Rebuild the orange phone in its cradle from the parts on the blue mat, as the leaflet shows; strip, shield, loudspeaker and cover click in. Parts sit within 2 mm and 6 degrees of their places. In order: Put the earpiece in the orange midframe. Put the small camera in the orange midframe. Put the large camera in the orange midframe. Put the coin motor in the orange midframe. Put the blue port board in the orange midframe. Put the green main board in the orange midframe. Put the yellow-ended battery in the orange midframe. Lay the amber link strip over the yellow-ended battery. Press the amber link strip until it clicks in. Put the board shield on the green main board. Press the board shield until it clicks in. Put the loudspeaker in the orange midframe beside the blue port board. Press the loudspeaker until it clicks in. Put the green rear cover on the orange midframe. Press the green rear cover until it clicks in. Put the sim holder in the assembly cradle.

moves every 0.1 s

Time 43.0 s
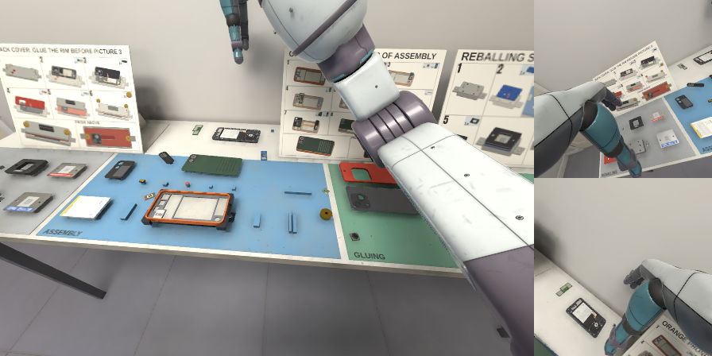C545 R483530391500600500491500600119t521486652i530630654m506630655e563554331 L340521312500600500508500400119t521513652i530370654m506370654e331540201

hold
B499501499
B497505498
B493510496
B490515495
B487519493
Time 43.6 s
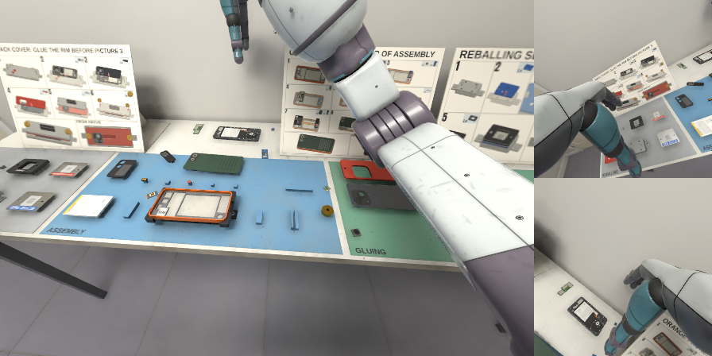C545 R483530391500600500491500600119t521486652i530630654m506630655e562554331 L340521312500600500508500400119t521513652i530370654m506370654e330540201

B484524491
B481528489
B479531488
B478533487
B477535486
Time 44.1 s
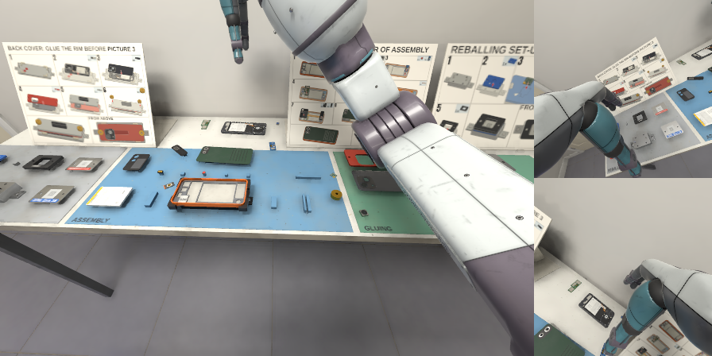C545 R483530391500600500491500600119t521486652i530630654m506630655e563554331 L340521312500600500508500400119t521513652i530370654m506370654e331540201

B475537486
B474538486
B474539485
B475538485
B476537486
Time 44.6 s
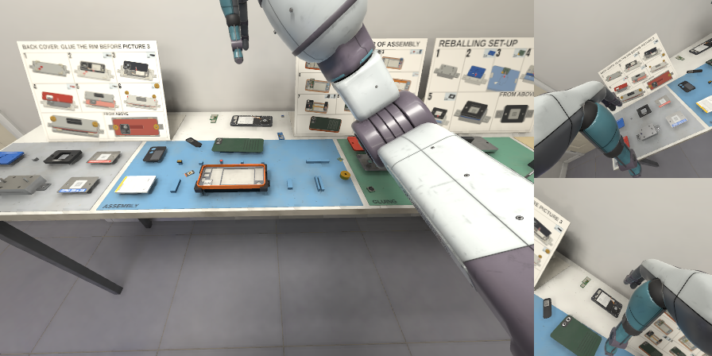C545 R483530391500600500491500600119t521486652i530630654m506630655e563554331 L340521312500600501508501400119t521513652i530370654m506370654e331540202

B477535487
B478533487
B480530488
B482526490
B485522492
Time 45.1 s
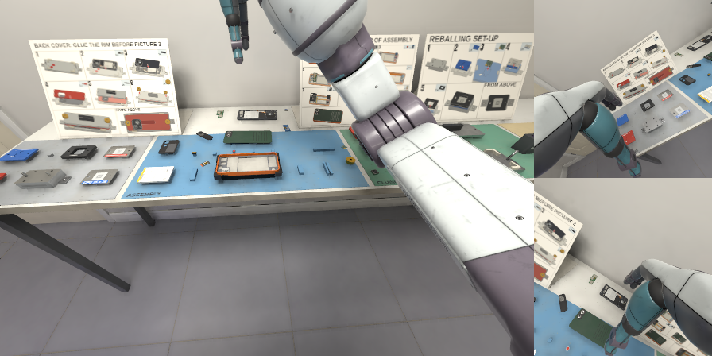C545 R483530391500600501491499600119t521486652i530630654m506630655e563554331 L340521312500600501508501400119t521513652i530370654m506370654e331540202

B488518493
B491513494
B494509496
hold
hold
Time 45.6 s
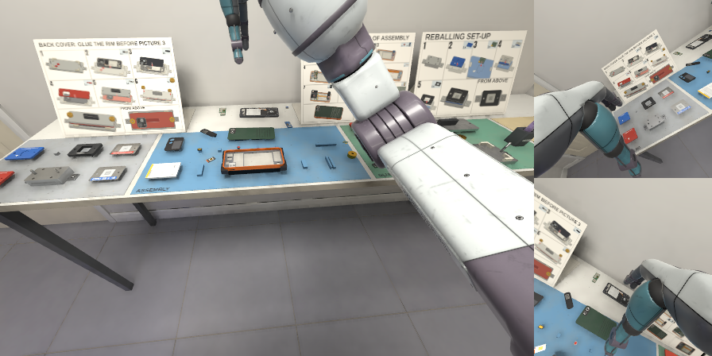C545 R483530391500600501491499600119t521486652i530630654m506630655e563554331 L340521312500600501508501400119t521513652i530370654m506370654e331540202

hold
hold
hold
hold
Lm500501500
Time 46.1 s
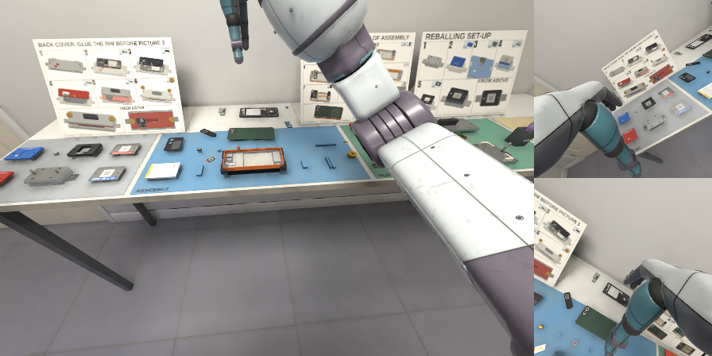C545 R483530391500600500491500600119t521486652i530630654m506630655e563554331 L340521312500600500508501400119t521513652i530370654m506370654e331540202

Li498500500m500515501
Li495500500m500553484
Li493500499m502570455
Li494500499m503556446
Lm502524459
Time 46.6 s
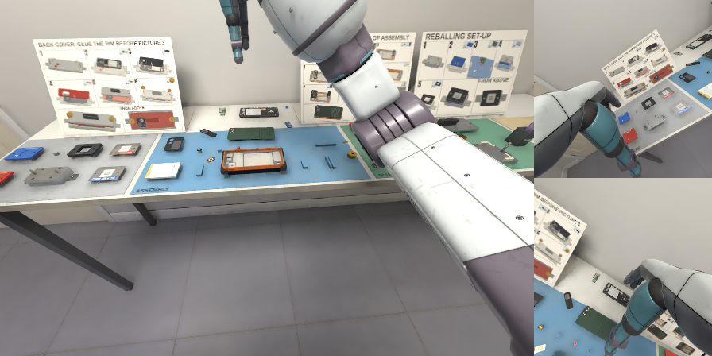C545 R483530391500600500491500600119t521486652i530630654m506630655e563554331 L340521312500600500508500400088t521514652i523371653m507440615e331540201

Lm501506482
Lm500502492
Lm500500494
hold
hold
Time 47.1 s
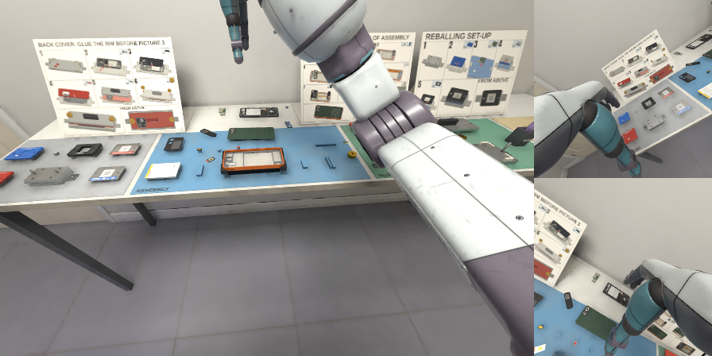C545 R483530391500600500491500600119t521486652i530630654m506630655e563554331 L340521312500600500508500400085t521514652i522371653m508446593e331540201

L506497503500502500500t500497501i499510502
L514494508500505500500t500494501i499513502
L523497513500509500500t500491501i500515501
L530504516500512500500t500490500i500512500
L536512520500515499500t500490500i500511500
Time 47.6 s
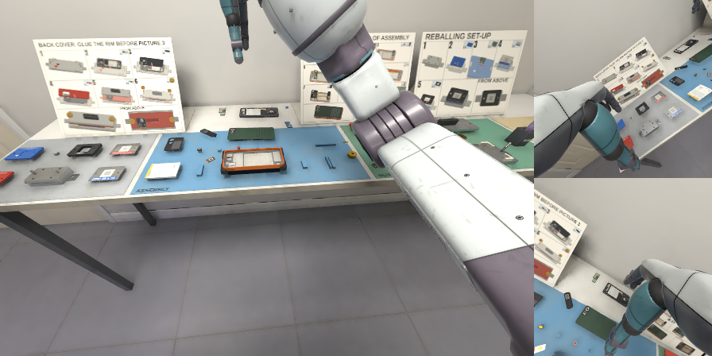C545 R483530391500600500491500600119t521486652i530630654m506630655e563554331 L349520317499600500496500400068t522505653i521388654m508445593e331530200

L540517523500516499500t500489500i500511497
L542520525501517499500t500489500i501511491
L544521524501517499500t500489500i502510486
L543522524501517499500t500490495i503509484
L543523524501517499500t501489487i502509489
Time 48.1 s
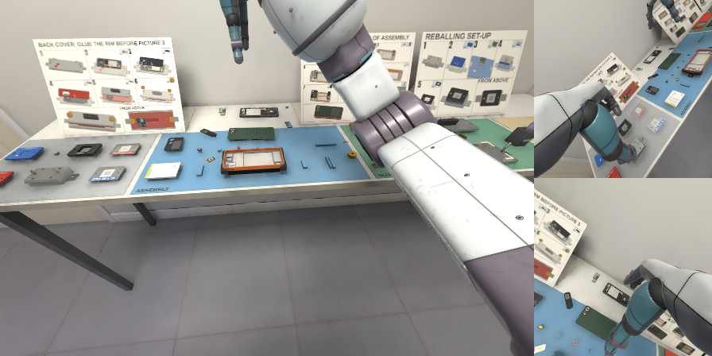C545 R483530391500600500491500600119t521486652i530630654m506630655e563554331 L371530330499600499466499406042t522488652i524406640m508445593e334511203

L542525524501517498500t502489483i502509495
L542525524501517498500t502491485i501510499
L541526523501516499500t501492491i501505500
L541526523501516499500t500491496i500505500
L541527523501516499500t500491499i500503500
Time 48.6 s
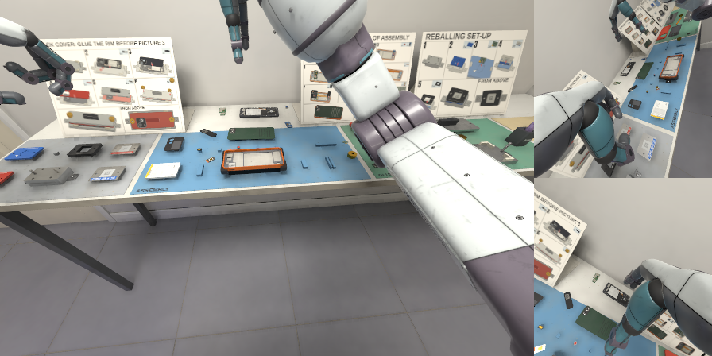C545 R483530391500600500491500600119t521486652i530630654m506630655e563554331 L393543342499600500440499420021t524473633i526417635m508445593e340497218

L541527523501516499500t500493500
L541528523501516499500t500498500
L541528523500516499500t500499500i500501500
L540529522500516499500t500498500
L540529522501516499500t500500499i500502499
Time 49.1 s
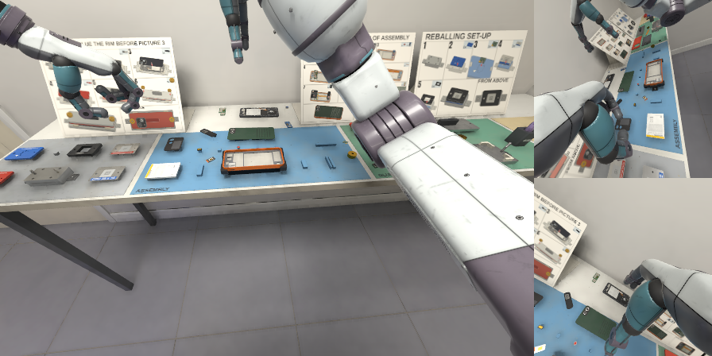C545 R483530391500600500491500600119t521486652i530630654m506630655e563554331 L415557354499600499419499441013t524466633i526420635m508445593e347491241

L539530522501516499500t501495498i501506498m500500497
L539531522501516499500t500498500i500499500m501500500
L539532521500515499500t500497499i500502499m500500499
L538532520500514499500t500501501i500497501m500500502e522511544
L535531519501513499500e518519540
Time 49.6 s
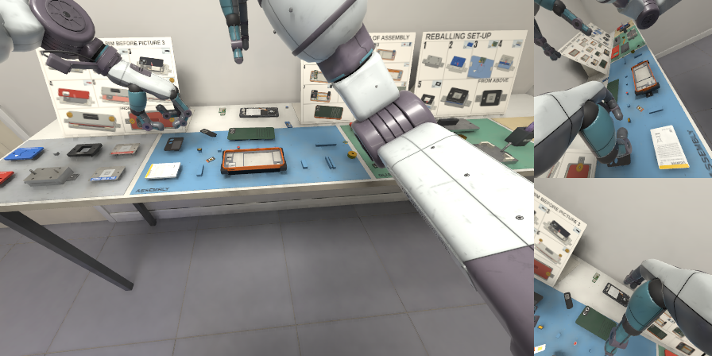C545 R483530391500600500491500600119t521486652i530630654m506630655e563554331 L435573366499600499406499466009t524463632i526422634m508445592e358495265

L530529517501512499500t500501501i500498501e514526535
L523527513501509499500e511525528
L517523509500507499500e508521520
L510516505e503518512
L505511502501502500500e500514506
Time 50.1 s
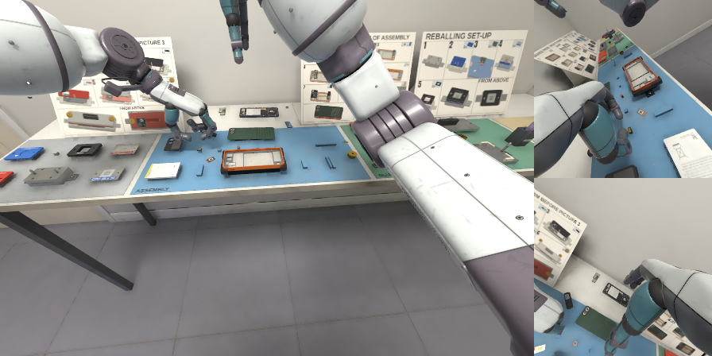C545 R483530391500600500491500600119t521486652i530630654m506630655e563554331 L446586372500600499402500481011t524464633i526420635m508445593e364507279

L502506500501501500500e498508501
hold
hold
hold
L500502500500498500500
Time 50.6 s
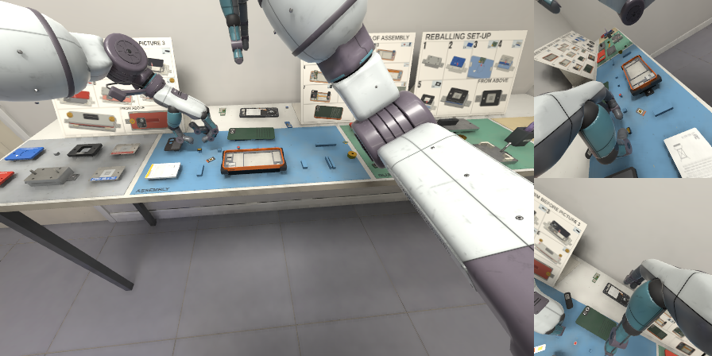C545 R483530391500600500491500600119t521486652i530630654m506630655e563554331 L447588373500600500402500482011t524464633i526420635m508445593e363509280

L499505501500495500500
L499509500500493500500
L499512500500493500500
L499513500500495500500
L500512500
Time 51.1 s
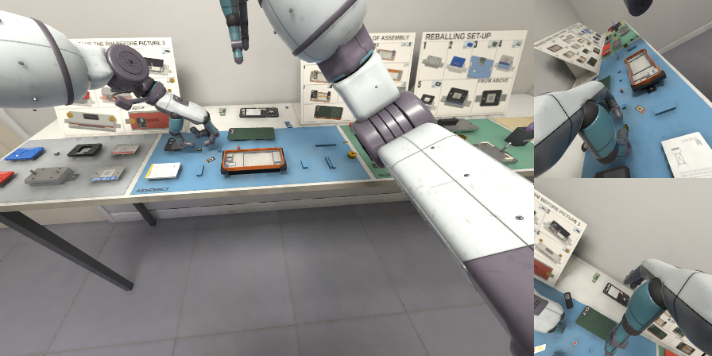C545 R483530391500600500491500600119t521486652i530630654m506630655e563554331 L447593373500600500404500472011t524464633i526420635m508445593e363509279

L500509500
L500506500
hold
hold
hold
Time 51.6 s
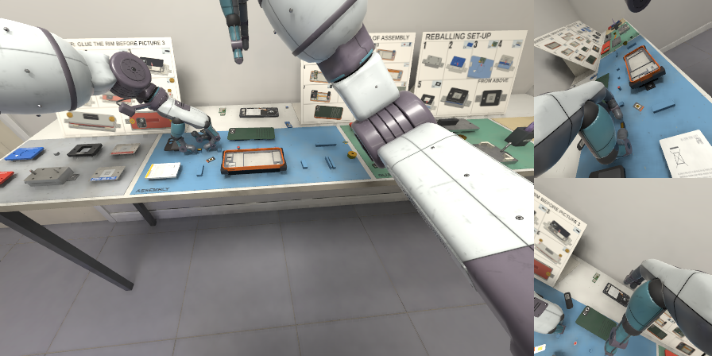C545 R483530391500600500491500600119t521486652i530630654m506630655e563554331 L447595373500600500404500472011t524464633i526420635m508445593e362510279

Lt500496500i500503500
Lt500494500i500505500
hold
Li501505500
Li501505500
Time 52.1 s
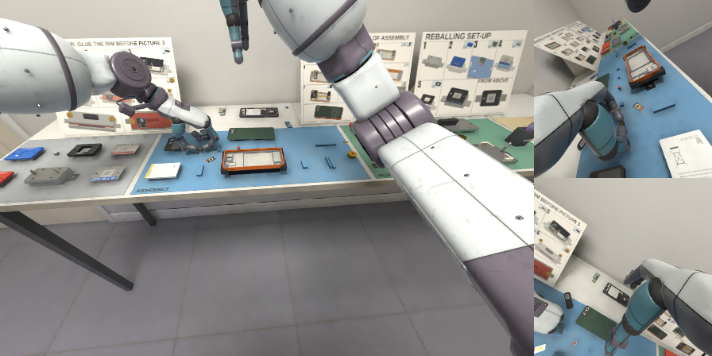C545 R483530391500600500491500600119t521486652i530630654m506630655e563554331 L447595373500600500404500472002t524458633i527426635m508445593e362510279

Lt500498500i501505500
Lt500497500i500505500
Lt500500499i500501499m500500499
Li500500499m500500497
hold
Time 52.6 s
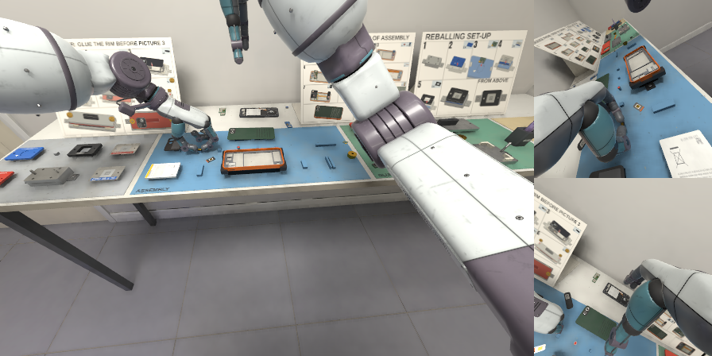C545 R483530391500600500491500600119t521486652i530630654m506630655e563554331 L447595373500600500404500472001t524458633i527428635m508445591e362510279

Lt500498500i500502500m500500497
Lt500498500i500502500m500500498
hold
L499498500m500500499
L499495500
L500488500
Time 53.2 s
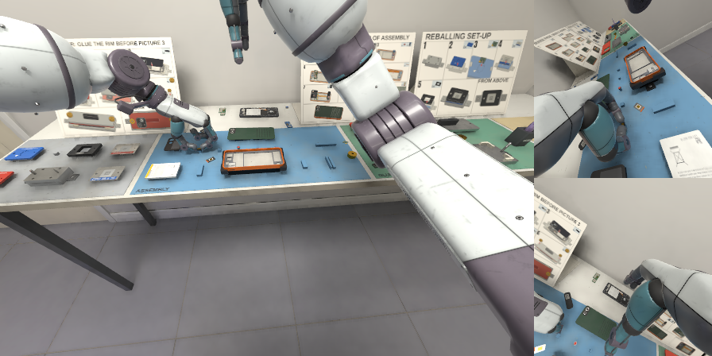C545 R483530391500600500491500600119t521486652i530630654m506630655e563554331 L446594373500600500404500472000t524458633i527429635m508445588e362510279

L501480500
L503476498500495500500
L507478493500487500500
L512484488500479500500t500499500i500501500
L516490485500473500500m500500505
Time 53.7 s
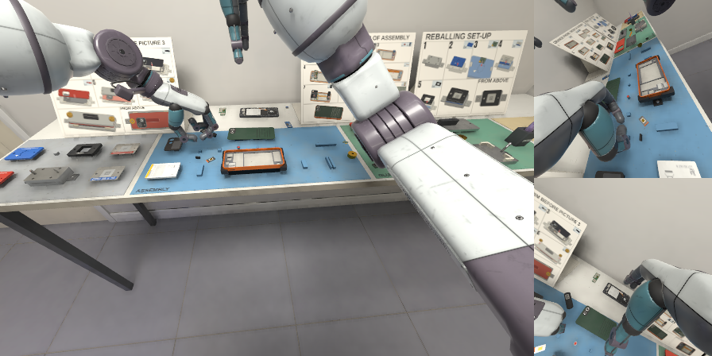C545 R483530391500600500491500600119t521486652i530630654m506630655e563554331 L450584369500600500413500451000t524456633i527430635m508445588e362500274

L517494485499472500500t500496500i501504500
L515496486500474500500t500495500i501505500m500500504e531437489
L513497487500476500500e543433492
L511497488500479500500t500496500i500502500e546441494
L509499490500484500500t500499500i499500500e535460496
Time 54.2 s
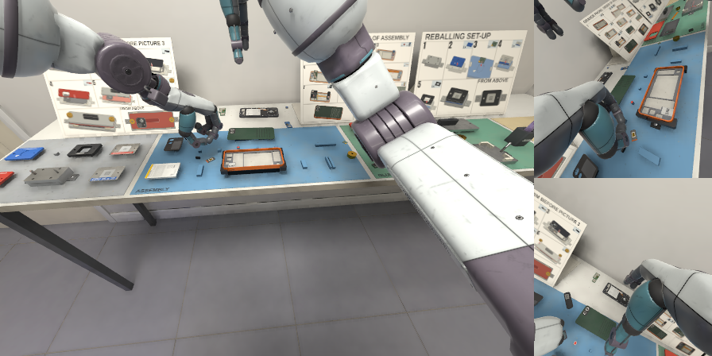C545 R483530391500600500491500600119t521486652i530630654m506630655e563554331 L457582363501600499440500420000t524452633i528434636m508446593e378469269

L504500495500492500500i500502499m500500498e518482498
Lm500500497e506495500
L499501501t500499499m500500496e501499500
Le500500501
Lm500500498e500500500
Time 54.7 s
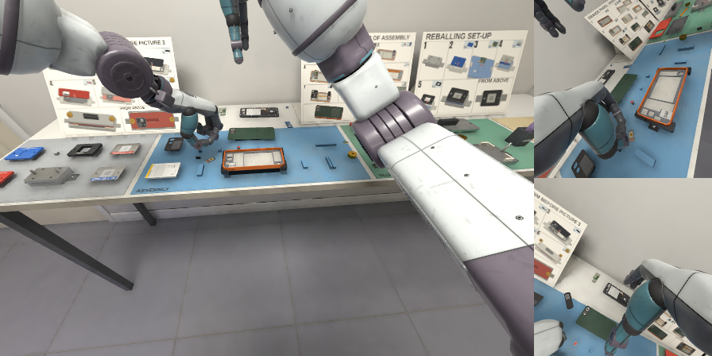C545 R483530391500600500491500600119t521486652i530630654m506630655e563554331 L459582362502600499445500416000t524452633i528435635m509445589e383465268

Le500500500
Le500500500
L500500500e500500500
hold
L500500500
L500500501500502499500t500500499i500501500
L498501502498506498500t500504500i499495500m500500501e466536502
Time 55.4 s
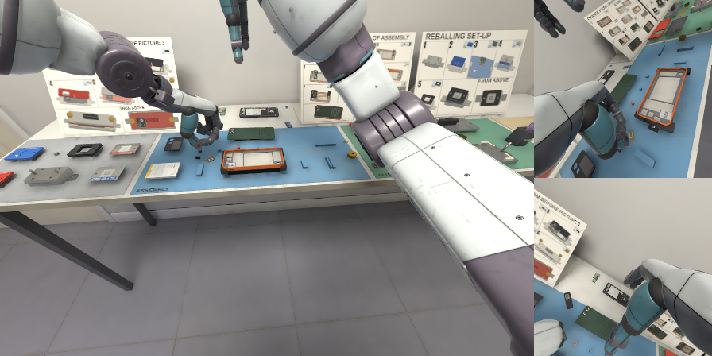C545 R483530391500600500491500600119t521486652i530630654m506630655e562554331 L459582362502600499444500417000t524452633i528435635m509445588e381466268

L494502504496510497500t500509500i498488500m500500503e450559503
L489504507495515495500t500511501i498486500m500501504e451571505
L488506509494519494500t500508500i499489500m500500503
L488508509492522494500m500500502
L489509509491524494500
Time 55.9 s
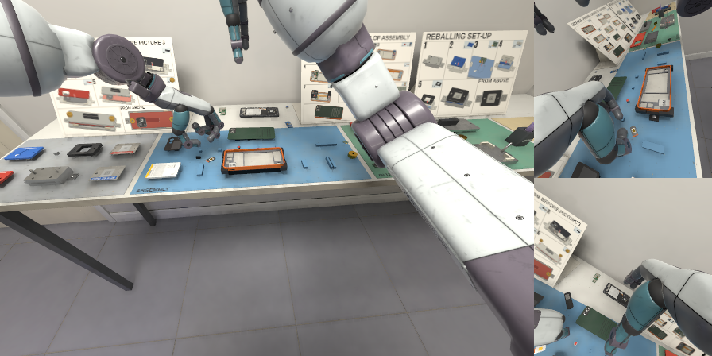C545 R483530391500600500491500600119t521486652i530630654m506630655e563554331 L454584365507599488423498436010t524463633i526420635m509446592e362498272

L489510510490524494500
L489511510490524495500
L492510508491521496500e515531528
L494508506492516497500e514528524
L496507504494511499500e512519518
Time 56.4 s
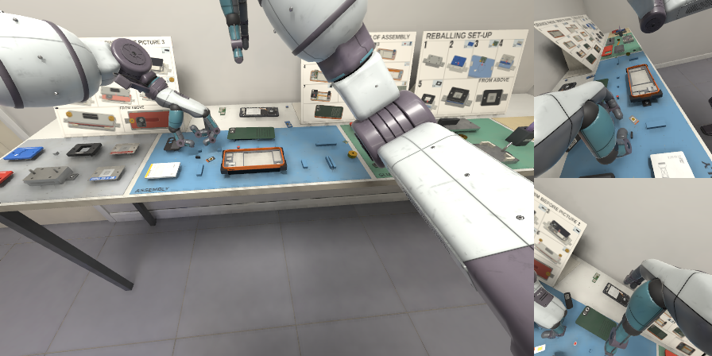C545 R483530391500600500491500600119t521486652i530630654m506630655e563554331 L448588368507595470404498471010t524463633i526419635m509446593e365517285

L497506503496507500500
L499503502498504501500
hold
hold
L500500499500500500500
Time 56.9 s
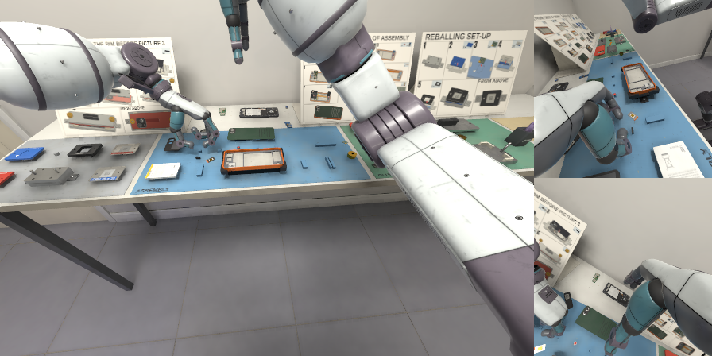C545 R483530391500600500491500600119t521486652i530630654m506630655e563554331 L447590369504594466403496478010t524463633i526419635m509446593e368520288

L500500499501500500500
L498501499504501500500
L496503499507502501500
L493504498511503501500
L491505496515505501500
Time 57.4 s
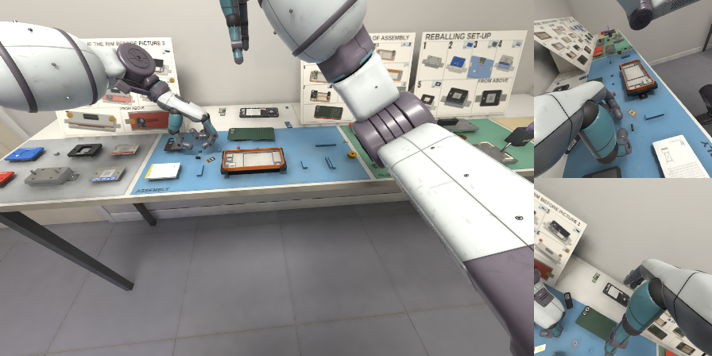C545 R483530391500600500491500600119t521486652i530630654m506630655e563554331 L446592369502597476402497480010t524463633i526419635m509446593e365520285

L490506496516505501500
L491506496515505500500
L493505497512504500500
L494504498508503500500
L497505499504501500500
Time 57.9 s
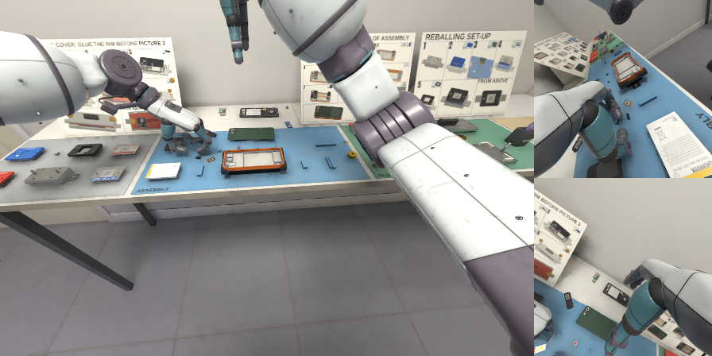C545 R483530391500600500491500600119t521486652i530630654m506630655e563555331 L441595368500600499401500488010t524463633i526419635m509446593e357521277

L499506500
L500506499
L500504498
L500502497
L501501496
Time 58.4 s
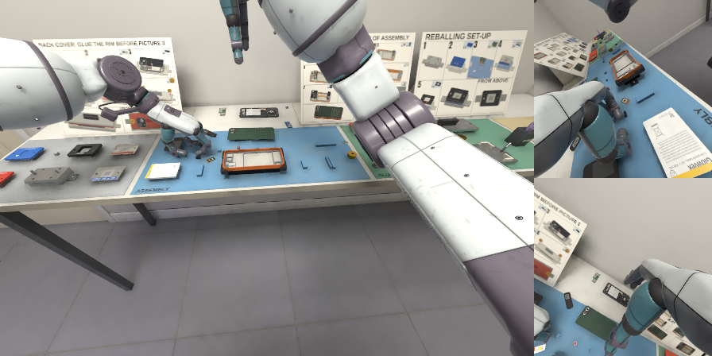C545 R483530391500600500491500600119t521486652i530630654m506630655e563554331 L441597367500600500401500488010t524463633i526419635m509446593e356522276

L501500497
L500500497
L499499497
L499499497
L500499497
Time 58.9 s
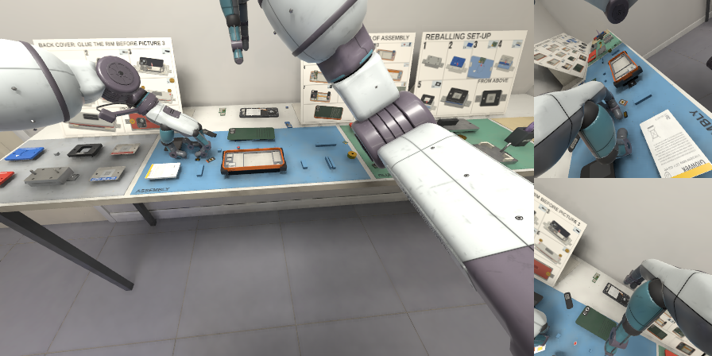C545 R483530391500600500491500600119t521486652i530630654m506630655e563554331 L441597366500600501401500488010t524463633i526419635m509446593e356522274

L500499497
L500498498
L500496499
L501493500
L503489500
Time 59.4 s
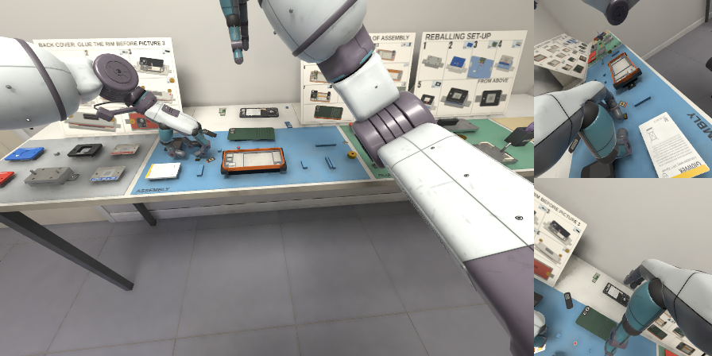C545 R483530391500600500491500600119t521486652i530630654m506630655e563554331 L441595365500600500401500488010t524463633i526419635m509446593e355521274

L509487499
L514487498
L513491499
L510495500
L505498500
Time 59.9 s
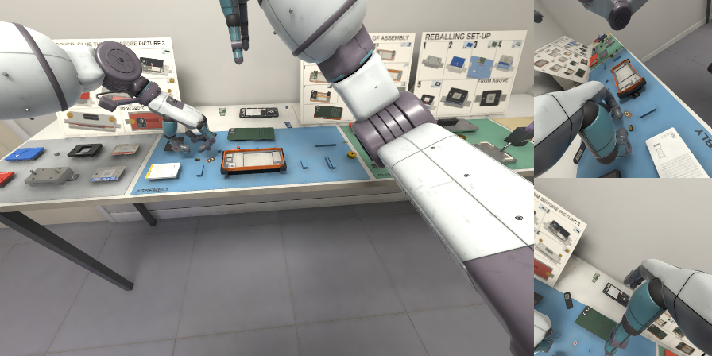C545 R483530391500600500491500600119t521486652i530630654m506630655e563554331 L447590364500600501401500488010t524463633i526419635m509446593e357518275

hold
hold
hold
L500503499500501500500
L500507499
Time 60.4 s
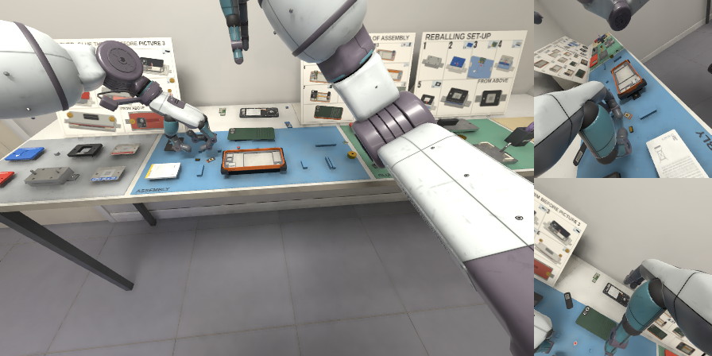C545 R483530391500600500491500600119t521486652i530630654m506630655e563554331 L447590364500600501401500488010t524463633i526419635m509446593e357518275

L500511498500501500500
L500513498501501500500
L500514498501501500500
L500513498500501500500
L500510498500501500500
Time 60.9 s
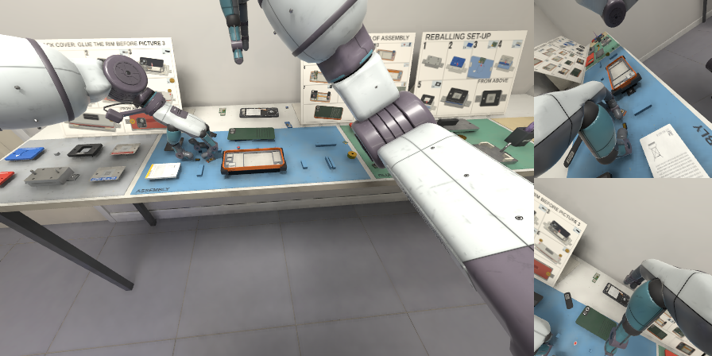C545 R483530391500600500491500600119t521486652i530630654m506630655e563555331 L447596363500600501401500490010t524463633i526419635m509446593e357521276

L500507499500501500500
L500505499
hold
hold
Li499499502
Lt500498500i499500501
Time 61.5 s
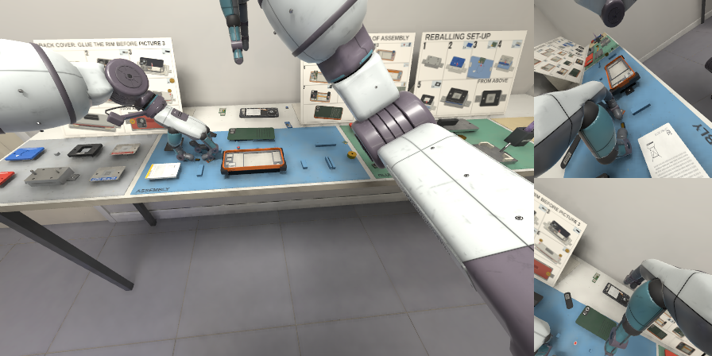C545 R483530391500600500491500600119t521486652i530630654m506630655e563555331 L447597363501600501400501491010t524463633i526421634m509446593e357521276

L499501499t500495500i500503501
L499499499i500503501
L499499500i500504501
Lt500498500i500504500
L500499500t500498500i500505500
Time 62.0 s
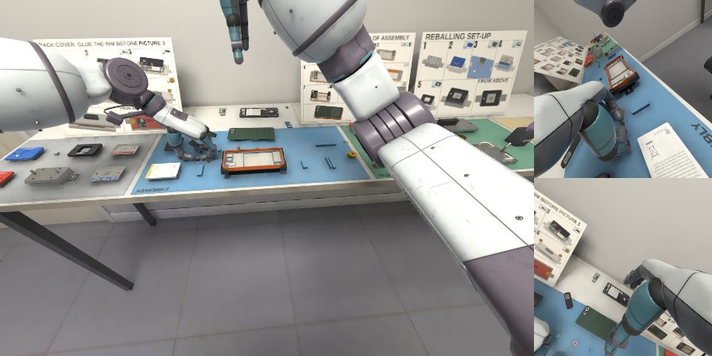C545 R483530391500600500491500600119t521486652i530630654m506630655e563554331 L447597363500600501400500491003t524459633i526425635m509446593e357521276

Lt500498500i500505500
Lt500497500i500505500
Lt500497500i500505500
Lt500501500i500501500
L500496500t500500499i500501499m500500498
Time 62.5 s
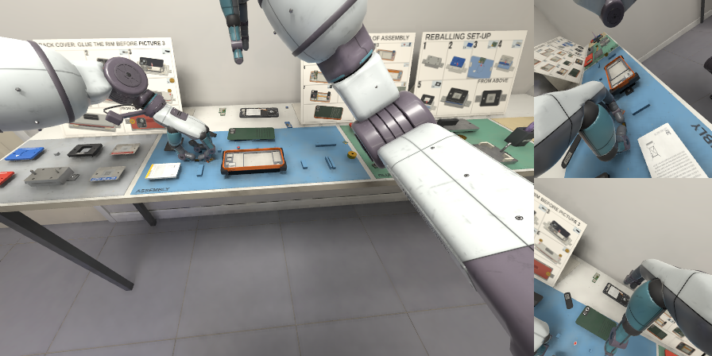C545 R483530391500600500491500600119t521486652i530630654m506630655e563554331 L447597363500600501400500491000t524457634i527430636m509446593e357521276

L500491500m500500497
L500484500t500497499i500502499m500500497
L501478500500499500500m500500497
L504476498500494500500
L507478496500486500500t501498499
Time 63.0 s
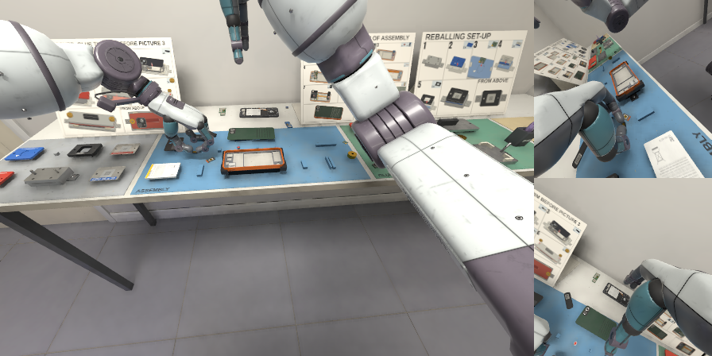C545 R483530391500600500491500600119t521486652i530630654m506630655e563554331 L448588362500600501401500487000t524457633i527429636m509446589e356517274

L511485494499477500500
L514491492499472500500e496478485
L515495492500470499500
L515496492500471499500
L514496492500473499500
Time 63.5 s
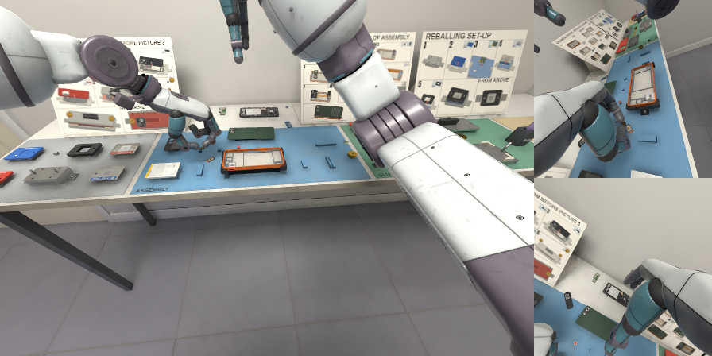C545 R483530391500600500491500600119t521486652i530630654m506630655e563554331 L455583359500600500418500442000t524457633i527430636m509446588e356503267

L513498492500475500500
L512499493500476500500e516465498
L512499494500476500500e514475501
L512500493500476500500e508492505
L513501493500475500500e503508510
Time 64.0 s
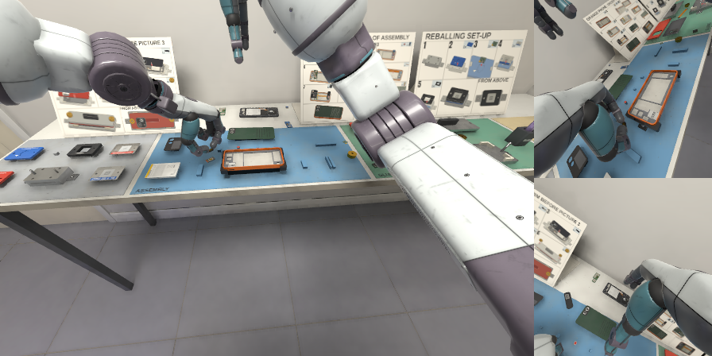C545 R483530391500600500491500600119t521486652i530630654m506630655e563554331 L461582355502600499452500412000t524457633i527430636m509446588e362489267

L514501493500472500500e507508515
L515501493500470500500e516498519
L516501492501471500500
L515502492501475501500e524492522
L512503494500479501500e519502522
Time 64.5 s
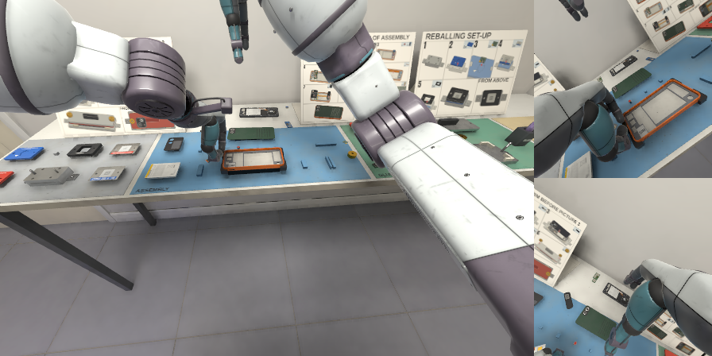C545 R483530391500600500491500600119t521486652i530630654m506630655e562554331 L469582351503600502501502400000t524457633i527430636m509446588e370488276

L508505496500484501500e512510520
L505506498500489500500e507512515
L504504498500494500500e505509510
Le503505505
L500500500500499501500
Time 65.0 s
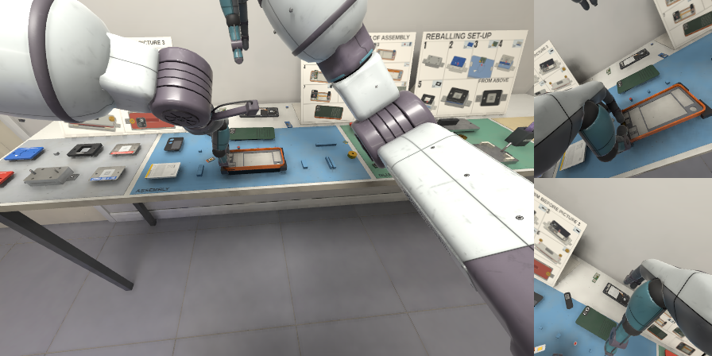C545 R483530391500600500491500600119t521486652i530630654m506630655e563554331 L472584350503600502519502402000t524457633i527430636m509446588e373493282

hold
hold
L499503500
L499506500500499500500
L500508500
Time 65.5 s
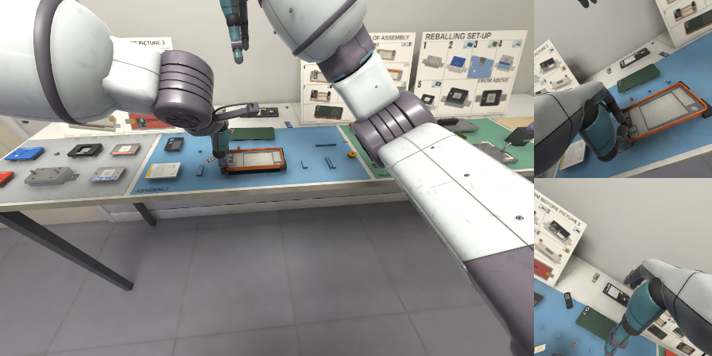C545 R483530391500600500491500600119t521486652i530630654m506630655e563554331 L472585350503600502520502402000t524457633i527430636m509446588e374493283

L500508500
L500506500
L500504500
hold
hold
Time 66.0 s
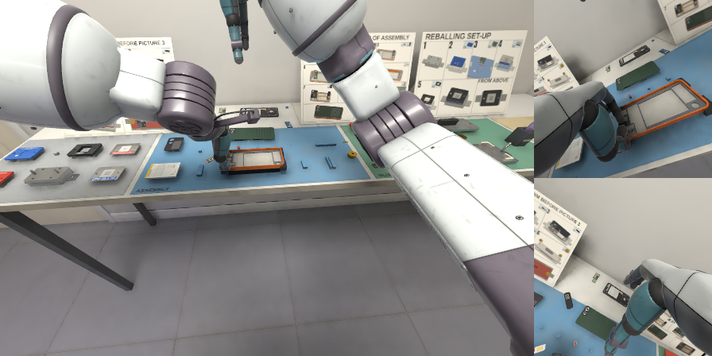C545 R483530391500600500491500600119t521486652i530630654m506630655e563554331 L472588350503600502520502402000t524457633i527430636m509446588e374494284

hold
hold
L500500501
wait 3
Lt499499500i500501500
Lt501500500i500501500
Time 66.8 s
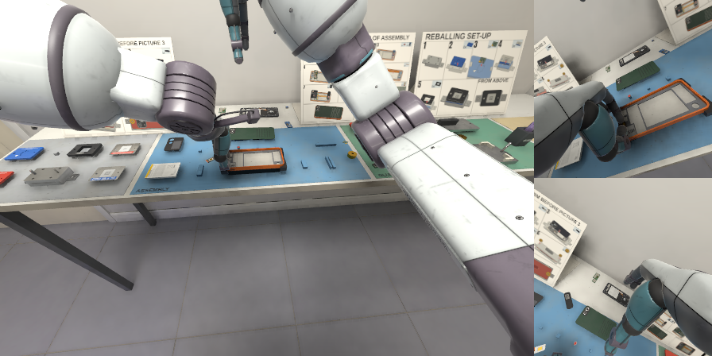C545 R483530391500600500491500600119t521486652i530630654m506630655e563554331 L472588350503600502520502402000t524457633i527430636m509446588e374494284

Lt500501500i500499500
hold
Lt500502500i500498500
Lt500504500i499494500m500500502
Lm500500503
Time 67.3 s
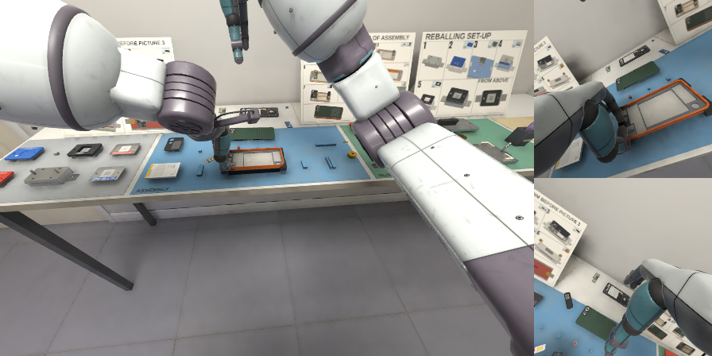C545 R483530391500600500491500600119t521486652i530630654m506630655e563554331 L472588350503600502520502402004t525460633i527426636m509446589e374494284

Lt500501500
Li500497500m500500502
hold
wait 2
L500498500i499498500
L500494500
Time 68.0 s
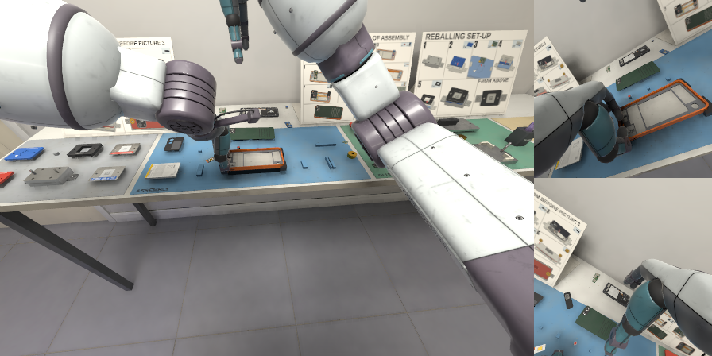C545 R483530391500600500491500600119t521486652i530630654m506630655e563554331 L472588350503600502520502402006t525460633i526422635m509446592e374494284

L500487500i499499500
L500481500i500501500m500500501
L500480500e499493494
L500483500e498495495
L499490500
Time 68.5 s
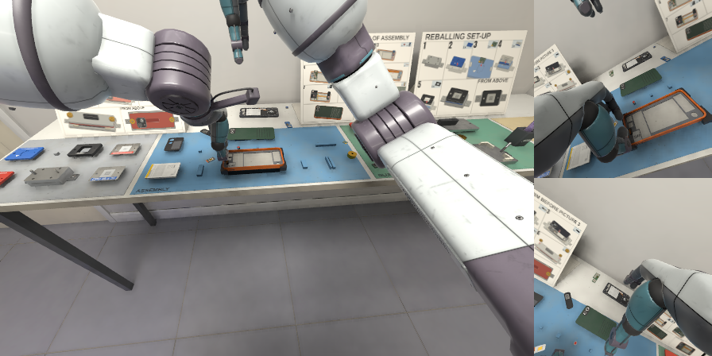C545 R483530391500600500491500600119t521486652i530630654m506630655e563554331 L472579350503600503520502402006t524460633i526422635m509446593e374491281

L499495500
L500499500
hold
hold
Rt506503501i500503499m500501500
Rt542529502i502516493m500510499
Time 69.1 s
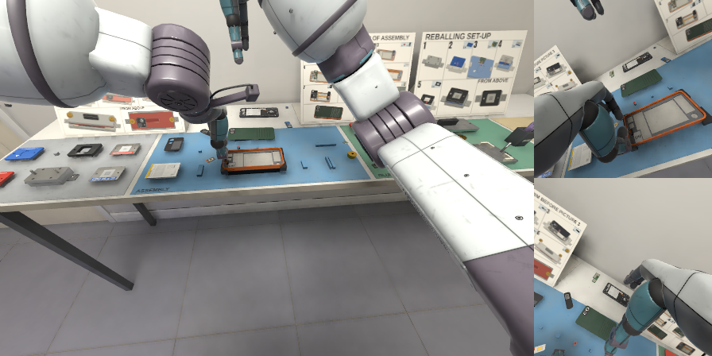C545 R483530391500600500491500600119t522487652i530630653m506630655e563554331 L472578350503600502520502402006t524460633i526422635m509446593e373490281

Rt570565487i505533481m500527494
Rt567598462i507542470m500545482
Rt522609443i505529477m501541479
Rt486582452i503515485m501526483
Ri501504495m501513489
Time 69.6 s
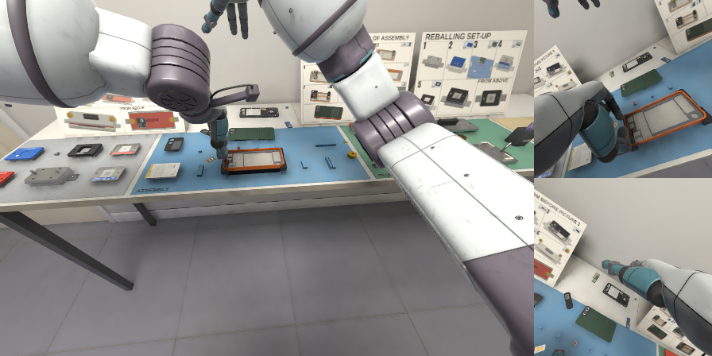C545 R483530391500600500492500600046t594610601i537673625m506680634e563554331 L472578350503600502520502402006t524460633i526422635m509446593e374490281

Rt483513495i499497503m500505496
Rt494493507i493476520m499475516
Rt491475515i488435534m499415521
Rt479458514i490400526m501378482
Rt464447501i495416511m503401447
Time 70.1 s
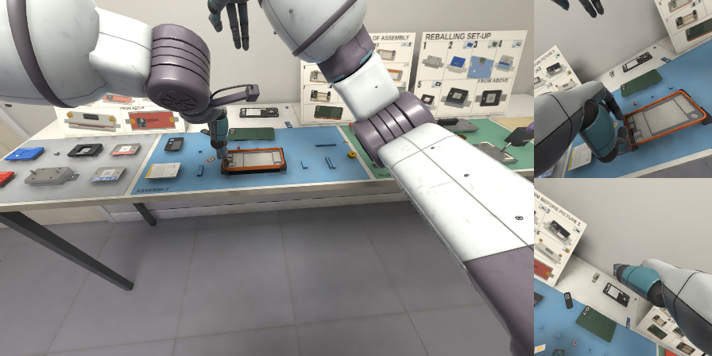C545 R483530391500600500491500600000t567602609i525615657m506602650e563554331 L472578350503600502520502402006t524460633i526422635m509446593e373490281

Rt464454494m503452444
Rt475470491i501484497
Rt489489495i501495499m500499491
Rt495497496i501496499m500500497
R499502496501498500500t497498498i501494499e506501500 L495497500500501500500
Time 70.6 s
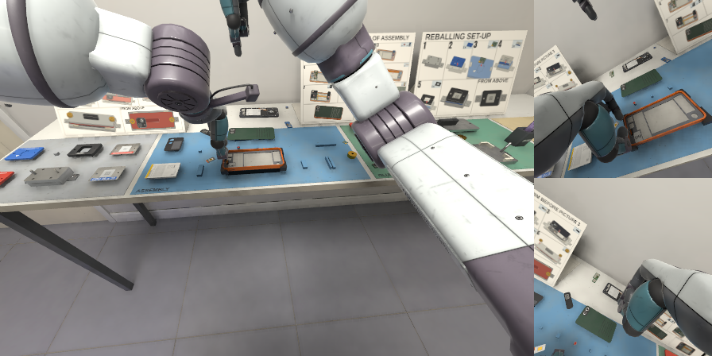C545 R483530391500600500491500600000t532557601i525564655m508555593e563554331 L472578350503600502520502402006t524460633i526422635m509446593e373490281

R498505489503494501500e516502499 L488492500500503500500
R497512481504490502500t499498499i500498499e530507496 L478489499500505500500
R496519475505487503500i500498499e538507494 L468489498499507501500
R495528470506485504500e547514490 L460492498499510501500
R494535466506482505500e543526487 L453494499499511501500
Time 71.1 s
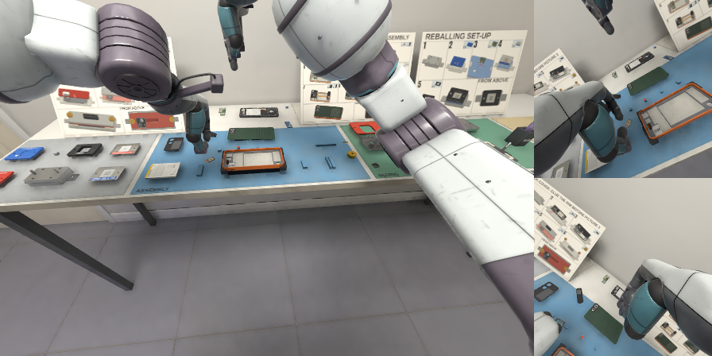C545 R481538381496600509473490596000t530554600i526560654m509554593e579558329 L458574350502600501509501400006t524460633i526422635m509446593e361493268

R493540464506480506500i500501500e536540483 L451497499499511500500
R493542464505480507500e531548480 L454499499499511500500
R494542465505481507500e529549477 L460501499500510501500
R495543466505481507500e529548474 L468504499500508501500
R495542468504482508500 L478506500500505501500
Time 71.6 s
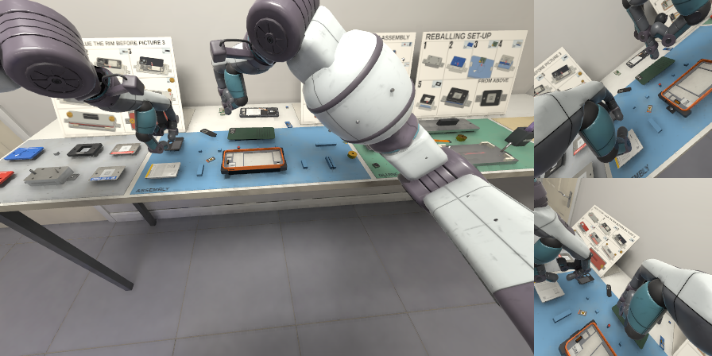C545 R477559362481597517444475579000t530554600i526559653m509554593e596580318 L436573349500600501490501400006t524460633i526422635m509446593e345504248

R496540471503483507500 L486507500499503500500
R497535475502486506500 L493505500
R497529481501489505500
R498522487501492504500
R498516492500495503500
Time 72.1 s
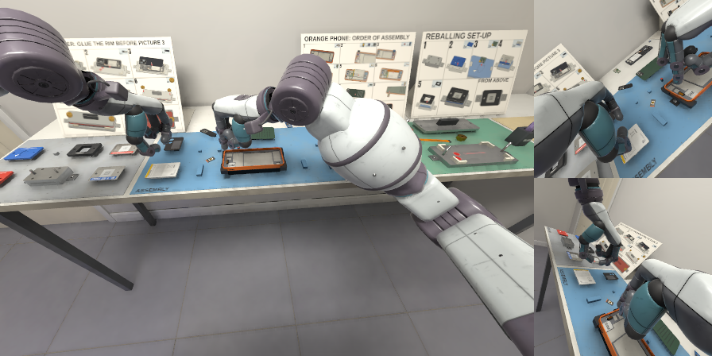C545 R475575351469594516431466564000t530554600i526559653m509554593e605597306 L432575349501600500488500401006t524460633i526422635m509446593e343506246

R499510496 L500501500
hold
hold
hold
R503506500
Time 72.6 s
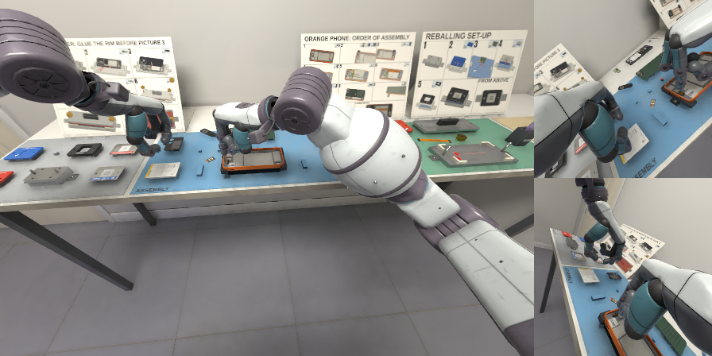C545 R475578350467593515430465562000t530554600i526559653m509554593e606599304 L432576349500600500488500401006t524460633i526422635m509446593e343506246

R505511501501499500500
R506512501
R504510501
R502508501
R501507501
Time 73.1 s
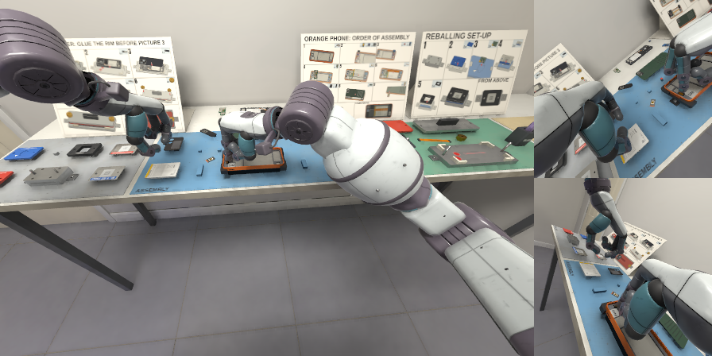C545 R477584350467593515429465561000t530554600i526559653m509554593e609601300 L432576349500600500488500401006t524460633i526422635m509446593e343506246

R501505500
R500504500
R499502500
R498501500
R498500500
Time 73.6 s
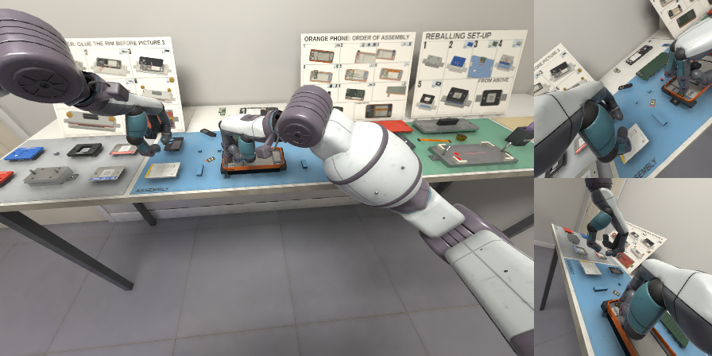C545 R476585350467593515429465561000t530554600i526559653m509554593e609602300 L432576349500600500488500401006t524460633i526422635m509446593e343506246

R498500500
R498501500i499502501
R498501500
hold
R499500500
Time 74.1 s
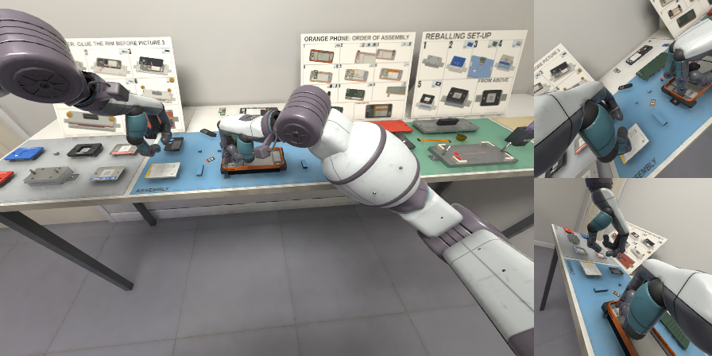C545 R476585350467593515429465561000t530554600i526560654m509554593e609602300 L432575349500600500488500401006t524460633i526422635m509446593e343506246

R499496500
R499491500
R500486500i500501500
R500483500i500499500
R500486500
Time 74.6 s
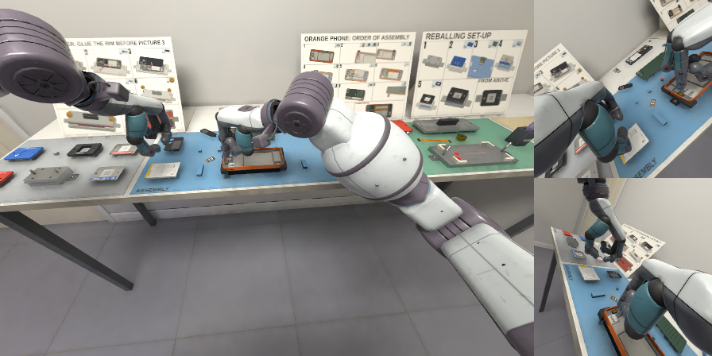C545 R476579350467593515429465561000t530554600i526560654m509554593e607600303 L432576349500600500488500401006t524460633i526422635m509446593e343506246

R500490500
Re501494503
hold
R500500500
hold
hold
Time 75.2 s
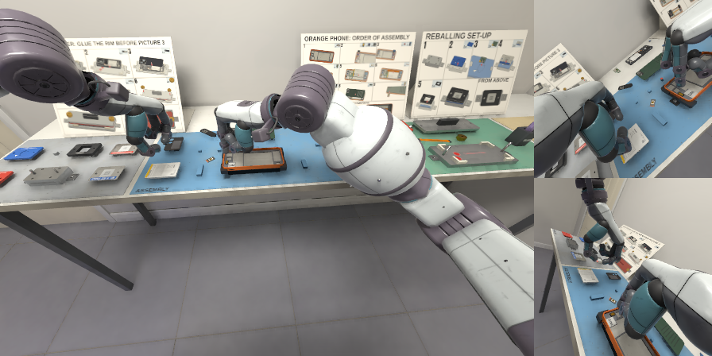C545 R476577350467593515429465561000t530554600i526560654m509554593e607598304 L432575349500600500488500401006t524460633i526422635m509446593e343506246

Re508486503
Re517473505
Re520467506
Re519467505
Re517467505
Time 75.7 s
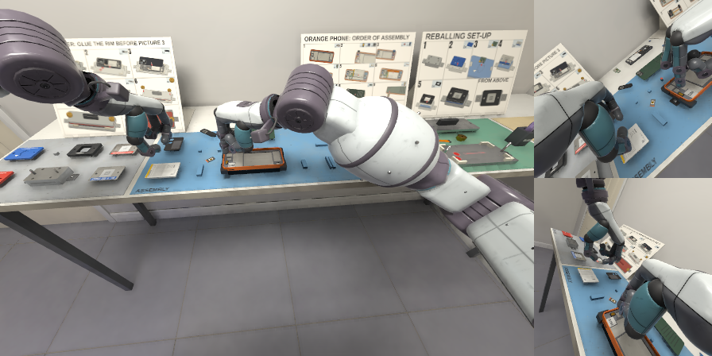C545 R475578350467593516429465561000t530554600i526560654m509554593e615585306 L432576349500600500488500401006t524460633i526422635m509446593e343506246

Re516467504
Re514468503
Re512468503
Re510468503
Re510468502
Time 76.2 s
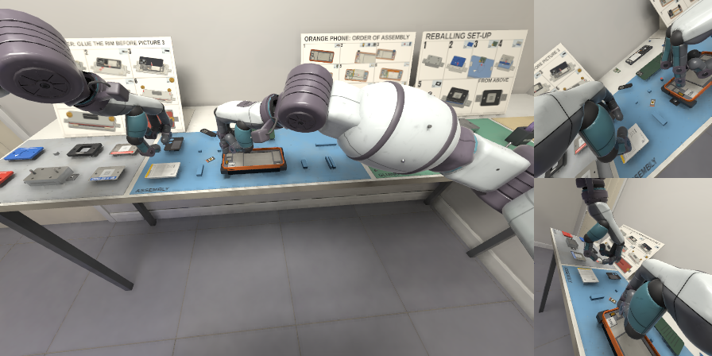C545 R475578350467593516429465561000t530554600i526560654m509554593e622568308 L432576349500600500488500401006t524460633i526422635m509446593e343506246

Re508466502
Re508468501
Re505473501
hold
L500500500
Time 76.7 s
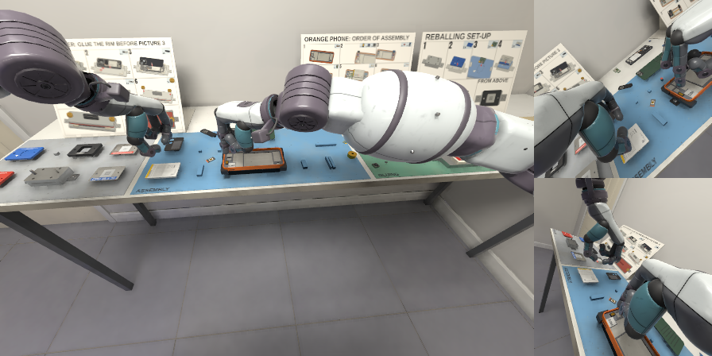C545 R475578350467593515429465561000t530554600i526560654m509554593e625554309 L432576349500600500488500401006t524460633i526422635m509446593e344506246

hold
hold
hold
Re502493500
Re502482501
Re502475501
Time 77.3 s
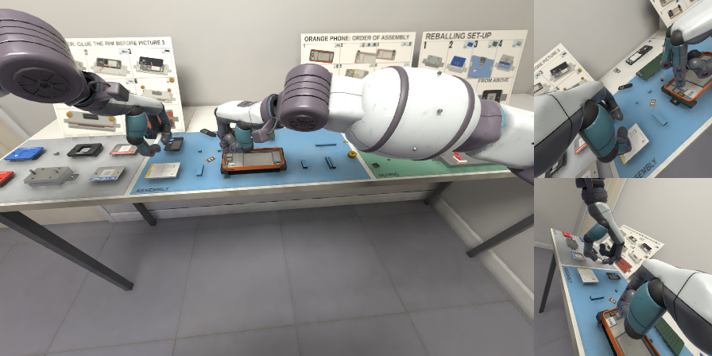C545 R475578350467593515429465561000t530554600i526560654m509554593e626551309 L432575349500600500488500401006t524460633i526422635m509446593e343506246

Re503473500
Re501473500
Re501473500
Re499472500
Re500473499
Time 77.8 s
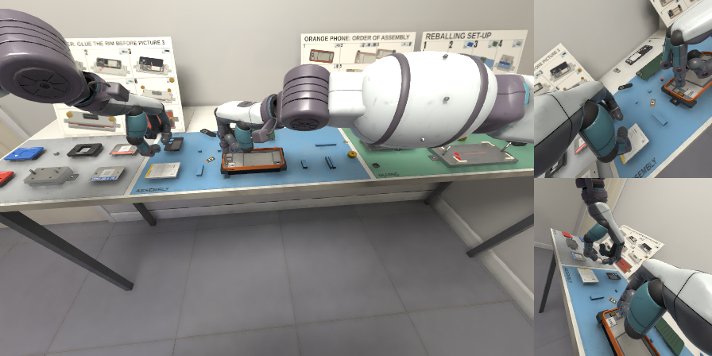C545 R475578350467593516429465561000t530554600i526560654m509554593e627537309 L432576349500600500488500401006t524460633i526422635m509446593e343506246

Re499473499
hold
hold
hold
R502493506500502500500
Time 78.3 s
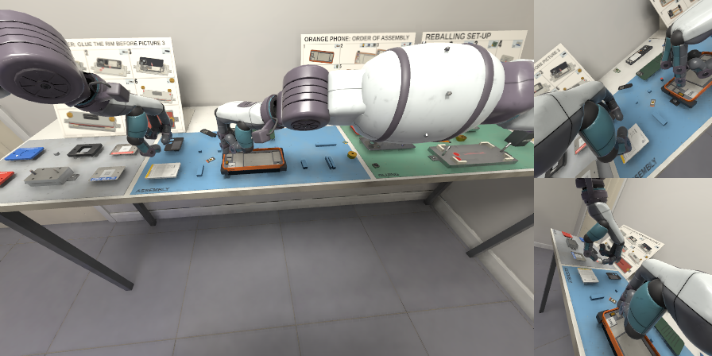C545 R476578350467593515430465562000t530554600i526560654m509554593e627530309 L432576349500600500488500401006t524460633i526422635m509446593e343506246

R504486513501505500500e498491500
R507485523501510500500e497492501
R510488532501514499500e495496503
R514490542502517499500e495500504
R516494549503519499500e492500506
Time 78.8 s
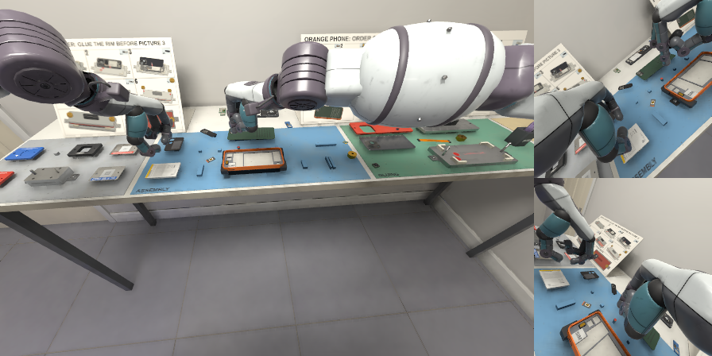C545 R480571364471593523442464573000t530554600i526560654m509554593e625528310 L432576349500600500488500401006t524460633i526422635m509446593e343506246

R518497551504520499500e491502507
R519499551504521499500e487504509
R520501551503521499500e485504510
R520502551503521499500e483503511
R521504550503520498500e483503511
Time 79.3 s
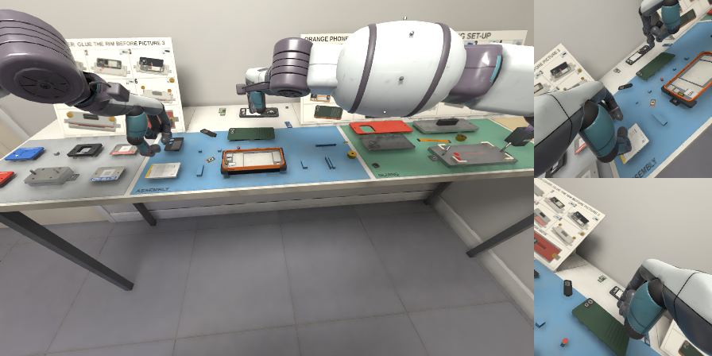C545 R492571395484592536475461589000t530554600i526560654m509554593e618529314 L432576349500600500488500401006t524460633i526422635m509446593e343506246

R522505550503520497500e480503512
R523506550503520497500e477503513
R523507549504520498500e476504513
R524509549503520498500e475505513
R524510549503520497500e473505513
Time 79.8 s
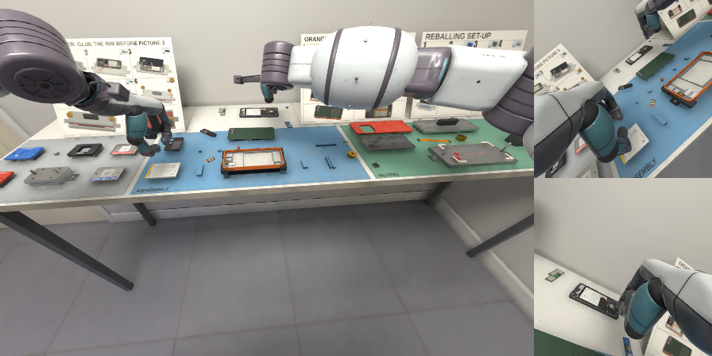C545 R505574421501591542506458590000t530555600i526560654m509554593e607530320 L432576349500600500488500401006t524460633i526422635m509446593e343506246

R525512548502519497500e470507514
R525514547502518497500e470508513
R524515545502517497500e469509512
R522515540502516497500e469510511
R519516532502513498500e473510509
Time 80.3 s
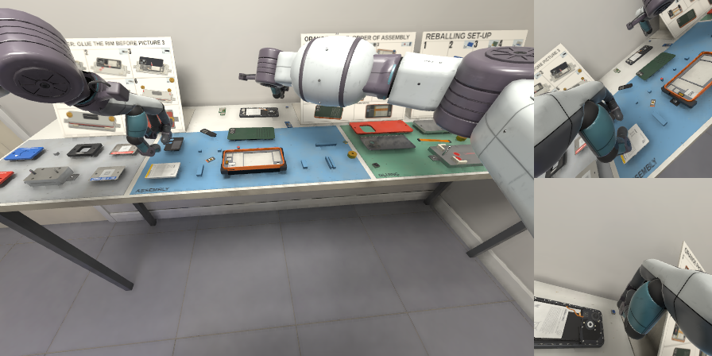C545 R517580443517590541529456585000t530555600i526560654m509554593e592534327 L432575349500600500488500401006t524460633i526422635m509446593e343506246

R515518524502510498500
R509514516502506498500
R505512508501503499500
R502507502
hold
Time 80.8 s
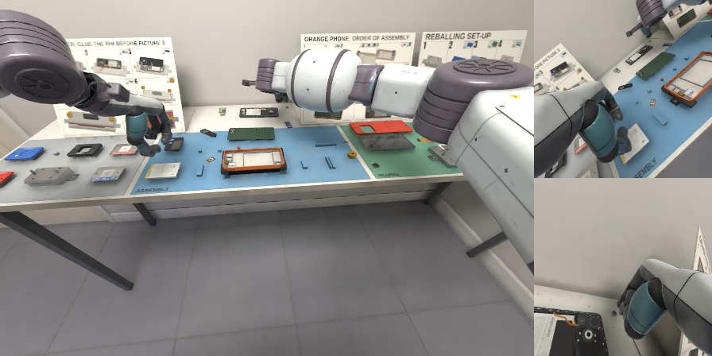C545 R522587450522589540537454581000t530555600i526560654m509554593e585539329 L432576349500600500488500401006t524460633i526422635m509446593e343506246

R500500500
hold
R500501501
R502504502
R504507503
R505508504
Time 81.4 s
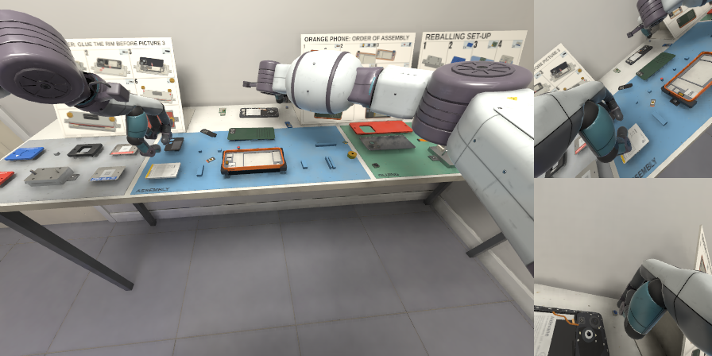C545 R522588451522589540537454581000t530555600i526560654m509554593e585540329 L432576349500600500488500401006t524460633i526422635m509446593e343506246

R504508504
R502509502
R501509501
R500508500
R500505499e499499501
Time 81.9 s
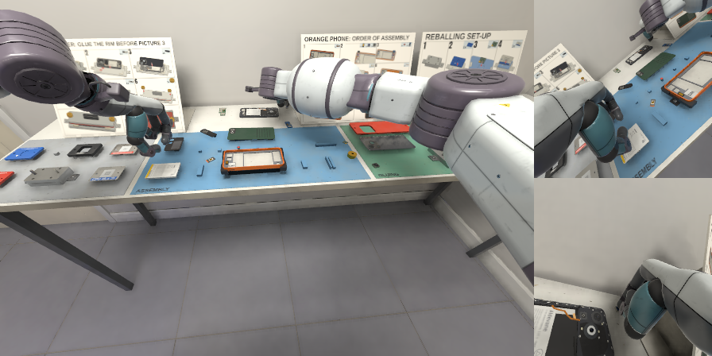C545 R524592452522589540537454581000t530555600i526560654m509554593e585542329 L432576349500600500488500401006t524460633i526422635m509446593e343506246

R499503496
R498502493i500499500
R496502489
R494502486
R494502485
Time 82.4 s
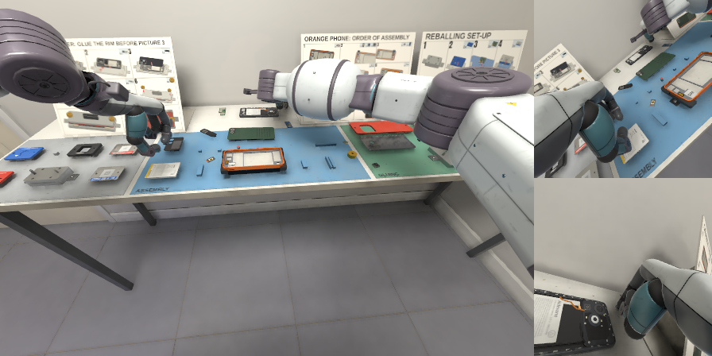C545 R522592448522589541537454580000t530554600i526561654m509554593e587541328 L432575349500600500488500401006t524460633i526422635m509446593e343506246

R494502485i500498499
R495502485e504497499
R495502486
R496502489i500499500
R497501493
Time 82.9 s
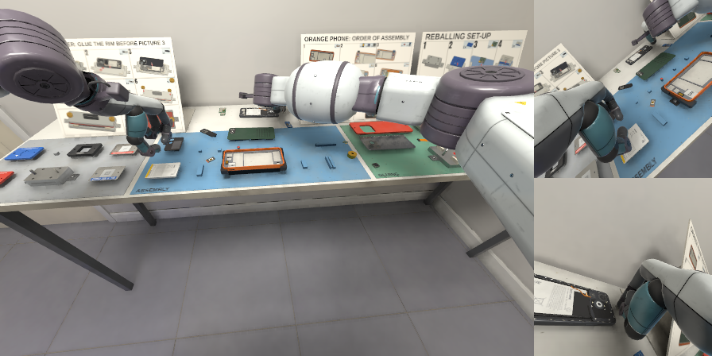C545 R519593440522588541537453580000t530554600i526559653m509554593e589541328 L432576349500600500488500401006t524460633i526422635m509446593e343506246

R498498496
R499495499
R500490500
R500486500
R500487500i500501500
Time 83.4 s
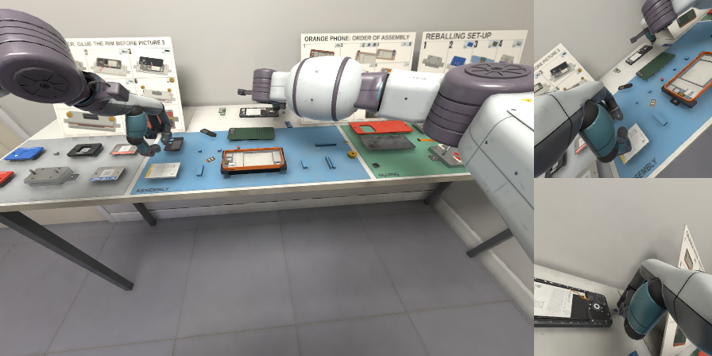C545 R519589439522589540537454581000t530554600i526559654m509554593e590539327 L432576349500600500488500401006t524460633i526422635m509446593e343506246

R500491500
R500496500
hold
hold
R497498493497497501500e506494498
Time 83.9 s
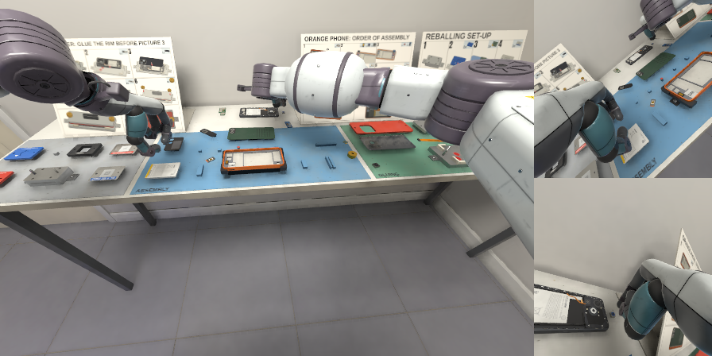C545 R519587439522589540537454581000t530554600i526559653m509554593e590538327 L432576349500600500488500401006t524460633i526422635m509446593e343506246

R494497486493493503500e513493496
R492495478489490505500e520492493
R490496473486487507500e523494492
R487495470483485507500e521493492
R486495468481484506500e519494492
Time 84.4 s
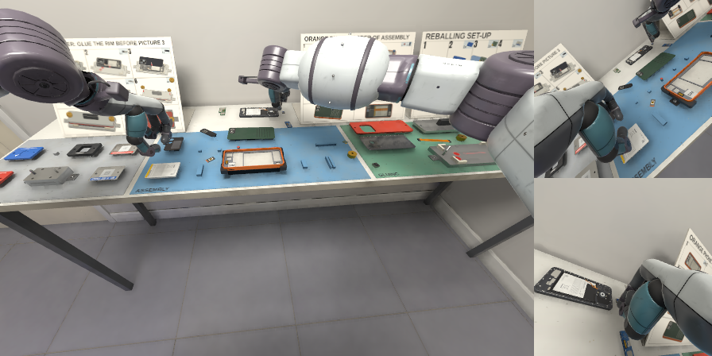C545 R514585429510596527525471592000t530554600i526559653m509554593e599535324 L432575349500600500488500401006t524460633i526422635m509446593e343506246

R486494471482485505500e513493494
R488496475485487504500
R491497482488490503500
R494499487491493502500
R496499493495496501500
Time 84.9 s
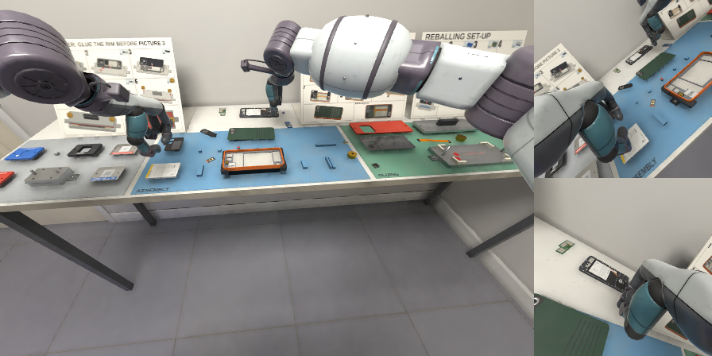C545 R507583414500600502503498600000t530554600i526559653m509554593e603533322 L432576349500600500488500401006t524460633i526422635m509446593e343506246

hold
hold
hold
Rt500501502i499505501
Rt499499519i497522505
Rt496480546i496546505
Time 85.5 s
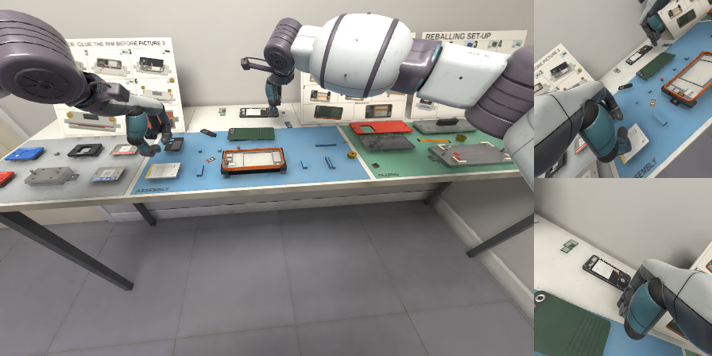C545 R507583413500600500502500600000t529554604i525564655m509554593e603533322 L432576349500600500488500401006t524460633i526422635m509446593e343506246

Rt493445550i496558500
Rt493438533i498550495
Rt496452509
Rt498477498i500515496
hold
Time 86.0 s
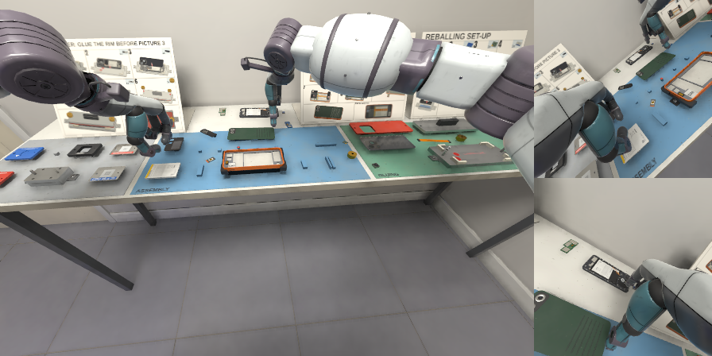C545 R507583413500600500502500600081t522490653i521628653m509554593e603533322 L432576349500600500488500401006t524460633i526422635m509446593e343506246

Rt500496499
Rt500504501i500499500
R500499501t500509501i500495501
R501498502t500511501i500492502
R501497504t500510500i500491501
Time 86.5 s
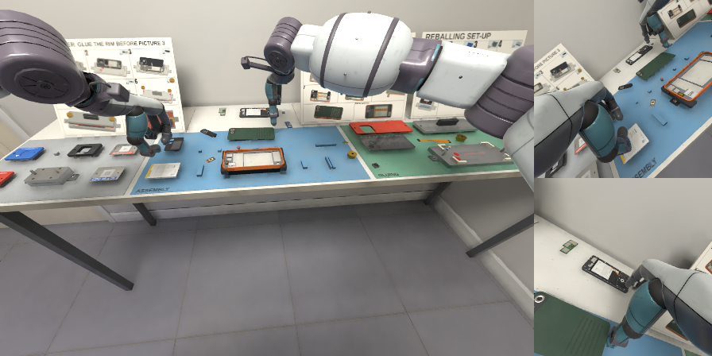C545 R507583414500600500502500600072t522496653i521623654m509554593e603533322 L432576349500600500488500401006t524460633i526422635m509446593e343506246

R501498506500501499500t500510500i500490501
R501499508t500510500i500489500
R501500509t500511500i500490500
R503500511t500510497i500489499
R504501513500501499500t501511491i500489494
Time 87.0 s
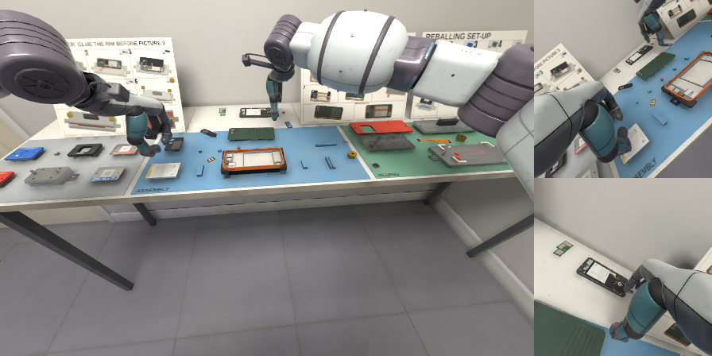C545 R508582419501600500503500600047t522513652i522606654m509554593e601533323 L432576349500600500488500401006t524460633i526422635m509446593e343506246

R504502514t502511484i501489488
R504503515501501499500t502509483i502490484e493498503
R506503516501501499500t502507488i503491486
R507503517500501498500t500507495i502491492
R509504518t500509498i502491497
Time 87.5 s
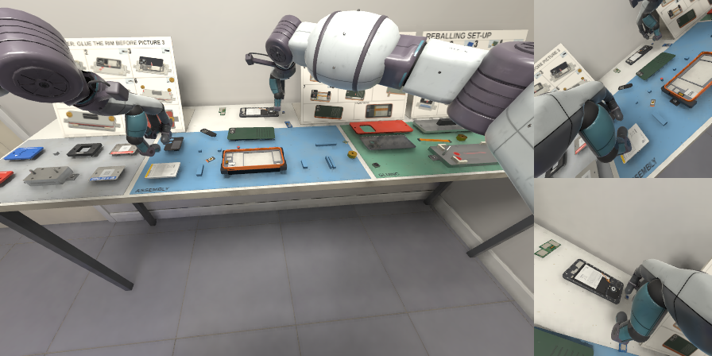C545 R511583427504600499505500600024t524527634i525589635m509554593e597532325 L432575349500600500488500401006t524460633i526422635m509446593e343506246

R509505518501501499500t500509500i501490500
R509506516501501499500t500506500i500495500
R509505515t500504500i500495500
R509505514500501499500t500498499i500498499
R508505512t501502498i502492497m500500498
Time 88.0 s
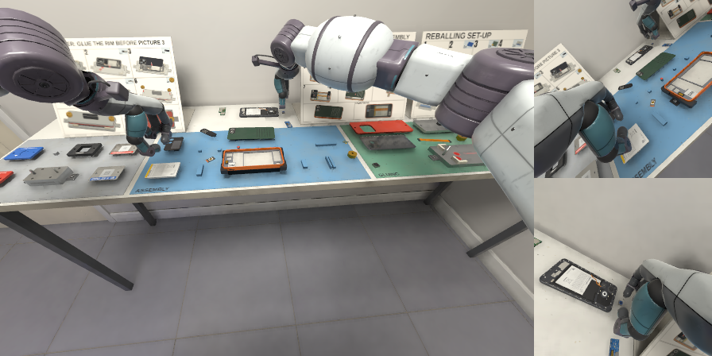C545 R516586435505600499506500600012t524534633i526580635m509554593e593535326 L432575349500600500488500401006t524460633i526422635m509446593e343506246

R507505510t500498500i500499500m499500500
R507504509501501499500t500503501m500500501e497499501
R506504508t500502500i500499500m500500501e498498500
R504504507t501510496i502491496m501500497
R504504505t500501500i500501501m501500500
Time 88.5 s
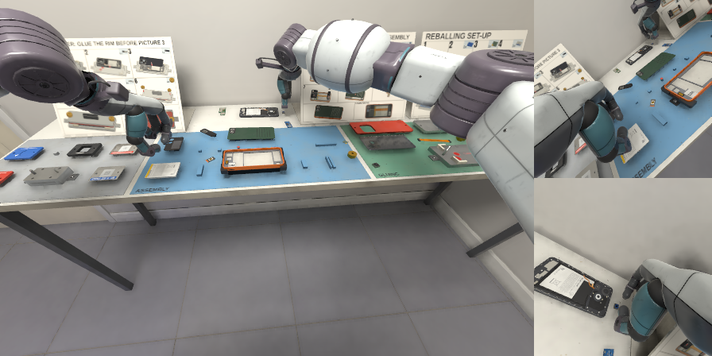C545 R519589440506600500507500600004t525540631i528573633m509554591e591535327 L432575349500600500488500401006t524460633i526422635m509446593e343506246

R503504504t500500501i499504502m500500501
R503503502
R501503501
hold
hold
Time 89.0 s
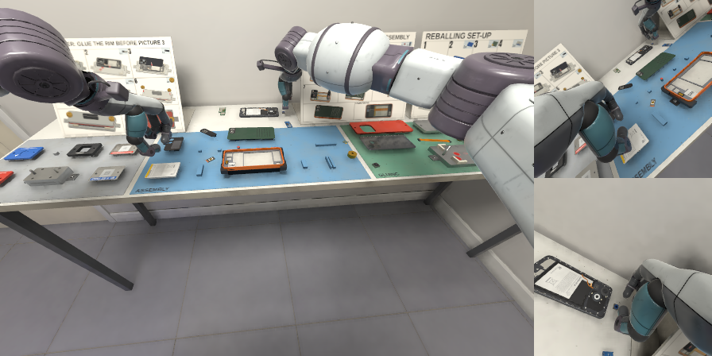C545 R520590441506600500507500600009t524538633i526579635m509554593e591536327 L432575349500600500488500401006t524460633i526422635m509446593e343506246

hold
R501503500
R500506500
R500511501
R499513501500501499500
R499514501
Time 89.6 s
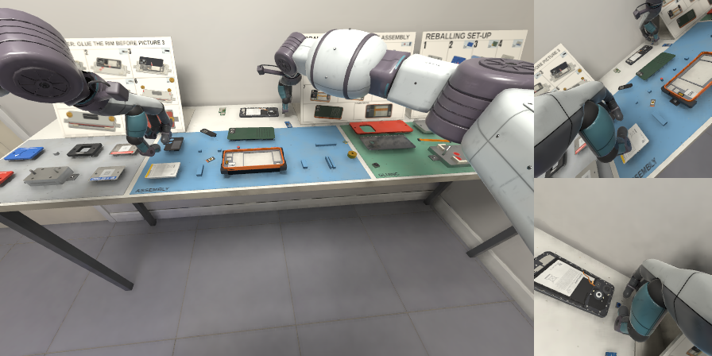C545 R520594441506600500508500600009t524538633i526579635m509554593e591538327 L432575349500600500488500401006t524460633i526422635m509446593e343506246

R499512500500501500500
R499509500
R499506500
R499505500
hold
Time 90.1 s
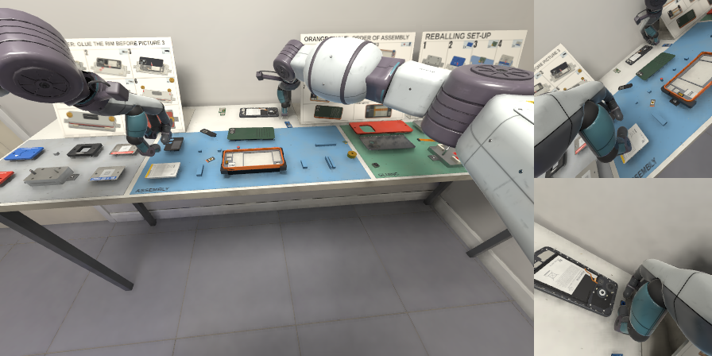C545 R520598442506600500509499600008t524538633i526579635m509554593e590540328 L432575349500600500488500401006t524460633i526422635m509446593e343506246

hold
R499501499t500504500i500498501
R498498498t500506500i501496501
hold
Ri501495500
Rt500502500i500495500
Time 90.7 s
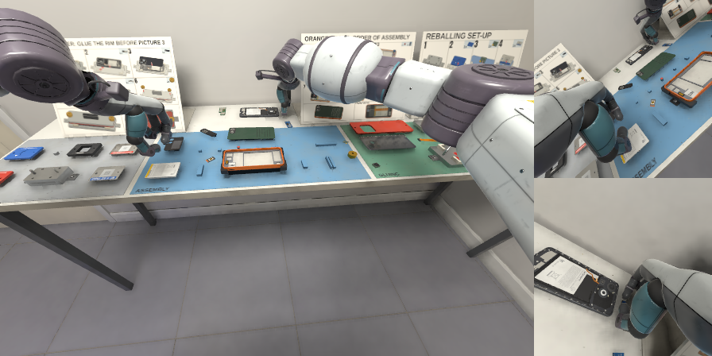C545 R519597441506600500509500600001t525543633i527574635m509554593e590540327 L432575349500600500488500401006t524460633i526422635m509446593e343506246

Rt500502500i500495500
Rt499503500i500495500
Rt500499500i500499500
R500499500t500500499i500499499m500500498
R500496500m500500497e500494500
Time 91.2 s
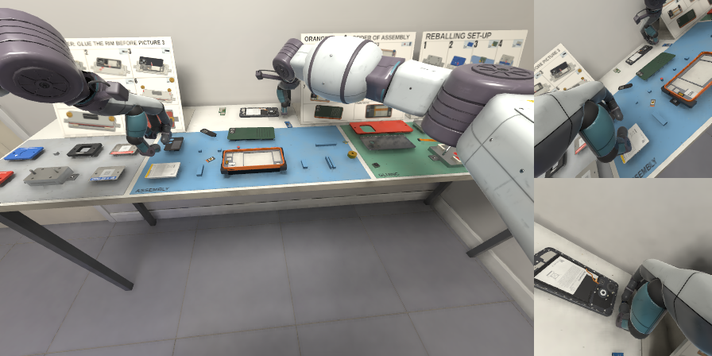C545 R519597441506600500509500600000t524543634i527570636m509554593e590540327 L432575349500600500488500401006t524460633i526422635m509446593e343506246

R500491500t500502499i500498499m500500496
R498484496
R495479489500500501500m500500498
R489479478
R484482468500499502500m500500499
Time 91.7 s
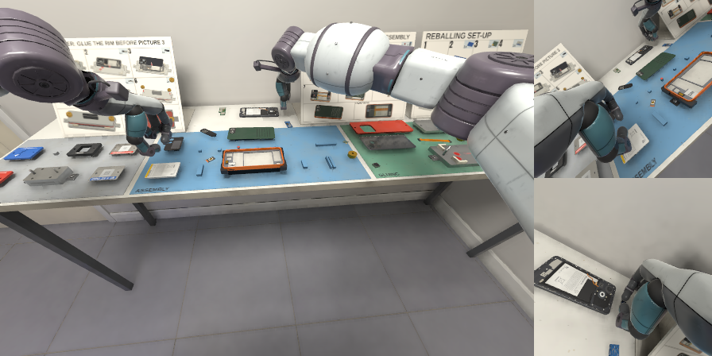C545 R517589436506600500509499600000t524544633i527570636m509555589e593535326 L432575349500600500488500401006t524460633i526422635m509446593e343506246

R479484460e515488494
R477485455500499502500
R475486453499498503500
R475491452499498503500e512495495
R475492452499499503500e509494496
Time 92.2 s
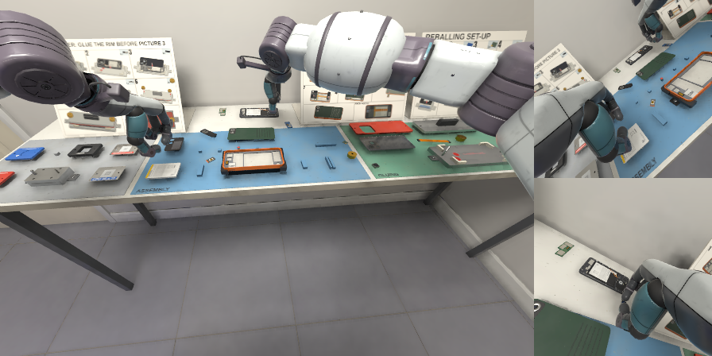C545 R505582413501600502506498600000t524544633i527570636m509554588e601532323 L432576349500600500488500401006t524460633i526422635m509446593e343506246

R475493452499499502500e504495498
R475493452499499503500e504497498
R475496451499499503500e502498499
R475498451498499502500e498500501
R474499452498498502500e495499502
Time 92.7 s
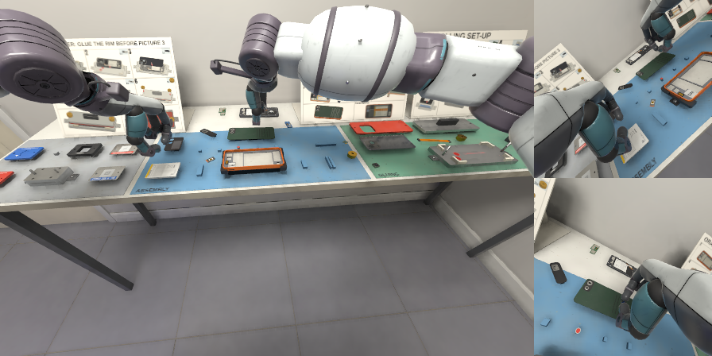C545 R492579387496600502505498600000t524544633i527570636m509554588e603530322 L432576349500600500488500401006t524460633i526422635m509446593e343506246

R474501452499498503500e495499502
R475502452499499503500e493500503
R476504454499499502500e489502505
R478506459499499502500e488503505
R482510466499499502500e491504504
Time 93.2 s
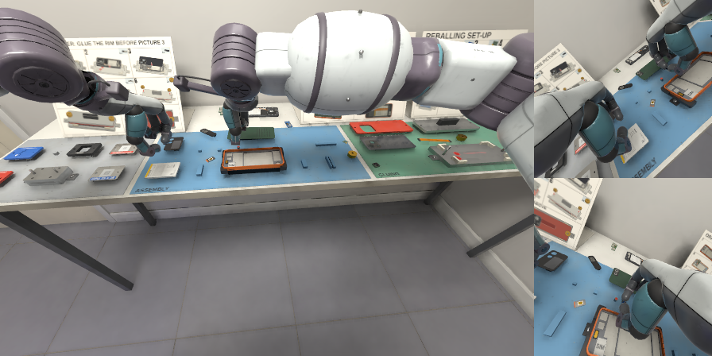C545 R479580363491600502502499600000t524543633i527570636m509554588e599530324 L432575348500600500488500401006t524460633i526422635m509446593e343506246

R487510474
R492511484
R495509492499499500500
R498506497
hold
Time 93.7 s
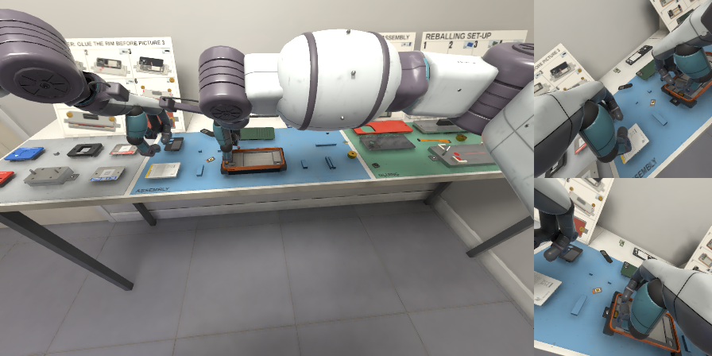C545 R475585355490600501501499600000t524543633i527570636m509554588e596533325 L432576349500600500488500401006t524460633i526422635m509446593e343506246

hold
R500503500
R500506500
R500508500
R500508500
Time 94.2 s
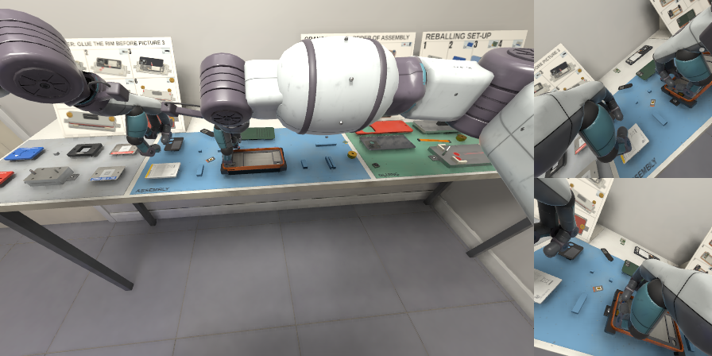C545 R475588354490600500501500600000t524544633i527570636m509554588e596534325 L432576349500600500488500401006t524460633i526422635m509446593e343506246

R500506500
R500504500
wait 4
R501501500
hold
hold
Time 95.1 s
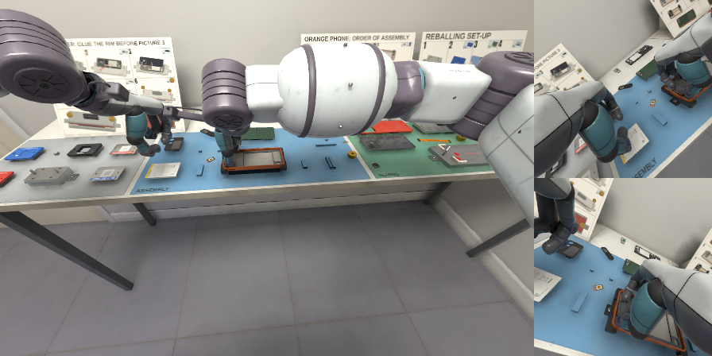C545 R475589355490600501501499600000t524543633i527570636m509554588e596535325 L432576349500600500488500401006t524460633i526422635m509446593e343506246

hold
Rt500501500i500499500
Rt500499500i500501500
hold
hold
Rt500498500i500502500
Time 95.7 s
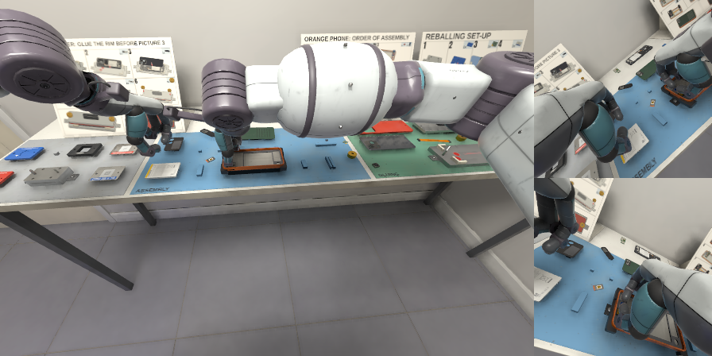C545 R475589355490600501501500600000t524543633i527571635m509554588e596535325 L432576349500600500488500401006t524460633i526422635m509446593e343506246

Ri499503500
Rt500497500i499505500
Rt500498500i499505501
Rt500499500
Ri499504501
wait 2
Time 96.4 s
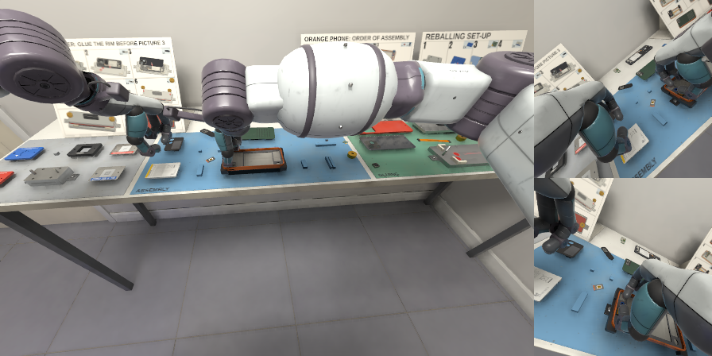C545 R475589354490600501501499600005t524540633i526576635m509554588e596535325 L432576349500600500488500401006t524460633i526422635m509446593e343506246

R500498501
R500494501
R500488500m500500501
R500481500i500499500m500500502e501486499
R500479500m500500503
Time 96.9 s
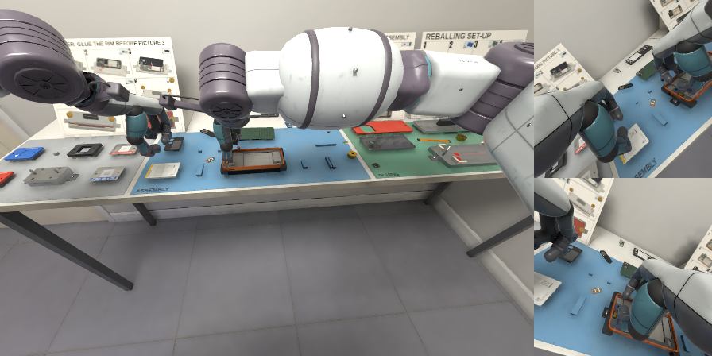C545 R475583355490600501501500600005t524540633i526577636m509554589e596533325 L432576349500600500488500401006t524460633i526422635m509446593e343506246

R500482500m500500503
R500490500
Rm500500502
R499499500
hold
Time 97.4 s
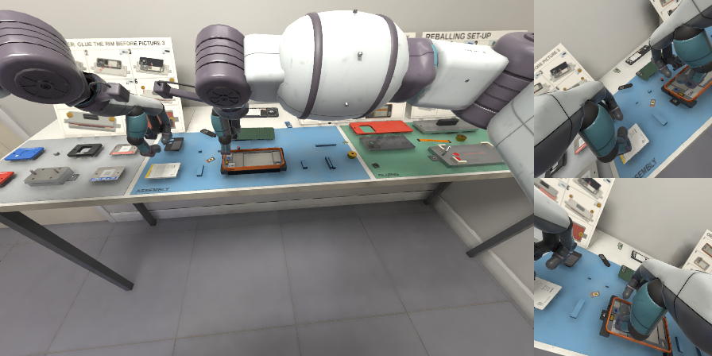C545 R475579355490600500501500600005t524540633i526577636m509554592e596530325 L432576349500600500488500401006t524460633i526422635m509446593e343506246

hold
Rt505502501i500503502m500500501
Rt530516502i497524510m499503521
Rt552536493i502566506m497533554
Rt554555477i506584490m497596554
Rt530565462i508568479m499630511
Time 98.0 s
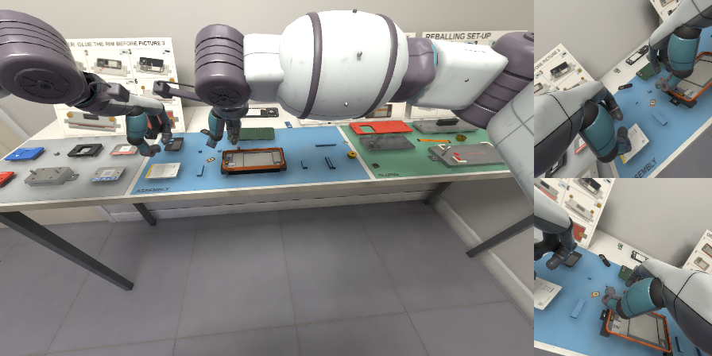C545 R475579355490600500501500600021t574570630i526637645m506586647e596530325 L432576349500600500488500401006t524460633i526422635m509446593e343506246

Rt498559460i511538477
Rt490536473i507515487
Rt494512488i503502499m500509492
Rt498491507i493473522m499474518
Rt493473517i489433536m499415524
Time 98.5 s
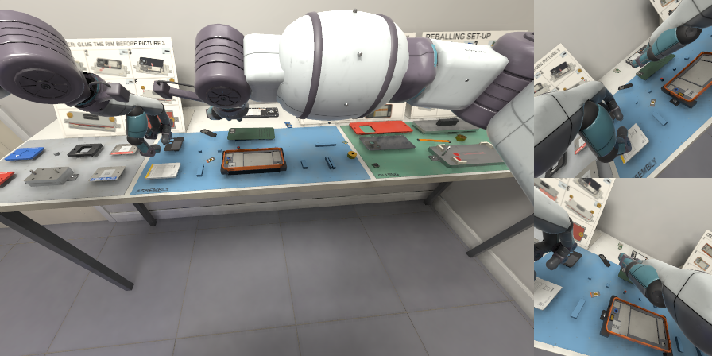C545 R475579355490600500501500600030t578625592i534669629m506682634e596530325 L432576349500600500488500401006t524460633i526422635m509446593e343506246

Rt479457518i490400527m501378485
Rt463447506i496417511m503399450
Rt462456496i500452498m502451446
Rt473470492i501484497
Rt488486497i500496499m501497491
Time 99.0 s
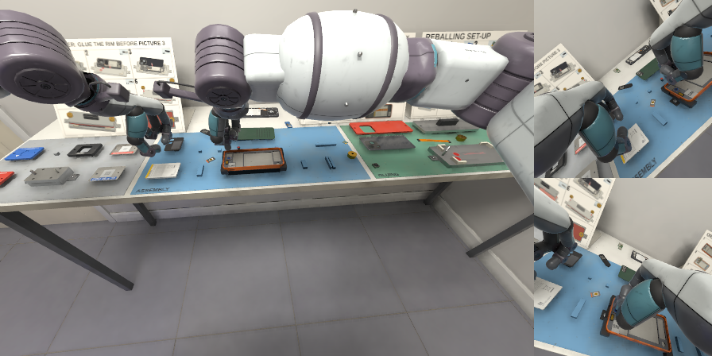C545 R475579354490600500501500600000t539559607i524568656m508555599e596530325 L432576349500600500488500401006t524460633i526422635m509446593e343506246

Rt494498495i501495499m500500494
R500500500502500500500t498499498i501495499m500500495 L496499500
R500499498507501500500t498499498i501496499 L488497499
R501499496512501500500t498499498i500497499 L482497498
R500499494516501500500t498500498i500497499 L480498498
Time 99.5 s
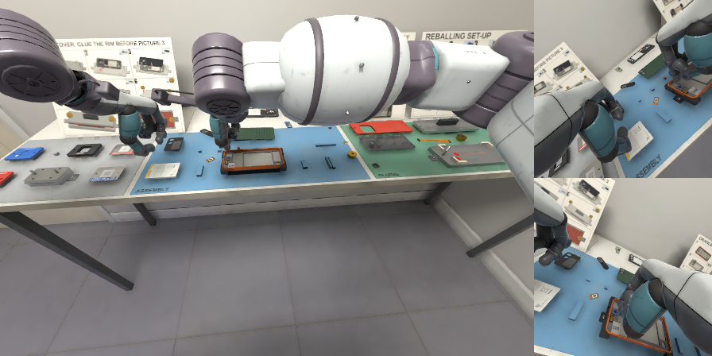C545 R475579354490599510502490600000t531554602i526562654m508554593e596530325 L427575348500600500488500401006t524460633i526422635m509446593e342508242

R500499495517501500500t499501498e496496501 L482501499
R500500495515500500500e495495501 L488503500
R500500497512500499500t500500499i500499500 L493503500
R500500498508501499500t500500499
R501500499505501500500
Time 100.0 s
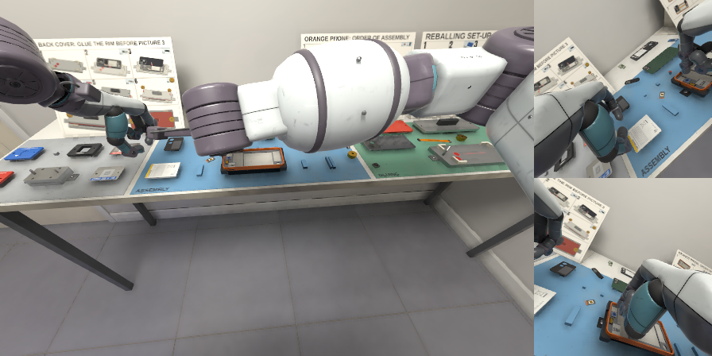C545 R475578353491594534503467594000t530554600i526560654m508554593e594528326 L422576348500600500488500401006t524460633i526422635m509446593e340510238

hold
R500500500
hold
hold
R498505499
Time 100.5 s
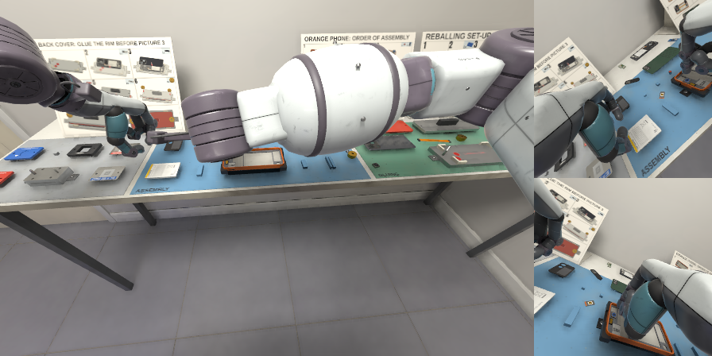C545 R475578353490593535503465594000t530554600i526560654m508554593e594529326 L422576348500600500488500401006t524460633i526422635m509446593e340510238

R497511497
R496513497
R497512497
R498509498e496501501
R500506499e498500500
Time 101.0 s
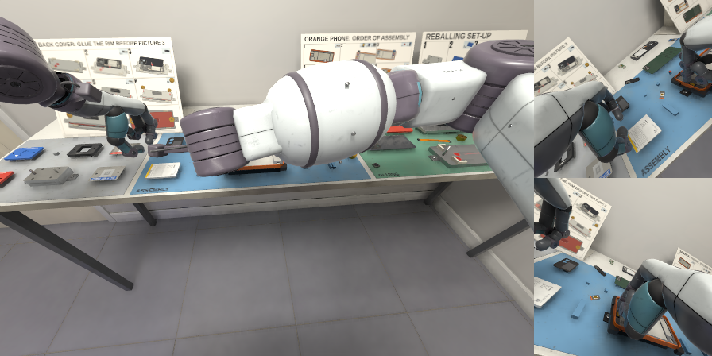C545 R474584352491593535503465594000t530554600i526560654m508554593e591532327 L422576348500600500488500401006t524460633i526422635m509446593e340510238

R500504500
R500504501
R501503501
R501501501
R501501501
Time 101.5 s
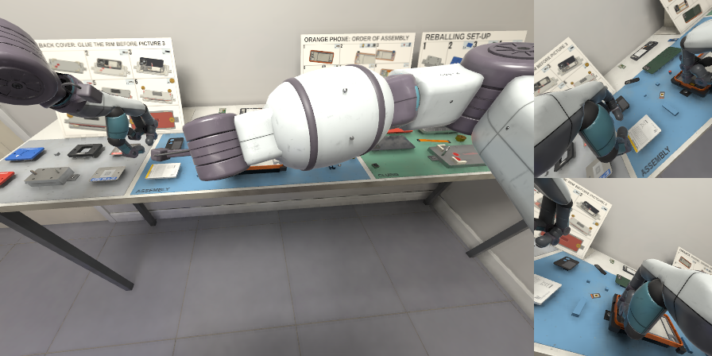C545 R474586352490593535503465594000t530554600i526560654m508554593e592533327 L422576348500600500488500401006t524460633i526422635m509446593e340510238

R501501501
R502501501
R502501502
hold
R500500501
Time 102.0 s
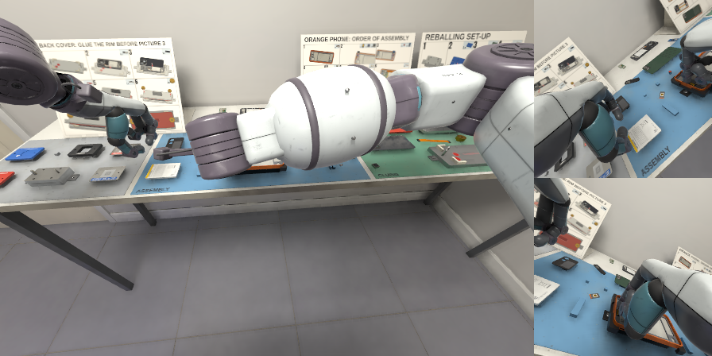C545 R475586353490593535503465594000t530554600i526559654m508554593e592533327 L422576348500600500488500401006t524460633i526422635m509446593e340510239

R500496500
R500491500
R500486500
R500483500e500488499
R500486500e500488499
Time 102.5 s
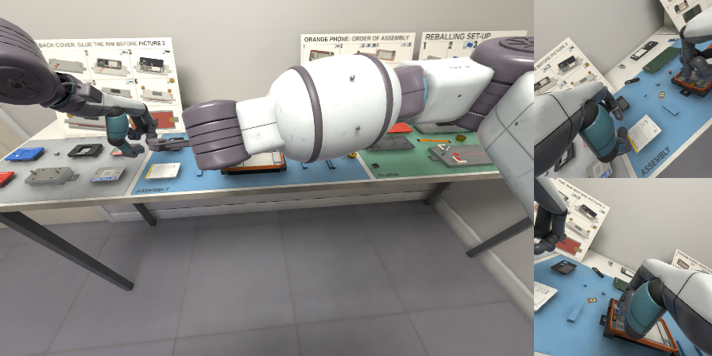C545 R475580353490593535503465594000t530554600i526560654m508554593e593530326 L422576348500600500488500401006t524460633i526422635m509446593e340510238

R499490500
R500495500
R500498500
hold
hold
Rt500501502i500504501
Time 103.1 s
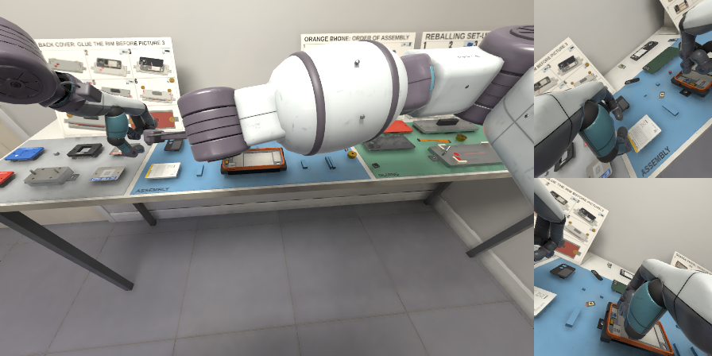C545 R475577352491593535503465594000t530554600i526560654m508554593e593528326 L422576348500600500488500401006t524460633i526422635m509446593e340510238

Rt499499519i498521504
Rt495479546i496543505
Rt492445551i496555501
Rt493438533i497551496
Rt496452509i499533494
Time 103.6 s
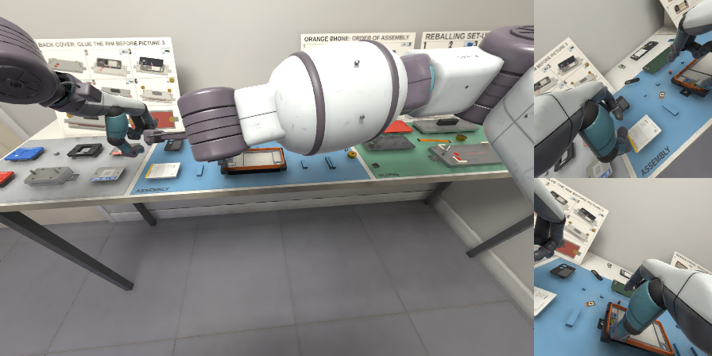C545 R475577352491593535503465594064t522501655i522617656m508554593e593528326 L422576348500600500488500401006t524460633i526422635m509446593e340510238

Rt499477498
Rt500491498
hold
hold
R505494500t500503501i500496501
R512488501499499499500t500507501i500493501
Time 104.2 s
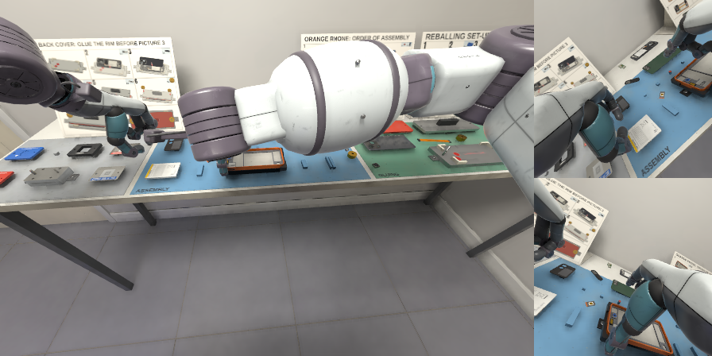C545 R475577352491593535503465594085t522486652i521629653m508554593e594528326 L422576348500600500488500401006t524460633i526422635m509446593e340510238

R523486502498499499500t500510501i500490501
R533489502496499499500t500511500i500490500e538492484
R542492502496498499500t499511500i500490500e547494478 Le499503500
R548493503496498499500t499511500i500490500e554497473
R551498502495498499500t500511500i500490500e555503469
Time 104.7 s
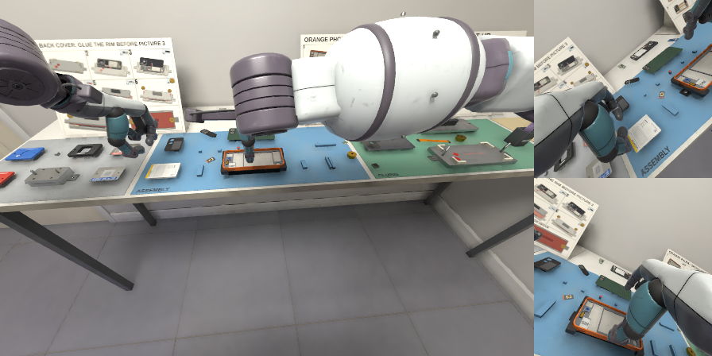C545 R493571353492595530500470595059t521503653i522612654m508554593e614525316 L422576348500600499488499401006t524460633i526422635m509446593e339511239

R551497503495498499500t500510498i500489495e555500465
R552500503495498498500t501510492i501489489e552502463
R552501503495498498500t502511485i502490485e549506461
R551502503495498498500t503510482i503491486e545506460
R552504503494498498500i502491491e543507458
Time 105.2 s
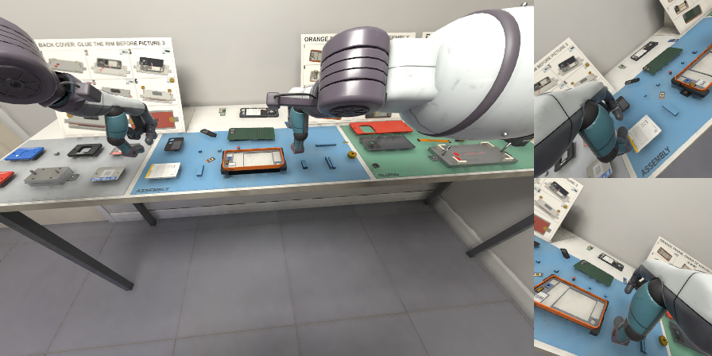C545 R521571355493597521495478598032t524521640i524594639m508554593e640527296 L422575348500600500488500401006t524460633i526422635m509446593e339511238

R552505503495498499500t501507494i502490496e539506456
R551505504495498499500t500508498i501494499e536505456
R551507503495498498500t500510500i501495500e531507458
R551508503495498498500i500496500e529509458
R551510503495498498500t500502500i500497500e524509460
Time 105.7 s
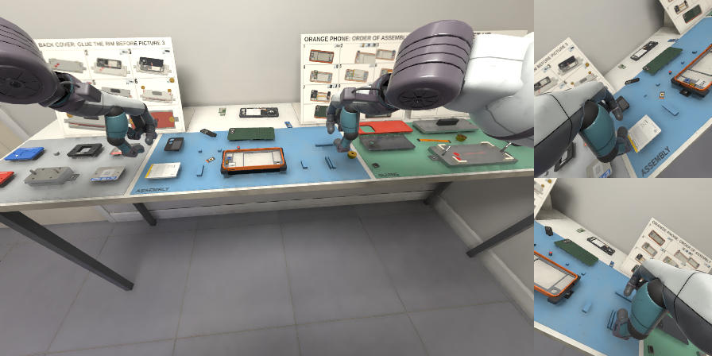C545 R548575356496599512490488599015t524533634i526583635m508554593e659530274 L422575348500600500488500401006t524460633i526422635m509446593e339511238

R551511503495498498500e522509461
R550512503496498498500t499501499e518508463
R549513503496498498500t500499499i500498499e516507466
R544514502496498498500t500505498i501493498m500500497
R539516502496498499500t500501500i500500501m501500500
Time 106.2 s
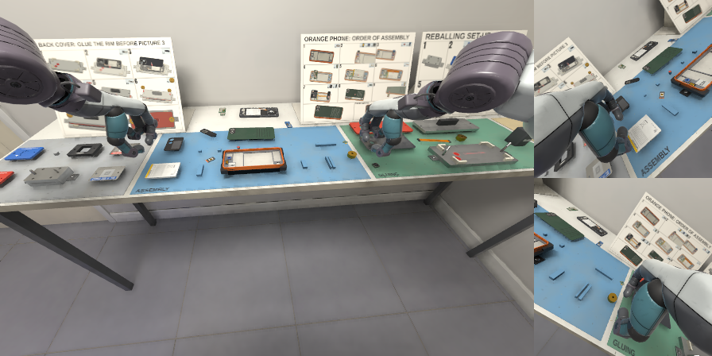C545 R572581357499600505486495599014t524533633i526581635m508554593e668535255 L422576348500600500488500401006t524460633i526422635m509446593e339511238

R531515502497499499500t500504499i500497499m500500499
R524515501498499499500t500500501i500504501m500500502
R514513501i500502500
R507510500
R502506500
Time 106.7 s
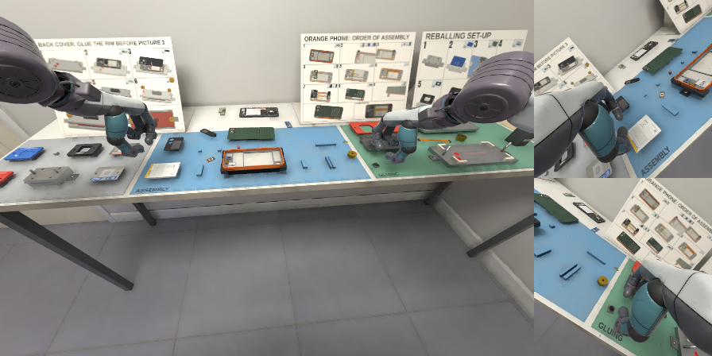C545 R585588358500600501484499599011t524536633i526581635m508554593e670537248 L422575348500600500488500401006t524460633i526422635m509446593e339511238

Rt500499500
hold
hold
R499503500499499500500
R498507499499498500500
R497511498500497500500
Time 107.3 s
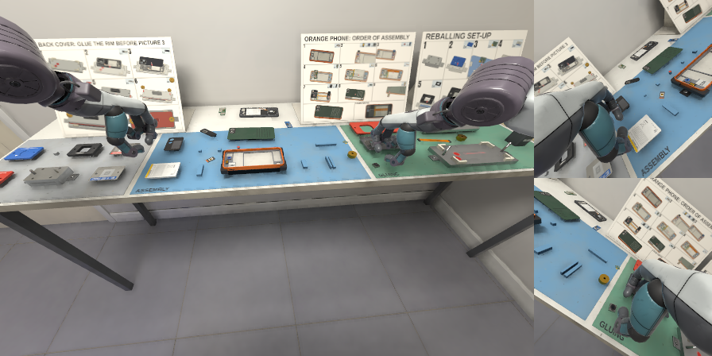C545 R585590357500600500483500599012t524535633i526581635m508554593e670538248 L422575348500600500488500401006t524460633i526422635m509446593e339511238

R496514497501496500500
R495515497500496500500
R496514497500496500500
R497510499500497500500
R498507499500498500500
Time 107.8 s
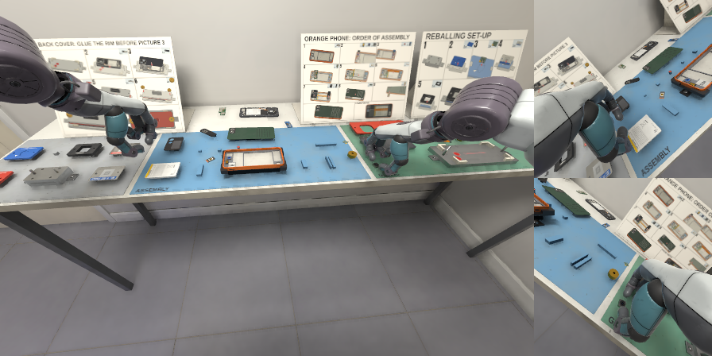C545 R583597356500600500476500597012t524535633i526581635m508554593e671539248 L422575348500600500488500401006t524460633i526422635m509446593e339511238

hold
R499502499
hold
Ri500501501
Rt500502500i500500501
R500500499t500505500i500496501
R500498499
Ri500496500
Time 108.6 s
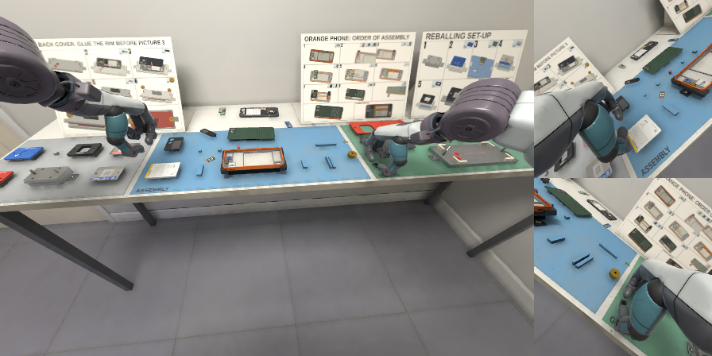C545 R583597356500600500475500597008t524538633i526579635m508554593e671539248 L422575348500600500488500401006t524460633i526422635m509446593e339511238

R500499500i501495500
Ri501495500
Rt500502500i501495500
Rt500503500i500495500
Rt500504500i500495500
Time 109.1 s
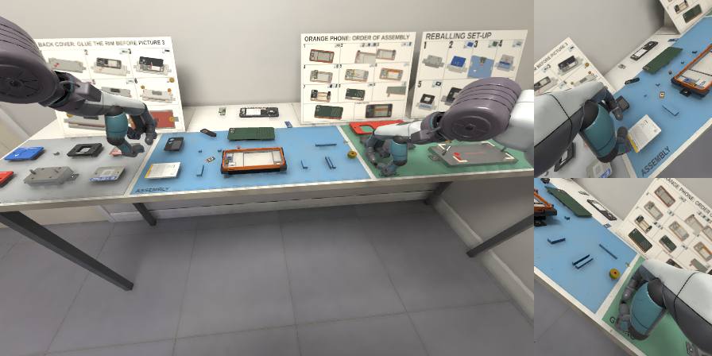C545 R583597356500600500475500597002t524541633i527572636m508554593e671539248 L422575348500600500488500401006t524460633i526422635m509446593e339511238

R500499500t500500499i500499500
R500496500i500499499m500500498
R499492500m500500497
R494485500500498500500t500503500i500498499m500500496
R488479501500495500500
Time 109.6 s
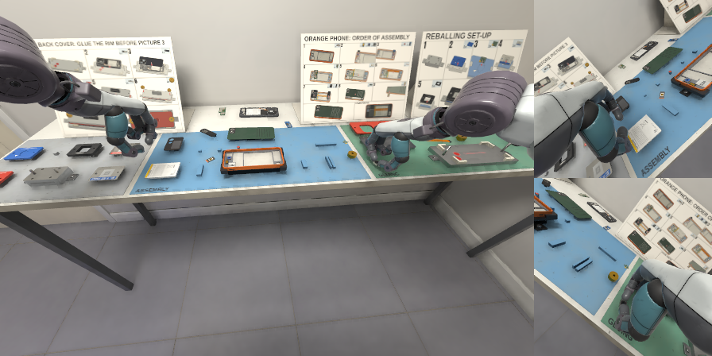C545 R582593356500600500474500597002t524540633i527571636m508554590e670538248 L422575348500600500488500401006t524460633i526422635m509446593e339511238

R475478502501491501500m500500498e495492515
R463480502501488502500e492490522
R454483502501485502500
R450485502501483502500
R447487502501481503500
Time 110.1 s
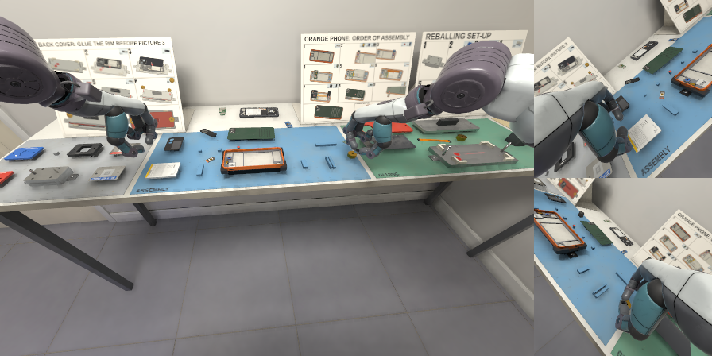C545 R562583357498600502453497588001t524541634i527572636m509554588e666535260 L422576348500600499488500401006t524460633i526422635m509446593e339511238

R446489502501481503500e483493535
R446491502501482503500e482493535
R446492502500482504500e479495536
R446494502500481504500e476496537
R446495503500481504500
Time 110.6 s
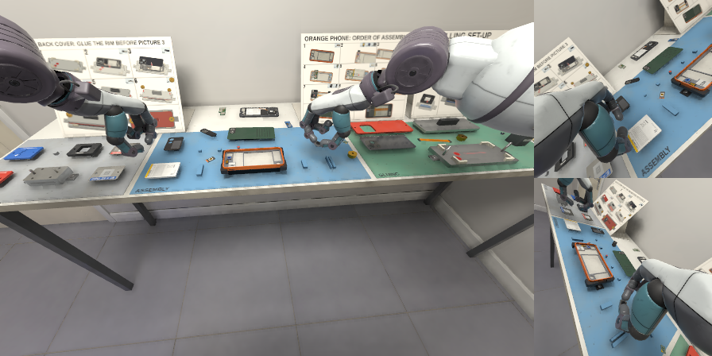C545 R533578357492600501426493567001t524541634i527572636m509554588e655531280 L422575348500600500488500401006t524460633i526422635m509446593e340511238

R446497503500481503500
R446498503500481503500
R446499503500481504500e465503538
R446500503499482504500e463504537
R445501503499482503500e458508538
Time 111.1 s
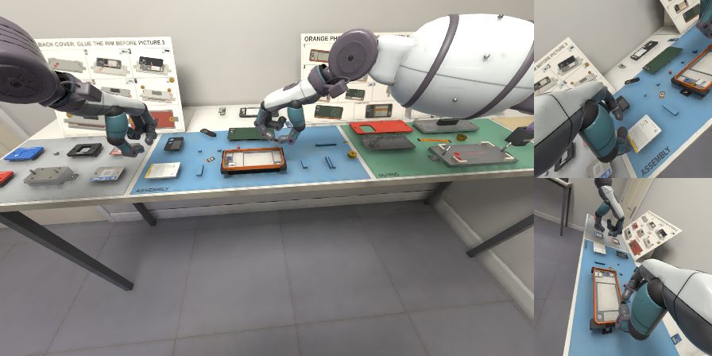C545 R504577359487599497408489537001t524541634i527572636m509554588e636533301 L422576348500600499488499401006t524460633i526422635m509446593e339511238

R446504502499482503500e458512535
R449506502500482503500e457514532
R453508502499484503500e458516528
R462510502499487503500e464515522
R471512502500490502500
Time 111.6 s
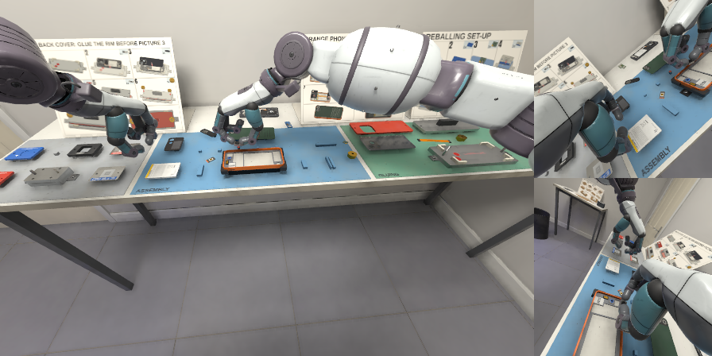C545 R478581359485598491401486507001t524541634i527572636m509554588e614540317 L422576348500600499488500401006t524460633i526422635m509446593e340511238

R483512501500494501500
R491509500
R497506500500499501500
hold
hold
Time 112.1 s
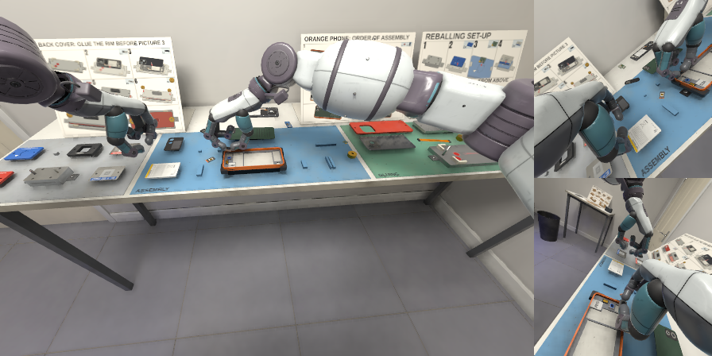C545 R473585360484598490401484501001t524541634i527572636m509554588e609544320 L422575348500600500488500401006t524460633i526422635m509446593e339511238

hold
R500504499501500500500
R501508499
R501510499
R501507500
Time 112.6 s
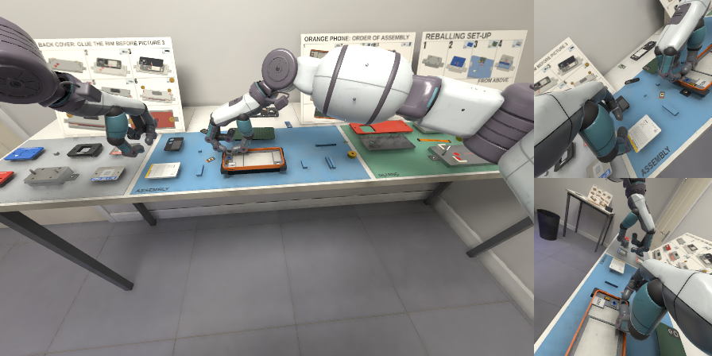C545 R473587359484598491401484501001t524541634i527572636m509554588e609545320 L422576348500600500488500401006t524460633i526422635m509446593e339511238

R500504500
hold
hold
hold
Rt500501499i500499499
Rt500499500i500499500
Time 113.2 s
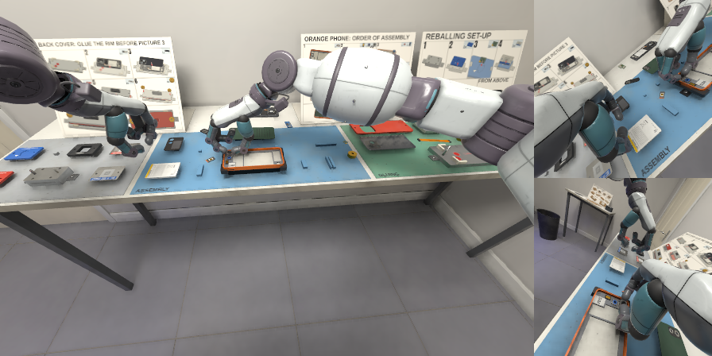C545 R473588359484598491401484501001t524541634i527572636m509554588e609546320 L422576348500600500488500401006t524460633i526422635m509446593e339511238

Ri500501500
Rt500499500
Rt500499500i500502500
Rt500498500i499503500m500500501
Rt500497500i499506500m500500502
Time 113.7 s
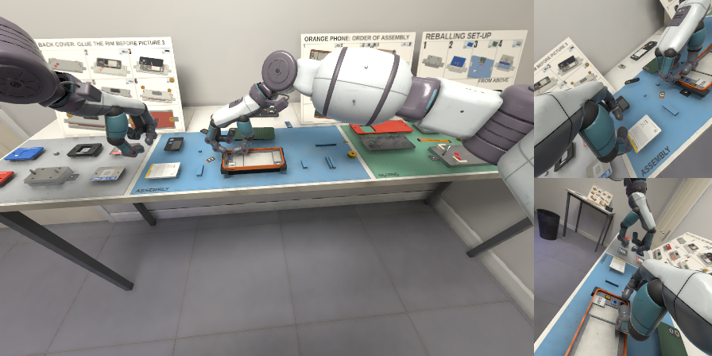C545 R473588359484598491401484501004t523539634i527574636m509554589e609546320 L422576348500600500488500401006t524460633i526422635m509446593e339511238

Rt500498500
Rm500500502
Rt501500500
Rt501501499m500500502
hold
R500498500
R500494500i500499499m500500501
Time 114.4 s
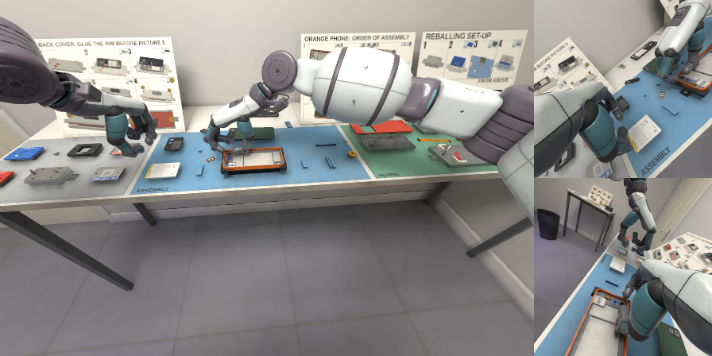C545 R473588359484598491401484501007t524538633i526578636m509554592e609545320 L422576348500600500488500401006t524460633i526422635m509446593e339511238

R500487500e499490501
R500481500
R500479500
R500483500
R500490501
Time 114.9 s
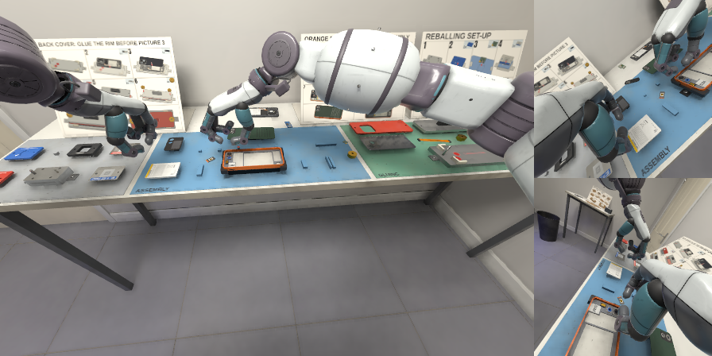C545 R473579359484598491401484501007t524538633i526578635m509554593e609541320 L422575348500600500488500401006t524460633i526422635m509446593e339511238

R500495501
hold
hold
hold
R502499507502504497500i500501500
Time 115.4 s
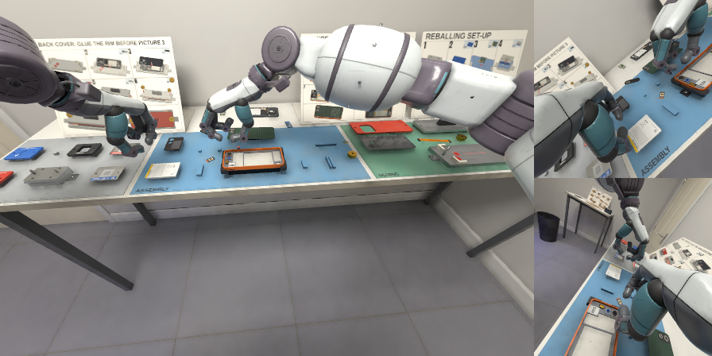C545 R473578360485598491401485502007t524538633i526578635m509554593e609540320 L422575348500600500488500401006t524460633i526422635m509446593e339511238

R504499516503508495500
R505503524503511493500e497481501
R506512528504514492500e494480502
R506516527504513492500e494485502
R505517522503511493500e492490503
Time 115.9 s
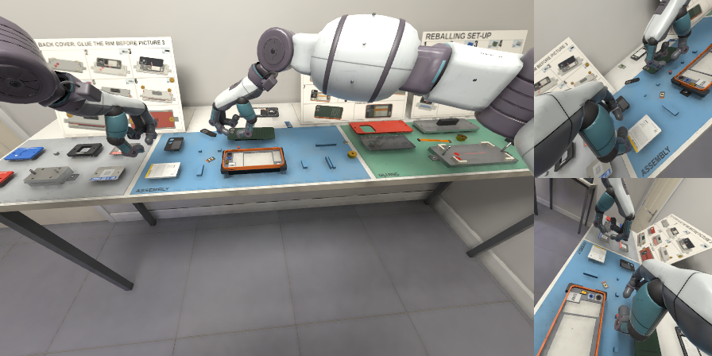C545 R477583373497600499403497522007t524539633i526579635m509554593e606532321 L422575348500600500488500401006t524460633i526422635m509446593e339511238

R503516513502507495500e495496502
R501510507502504497500e497498501
R501506502e500501500
Re500499500
R500501500
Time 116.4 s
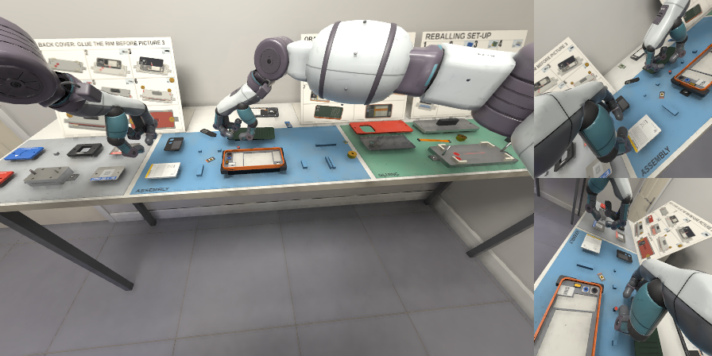C545 R477587376500600500404500527007t524539633i526579635m509554593e605531322 L422576348500600500488500401006t524460633i526422635m509446593e339511238

hold
R500501500
R501504499
R501507499
R501511499
R501513499
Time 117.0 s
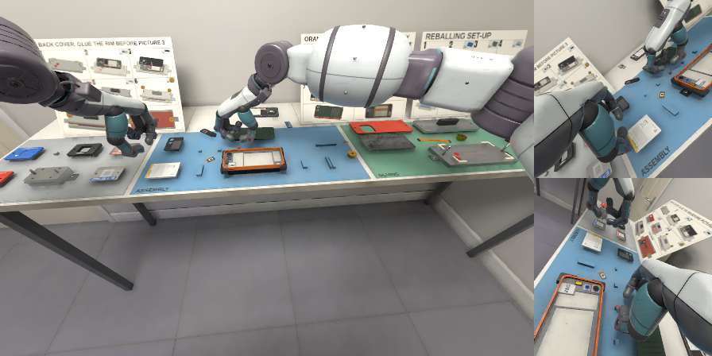C545 R478589376500600501404500527007t524539633i526579635m509554593e605533322 L422575348500600500488500401006t524460633i526422635m509446593e339511238

R501513499
R500511500
R500508500e500502500
R500505500
R500502500
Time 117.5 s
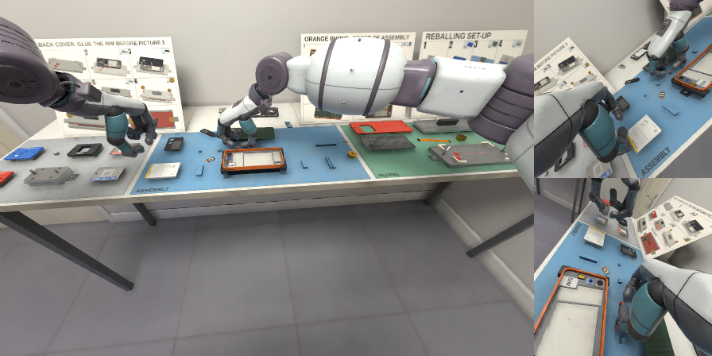C545 R478595375500600500404500527007t524539633i526579635m509554593e605535322 L422576348500600500488500401006t524460633i526422635m509446593e339511238

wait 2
Rt500501500i500498500
Rt500504500i501495500
hold
Rt500504500i501495500
Ri500495500
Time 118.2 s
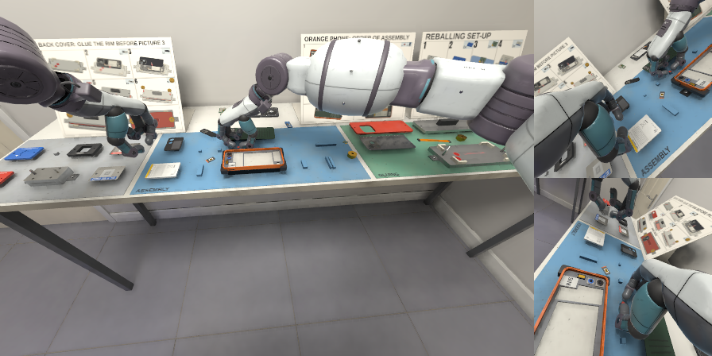C545 R478595376500600501404500527002t524542633i527574635m509554593e605535322 L422576348500600500488500401006t524460633i526422635m509446593e339511238

Rt500502500i500495500
Rt500503500i500495500
Rt500503500i501495500
Rt500504500
Rt500500499i500499499
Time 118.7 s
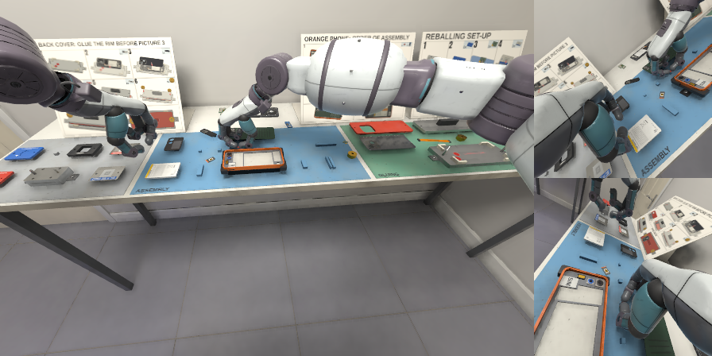C545 R478595376500600501404500527000t524545633i527568636m509554593e605535322 L422576348500600500488500401006t524460633i526422635m509446593e339511238

R500501500m500500498
Rm500500497
Rt500502499i500498499m500500496
Rt500502500
Rm500500498
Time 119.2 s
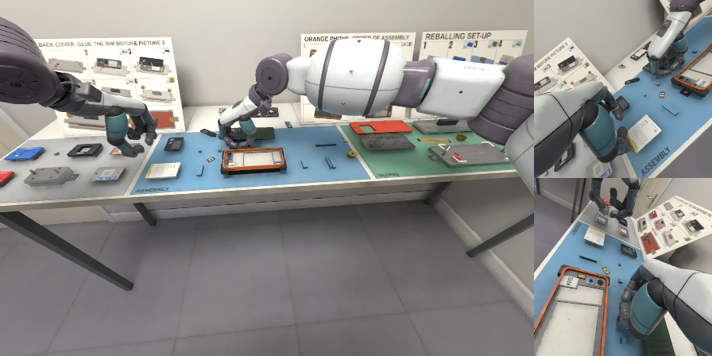C545 R478595376500600501404500527000t524544633i527568635m509554589e605535322 L422576348500600500488500401006t524460633i526422635m509446593e339511238

hold
R500497500
R500492500
R500484500
R501479499e501488499
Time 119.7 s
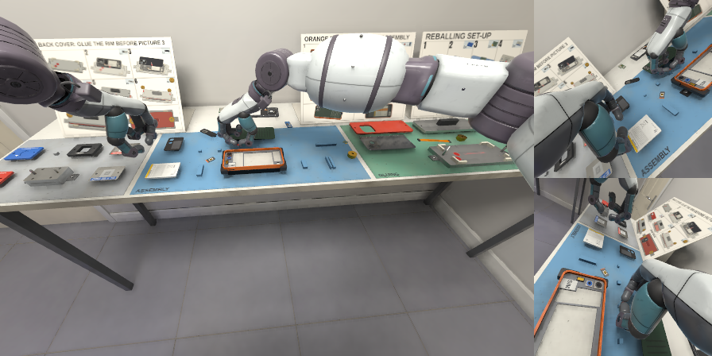C545 R478592375500600501404500527000t524544633i527568635m509554588e605534321 L422576348500600500488500401006t524460633i526422635m509446593e339511238

R508477494499504499500e508483495
R516478487498508498500e515481491
R526483479497513497500e525480485
R533490473497516496500e530479481
R537494471497518496500e533483478
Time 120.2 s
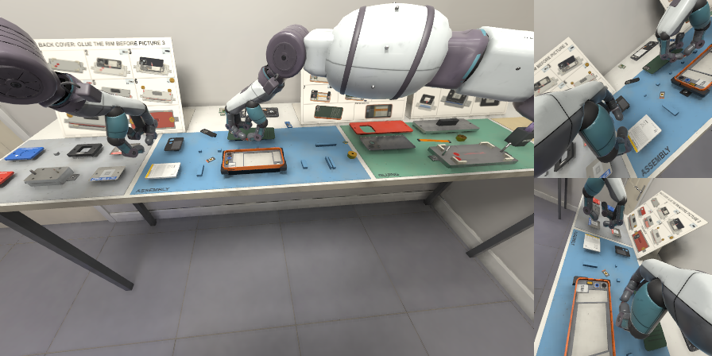C545 R486583369503600497409504541000t524544633i527568635m509554588e615524315 L422576348500600500488500401006t524460633i526422635m509446593e339511238

R537497471496518496500e532487478
R534500473495516496500e526489480
R530503476496514496500e523493482
R524504481497512497500e518494485
R519506485497510498500
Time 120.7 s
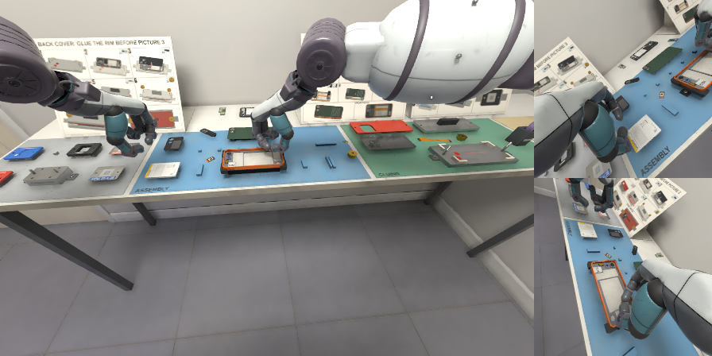C545 R506582353508599489427513567000t524544633i527568635m509554588e630519305 L422575348500600499488499401006t524460633i526422635m509446593e339511238

R512506490497506498500
R507506494498503498500
R502504498
hold
hold
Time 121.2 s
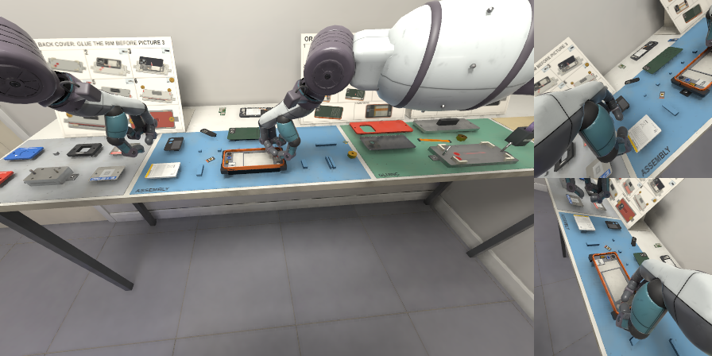C545 R509585350509599486431516571000t524544633i527568635m509554588e632519303 L422575348500600500488500401006t524460633i526422635m509446593e339511238

hold
R500503500
R500506500
R500508499
R500508499
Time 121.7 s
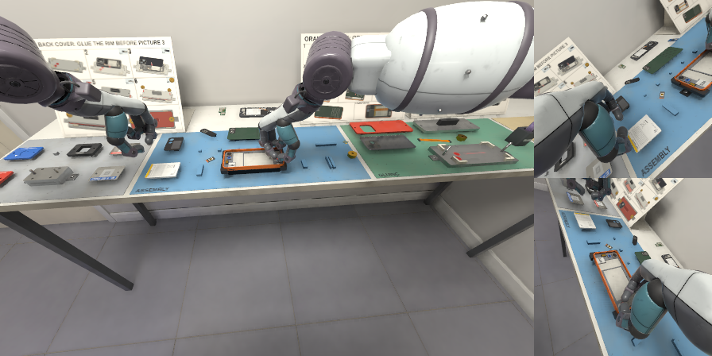C545 R509587350509599486431516571000t524544633i527568635m509554588e632520303 L422575348500600500488500401006t524460633i526422635m509446593e339511238

R501506500
R501504501
R500502500
hold
hold
hold
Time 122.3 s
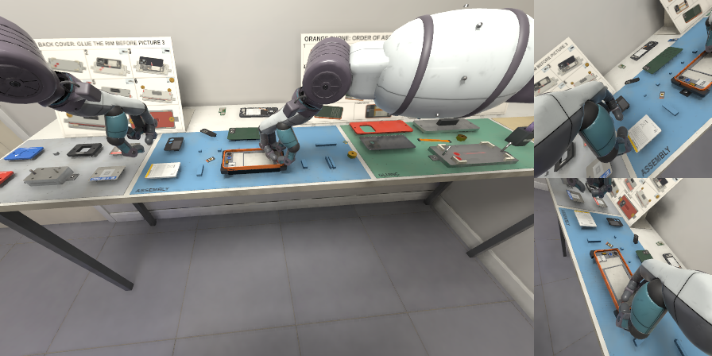C545 R509589350509599486431516571000t524544633i527568635m509554588e632521303 L422575348500600500488500401006t524460633i526422635m509446593e339511238

Rt500501499i500499500
Rt500501500i500499500
Rt500499500i500501500
hold
Rt500498500i500502500
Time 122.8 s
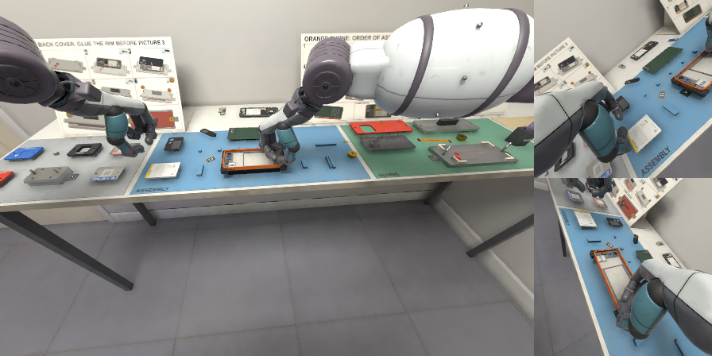C545 R509589350509599486431516571000t524544634i527568635m509554588e632521303 L422575348500600500488500401006t524460633i526422635m509446593e339511238

Rt500496500i499506500m500500502
Rt500497500i499506500m500500503
Rt500499500
Rm500500503
Ri500501500
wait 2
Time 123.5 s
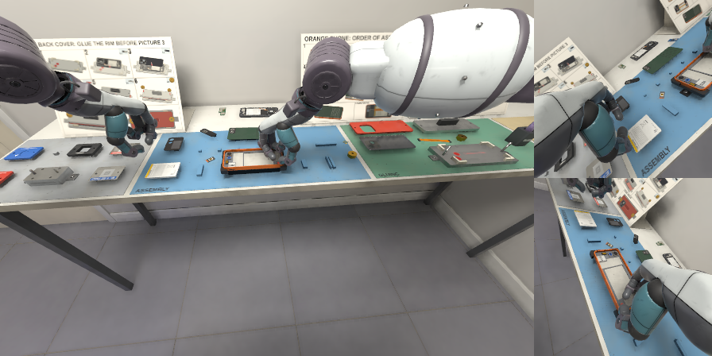C545 R509589350509599486431516571003t524541634i527575635m509554593e632521303 L422575348500600500488500401006t524460633i526422635m509446593e339511238

R500498500
R500494500
R500487501
R500481501
R500479500e501488497
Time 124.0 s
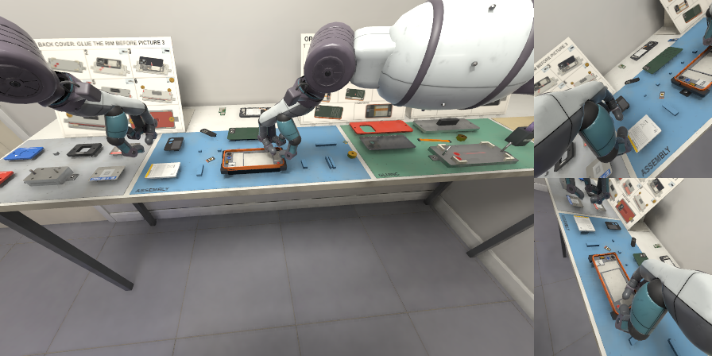C545 R509584350509599486431516571003t524541634i527575635m509554593e632520303 L422575348500600500488500401006t524460633i526422635m509446593e339511238

R500483499
R500489500
R500496500500500500500
hold
hold
hold
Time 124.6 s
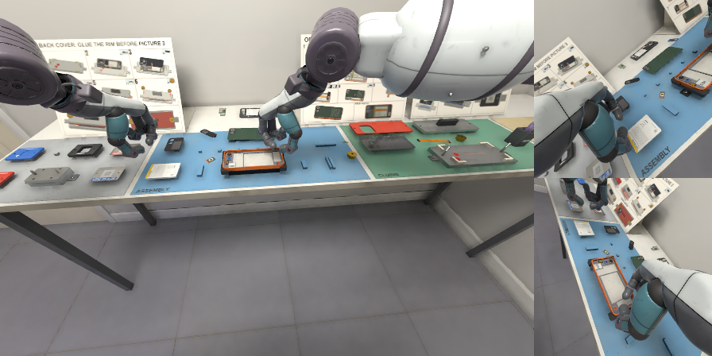C545 R509579350509599486431516571003t524541634i527575635m509554593e632517302 L422576348500600500488500401006t524460633i526422635m509446593e339511238

R500495506501498501500t500497500i499503500
R501491513502495502500t500493500i499507500
R503490523503491503500t500492500i499508500
R504492531503488503500
R505494539504485504500i500502500e498511504
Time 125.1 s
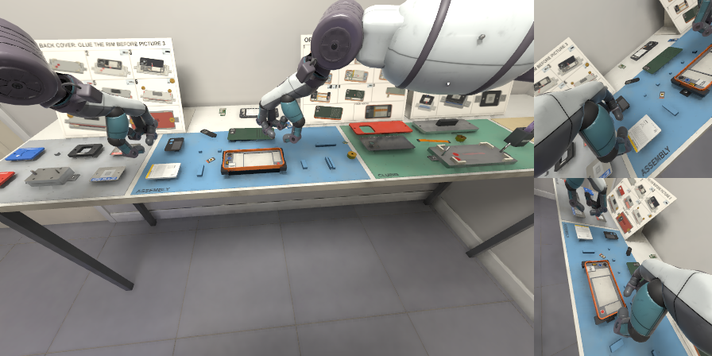C545 R510575359506599491423511562014t524534633i526583635m509554593e632520303 L422576348500600500488500401006t524460633i526422635m509446593e339511239

R505497544505483506500e496514506
R506499548505482507500e493518509
R506501550504481507500e488522513
R507503550504481507500e485526515
R506505550504481508500e480528518
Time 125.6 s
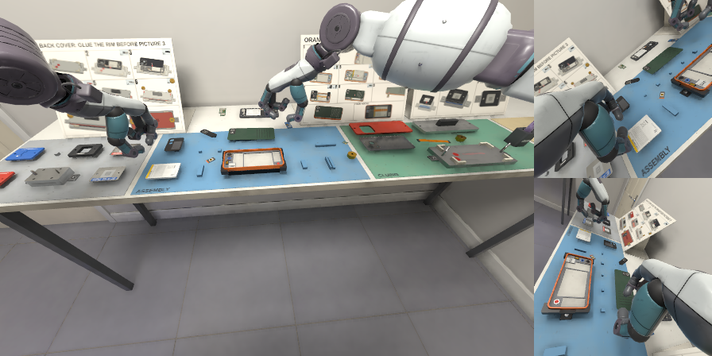C545 R512574385496600499406497533015t524533634i526583636m509554593e627529309 L422576348500600500488500401006t524460633i526422635m509446593e339511239

R506508549503481508500e474527520
R506508549503481507500e467524522
R506509545502483506500e462520523
R505512540501485506500e460518521
R503512532501488505500e463512518
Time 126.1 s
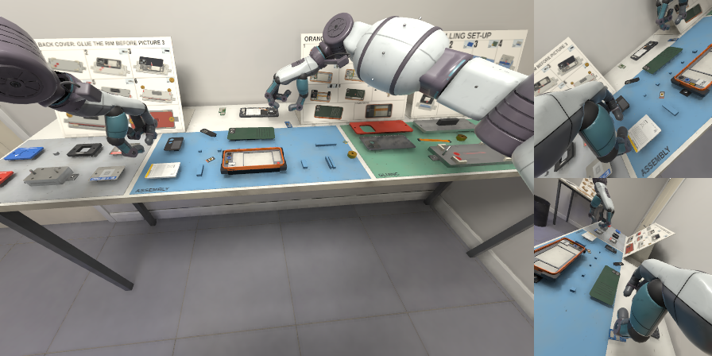C545 R515578409482598499402482501015t524533634i526583635m509554593e609542320 L422576348500600500488500401006t524460633i526422635m509446593e339511238

R502512524501491503500
R501511515501494501500
R500508507
hold
R501501500
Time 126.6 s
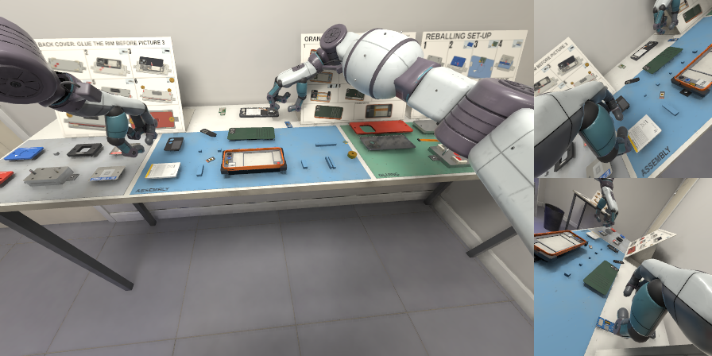C545 R515583417479598498403479491015t524533634i526583635m509554593e599545324 L422576348500600500488500401006t524460633i526422635m509446593e340511238

hold
R500500500500500500500
R500501500
R500505498
R500509495
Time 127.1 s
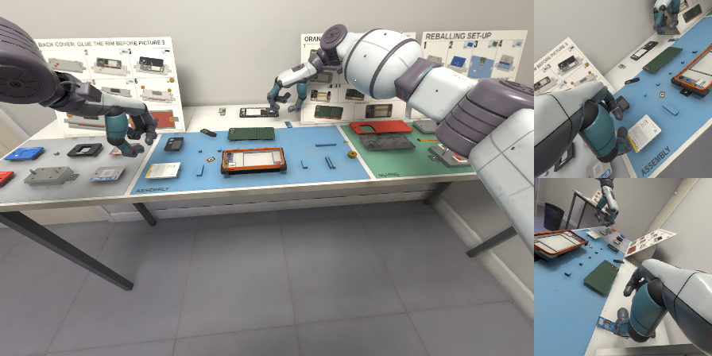C545 R516584416479598498403479491015t524533634i526583635m509554593e599545324 L422576348500600500488500401006t524460633i526422635m509446593e340511238

R500514492
R500516491
R500515491
R500513493
R500512496e505503497
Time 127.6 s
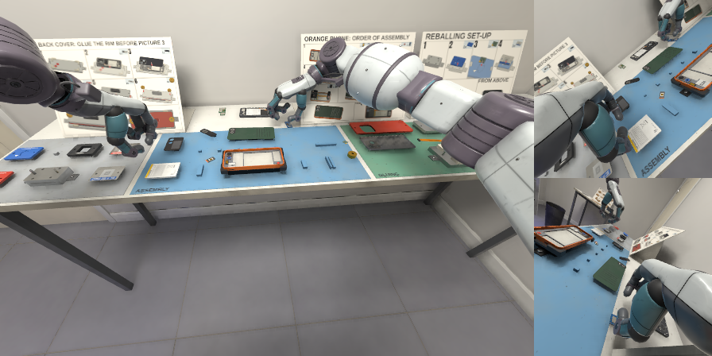C545 R516591412479598498403479491015t524533634i526583635m509554593e604550322 L422576348500600500488500401006t524460633i526422635m509446593e339511238

R500512499
R500510500
R500507500
R500503497
R501501494
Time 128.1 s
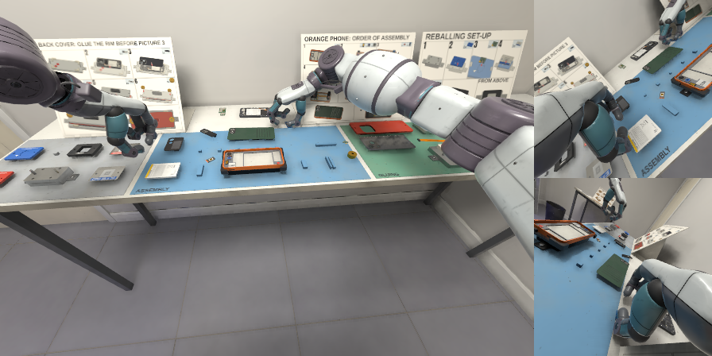C545 R516595411479598498403479491015t524533633i526583635m509554593e605551321 L422576348500600500488500401006t524460633i526422635m509446593e339511238

R502501491
R503502489
R503501487
R503501487t501500500
R503501488
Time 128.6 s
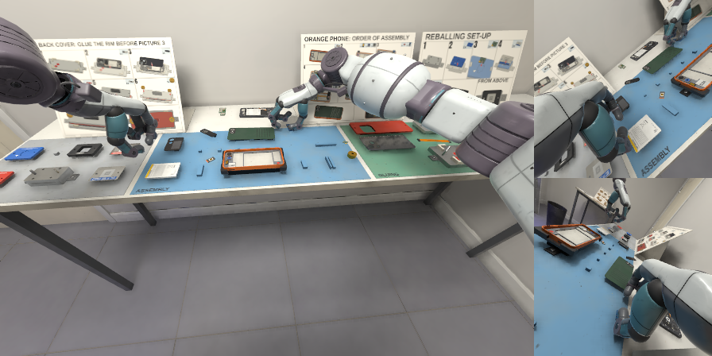C545 R517595406479598499403479491014t524534633i526583635m509554593e611552318 L422576348500600500488500401006t524460633i526422635m509446593e339511238

R502501489
R502501491t501499501e510499494
R501500494e507497496
R500496497
R500492500500500500500
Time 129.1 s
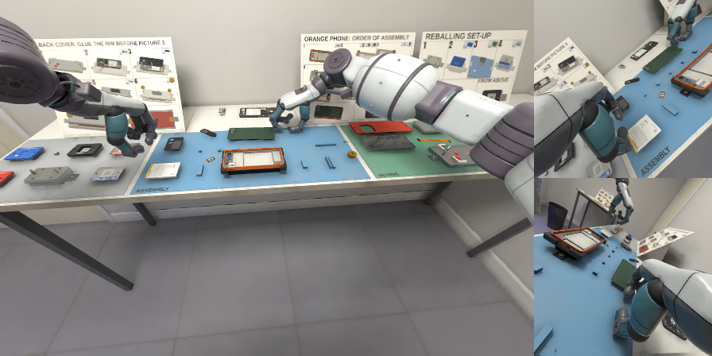C545 R518595401479598498403479491015t525533633i526583635m509554593e615551316 L422575348500600500488500401006t524460633i526422635m509446593e339511238

R503488504500500496500t500499500
R507486508501500492500t499500500
R508488510501500489500
R509493511501500488500
R507498510501500490500
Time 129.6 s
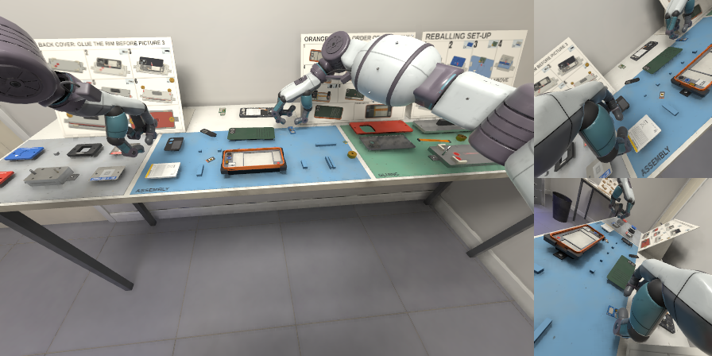C545 R522589405493600500401493491015t524533633i526583635m509554593e611544319 L422575348500600500488500401006t524460633i526422635m509446593e339511239

R506500507501500493500
R502500503500500496500
hold
hold
hold
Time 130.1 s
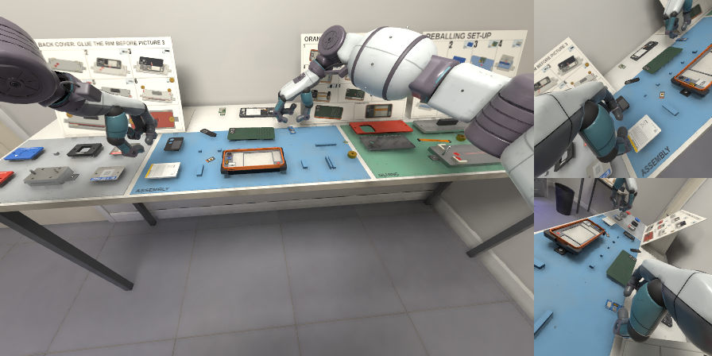C545 R523589407500600500400500491015t524533634i526583635m509554593e608542320 L422575348500600500488500401006t524460633i526422635m509446593e339511238

R500503499
R500507499e501500500
R500511498e502502499
R500513498e502505499
R500514498500499500500e501506499
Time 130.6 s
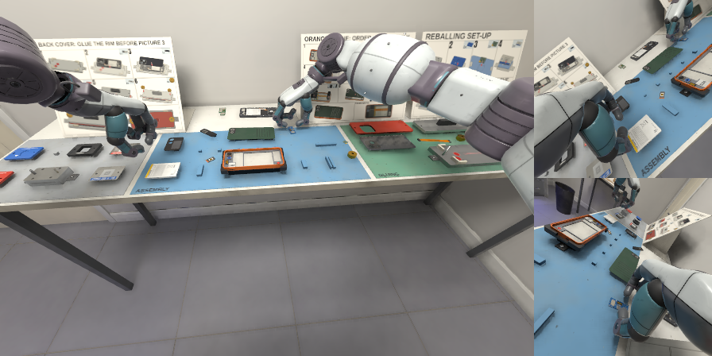C545 R523594406500600500400500491015t524533634i526583635m509554593e609543320 L422576348500600500488500401006t524460633i526422635m509446593e339511238

R500513498
R499509499
R500506499
R500504499
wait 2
R501501499t500502500i500499501
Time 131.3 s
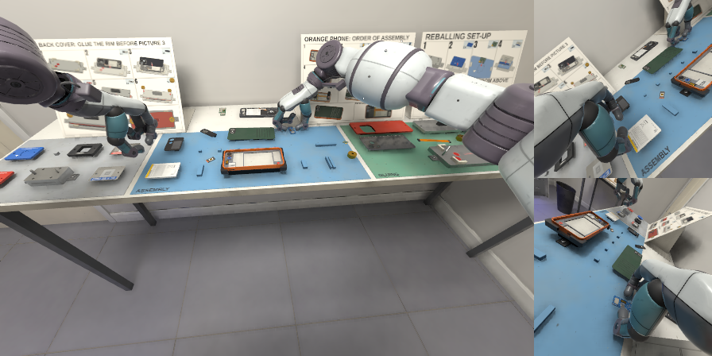C545 R523597406500600500400500491015t524533633i526582635m509554593e609545320 L422576348500600500488500401006t524460633i526422635m509446593e339511239

R501500499t500505500i500496501
hold
Ri501495500
Rt500502500i501495500
Ri501495500
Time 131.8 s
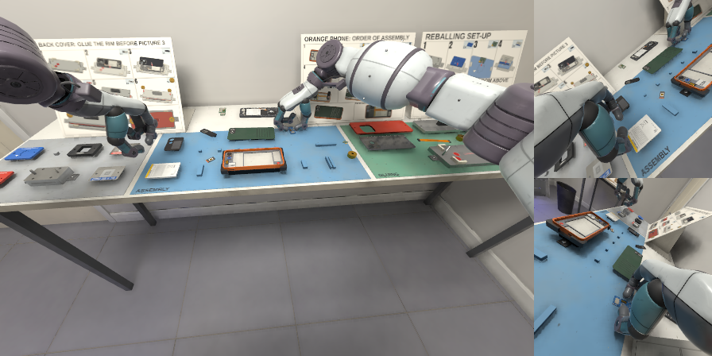C545 R523597406500600500400500491007t524538634i527577635m509554593e610545320 L422576348500600500488500401006t524460633i526422635m509446593e339511238

Rt500502500i500495500
Rt500503499i500495500
Rt500504499i500495500
R500498500t500501499i500499499
R500495500i500499499m500500497
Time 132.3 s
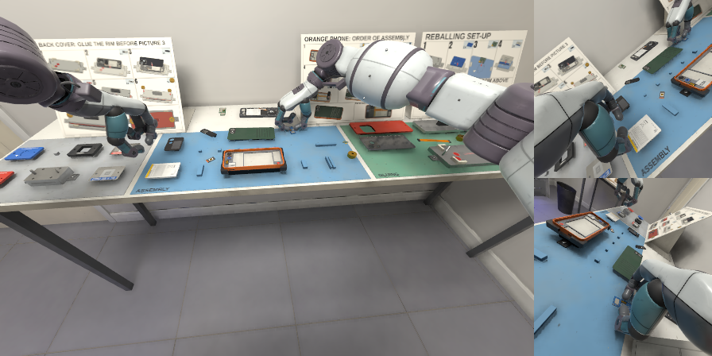C545 R523597406500600500400500490004t524539634i527573636m509554593e610545320 L422576348500600500488500401006t524460633i526422635m509446593e339511238

R499489498m500499496
R498482494501500500500t501503499i501497499
R495478484501501499500m500500496e512487494
R491478472500502499500e518485491
R487480462500502498500e521486488
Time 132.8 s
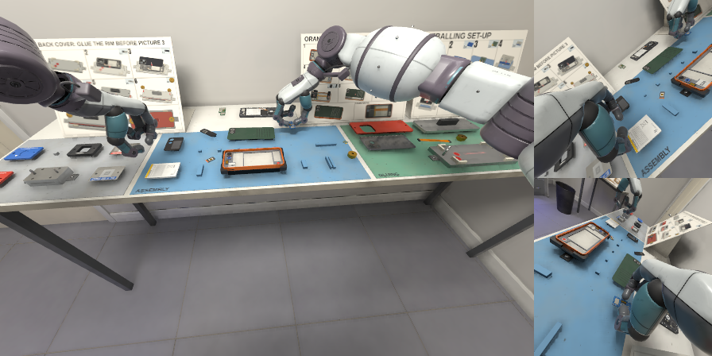C545 R521588399501600501400501492004t524539634i527573636m509554587e614540317 L422575348500600500488500401006t524460633i526422635m509446593e339511238

R485483456500503498500e522488487
R484485452500503498500e520487487
R483489450500503498500e520489486
R483492451500503498500e515488489
R484497454499503498500
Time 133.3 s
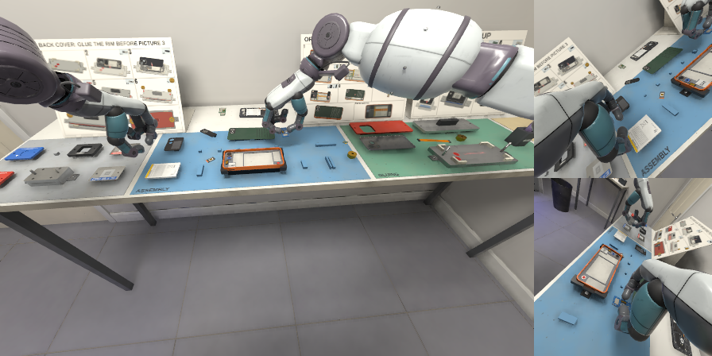C545 R514582377506600502400506497004t524539634i527573636m509554586e625533310 L422576348500600500488500401006t524460633i526422635m509446593e339511239

R486500461499503499500
R489504468499502499500
R493507477
R496508487e504499497
R498506494500501500500e501499499
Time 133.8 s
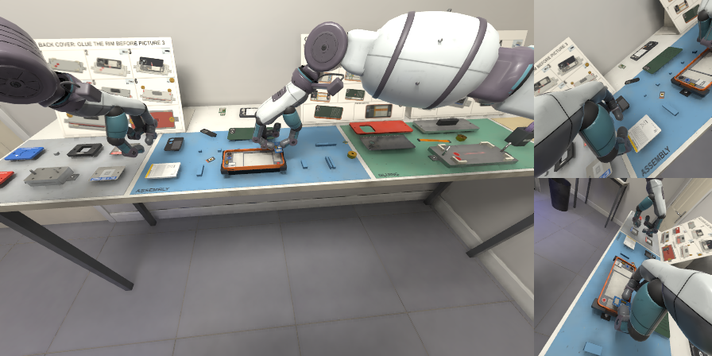C545 R508584359508600501400508501004t524539634i527573636m509554586e628532308 L422576348500600500488500401006t524460633i526422635m509446593e339511238

hold
R500502500499500500500
hold
hold
R500501500499502499500
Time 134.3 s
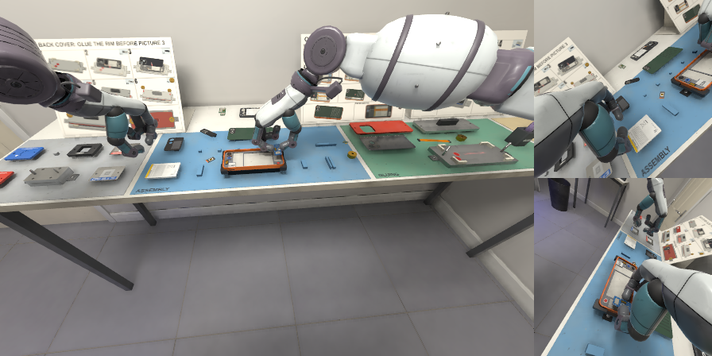C545 R508584358508600501400508501004t524539634i527573636m509554586e628532308 L422576348500600500488500401006t524460633i526422635m509446593e339511238

R500504500498503498500
R500507500
R500509500499501499500
R500508500
R500505500
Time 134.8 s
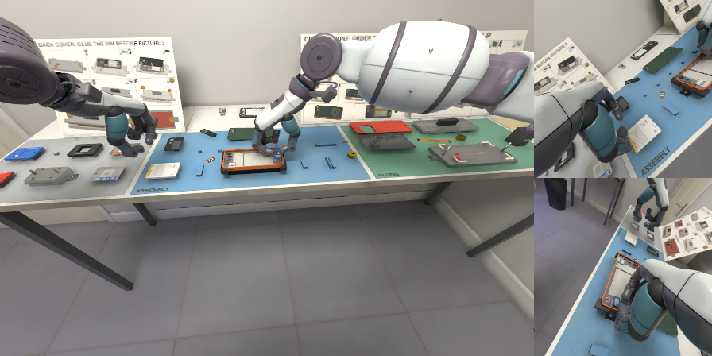C545 R508588358511599498401511504004t524539634i527573636m509554586e627533309 L422576348500600500488500401006t524460633i526422635m509446593e339511238

hold
R500501500
hold
hold
R499500500
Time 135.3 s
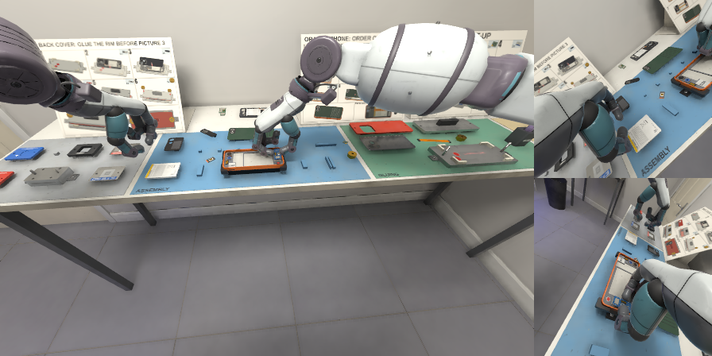C545 R508589358511599498401511504004t524539634i527573636m509554586e627533309 L422576348500600500488500401006t524460633i526422635m509446593e339511238

hold
hold
hold
Rt500501499i500498499
Rt500500499i500499500
Rt500499500i500501500
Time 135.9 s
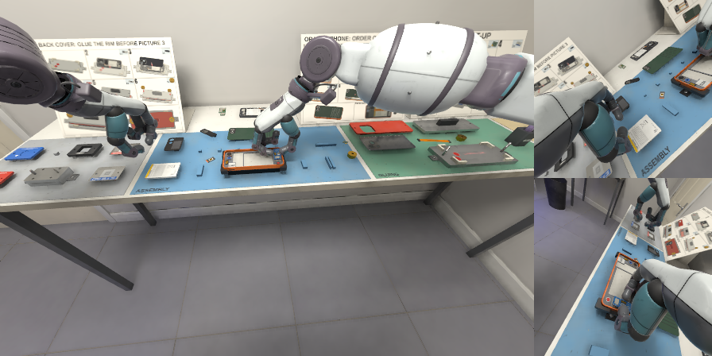C545 R508588358511599498401511504005t524538633i527573636m509554586e627533309 L422576348500600500488500401006t524460633i526422635m509446593e339511238

Rt500499500
Rt500498500i500502500
Rt500496500i499506500m500500503
Rt500498500m500500504
Rt500499500m500500505
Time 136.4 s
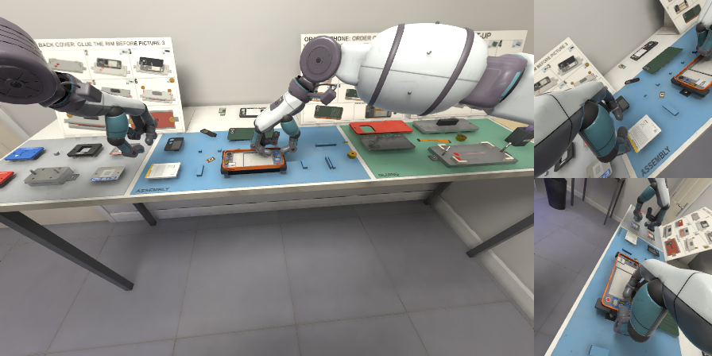C545 R508588358511599498401511504011t524536633i526579636m509554590e627533309 L422576348500600500488500401006t524460633i526422635m509446593e339511238

Rt500501500
Rm500500502
hold
Rm500500501
R500498500
R500494500
R500487500e501493499
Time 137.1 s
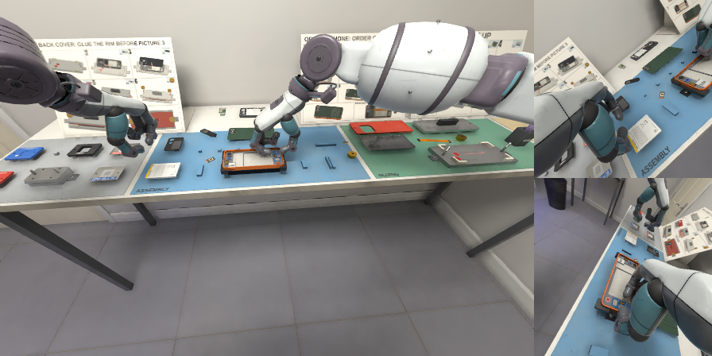C545 R508588358511599498401511504010t524536633i526580636m509554593e627533309 L422576348500600500488500401006t524460633i526422635m509446593e339511238

R500481500e500488499
R500480500
R500483500
R500490500
R500495501
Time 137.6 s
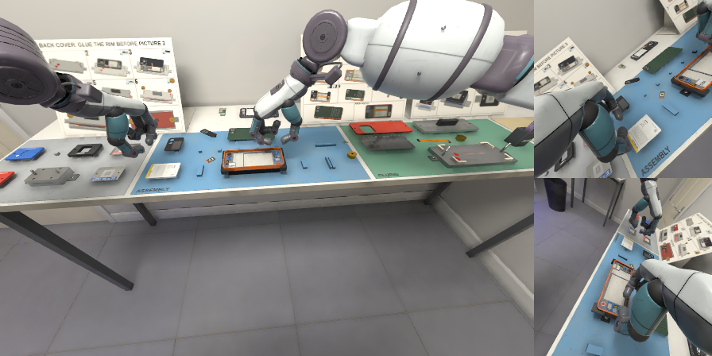C545 R508579358511599498401511504010t524536633i526580636m509554593e627529309 L422576348500600500488500401006t524460633i526422635m509446593e339511239

hold
hold
hold
R497494505500501501500t500497500i499503500
R493488512500502502500t500493501i499507500
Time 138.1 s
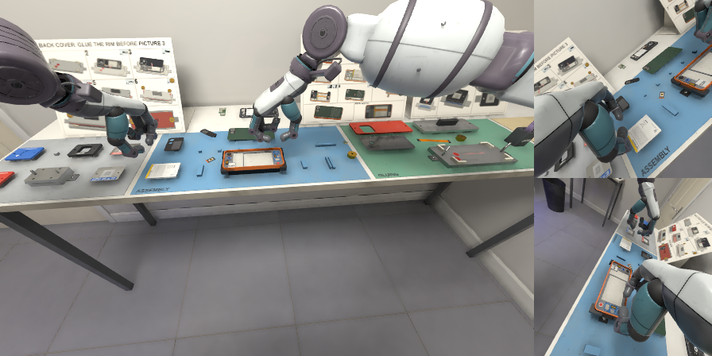C545 R507577360510600498401510505012t524535633i526581636m509554593e626529309 L422576348500600500488500401006t524460633i526422635m509446593e339511239

R487487522500503502500
R482490530500505503500t500495500e480495513
R477494538501507504500i500502499e475497516
R474495544502508505500e472499517
R473498546502508505500e469503518
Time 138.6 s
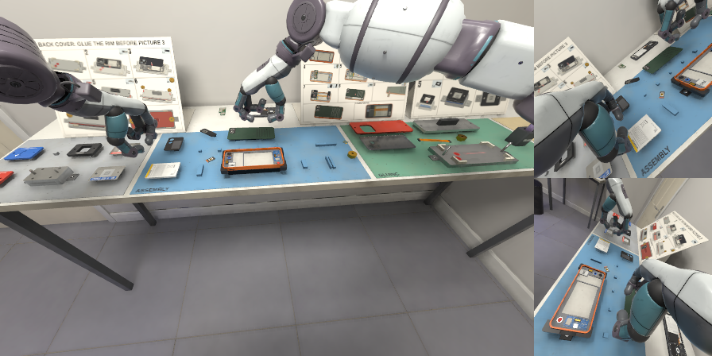C545 R495572378503600498401503516021t524529633i525587635m509554593e615527316 L422576348500600500488500401006t524460633i526422635m509446593e339511238

R473499547502508505500e470504516
R473503547502508505500e468507516
R472503547503508506500e468508515
R472504547504508506500e467507514
R473507546503508505500e465508513
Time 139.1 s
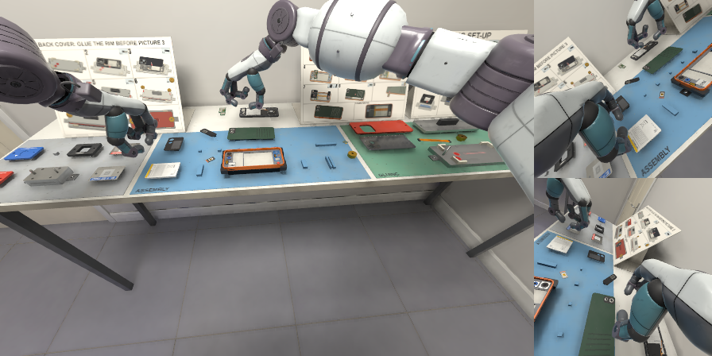C545 R480573403493600500405494529021t524529633i525587635m509554593e597530325 L422576348500600499488499401006t524460633i526422635m509446593e339511238

R472508546503508505500e463508512
R472509546504509505500e461509512
R472511546504509504500e458511510
R473512546504508504500e455511508
R475514543504507504500e456512506
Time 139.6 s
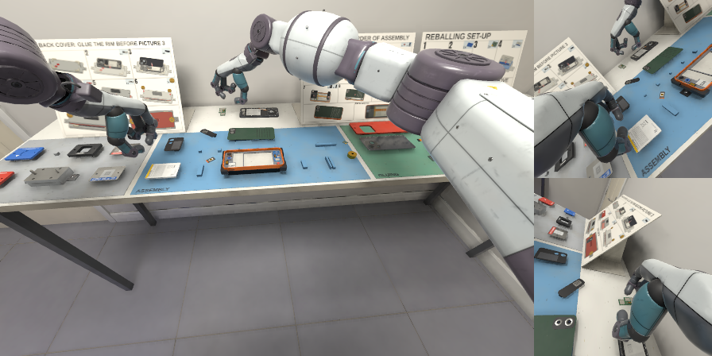C545 R465579428486599505411485542021t524529633i525587635m509554593e573536331 L422576348500600500488500401006t524460633i526422635m509446593e339511239

R477516538504507504500e458513505
R481516531504506503500
R486515524504505502500
R492514515
R496511508502502501500
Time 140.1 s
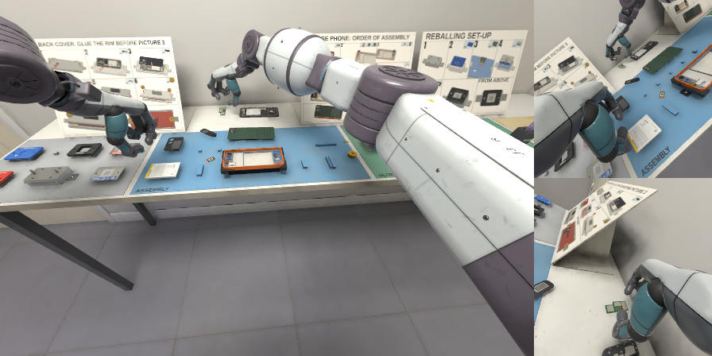C545 R457586440482598510415480548021t524529633i525587635m509554593e554542332 L422575348500600500488500401006t524460633i526422635m509446593e340511238

R499506504
hold
hold
hold
R495502501
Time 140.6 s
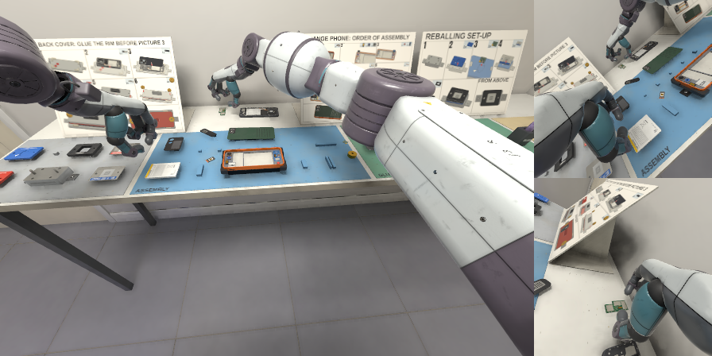C545 R457587441482598511415479549021t524529633i525587635m509554593e554543332 L422575348500600500488500401006t524460633i526422635m509446593e339511238

R489505501
R483508501
R480509502500501500500
R481509503
R485508502
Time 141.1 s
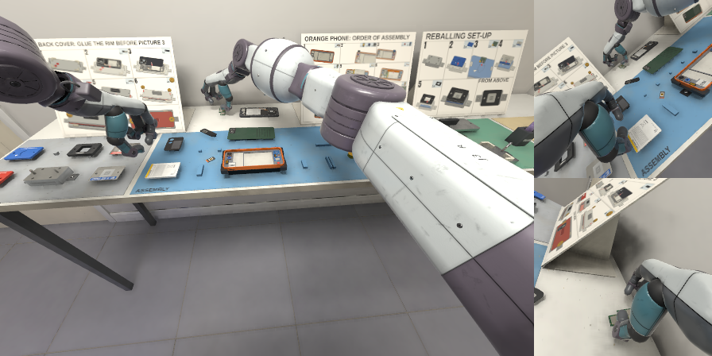C545 R448591442481598510416479550021t524529633i525587635m509554593e543545331 L422575348500600499488500401006t524460633i526422635m509446593e340511238

R492509501
R498510501
R500510500
R500507500
R500503497
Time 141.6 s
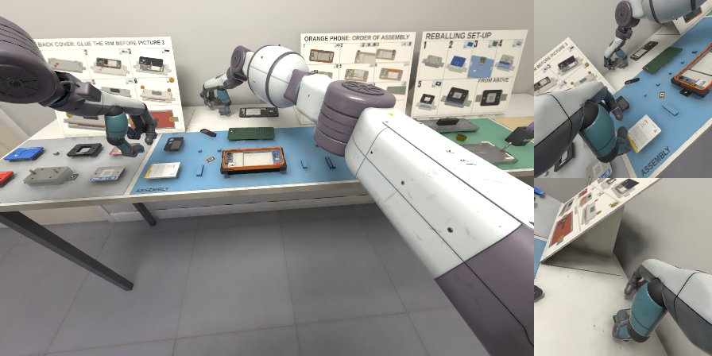C545 R447595442482598511416479550021t524529633i525587635m509554593e540547331 L422575348500600500488500401006t524460633i526422635m509446593e339511238

R501501493e517497501
R503501489
R504501486
R503502484
R503501484
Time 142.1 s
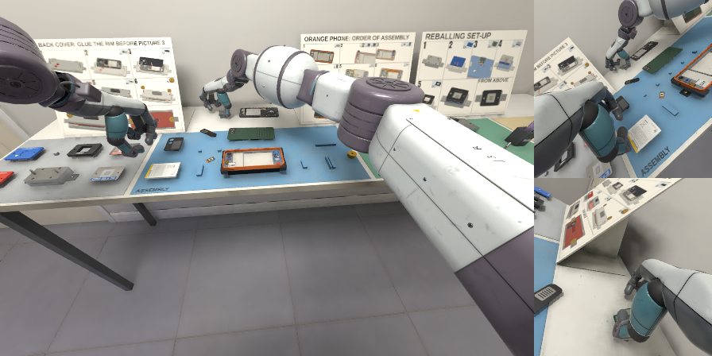C545 R448596436482598511416479550020t524530633i525587635m509554593e552546332 L422576348500600500488500401006t524460633i526422635m509446593e339511238

R503501485
R503501485
R503501484e520494500
R503501485
R503501485
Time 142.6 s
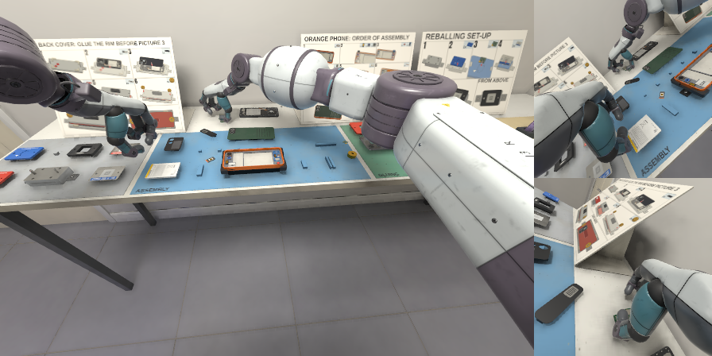C545 R450596428482598511416479550020t524530633i525587635m509554593e563544332 L422576348500600500488500401006t524460633i526422635m509446593e339511238

R503501485t501498501
R503501485
R503501485
R503501485
R503501486
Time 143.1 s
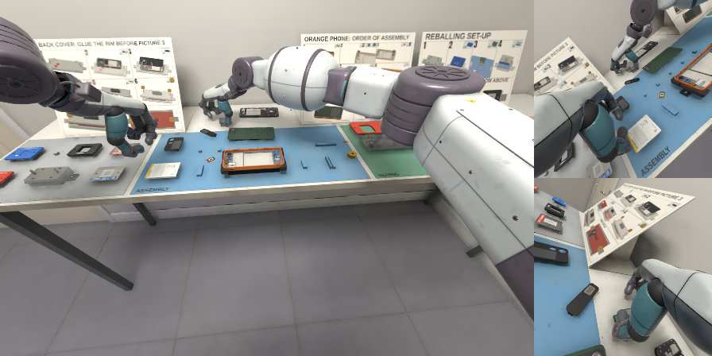C545 R452596419482598511416479550021t524529633i525587635m509554593e572542331 L422576348500600500488500401006t524460633i526422635m509446593e339511238

R502501489e509494499
R502501493
R500497497t500498501
R500493499500499500500
R500489501499496499500t500500501
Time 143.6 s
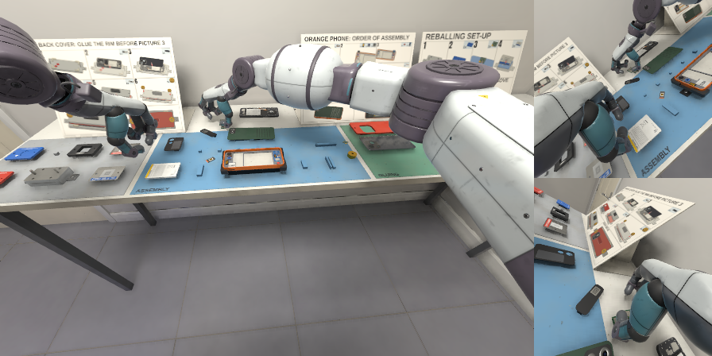C545 R452594416482598511415479549022t524528634i525587635m509554593e575539331 L422576348500600500488500401006t524460633i526422635m509446593e339511238

R502489503498491497500t500501499
R504491505498486494500t500501499
R506495506497481492500
R506496506497479492500
R505497505497479492500
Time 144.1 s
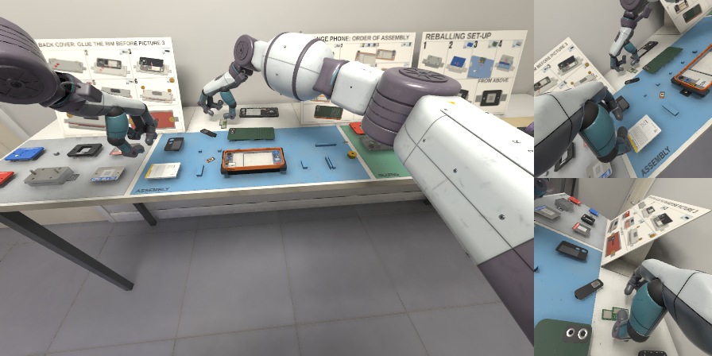C545 R455590419491600502403491521021t524529633i525587635m509554593e563542332 L422576348500600499488500401006t524460633i526422635m509446593e339511238

R504498504498482493500
R503499502499486494500
R503500502500491495500
R502500501500494496500
hold
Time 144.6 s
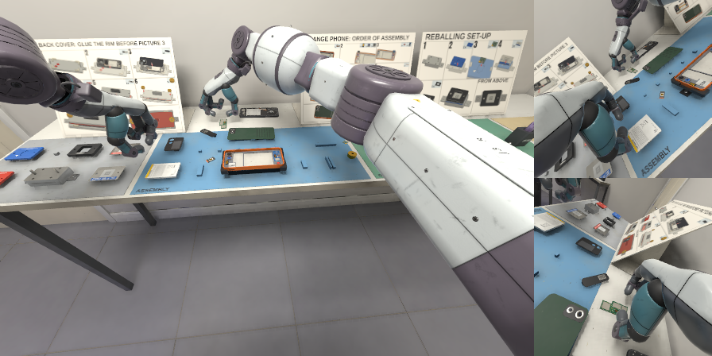C545 R457590419499600500400499501021t524529633i525587635m509554593e548542332 L422576348500600500488500401006t524460633i526422635m509446593e339511238

R500500500500499499500
hold
hold
R500503500
R500506500
R500511500e500502501
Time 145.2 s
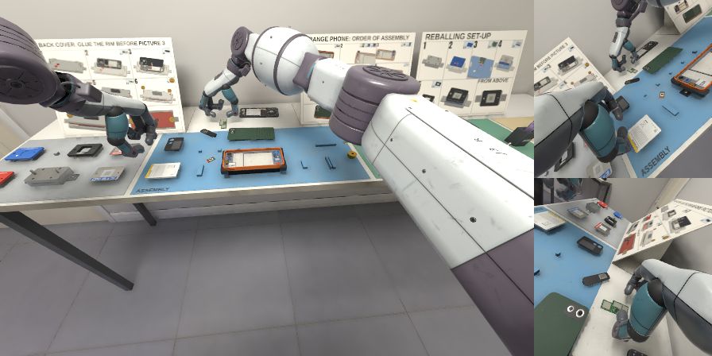C545 R457591420500600500400500501021t524529633i525587635m509554593e547542332 L422576348500600500488500401006t524460633i526422635m509446593e339511239

R500513500
R500513500500499500500
R500512500
R500510500
R500507500
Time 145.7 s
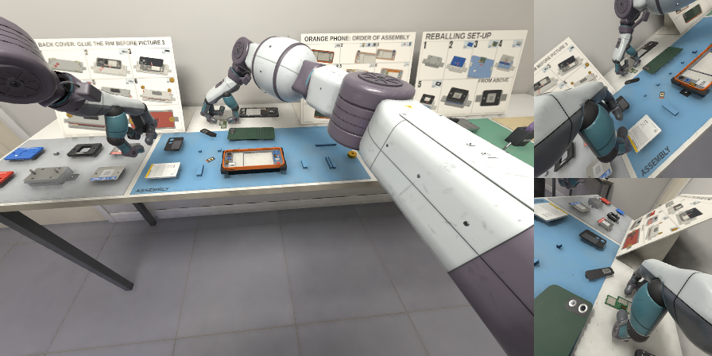C545 R457598419500600500400500500021t524529633i525587635m509554593e547544332 L422576348500600500488500401006t524460633i526422635m509446593e339511238

R500503500
Ri500500501
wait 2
R501501500t500503500i500498501
R501500500t499505500i500496501
hold
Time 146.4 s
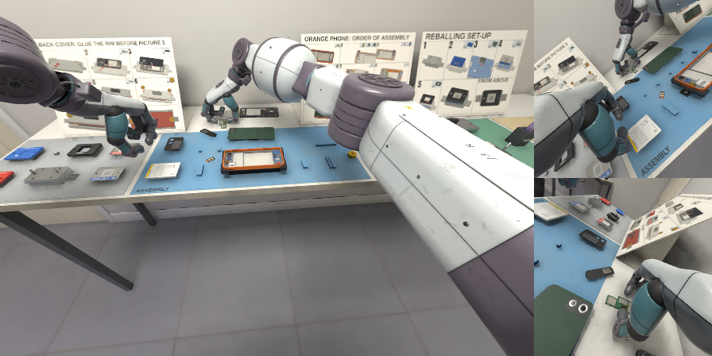C545 R457598419499600500400499500017t524532633i525585635m509554593e547545332 L422576348500600500488500401006t524460633i526422635m509446593e339511238

Rt500503500i501495500
Rt500502500i500495500
hold
Rt500502500i500496500
Rt500502500i500496500
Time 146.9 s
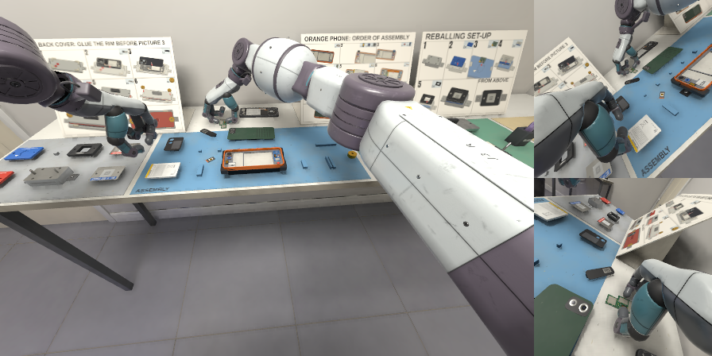C545 R457598419500600500400500500011t524535633i526579635m509554593e547545332 L422575348500600500488500401006t524460633i526422635m509446593e339511238

Rt500503500i500496500
Rt500499500i500499500
R500498500t500501499i500498499m500500497
R500494500m500499496
R501488498t500503499i500497499
R502483493m500500496
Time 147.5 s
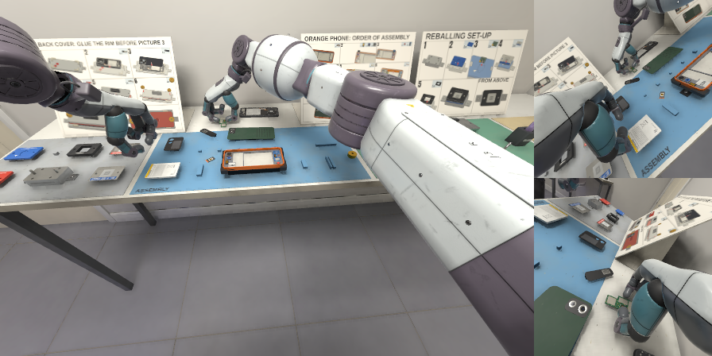C545 R457595419500600500400500500010t524535633i526578635m509553589e548543332 L422576348500600499488500401006t524460633i526422635m509446593e340511238

R506481483500500501500m500500496
R510482473e546490500
R514484464499500502500m500501497e556490497
R516485457499500502500
R517488453499500502500
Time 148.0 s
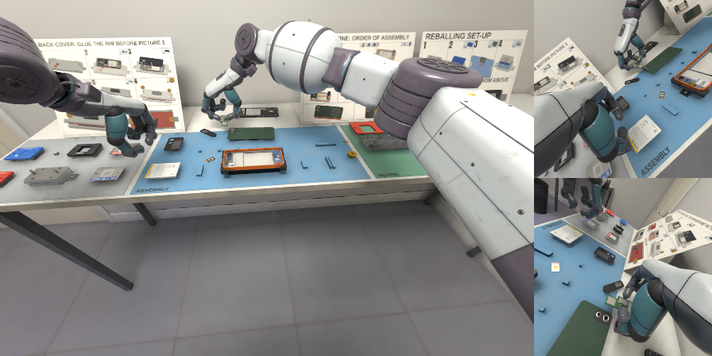C545 R462587406498600501400498500010t524535634i526578635m509554585e572539331 L422576348500600500488500401006t524460633i526422635m509446593e339511238

R517489452499500503500e553496490
R517492451498500503500e549495488
R517493451498500502500e546496486
R517495451498500502500e542498486
R517496452498500502500e540499485
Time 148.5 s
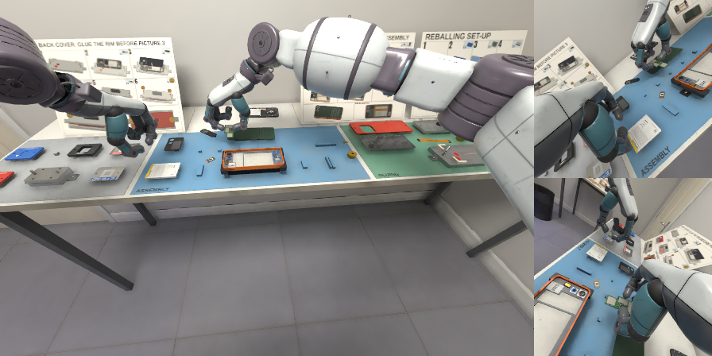C545 R472582378495600501400495501011t524535634i526578635m509555584e598536325 L422576348500600500488500401006t524460633i526422635m509446593e339511238

R516499455498500502500e536501485
R515501458499500502500e532501485
R512504465499500502500e526501487
R510506472
R506508481
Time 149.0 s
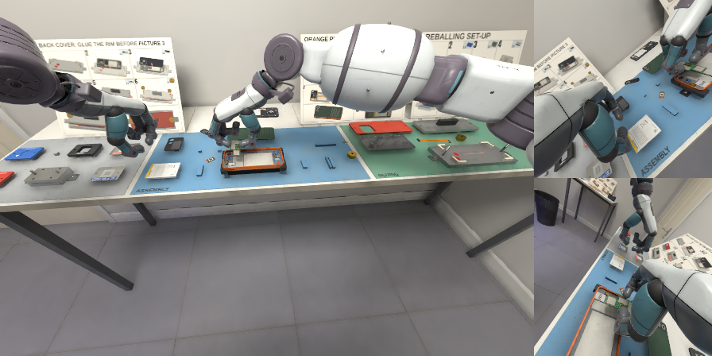C545 R478583359492600501400492501011t524535634i526578635m509555584e613536318 L422576348500600500488500401006t524460633i526422635m509446593e339511239

R503508490
R501506496
hold
R500500500499500501500
R500500500
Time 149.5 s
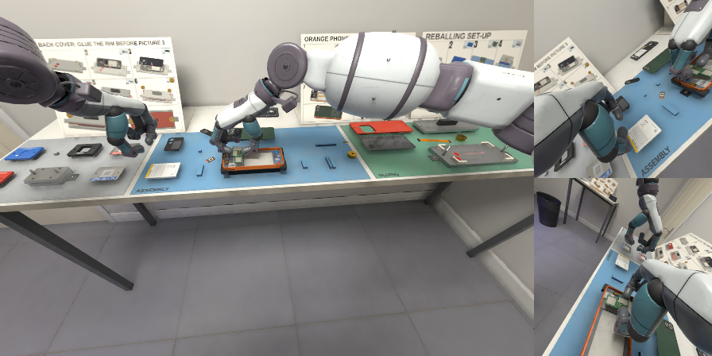C545 R480585355491600500400491501011t524535634i526578635m509555584e615538317 L422576348500600500488500401006t524460633i526422635m509446593e339511238

hold
R500501500498499500500
R500502500496499500500
R500505500497499500500
R500509500498499500500
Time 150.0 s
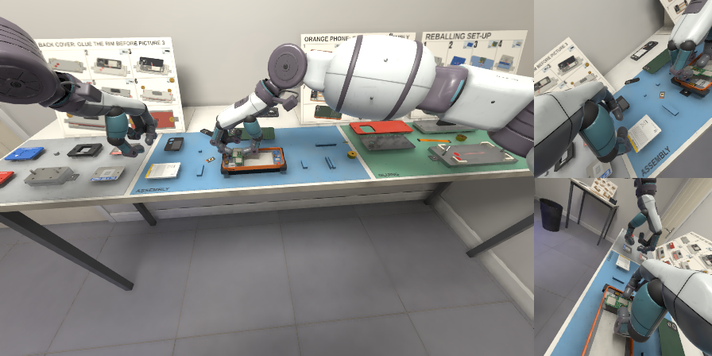C545 R480586355491599496400491500011t524535634i526578635m509555584e615539317 L422576348500600500488500401006t524460633i526422635m509446593e339511238

R500509500
R500506501
hold
R500501500
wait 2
Rt501503499m500500499
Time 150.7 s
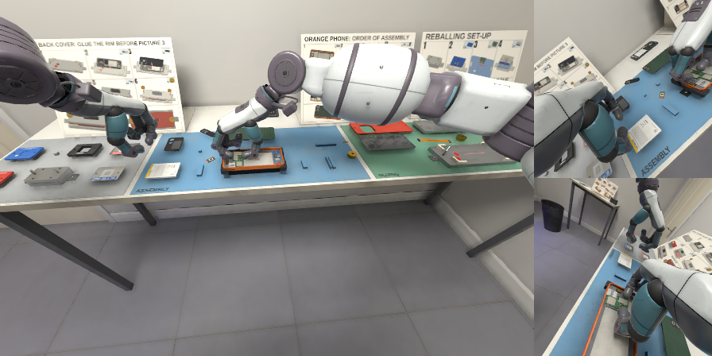C545 R480589355491599495400491500011t524535634i526578635m509555584e614541317 L422576348500600500488500401006t524460633i526422635m509446593e339511238

Rt500501500i500499500
Rt500499500i500501500m500500501
Rm500500501
Rt500499500
Rt500497500i499505500m500500503
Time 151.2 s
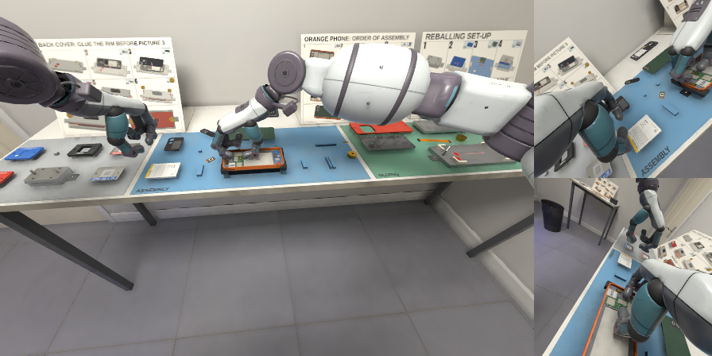C545 R480589355491599495400491500012t524534634i526579635m509555584e614541317 L422576348500600500488500401006t524460633i526422635m509446593e339511238

Rt500498500m500500506
Rm500500507
Rm500500505
Rm500500503
hold
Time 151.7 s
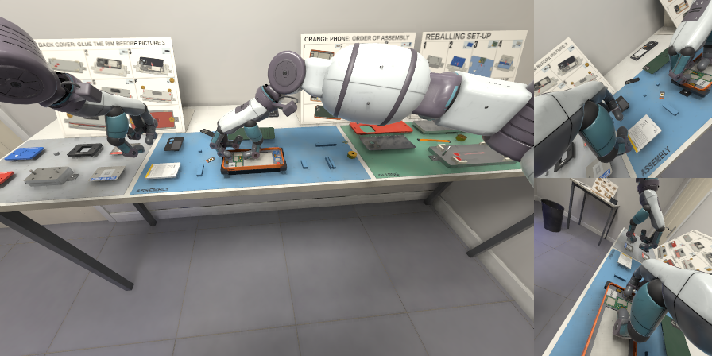C545 R480589355491599495400491500016t524532634i525583635m509554592e614541317 L422576348500600500488500401006t524460633i526422635m509446593e339511238

R500497500
R500493500m500500501e500492500
R500486500
R500480500
R500480500
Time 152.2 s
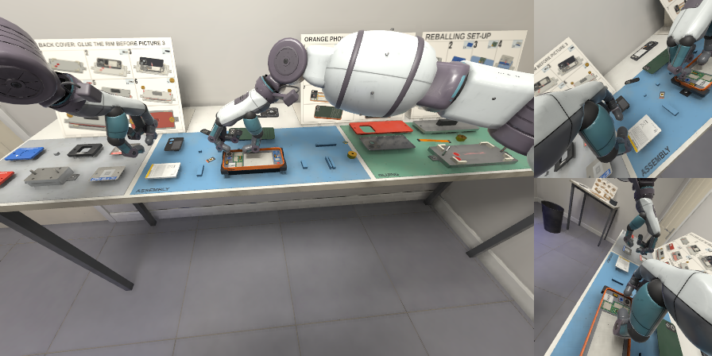C545 R480583355491599495400491500016t524532634i525583635m509554593e614538317 L422576348500600500488500401006t524460633i526422635m509446593e339511239

R500484500
R500491500
hold
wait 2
Lt500502503i499498504
Lt500513512i497485514
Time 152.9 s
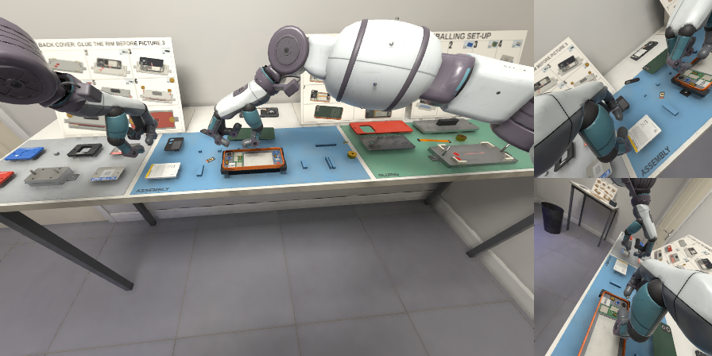C545 R480579355491599495400491500016t524532634i525583635m509554593e614537317 L422576348500600500488500401006t524461634i526422636m509446593e339511238

Lt501527519i496465519
Lt498545516i497459513
Lt498539507i499467503
Lt497526500
Lt498511497i500491498
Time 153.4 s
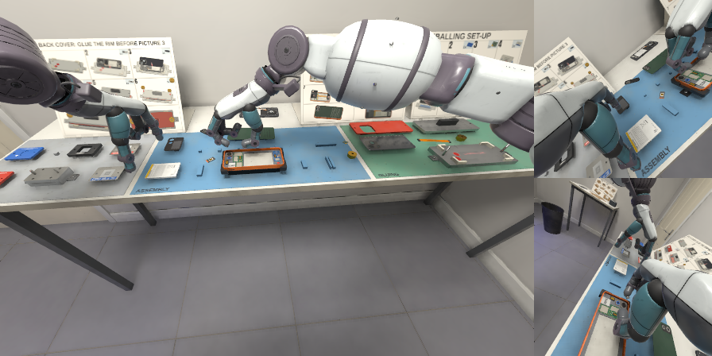C545 R480579355491599495400491500016t524532634i525583635m509554593e614537317 L422576348500600500488500401075t523507654i522376654m509446593e339511238

Li500496499
hold
Lt500501500
R503496500500502500500 L500500500501503500500t500492502i500509502
R510490500500505499500 L501501500501508500500t500489502i500511502
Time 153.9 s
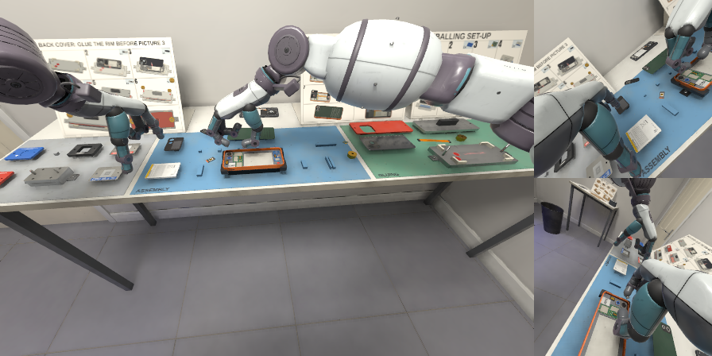C545 R480579355491599495400491500016t524532634i525583635m509554593e614536317 L422576348500600500487500401085t521514652i522371653m509446593e339511238

R519486501501510499500e519485488 L502501499500513500500t500488501i500510501
R530486501501515499500e528482481 L503502499500518500500t500495500i500506500
R539488501500520499500e536483474 L504504499500524500500t500497500i500505500
R546489502500523498500e541482468 L504505499500528500500t500498500
R550492502500525497500e540485466 L504506500500531499500t500487501i500513501m500500498
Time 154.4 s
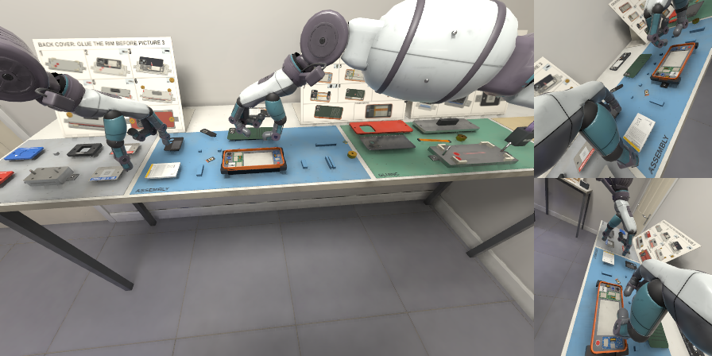C545 R497572356492600498405493530016t524532634i525583635m509554593e630527306 L423577347499600500451500413065t521501653i522386655m509446593e338514237

R551493502501526497500e537487465 L504506500500532499500t500498500i499500500m500500501
R551496502501527497500e535492465 L505507500500532499500m500500501
R551497503500527498500e531494466 L505507499500532500500t500504499i500494499m500500501
R552499503499526498500e528496467 L505508499499532500500
R552501503499526497500e525498469 L505507500499529499500
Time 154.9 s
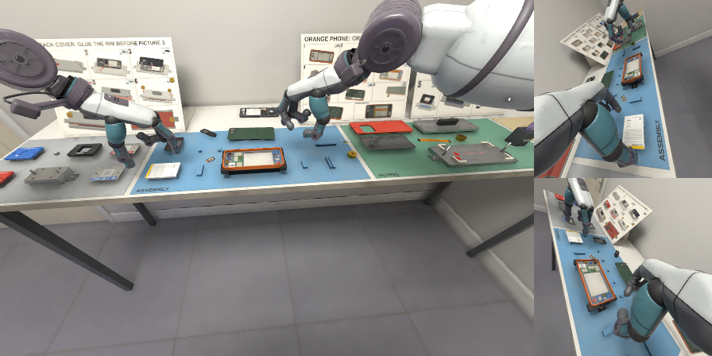C545 R525570357495600501431496572016t524532634i525583635m509554593e648524287 L426581347499600502411500455062t521498653i521386654m509446593e340517245

R549502503499526497500e520499473 L504507500499525499500
R545505502499524497500 L503506499499521500500
R539506502499520497500 L503504499499516500500
R532508502499516497500 L502503500500511500500
R522510501499512498500 L501503500500506500500
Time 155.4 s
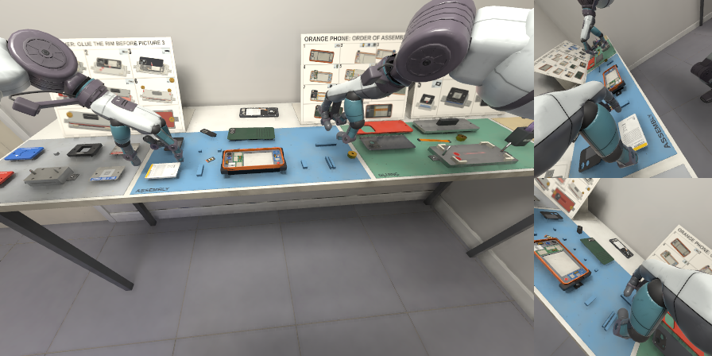C545 R546572358498600500462499593016t524532634i525583635m509554593e657525275 L427583347500600501401500487062t522498653i522386654m509446593e343519253

R512510500500507498500
R506507500500503498500
R502503500
hold
hold
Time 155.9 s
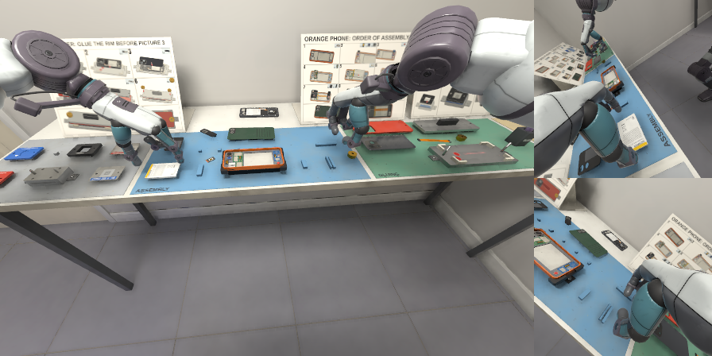C545 R551576359500600500471500596016t524532634i525583635m509554593e658527274 L427584347500600501400500491062t522498653i522386654m509446593e343519253

L500503500
L500507501
L500512501
L500514500500501501500
L500513500
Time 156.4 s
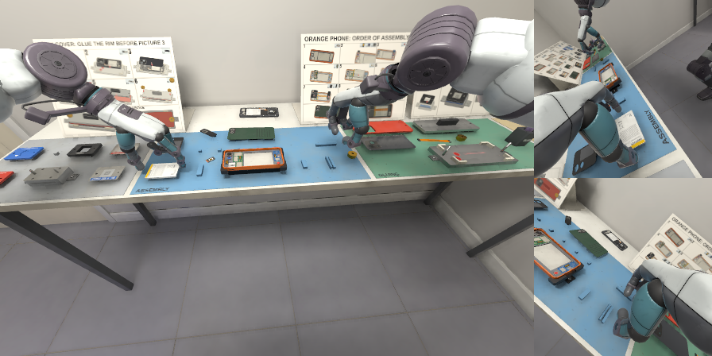C545 R551576359500600500471500596016t524532634i525583635m509554593e658526274 L427589347499600501400499491062t522498653i522386654m509446593e344520254

L500511500500500500500
L500508500
L500505500
L500502500
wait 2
Lt500495500i500505500
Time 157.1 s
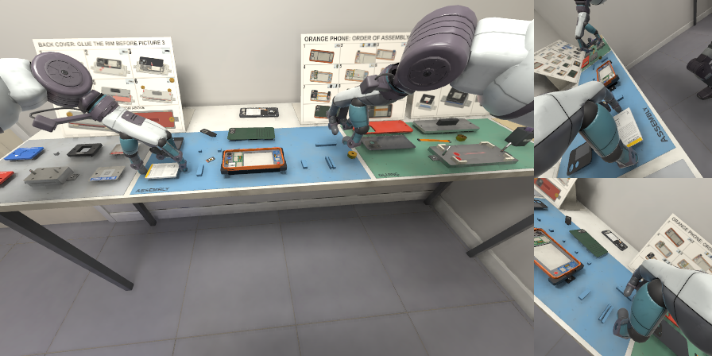C545 R551576359500600500471500596016t524532634i525583635m509554593e658526274 L427592347500600501400500491062t522498653i522386654m509446593e344521255

Lt500494500i500507500
Lt500494500i500507500
Lt500494500i500507500
Lt500499500i500502500
Lt500496500i500505500m500500499
Lt500494500i500507500m500501496
hold
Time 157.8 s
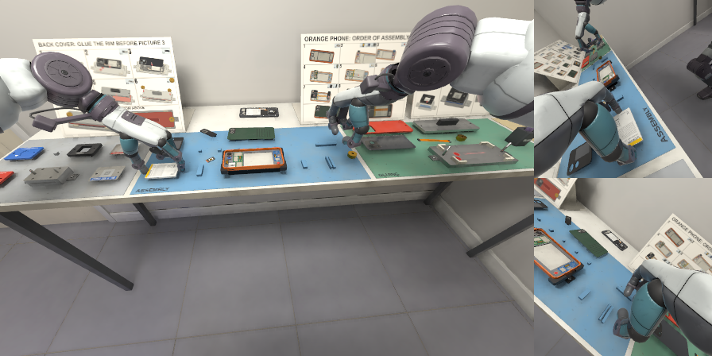C545 R551576359500600500471500596016t524532634i525583635m509554593e658526274 L427592347500600501400500491052t522492653i521394654m509446592e344521255

Lt500492500i501508500m500500496
Lm500500496
Lm500500496
Lm500500496
hold
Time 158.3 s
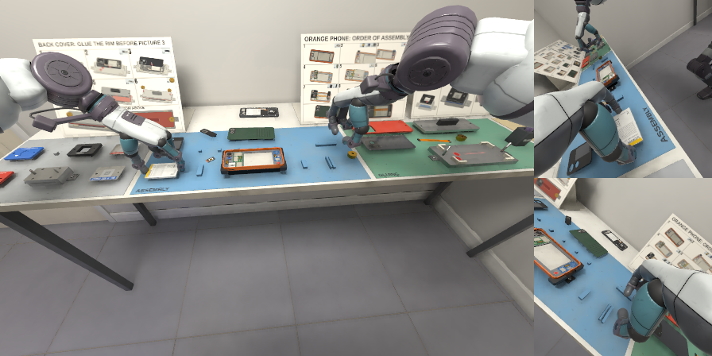C545 R551576359500600500471500596016t524532634i525583635m509554593e658526274 L427592347500600501400500491051t522492653i522394654m509446585e344521255

L500498500m500500497
L500495500
L502489500m500499497
L506484500
L515481502
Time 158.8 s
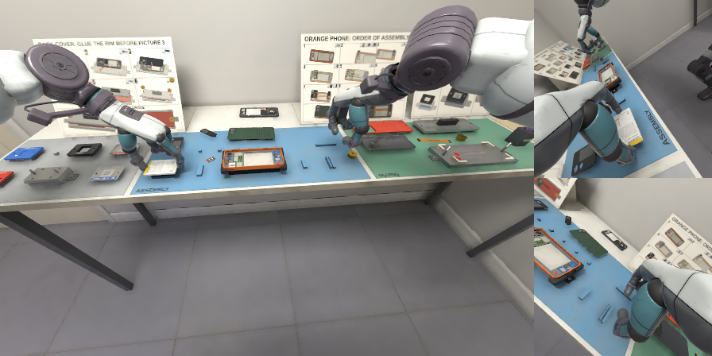C545 R551576359500600500471500596016t524532634i525583635m509554593e658526274 L428589347500600501400500491052t522492653i522394654m509446581e344520255

L527483503
L537485504
L544486505
L548488506
L550490506e520489527
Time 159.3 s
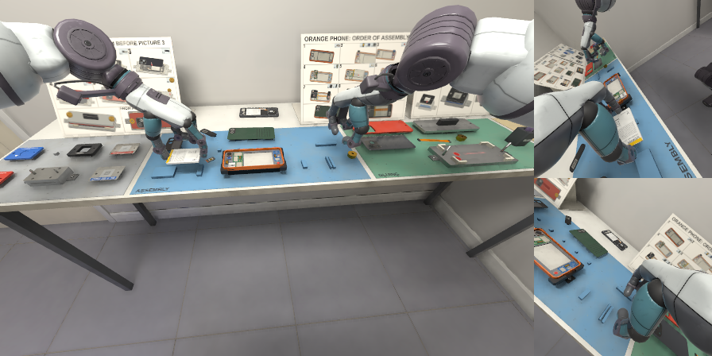C545 R551576359500600500471500596016t524532634i525583635m509554593e658526274 L448580349499600501400499491052t522492653i522394654m509445581e352512266

L550492505
L550494505
L550496505
L550497505
L548499505
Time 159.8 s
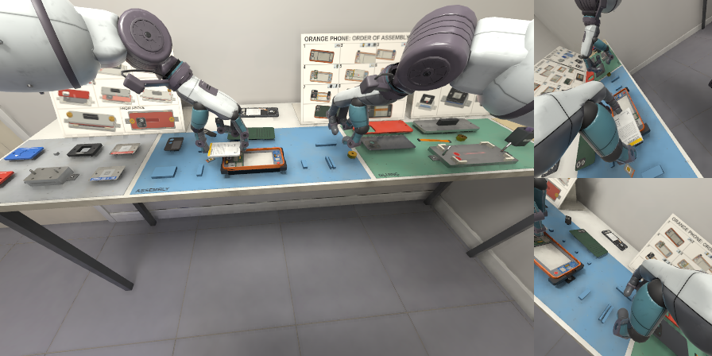C545 R551576359500600500471500596016t524532634i525583635m509554593e658526274 L475577352499600501400499491052t522492653i522394654m509445581e366506281

L543501505
L536504504
L529506503
L521507502
L512507501
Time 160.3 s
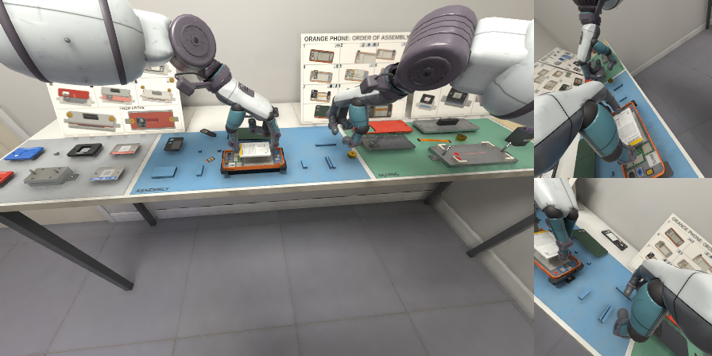C545 R551576359500600500471500596016t524532634i525583635m509554593e658526274 L492578354499600501400499491052t522492653i522394654m509445581e378503292

L505506501
L501503500
hold
hold
hold
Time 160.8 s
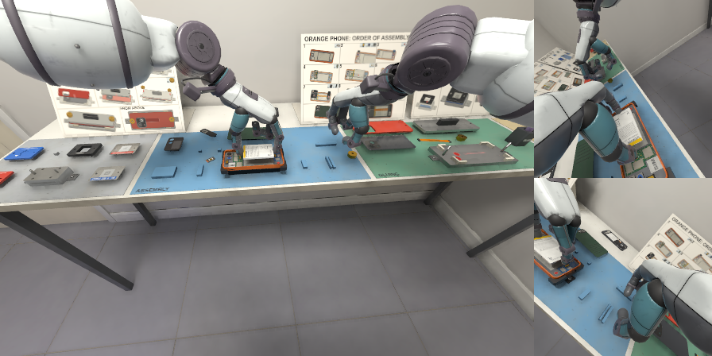C545 R551576359500600500471500596016t524532634i525583635m509554593e658526274 L494580355500600501400500491052t521492653i522394654m509445581e379503293

L500503500
L499506500499500501500
L499508500
L500507501
L500506500
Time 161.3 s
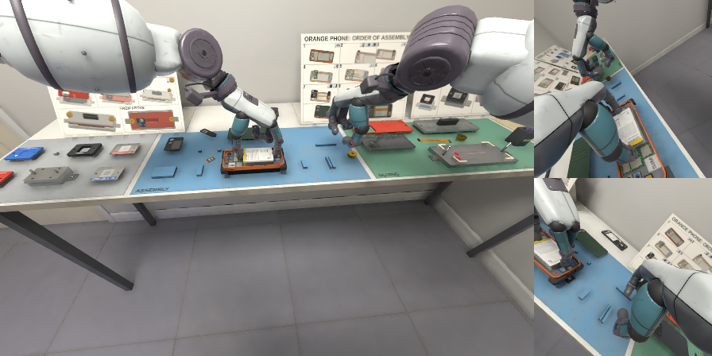C545 R551576359500600500471500596016t524532634i525583635m509554593e658526274 L494583355499600500400499491052t521492653i522394654m509445581e379504293

R500500500 L500504500
hold
hold
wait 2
Lt501493500
Lt500497500i500503500
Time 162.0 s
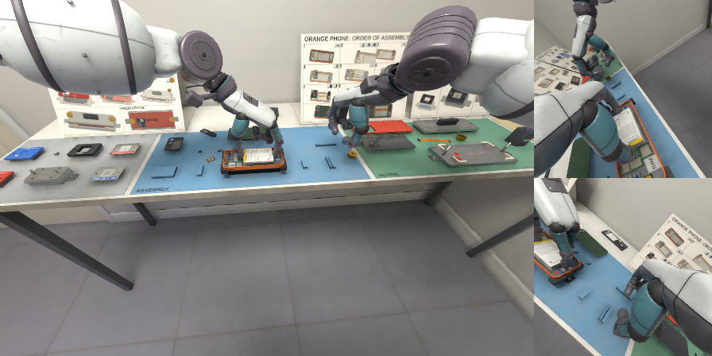C545 R551576359500600500471500596016t524532634i525583635m509554593e658527274 L494584355499600501400499491052t522492653i522394654m509445581e379505293

Lt499500500i500499500
Lt500501500
Li500499500
Lt500501500i500499500
Lt500502500i500498500
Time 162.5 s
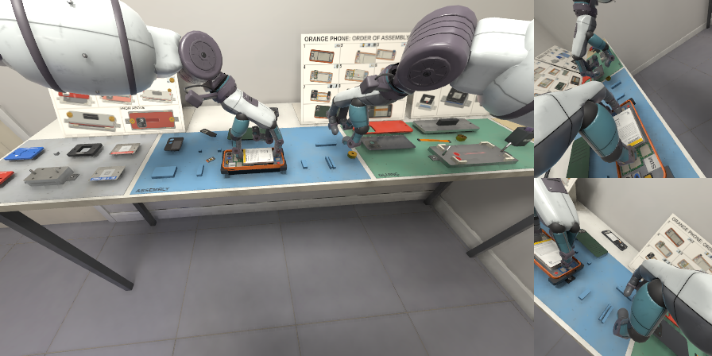C545 R551576359500600500471500596016t524532634i525583635m509554593e658527274 L494584355499600501400499491054t522493653i521393654m509445581e379505293

Lt500504500i500495500
Lt500503500i500494500
hold
Li501496500
hold
hold
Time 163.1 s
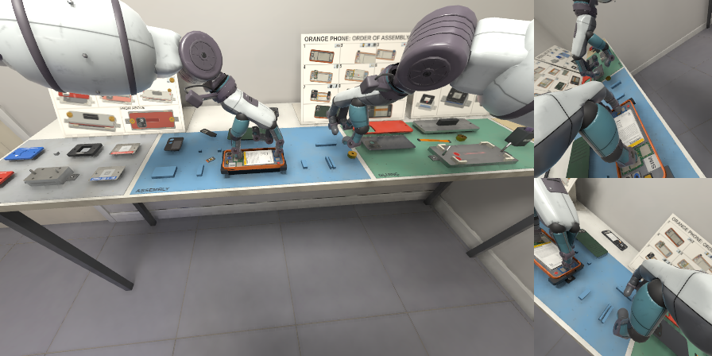C545 R551576359500600500471500596016t524532634i525583635m509554593e658527274 L494584355499600501400499491061t521497653i522386654m509445581e379505293

L500498500i500499500
L500493500
L500485500t500499500i499501500m500500502
L500478500i499502500m500501507
L500477500i500503500m500501509
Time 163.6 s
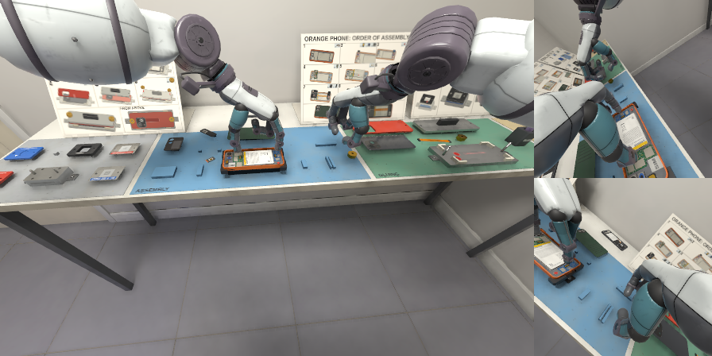C545 R551576359500600500471500596016t524532634i525583635m509554593e658527274 L494577355499600501400499491060t521496653i521387654m509446585e379503292

L500481500t500499500m500500508
L501489501m500500505
Lm500500503
Lm500500502
L499500500
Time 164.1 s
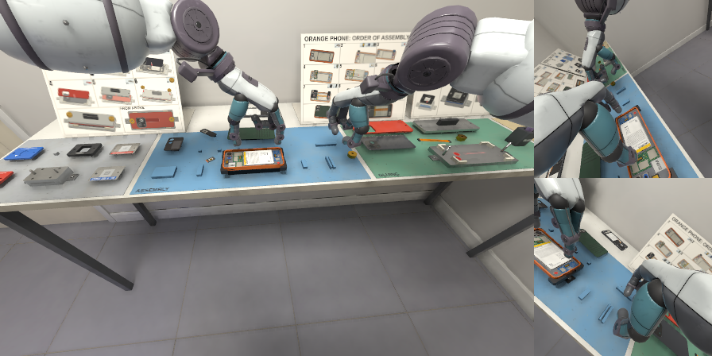C545 R551576359500600500471500596016t524532634i525583635m509554593e658526274 L494573355499600500400499491058t521496653i522388654m509446592e379500292

hold
hold
Lt501499501
Lt524486502i501487498m499499510
Lt558456492i505466490m498483542
Lt569426470i509450479m496428561
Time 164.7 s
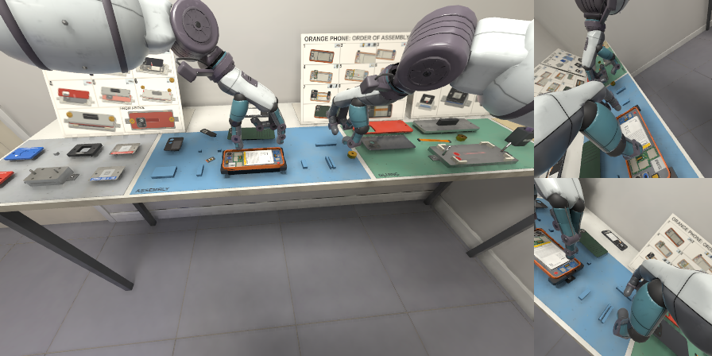C545 R551576359500600500471500596016t524532634i525583635m509554593e658526274 L494573355499600500400499491052t547482655i523375652m508445607e379500291

Lt544408449i513450470m498375528
Lt497414445i511469477m500388496
Lt479445462i507485486m501436475
L500500500t481476484m501484488
Lt495499501i496513513m500509506
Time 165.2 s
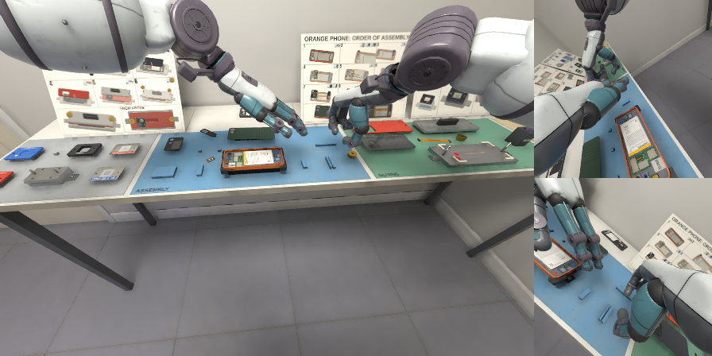C545 R551576359500600500471500596016t524532634i525583635m509554593e658527274 L494573355499600500400499491033t577375592i537325622m506317633e379500292

Lt496518513i488551533m499559523
Lt486536517i488592534m500611498
Lt471550510i494599517m502610461
Lt460554496i500565501m504568440
Lt469538491
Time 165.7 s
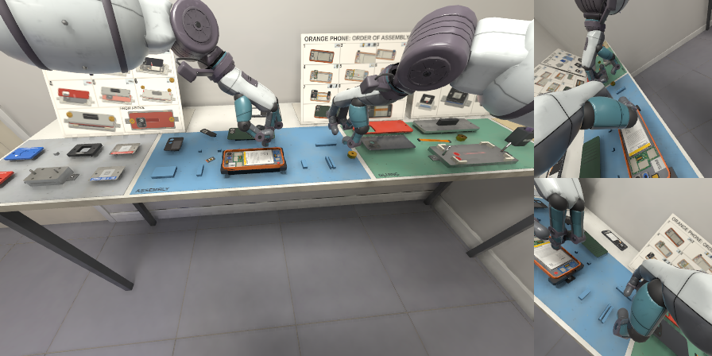C545 R551576359500600500471500596016t524532634i525583635m509554593e658527274 L494573355499600501400499491000t549423608i525430656m508442611e379500291

Lt484519495i500507498
Lt493504496i500504499m500500495
L500500500500500499500t497503498i501505499m500500498
L499502501499500495500t498502498i500503499
L497504501498500490500t498502498
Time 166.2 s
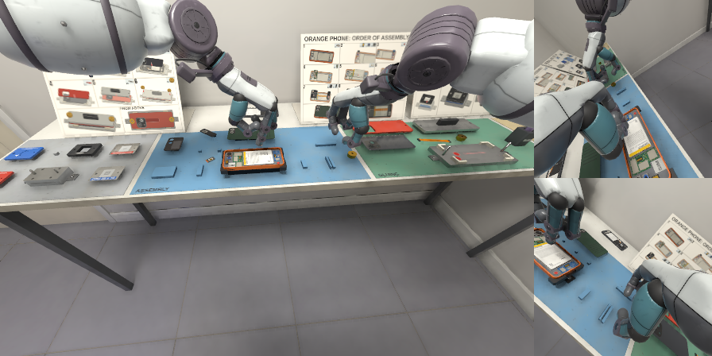C545 R551576359500600500471500596016t524532634i525583635m509554593e658527274 L494573355502600500400502491000t531445601i526439654m509446593e378502291

L495507502498500485500i500502499
L494508502497500482500
L495509501497500482500i500500501
L497508501497500485500
L498506501498500489500i500501500
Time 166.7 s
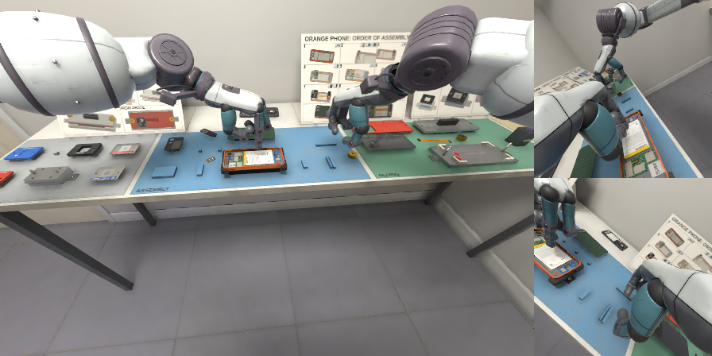C545 R551576359500600500471500596016t524532634i525583635m509554593e658526274 L493577355529596496405529491000t530445600i526439654m509446593e367522288

L498504501499500493500i500501500
hold
hold
hold
hold
L500503504
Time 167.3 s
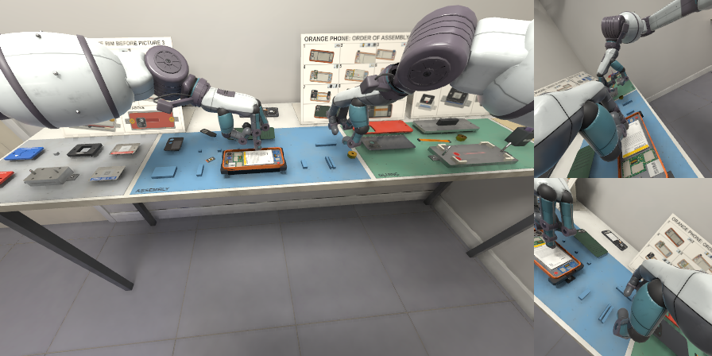C545 R551576359500600500471500596016t524532634i525583635m509554593e658527274 L493578356535594495407534491000t530446600i526440654m509446593e365527287

L499506509
L498509514
L498509516
L498508514
L499507510
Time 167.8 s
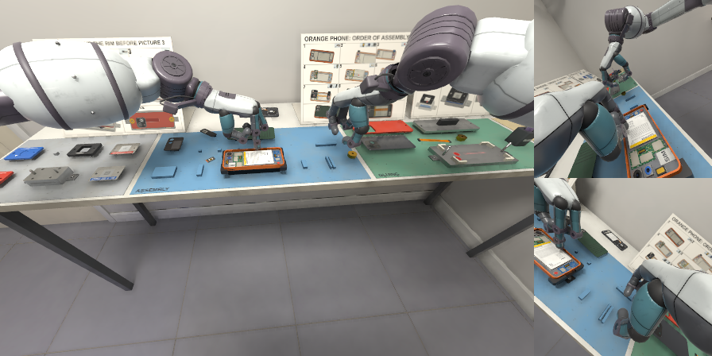C545 R551576359500600500471500596016t524532634i525583635m509554593e658526274 L492582362535593494407534491000t530446600i526440654m509446593e368530290

L499505505
L500505501
L500504500
L500504500
hold
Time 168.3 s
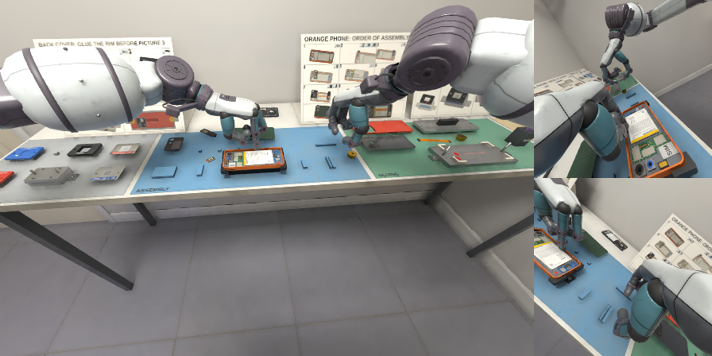C545 R551576359500600500471500596016t524532634i525583635m509554593e658527274 L492584364535593495407535491000t530446600i526440654m509446593e369532291

L500503499499500500500i500501500
hold
L500503499
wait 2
L500498499500500500500
L501493499i500502499
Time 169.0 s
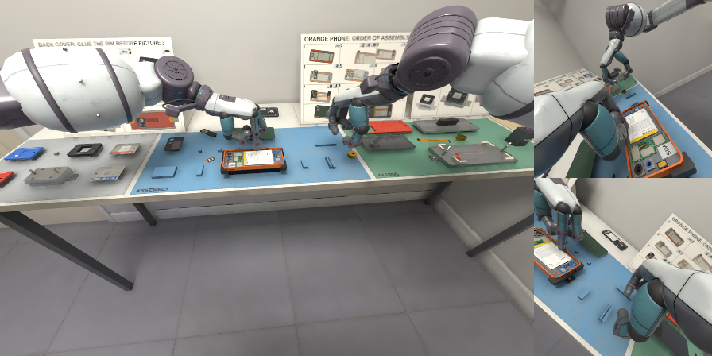C545 R551576359500600500471500596016t524532634i525583635m509554593e658527274 L491583363535593494407535490000t530445600i526440654m509446593e368532290

L501486500
L500483500i500499500
L500486500i500500501
L500491500i500501500
L500495500i500501500
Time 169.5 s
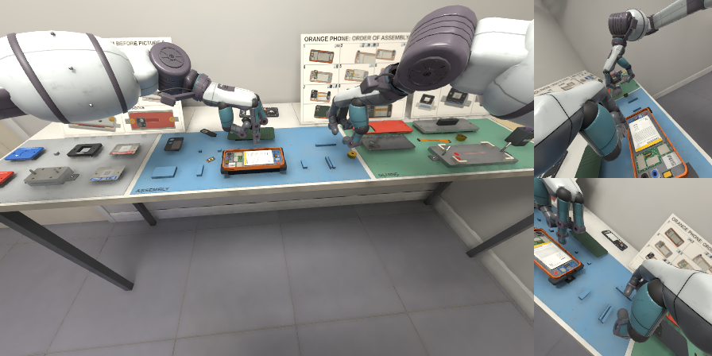C545 R551576359500600500471500596016t524532634i525583635m509554593e658527274 L492577363535593494407535490000t530445600i526440654m509446593e368528290

Li500501500
hold
hold
L498507501
L497513501
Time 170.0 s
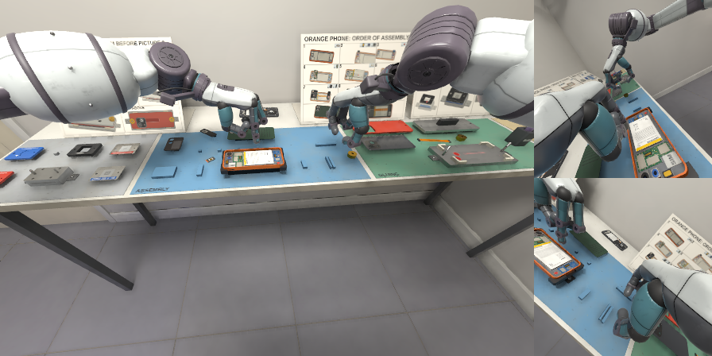C545 R551576359500600500471500596016t524532634i525583635m509554593e658527274 L491577363535593494407535490000t530446600i526440654m509446593e368529290

L497515501
L497513501
L498510500
L499506500
L500504500
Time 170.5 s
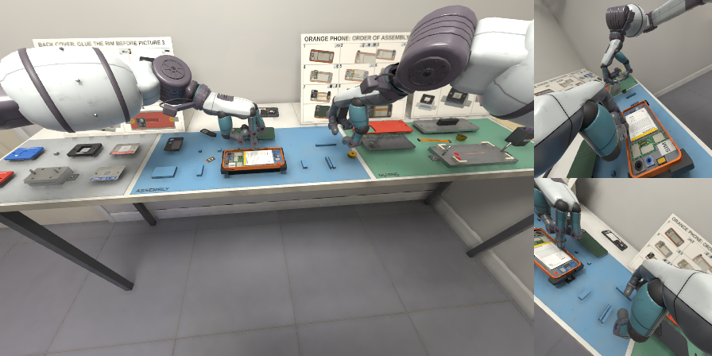C545 R551576359500600500471500596016t524532634i525583635m509554593e658527274 L490583363535593494407535490000t530446600i526440654m509446593e368532290

L500504500
hold
L501504499
hold
L501504498
hold
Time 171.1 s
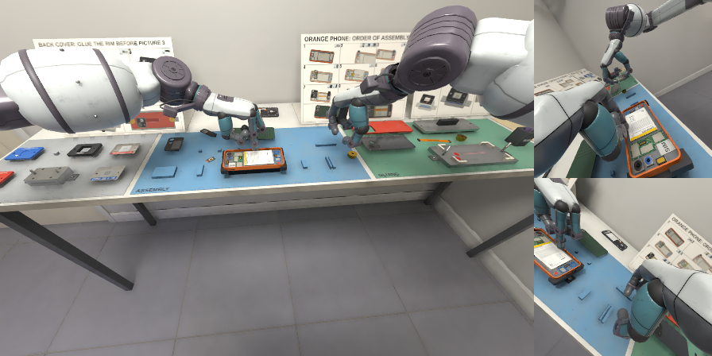C545 R551576359500600500471500596016t524532634i525583635m509554593e658527274 L490584363536593495407535490000t529446600i526440654m509446593e368532290

L501503499
L500498500
L500493500
L501486500
L501483499
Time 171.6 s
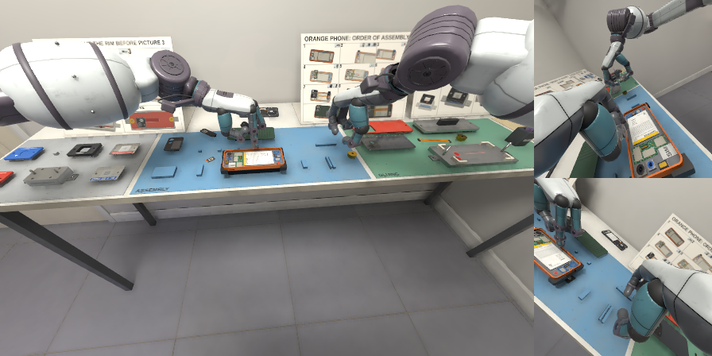C545 R551576359500600500471500596016t524532634i525583635m509554593e658526274 L491580363535593494407535490000t529446600i526440654m509446593e368531290

L500485499
L499490500
hold
L500499501
hold
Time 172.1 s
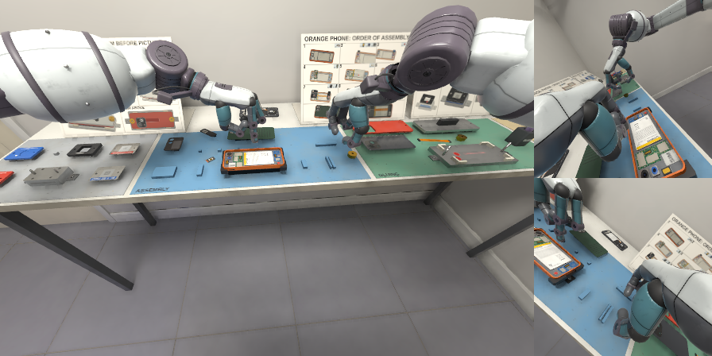C545 R551576359500600500471500596016t524532634i525583635m509554593e658526274 L490576363535593494407535490000t529446600i526440654m509446593e368528289

hold
R506494502500501500500t500502500i500498500 L493494500500495501500
R513489504499502500500t500502499i500498499 L484489500500489502500
R523488506498504500500t501509497i502492497m500500497e506497489 L473487500501482504500
R531491507498505500500t500502500i500498500m499500500e507498486 L465492500500477506500
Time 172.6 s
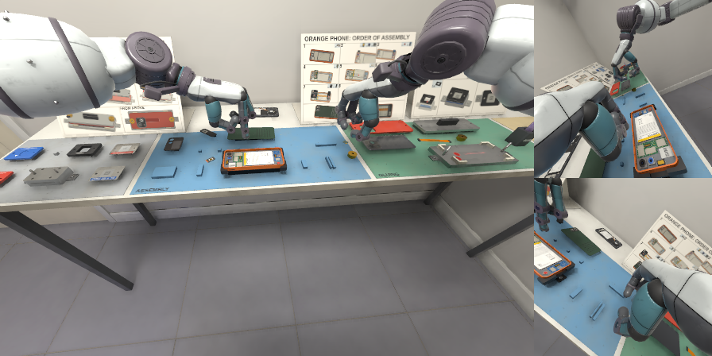C545 R556572360500600498474502597012t524535633i526580634m509554593e660526271 L484573363533594499408532476000t529446600i526440654m509446593e362522283

R538495510498506499500t501504499i501496499m500500499e509501484 L460494501499474507500e478465463
R542498512497507499500t499496502i499502502m500500502e508503484 L459497501499472507500e479472463
R545500514497507499500t500498501i500502501e508505485 L458500502498471507500e483476466
R545501514497507499500t499498501m500500501e507504486 L457500503498471507500e489470469
R546504513497507499500i500501500e506504487 L457501503497471507500e496465474
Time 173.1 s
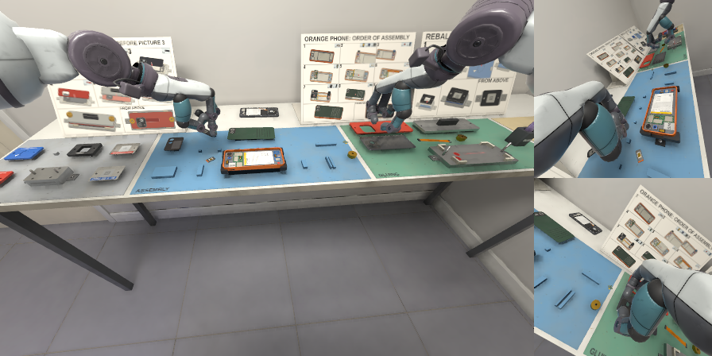C545 R581571367500600493487507599011t524536633i526580635m509554593e664528263 L459572365518598510433520429000t529446600i526440654m509446593e353507264

R547504513497507499500 L456502503496470507500e499467477
R548506513497508499500 L455505503495469508500e500476483
R549507514497508499500 L453508504494468507500e500484488
R549508514497508499500 L454509505494469506500
R549510514497508500500 L456510505494471506500
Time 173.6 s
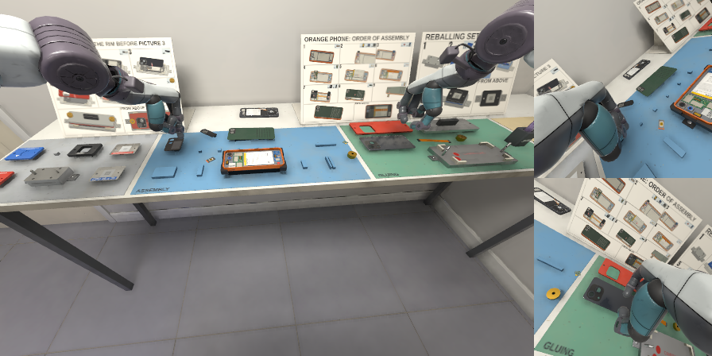C545 R604574373500599487500513599011t524536633i526580635m509554593e667530258 L437576366506600507475508403000t529446600i526440654m509446593e352496255

R549512514497508500500 L462511505495475505500
R549513514497508499500 L470512504495480504500
R546514513497507499500 L479512503496486503500
R542515512497506500500e500500501 L488511501498492502500e503499504
R536515510498506500500 L494508501499496502500e501503504
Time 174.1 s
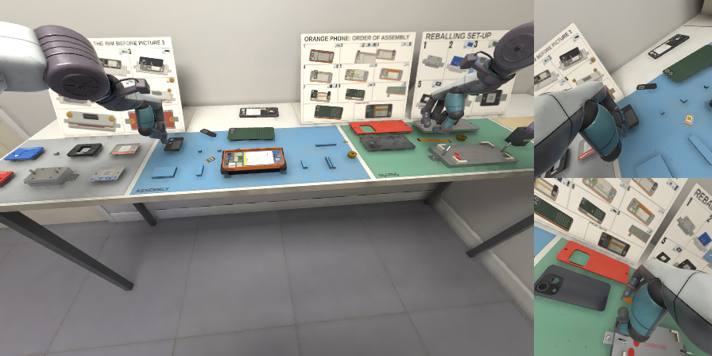C545 R631582381496598480514520597011t524536633i526580635m509554593e667532257 L423581367501600501508500400000t529446600i526440654m509446593e352494256

R528514508499505499500
R518513505
R510512502500501499500
R505508501
hold
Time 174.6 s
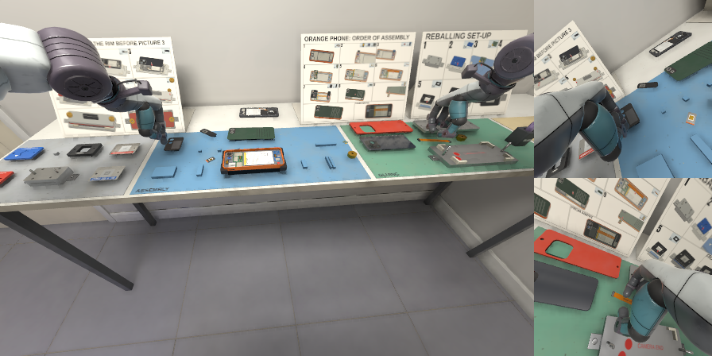C545 R638588383496598480518521596011t524536633i526580635m509554593e667533258 L422582367500600500508500400000t529446600i526440654m509446593e353495257

R499500500
hold
hold
R496504500
R491508500
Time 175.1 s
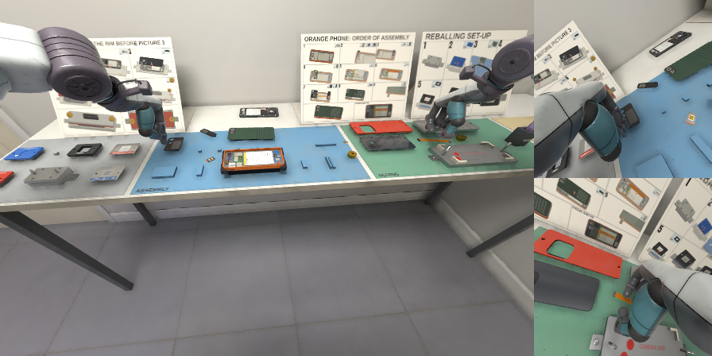C545 R637589383496598480518520596011t524536633i526580635m509554593e667533258 L422582367500600500508500400000t529446600i526440654m509446593e353495257

R488511501
R488511501
R492512500
R497512500
R500509500
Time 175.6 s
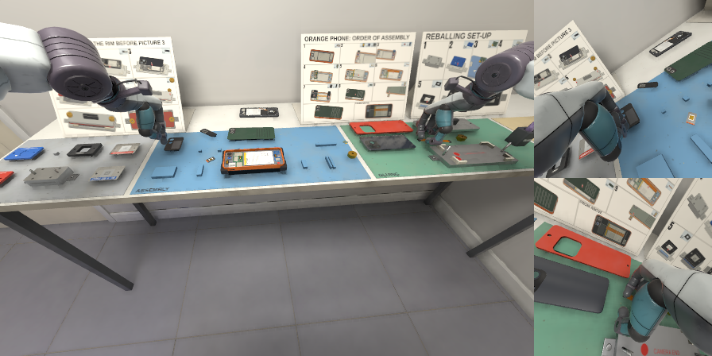C545 R633595383496598480518520596011t524536633i526580635m509554593e666534259 L422582367500600500508500400000t529446600i526440654m509446593e353495257

R500507500
R498504498
R496502495
R494501493
R493501492
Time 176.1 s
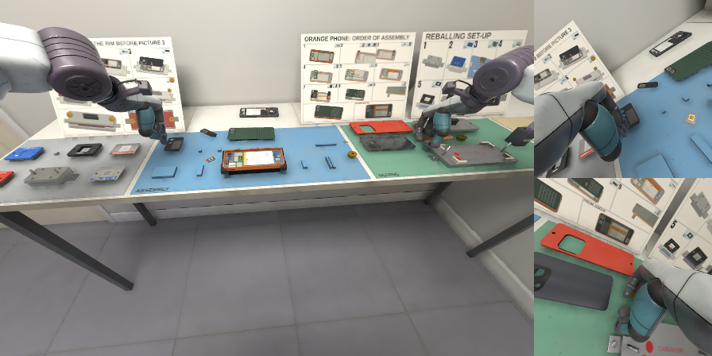C545 R631596381496598480518520596011t524536633i526580635m509554593e667535258 L422582367500600500508500400000t529446600i526440654m509446593e353495257

R492501492i499501501
R493501492
R494500494
R496499496
R497495498
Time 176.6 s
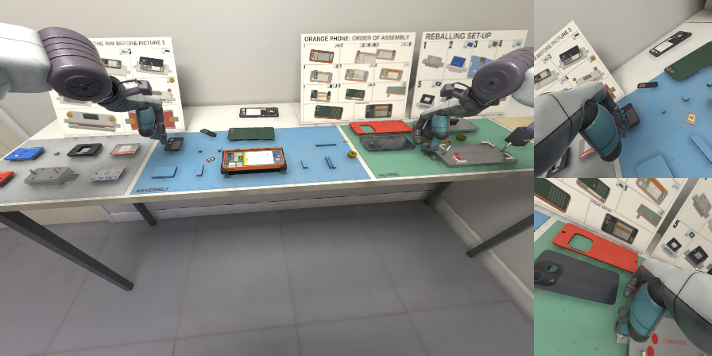C545 R628596378496598480518520596011t524536633i526581636m509554593e668535256 L422582367500600500508500400000t529446600i526440654m509446593e353495257

R500489500i500499500
R509485503504500500500
R518485505509500499500
R525489505511500498500
R526494505511500498500
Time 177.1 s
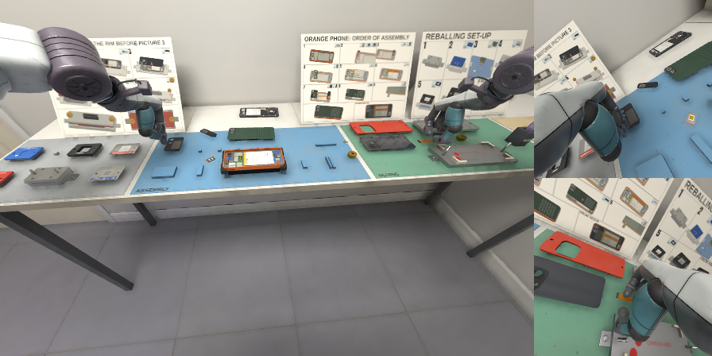C545 R636589380498600492518508598011t524536633i526580636m509554593e670536251 L422582367500600500508500400000t529446600i526440654m509446593e353495257

R520499505509500498500
R512501504507500499500
R506501502
hold
hold
hold
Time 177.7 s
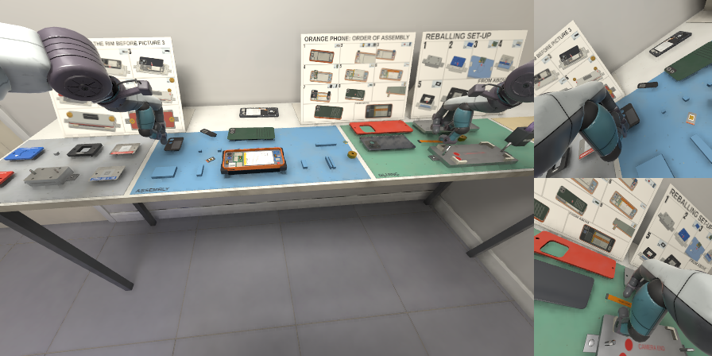C545 R641589382499600500518500598011t524536633i526580636m509554593e671537246 L422582367500600500508500400000t529446600i526440654m509446593e353495257

R496502502500502500500t500503500i500497500
R492503505500505500500t501502499i501497499e498496508
R488505508500508499500t501509497i501491496m500500497e497494513
R487505509500510499500t500501500i500499500m500500499
R486509509500510500500t500502499i500496499
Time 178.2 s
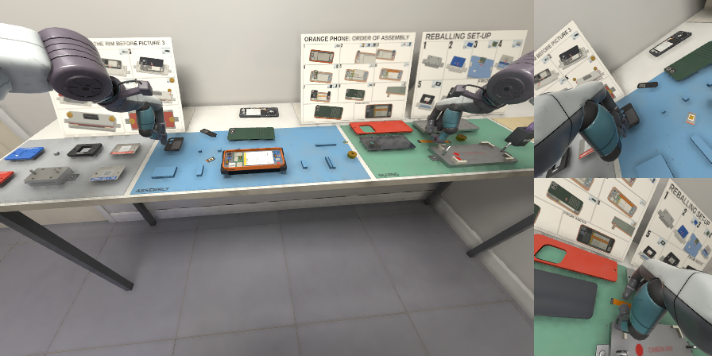C545 R637591385500600500528500596002t524542632i527574633m509554591e670535251 L422582367500600500508500400000t529446600i526440654m509446593e353495257

R488511508500509500500t500498502i500503502m500500502
R493514504500506500500t500499501i500502501
R497513501
R500510500
R501506500
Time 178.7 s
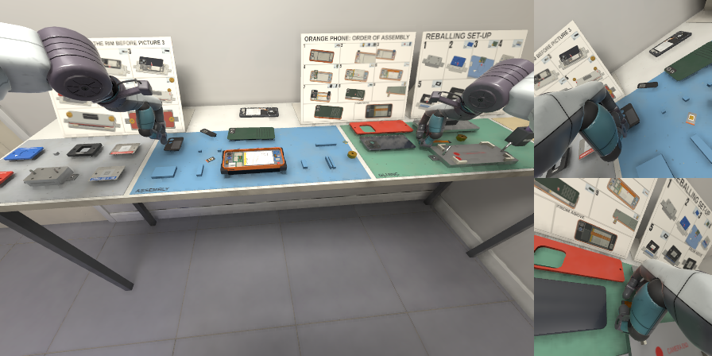C545 R633597387499600500537500593005t524540633i527576635m509554593e668536255 L422582367500600500508500400000t529446600i526440654m509446593e353495257

R500503500
hold
Ri499501501
Ri499502501
Rt500502500i500499501
R500501500t500505500i500496501
Rt500505500
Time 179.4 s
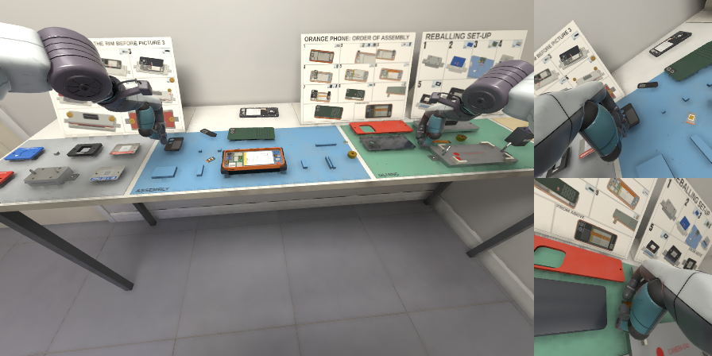C545 R633597387499600501537500593002t524542633i527575635m509554593e668536255 L422582367500600500508500400000t529446600i526440654m509446593e353495257

R500501499t500504500i501495500
Rt500503500i501495500
Rt500499500i500499500
Rt500501499i500498499m500500498
Rt500502498i500497498m500499496
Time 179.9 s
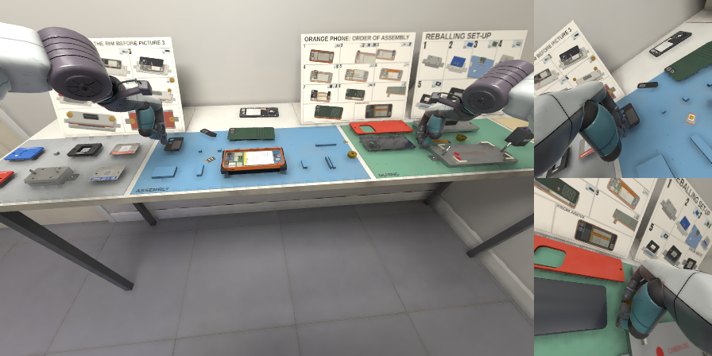C545 R633597387499600501537500593000t524543633i527572635m509554592e668536255 L422582367500600500508500400000t529446600i526440654m509446593e353495257

hold
Rt501504498i501496499m500500496
R500499500t501505498m500500496
R500496500m500500496
R498493499i501496498m500500496
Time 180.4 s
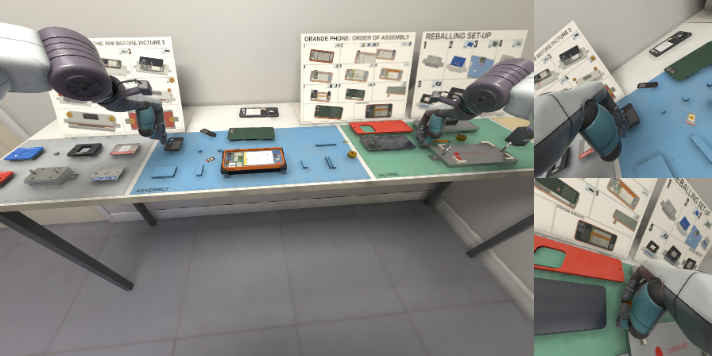C545 R633596387499600500537500593000t524544633i527572636m509554586e668536255 L422582367500600500508500400000t529446600i526440654m509446593e353495256

R496490497t500503499i500497498m500500496
R494489495t500502499m500501497
R493489495m500501499
R494492496m500501501
R496495498t501503499m500500502
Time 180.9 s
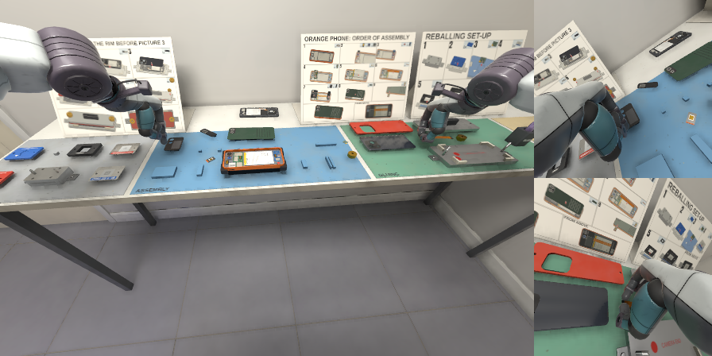C545 R630592385499600501537500593000t524543633i527572635m509555583e669535254 L422582367500600500508500400000t529446600i526440654m509446593e353495257

R498498499
hold
hold
hold
R499495499
R496490499
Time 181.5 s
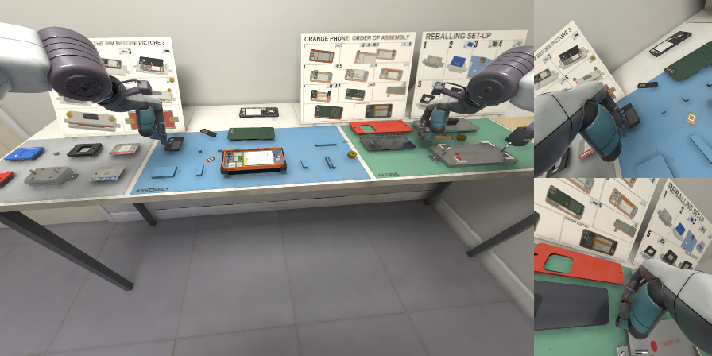C545 R630591384499600500537500593000t524543634i527572635m509554584e669535254 L422582367500600500508500400000t529446600i526440654m509446593e353495256

R488486498
R477485496
R466485494500499500500e497493509
R458486492e495492513
R452487491e493492516
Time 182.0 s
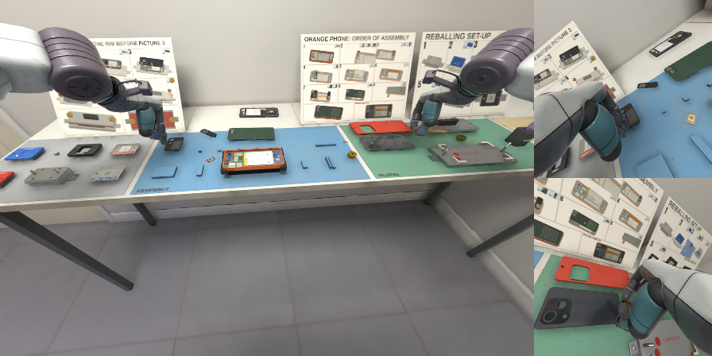C545 R616583382499600501536499593000t524543634i527572635m509554584e667533257 L422582367500600500508500400000t529446600i526440654m509446593e353495257

R448489490499499500500m500500501e491491518
R447490490t500504498m500501500e490490521
R446492490499498500500m500500499e488491524
R446493490t501505498i501496499m500500497e486492526
R446494490500499500500i501496498m500500496e484492528
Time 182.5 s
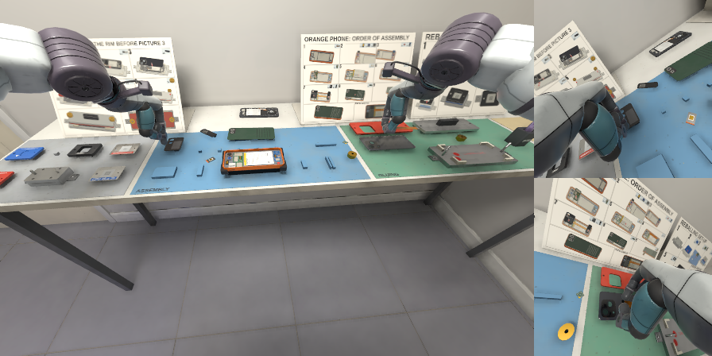C545 R588578376500600500534500594000t524544633i527572636m509555583e661528269 L422582367500600500508500400000t529446600i526440654m509446593e353495257

R447494490500499500500e483491528
R447495490m500501497e480490530
R446496490499499500500e479490531
R446497490e476489532
R446497490500499500500e474489532
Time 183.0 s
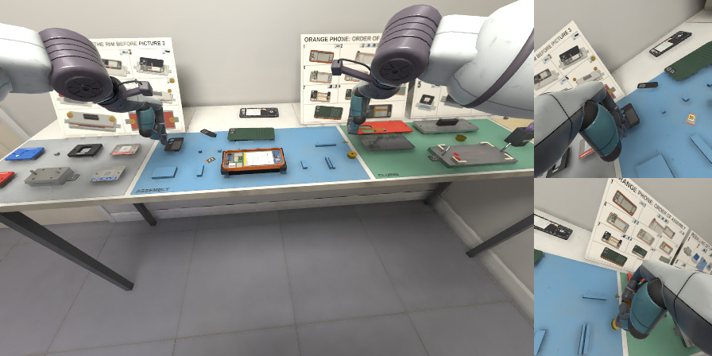C545 R559576370500600501533499595000t525544633i527572636m509556579e650523285 L422582367500600500508500400000t529446600i526440654m509446593e353495257

R446498489500499500500e470489533
R445498490499498500500e468488533
R446499490e465490533
R446500490e464491532
R446501490500499501500e460492531
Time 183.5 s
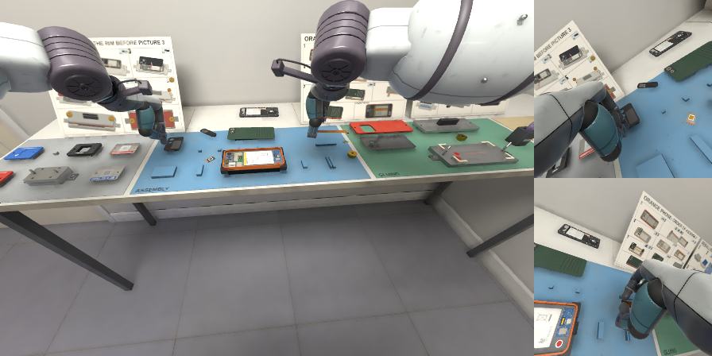C545 R531575364500600500531500595000t525544633i527572636m509556579e632517302 L422582367500600500508500400000t529446600i526440654m509446593e353495256

R446501490e458493530
R446503489500498500500e457496529
R446504489e456495527
R447506489e455496525
R450507490500499500500e456498522
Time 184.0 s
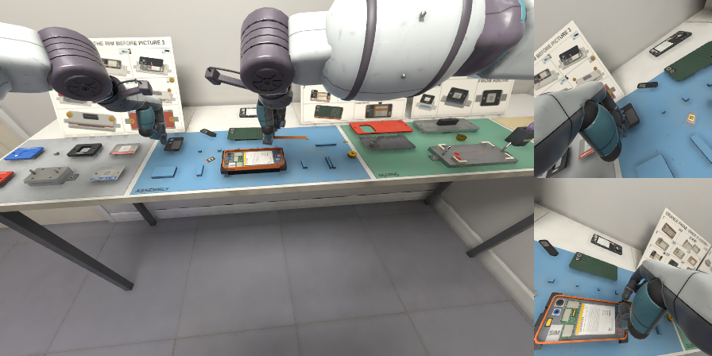C545 R502577359500600500529500596000t525544633i527572636m509556579e608514317 L422582367500600500508500400000t529446600i526440654m509446593e353495257

R454508491e459501519
R462510493500499501500e464504515
R471510495
R483510496
R492510498t500503498
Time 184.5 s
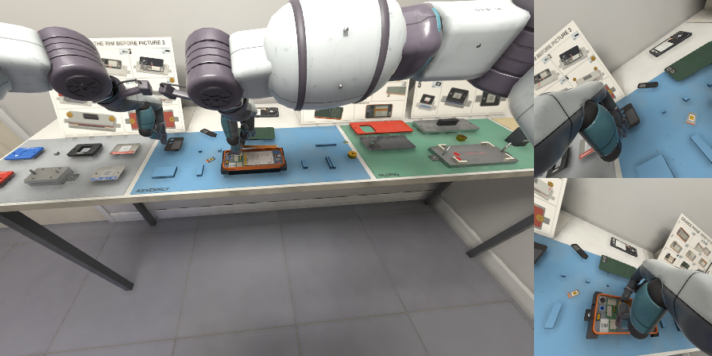C545 R484581355499600500528500596000t525544633i527572636m509556579e591516324 L422582367500600500508500400000t529446600i526440654m509446593e353495257

R497505500t500502499i500498499m500499502
R499502500m500499504
Rm500499505
hold
R500501500500499500500
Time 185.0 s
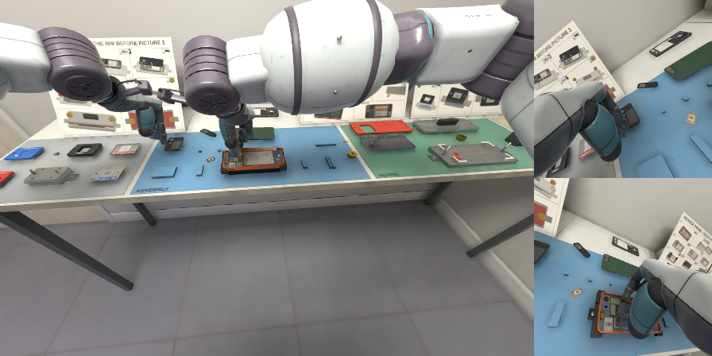C545 R483583355499600500528500596000t524544633i527572636m509554584e591517325 L422582367500600500508500400000t529446600i526440654m509446593e353495257

R501504500500498500500
R501508500500496500500
R500511500
R500512500
R500510500
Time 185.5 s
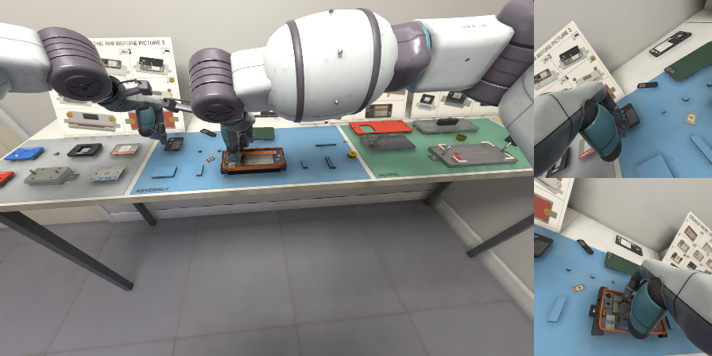C545 R483587355499600500524500597000t524544633i527572636m509554584e591520325 L422582367500600500508500400000t529446600i526440654m509446593e353495257

R500506500
hold
R500501499
hold
R500501500
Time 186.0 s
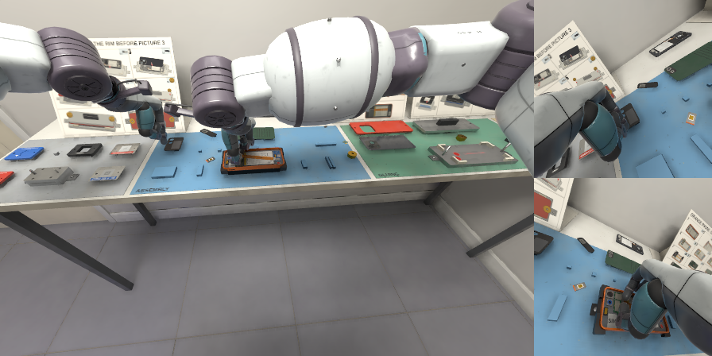C545 R483589355499600500524500597000t524544633i527572636m509554584e592521325 L422582367500600500508500400000t529446600i526440654m509446593e353495257

Rt500503499i501497499
R500499500e502495499
R500497500500499500500t500504498i501496498m500500498
R500497500500496500500m500501497
R501500500500494500500t500503498
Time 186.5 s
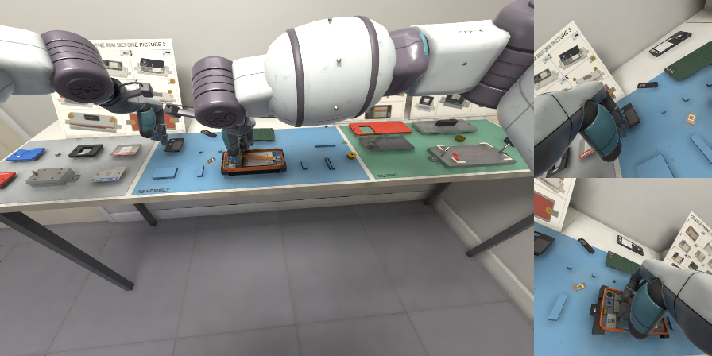C545 R483589355499600501521500598000t524544633i527572636m509555582e592521325 L422583368500600500508500400000t529446600i526440654m509446593e353496257

R501500501500492500500t500502499i500498499m500500499
R501500500500491500500m500499502
R501500500500492500500m500499503
R501500500500493501500
R501502501
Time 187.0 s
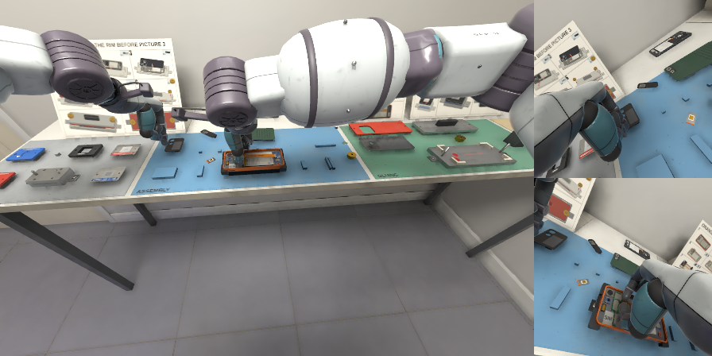C545 R483589356499600501507499600000t524544633i527572636m509554584e597521324 L422583368500600500508500400000t529446600i526440654m509446593e353496257

R500503500
hold
hold
hold
Rt500501500
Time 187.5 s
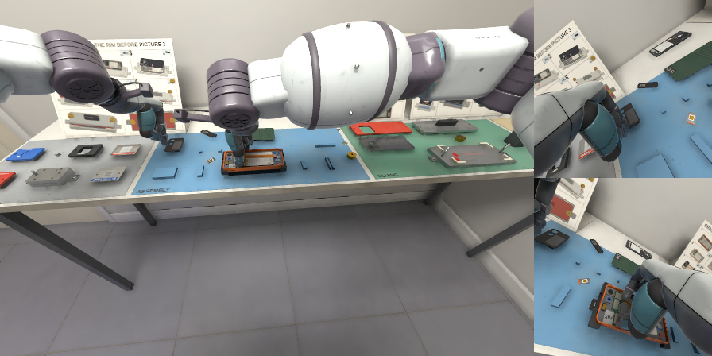C545 R483590355499600501506500600000t524544633i527572636m509554584e597522324 L422583368500600500508500400000t529446600i526440654m509446593e353496257

Rt501500500i500499500
Rt500499500i500501500
hold
Rt500498500i500502500
Rt500498500i500502500
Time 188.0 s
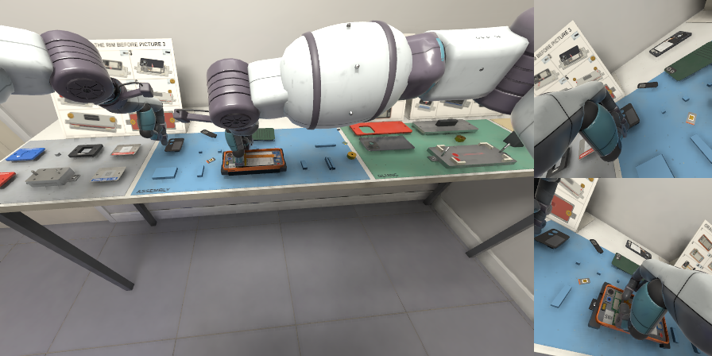C545 R483590355499600500506500600001t524542633i527572635m509554584e597522324 L422583368500600500508500400000t529446600i526440654m509446593e353496257

Rt500496500i499505500
Rt500497500i499506500
hold
hold
R500501501i500502501
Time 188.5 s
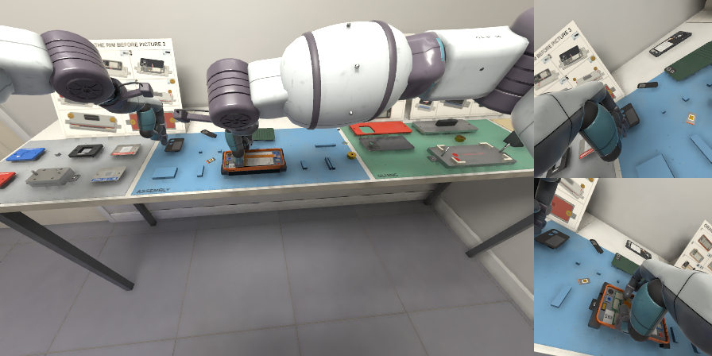C545 R483590355499600501506499600006t524539633i526578635m509554584e597522324 L422583368500600500508500400000t529446600i526440654m509446593e353496257

hold
R500499500
R500495500
R500488501
R500481500i500499500m500500504e500487498
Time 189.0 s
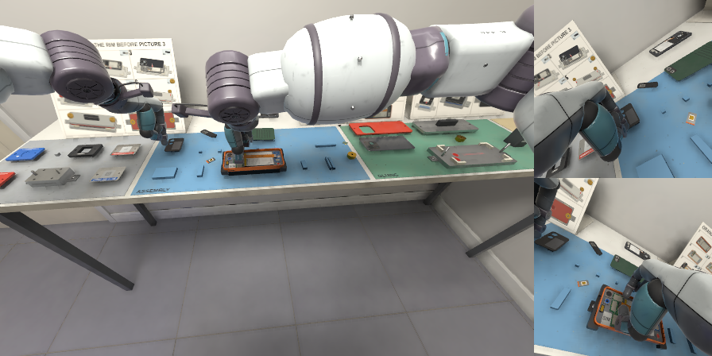C545 R483586356499600500506500600007t524539633i526579636m509554584e598521323 L422583368500600500508500400000t529446600i526440654m509446593e353495257

R500479500m500500506e500486497
R500483500m500500507e499490498
R500489500
Ri500499500m500500503
R500500500
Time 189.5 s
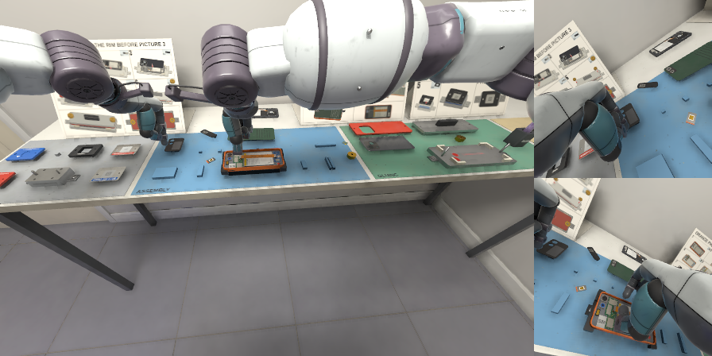C545 R483580355499600501506500600006t524539633i526578636m509554592e598516322 L422583368500600500508500400000t529446600i526440654m509446593e353496257

L500500500
hold
Rt504502501i499504502m500500502
Rt530517502i498523510m499499518
Rt552537493i500563507m497536555
Rt555556477i505584489m497600553
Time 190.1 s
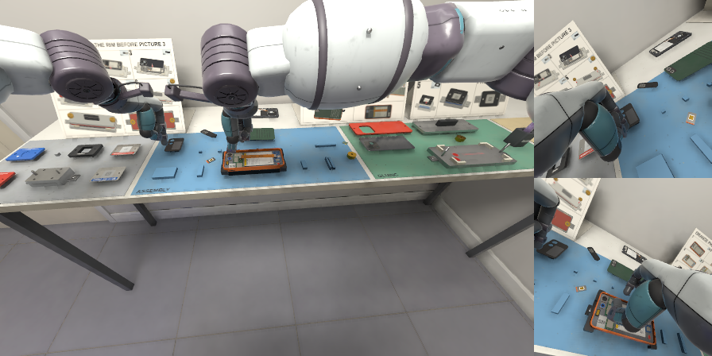C545 R483580355499600500506500600006t552553637i524603647m508555616e598516322 L422583367500600500508500400000t529446600i526440654m509446593e353496257

Rt530565462i511567480m499626518
Rt498559460i510535481m501597484
Rt488536474i508512490
Rt493512489i502500501m500509493
Rt497491508i494474520m499475515
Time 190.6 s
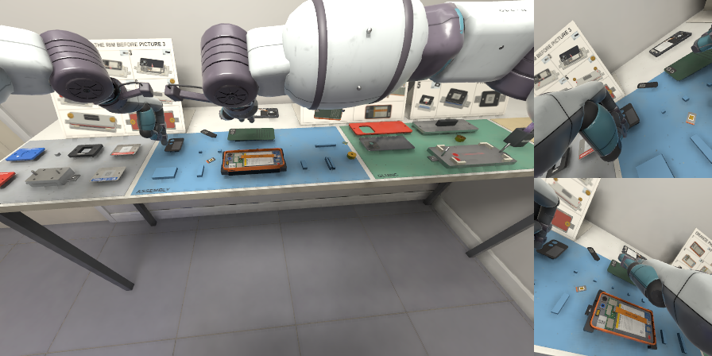C545 R483580355499600500506500600030t578626591i536671625m507683633e598516322 L422583367500600500508500400000t529446600i526440654m509446593e353496257

Rt493473516i489434533m499417519
Rt479457517i490404525m501381479
Rt464447505i496419509m503403446
Rt464455495i500453498m503453442
Rt475470493
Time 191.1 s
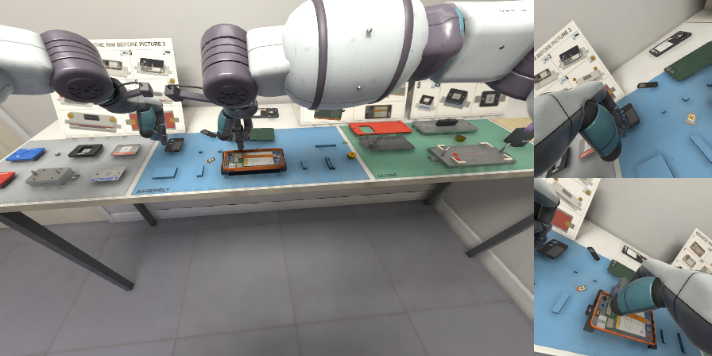C545 R483580355499600500506500600000t545571606i525568656m508556602e598516322 L422583367500600500508500400000t529446600i526440654m509446593e353496257

Rt486485495
Rt495497497m500500498
R503499500502500500500t498498498
R508496499507500501500t498499498i501494498
R515495498512500502500
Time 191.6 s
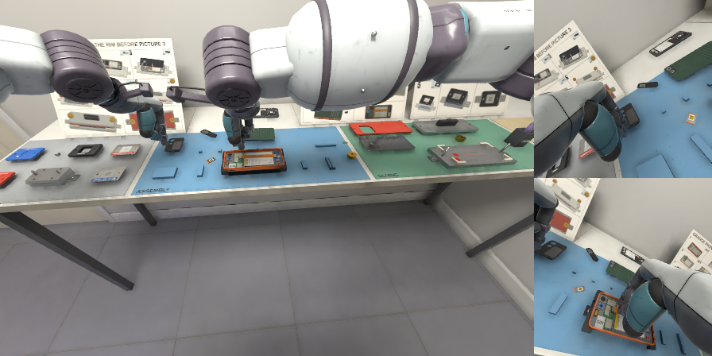C545 R485579355498600505506495600000t531556601i525564655m509554593e600516321 L422583367500600500508500400000t529446600i526440654m509446593e353496257

R520496497516500503500
R522499497517500503500i500498500e522503490
R519501497515500503500i500498500e520504491
R514502497512500502500i500499500e515505494
R510503498509500501500i500499500e509504496
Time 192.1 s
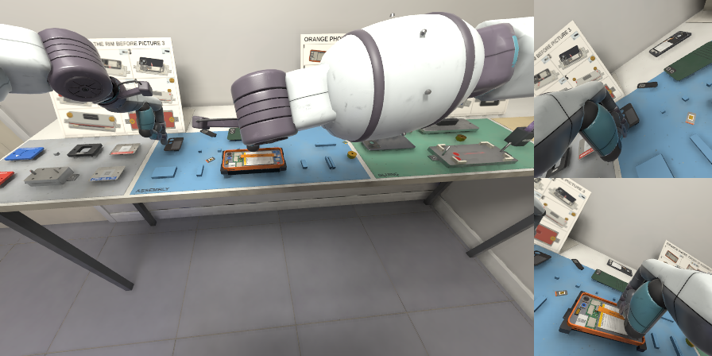C545 R494578355493595531507469595000t530555600i526560654m509554593e610518317 L422583367500600500508500400000t529446600i526440654m509446593e352495257

R505502499505500501500
hold
hold
Ri500499500
hold
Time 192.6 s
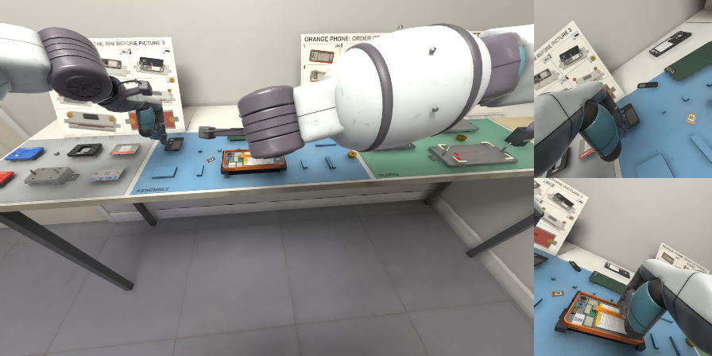C545 R496578355492593535508465593000t530555600i526560654m509554593e612518316 L422582367500600500508500400000t529446600i526440654m509446593e353495257

R500503500
R500507501i500499500
R500510501
R500511500
R500510500
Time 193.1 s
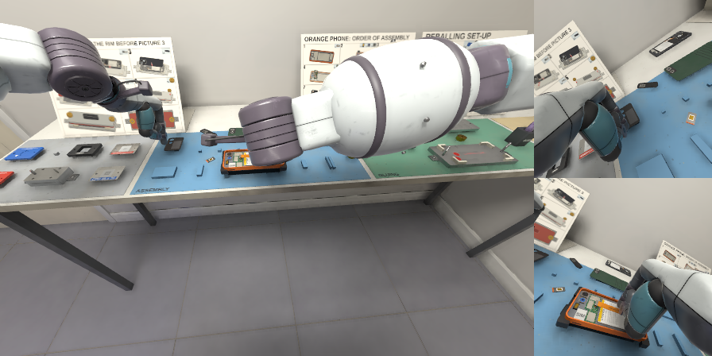C545 R496582355492593535508465594000t530555600i526560654m509554593e612520317 L422582367500600500508500400000t529446600i526440654m509446593e353495257

R500508500
R500507500i500499500
R500508500e497501501
R500508500i500499500
R500508500
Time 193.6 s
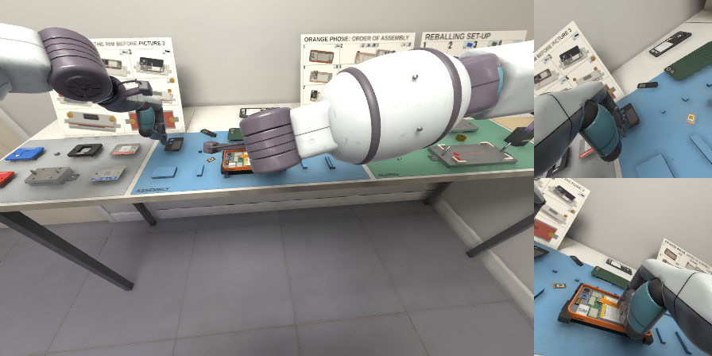C545 R496585355492593536508465593000t530555600i526561654m509554593e611522318 L422582367500600500508500400000t529446600i526440654m509446593e353495257

R500511500500500500500i500499500
R500514500
R500514501
Ri500498499
R500508502
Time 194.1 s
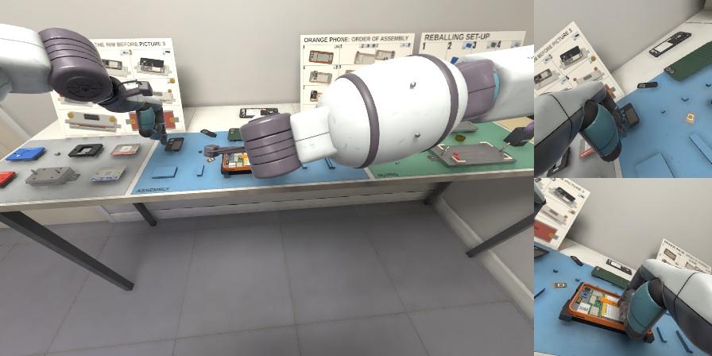C545 R495586356492592537508464593000t530555600i526561654m509554593e611524318 L422582367500600500508500400000t529446600i526440654m509446593e353495257

R500499502
R500489501e501490498
R500478500i500499500e501484497
R500473499i500501500e501485496
R500478500i500501500e501488497 Le502496501
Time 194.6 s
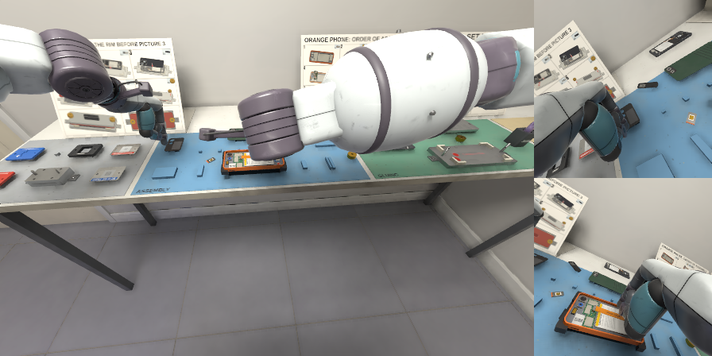C545 R496578355492593536508465593000t530554600i526560654m509554593e612519317 L422583368500600500508500400000t529446600i526440654m509446593e353496257

R500489501
R500497501
hold
Rt500501500
hold
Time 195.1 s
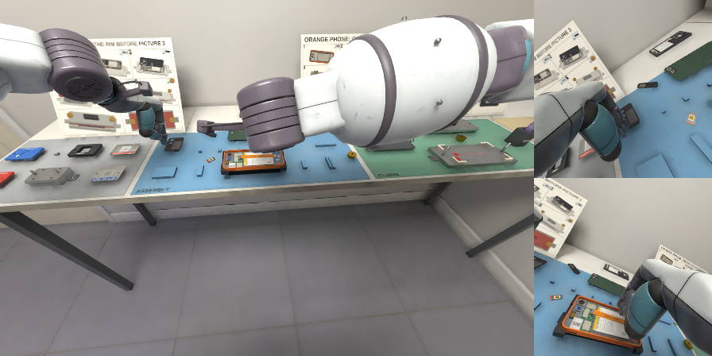C545 R496575355492593536508465593000t530554600i526560654m509554593e612517316 L422582367500600500508500400000t529446600i526440654m509446593e353495257

Lt500499502i499496501
Lt499501519i497479504
R500500500 Lt496521546i496457505
Lt492555551i496446501
Lt493563533i498449496
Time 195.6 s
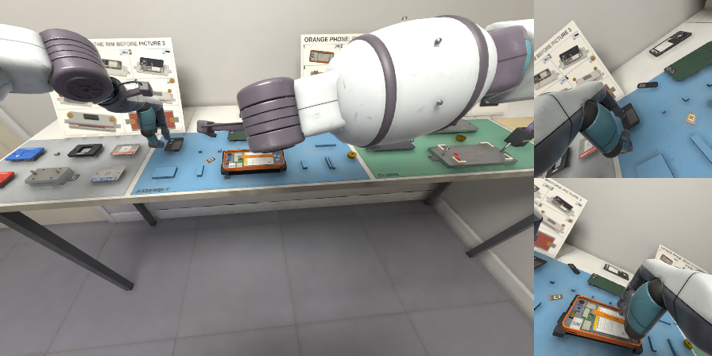C545 R496575355492593536508465593000t530554600i526560654m509554593e612517316 L422582367500600500508500400037t524478651i522395658m509446593e353495257

Lt496548509i499467494
Lt499523497i500482495
Lt500509498
hold
hold
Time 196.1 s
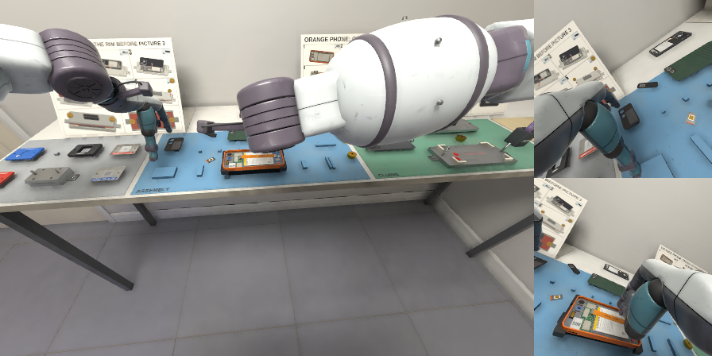C545 R496575355492593536508465593000t530554600i526560654m509554593e612517316 L422582367500600500508500400085t521514652i521371653m509446593e353495257

R509494501498498499500 L500499505t500491501i500510502e501503503
R519488502496497499500 L501498512501499500500t500488501i500514502
R532487503494495499500e541495473 L502499517502498500500t500487501i500515502
R542490504493492498500e550498464 L502501520t500489500i500507500
R550493505491491498500e556500456 L501504519501499501500t500494500i500505500
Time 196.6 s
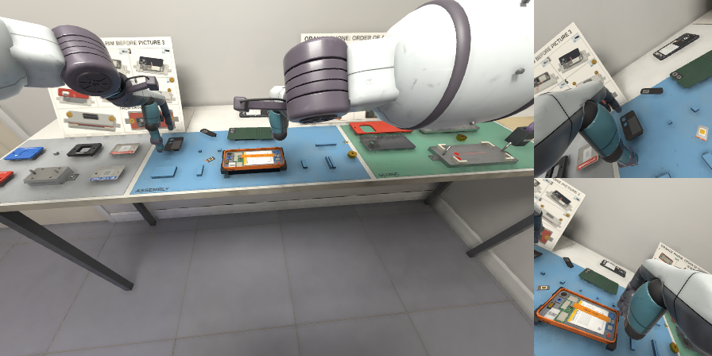C545 R510570356493596526498473596000t530554600i526560654m509554593e627515306 L422582375500600502510502401061t521498653i521387655m509446593e355494261

R554495505490490497500 L501505516501499501500i500501500
R555497505489490497500 L501504511502499500500t500490501i500510501m500500498
R555501505490490496500e542509455 L500505506501499500500t500497500i500502500m500500499
R552503505491490496500e535509459 L499502503t500493500i500506500m500500499
R548505504491491496500e528509465 Lt500502500i500497500m500500501
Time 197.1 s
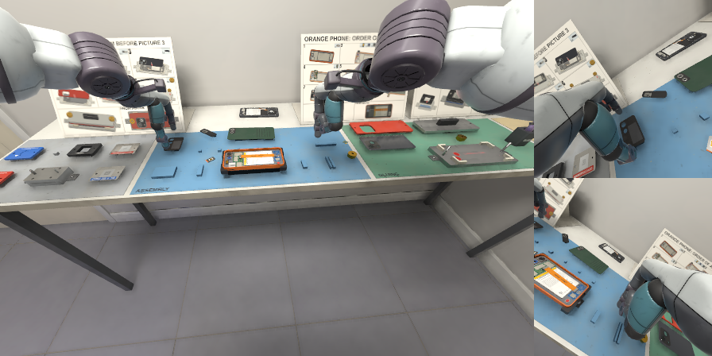C545 R539570358496600508479491597000t530554600i526559654m509554593e651519282 L423584379499600503512503401051t522491653i521393655m509446592e358495265

R540507504492493497500
R531508503494494497500 Lt500503500i500497500
R519509502497496498500
R510508501498498498500
R504505500
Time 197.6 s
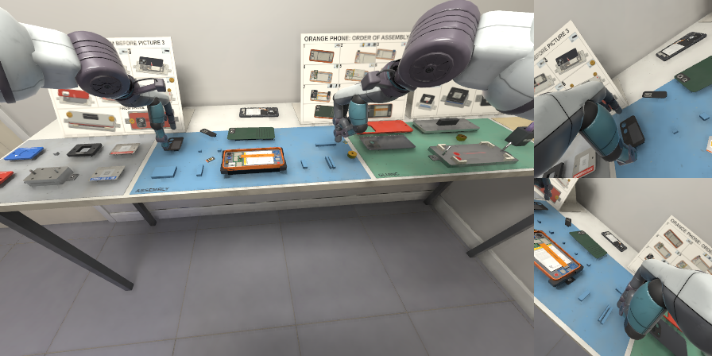C545 R551574359500600500471500596000t530554600i526559654m509554593e658523273 L423583379499600503512503401055t522494653i521391655m509446593e358495265

hold
hold
hold
L500504501
L500508501
L501511501
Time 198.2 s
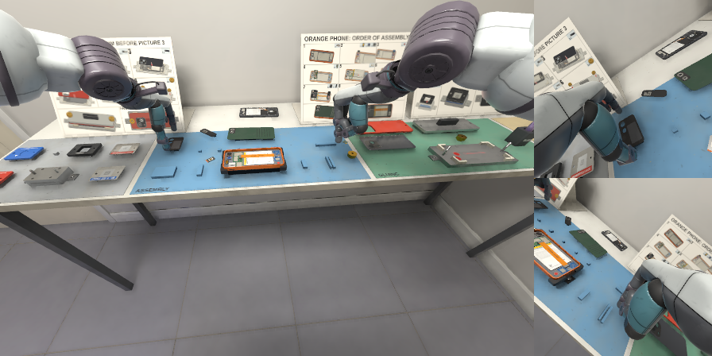C545 R551575359501600500471500596000t530554600i526559654m509554593e658523273 L423586379499600503512503401055t522494653i521391655m509446593e358495266

L501512501
L500513500
L500512500
L500508500
L500504500
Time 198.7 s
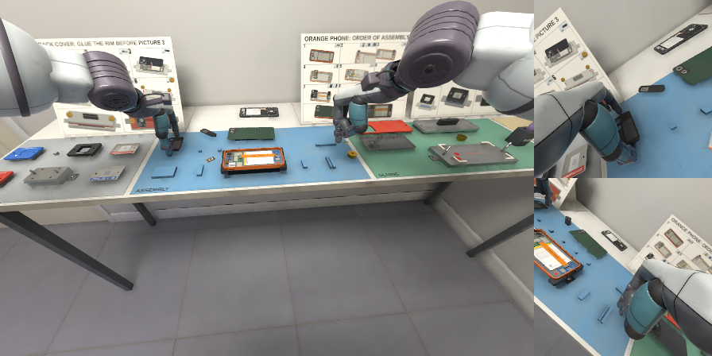C545 R551575359501600500471500596000t530554600i526559654m509554593e658523273 L423591380499600503512503401055t522494653i521391655m509446593e359497268

L500502500
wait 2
Lt500496500i500502500
Lt500495500i500503500
Li500503500
Lt500495500i500503500
Lt500496500i500503500
Lt500496500i500504500
Lt500496500i500504500
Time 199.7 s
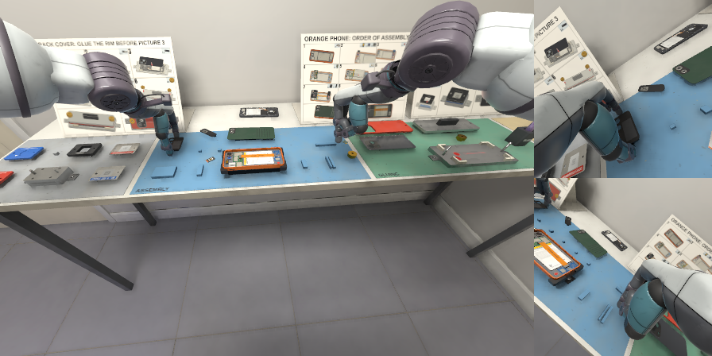C545 R551575359501600500471500596000t530554600i526559654m509554593e658523273 L423591380499600503512503401048t521489653i521395655m509446593e358497268

Lt500495500i500504500
Lt500499500i500500499
Lt500498500i500501500m500500498
Lt500497500i500502500m500500497
Lm500500496
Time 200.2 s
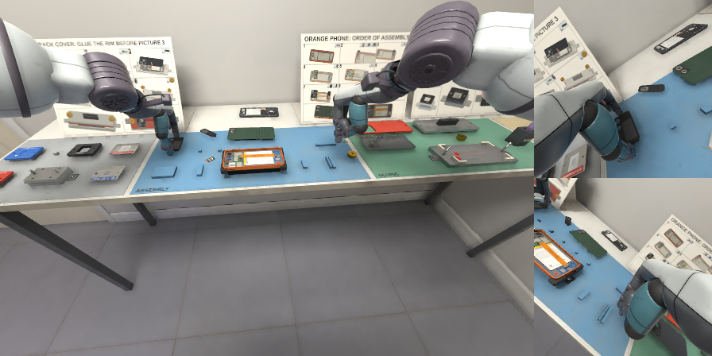C545 R551575359501600500471500596000t530554600i526559654m509554593e658523273 L423591380499600503512503401046t521488653i521397655m509446591e358497268

hold
Lm500500498
hold
L500498500
L500495500
L502489499
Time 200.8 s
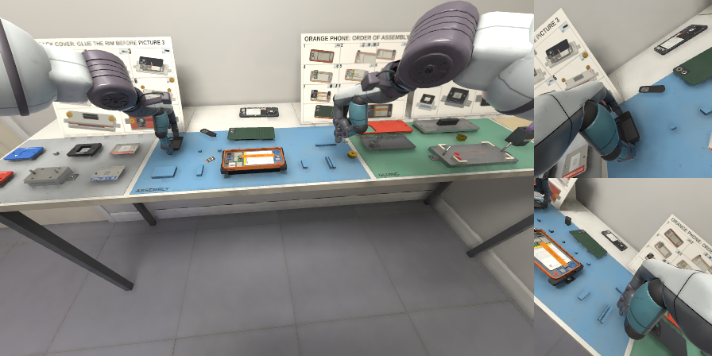C545 R551575359501600500471500596000t530554600i526559654m509554593e658523273 L423590380499600503512503401046t521487653i521397655m509446588e358497267

L507483497
L516481492
L526483487
L535485483500501500500
L541486480
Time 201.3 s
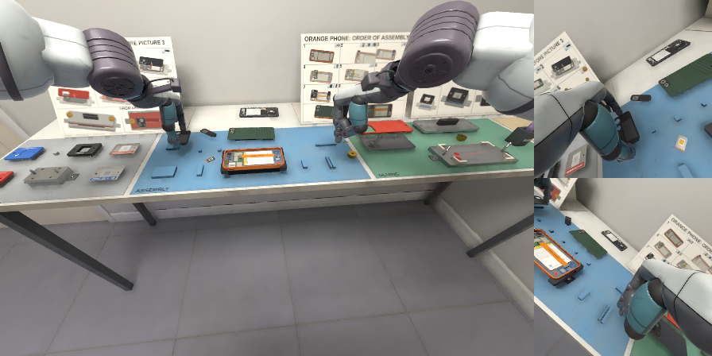C545 R551575359501600500471500596000t530554600i526559654m509554593e658523273 L435581374500600504511504401046t521487653i521397655m509446588e361491267

L545488477e515487510
L547490477
L547493477e519489515
L547494477499501500500e515499517
L545497477e514504519
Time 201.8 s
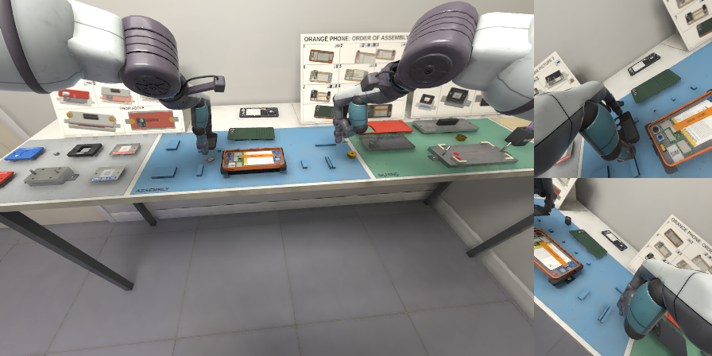C545 R551575359501600500471500596000t530554600i526559654m509554593e658523274 L458577363499600504511504401046t521487653i521397655m509446588e369486274

L541500479e514509521
L536502483e513510520
L529505485e510510517
L521505490e506512514
L513507494e502514511
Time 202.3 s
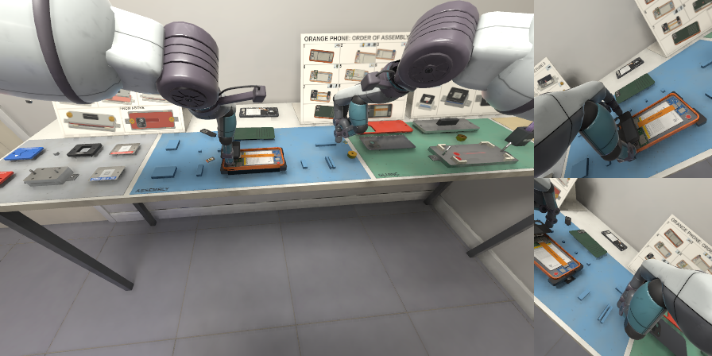C545 R551575359501600500471500596000t530554600i526559654m509554593e658523273 L476578354499600503510504401046t521487653i521397655m509446588e376491284

L506507497e499512507
L502503499500501500500
hold
hold
hold
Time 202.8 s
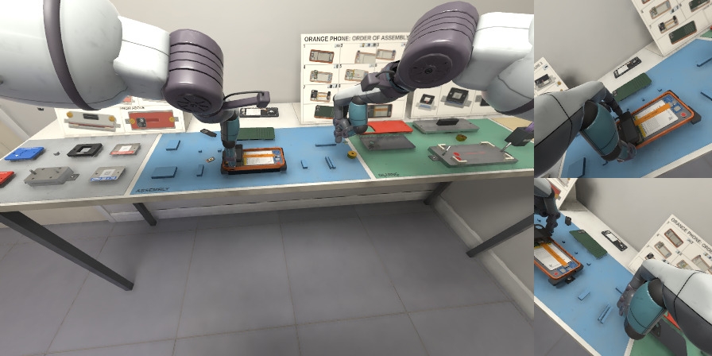C545 R551575359501600500471500596000t530554600i526559654m509554593e658523273 L477579353499600503509504401046t521487653i521397655m509446588e376494286

L499503500500499500500
L499506499
L499508499
L500508500
L500506500
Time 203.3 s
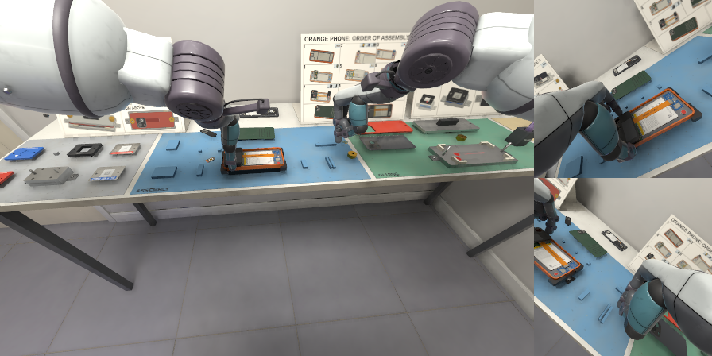C545 R551575359501600500471500596000t530554600i526559654m509554593e658523273 L477583353499600504510504401046t521487653i521397655m509446588e376495286

L500504500
hold
hold
L500501500
hold
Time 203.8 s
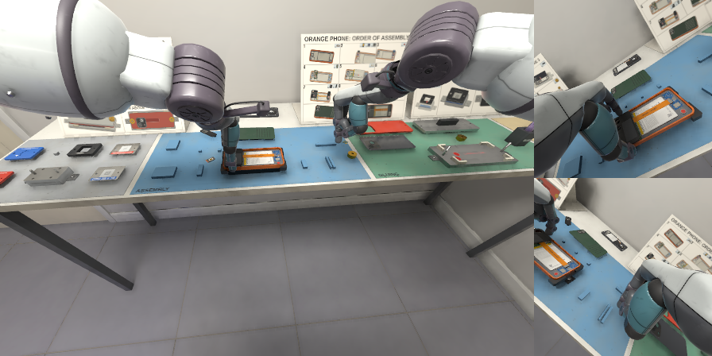C545 R551575359501600500471500596000t530554600i526559654m509554593e658523273 L477583353499600504510504401046t521487653i521397655m509446588e376495287

hold
hold
Lt500499500i500501500
Lt500501500i500501500
Li500499500
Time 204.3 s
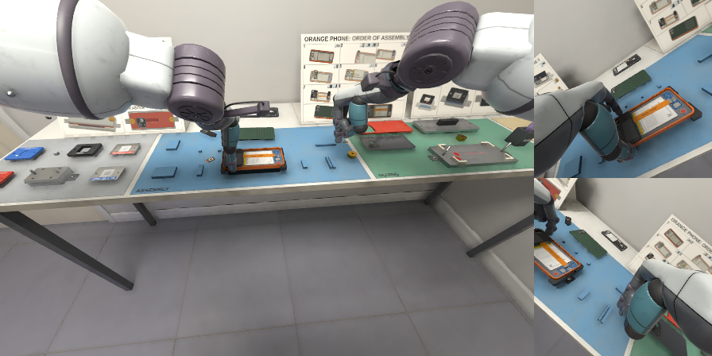C545 R551575359501600500471500596000t530554600i526559654m509554593e658523273 L477583353499600504510504401046t521488653i521397655m509446588e376495287

Lt500501500
Lt500501500i500498500
Lt500502500i500498500
Lt500503500i500497500
hold
Lt500501500i500499500
Lm500500502
L500497500m500500503
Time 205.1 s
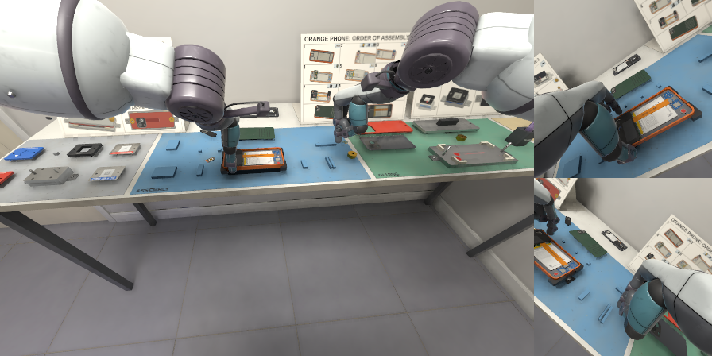C545 R551575359501600500471500596000t530554600i526559654m509554593e658523273 L477583353499600503510504401051t521491653i521393655m509446588e376495287

L500493500m500500504
L500486500
L500479500
L500476500m500500501
L500480500
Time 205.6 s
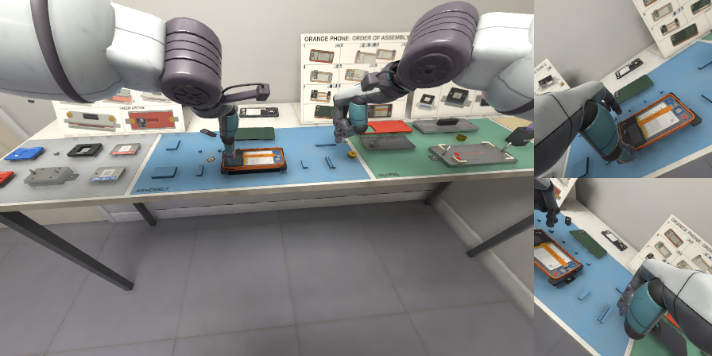C545 R551575359500600500471500596000t530554600i526559654m509554593e658523273 L477575353499600504510504401051t521491653i521393655m509446592e376491284

L500488501e498498497
L500495501
hold
hold
hold
Lt506497501i500496500m500500501
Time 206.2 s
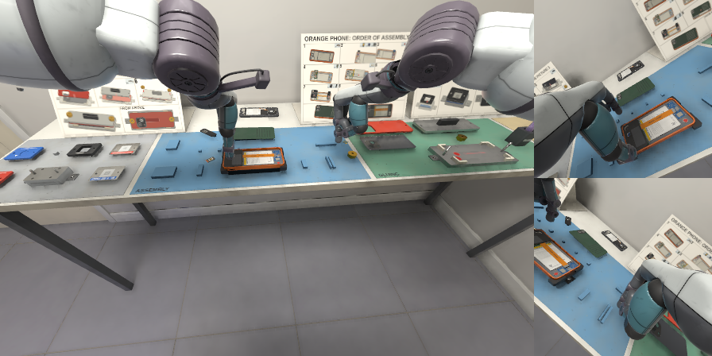C545 R551575359501600500471500596000t530554600i526559654m509554593e658523273 L477572353499600503510504401051t521491653i521393655m509446593e376490283

Lt537479500i503477496m499501518
Lt564448485i506460489m497464555
Lt563421462i512445474m497400553
Lt528409445i511455473m499374518
Lt491427450i510472479m501403484
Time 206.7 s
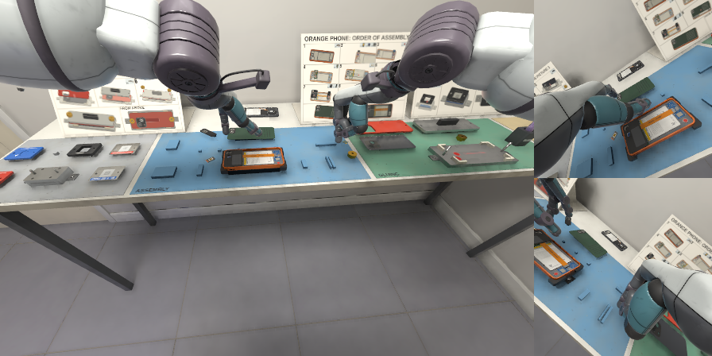C545 R551575359501600500471500596000t530554600i526559654m509554593e658523273 L477572353499600503510504401047t597415621i532337633m505359654e376490283

Lt479458471i506487488m501458477
Lt491488491i502499499m500491492
Lt496507507i493526522m499524514
Lt491526516i488567536m499582520
Lt476542516i490599528m501619481
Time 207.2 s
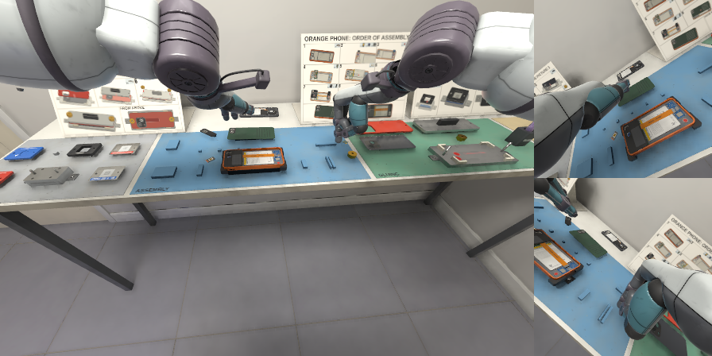C545 R551575359501600500471500596000t530554600i526559654m509554593e658523273 L477572353499600503510503401015t576384602i530351644m505347650e376490283

Lt462553502i496585511m503598449
Lt464545492i500548498m502548446
Lt476529492i501517497m501510474
Lt487513494i500504499m501503491
Lt495503497i500504499m501500494
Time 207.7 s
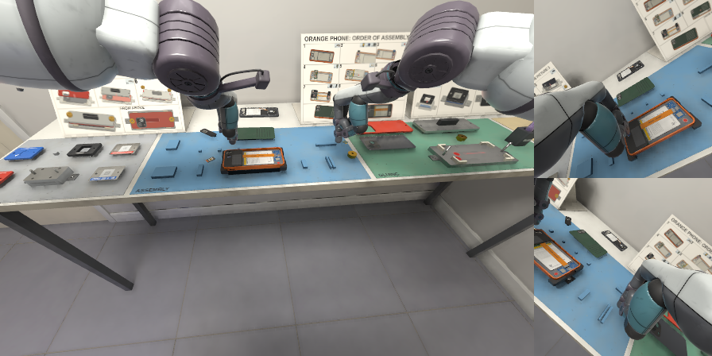C545 R551575359501600500471500596000t530554600i526559654m509554593e658523273 L477572353499600504510504401000t533443602i525434656m508446598e376490283

L500503499503499499500t497502498i500502499
L499508498509499498500i500502499
L497513496514500497500i501504499
L496516495518500497500t499501499i501506499
L497517495518500497500i501505499
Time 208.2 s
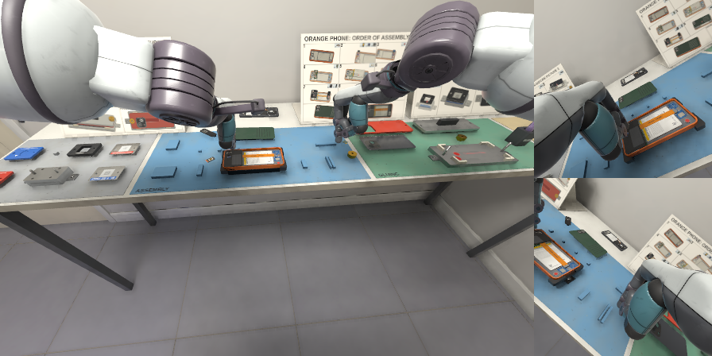C545 R551575359500600500471500596000t530554600i526559654m509554593e658523273 L476576352503598522511521403000t530445600i526439654m509445593e372495282

L499515496515500497500i500502499
L500512498511500498500i500499500
L499510499
L500508499
L500507500
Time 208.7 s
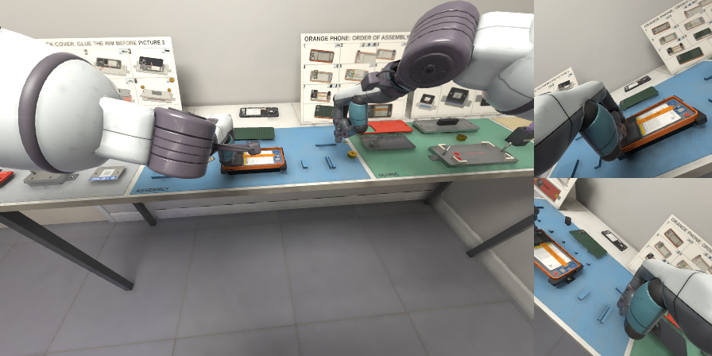C545 R551575359500600500471500596000t530554600i526559654m509554593e658523273 L476582352506593537512536408000t529445600i526440653m509445593e370502284

L500508500
L500508500i499496502
R500501501 L499511501
L499514501i499497501
L499514502499500500500i500499500
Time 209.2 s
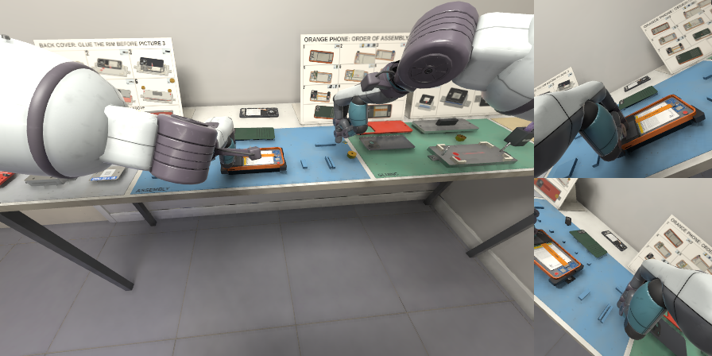C545 R551575359500600500471500596000t530554600i526559654m509554593e658523274 L476584352506592539512538408000t529445600i526439654m509445593e370504286

Li499500500
L499509503i500499500
L499500503e498502499
L499490503i500501500e496495495
L499478501i499497501
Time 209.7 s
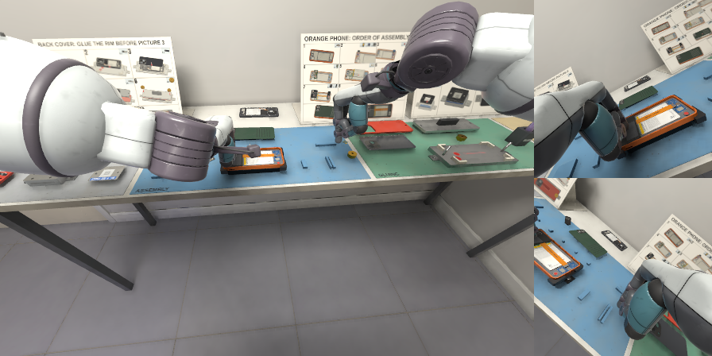C545 R551575359501600500471500596000t530554600i526559654m509554593e658523273 L476582352506593538512537408000t529445600i526438654m509445593e370503284

L500473499i500502500
L500479499
L500488500
hold
Li500501500
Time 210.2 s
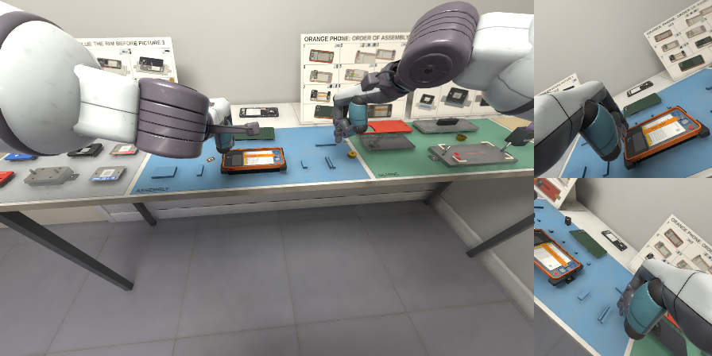C545 R551575359500600500471500596000t530554600i526559654m509554593e658523273 L476573352506593537512537408000t529445600i526440654m509445593e369498281

hold
hold
Rt500501502i499505501
Rt499499519i497522505
Rt496479546i496546505
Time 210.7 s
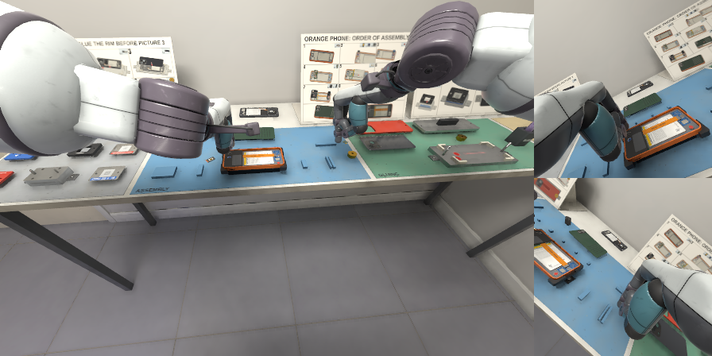C545 R551575359501600500471500596000t530554601i526561654m509554593e658523273 L476573352506593537512537408000t529446600i526440654m509445593e369498281

Rt493445551i496559500
Rt493438533i498544497
Rt496452509i500529494
Rt498477497
hold
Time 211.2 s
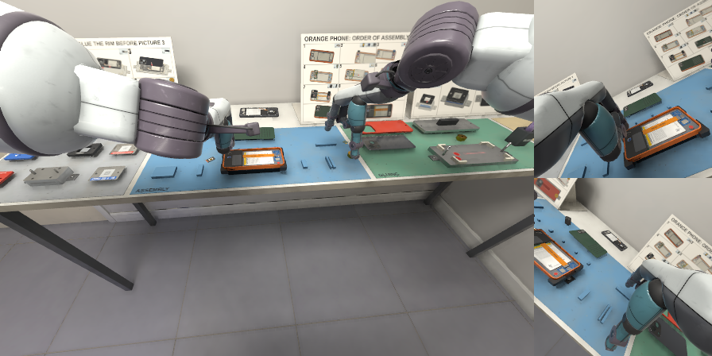C545 R551575359501600500471500596080t522490653i522626654m509554593e658523273 L476573352506593537512537408000t529446600i526440654m509445593e369498281

hold
hold
hold
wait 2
R494493502500502500500t500509502i499497501 L493493500499501500500
R487487505500504500500t500512502i499493502 L483487499497502500500
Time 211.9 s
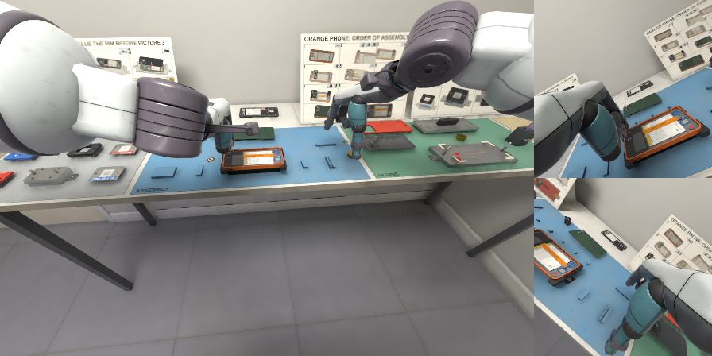C545 R550574359500600500472500596083t521488652i522628653m509554593e657522274 L475572352506593537512536407000t529446600i526440654m509445593e368497279

R475486509500507500500t500515501i499490501e482485524 L471485498496502500500
R465490513500509500500t500512500i500489500e472481534 L462488498495503500500
R456494518500512500500t500510500i500490500e462480543 L454490499493504501500
R451496520501514499500t500510500i500491500e454482548 L449493499492505501500
R448499520501514499500t500509497i500491500e448483548 L447495498492505501500
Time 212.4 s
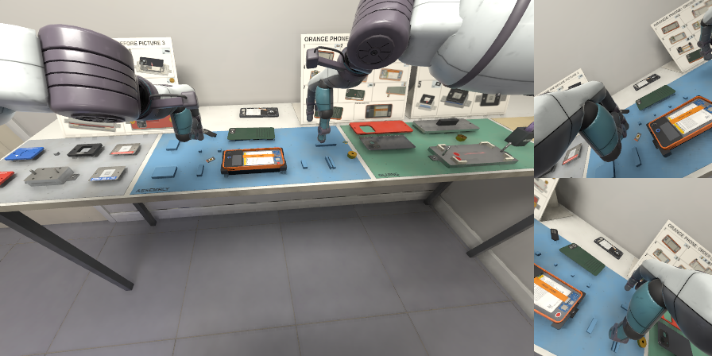C545 R532569367500600500490500600055t521507653i521612655m509554593e641514293 L454567350506596526505526404000t529446600i526440654m509445593e352499258

R448501520501514500500t501510490i500490495e444484545 L446496497492505502500
R448503521500515500500t502511484i501490491e442487542 L447497497492505502500e475520457
R448504521500515500500t502509484i502491486e439490539 L447499498493505502500e479522461
R448506520501514499500t502506489i503491485e437493535 L447503498493505502500e482523465
R448507520501514499500t501507494i503491489e437495531 L448504498493505502500
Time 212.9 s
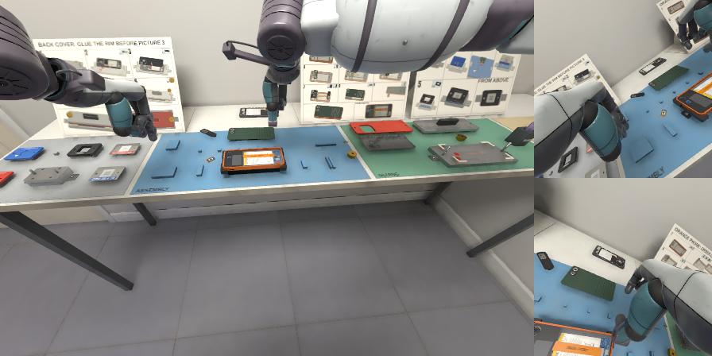C545 R507570376499600499515501599032t523522637i523596643m509554593e610507315 L429566348504599514496514401000t529446600i526440654m509445593e339510235

R449508520501515500500t500507498i502491495e435499528 L451507497493504502500
R449509520501515500500t500503499i501497499e435502524 L456508498493504503500
R449511520501514500500i500497500e433503520 L464509499495503503500
R450513520501514499500i500498500 L473510499496502502500
R450513520501514499500t500502500 L483509499497501501500
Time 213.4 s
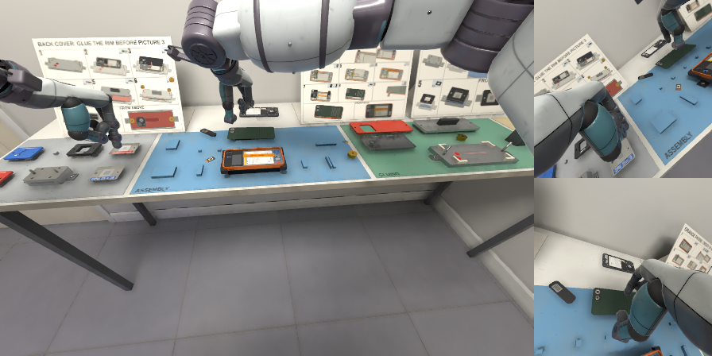C545 R477575388500600499543501590022t524528633i525586635m509554593e574508327 L404571346501600501488501401000t529446600i526440654m509445593e335518225

R451514519501514500500t500502500i500498499e433512509 L491508500
R454517518501513500500t500507498i501493497m500500497e436514505 L496506500
R459517517502511500500t500502500i500499500m499500500e441516502 L499502500e500501500
R467519513502509500500t500503500i500498500m500500499e451517500 Le500499500
R476518510501507500500t500498501i499504502m500500502
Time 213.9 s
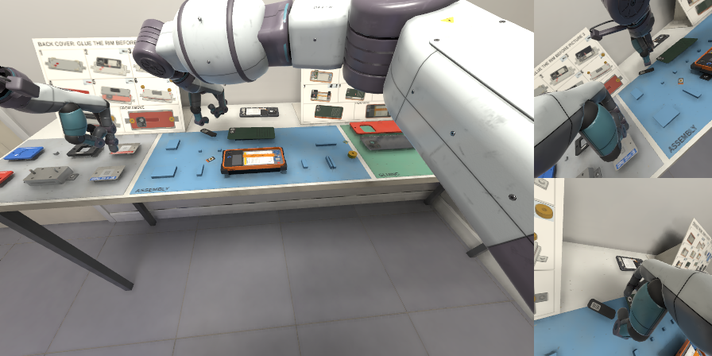C545 R454584397500600499562500578015t524532633i526583634m508554592e542517329 L402573346500600500488500401000t529446600i526440654m509445593e335519225

R486515507501504500500
R494511504501502500500m500500501
R498506502i500501500
hold
hold
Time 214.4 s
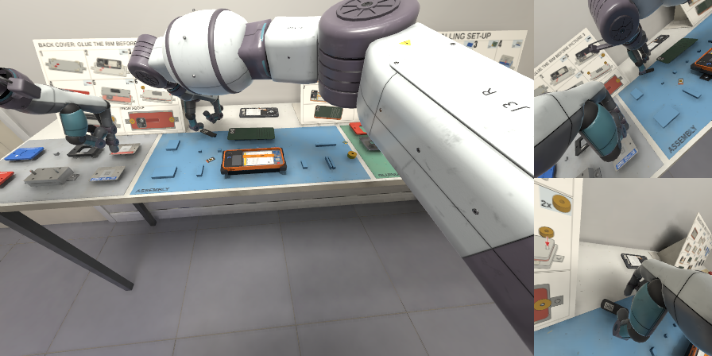C545 R449589399500600500566500576018t524531633i525585635m508554593e535521329 L402574346500600500488500401000t529446600i526440654m509445593e334519225

hold
R500503500
R499507500
R499512500 L500500500
R498514500500501500500
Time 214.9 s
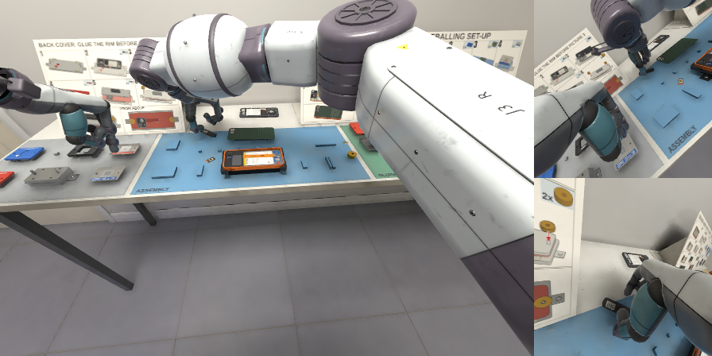C545 R449592399500600500565500576018t524531633i525585635m508554593e535523329 L402574346500600500488500401000t529446600i526440654m509445593e334519225

R498515500
R498513500
R499510500e500514502
R500507500e502514502
Re503509501
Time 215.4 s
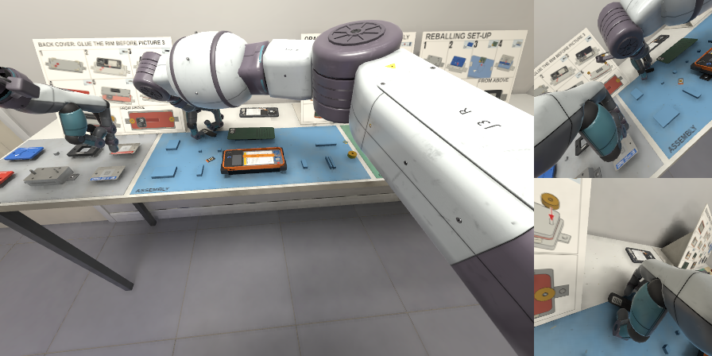C545 R449597399500600500566500575018t524531633i526585634m508554593e534528330 L402573346500600500488500401000t529446600i526440654m509445593e334519225

hold
hold
hold
R500500500t500503500i500497501
R500499500t500505500i500496501
R500499500i500496500
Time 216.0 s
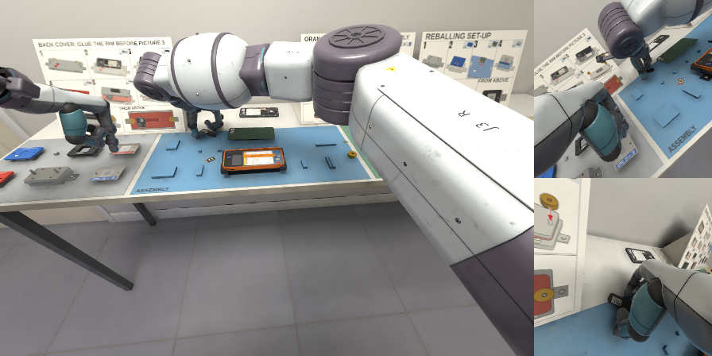C545 R449597399500600500566500575017t524532633i525584635m508554593e534529330 L402573346500600500488500401000t529446600i526440654m509445593e334519225

Ri501495500
Rt500502500i501495500
Ri501495500
Rt500502500i501495500
Rt500503500i500495500
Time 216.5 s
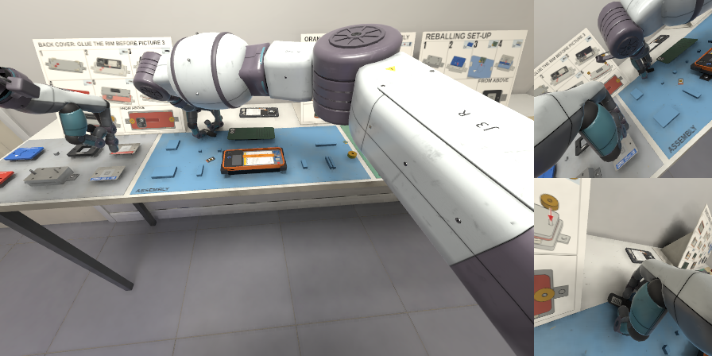C545 R449597399500600500566500575008t524537633i527576635m508554593e534529330 L402573346500600500488500401000t529446600i526440654m509445593e334519225

Rt500498500i499500500
Rt500499499i500499499m500500498
Rt500500499m500500497
Rt500502500i500498500m500500496
Ri500498500
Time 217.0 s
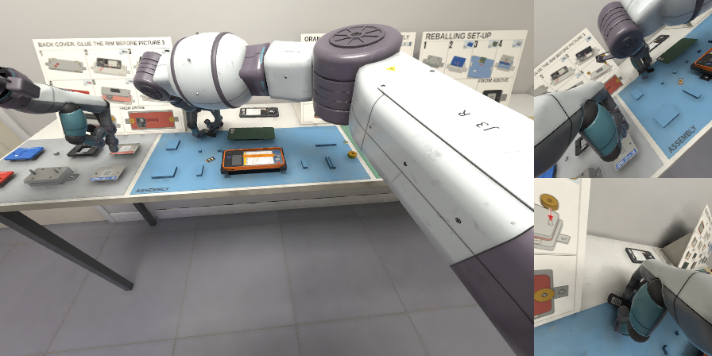C545 R449597399500600500566500575008t524537633i527575635m509554590e534529330 L402573346500600500488500401000t529446600i526440654m509445593e334519225

Rm500500498
hold
R500500500
R500496500
R500491499
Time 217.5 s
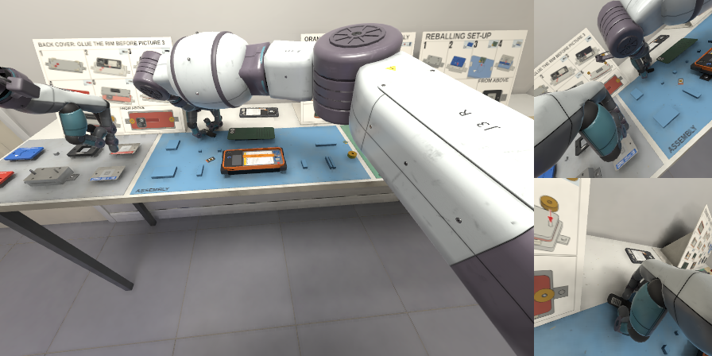C545 R449597399500600500566500575007t524537633i527574635m509554588e534529330 L402573346500600500488500401000t529446600i526440654m509445593e334519225

R504485497500495500500
R510481493500489500500
R519481488499481501500e546481503
R525484483498474501500
R530486480498469501500
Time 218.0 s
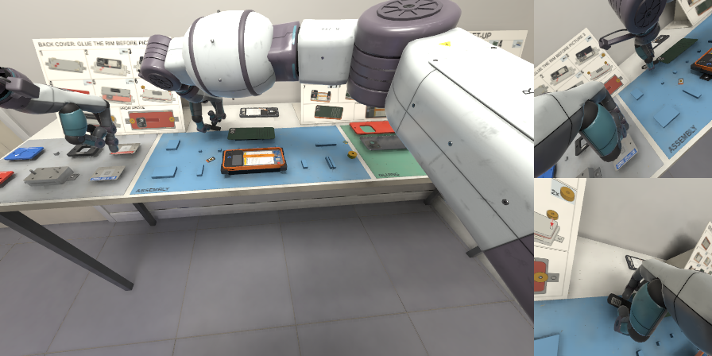C545 R455588394500600500545500590007t524537633i527574635m509554588e552521331 L402573346500600500488500401000t529446600i526440654m509445593e334519225

R531489479497466501500e571493496
R532490478497465501500e570495492
R532491477497465501500e569497488
R532493477497465500500e566501485
R532494478497465500500e561506483 Le500497499
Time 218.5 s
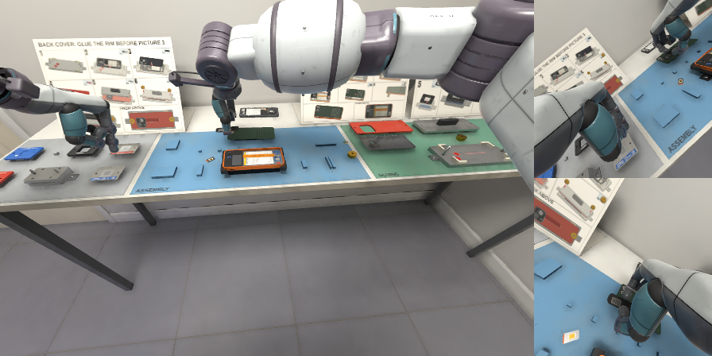C545 R472583382502600497483503598007t524537633i527574635m509554588e587519326 L402574346500600500488500401000t529446600i526440654m509445593e334519225

R532494478497465500500e556508482
R532497477496465500500e552511481
R532496478497465500500e547509480
R532498478497465499500
R532499477497465499500
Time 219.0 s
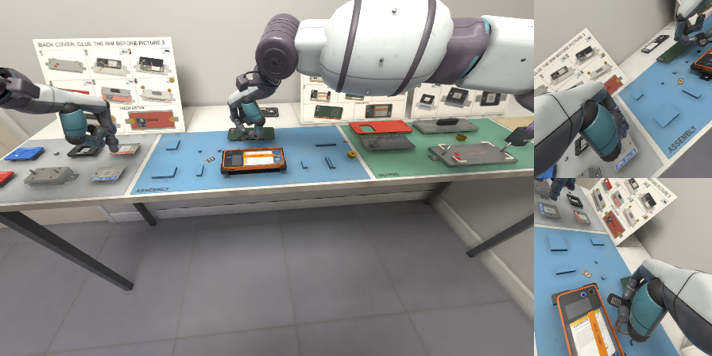C545 R487581371506600497432507573007t524537633i527574635m509554588e613523316 L402573346500600500488500401000t529446600i526440654m509445593e334519225

R531500477497465499500
R530501479498466499500e525515486
R527503481498469499500e520512488
R523505484498474499500e514510491
R518507487498479499500
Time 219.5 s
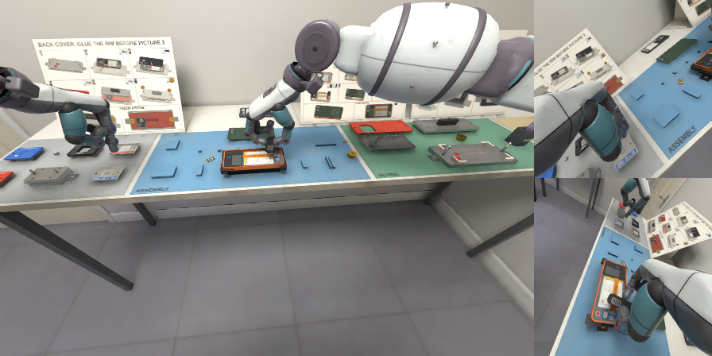C545 R504582359510599501402510517007t524537633i527574635m509554588e626530309 L402573346500600500488500401000t529446600i526440654m509445593e334518225

R512509491498486499500
R507509495498492499500
R503505498
hold
hold
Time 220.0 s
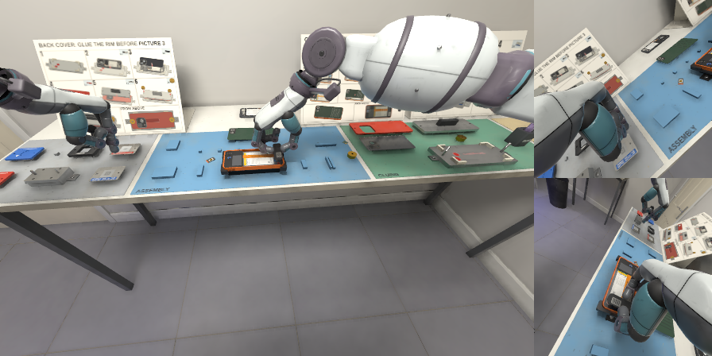C545 R508585356511599501401511503007t524537634i527574635m509554588e628533308 L402574346500600500488500401000t529446600i526440654m509445593e334518225

hold
R500503501
R500506501
R500508500
R500508500
R500506500
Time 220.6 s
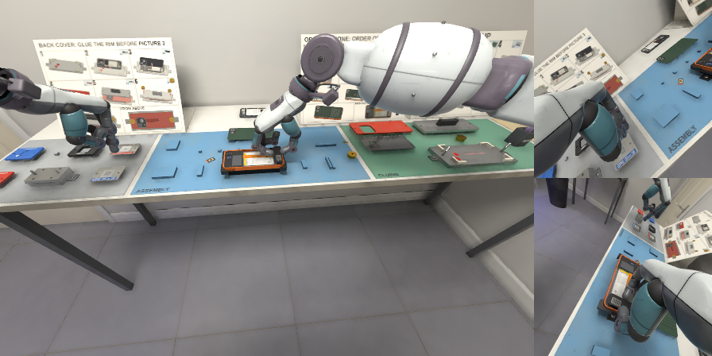C545 R508588357511599501401511503007t524537633i527574635m509554588e628535308 L402574346500600500488500401000t529446600i526440654m509445593e334518225

R500504500
hold
Rt500503499
hold
hold
Rt500501500
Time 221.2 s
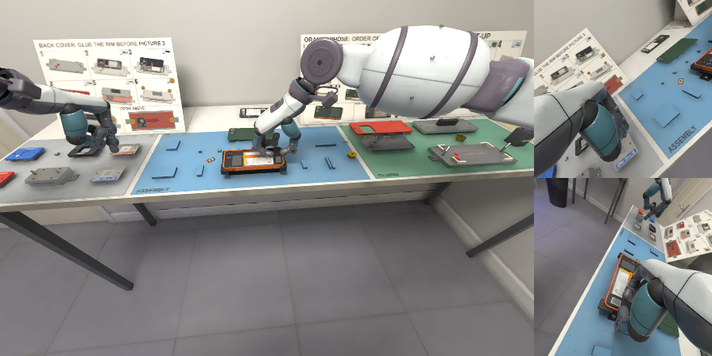C545 R508589357511599501401511503007t524537633i527574635m509554588e628535308 L402574346500600500488500401000t529446600i526440654m509445593e334518225

Rt500499500i500499500
Ri500501500
Rt500499500
R500501500t500498500i500502500
Ri499503500
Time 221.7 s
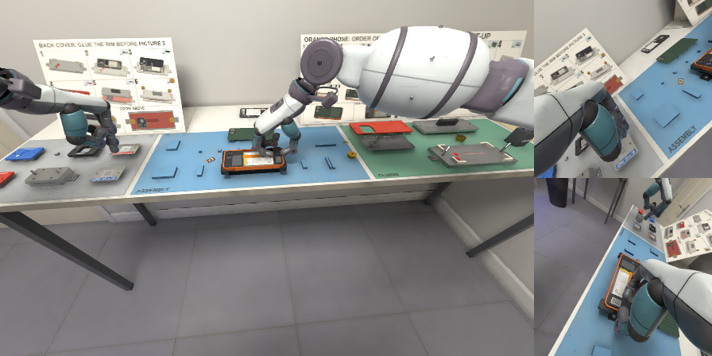C545 R508589357511599501401511503009t524535633i527575635m509554588e628535308 L402574346500600500488500401000t529446600i526440654m509445593e334518225

Rt500497500i499504500
Rt500498500i499504501
hold
hold
R499498500t500501500i499503501
R499494500t500502500
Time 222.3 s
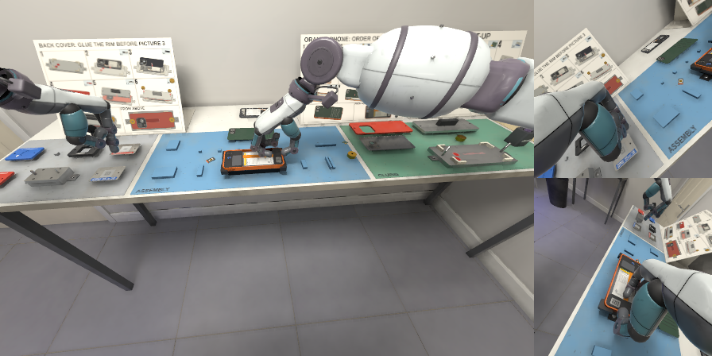C545 R508588357511599501401511503012t524534633i526579635m509554588e628535308 L402574346500600500488500401000t529446600i526440654m509445593e334518225

R500488500m500500501
R500481500t500502500i500501500m500500502
R500480500m500500503e499489500
R500483500m500500503e499489500
R500489500
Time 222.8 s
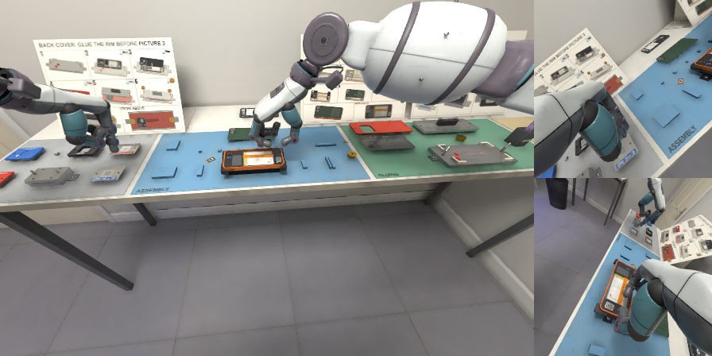C545 R508580357511599501401511503011t524536633i526580636m509554591e628531308 L402574346500600500488500401000t529446600i526440654m509445593e334518225

Rm500500502
Ri500499500
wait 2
Rt505502501i500504502m500500501
Rt531517502i498524509m499503521
Rt553538493i500561507m497534554
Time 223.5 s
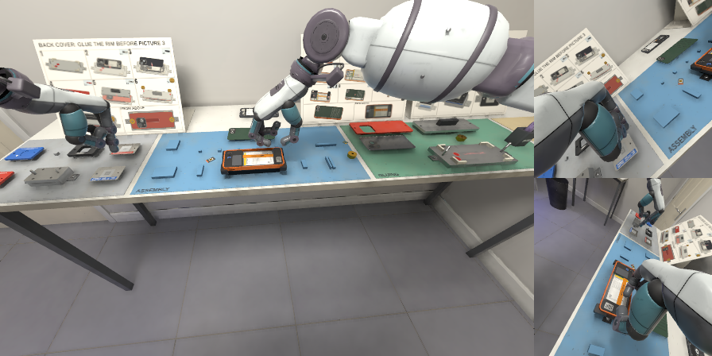C545 R508579356511599501401511503010t527537634i526582637m509554594e628530308 L402573346500600500488500401000t529446600i526440654m509445593e334518225

Rt555559477i507582490m497597554
Rt529568462i510565481m499622518
Rt496560461i510533482m501603478
Ri507511490m501550471
Rt486515490i502500501m500515487
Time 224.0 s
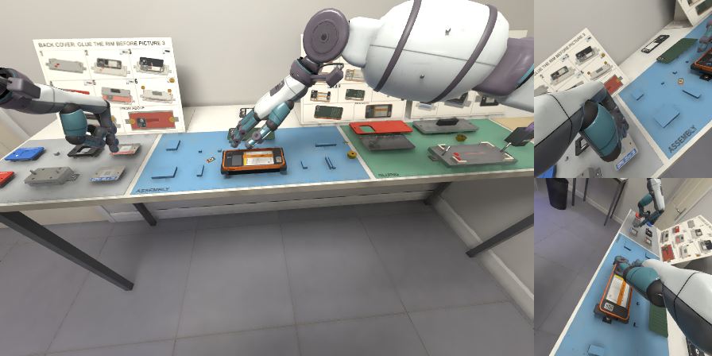C545 R508579356511599501401511503034t578624593i535671627m506686630e628530308 L402573346500600500488500401000t529446600i526440654m509445593e334518225

Rt496494505i494474520m499478516
Rt495474514i489431533m499411524
Rt484456516i490403525m501375485
Rt468445505i497416508m503397448
Rt466453495i501451496m502452443
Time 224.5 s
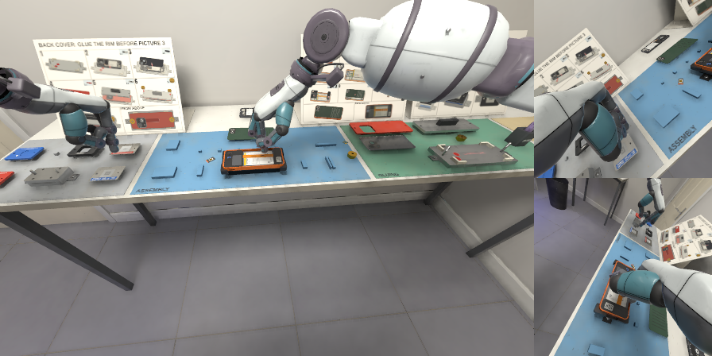C545 R508579356511599501401511503000t557588608i524580658m507564623e628530308 L402573346500600500488500401000t529446600i526440654m509445593e334518225

Rt475471493i501482496
Rt487486497i500496498m501499491
Rt489493496i499506502
R501499501499500503500t489491498i498508501
R503499501498500508500t489493497i498509501
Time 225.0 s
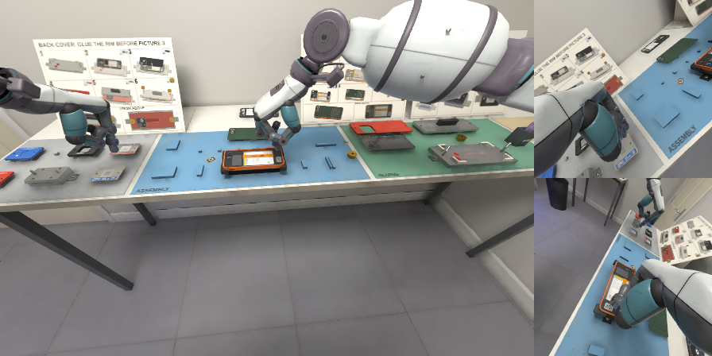C545 R508579357510600500401510503000t544563605i527553651m509555593e628531308 L402573346500600500488500401000t529446600i526440654m509445593e335518225

R505499501497500515500t489491499i498510500
R507498501496500521500t490492498
R508499501495500523500t494494499i497513501e526530478
R507500501496500521500t496497498i499501500
R504500501497500517500t496498497i500498500
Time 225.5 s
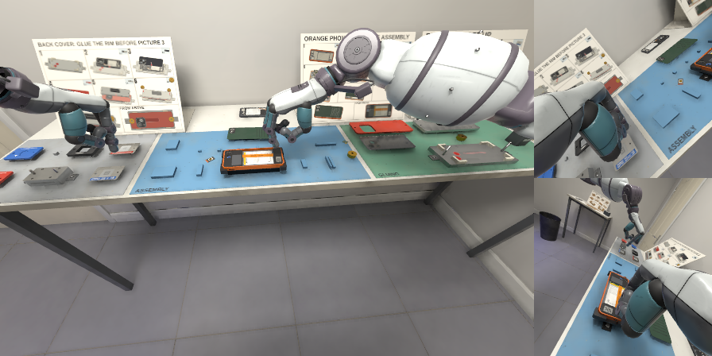C545 R509577357477597494403477503000t533554604i525566652m509555593e639544299 L402573346500600500488500401000t529446600i526440654m509445593e334518225

R502500500497500512500i500495500
R501501500498500507500t499501498i500497501
hold
R500500500500500501500t500501499i499504502
Ri499502501
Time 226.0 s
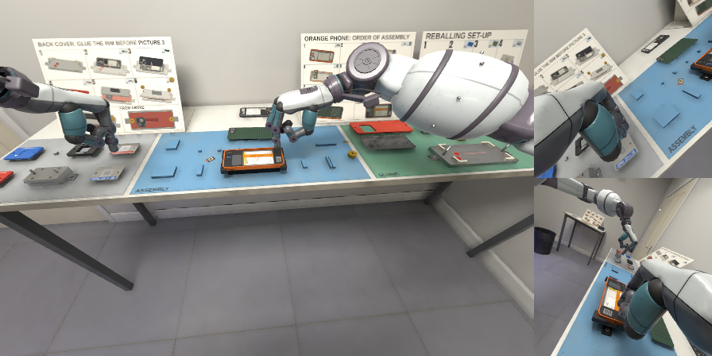C545 R510577357465593491406465504000t530554601i526562653m509555593e641549296 L402573346500600500488500401000t529446600i526440654m509445593e334518225

hold
R500502502t500501499i501496500
R500504505
R500507509i500499500
R499510511i500498499
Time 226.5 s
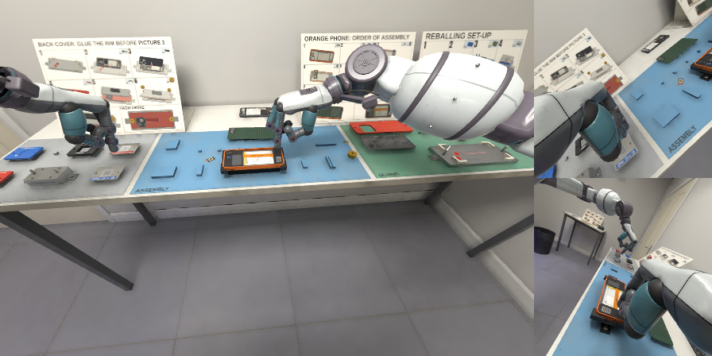C545 R510579359465593491406465504000t530555600i526561654m509555593e641550297 L402573346500600500488500401000t529446600i526440654m509445593e334518225

R499510511i500499500
R500507509
R500505506
R500505503e500499500
R500505501
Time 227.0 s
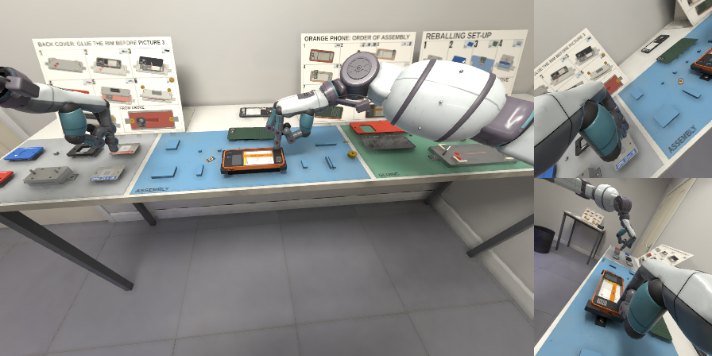C545 R509582363465593491406465504000t530555600i526561654m509555593e638552298 L402573346500600500488500401000t529446600i526440654m509445593e334518225

R500504500
R499504499
hold
R499501500
R498501500
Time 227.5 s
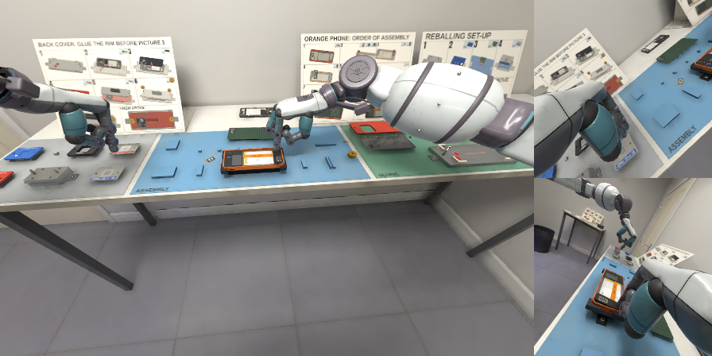C545 R509584363465593491406465504000t530555600i526560654m509555593e638552299 L402573346500600500488500401000t529446600i526440654m509445593e334518225

hold
Ri500499500
R500498500
R500494500
R499488500
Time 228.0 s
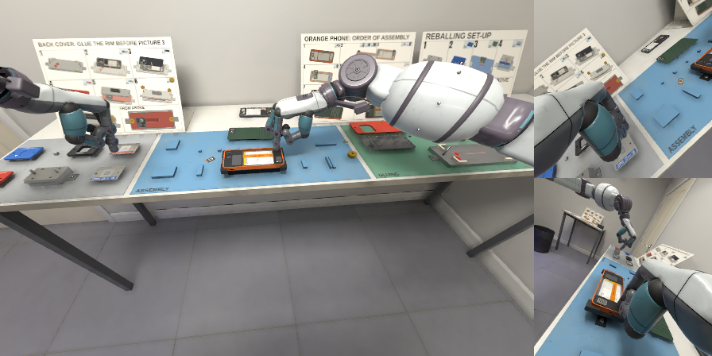C545 R509583363465593491406465504000t530555600i526559653m509555593e638552299 L402573346500600500488500401000t529446600i526440654m509445593e334518225

R499484500
R500484500
R500488500
R500493500
hold
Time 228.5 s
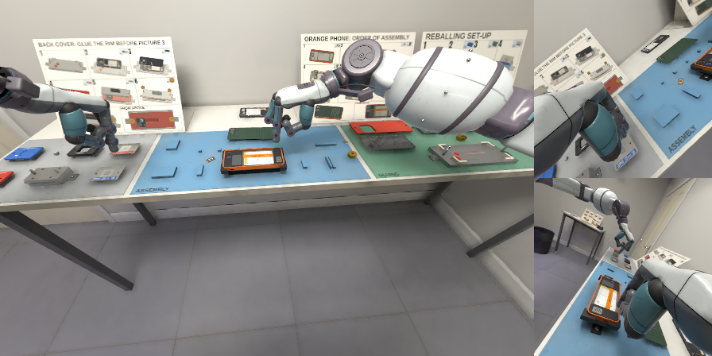C545 R509576363465593491406465504000t530555600i526559653m509555593e638550299 L402573346500600500488500401000t529446600i526440654m509445593e334518225

hold
hold
R501506500e502499498
R502512500
R502514500
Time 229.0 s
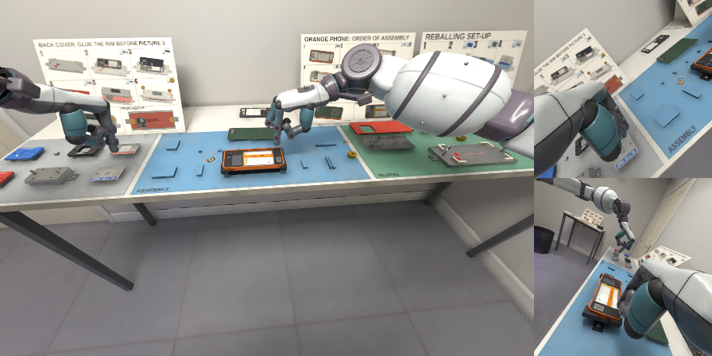C545 R509580363465593491406465504000t530555600i526559653m509555593e638550299 L402573346500600500488500401000t529446600i526440654m509445593e334518225

R501513500
R500510500
R500507500
R500505500
R500503500
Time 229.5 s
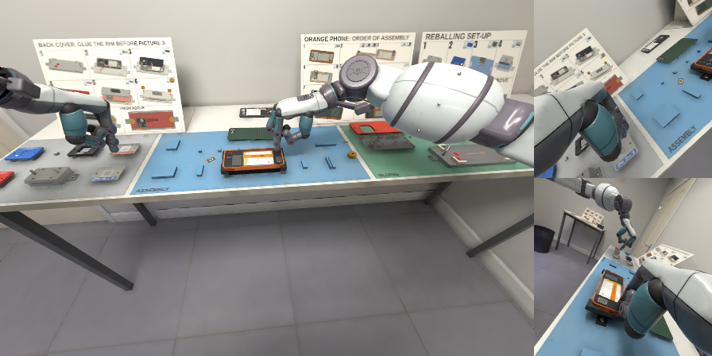C545 R509584363465593491406465504000t530555600i526559654m509555593e638553298 L402573346500600500488500401000t529446600i526440654m509445593e334518225

R500502500
R499501500
hold
R498501500i500499500
hold
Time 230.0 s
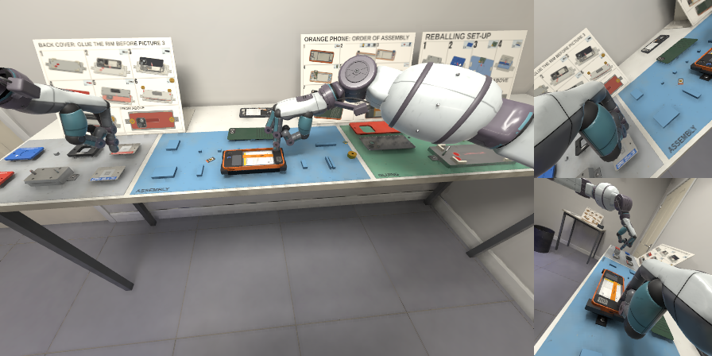C545 R509584363465593491406465504000t530555600i526560654m509555593e638553299 L402573346500600500488500401000t529446600i526440654m509445593e334518225

R499500500i499500500
R500495500i500499500
R500490500
R500486500i500499500e501493500
R500484500e502489500
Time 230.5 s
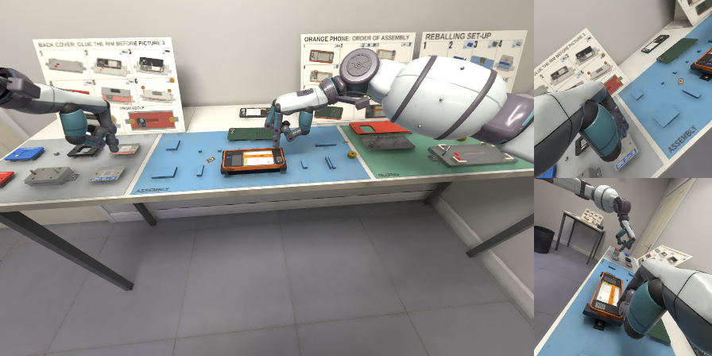C545 R509580363465593491406465504000t530555600i526560654m509555593e638552299 L402573346500600500488500401000t529446600i526440654m509445593e334518225

R500486500e500492501
R500490500e500498500
Re500499500
hold
hold
hold
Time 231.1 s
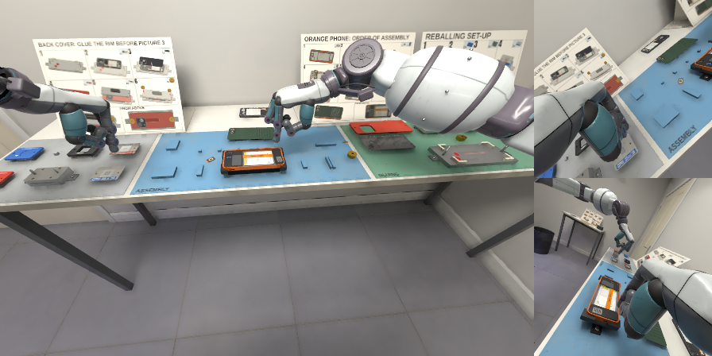C545 R509576363465593491406465504000t530554600i526560654m509555593e638549299 L402573346500600500488500401000t529446600i526440654m509445593e334518225

R500505494
R500510488
R500513486500501501500
R500513486
R500511491
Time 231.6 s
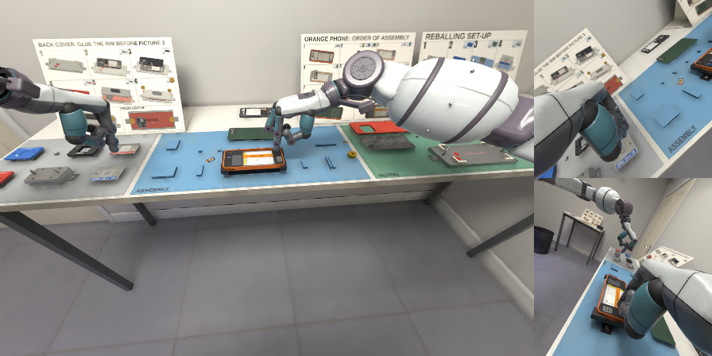C545 R509580358464593492407465505000t530554600i526560654m509555593e641551296 L402573346500600500488500401000t529446600i526440654m509445593e334518225

R499508497
R499508500
R500508500e500500500
R500507500
R500508500
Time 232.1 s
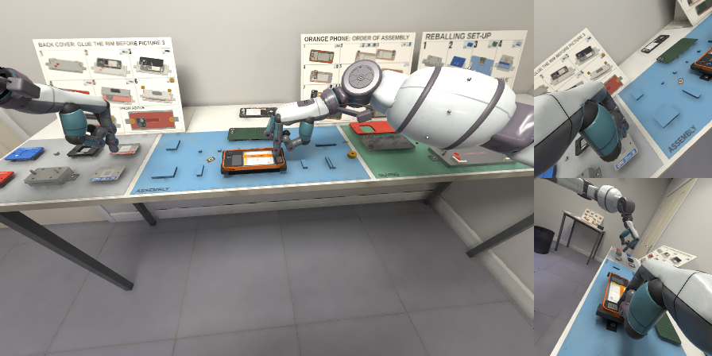C545 R508584357464593492407464505000t530554600i526560654m509555593e641552296 L402573346500600500488500401000t529446600i526440654m509445593e334518225

R500511500
R500513500
R500513501
R500511501
R500504501
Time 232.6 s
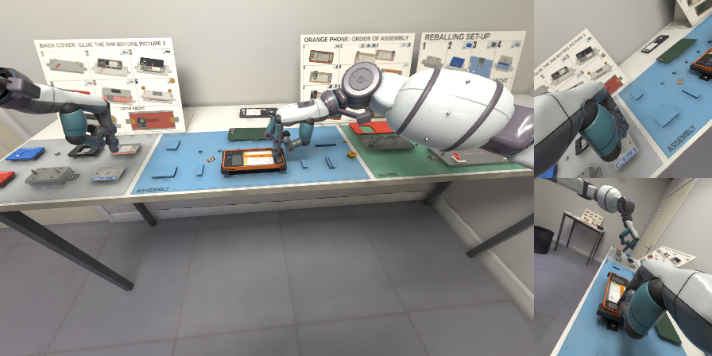C545 R509585357463593492407464505000t530554600i526560654m509555593e641553296 L402573346500600500488500401000t529446600i526440654m509445593e334519225

R500494501
R499483500e498490503
R499475500e499486503
R500476499
R501484499
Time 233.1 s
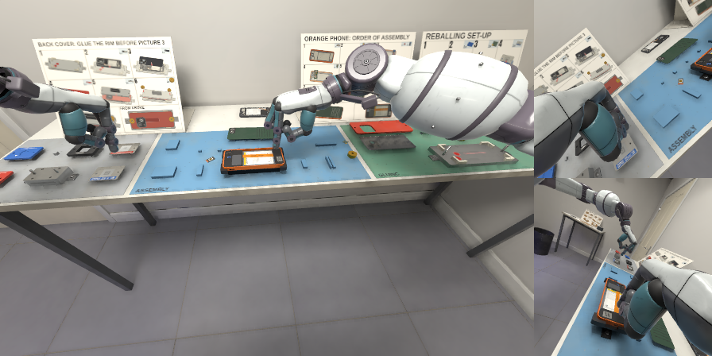C545 R508576356464593492407465505000t530554600i526560654m509555593e641549296 L402573346500600500488500401000t529446600i526440654m509445593e334518225

R500491501
hold
R500500500
hold
hold
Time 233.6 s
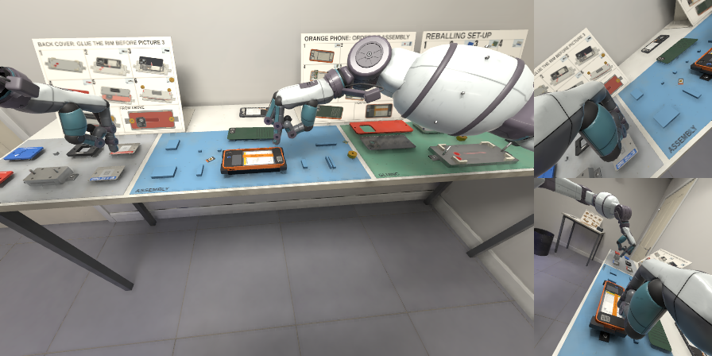C545 R509574356464593492407465505000t530554600i526560654m509555593e641548296 L402573346500600500488500401000t529446600i526440654m509445593e334518225

hold
R500505500
R501510499
R502514499
R502515499
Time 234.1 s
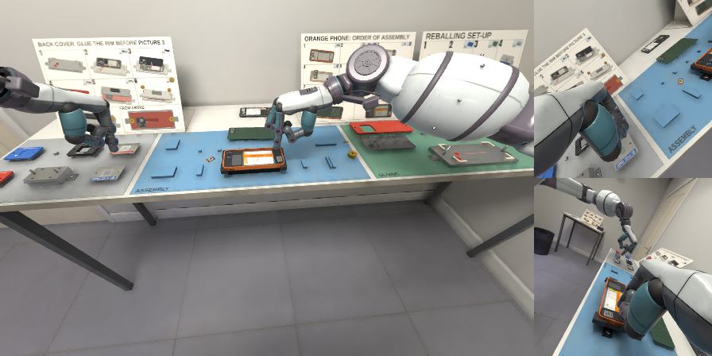C545 R509578356464593492407465505000t530554600i526560654m509555593e642550296 L402573346500600500488500401000t529446600i526440654m509445593e334518225

R501514499
R501511499e500502499
R501508499e501498499
R500506499
R500505500
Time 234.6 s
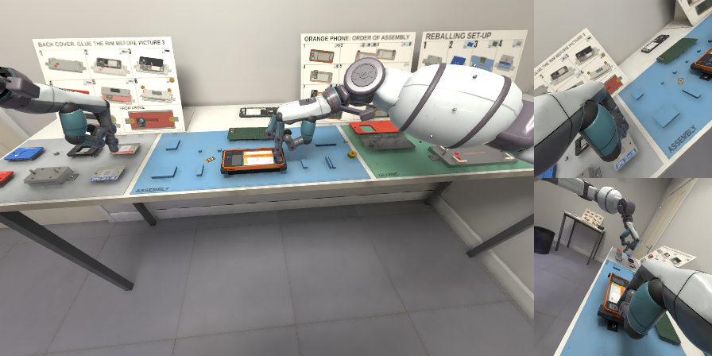C545 R509583356464593491407465505000t530554600i526560654m509555593e642551295 L402573346500600500488500401000t529446600i526440654m509445593e334518225

R500503500
R499502500
hold
R498501500
hold
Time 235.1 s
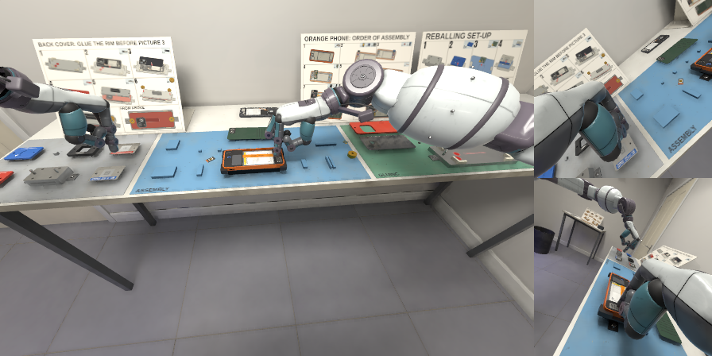C545 R509584356464593492407465505000t530554600i526559653m509555593e642551295 L402573346500600500488500401000t529446600i526440654m509445593e334518225

hold
Ri500501500
hold
hold
R499501500
R498501500i500502501
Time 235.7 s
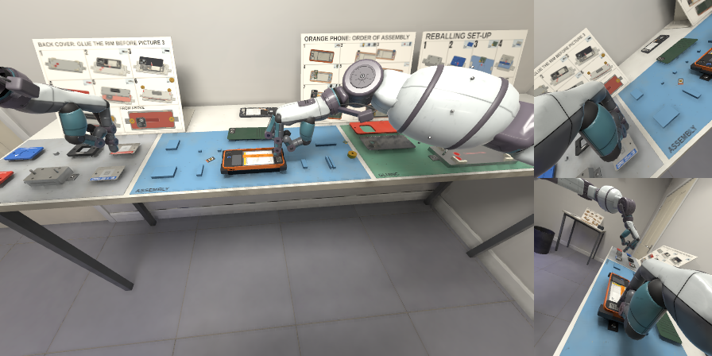C545 R509584356464593492407465505000t530554600i526559653m509555593e642552295 L402573346500600500488500401000t529446600i526440654m509445593e334518225

hold
Ri499502501
R500503500
R500506500
R500508500
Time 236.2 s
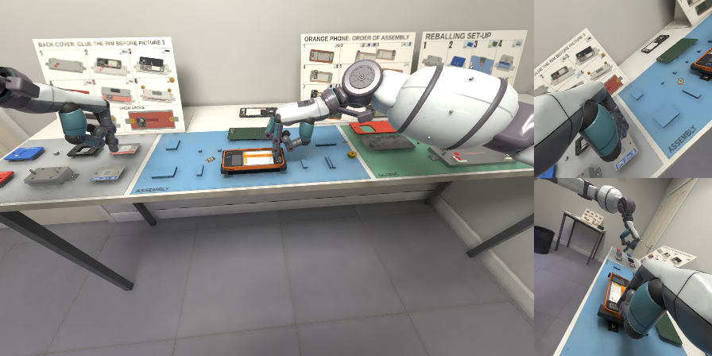C545 R508584356464593492407464505000t530555600i526560654m509555593e642552295 L402573346500600500488500401000t529446600i526440654m509445593e334518225

R499509500i500499500
R499512500
R499513500499499499500
R499513500i500501500
R499512500
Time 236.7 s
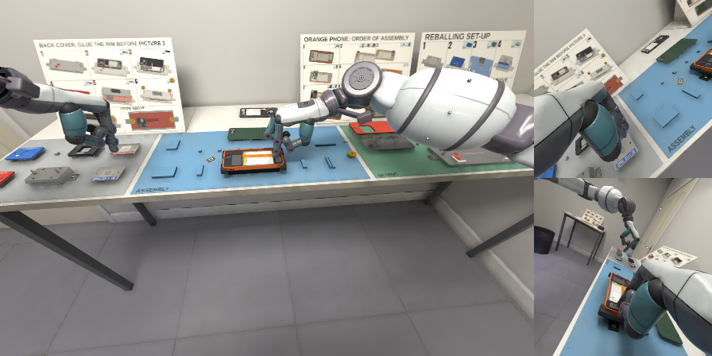C545 R508585356464593492407464504000t530554600i526560654m509555593e642553296 L402573346500600500488500401000t529446600i526440654m509445593e334518225

R499504500
R499494500i499502501
R498483500
R499475500i500501500e501487501
R500477499i500499500
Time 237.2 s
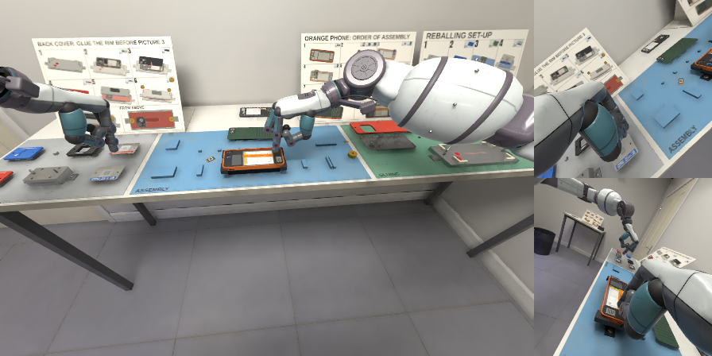C545 R508578355465593491407465504000t530554600i526560654m509555593e641550296 L402573346500600500488500401000t529446600i526440654m509445593e334518224

R500483500
R500492501
R500498501
hold
hold
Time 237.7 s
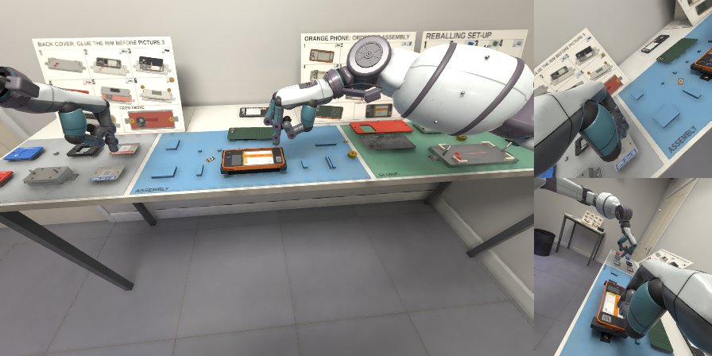C545 R508574355465593491406465504000t530555600i526560654m509555593e641548296 L402573346500600500488500401000t529446600i526440654m509445593e334518225

R500505503
R501510507
R502515511
R502516513
R501514511
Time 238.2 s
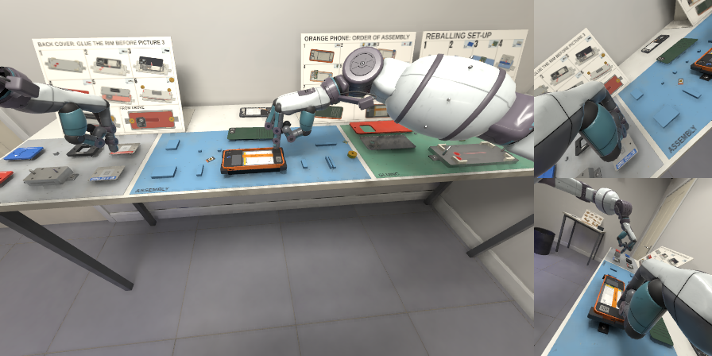C545 R509580360465593491406465504000t530555600i526560654m509555593e640551297 L402573346500600500488500401000t529446600i526440654m509445593e334518225

R501511508
R501507504
R500506501e500498500
R500505500
R500504500
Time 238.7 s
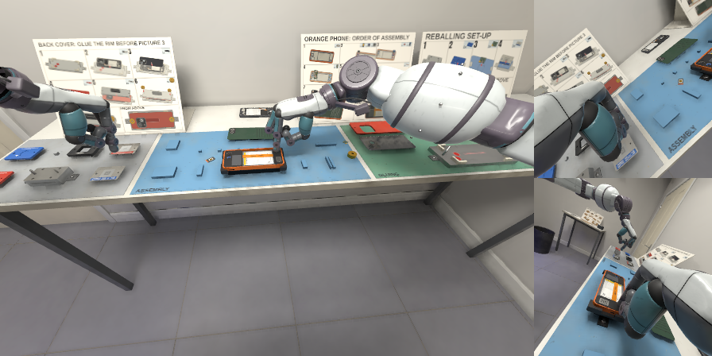C545 R509584362465593491406465504000t530555600i526560654m509555593e639552298 L402573346500600500488500401000t529446600i526440654m509445593e334518225

hold
R499501501i500499500
R498501500
R498501500
hold
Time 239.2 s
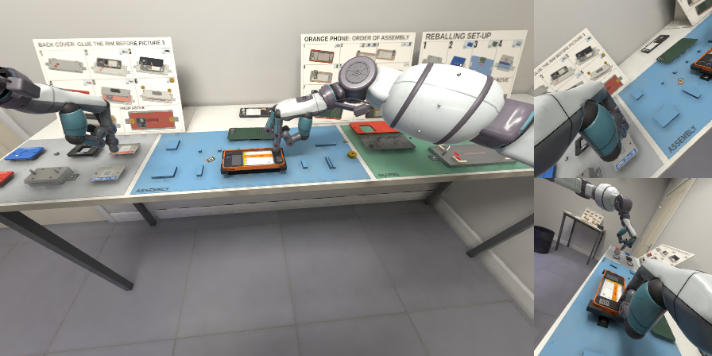C545 R509584362465593491406465504000t530554600i526559654m509555593e639552298 L402573346500600500488500401000t529446600i526440654m509445593e334518225

R499500500
R499497500
R499493500
R500490497i500501500
R501488493
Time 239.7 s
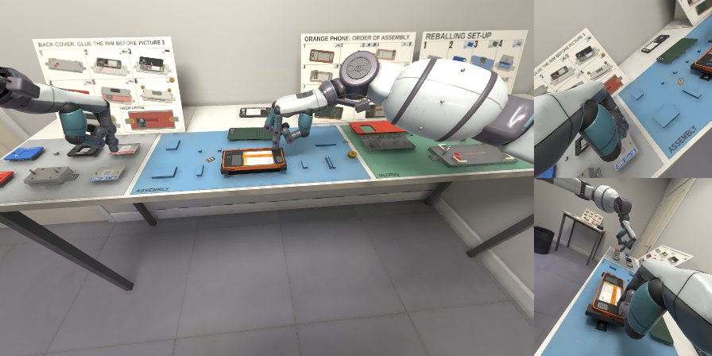C545 R508581361465593491406465504000t530554600i526560654m509555593e639551298 L402573346500600500488500401000t529446600i526440654m509445593e334518225

R501486490
R500484489
R500487491
R500492494500500500500
R500496497
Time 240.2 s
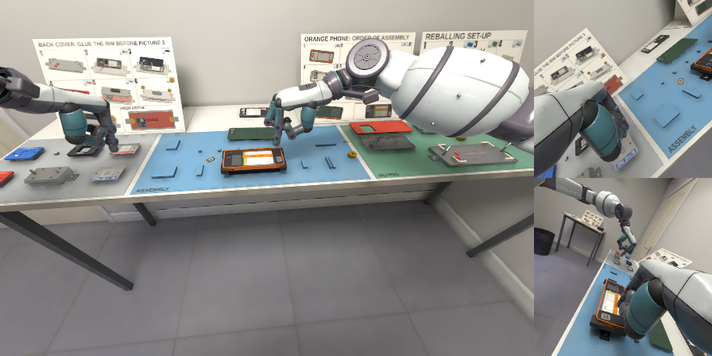C545 R509575356465593491406465505000t530554600i526560654m509555593e641549297 L402573346500600500488500401000t529446600i526440654m509445593e334518225

hold
hold
hold
R502504499
R503509497e504500496
R504513496
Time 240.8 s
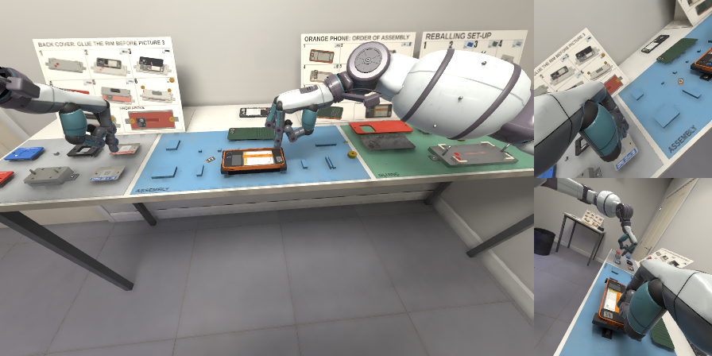C545 R509577356465593491406465504000t530554600i526560654m509555593e642549296 L402573346500600500488500401000t529446600i526440654m509445593e334518225

R505514495
R505514496
R504511497
R502508498
R500506499
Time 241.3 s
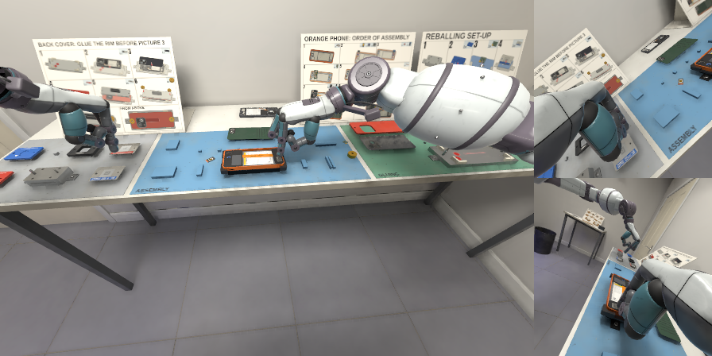C545 R511583354465593491406465504000t530554600i526560654m509555593e644551293 L402573346500600500488500401000t529446600i526440654m509445593e334518225

R499505500
R500504500
R500502500
R499501500
hold
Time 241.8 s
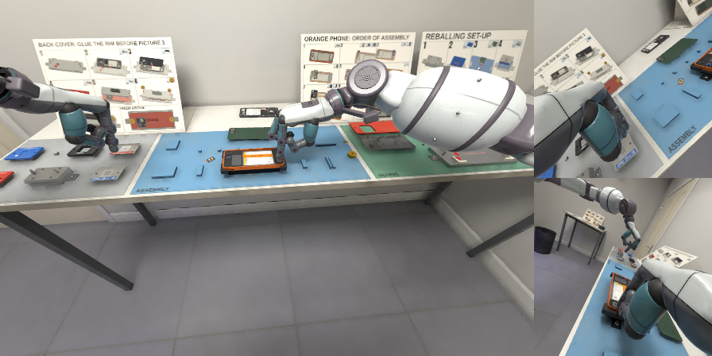C545 R511584354465593491406465504000t530554600i526559653m509555593e643552294 L402573346500600500488500401000t529446600i526440654m509445593e334518225

R498501500i500502501
hold
R498501500i499502501
R499501500i499501500
hold
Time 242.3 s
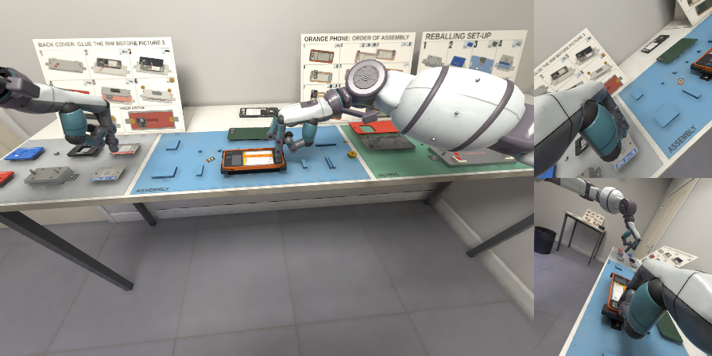C545 R510584354465593491406465504000t530555600i526560654m509555593e643552294 L402573346500600500488500401000t529446600i526440654m509445593e334518225

R500498500i500499500
R500494501i499502501
R499490502i500499500
R498487503e498492503
R497485504e496492505
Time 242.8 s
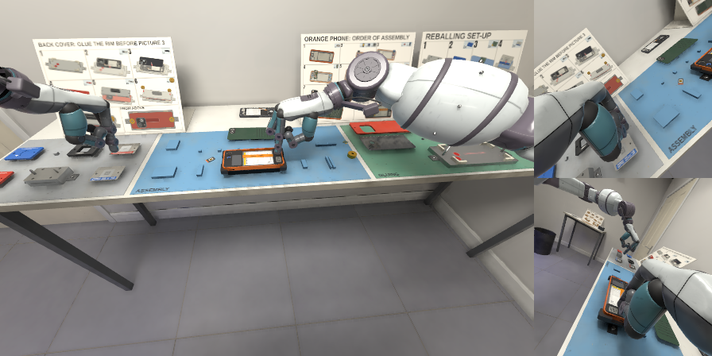C545 R510579355465593491406465504000t530555600i526561654m509555593e643551295 L402573346500600500488500401000t529446600i526440654m509445593e334518225

R496484505e496492505
R497488504
R498492503
R499496502
hold
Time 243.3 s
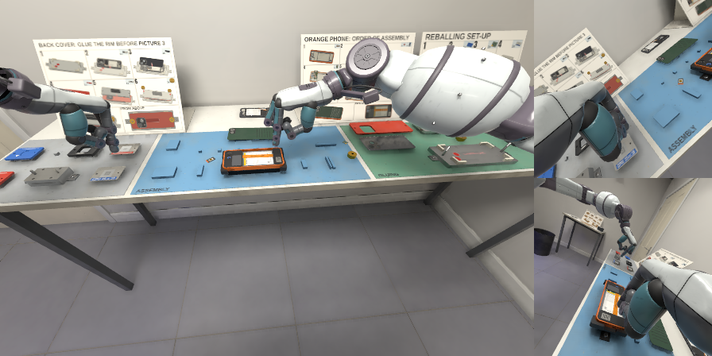C545 R508575356465593491406465504000t530555600i526561654m509555593e641548297 L402574346500600500488500401000t529446600i526440654m509445593e334518225

hold
hold
R501505504
R502509508
R503514512
R503515513
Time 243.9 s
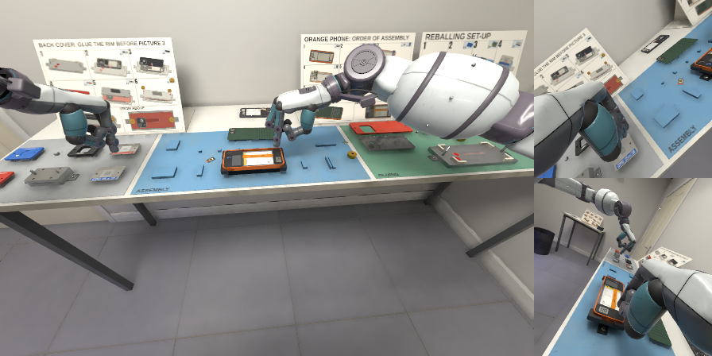C545 R509579360465593491406465504000t530555600i526561654m509555593e640550297 L402574346500600500488500401000t529446600i526440654m509445593e334518225

R502514512
R501510509
R501507505
R501506502
R500504500e501497500
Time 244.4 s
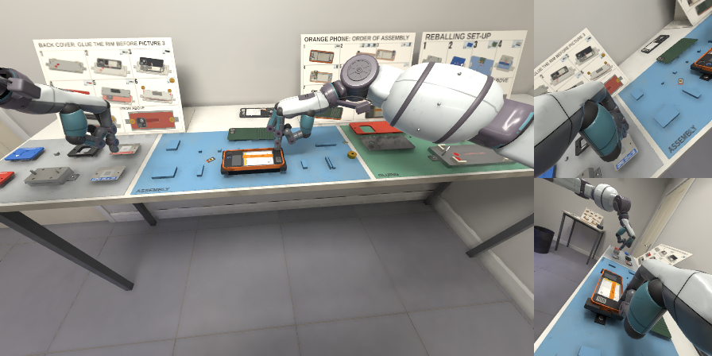C545 R510583364465593491406465504000t530555600i526561654m509555593e638553298 L402574346500600500488500401000t529446600i526440654m509445593e334518225

R499503500e501497500
R499502500
R499501499
R499501499
R498501500
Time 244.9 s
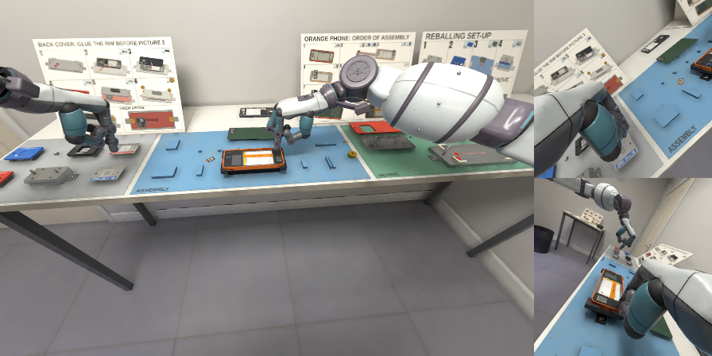C545 R509584363465593491406465504000t530555600i526560654m509555593e638552299 L402573346500600500488500401000t529446600i526440654m509445593e334518225

R499501500
R501501500
R502501500i500499500
R502501500
Ri500498499
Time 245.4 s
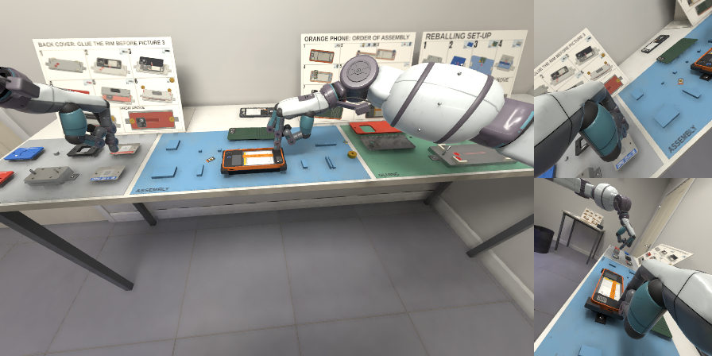C545 R510584363465593491406465504000t530555600i526561654m509555593e639552298 L402573346500600500488500401000t529446600i526440654m509445593e334518225

hold
R500497500i501496499
R500493499
R499490496i500499500
R498489491
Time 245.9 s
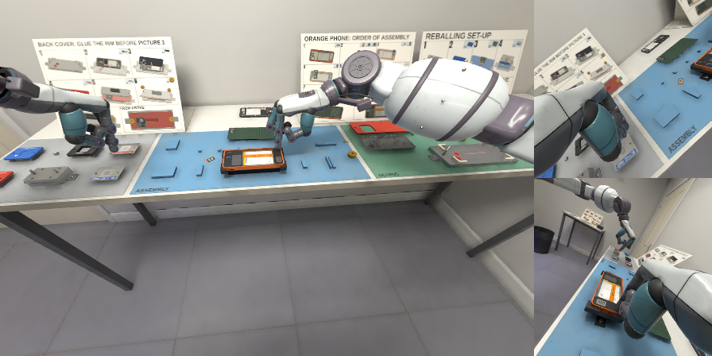C545 R510581362465593491406465504000t530555600i526559654m509555593e639552298 L402573346500600500488500401000t529446600i526440654m509445593e334518225

R498487488i500501500
R498486486
R498488488
R498492492i500501500
R499496497
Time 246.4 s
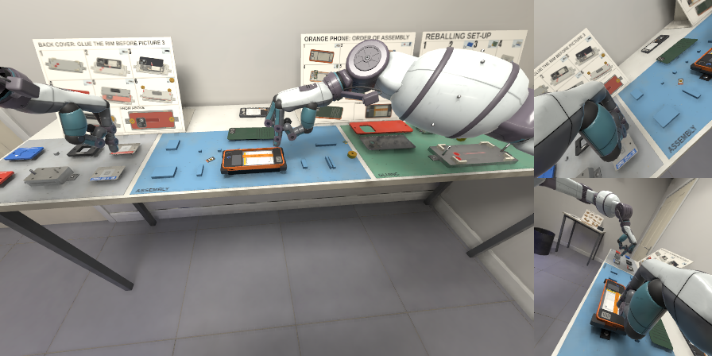C545 R509575356465593491406465504000t530554600i526559654m509555593e641549297 L402573346500600500488500401000t529446600i526440654m509445593e334518225

Re500496500
R500500500
hold
R500502500
R500507500
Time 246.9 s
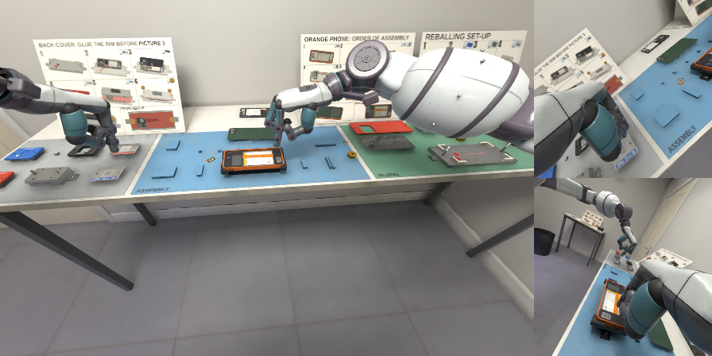C545 R509576357465593491406465504000t530554600i526560654m509555593e641549296 L402574346500600500488500401000t529446600i526440654m509445593e334518225

R501514500
R501517501
R501515501
R500511500
R500507500
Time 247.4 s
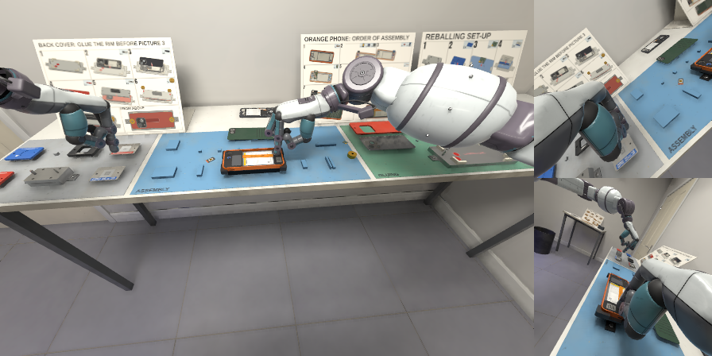C545 R509583357465593491406465504000t530554600i526560654m509555593e641552296 L402573346500600500488500401000t529446600i526440654m509445593e334518225

R500505500
R500504500
hold
R499501500
R498501500i499502501
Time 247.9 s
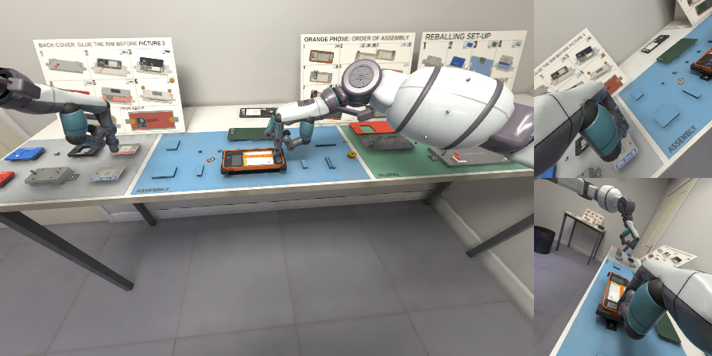C545 R509584357465593491406465504000t530554600i526559653m509555593e641553296 L402573346500600500488500401000t529446600i526440654m509445593e334518225

R498501500
Ri499502501
R498501500i499501500
hold
Ri500499500
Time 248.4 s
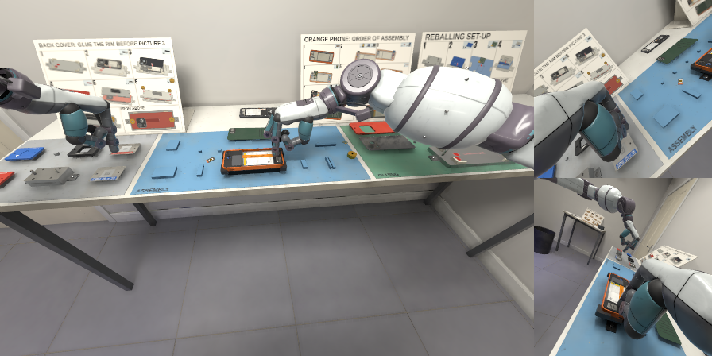C545 R508584357465593491406465504000t530555600i526559653m509555593e641553296 L402573346500600500488500401000t529446600i526440654m509445593e334518225

Ri499502501
hold
R500501500i500501500
R500496500e501494500
R500492500500501500500
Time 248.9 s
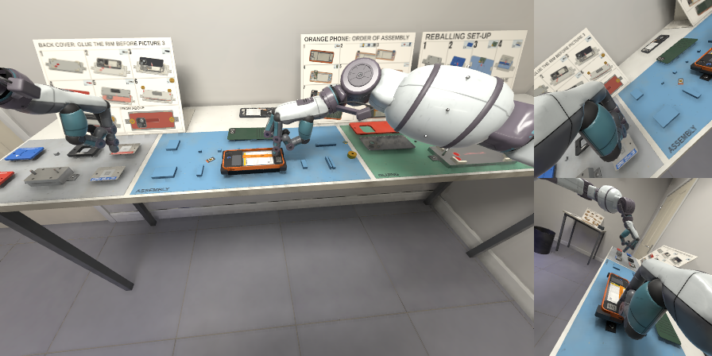C545 R508584357465593491406465504000t530554600i526560654m509555593e641552296 L402573346500600500488500401000t529446600i526440654m509445593e334518225

R500493501500505500500i500501500
R501497501500509500500
R501499501500514500500
R502499502501519500500
R502499502501522500500e516481484
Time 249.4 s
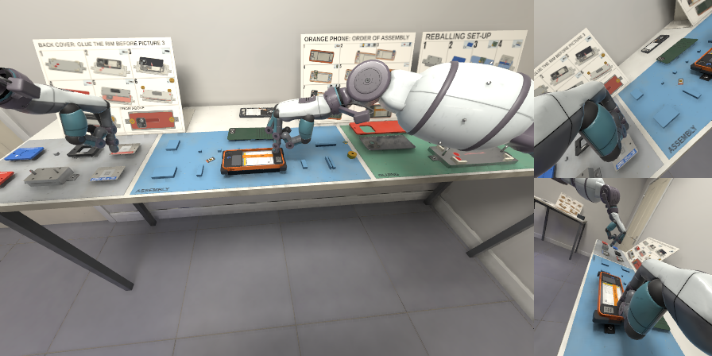C545 R508582358464593498409465523000t530554600i526560654m509555593e645548292 L402573346500600500488500401000t529446600i526440654m509445593e334518225

R502499502500524500500
R501499502500524500500
R501499502501523500500e508490491
R501499501501522500500e505506494
R501499502501523500500e501520498
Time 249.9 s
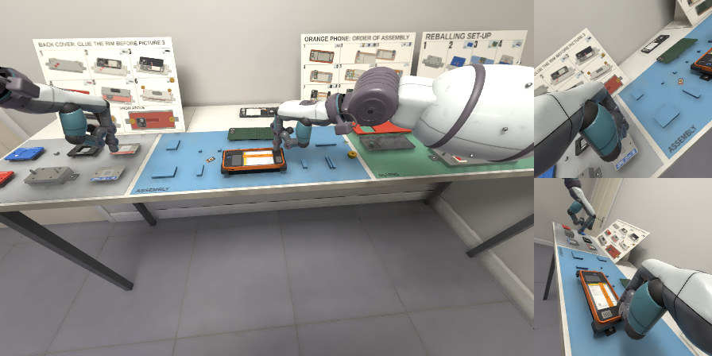C545 R509581360467593514429466561000t530554600i526560654m509555593e650542287 L402573346500600500488500401000t529446600i526440654m509445593e334518225

R501499504501526500500
R500499504501526500500
R500498503501522500500
R500499502501517499500
R500500502501512499500
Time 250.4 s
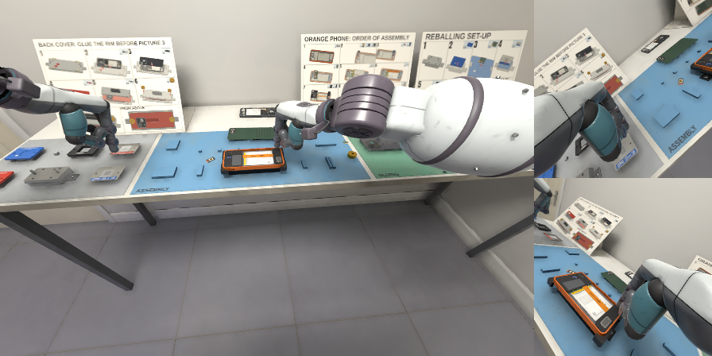C545 R510581361473593525455465582000t530554600i526560654m509555593e647549290 L402573346500600500488500401000t529446600i526440654m509445593e335518225

R500500502501508499500
hold
hold
hold
R499501493
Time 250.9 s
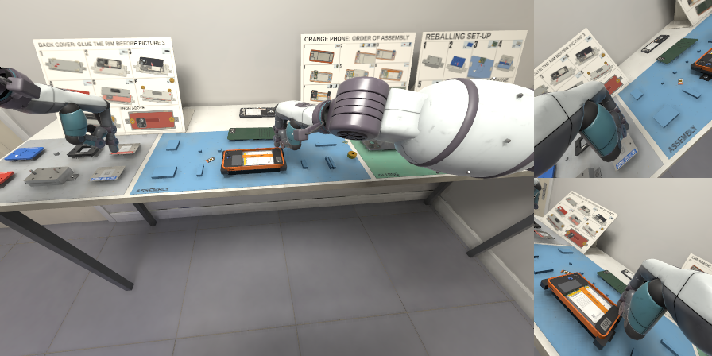C545 R510581362476593527461465585000t530554600i526560654m509555593e645550292 L402573346500600500488500401000t529446600i526440654m509445593e334518225

R499502487
R498502484
R498502484
R499504490
R500507497
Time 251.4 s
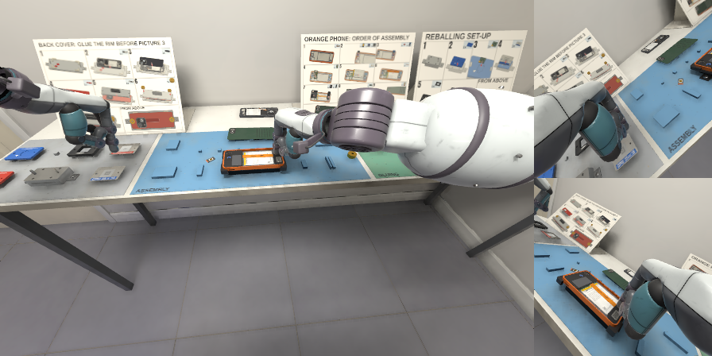C545 R509583355476593527461465585000t530554600i526560654m509555593e646551291 L402573346500600500488500401000t529446600i526440654m509445593e334518225

R500509500
R499509500
R500508500
R500510500
R500513501i499502501e499503500
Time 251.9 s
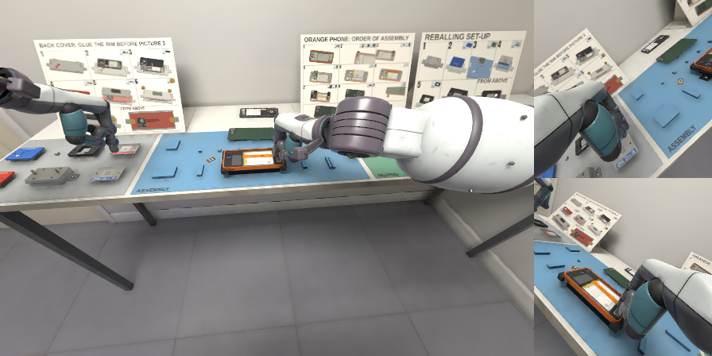C545 R509585355476593528461464585000t530554600i526560654m509555593e646553291 L402573346500600500488500401000t529446600i526440654m509445593e334518225

R499515501499500500500e500503500
R499515501
R499514502i500499500
R499506503
R499496503i500497499
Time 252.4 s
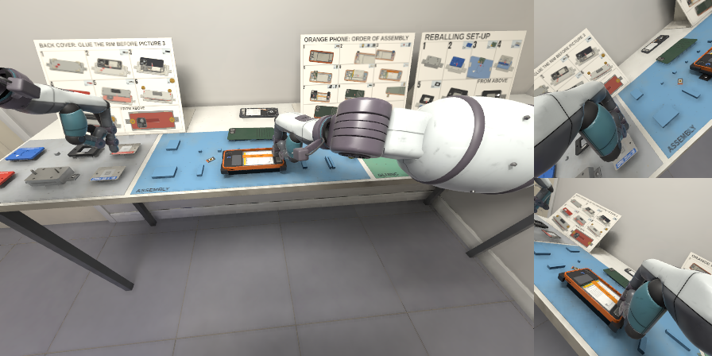C545 R509585355475593528461464585000t530555600i525562654m509555593e646553291 L402573346500600500488500401000t529446600i526440654m509445593e334518225

R499484502
R499474501i500498499
R500475499i500499500e498485503
R500482499i500499500
R500492500i500501500
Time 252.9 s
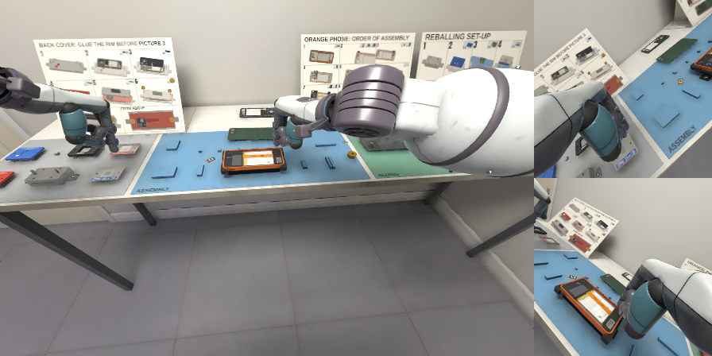C545 R509575355476593527461465585000t530555600i526560654m509555593e646547292 L402573346500600500488500401000t529446600i526440654m509445593e334518225

R500498501
hold
Ri500501500
Ri500502501
Rt499501509i498512503
Rt497492534i496533505
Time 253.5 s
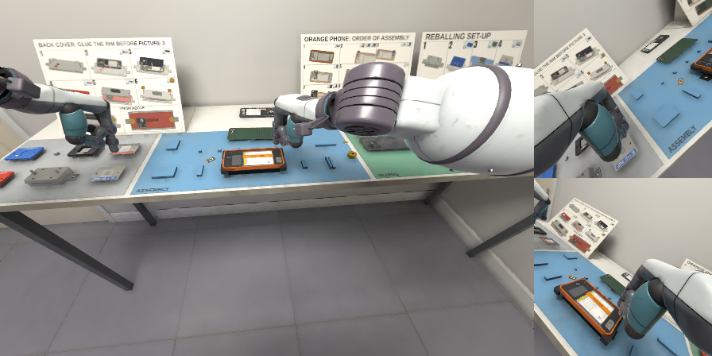C545 R509574355476593527461465585000t530554601i526562654m509555593e646547292 L402573346500600500488500401000t529446600i526440654m509445593e334518225

Rt494463552i496552503
Rt493435542i497553499
Rt495441520i499542495
Rt498467502i500524495
Rt499487497
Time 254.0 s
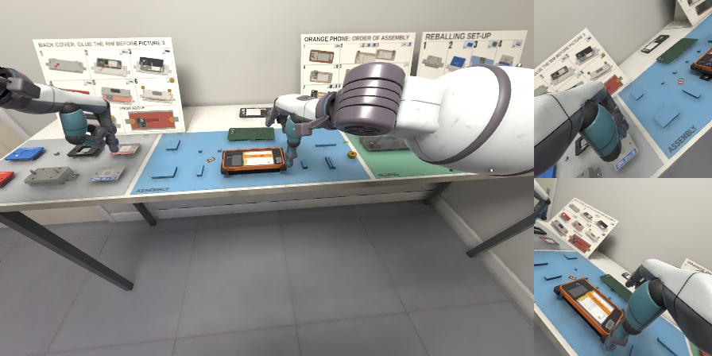C545 R509574355476593527461465585080t522490653i522627654m509555593e646547292 L402573346500600500488500401000t529446600i526440654m509445593e334518225

hold
hold
R497496506499502499500t500503501i500495502
R493494514498504498500t500508501i500490502
R487495524496506496500t500511501i500487501
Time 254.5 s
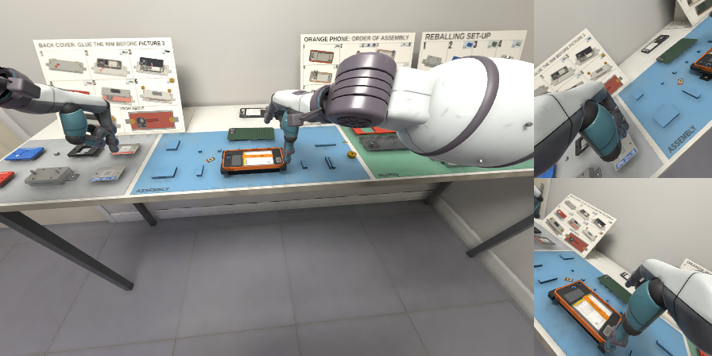C545 R507573359479594526464468587075t522492653i522621655m509555593e643546295 L402573346500600500488500401000t529446600i526440654m509445593e334518225

R483499532494508495500t499511500i499488500e466491533
R480503538493511495500t499510500i499496500e458490537
R478506542492512494500t500504500i500497500e452491538
R477509545492512494500e450493536
R477511545492512494500t501506501i501491501m500499498e448494533
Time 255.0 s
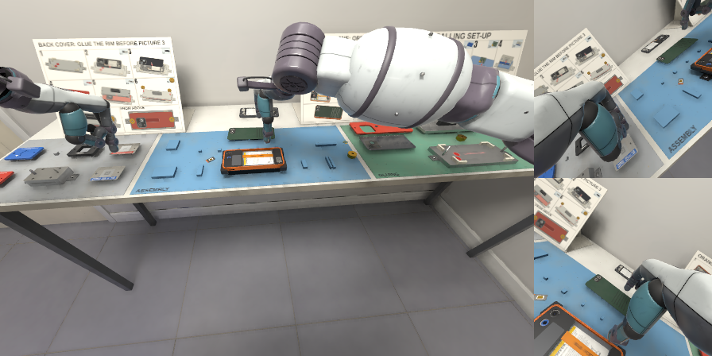C545 R497576380492599514479485597061t522502653i522612655m509555593e621542313 L402573346500600500488500401000t529446600i526440654m509445593e335518225

R479512542493512495500t500501500i500499500m500499500e450496528
R481513537494511496500t500505500i500495500m500500499e457498522
R486513530495508497500t500512500i500488500m500500497
R490513523496506498500t500499500i500502500m500500501
R494510515498504499500m500500501
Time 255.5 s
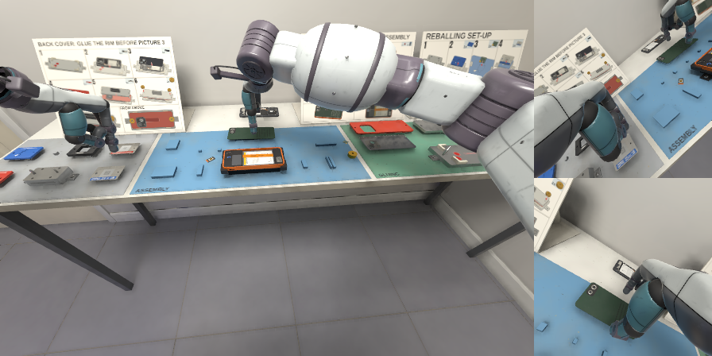C545 R489582396499600503494497600049t522510654i522605655m509554592e600541324 L402573346500600500488500401000t529446600i526440654m509445593e335518225

R496509508499502499500
hold
R500502501501501500500
hold
hold
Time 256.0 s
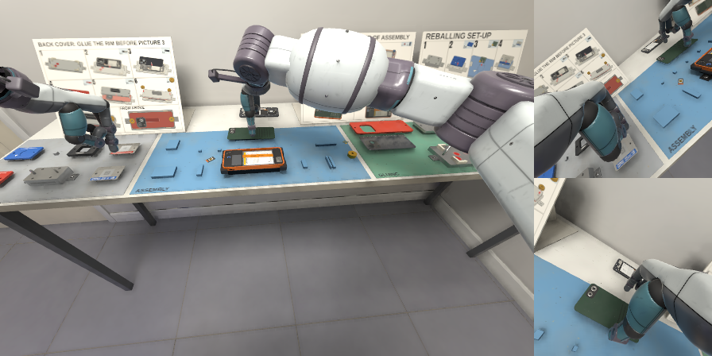C545 R489584397500600503496497600058t522504654i522611655m509554593e597542325 L402573346500600500488500401000t529446600i526440654m509445593e334518225

R499503499
R498507498
R497512498
R497513498
R498513499e499503500
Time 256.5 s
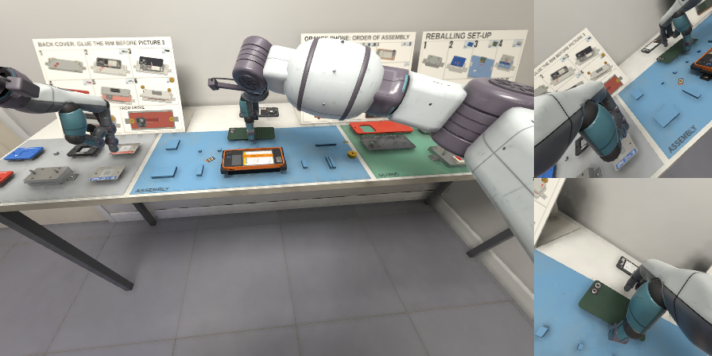C545 R487589396500600503496497600058t522504654i522611655m509554593e597545325 L402573346500600500488500401000t529446600i526440654m509445593e334518225

R500511500
R501508500
R500506500
hold
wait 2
R500501500t500502500i500498500
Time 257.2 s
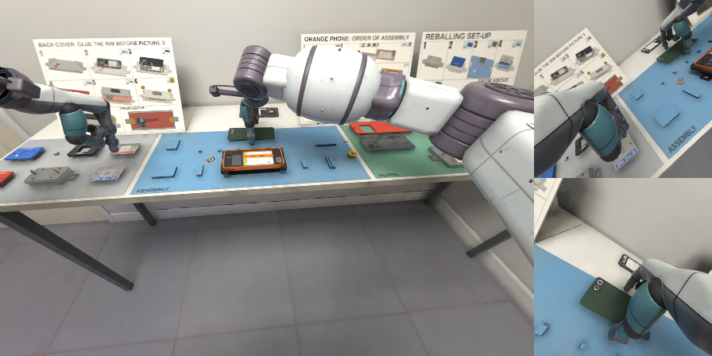C545 R487592396500600503496497600058t521504654i522611655m509554593e597546325 L402573346500600500488500401000t529446600i526440654m509445593e334518225

Rt500504500i500497500
hold
R500501500i499497500
Rt500504500i499496500
hold
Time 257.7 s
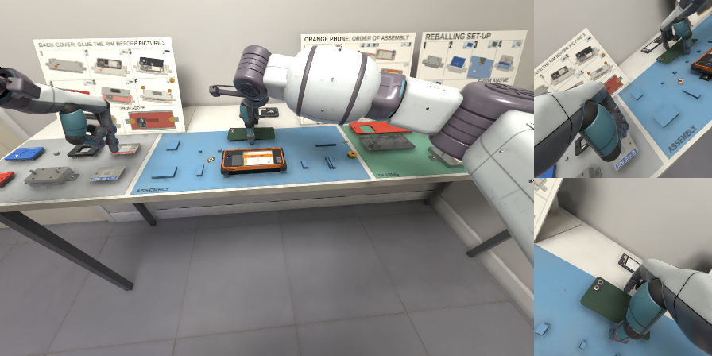C545 R487592396500600503496497600054t521506653i521606655m509554593e597546325 L402573346500600500488500401000t529446600i526440654m509445593e334518225

Rt500504500i500497500
Rt500504500i500497500
Rt500504500i500497500
Rt500505500i500496500
hold
Rt500501500i501500500
Rt500502500i500499500m500500499
Rm500500497
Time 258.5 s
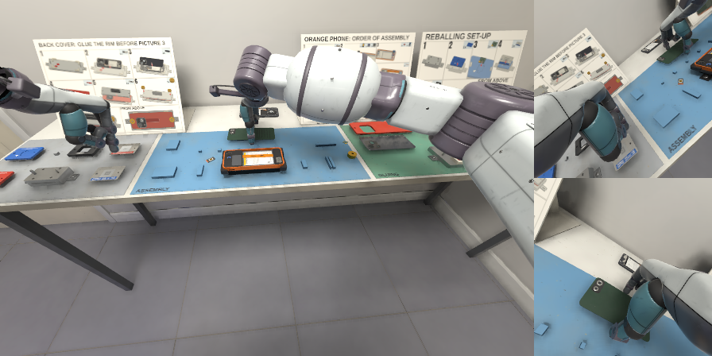C545 R487592396500600503496497600050t521508653i521603655m509554592e597546325 L402573346500600500488500401000t529446600i526440654m509445593e334518225

Rt500503500i500498500
Rm500500497
hold
hold
R500497500m500500499
R500492499
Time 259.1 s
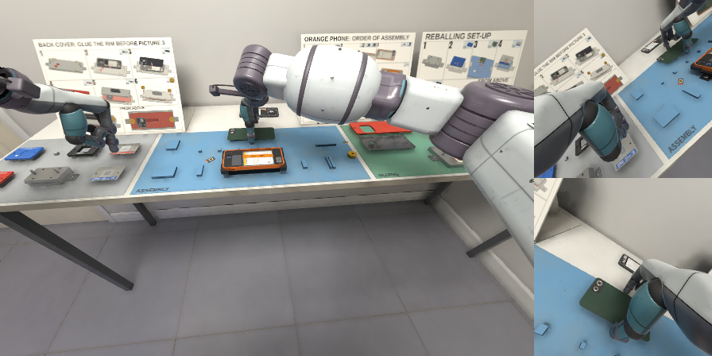C545 R487591396500600503496497600049t521509653i521602655m509554588e597546325 L402573346500600500488500401000t529446600i526440654m509445593e334518225

R501485494i500498500
R501481486
R503480474500499500500e509488497
R504482463e514488495
R505484454499498500500e517491493
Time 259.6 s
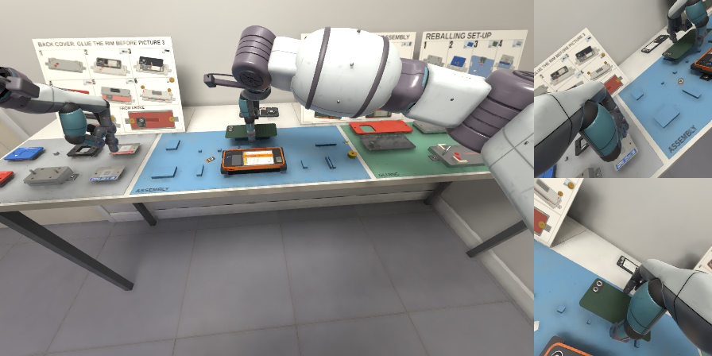C545 R489582383499600503495496600049t521509653i521602655m509554588e601541323 L402573346500600500488500401000t529446600i526440654m509445593e334518225

R505487449e516494493
R505490450499498499500e514495494
R504494453499498499500e512496495
R504498461499498500500e510497495
R503501469
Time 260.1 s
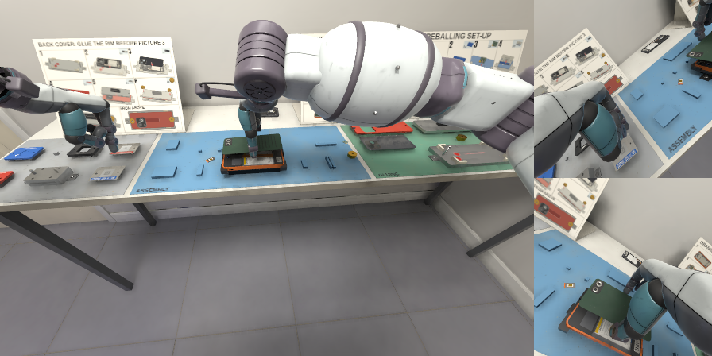C545 R491578361499600504491496600049t521509653i521602655m509554588e609539320 L402573346500600500488500401000t529446600i526440654m509445593e334518225

R502504479
R501506488
R500504496499499499500
R500502499
hold
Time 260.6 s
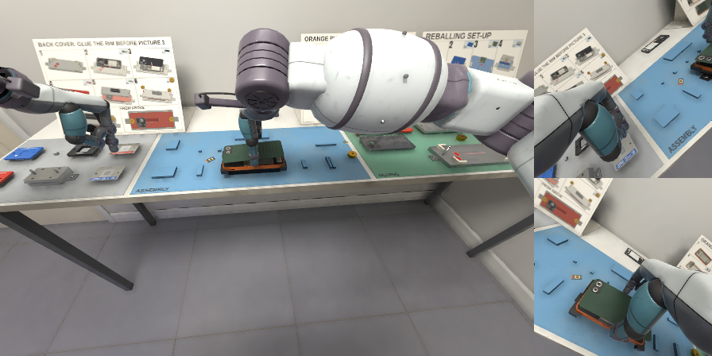C545 R492580355500600503490497599049t521509653i521602655m509554588e610540319 L402573346500600500488500401000t529446600i526440654m509445593e334518225

hold
R501501499499501502500
R501502498498502504500
R501506499499502504500
R501508499
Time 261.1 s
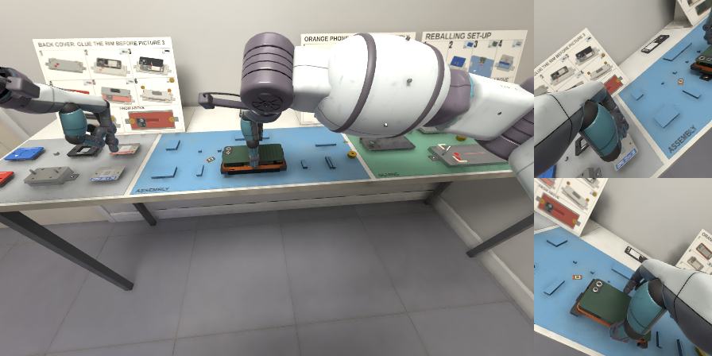C545 R492582354495600501492498600049t521509653i521602655m509554588e611542319 L402573346500600500488500401000t529446600i526440654m509445593e334518225

R500508499500500501500
R500505500
hold
hold
hold
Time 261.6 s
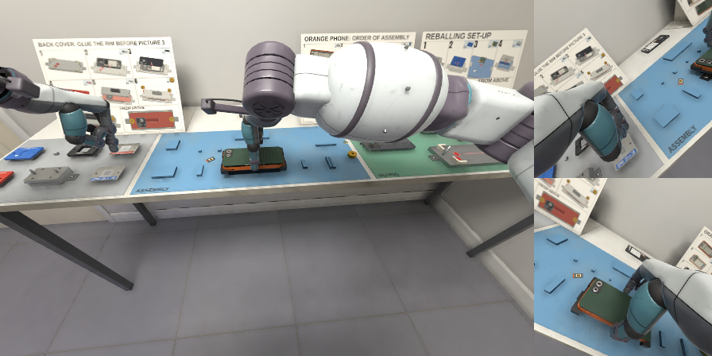C545 R492584354495600501492498600049t521509653i521602655m509554588e612544318 L402573346500600500488500401000t529446600i526440654m509445593e334518225

Rt500501500i500499500
Rt500501500i500499500
Rt500499500i500501500
hold
Rt500498500i500502500
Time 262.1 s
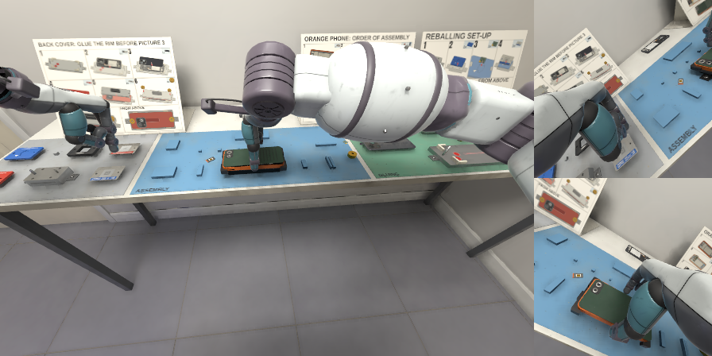C545 R492584354495600501492498600050t521508653i521603655m509554588e612544318 L402573346500600500488500401000t529446600i526440654m509445593e334518225

Rt500498500i500502500
Rt500499500i500504500m500500501
Rt500501500m500500503
Rm500500504
hold
R500498500m500500502
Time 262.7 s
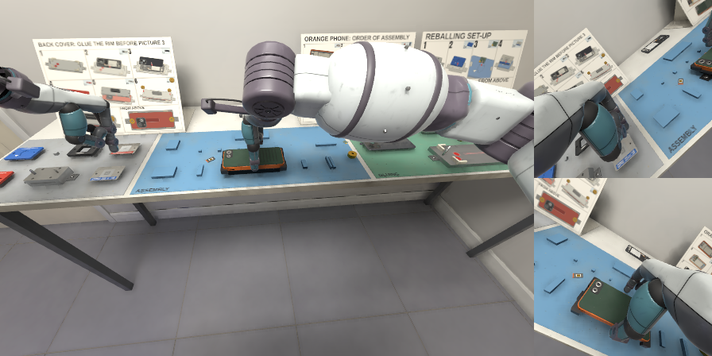C545 R492584354495600501492498600053t521508653i521607655m509554592e612544318 L402573346500600500488500401000t529446600i526440654m509445593e334518225

R500493500
R500486500e498490501
R500478500e498486501
R500476500e498487501
R500480500e500489500
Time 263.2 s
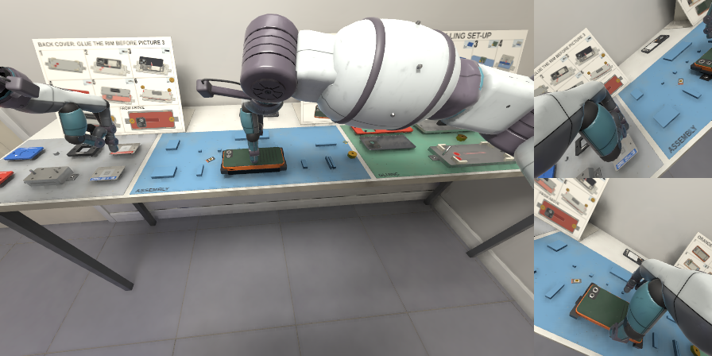C545 R492575354495600502492498600052t521508653i521607655m509554592e612539319 L402573346500600500488500401000t529446600i526440654m509445593e334518225

R500489500
R500495500
hold
hold
hold
Rt506503501i501505499m500500502
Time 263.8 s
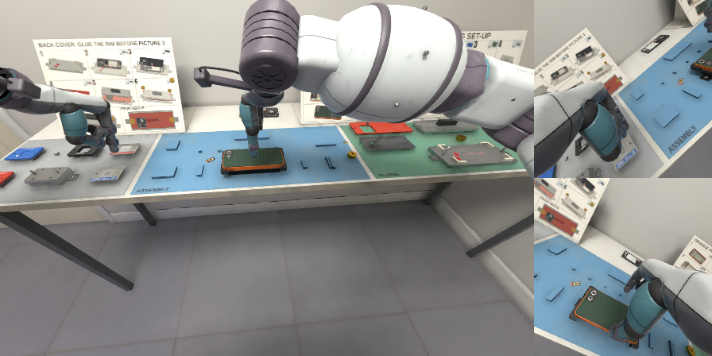C545 R492573354495600501492498600052t521508653i521607655m509554593e611538319 L402574346500600500488500401000t529446600i526440654m509445593e334518225

Rt537522500i503522496m499499518
Rt564552485i507549483m497536555
Rt564580462i511554476m497600553
Rt528591445i510541475m499626518
Rt490575450i510521484m501597484
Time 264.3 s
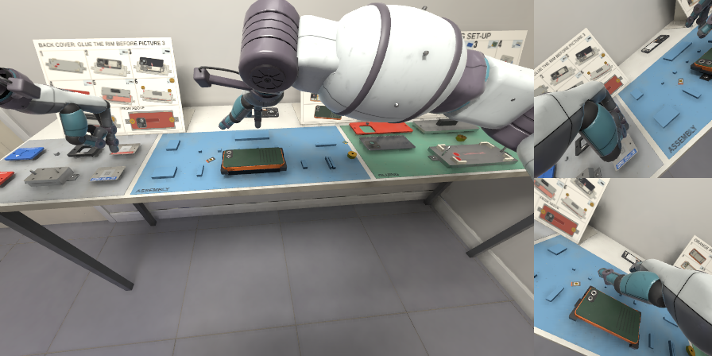C545 R492573354495600501492498600046t596598611i533667630m506661648e611538319 L402574346500600500488500401000t529446600i526440654m509445593e334518225

R500500500t479543470i506508492m501542477
Rt491512492i502498502m500509493
Rt496493507i493472521m499476514
Rt492474516i488432533m499418519
Rt475459515i491403524m501381481
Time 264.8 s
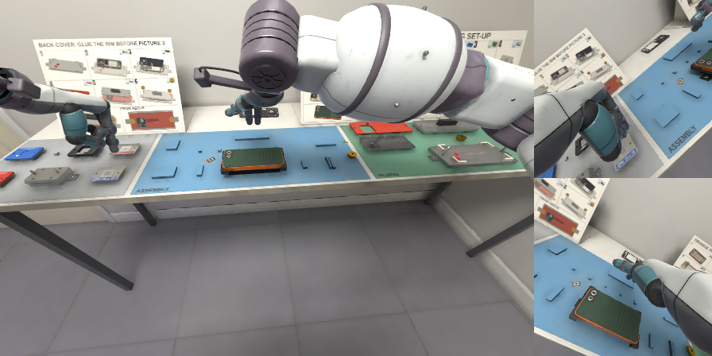C545 R492573354495600501492498600014t581614602i530645646m505652650e611538319 L402574346500600500488500401000t529446600i526440654m509445593e334518225

Rt458449503i496417508m503402449
Rt452451497m502452447
Rt453450495i501480496
Rt458453491i501492498m501497491
Rt461454489i500492498m501500494
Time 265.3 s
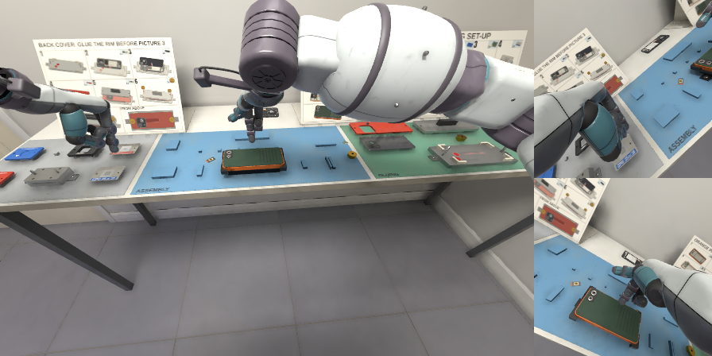C545 R492573354495600501492498600000t573604613i524570656m508554597e611538319 L402574346500600500488500401000t529446600i526440654m509445593e334518225

Rt464456494i499496499
Rt463451513i496513502m500501497
Rt459436533i495536501
Rt459413543i495544498
Rt451384548i496542494
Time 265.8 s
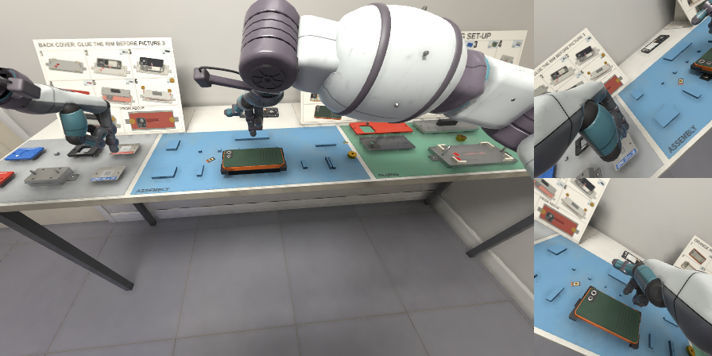C545 R492573354495600501492498600000t582610601i519610657m509555593e611538319 L402574346500600500488500401000t529446600i526440654m509445593e334518225

Rt444372548i498528493
Rt445374549i499516495
Rt450384538
Rt441437512i501506498
Rt492485497
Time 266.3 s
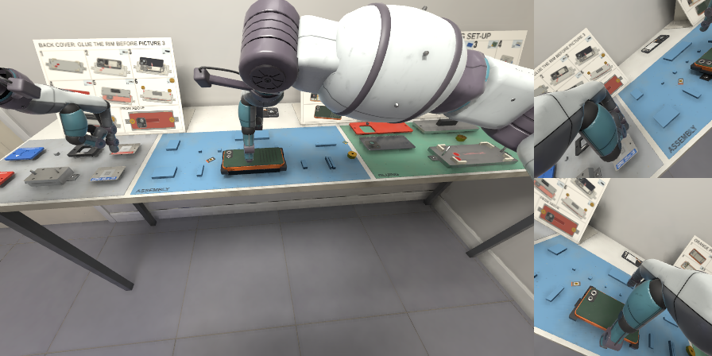C545 R492573354495600501492498600081t532489651i519628653m509555593e611538319 L402574346500600500488500401000t529446600i526440654m509445593e334518225

Rt508500501i502508498m500500503
Rt539530500i506523490m499504526
Rt560570483i510533482m497548559
Rt554602458i510537475m497613545
Rt508609442i510528477m499623510
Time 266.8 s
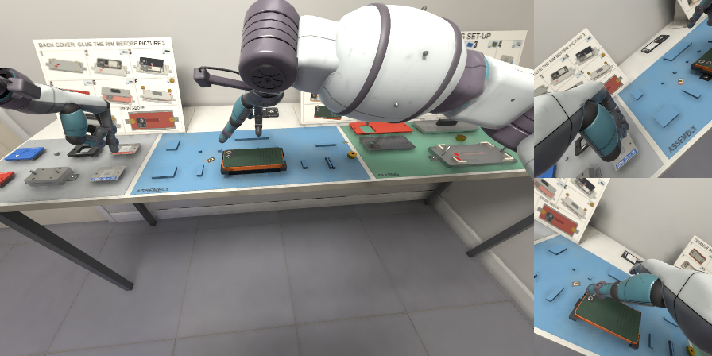C545 R492573354495600501492498600060t602567627i529666632m505629657e611538319 L402574346500600500488500401000t529446600i526440654m509445593e334518225

Rt477579454i509516485m502585479
Rt478538475i506508491
Rt486512494i501498502m500502497
Rt496491507i492466525m499462520
Rt490473515i488424537m499407514
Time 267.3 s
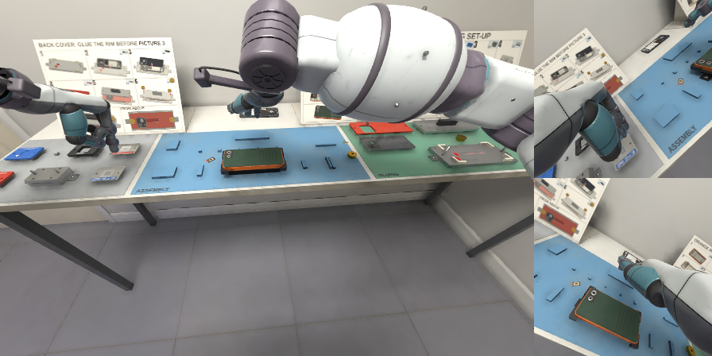C545 R492573354495600501492498600017t575621598i531655641m506661647e611538319 L402574346500600500488500401000t529446600i526440654m509445593e334518225

Rt478455514i491401524m502382469
Rt463445502i498422506m503413446
Rt464455493i501457496m503463451
Rt477474493i501485497
Rt490490495i501495499m500498492
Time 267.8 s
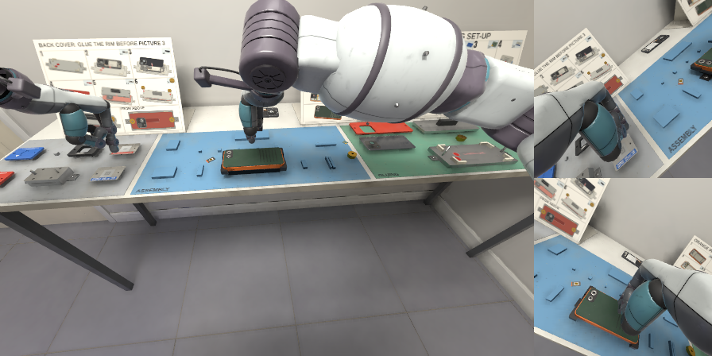C545 R492573354495600501492498600000t533557602i525565655m508554598e611538319 L402574346500600500488500401000t529446600i526440654m509445593e334518225

Rt497498498m500500494
R500504499504500501500t498498498i501495499
R501509498509500502500
R502514496515501503500
R503517495518501504500t499500500i500498499
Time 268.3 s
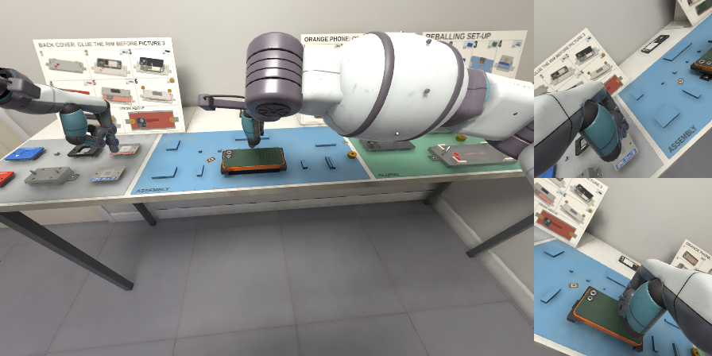C545 R492577354492598517493482598000t530555600i526560654m508554593e614541317 L402574346500600500488500401000t529446600i526440654m509445593e334518225

R502517495518500504500t499500500i499500500e510516494
R501514496515500504500
R500511497509500503500i500500501
R500509499
R500508500
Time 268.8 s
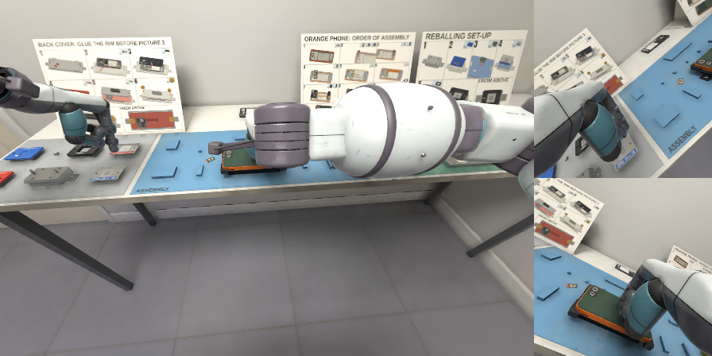C545 R493583353487593534495465593000t530554600i526560654m508554593e617548315 L402573346500600500488500401000t529446600i526440654m509445593e334518225

R500508500
R500508500
R500509500
R500511500
R500514501i499500500
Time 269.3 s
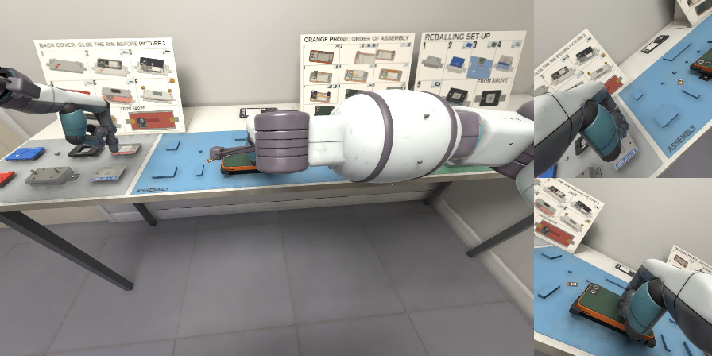C545 R493584353486593535495464593000t530554600i526561654m508554593e617550315 L402573346500600500488500401000t529446600i526440654m509445593e334518225

R500515502e499503500
Ri500499500
R500508502
R500499502i500497499
R500488503
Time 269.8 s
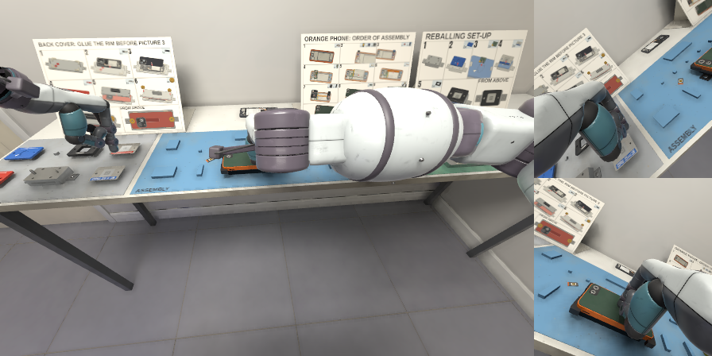C545 R493583353487593534495465593000t530555600i526560654m508554593e617549315 L402573346500600500488500401000t529446600i526440654m509445593e334518224

R500476501e500484501
R500474499i500499500e500482501
R500480499
R500491500
hold
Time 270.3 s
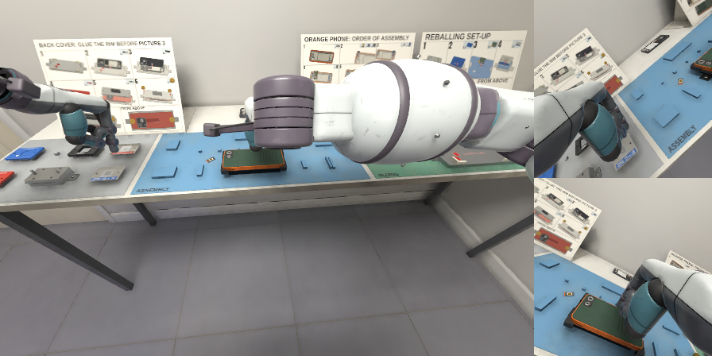C545 R493574353487593534495465594000t529554600i526560654m508554593e617543316 L402573346500600500488500401000t529446600i526440654m509445593e334518225

hold
hold
hold
Rt500501505i499506502
Rt499496526i497525505
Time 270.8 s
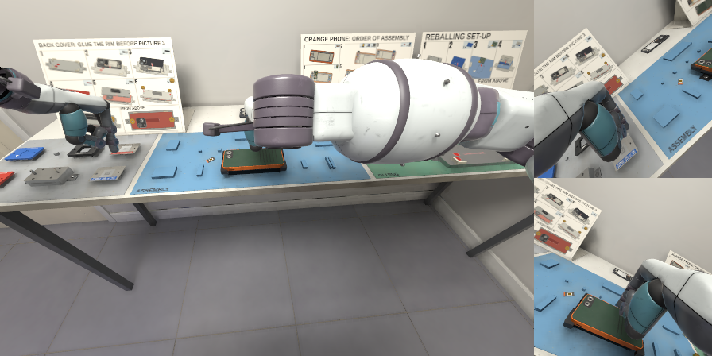C545 R493574353487593534495465594000t529555602i525563655m508554593e617543316 L402573346500600500488500401000t529446600i526440654m509445593e334518225

Rt495473549i496542505
Rt493445548i497554500
Rt494440527i499546495
Rt497456505i500531494
Rt499479498
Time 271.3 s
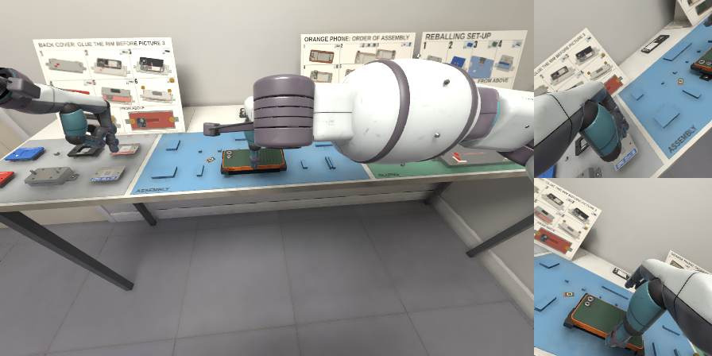C545 R493574353487593534495465594076t522492653i522624655m508554593e617543316 L402573346500600500488500401000t529446600i526440654m509445593e334518225

Rt499491498
hold
hold
R498498501499499499500t500506501i500497500
R495497502499498499500t500510502i499494501
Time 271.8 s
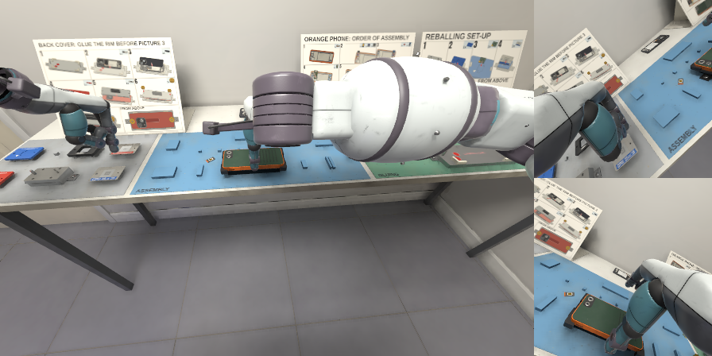C545 R492574353487593533494466594078t521490652i522623655m508554593e617543316 L402573346500600500488500401000t529446600i526440654m509445593e334518225

R492498503498497499500t500513501i499491500
R491500504497495499500t500512500i499493499
R489502505496494499500t500511500
R488503505496494499500t500510500i500494499
R486505506496494498500t500509499i500492500
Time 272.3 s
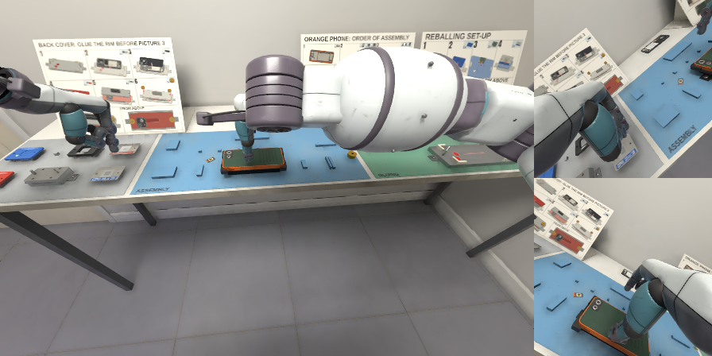C545 R487574355487595527485471595057t521506653i521612655m508554593e614542317 L402573346500600500488500401000t529446600i526440654m509445593e334518225

R485505507496493498500t500510493i500490496e493497504
R483506507495492498500t501511486i501490490e491496505
R483507507495491497500t502510483i502490485
R481509507495490497500i503491485
R480508508495490497500t501506492i502491490
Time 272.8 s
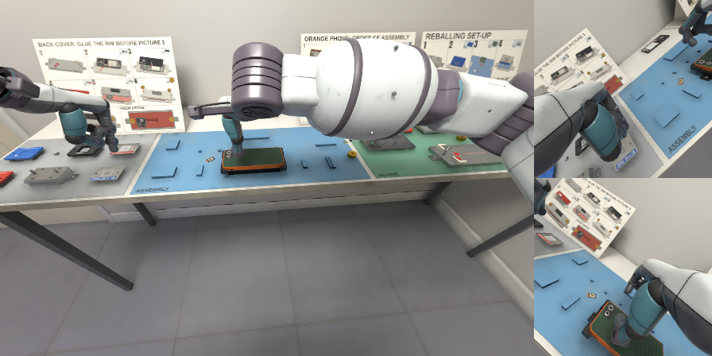C545 R477578359489598516467482593031t524522636i524593638m508554593e608541320 L402573346500600500488500401000t529446600i526440654m509445593e334518225

R481509508495491497500t501508497i502491496
R481510508495491497500t500510498i501490499
R482510507496492497500t500508500i501494500e486498506
R483509506496492497500t500505500i501494500
R485508506497493497500t500505500
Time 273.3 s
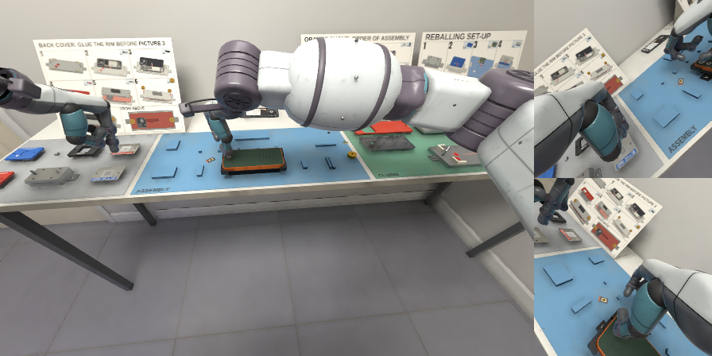C545 R468584362495600506452492588014t524534634i526582636m508554593e600541324 L402574346500600500488500401000t529446600i526440654m509445593e334518225

R487509505497494497500t500497499i500497499
R489508505497495498500t501505497i502490496m500500497
R490507504498495498500t500499500i500499500m501500500
R491507503499496498500t500502501m500500501
R493506502499497499500t500500501i499502501m500500501
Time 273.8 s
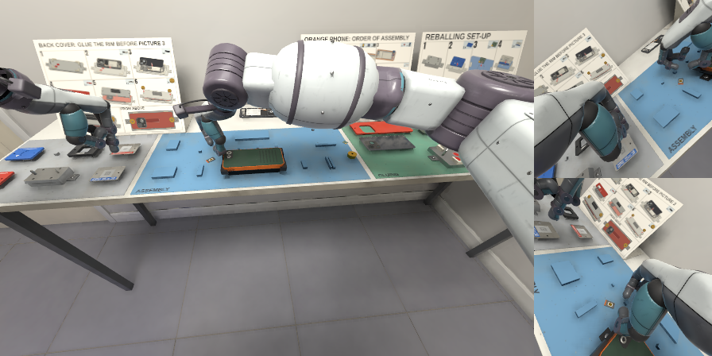C545 R462588364499600502445498583010t524535633i526578635m509554593e593542326 L402574346500600500488500401000t529446600i526440654m509445593e334518225

R494505502499498499500t500502500i500502500m500500501
R496505502499498499500i500501500
R498504501t500501500
R500503500
R500501500
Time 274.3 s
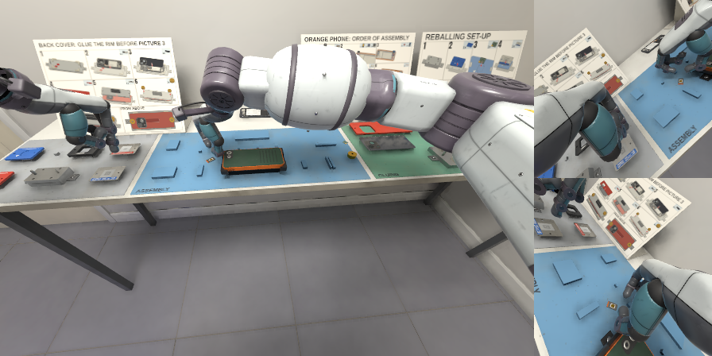C545 R461590364500600500443500582009t524537633i526579635m509554593e591543327 L402574346500600500488500401000t529446600i526440654m509445593e334518225

hold
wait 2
R499503499
R497506497500499500500
R494511495
R493513494e494504502
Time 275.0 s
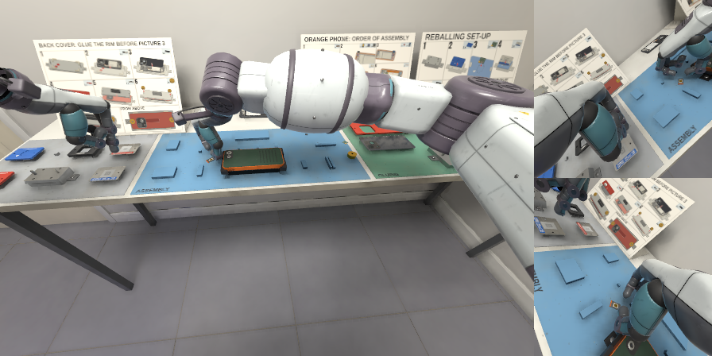C545 R459592363500600500442500581009t524537633i526579635m509554593e590545327 L402574346500600500488500401000t529446600i526440654m509445593e334518225

R493514493e494504502
R493512493
R494510495500499500500
R496507497
R499504498
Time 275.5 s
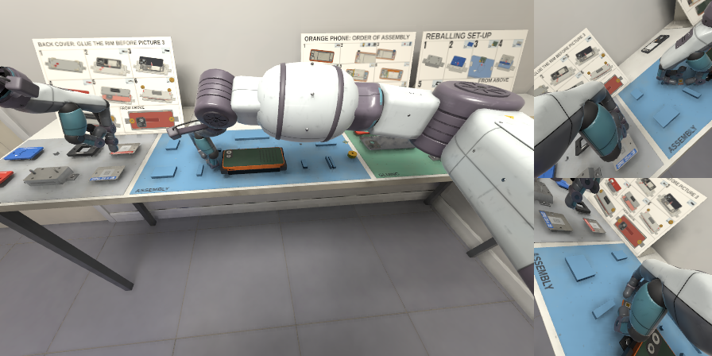C545 R456597361500600500441500581009t524537633i526579635m509554593e587547328 L402573346500600500488500401000t529446600i526440654m509445593e334518225

R500502499
hold
hold
R499501501t500503500i500497501
R498500501t500505500i500496501
Ri500496501
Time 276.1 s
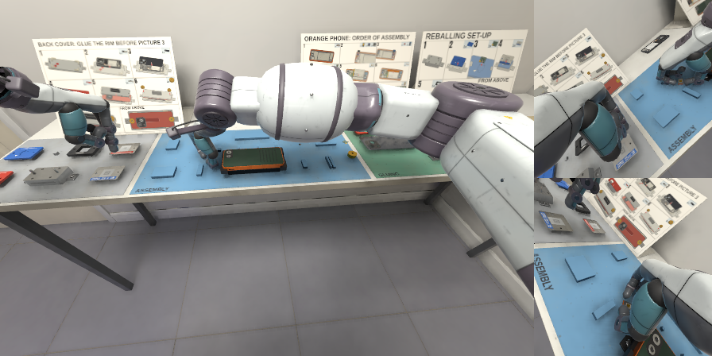C545 R456597361500600500441500581007t524538633i526578635m509554593e587547328 L402573346500600500488500401000t529446600i526440654m509445593e334518225

Rt500503500i501495500
Rt500502500i501495500
Rt500502500i501495500
R500500501t500503500i500495500
Rt500500499i500499499m500500499
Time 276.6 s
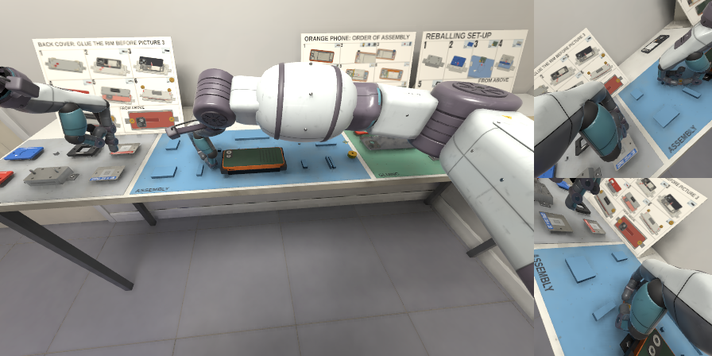C545 R456597361500600500441500581000t524542634i527572636m509554593e587547328 L402573346500600500488500401000t529446600i526440654m509445593e334518225

Rt500502498i500498498m500500496
R501497500
R501490500t501504499i501496499m500500496
R500481500m500500496
R501476499500499500500m500500496e501485500
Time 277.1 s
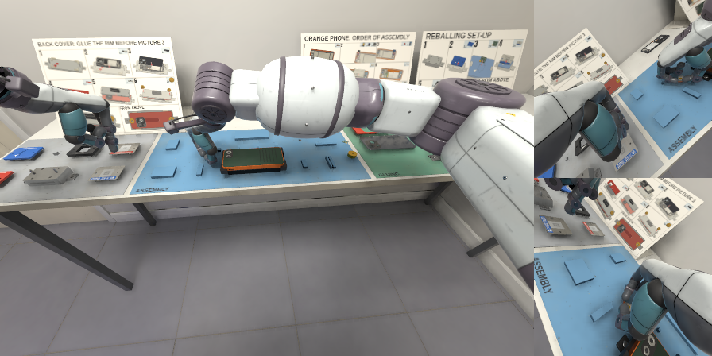C545 R456593361500600500441500581001t524542634i527571636m509554588e587545328 L402573346500600500488500401000t529446600i526440654m509445593e334518225

R506473493500493500500t500504498m500500496e511483497
R512473486500485500500
R520481478499476500500m500500497
R525490472499469500500
R528497469499466501500
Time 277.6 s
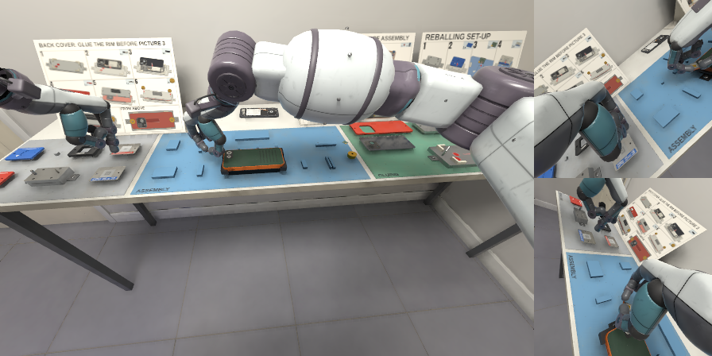C545 R463583352500600501418500558001t524542633i527571636m509554583e599541324 L402574346500600500488500401000t529446600i526440654m509445593e334518225

R528501469499466500500e535508485
R526504471499468500500e528508487
R523506473499471500500
R518512480498478500500
R512515486498485500500
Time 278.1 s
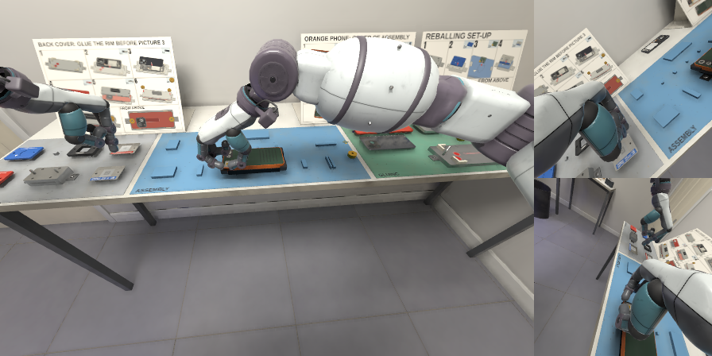C545 R475584339500600502401499511000t524542633i527571636m509554582e613546318 L402573346500600500488500401000t529446600i526440654m509445593e334518225

R506516493498492500500
R502513497
R500507500
hold
hold
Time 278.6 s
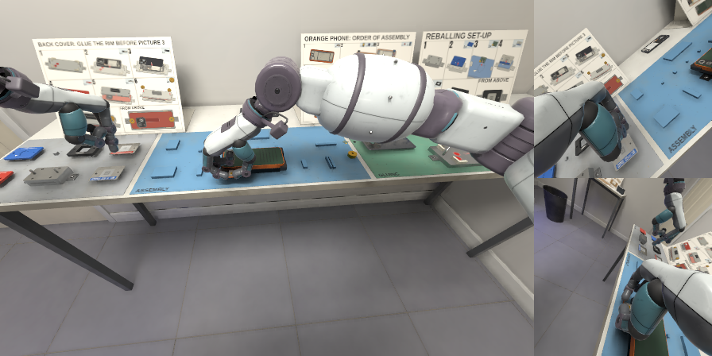C545 R478590336499600500400499501000t524542633i527571636m509554582e614550317 L402573346500600500488500401000t529446600i526440654m509445593e334518225

hold
R500501501
R500501502500500499500
hold
R499500501
hold
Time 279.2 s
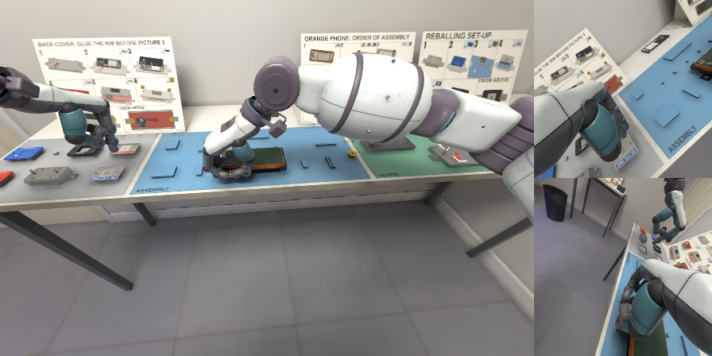C545 R478590337500600500400500501000t524542633i527571636m509554582e613550317 L402573346500600500488500401000t529446600i526440654m509445593e334518225

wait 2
R500499501
hold
R500500502
hold
R500500502
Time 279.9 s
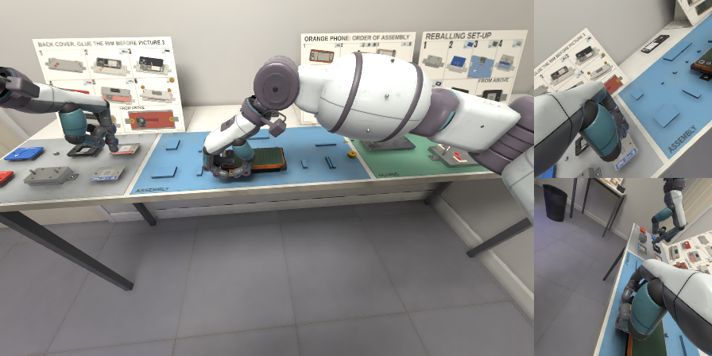C545 R478590337500600500400500501000t524542633i527571636m509554582e613550317 L402573346500600500488500401000t529446600i526440654m509445593e334518225

hold
R500500501
hold
hold
R500500502
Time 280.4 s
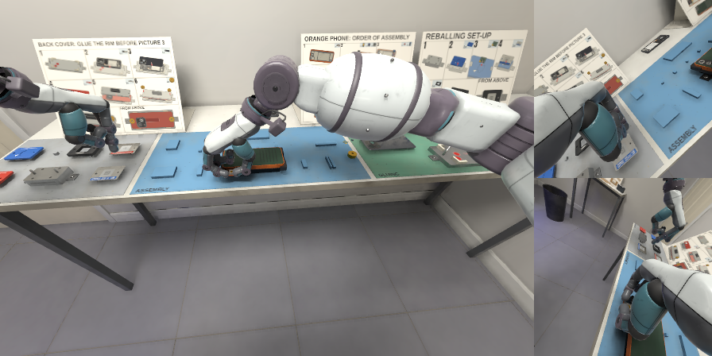C545 R478590338500600500400500501000t524542633i527571636m509554582e613550317 L402573346500600500488500401000t529446600i526440654m509445593e334518225

R500500503
R499500503
R499500503
R500500503
R500500503
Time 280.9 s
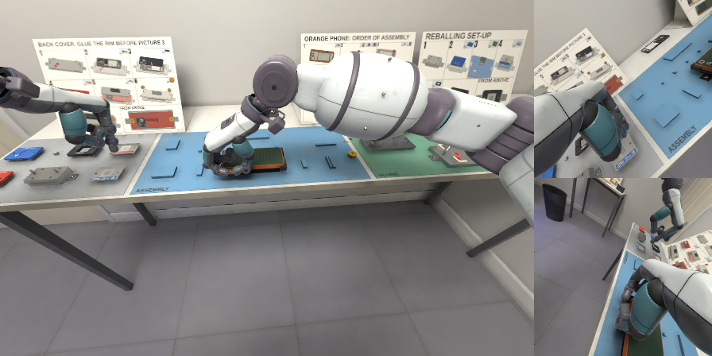C545 R477590339500600500400500501000t524542633i527571636m509554582e613550318 L402573346500600500488500401000t529446600i526440654m509445593e334518225

hold
hold
hold
Rt501502500i500498499
Rt501500500i500499500
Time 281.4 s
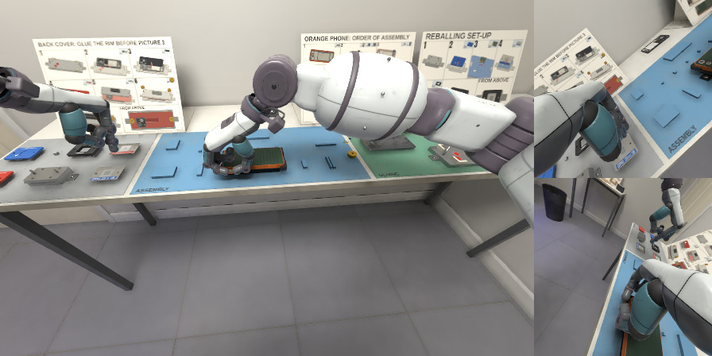C545 R477590340500600500400500501001t524542634i527571636m509554582e612550318 L402573346500600500488500401000t529446600i526440654m509445593e334518225

Rt500499500i500501500
hold
Rt500498500i500502500
Rt499497500i499505500m500500504
Rt500498500m500500507
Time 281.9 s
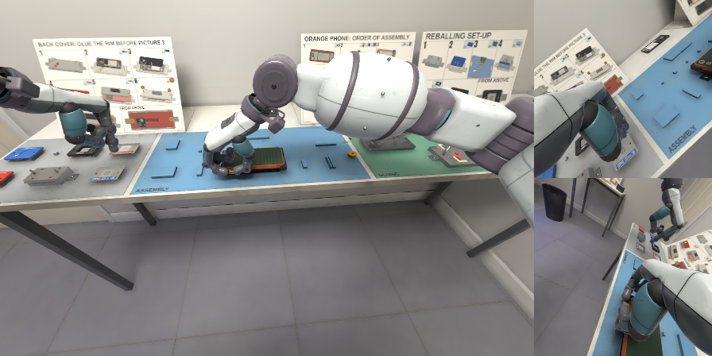C545 R477590340500600500400500501004t524539634i527575636m509554584e612550318 L402573346500600500488500401000t529446600i526440654m509445593e334518225

Rt500500499i499503499m500500508
Rt500501500m500500506
hold
Rm499500502
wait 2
R500500498e503496499
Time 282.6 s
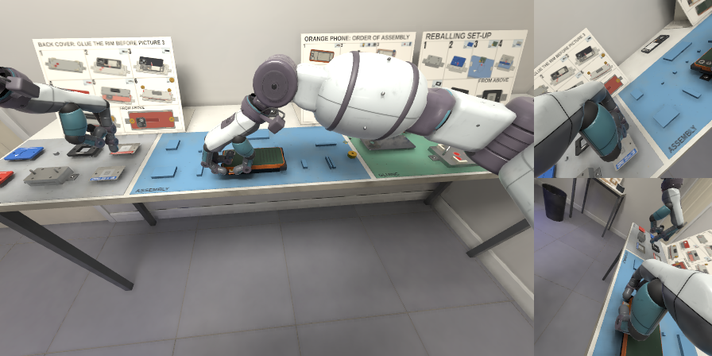C545 R477590340500600500400500501005t524540634i526576635m508554592e612550318 L402573346500600500488500401000t529446600i526440654m509445593e334518225

R501500497
R501499495
R500497494
R500493494
R500489495
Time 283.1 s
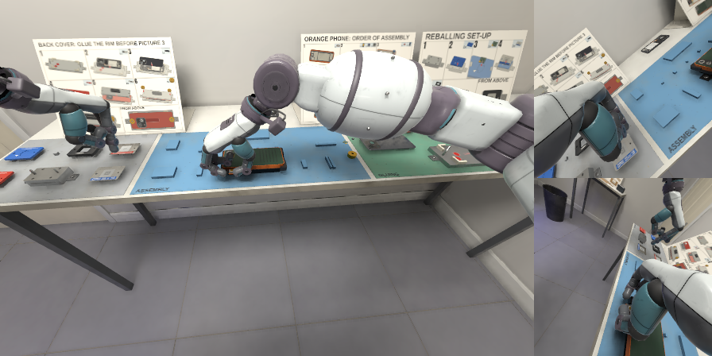C545 R477589337500600500400500501005t524540634i526576635m508554592e613549317 L402573346500600500488500401000t529446600i526440654m509445593e334518225

R501485495
R500482496
R500482499
R500485500
R500490500
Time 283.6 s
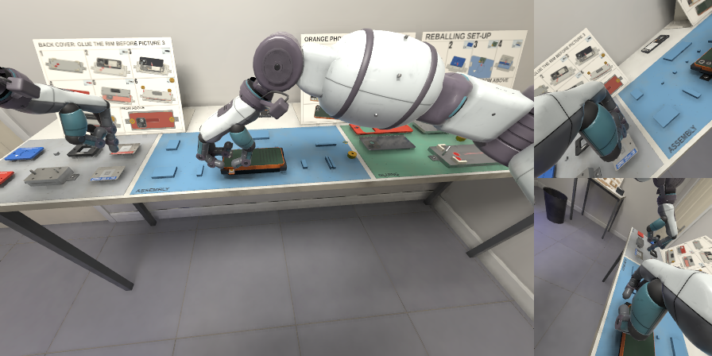C545 R478580336500600500400500501005t524540634i526576635m508554592e613545318 L402573346500600500488500401000t529446600i526440654m509445593e334518225

R500495500
R500498500
hold
hold
Ri500501501
Rt515505503i499512507m500500507
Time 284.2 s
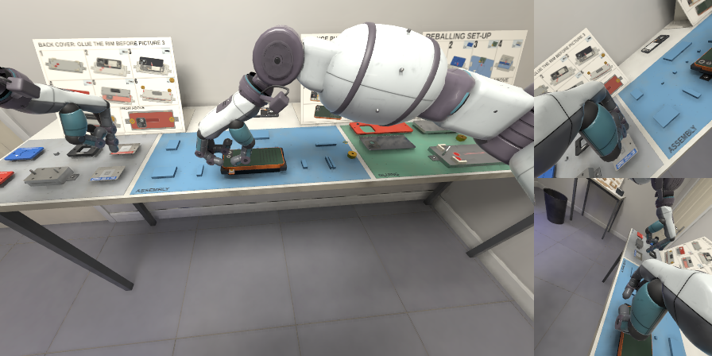C545 R478579336500600500400500501005t524540634i526577636m508554593e613544318 L402573346500600500488500401000t529446600i526440654m509445593e334518225

Rt543525499i497539512m498514539
Rt557547486i505579498m497567562
Rt546563468i511580483m498620535
Rt513565458i510554479m500621494
Rt491548465i508521486m502574470
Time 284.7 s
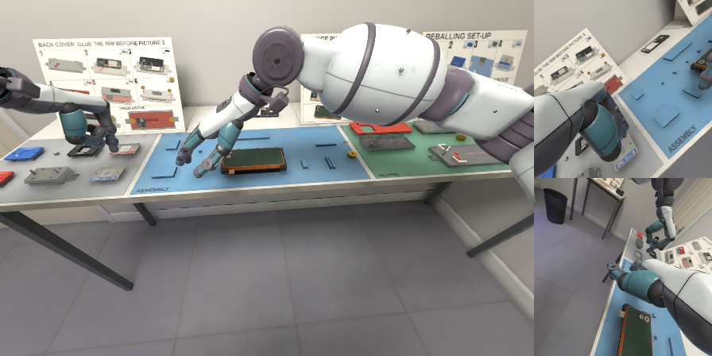C545 R478579336500600500400500501040t587612602i534669628m506677639e613544318 L402573346500600500488500401000t529446600i526440654m509445593e334518225

Rt494522479i503509492m501514490
Rt495503499i498492508m500490507
Rt496481514i490456528m499448523
Rt484464520i488414533m500395501
Rt469450512i494407519m502387459
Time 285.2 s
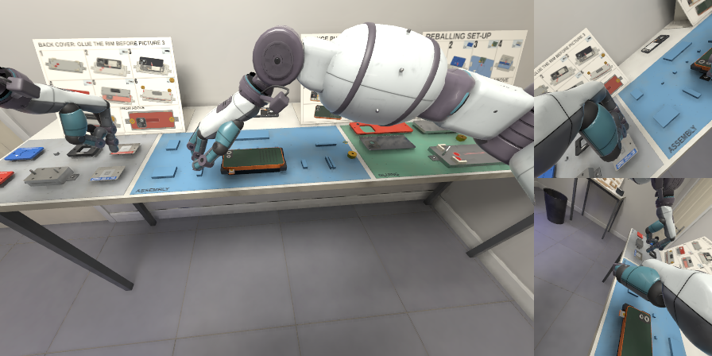C545 R478579336500600500400500501000t568602608i524613657m506602651e613544318 L402573346500600500488500401000t529446600i526440654m509445593e334518225

Rt460448496i500429502m503424444
Rt469465493i502462494m502475460
Rt482479495m501496487
Rt491495494i500495499m500499493
R500500500500500501500t497498496i500498500m500500494
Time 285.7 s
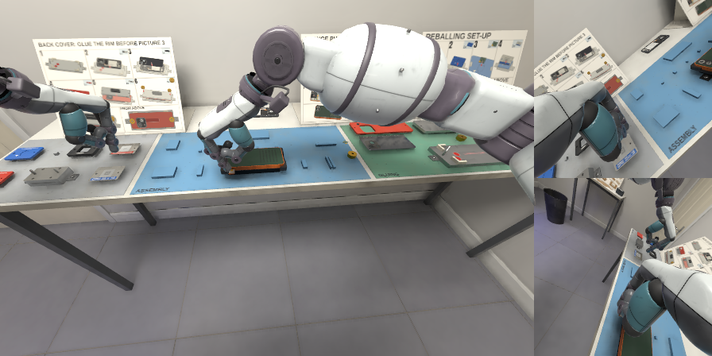C545 R478579336500600500400500501000t532556602i526561654m508554596e613544318 L402573346500600500488500401000t529446600i526440654m509445593e334518225

R501502500501502505500t498498498i500499500
R503505499502505509500t498499498m500500498e520509488
R505508498503507513500t499500499
R506509498504509516500
R506511498504509518500
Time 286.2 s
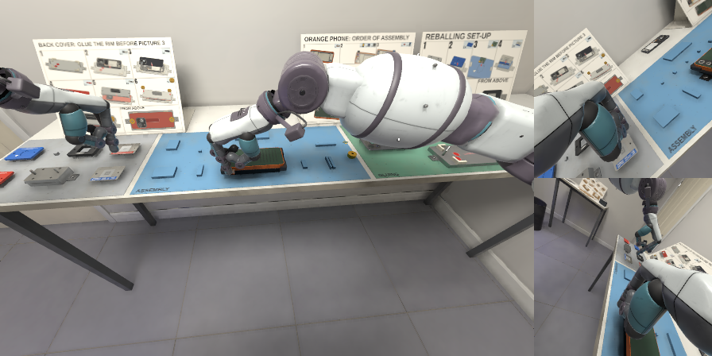C545 R479582335480598506403479512000t530554600i526561654m508554593e623551311 L402573346500600500488500401000t529446600i526440654m509445593e334518225

R506511497504509517500
R505509497504507514500
R503507498504505511500
R501509499502503506500
R500510501
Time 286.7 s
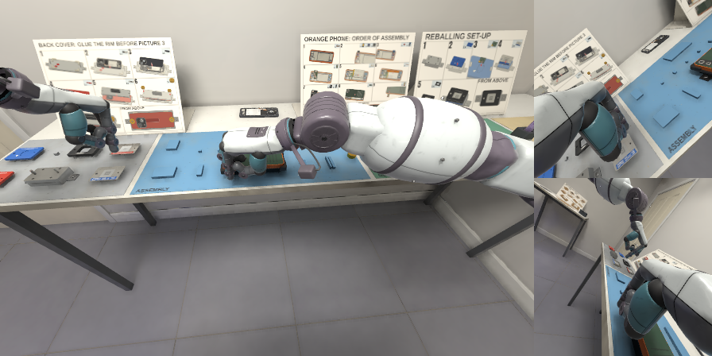C545 R479587335463592514410461520000t530554600i526561654m508554593e634562301 L402573346500600500488500401000t529446600i526440654m509445593e334518225

R500508502
R500505503
R500503504
R499501505e499497502
R499500505
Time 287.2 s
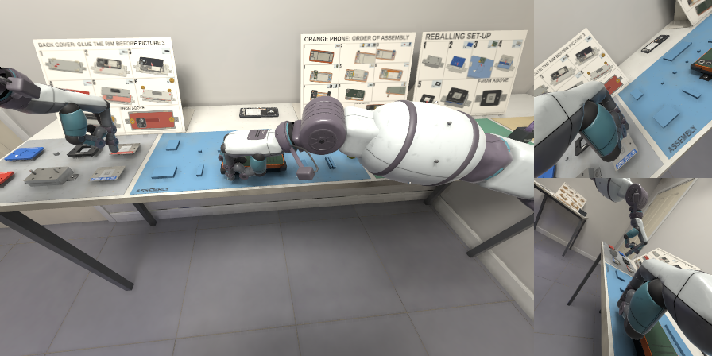C545 R479589337463592514410461520000t530554600i526561654m508554593e634563301 L402573346500600500488500401000t529446600i526440654m509445593e334518225

R499499505
R500499505
R500499505
R500500504
R499500504
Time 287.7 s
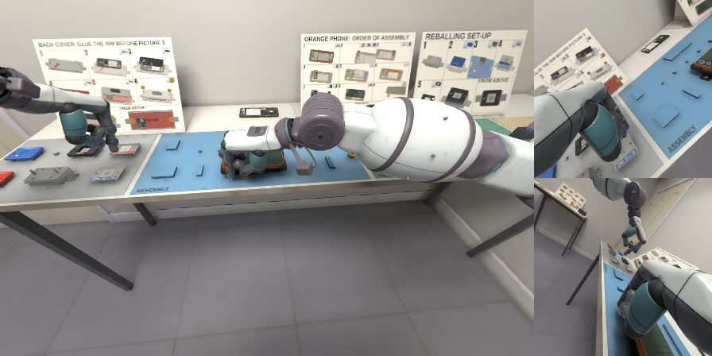C545 R479588339463592514410461520000t530555600i526561654m508554593e633562302 L402573346500600500488500401000t529446600i526440654m509445593e334518225

R499500505
R499500505
R500500504
hold
R500500502
R500500503
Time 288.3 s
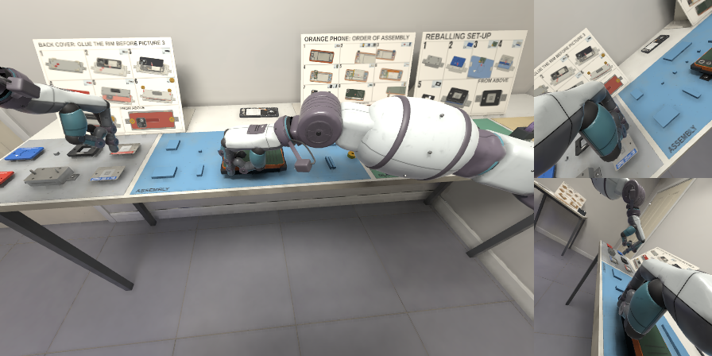C545 R479588341463592514410461520000t530554600i526560654m508554593e632562302 L402573346500600500488500401000t529446600i526440654m509445593e334518225

hold
hold
R501500500
R501499497
R501494494
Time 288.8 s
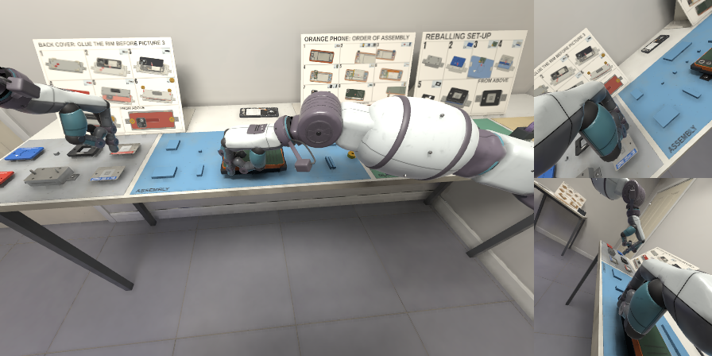C545 R479588341463592514410461520000t530554600i526560654m508554593e633562302 L402573346500600500488500401000t529446600i526440654m509445593e334518225

R501488493
R504480495
R507474497e506485498
R509469499e507481498
R510468500e508482497
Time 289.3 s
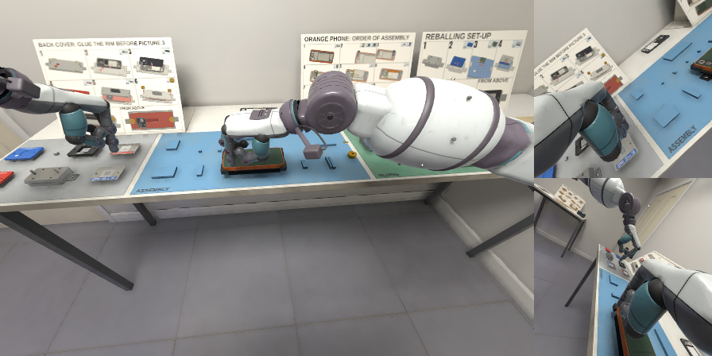C545 R482577339463592514410461520000t530554600i526560654m508554593e635556301 L402573346500600500488500401000t529446600i526440654m509445593e334518225

R509470500e507485497
R508475499500500500500
R506482499
R503489500
R501494501
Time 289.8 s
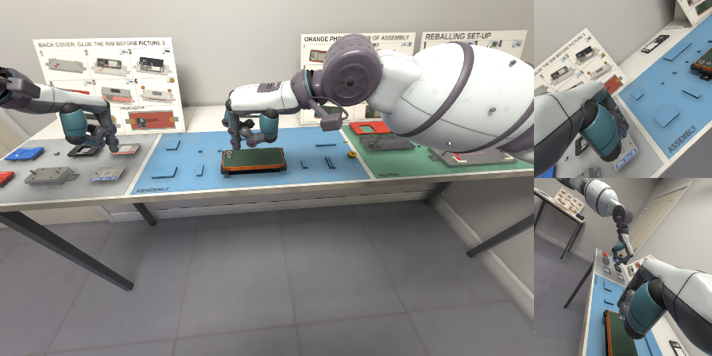C545 R485565338463592514410460520000t530554600i526560654m508554593e637551300 L402573346500600500488500401000t529446600i526440654m509445593e334518225

hold
R500500500
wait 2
Rt499501509i499510503m500500505
Rt497491534i498528505m499507527
Rt494462552i500547504m498535553
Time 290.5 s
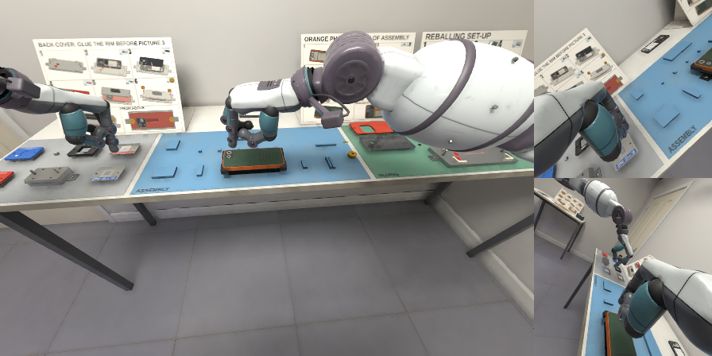C545 R485565338463592514410461520000t528552621i524576658m508556610e637550300 L402573346500600500488500401000t529446600i526440654m509445593e334518225

Rt493440543i503553499m497565553
Rt495441520i505538497m499562533
Rt498466502i505526495m500544510
Rt499485497i503515496m500520500
Rt499494498
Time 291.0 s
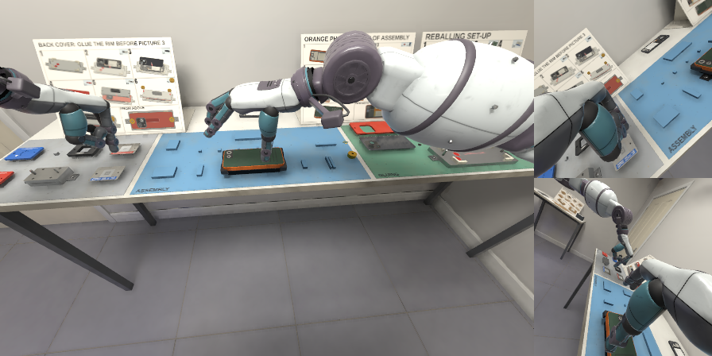C545 R485565338463592514410461520118t522489653i530627655m506628655e637550300 L402573346500600500488500401000t529446600i526440654m509445593e334518225

hold
Lt500499501i500498501
Lt500499513i499484504m499500509
Lt497516541i499461505m498489534
Lt493548552i501445502m497456556
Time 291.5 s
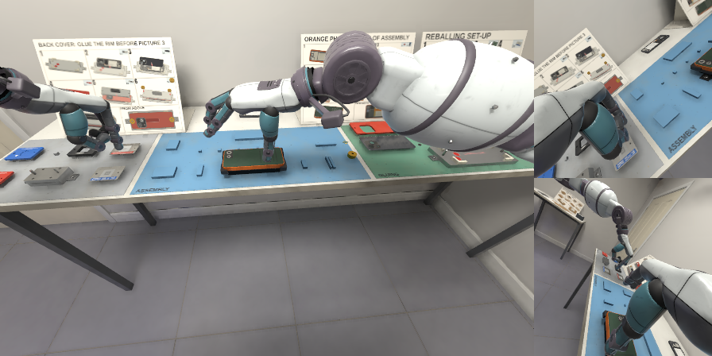C545 R485565338463592514410461520119t521486652i530627655m505630654e637550300 L402573346500600500488500401000t529446615i525424658m508445605e334518225

Lt493562538i504449497m498428550
Lt496551514i505465494m499435526
Lt498529499m500468505
Li502494498m500488499
Lt499506499
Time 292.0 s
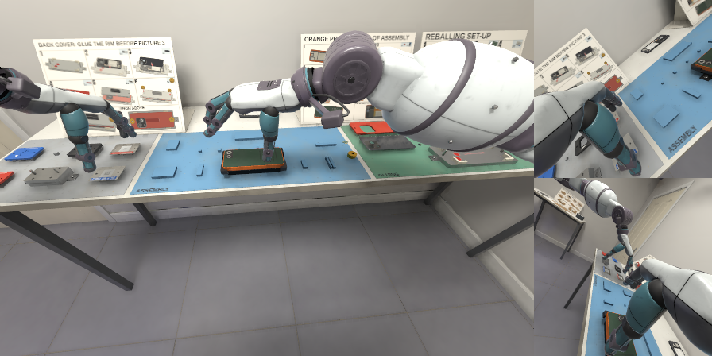C545 R485565338463592514410461520119t521486652i530627655m505630654e637550300 L402573346500600500488500401119t521513652i530370653m506373654e334518225

Lm500496500
hold
hold
hold
hold
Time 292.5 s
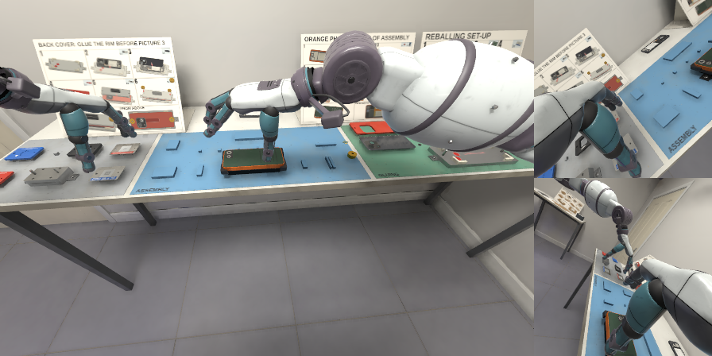C545 R485565338463592514410461520119t521486652i530627655m505630654e637550300 L402573346500600500488500401119t521514652i530370653m506370654e334518225

hold
hold
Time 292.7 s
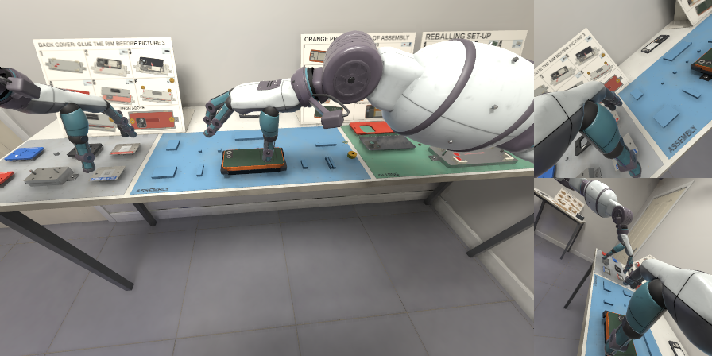C545 R485565338463592514410461520119t521486652i530627655m505630654e637550300 L402573346500600500488500401119t521514652i530370653m506370654e334518225

hold
hold
hold
hold
hold
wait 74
done
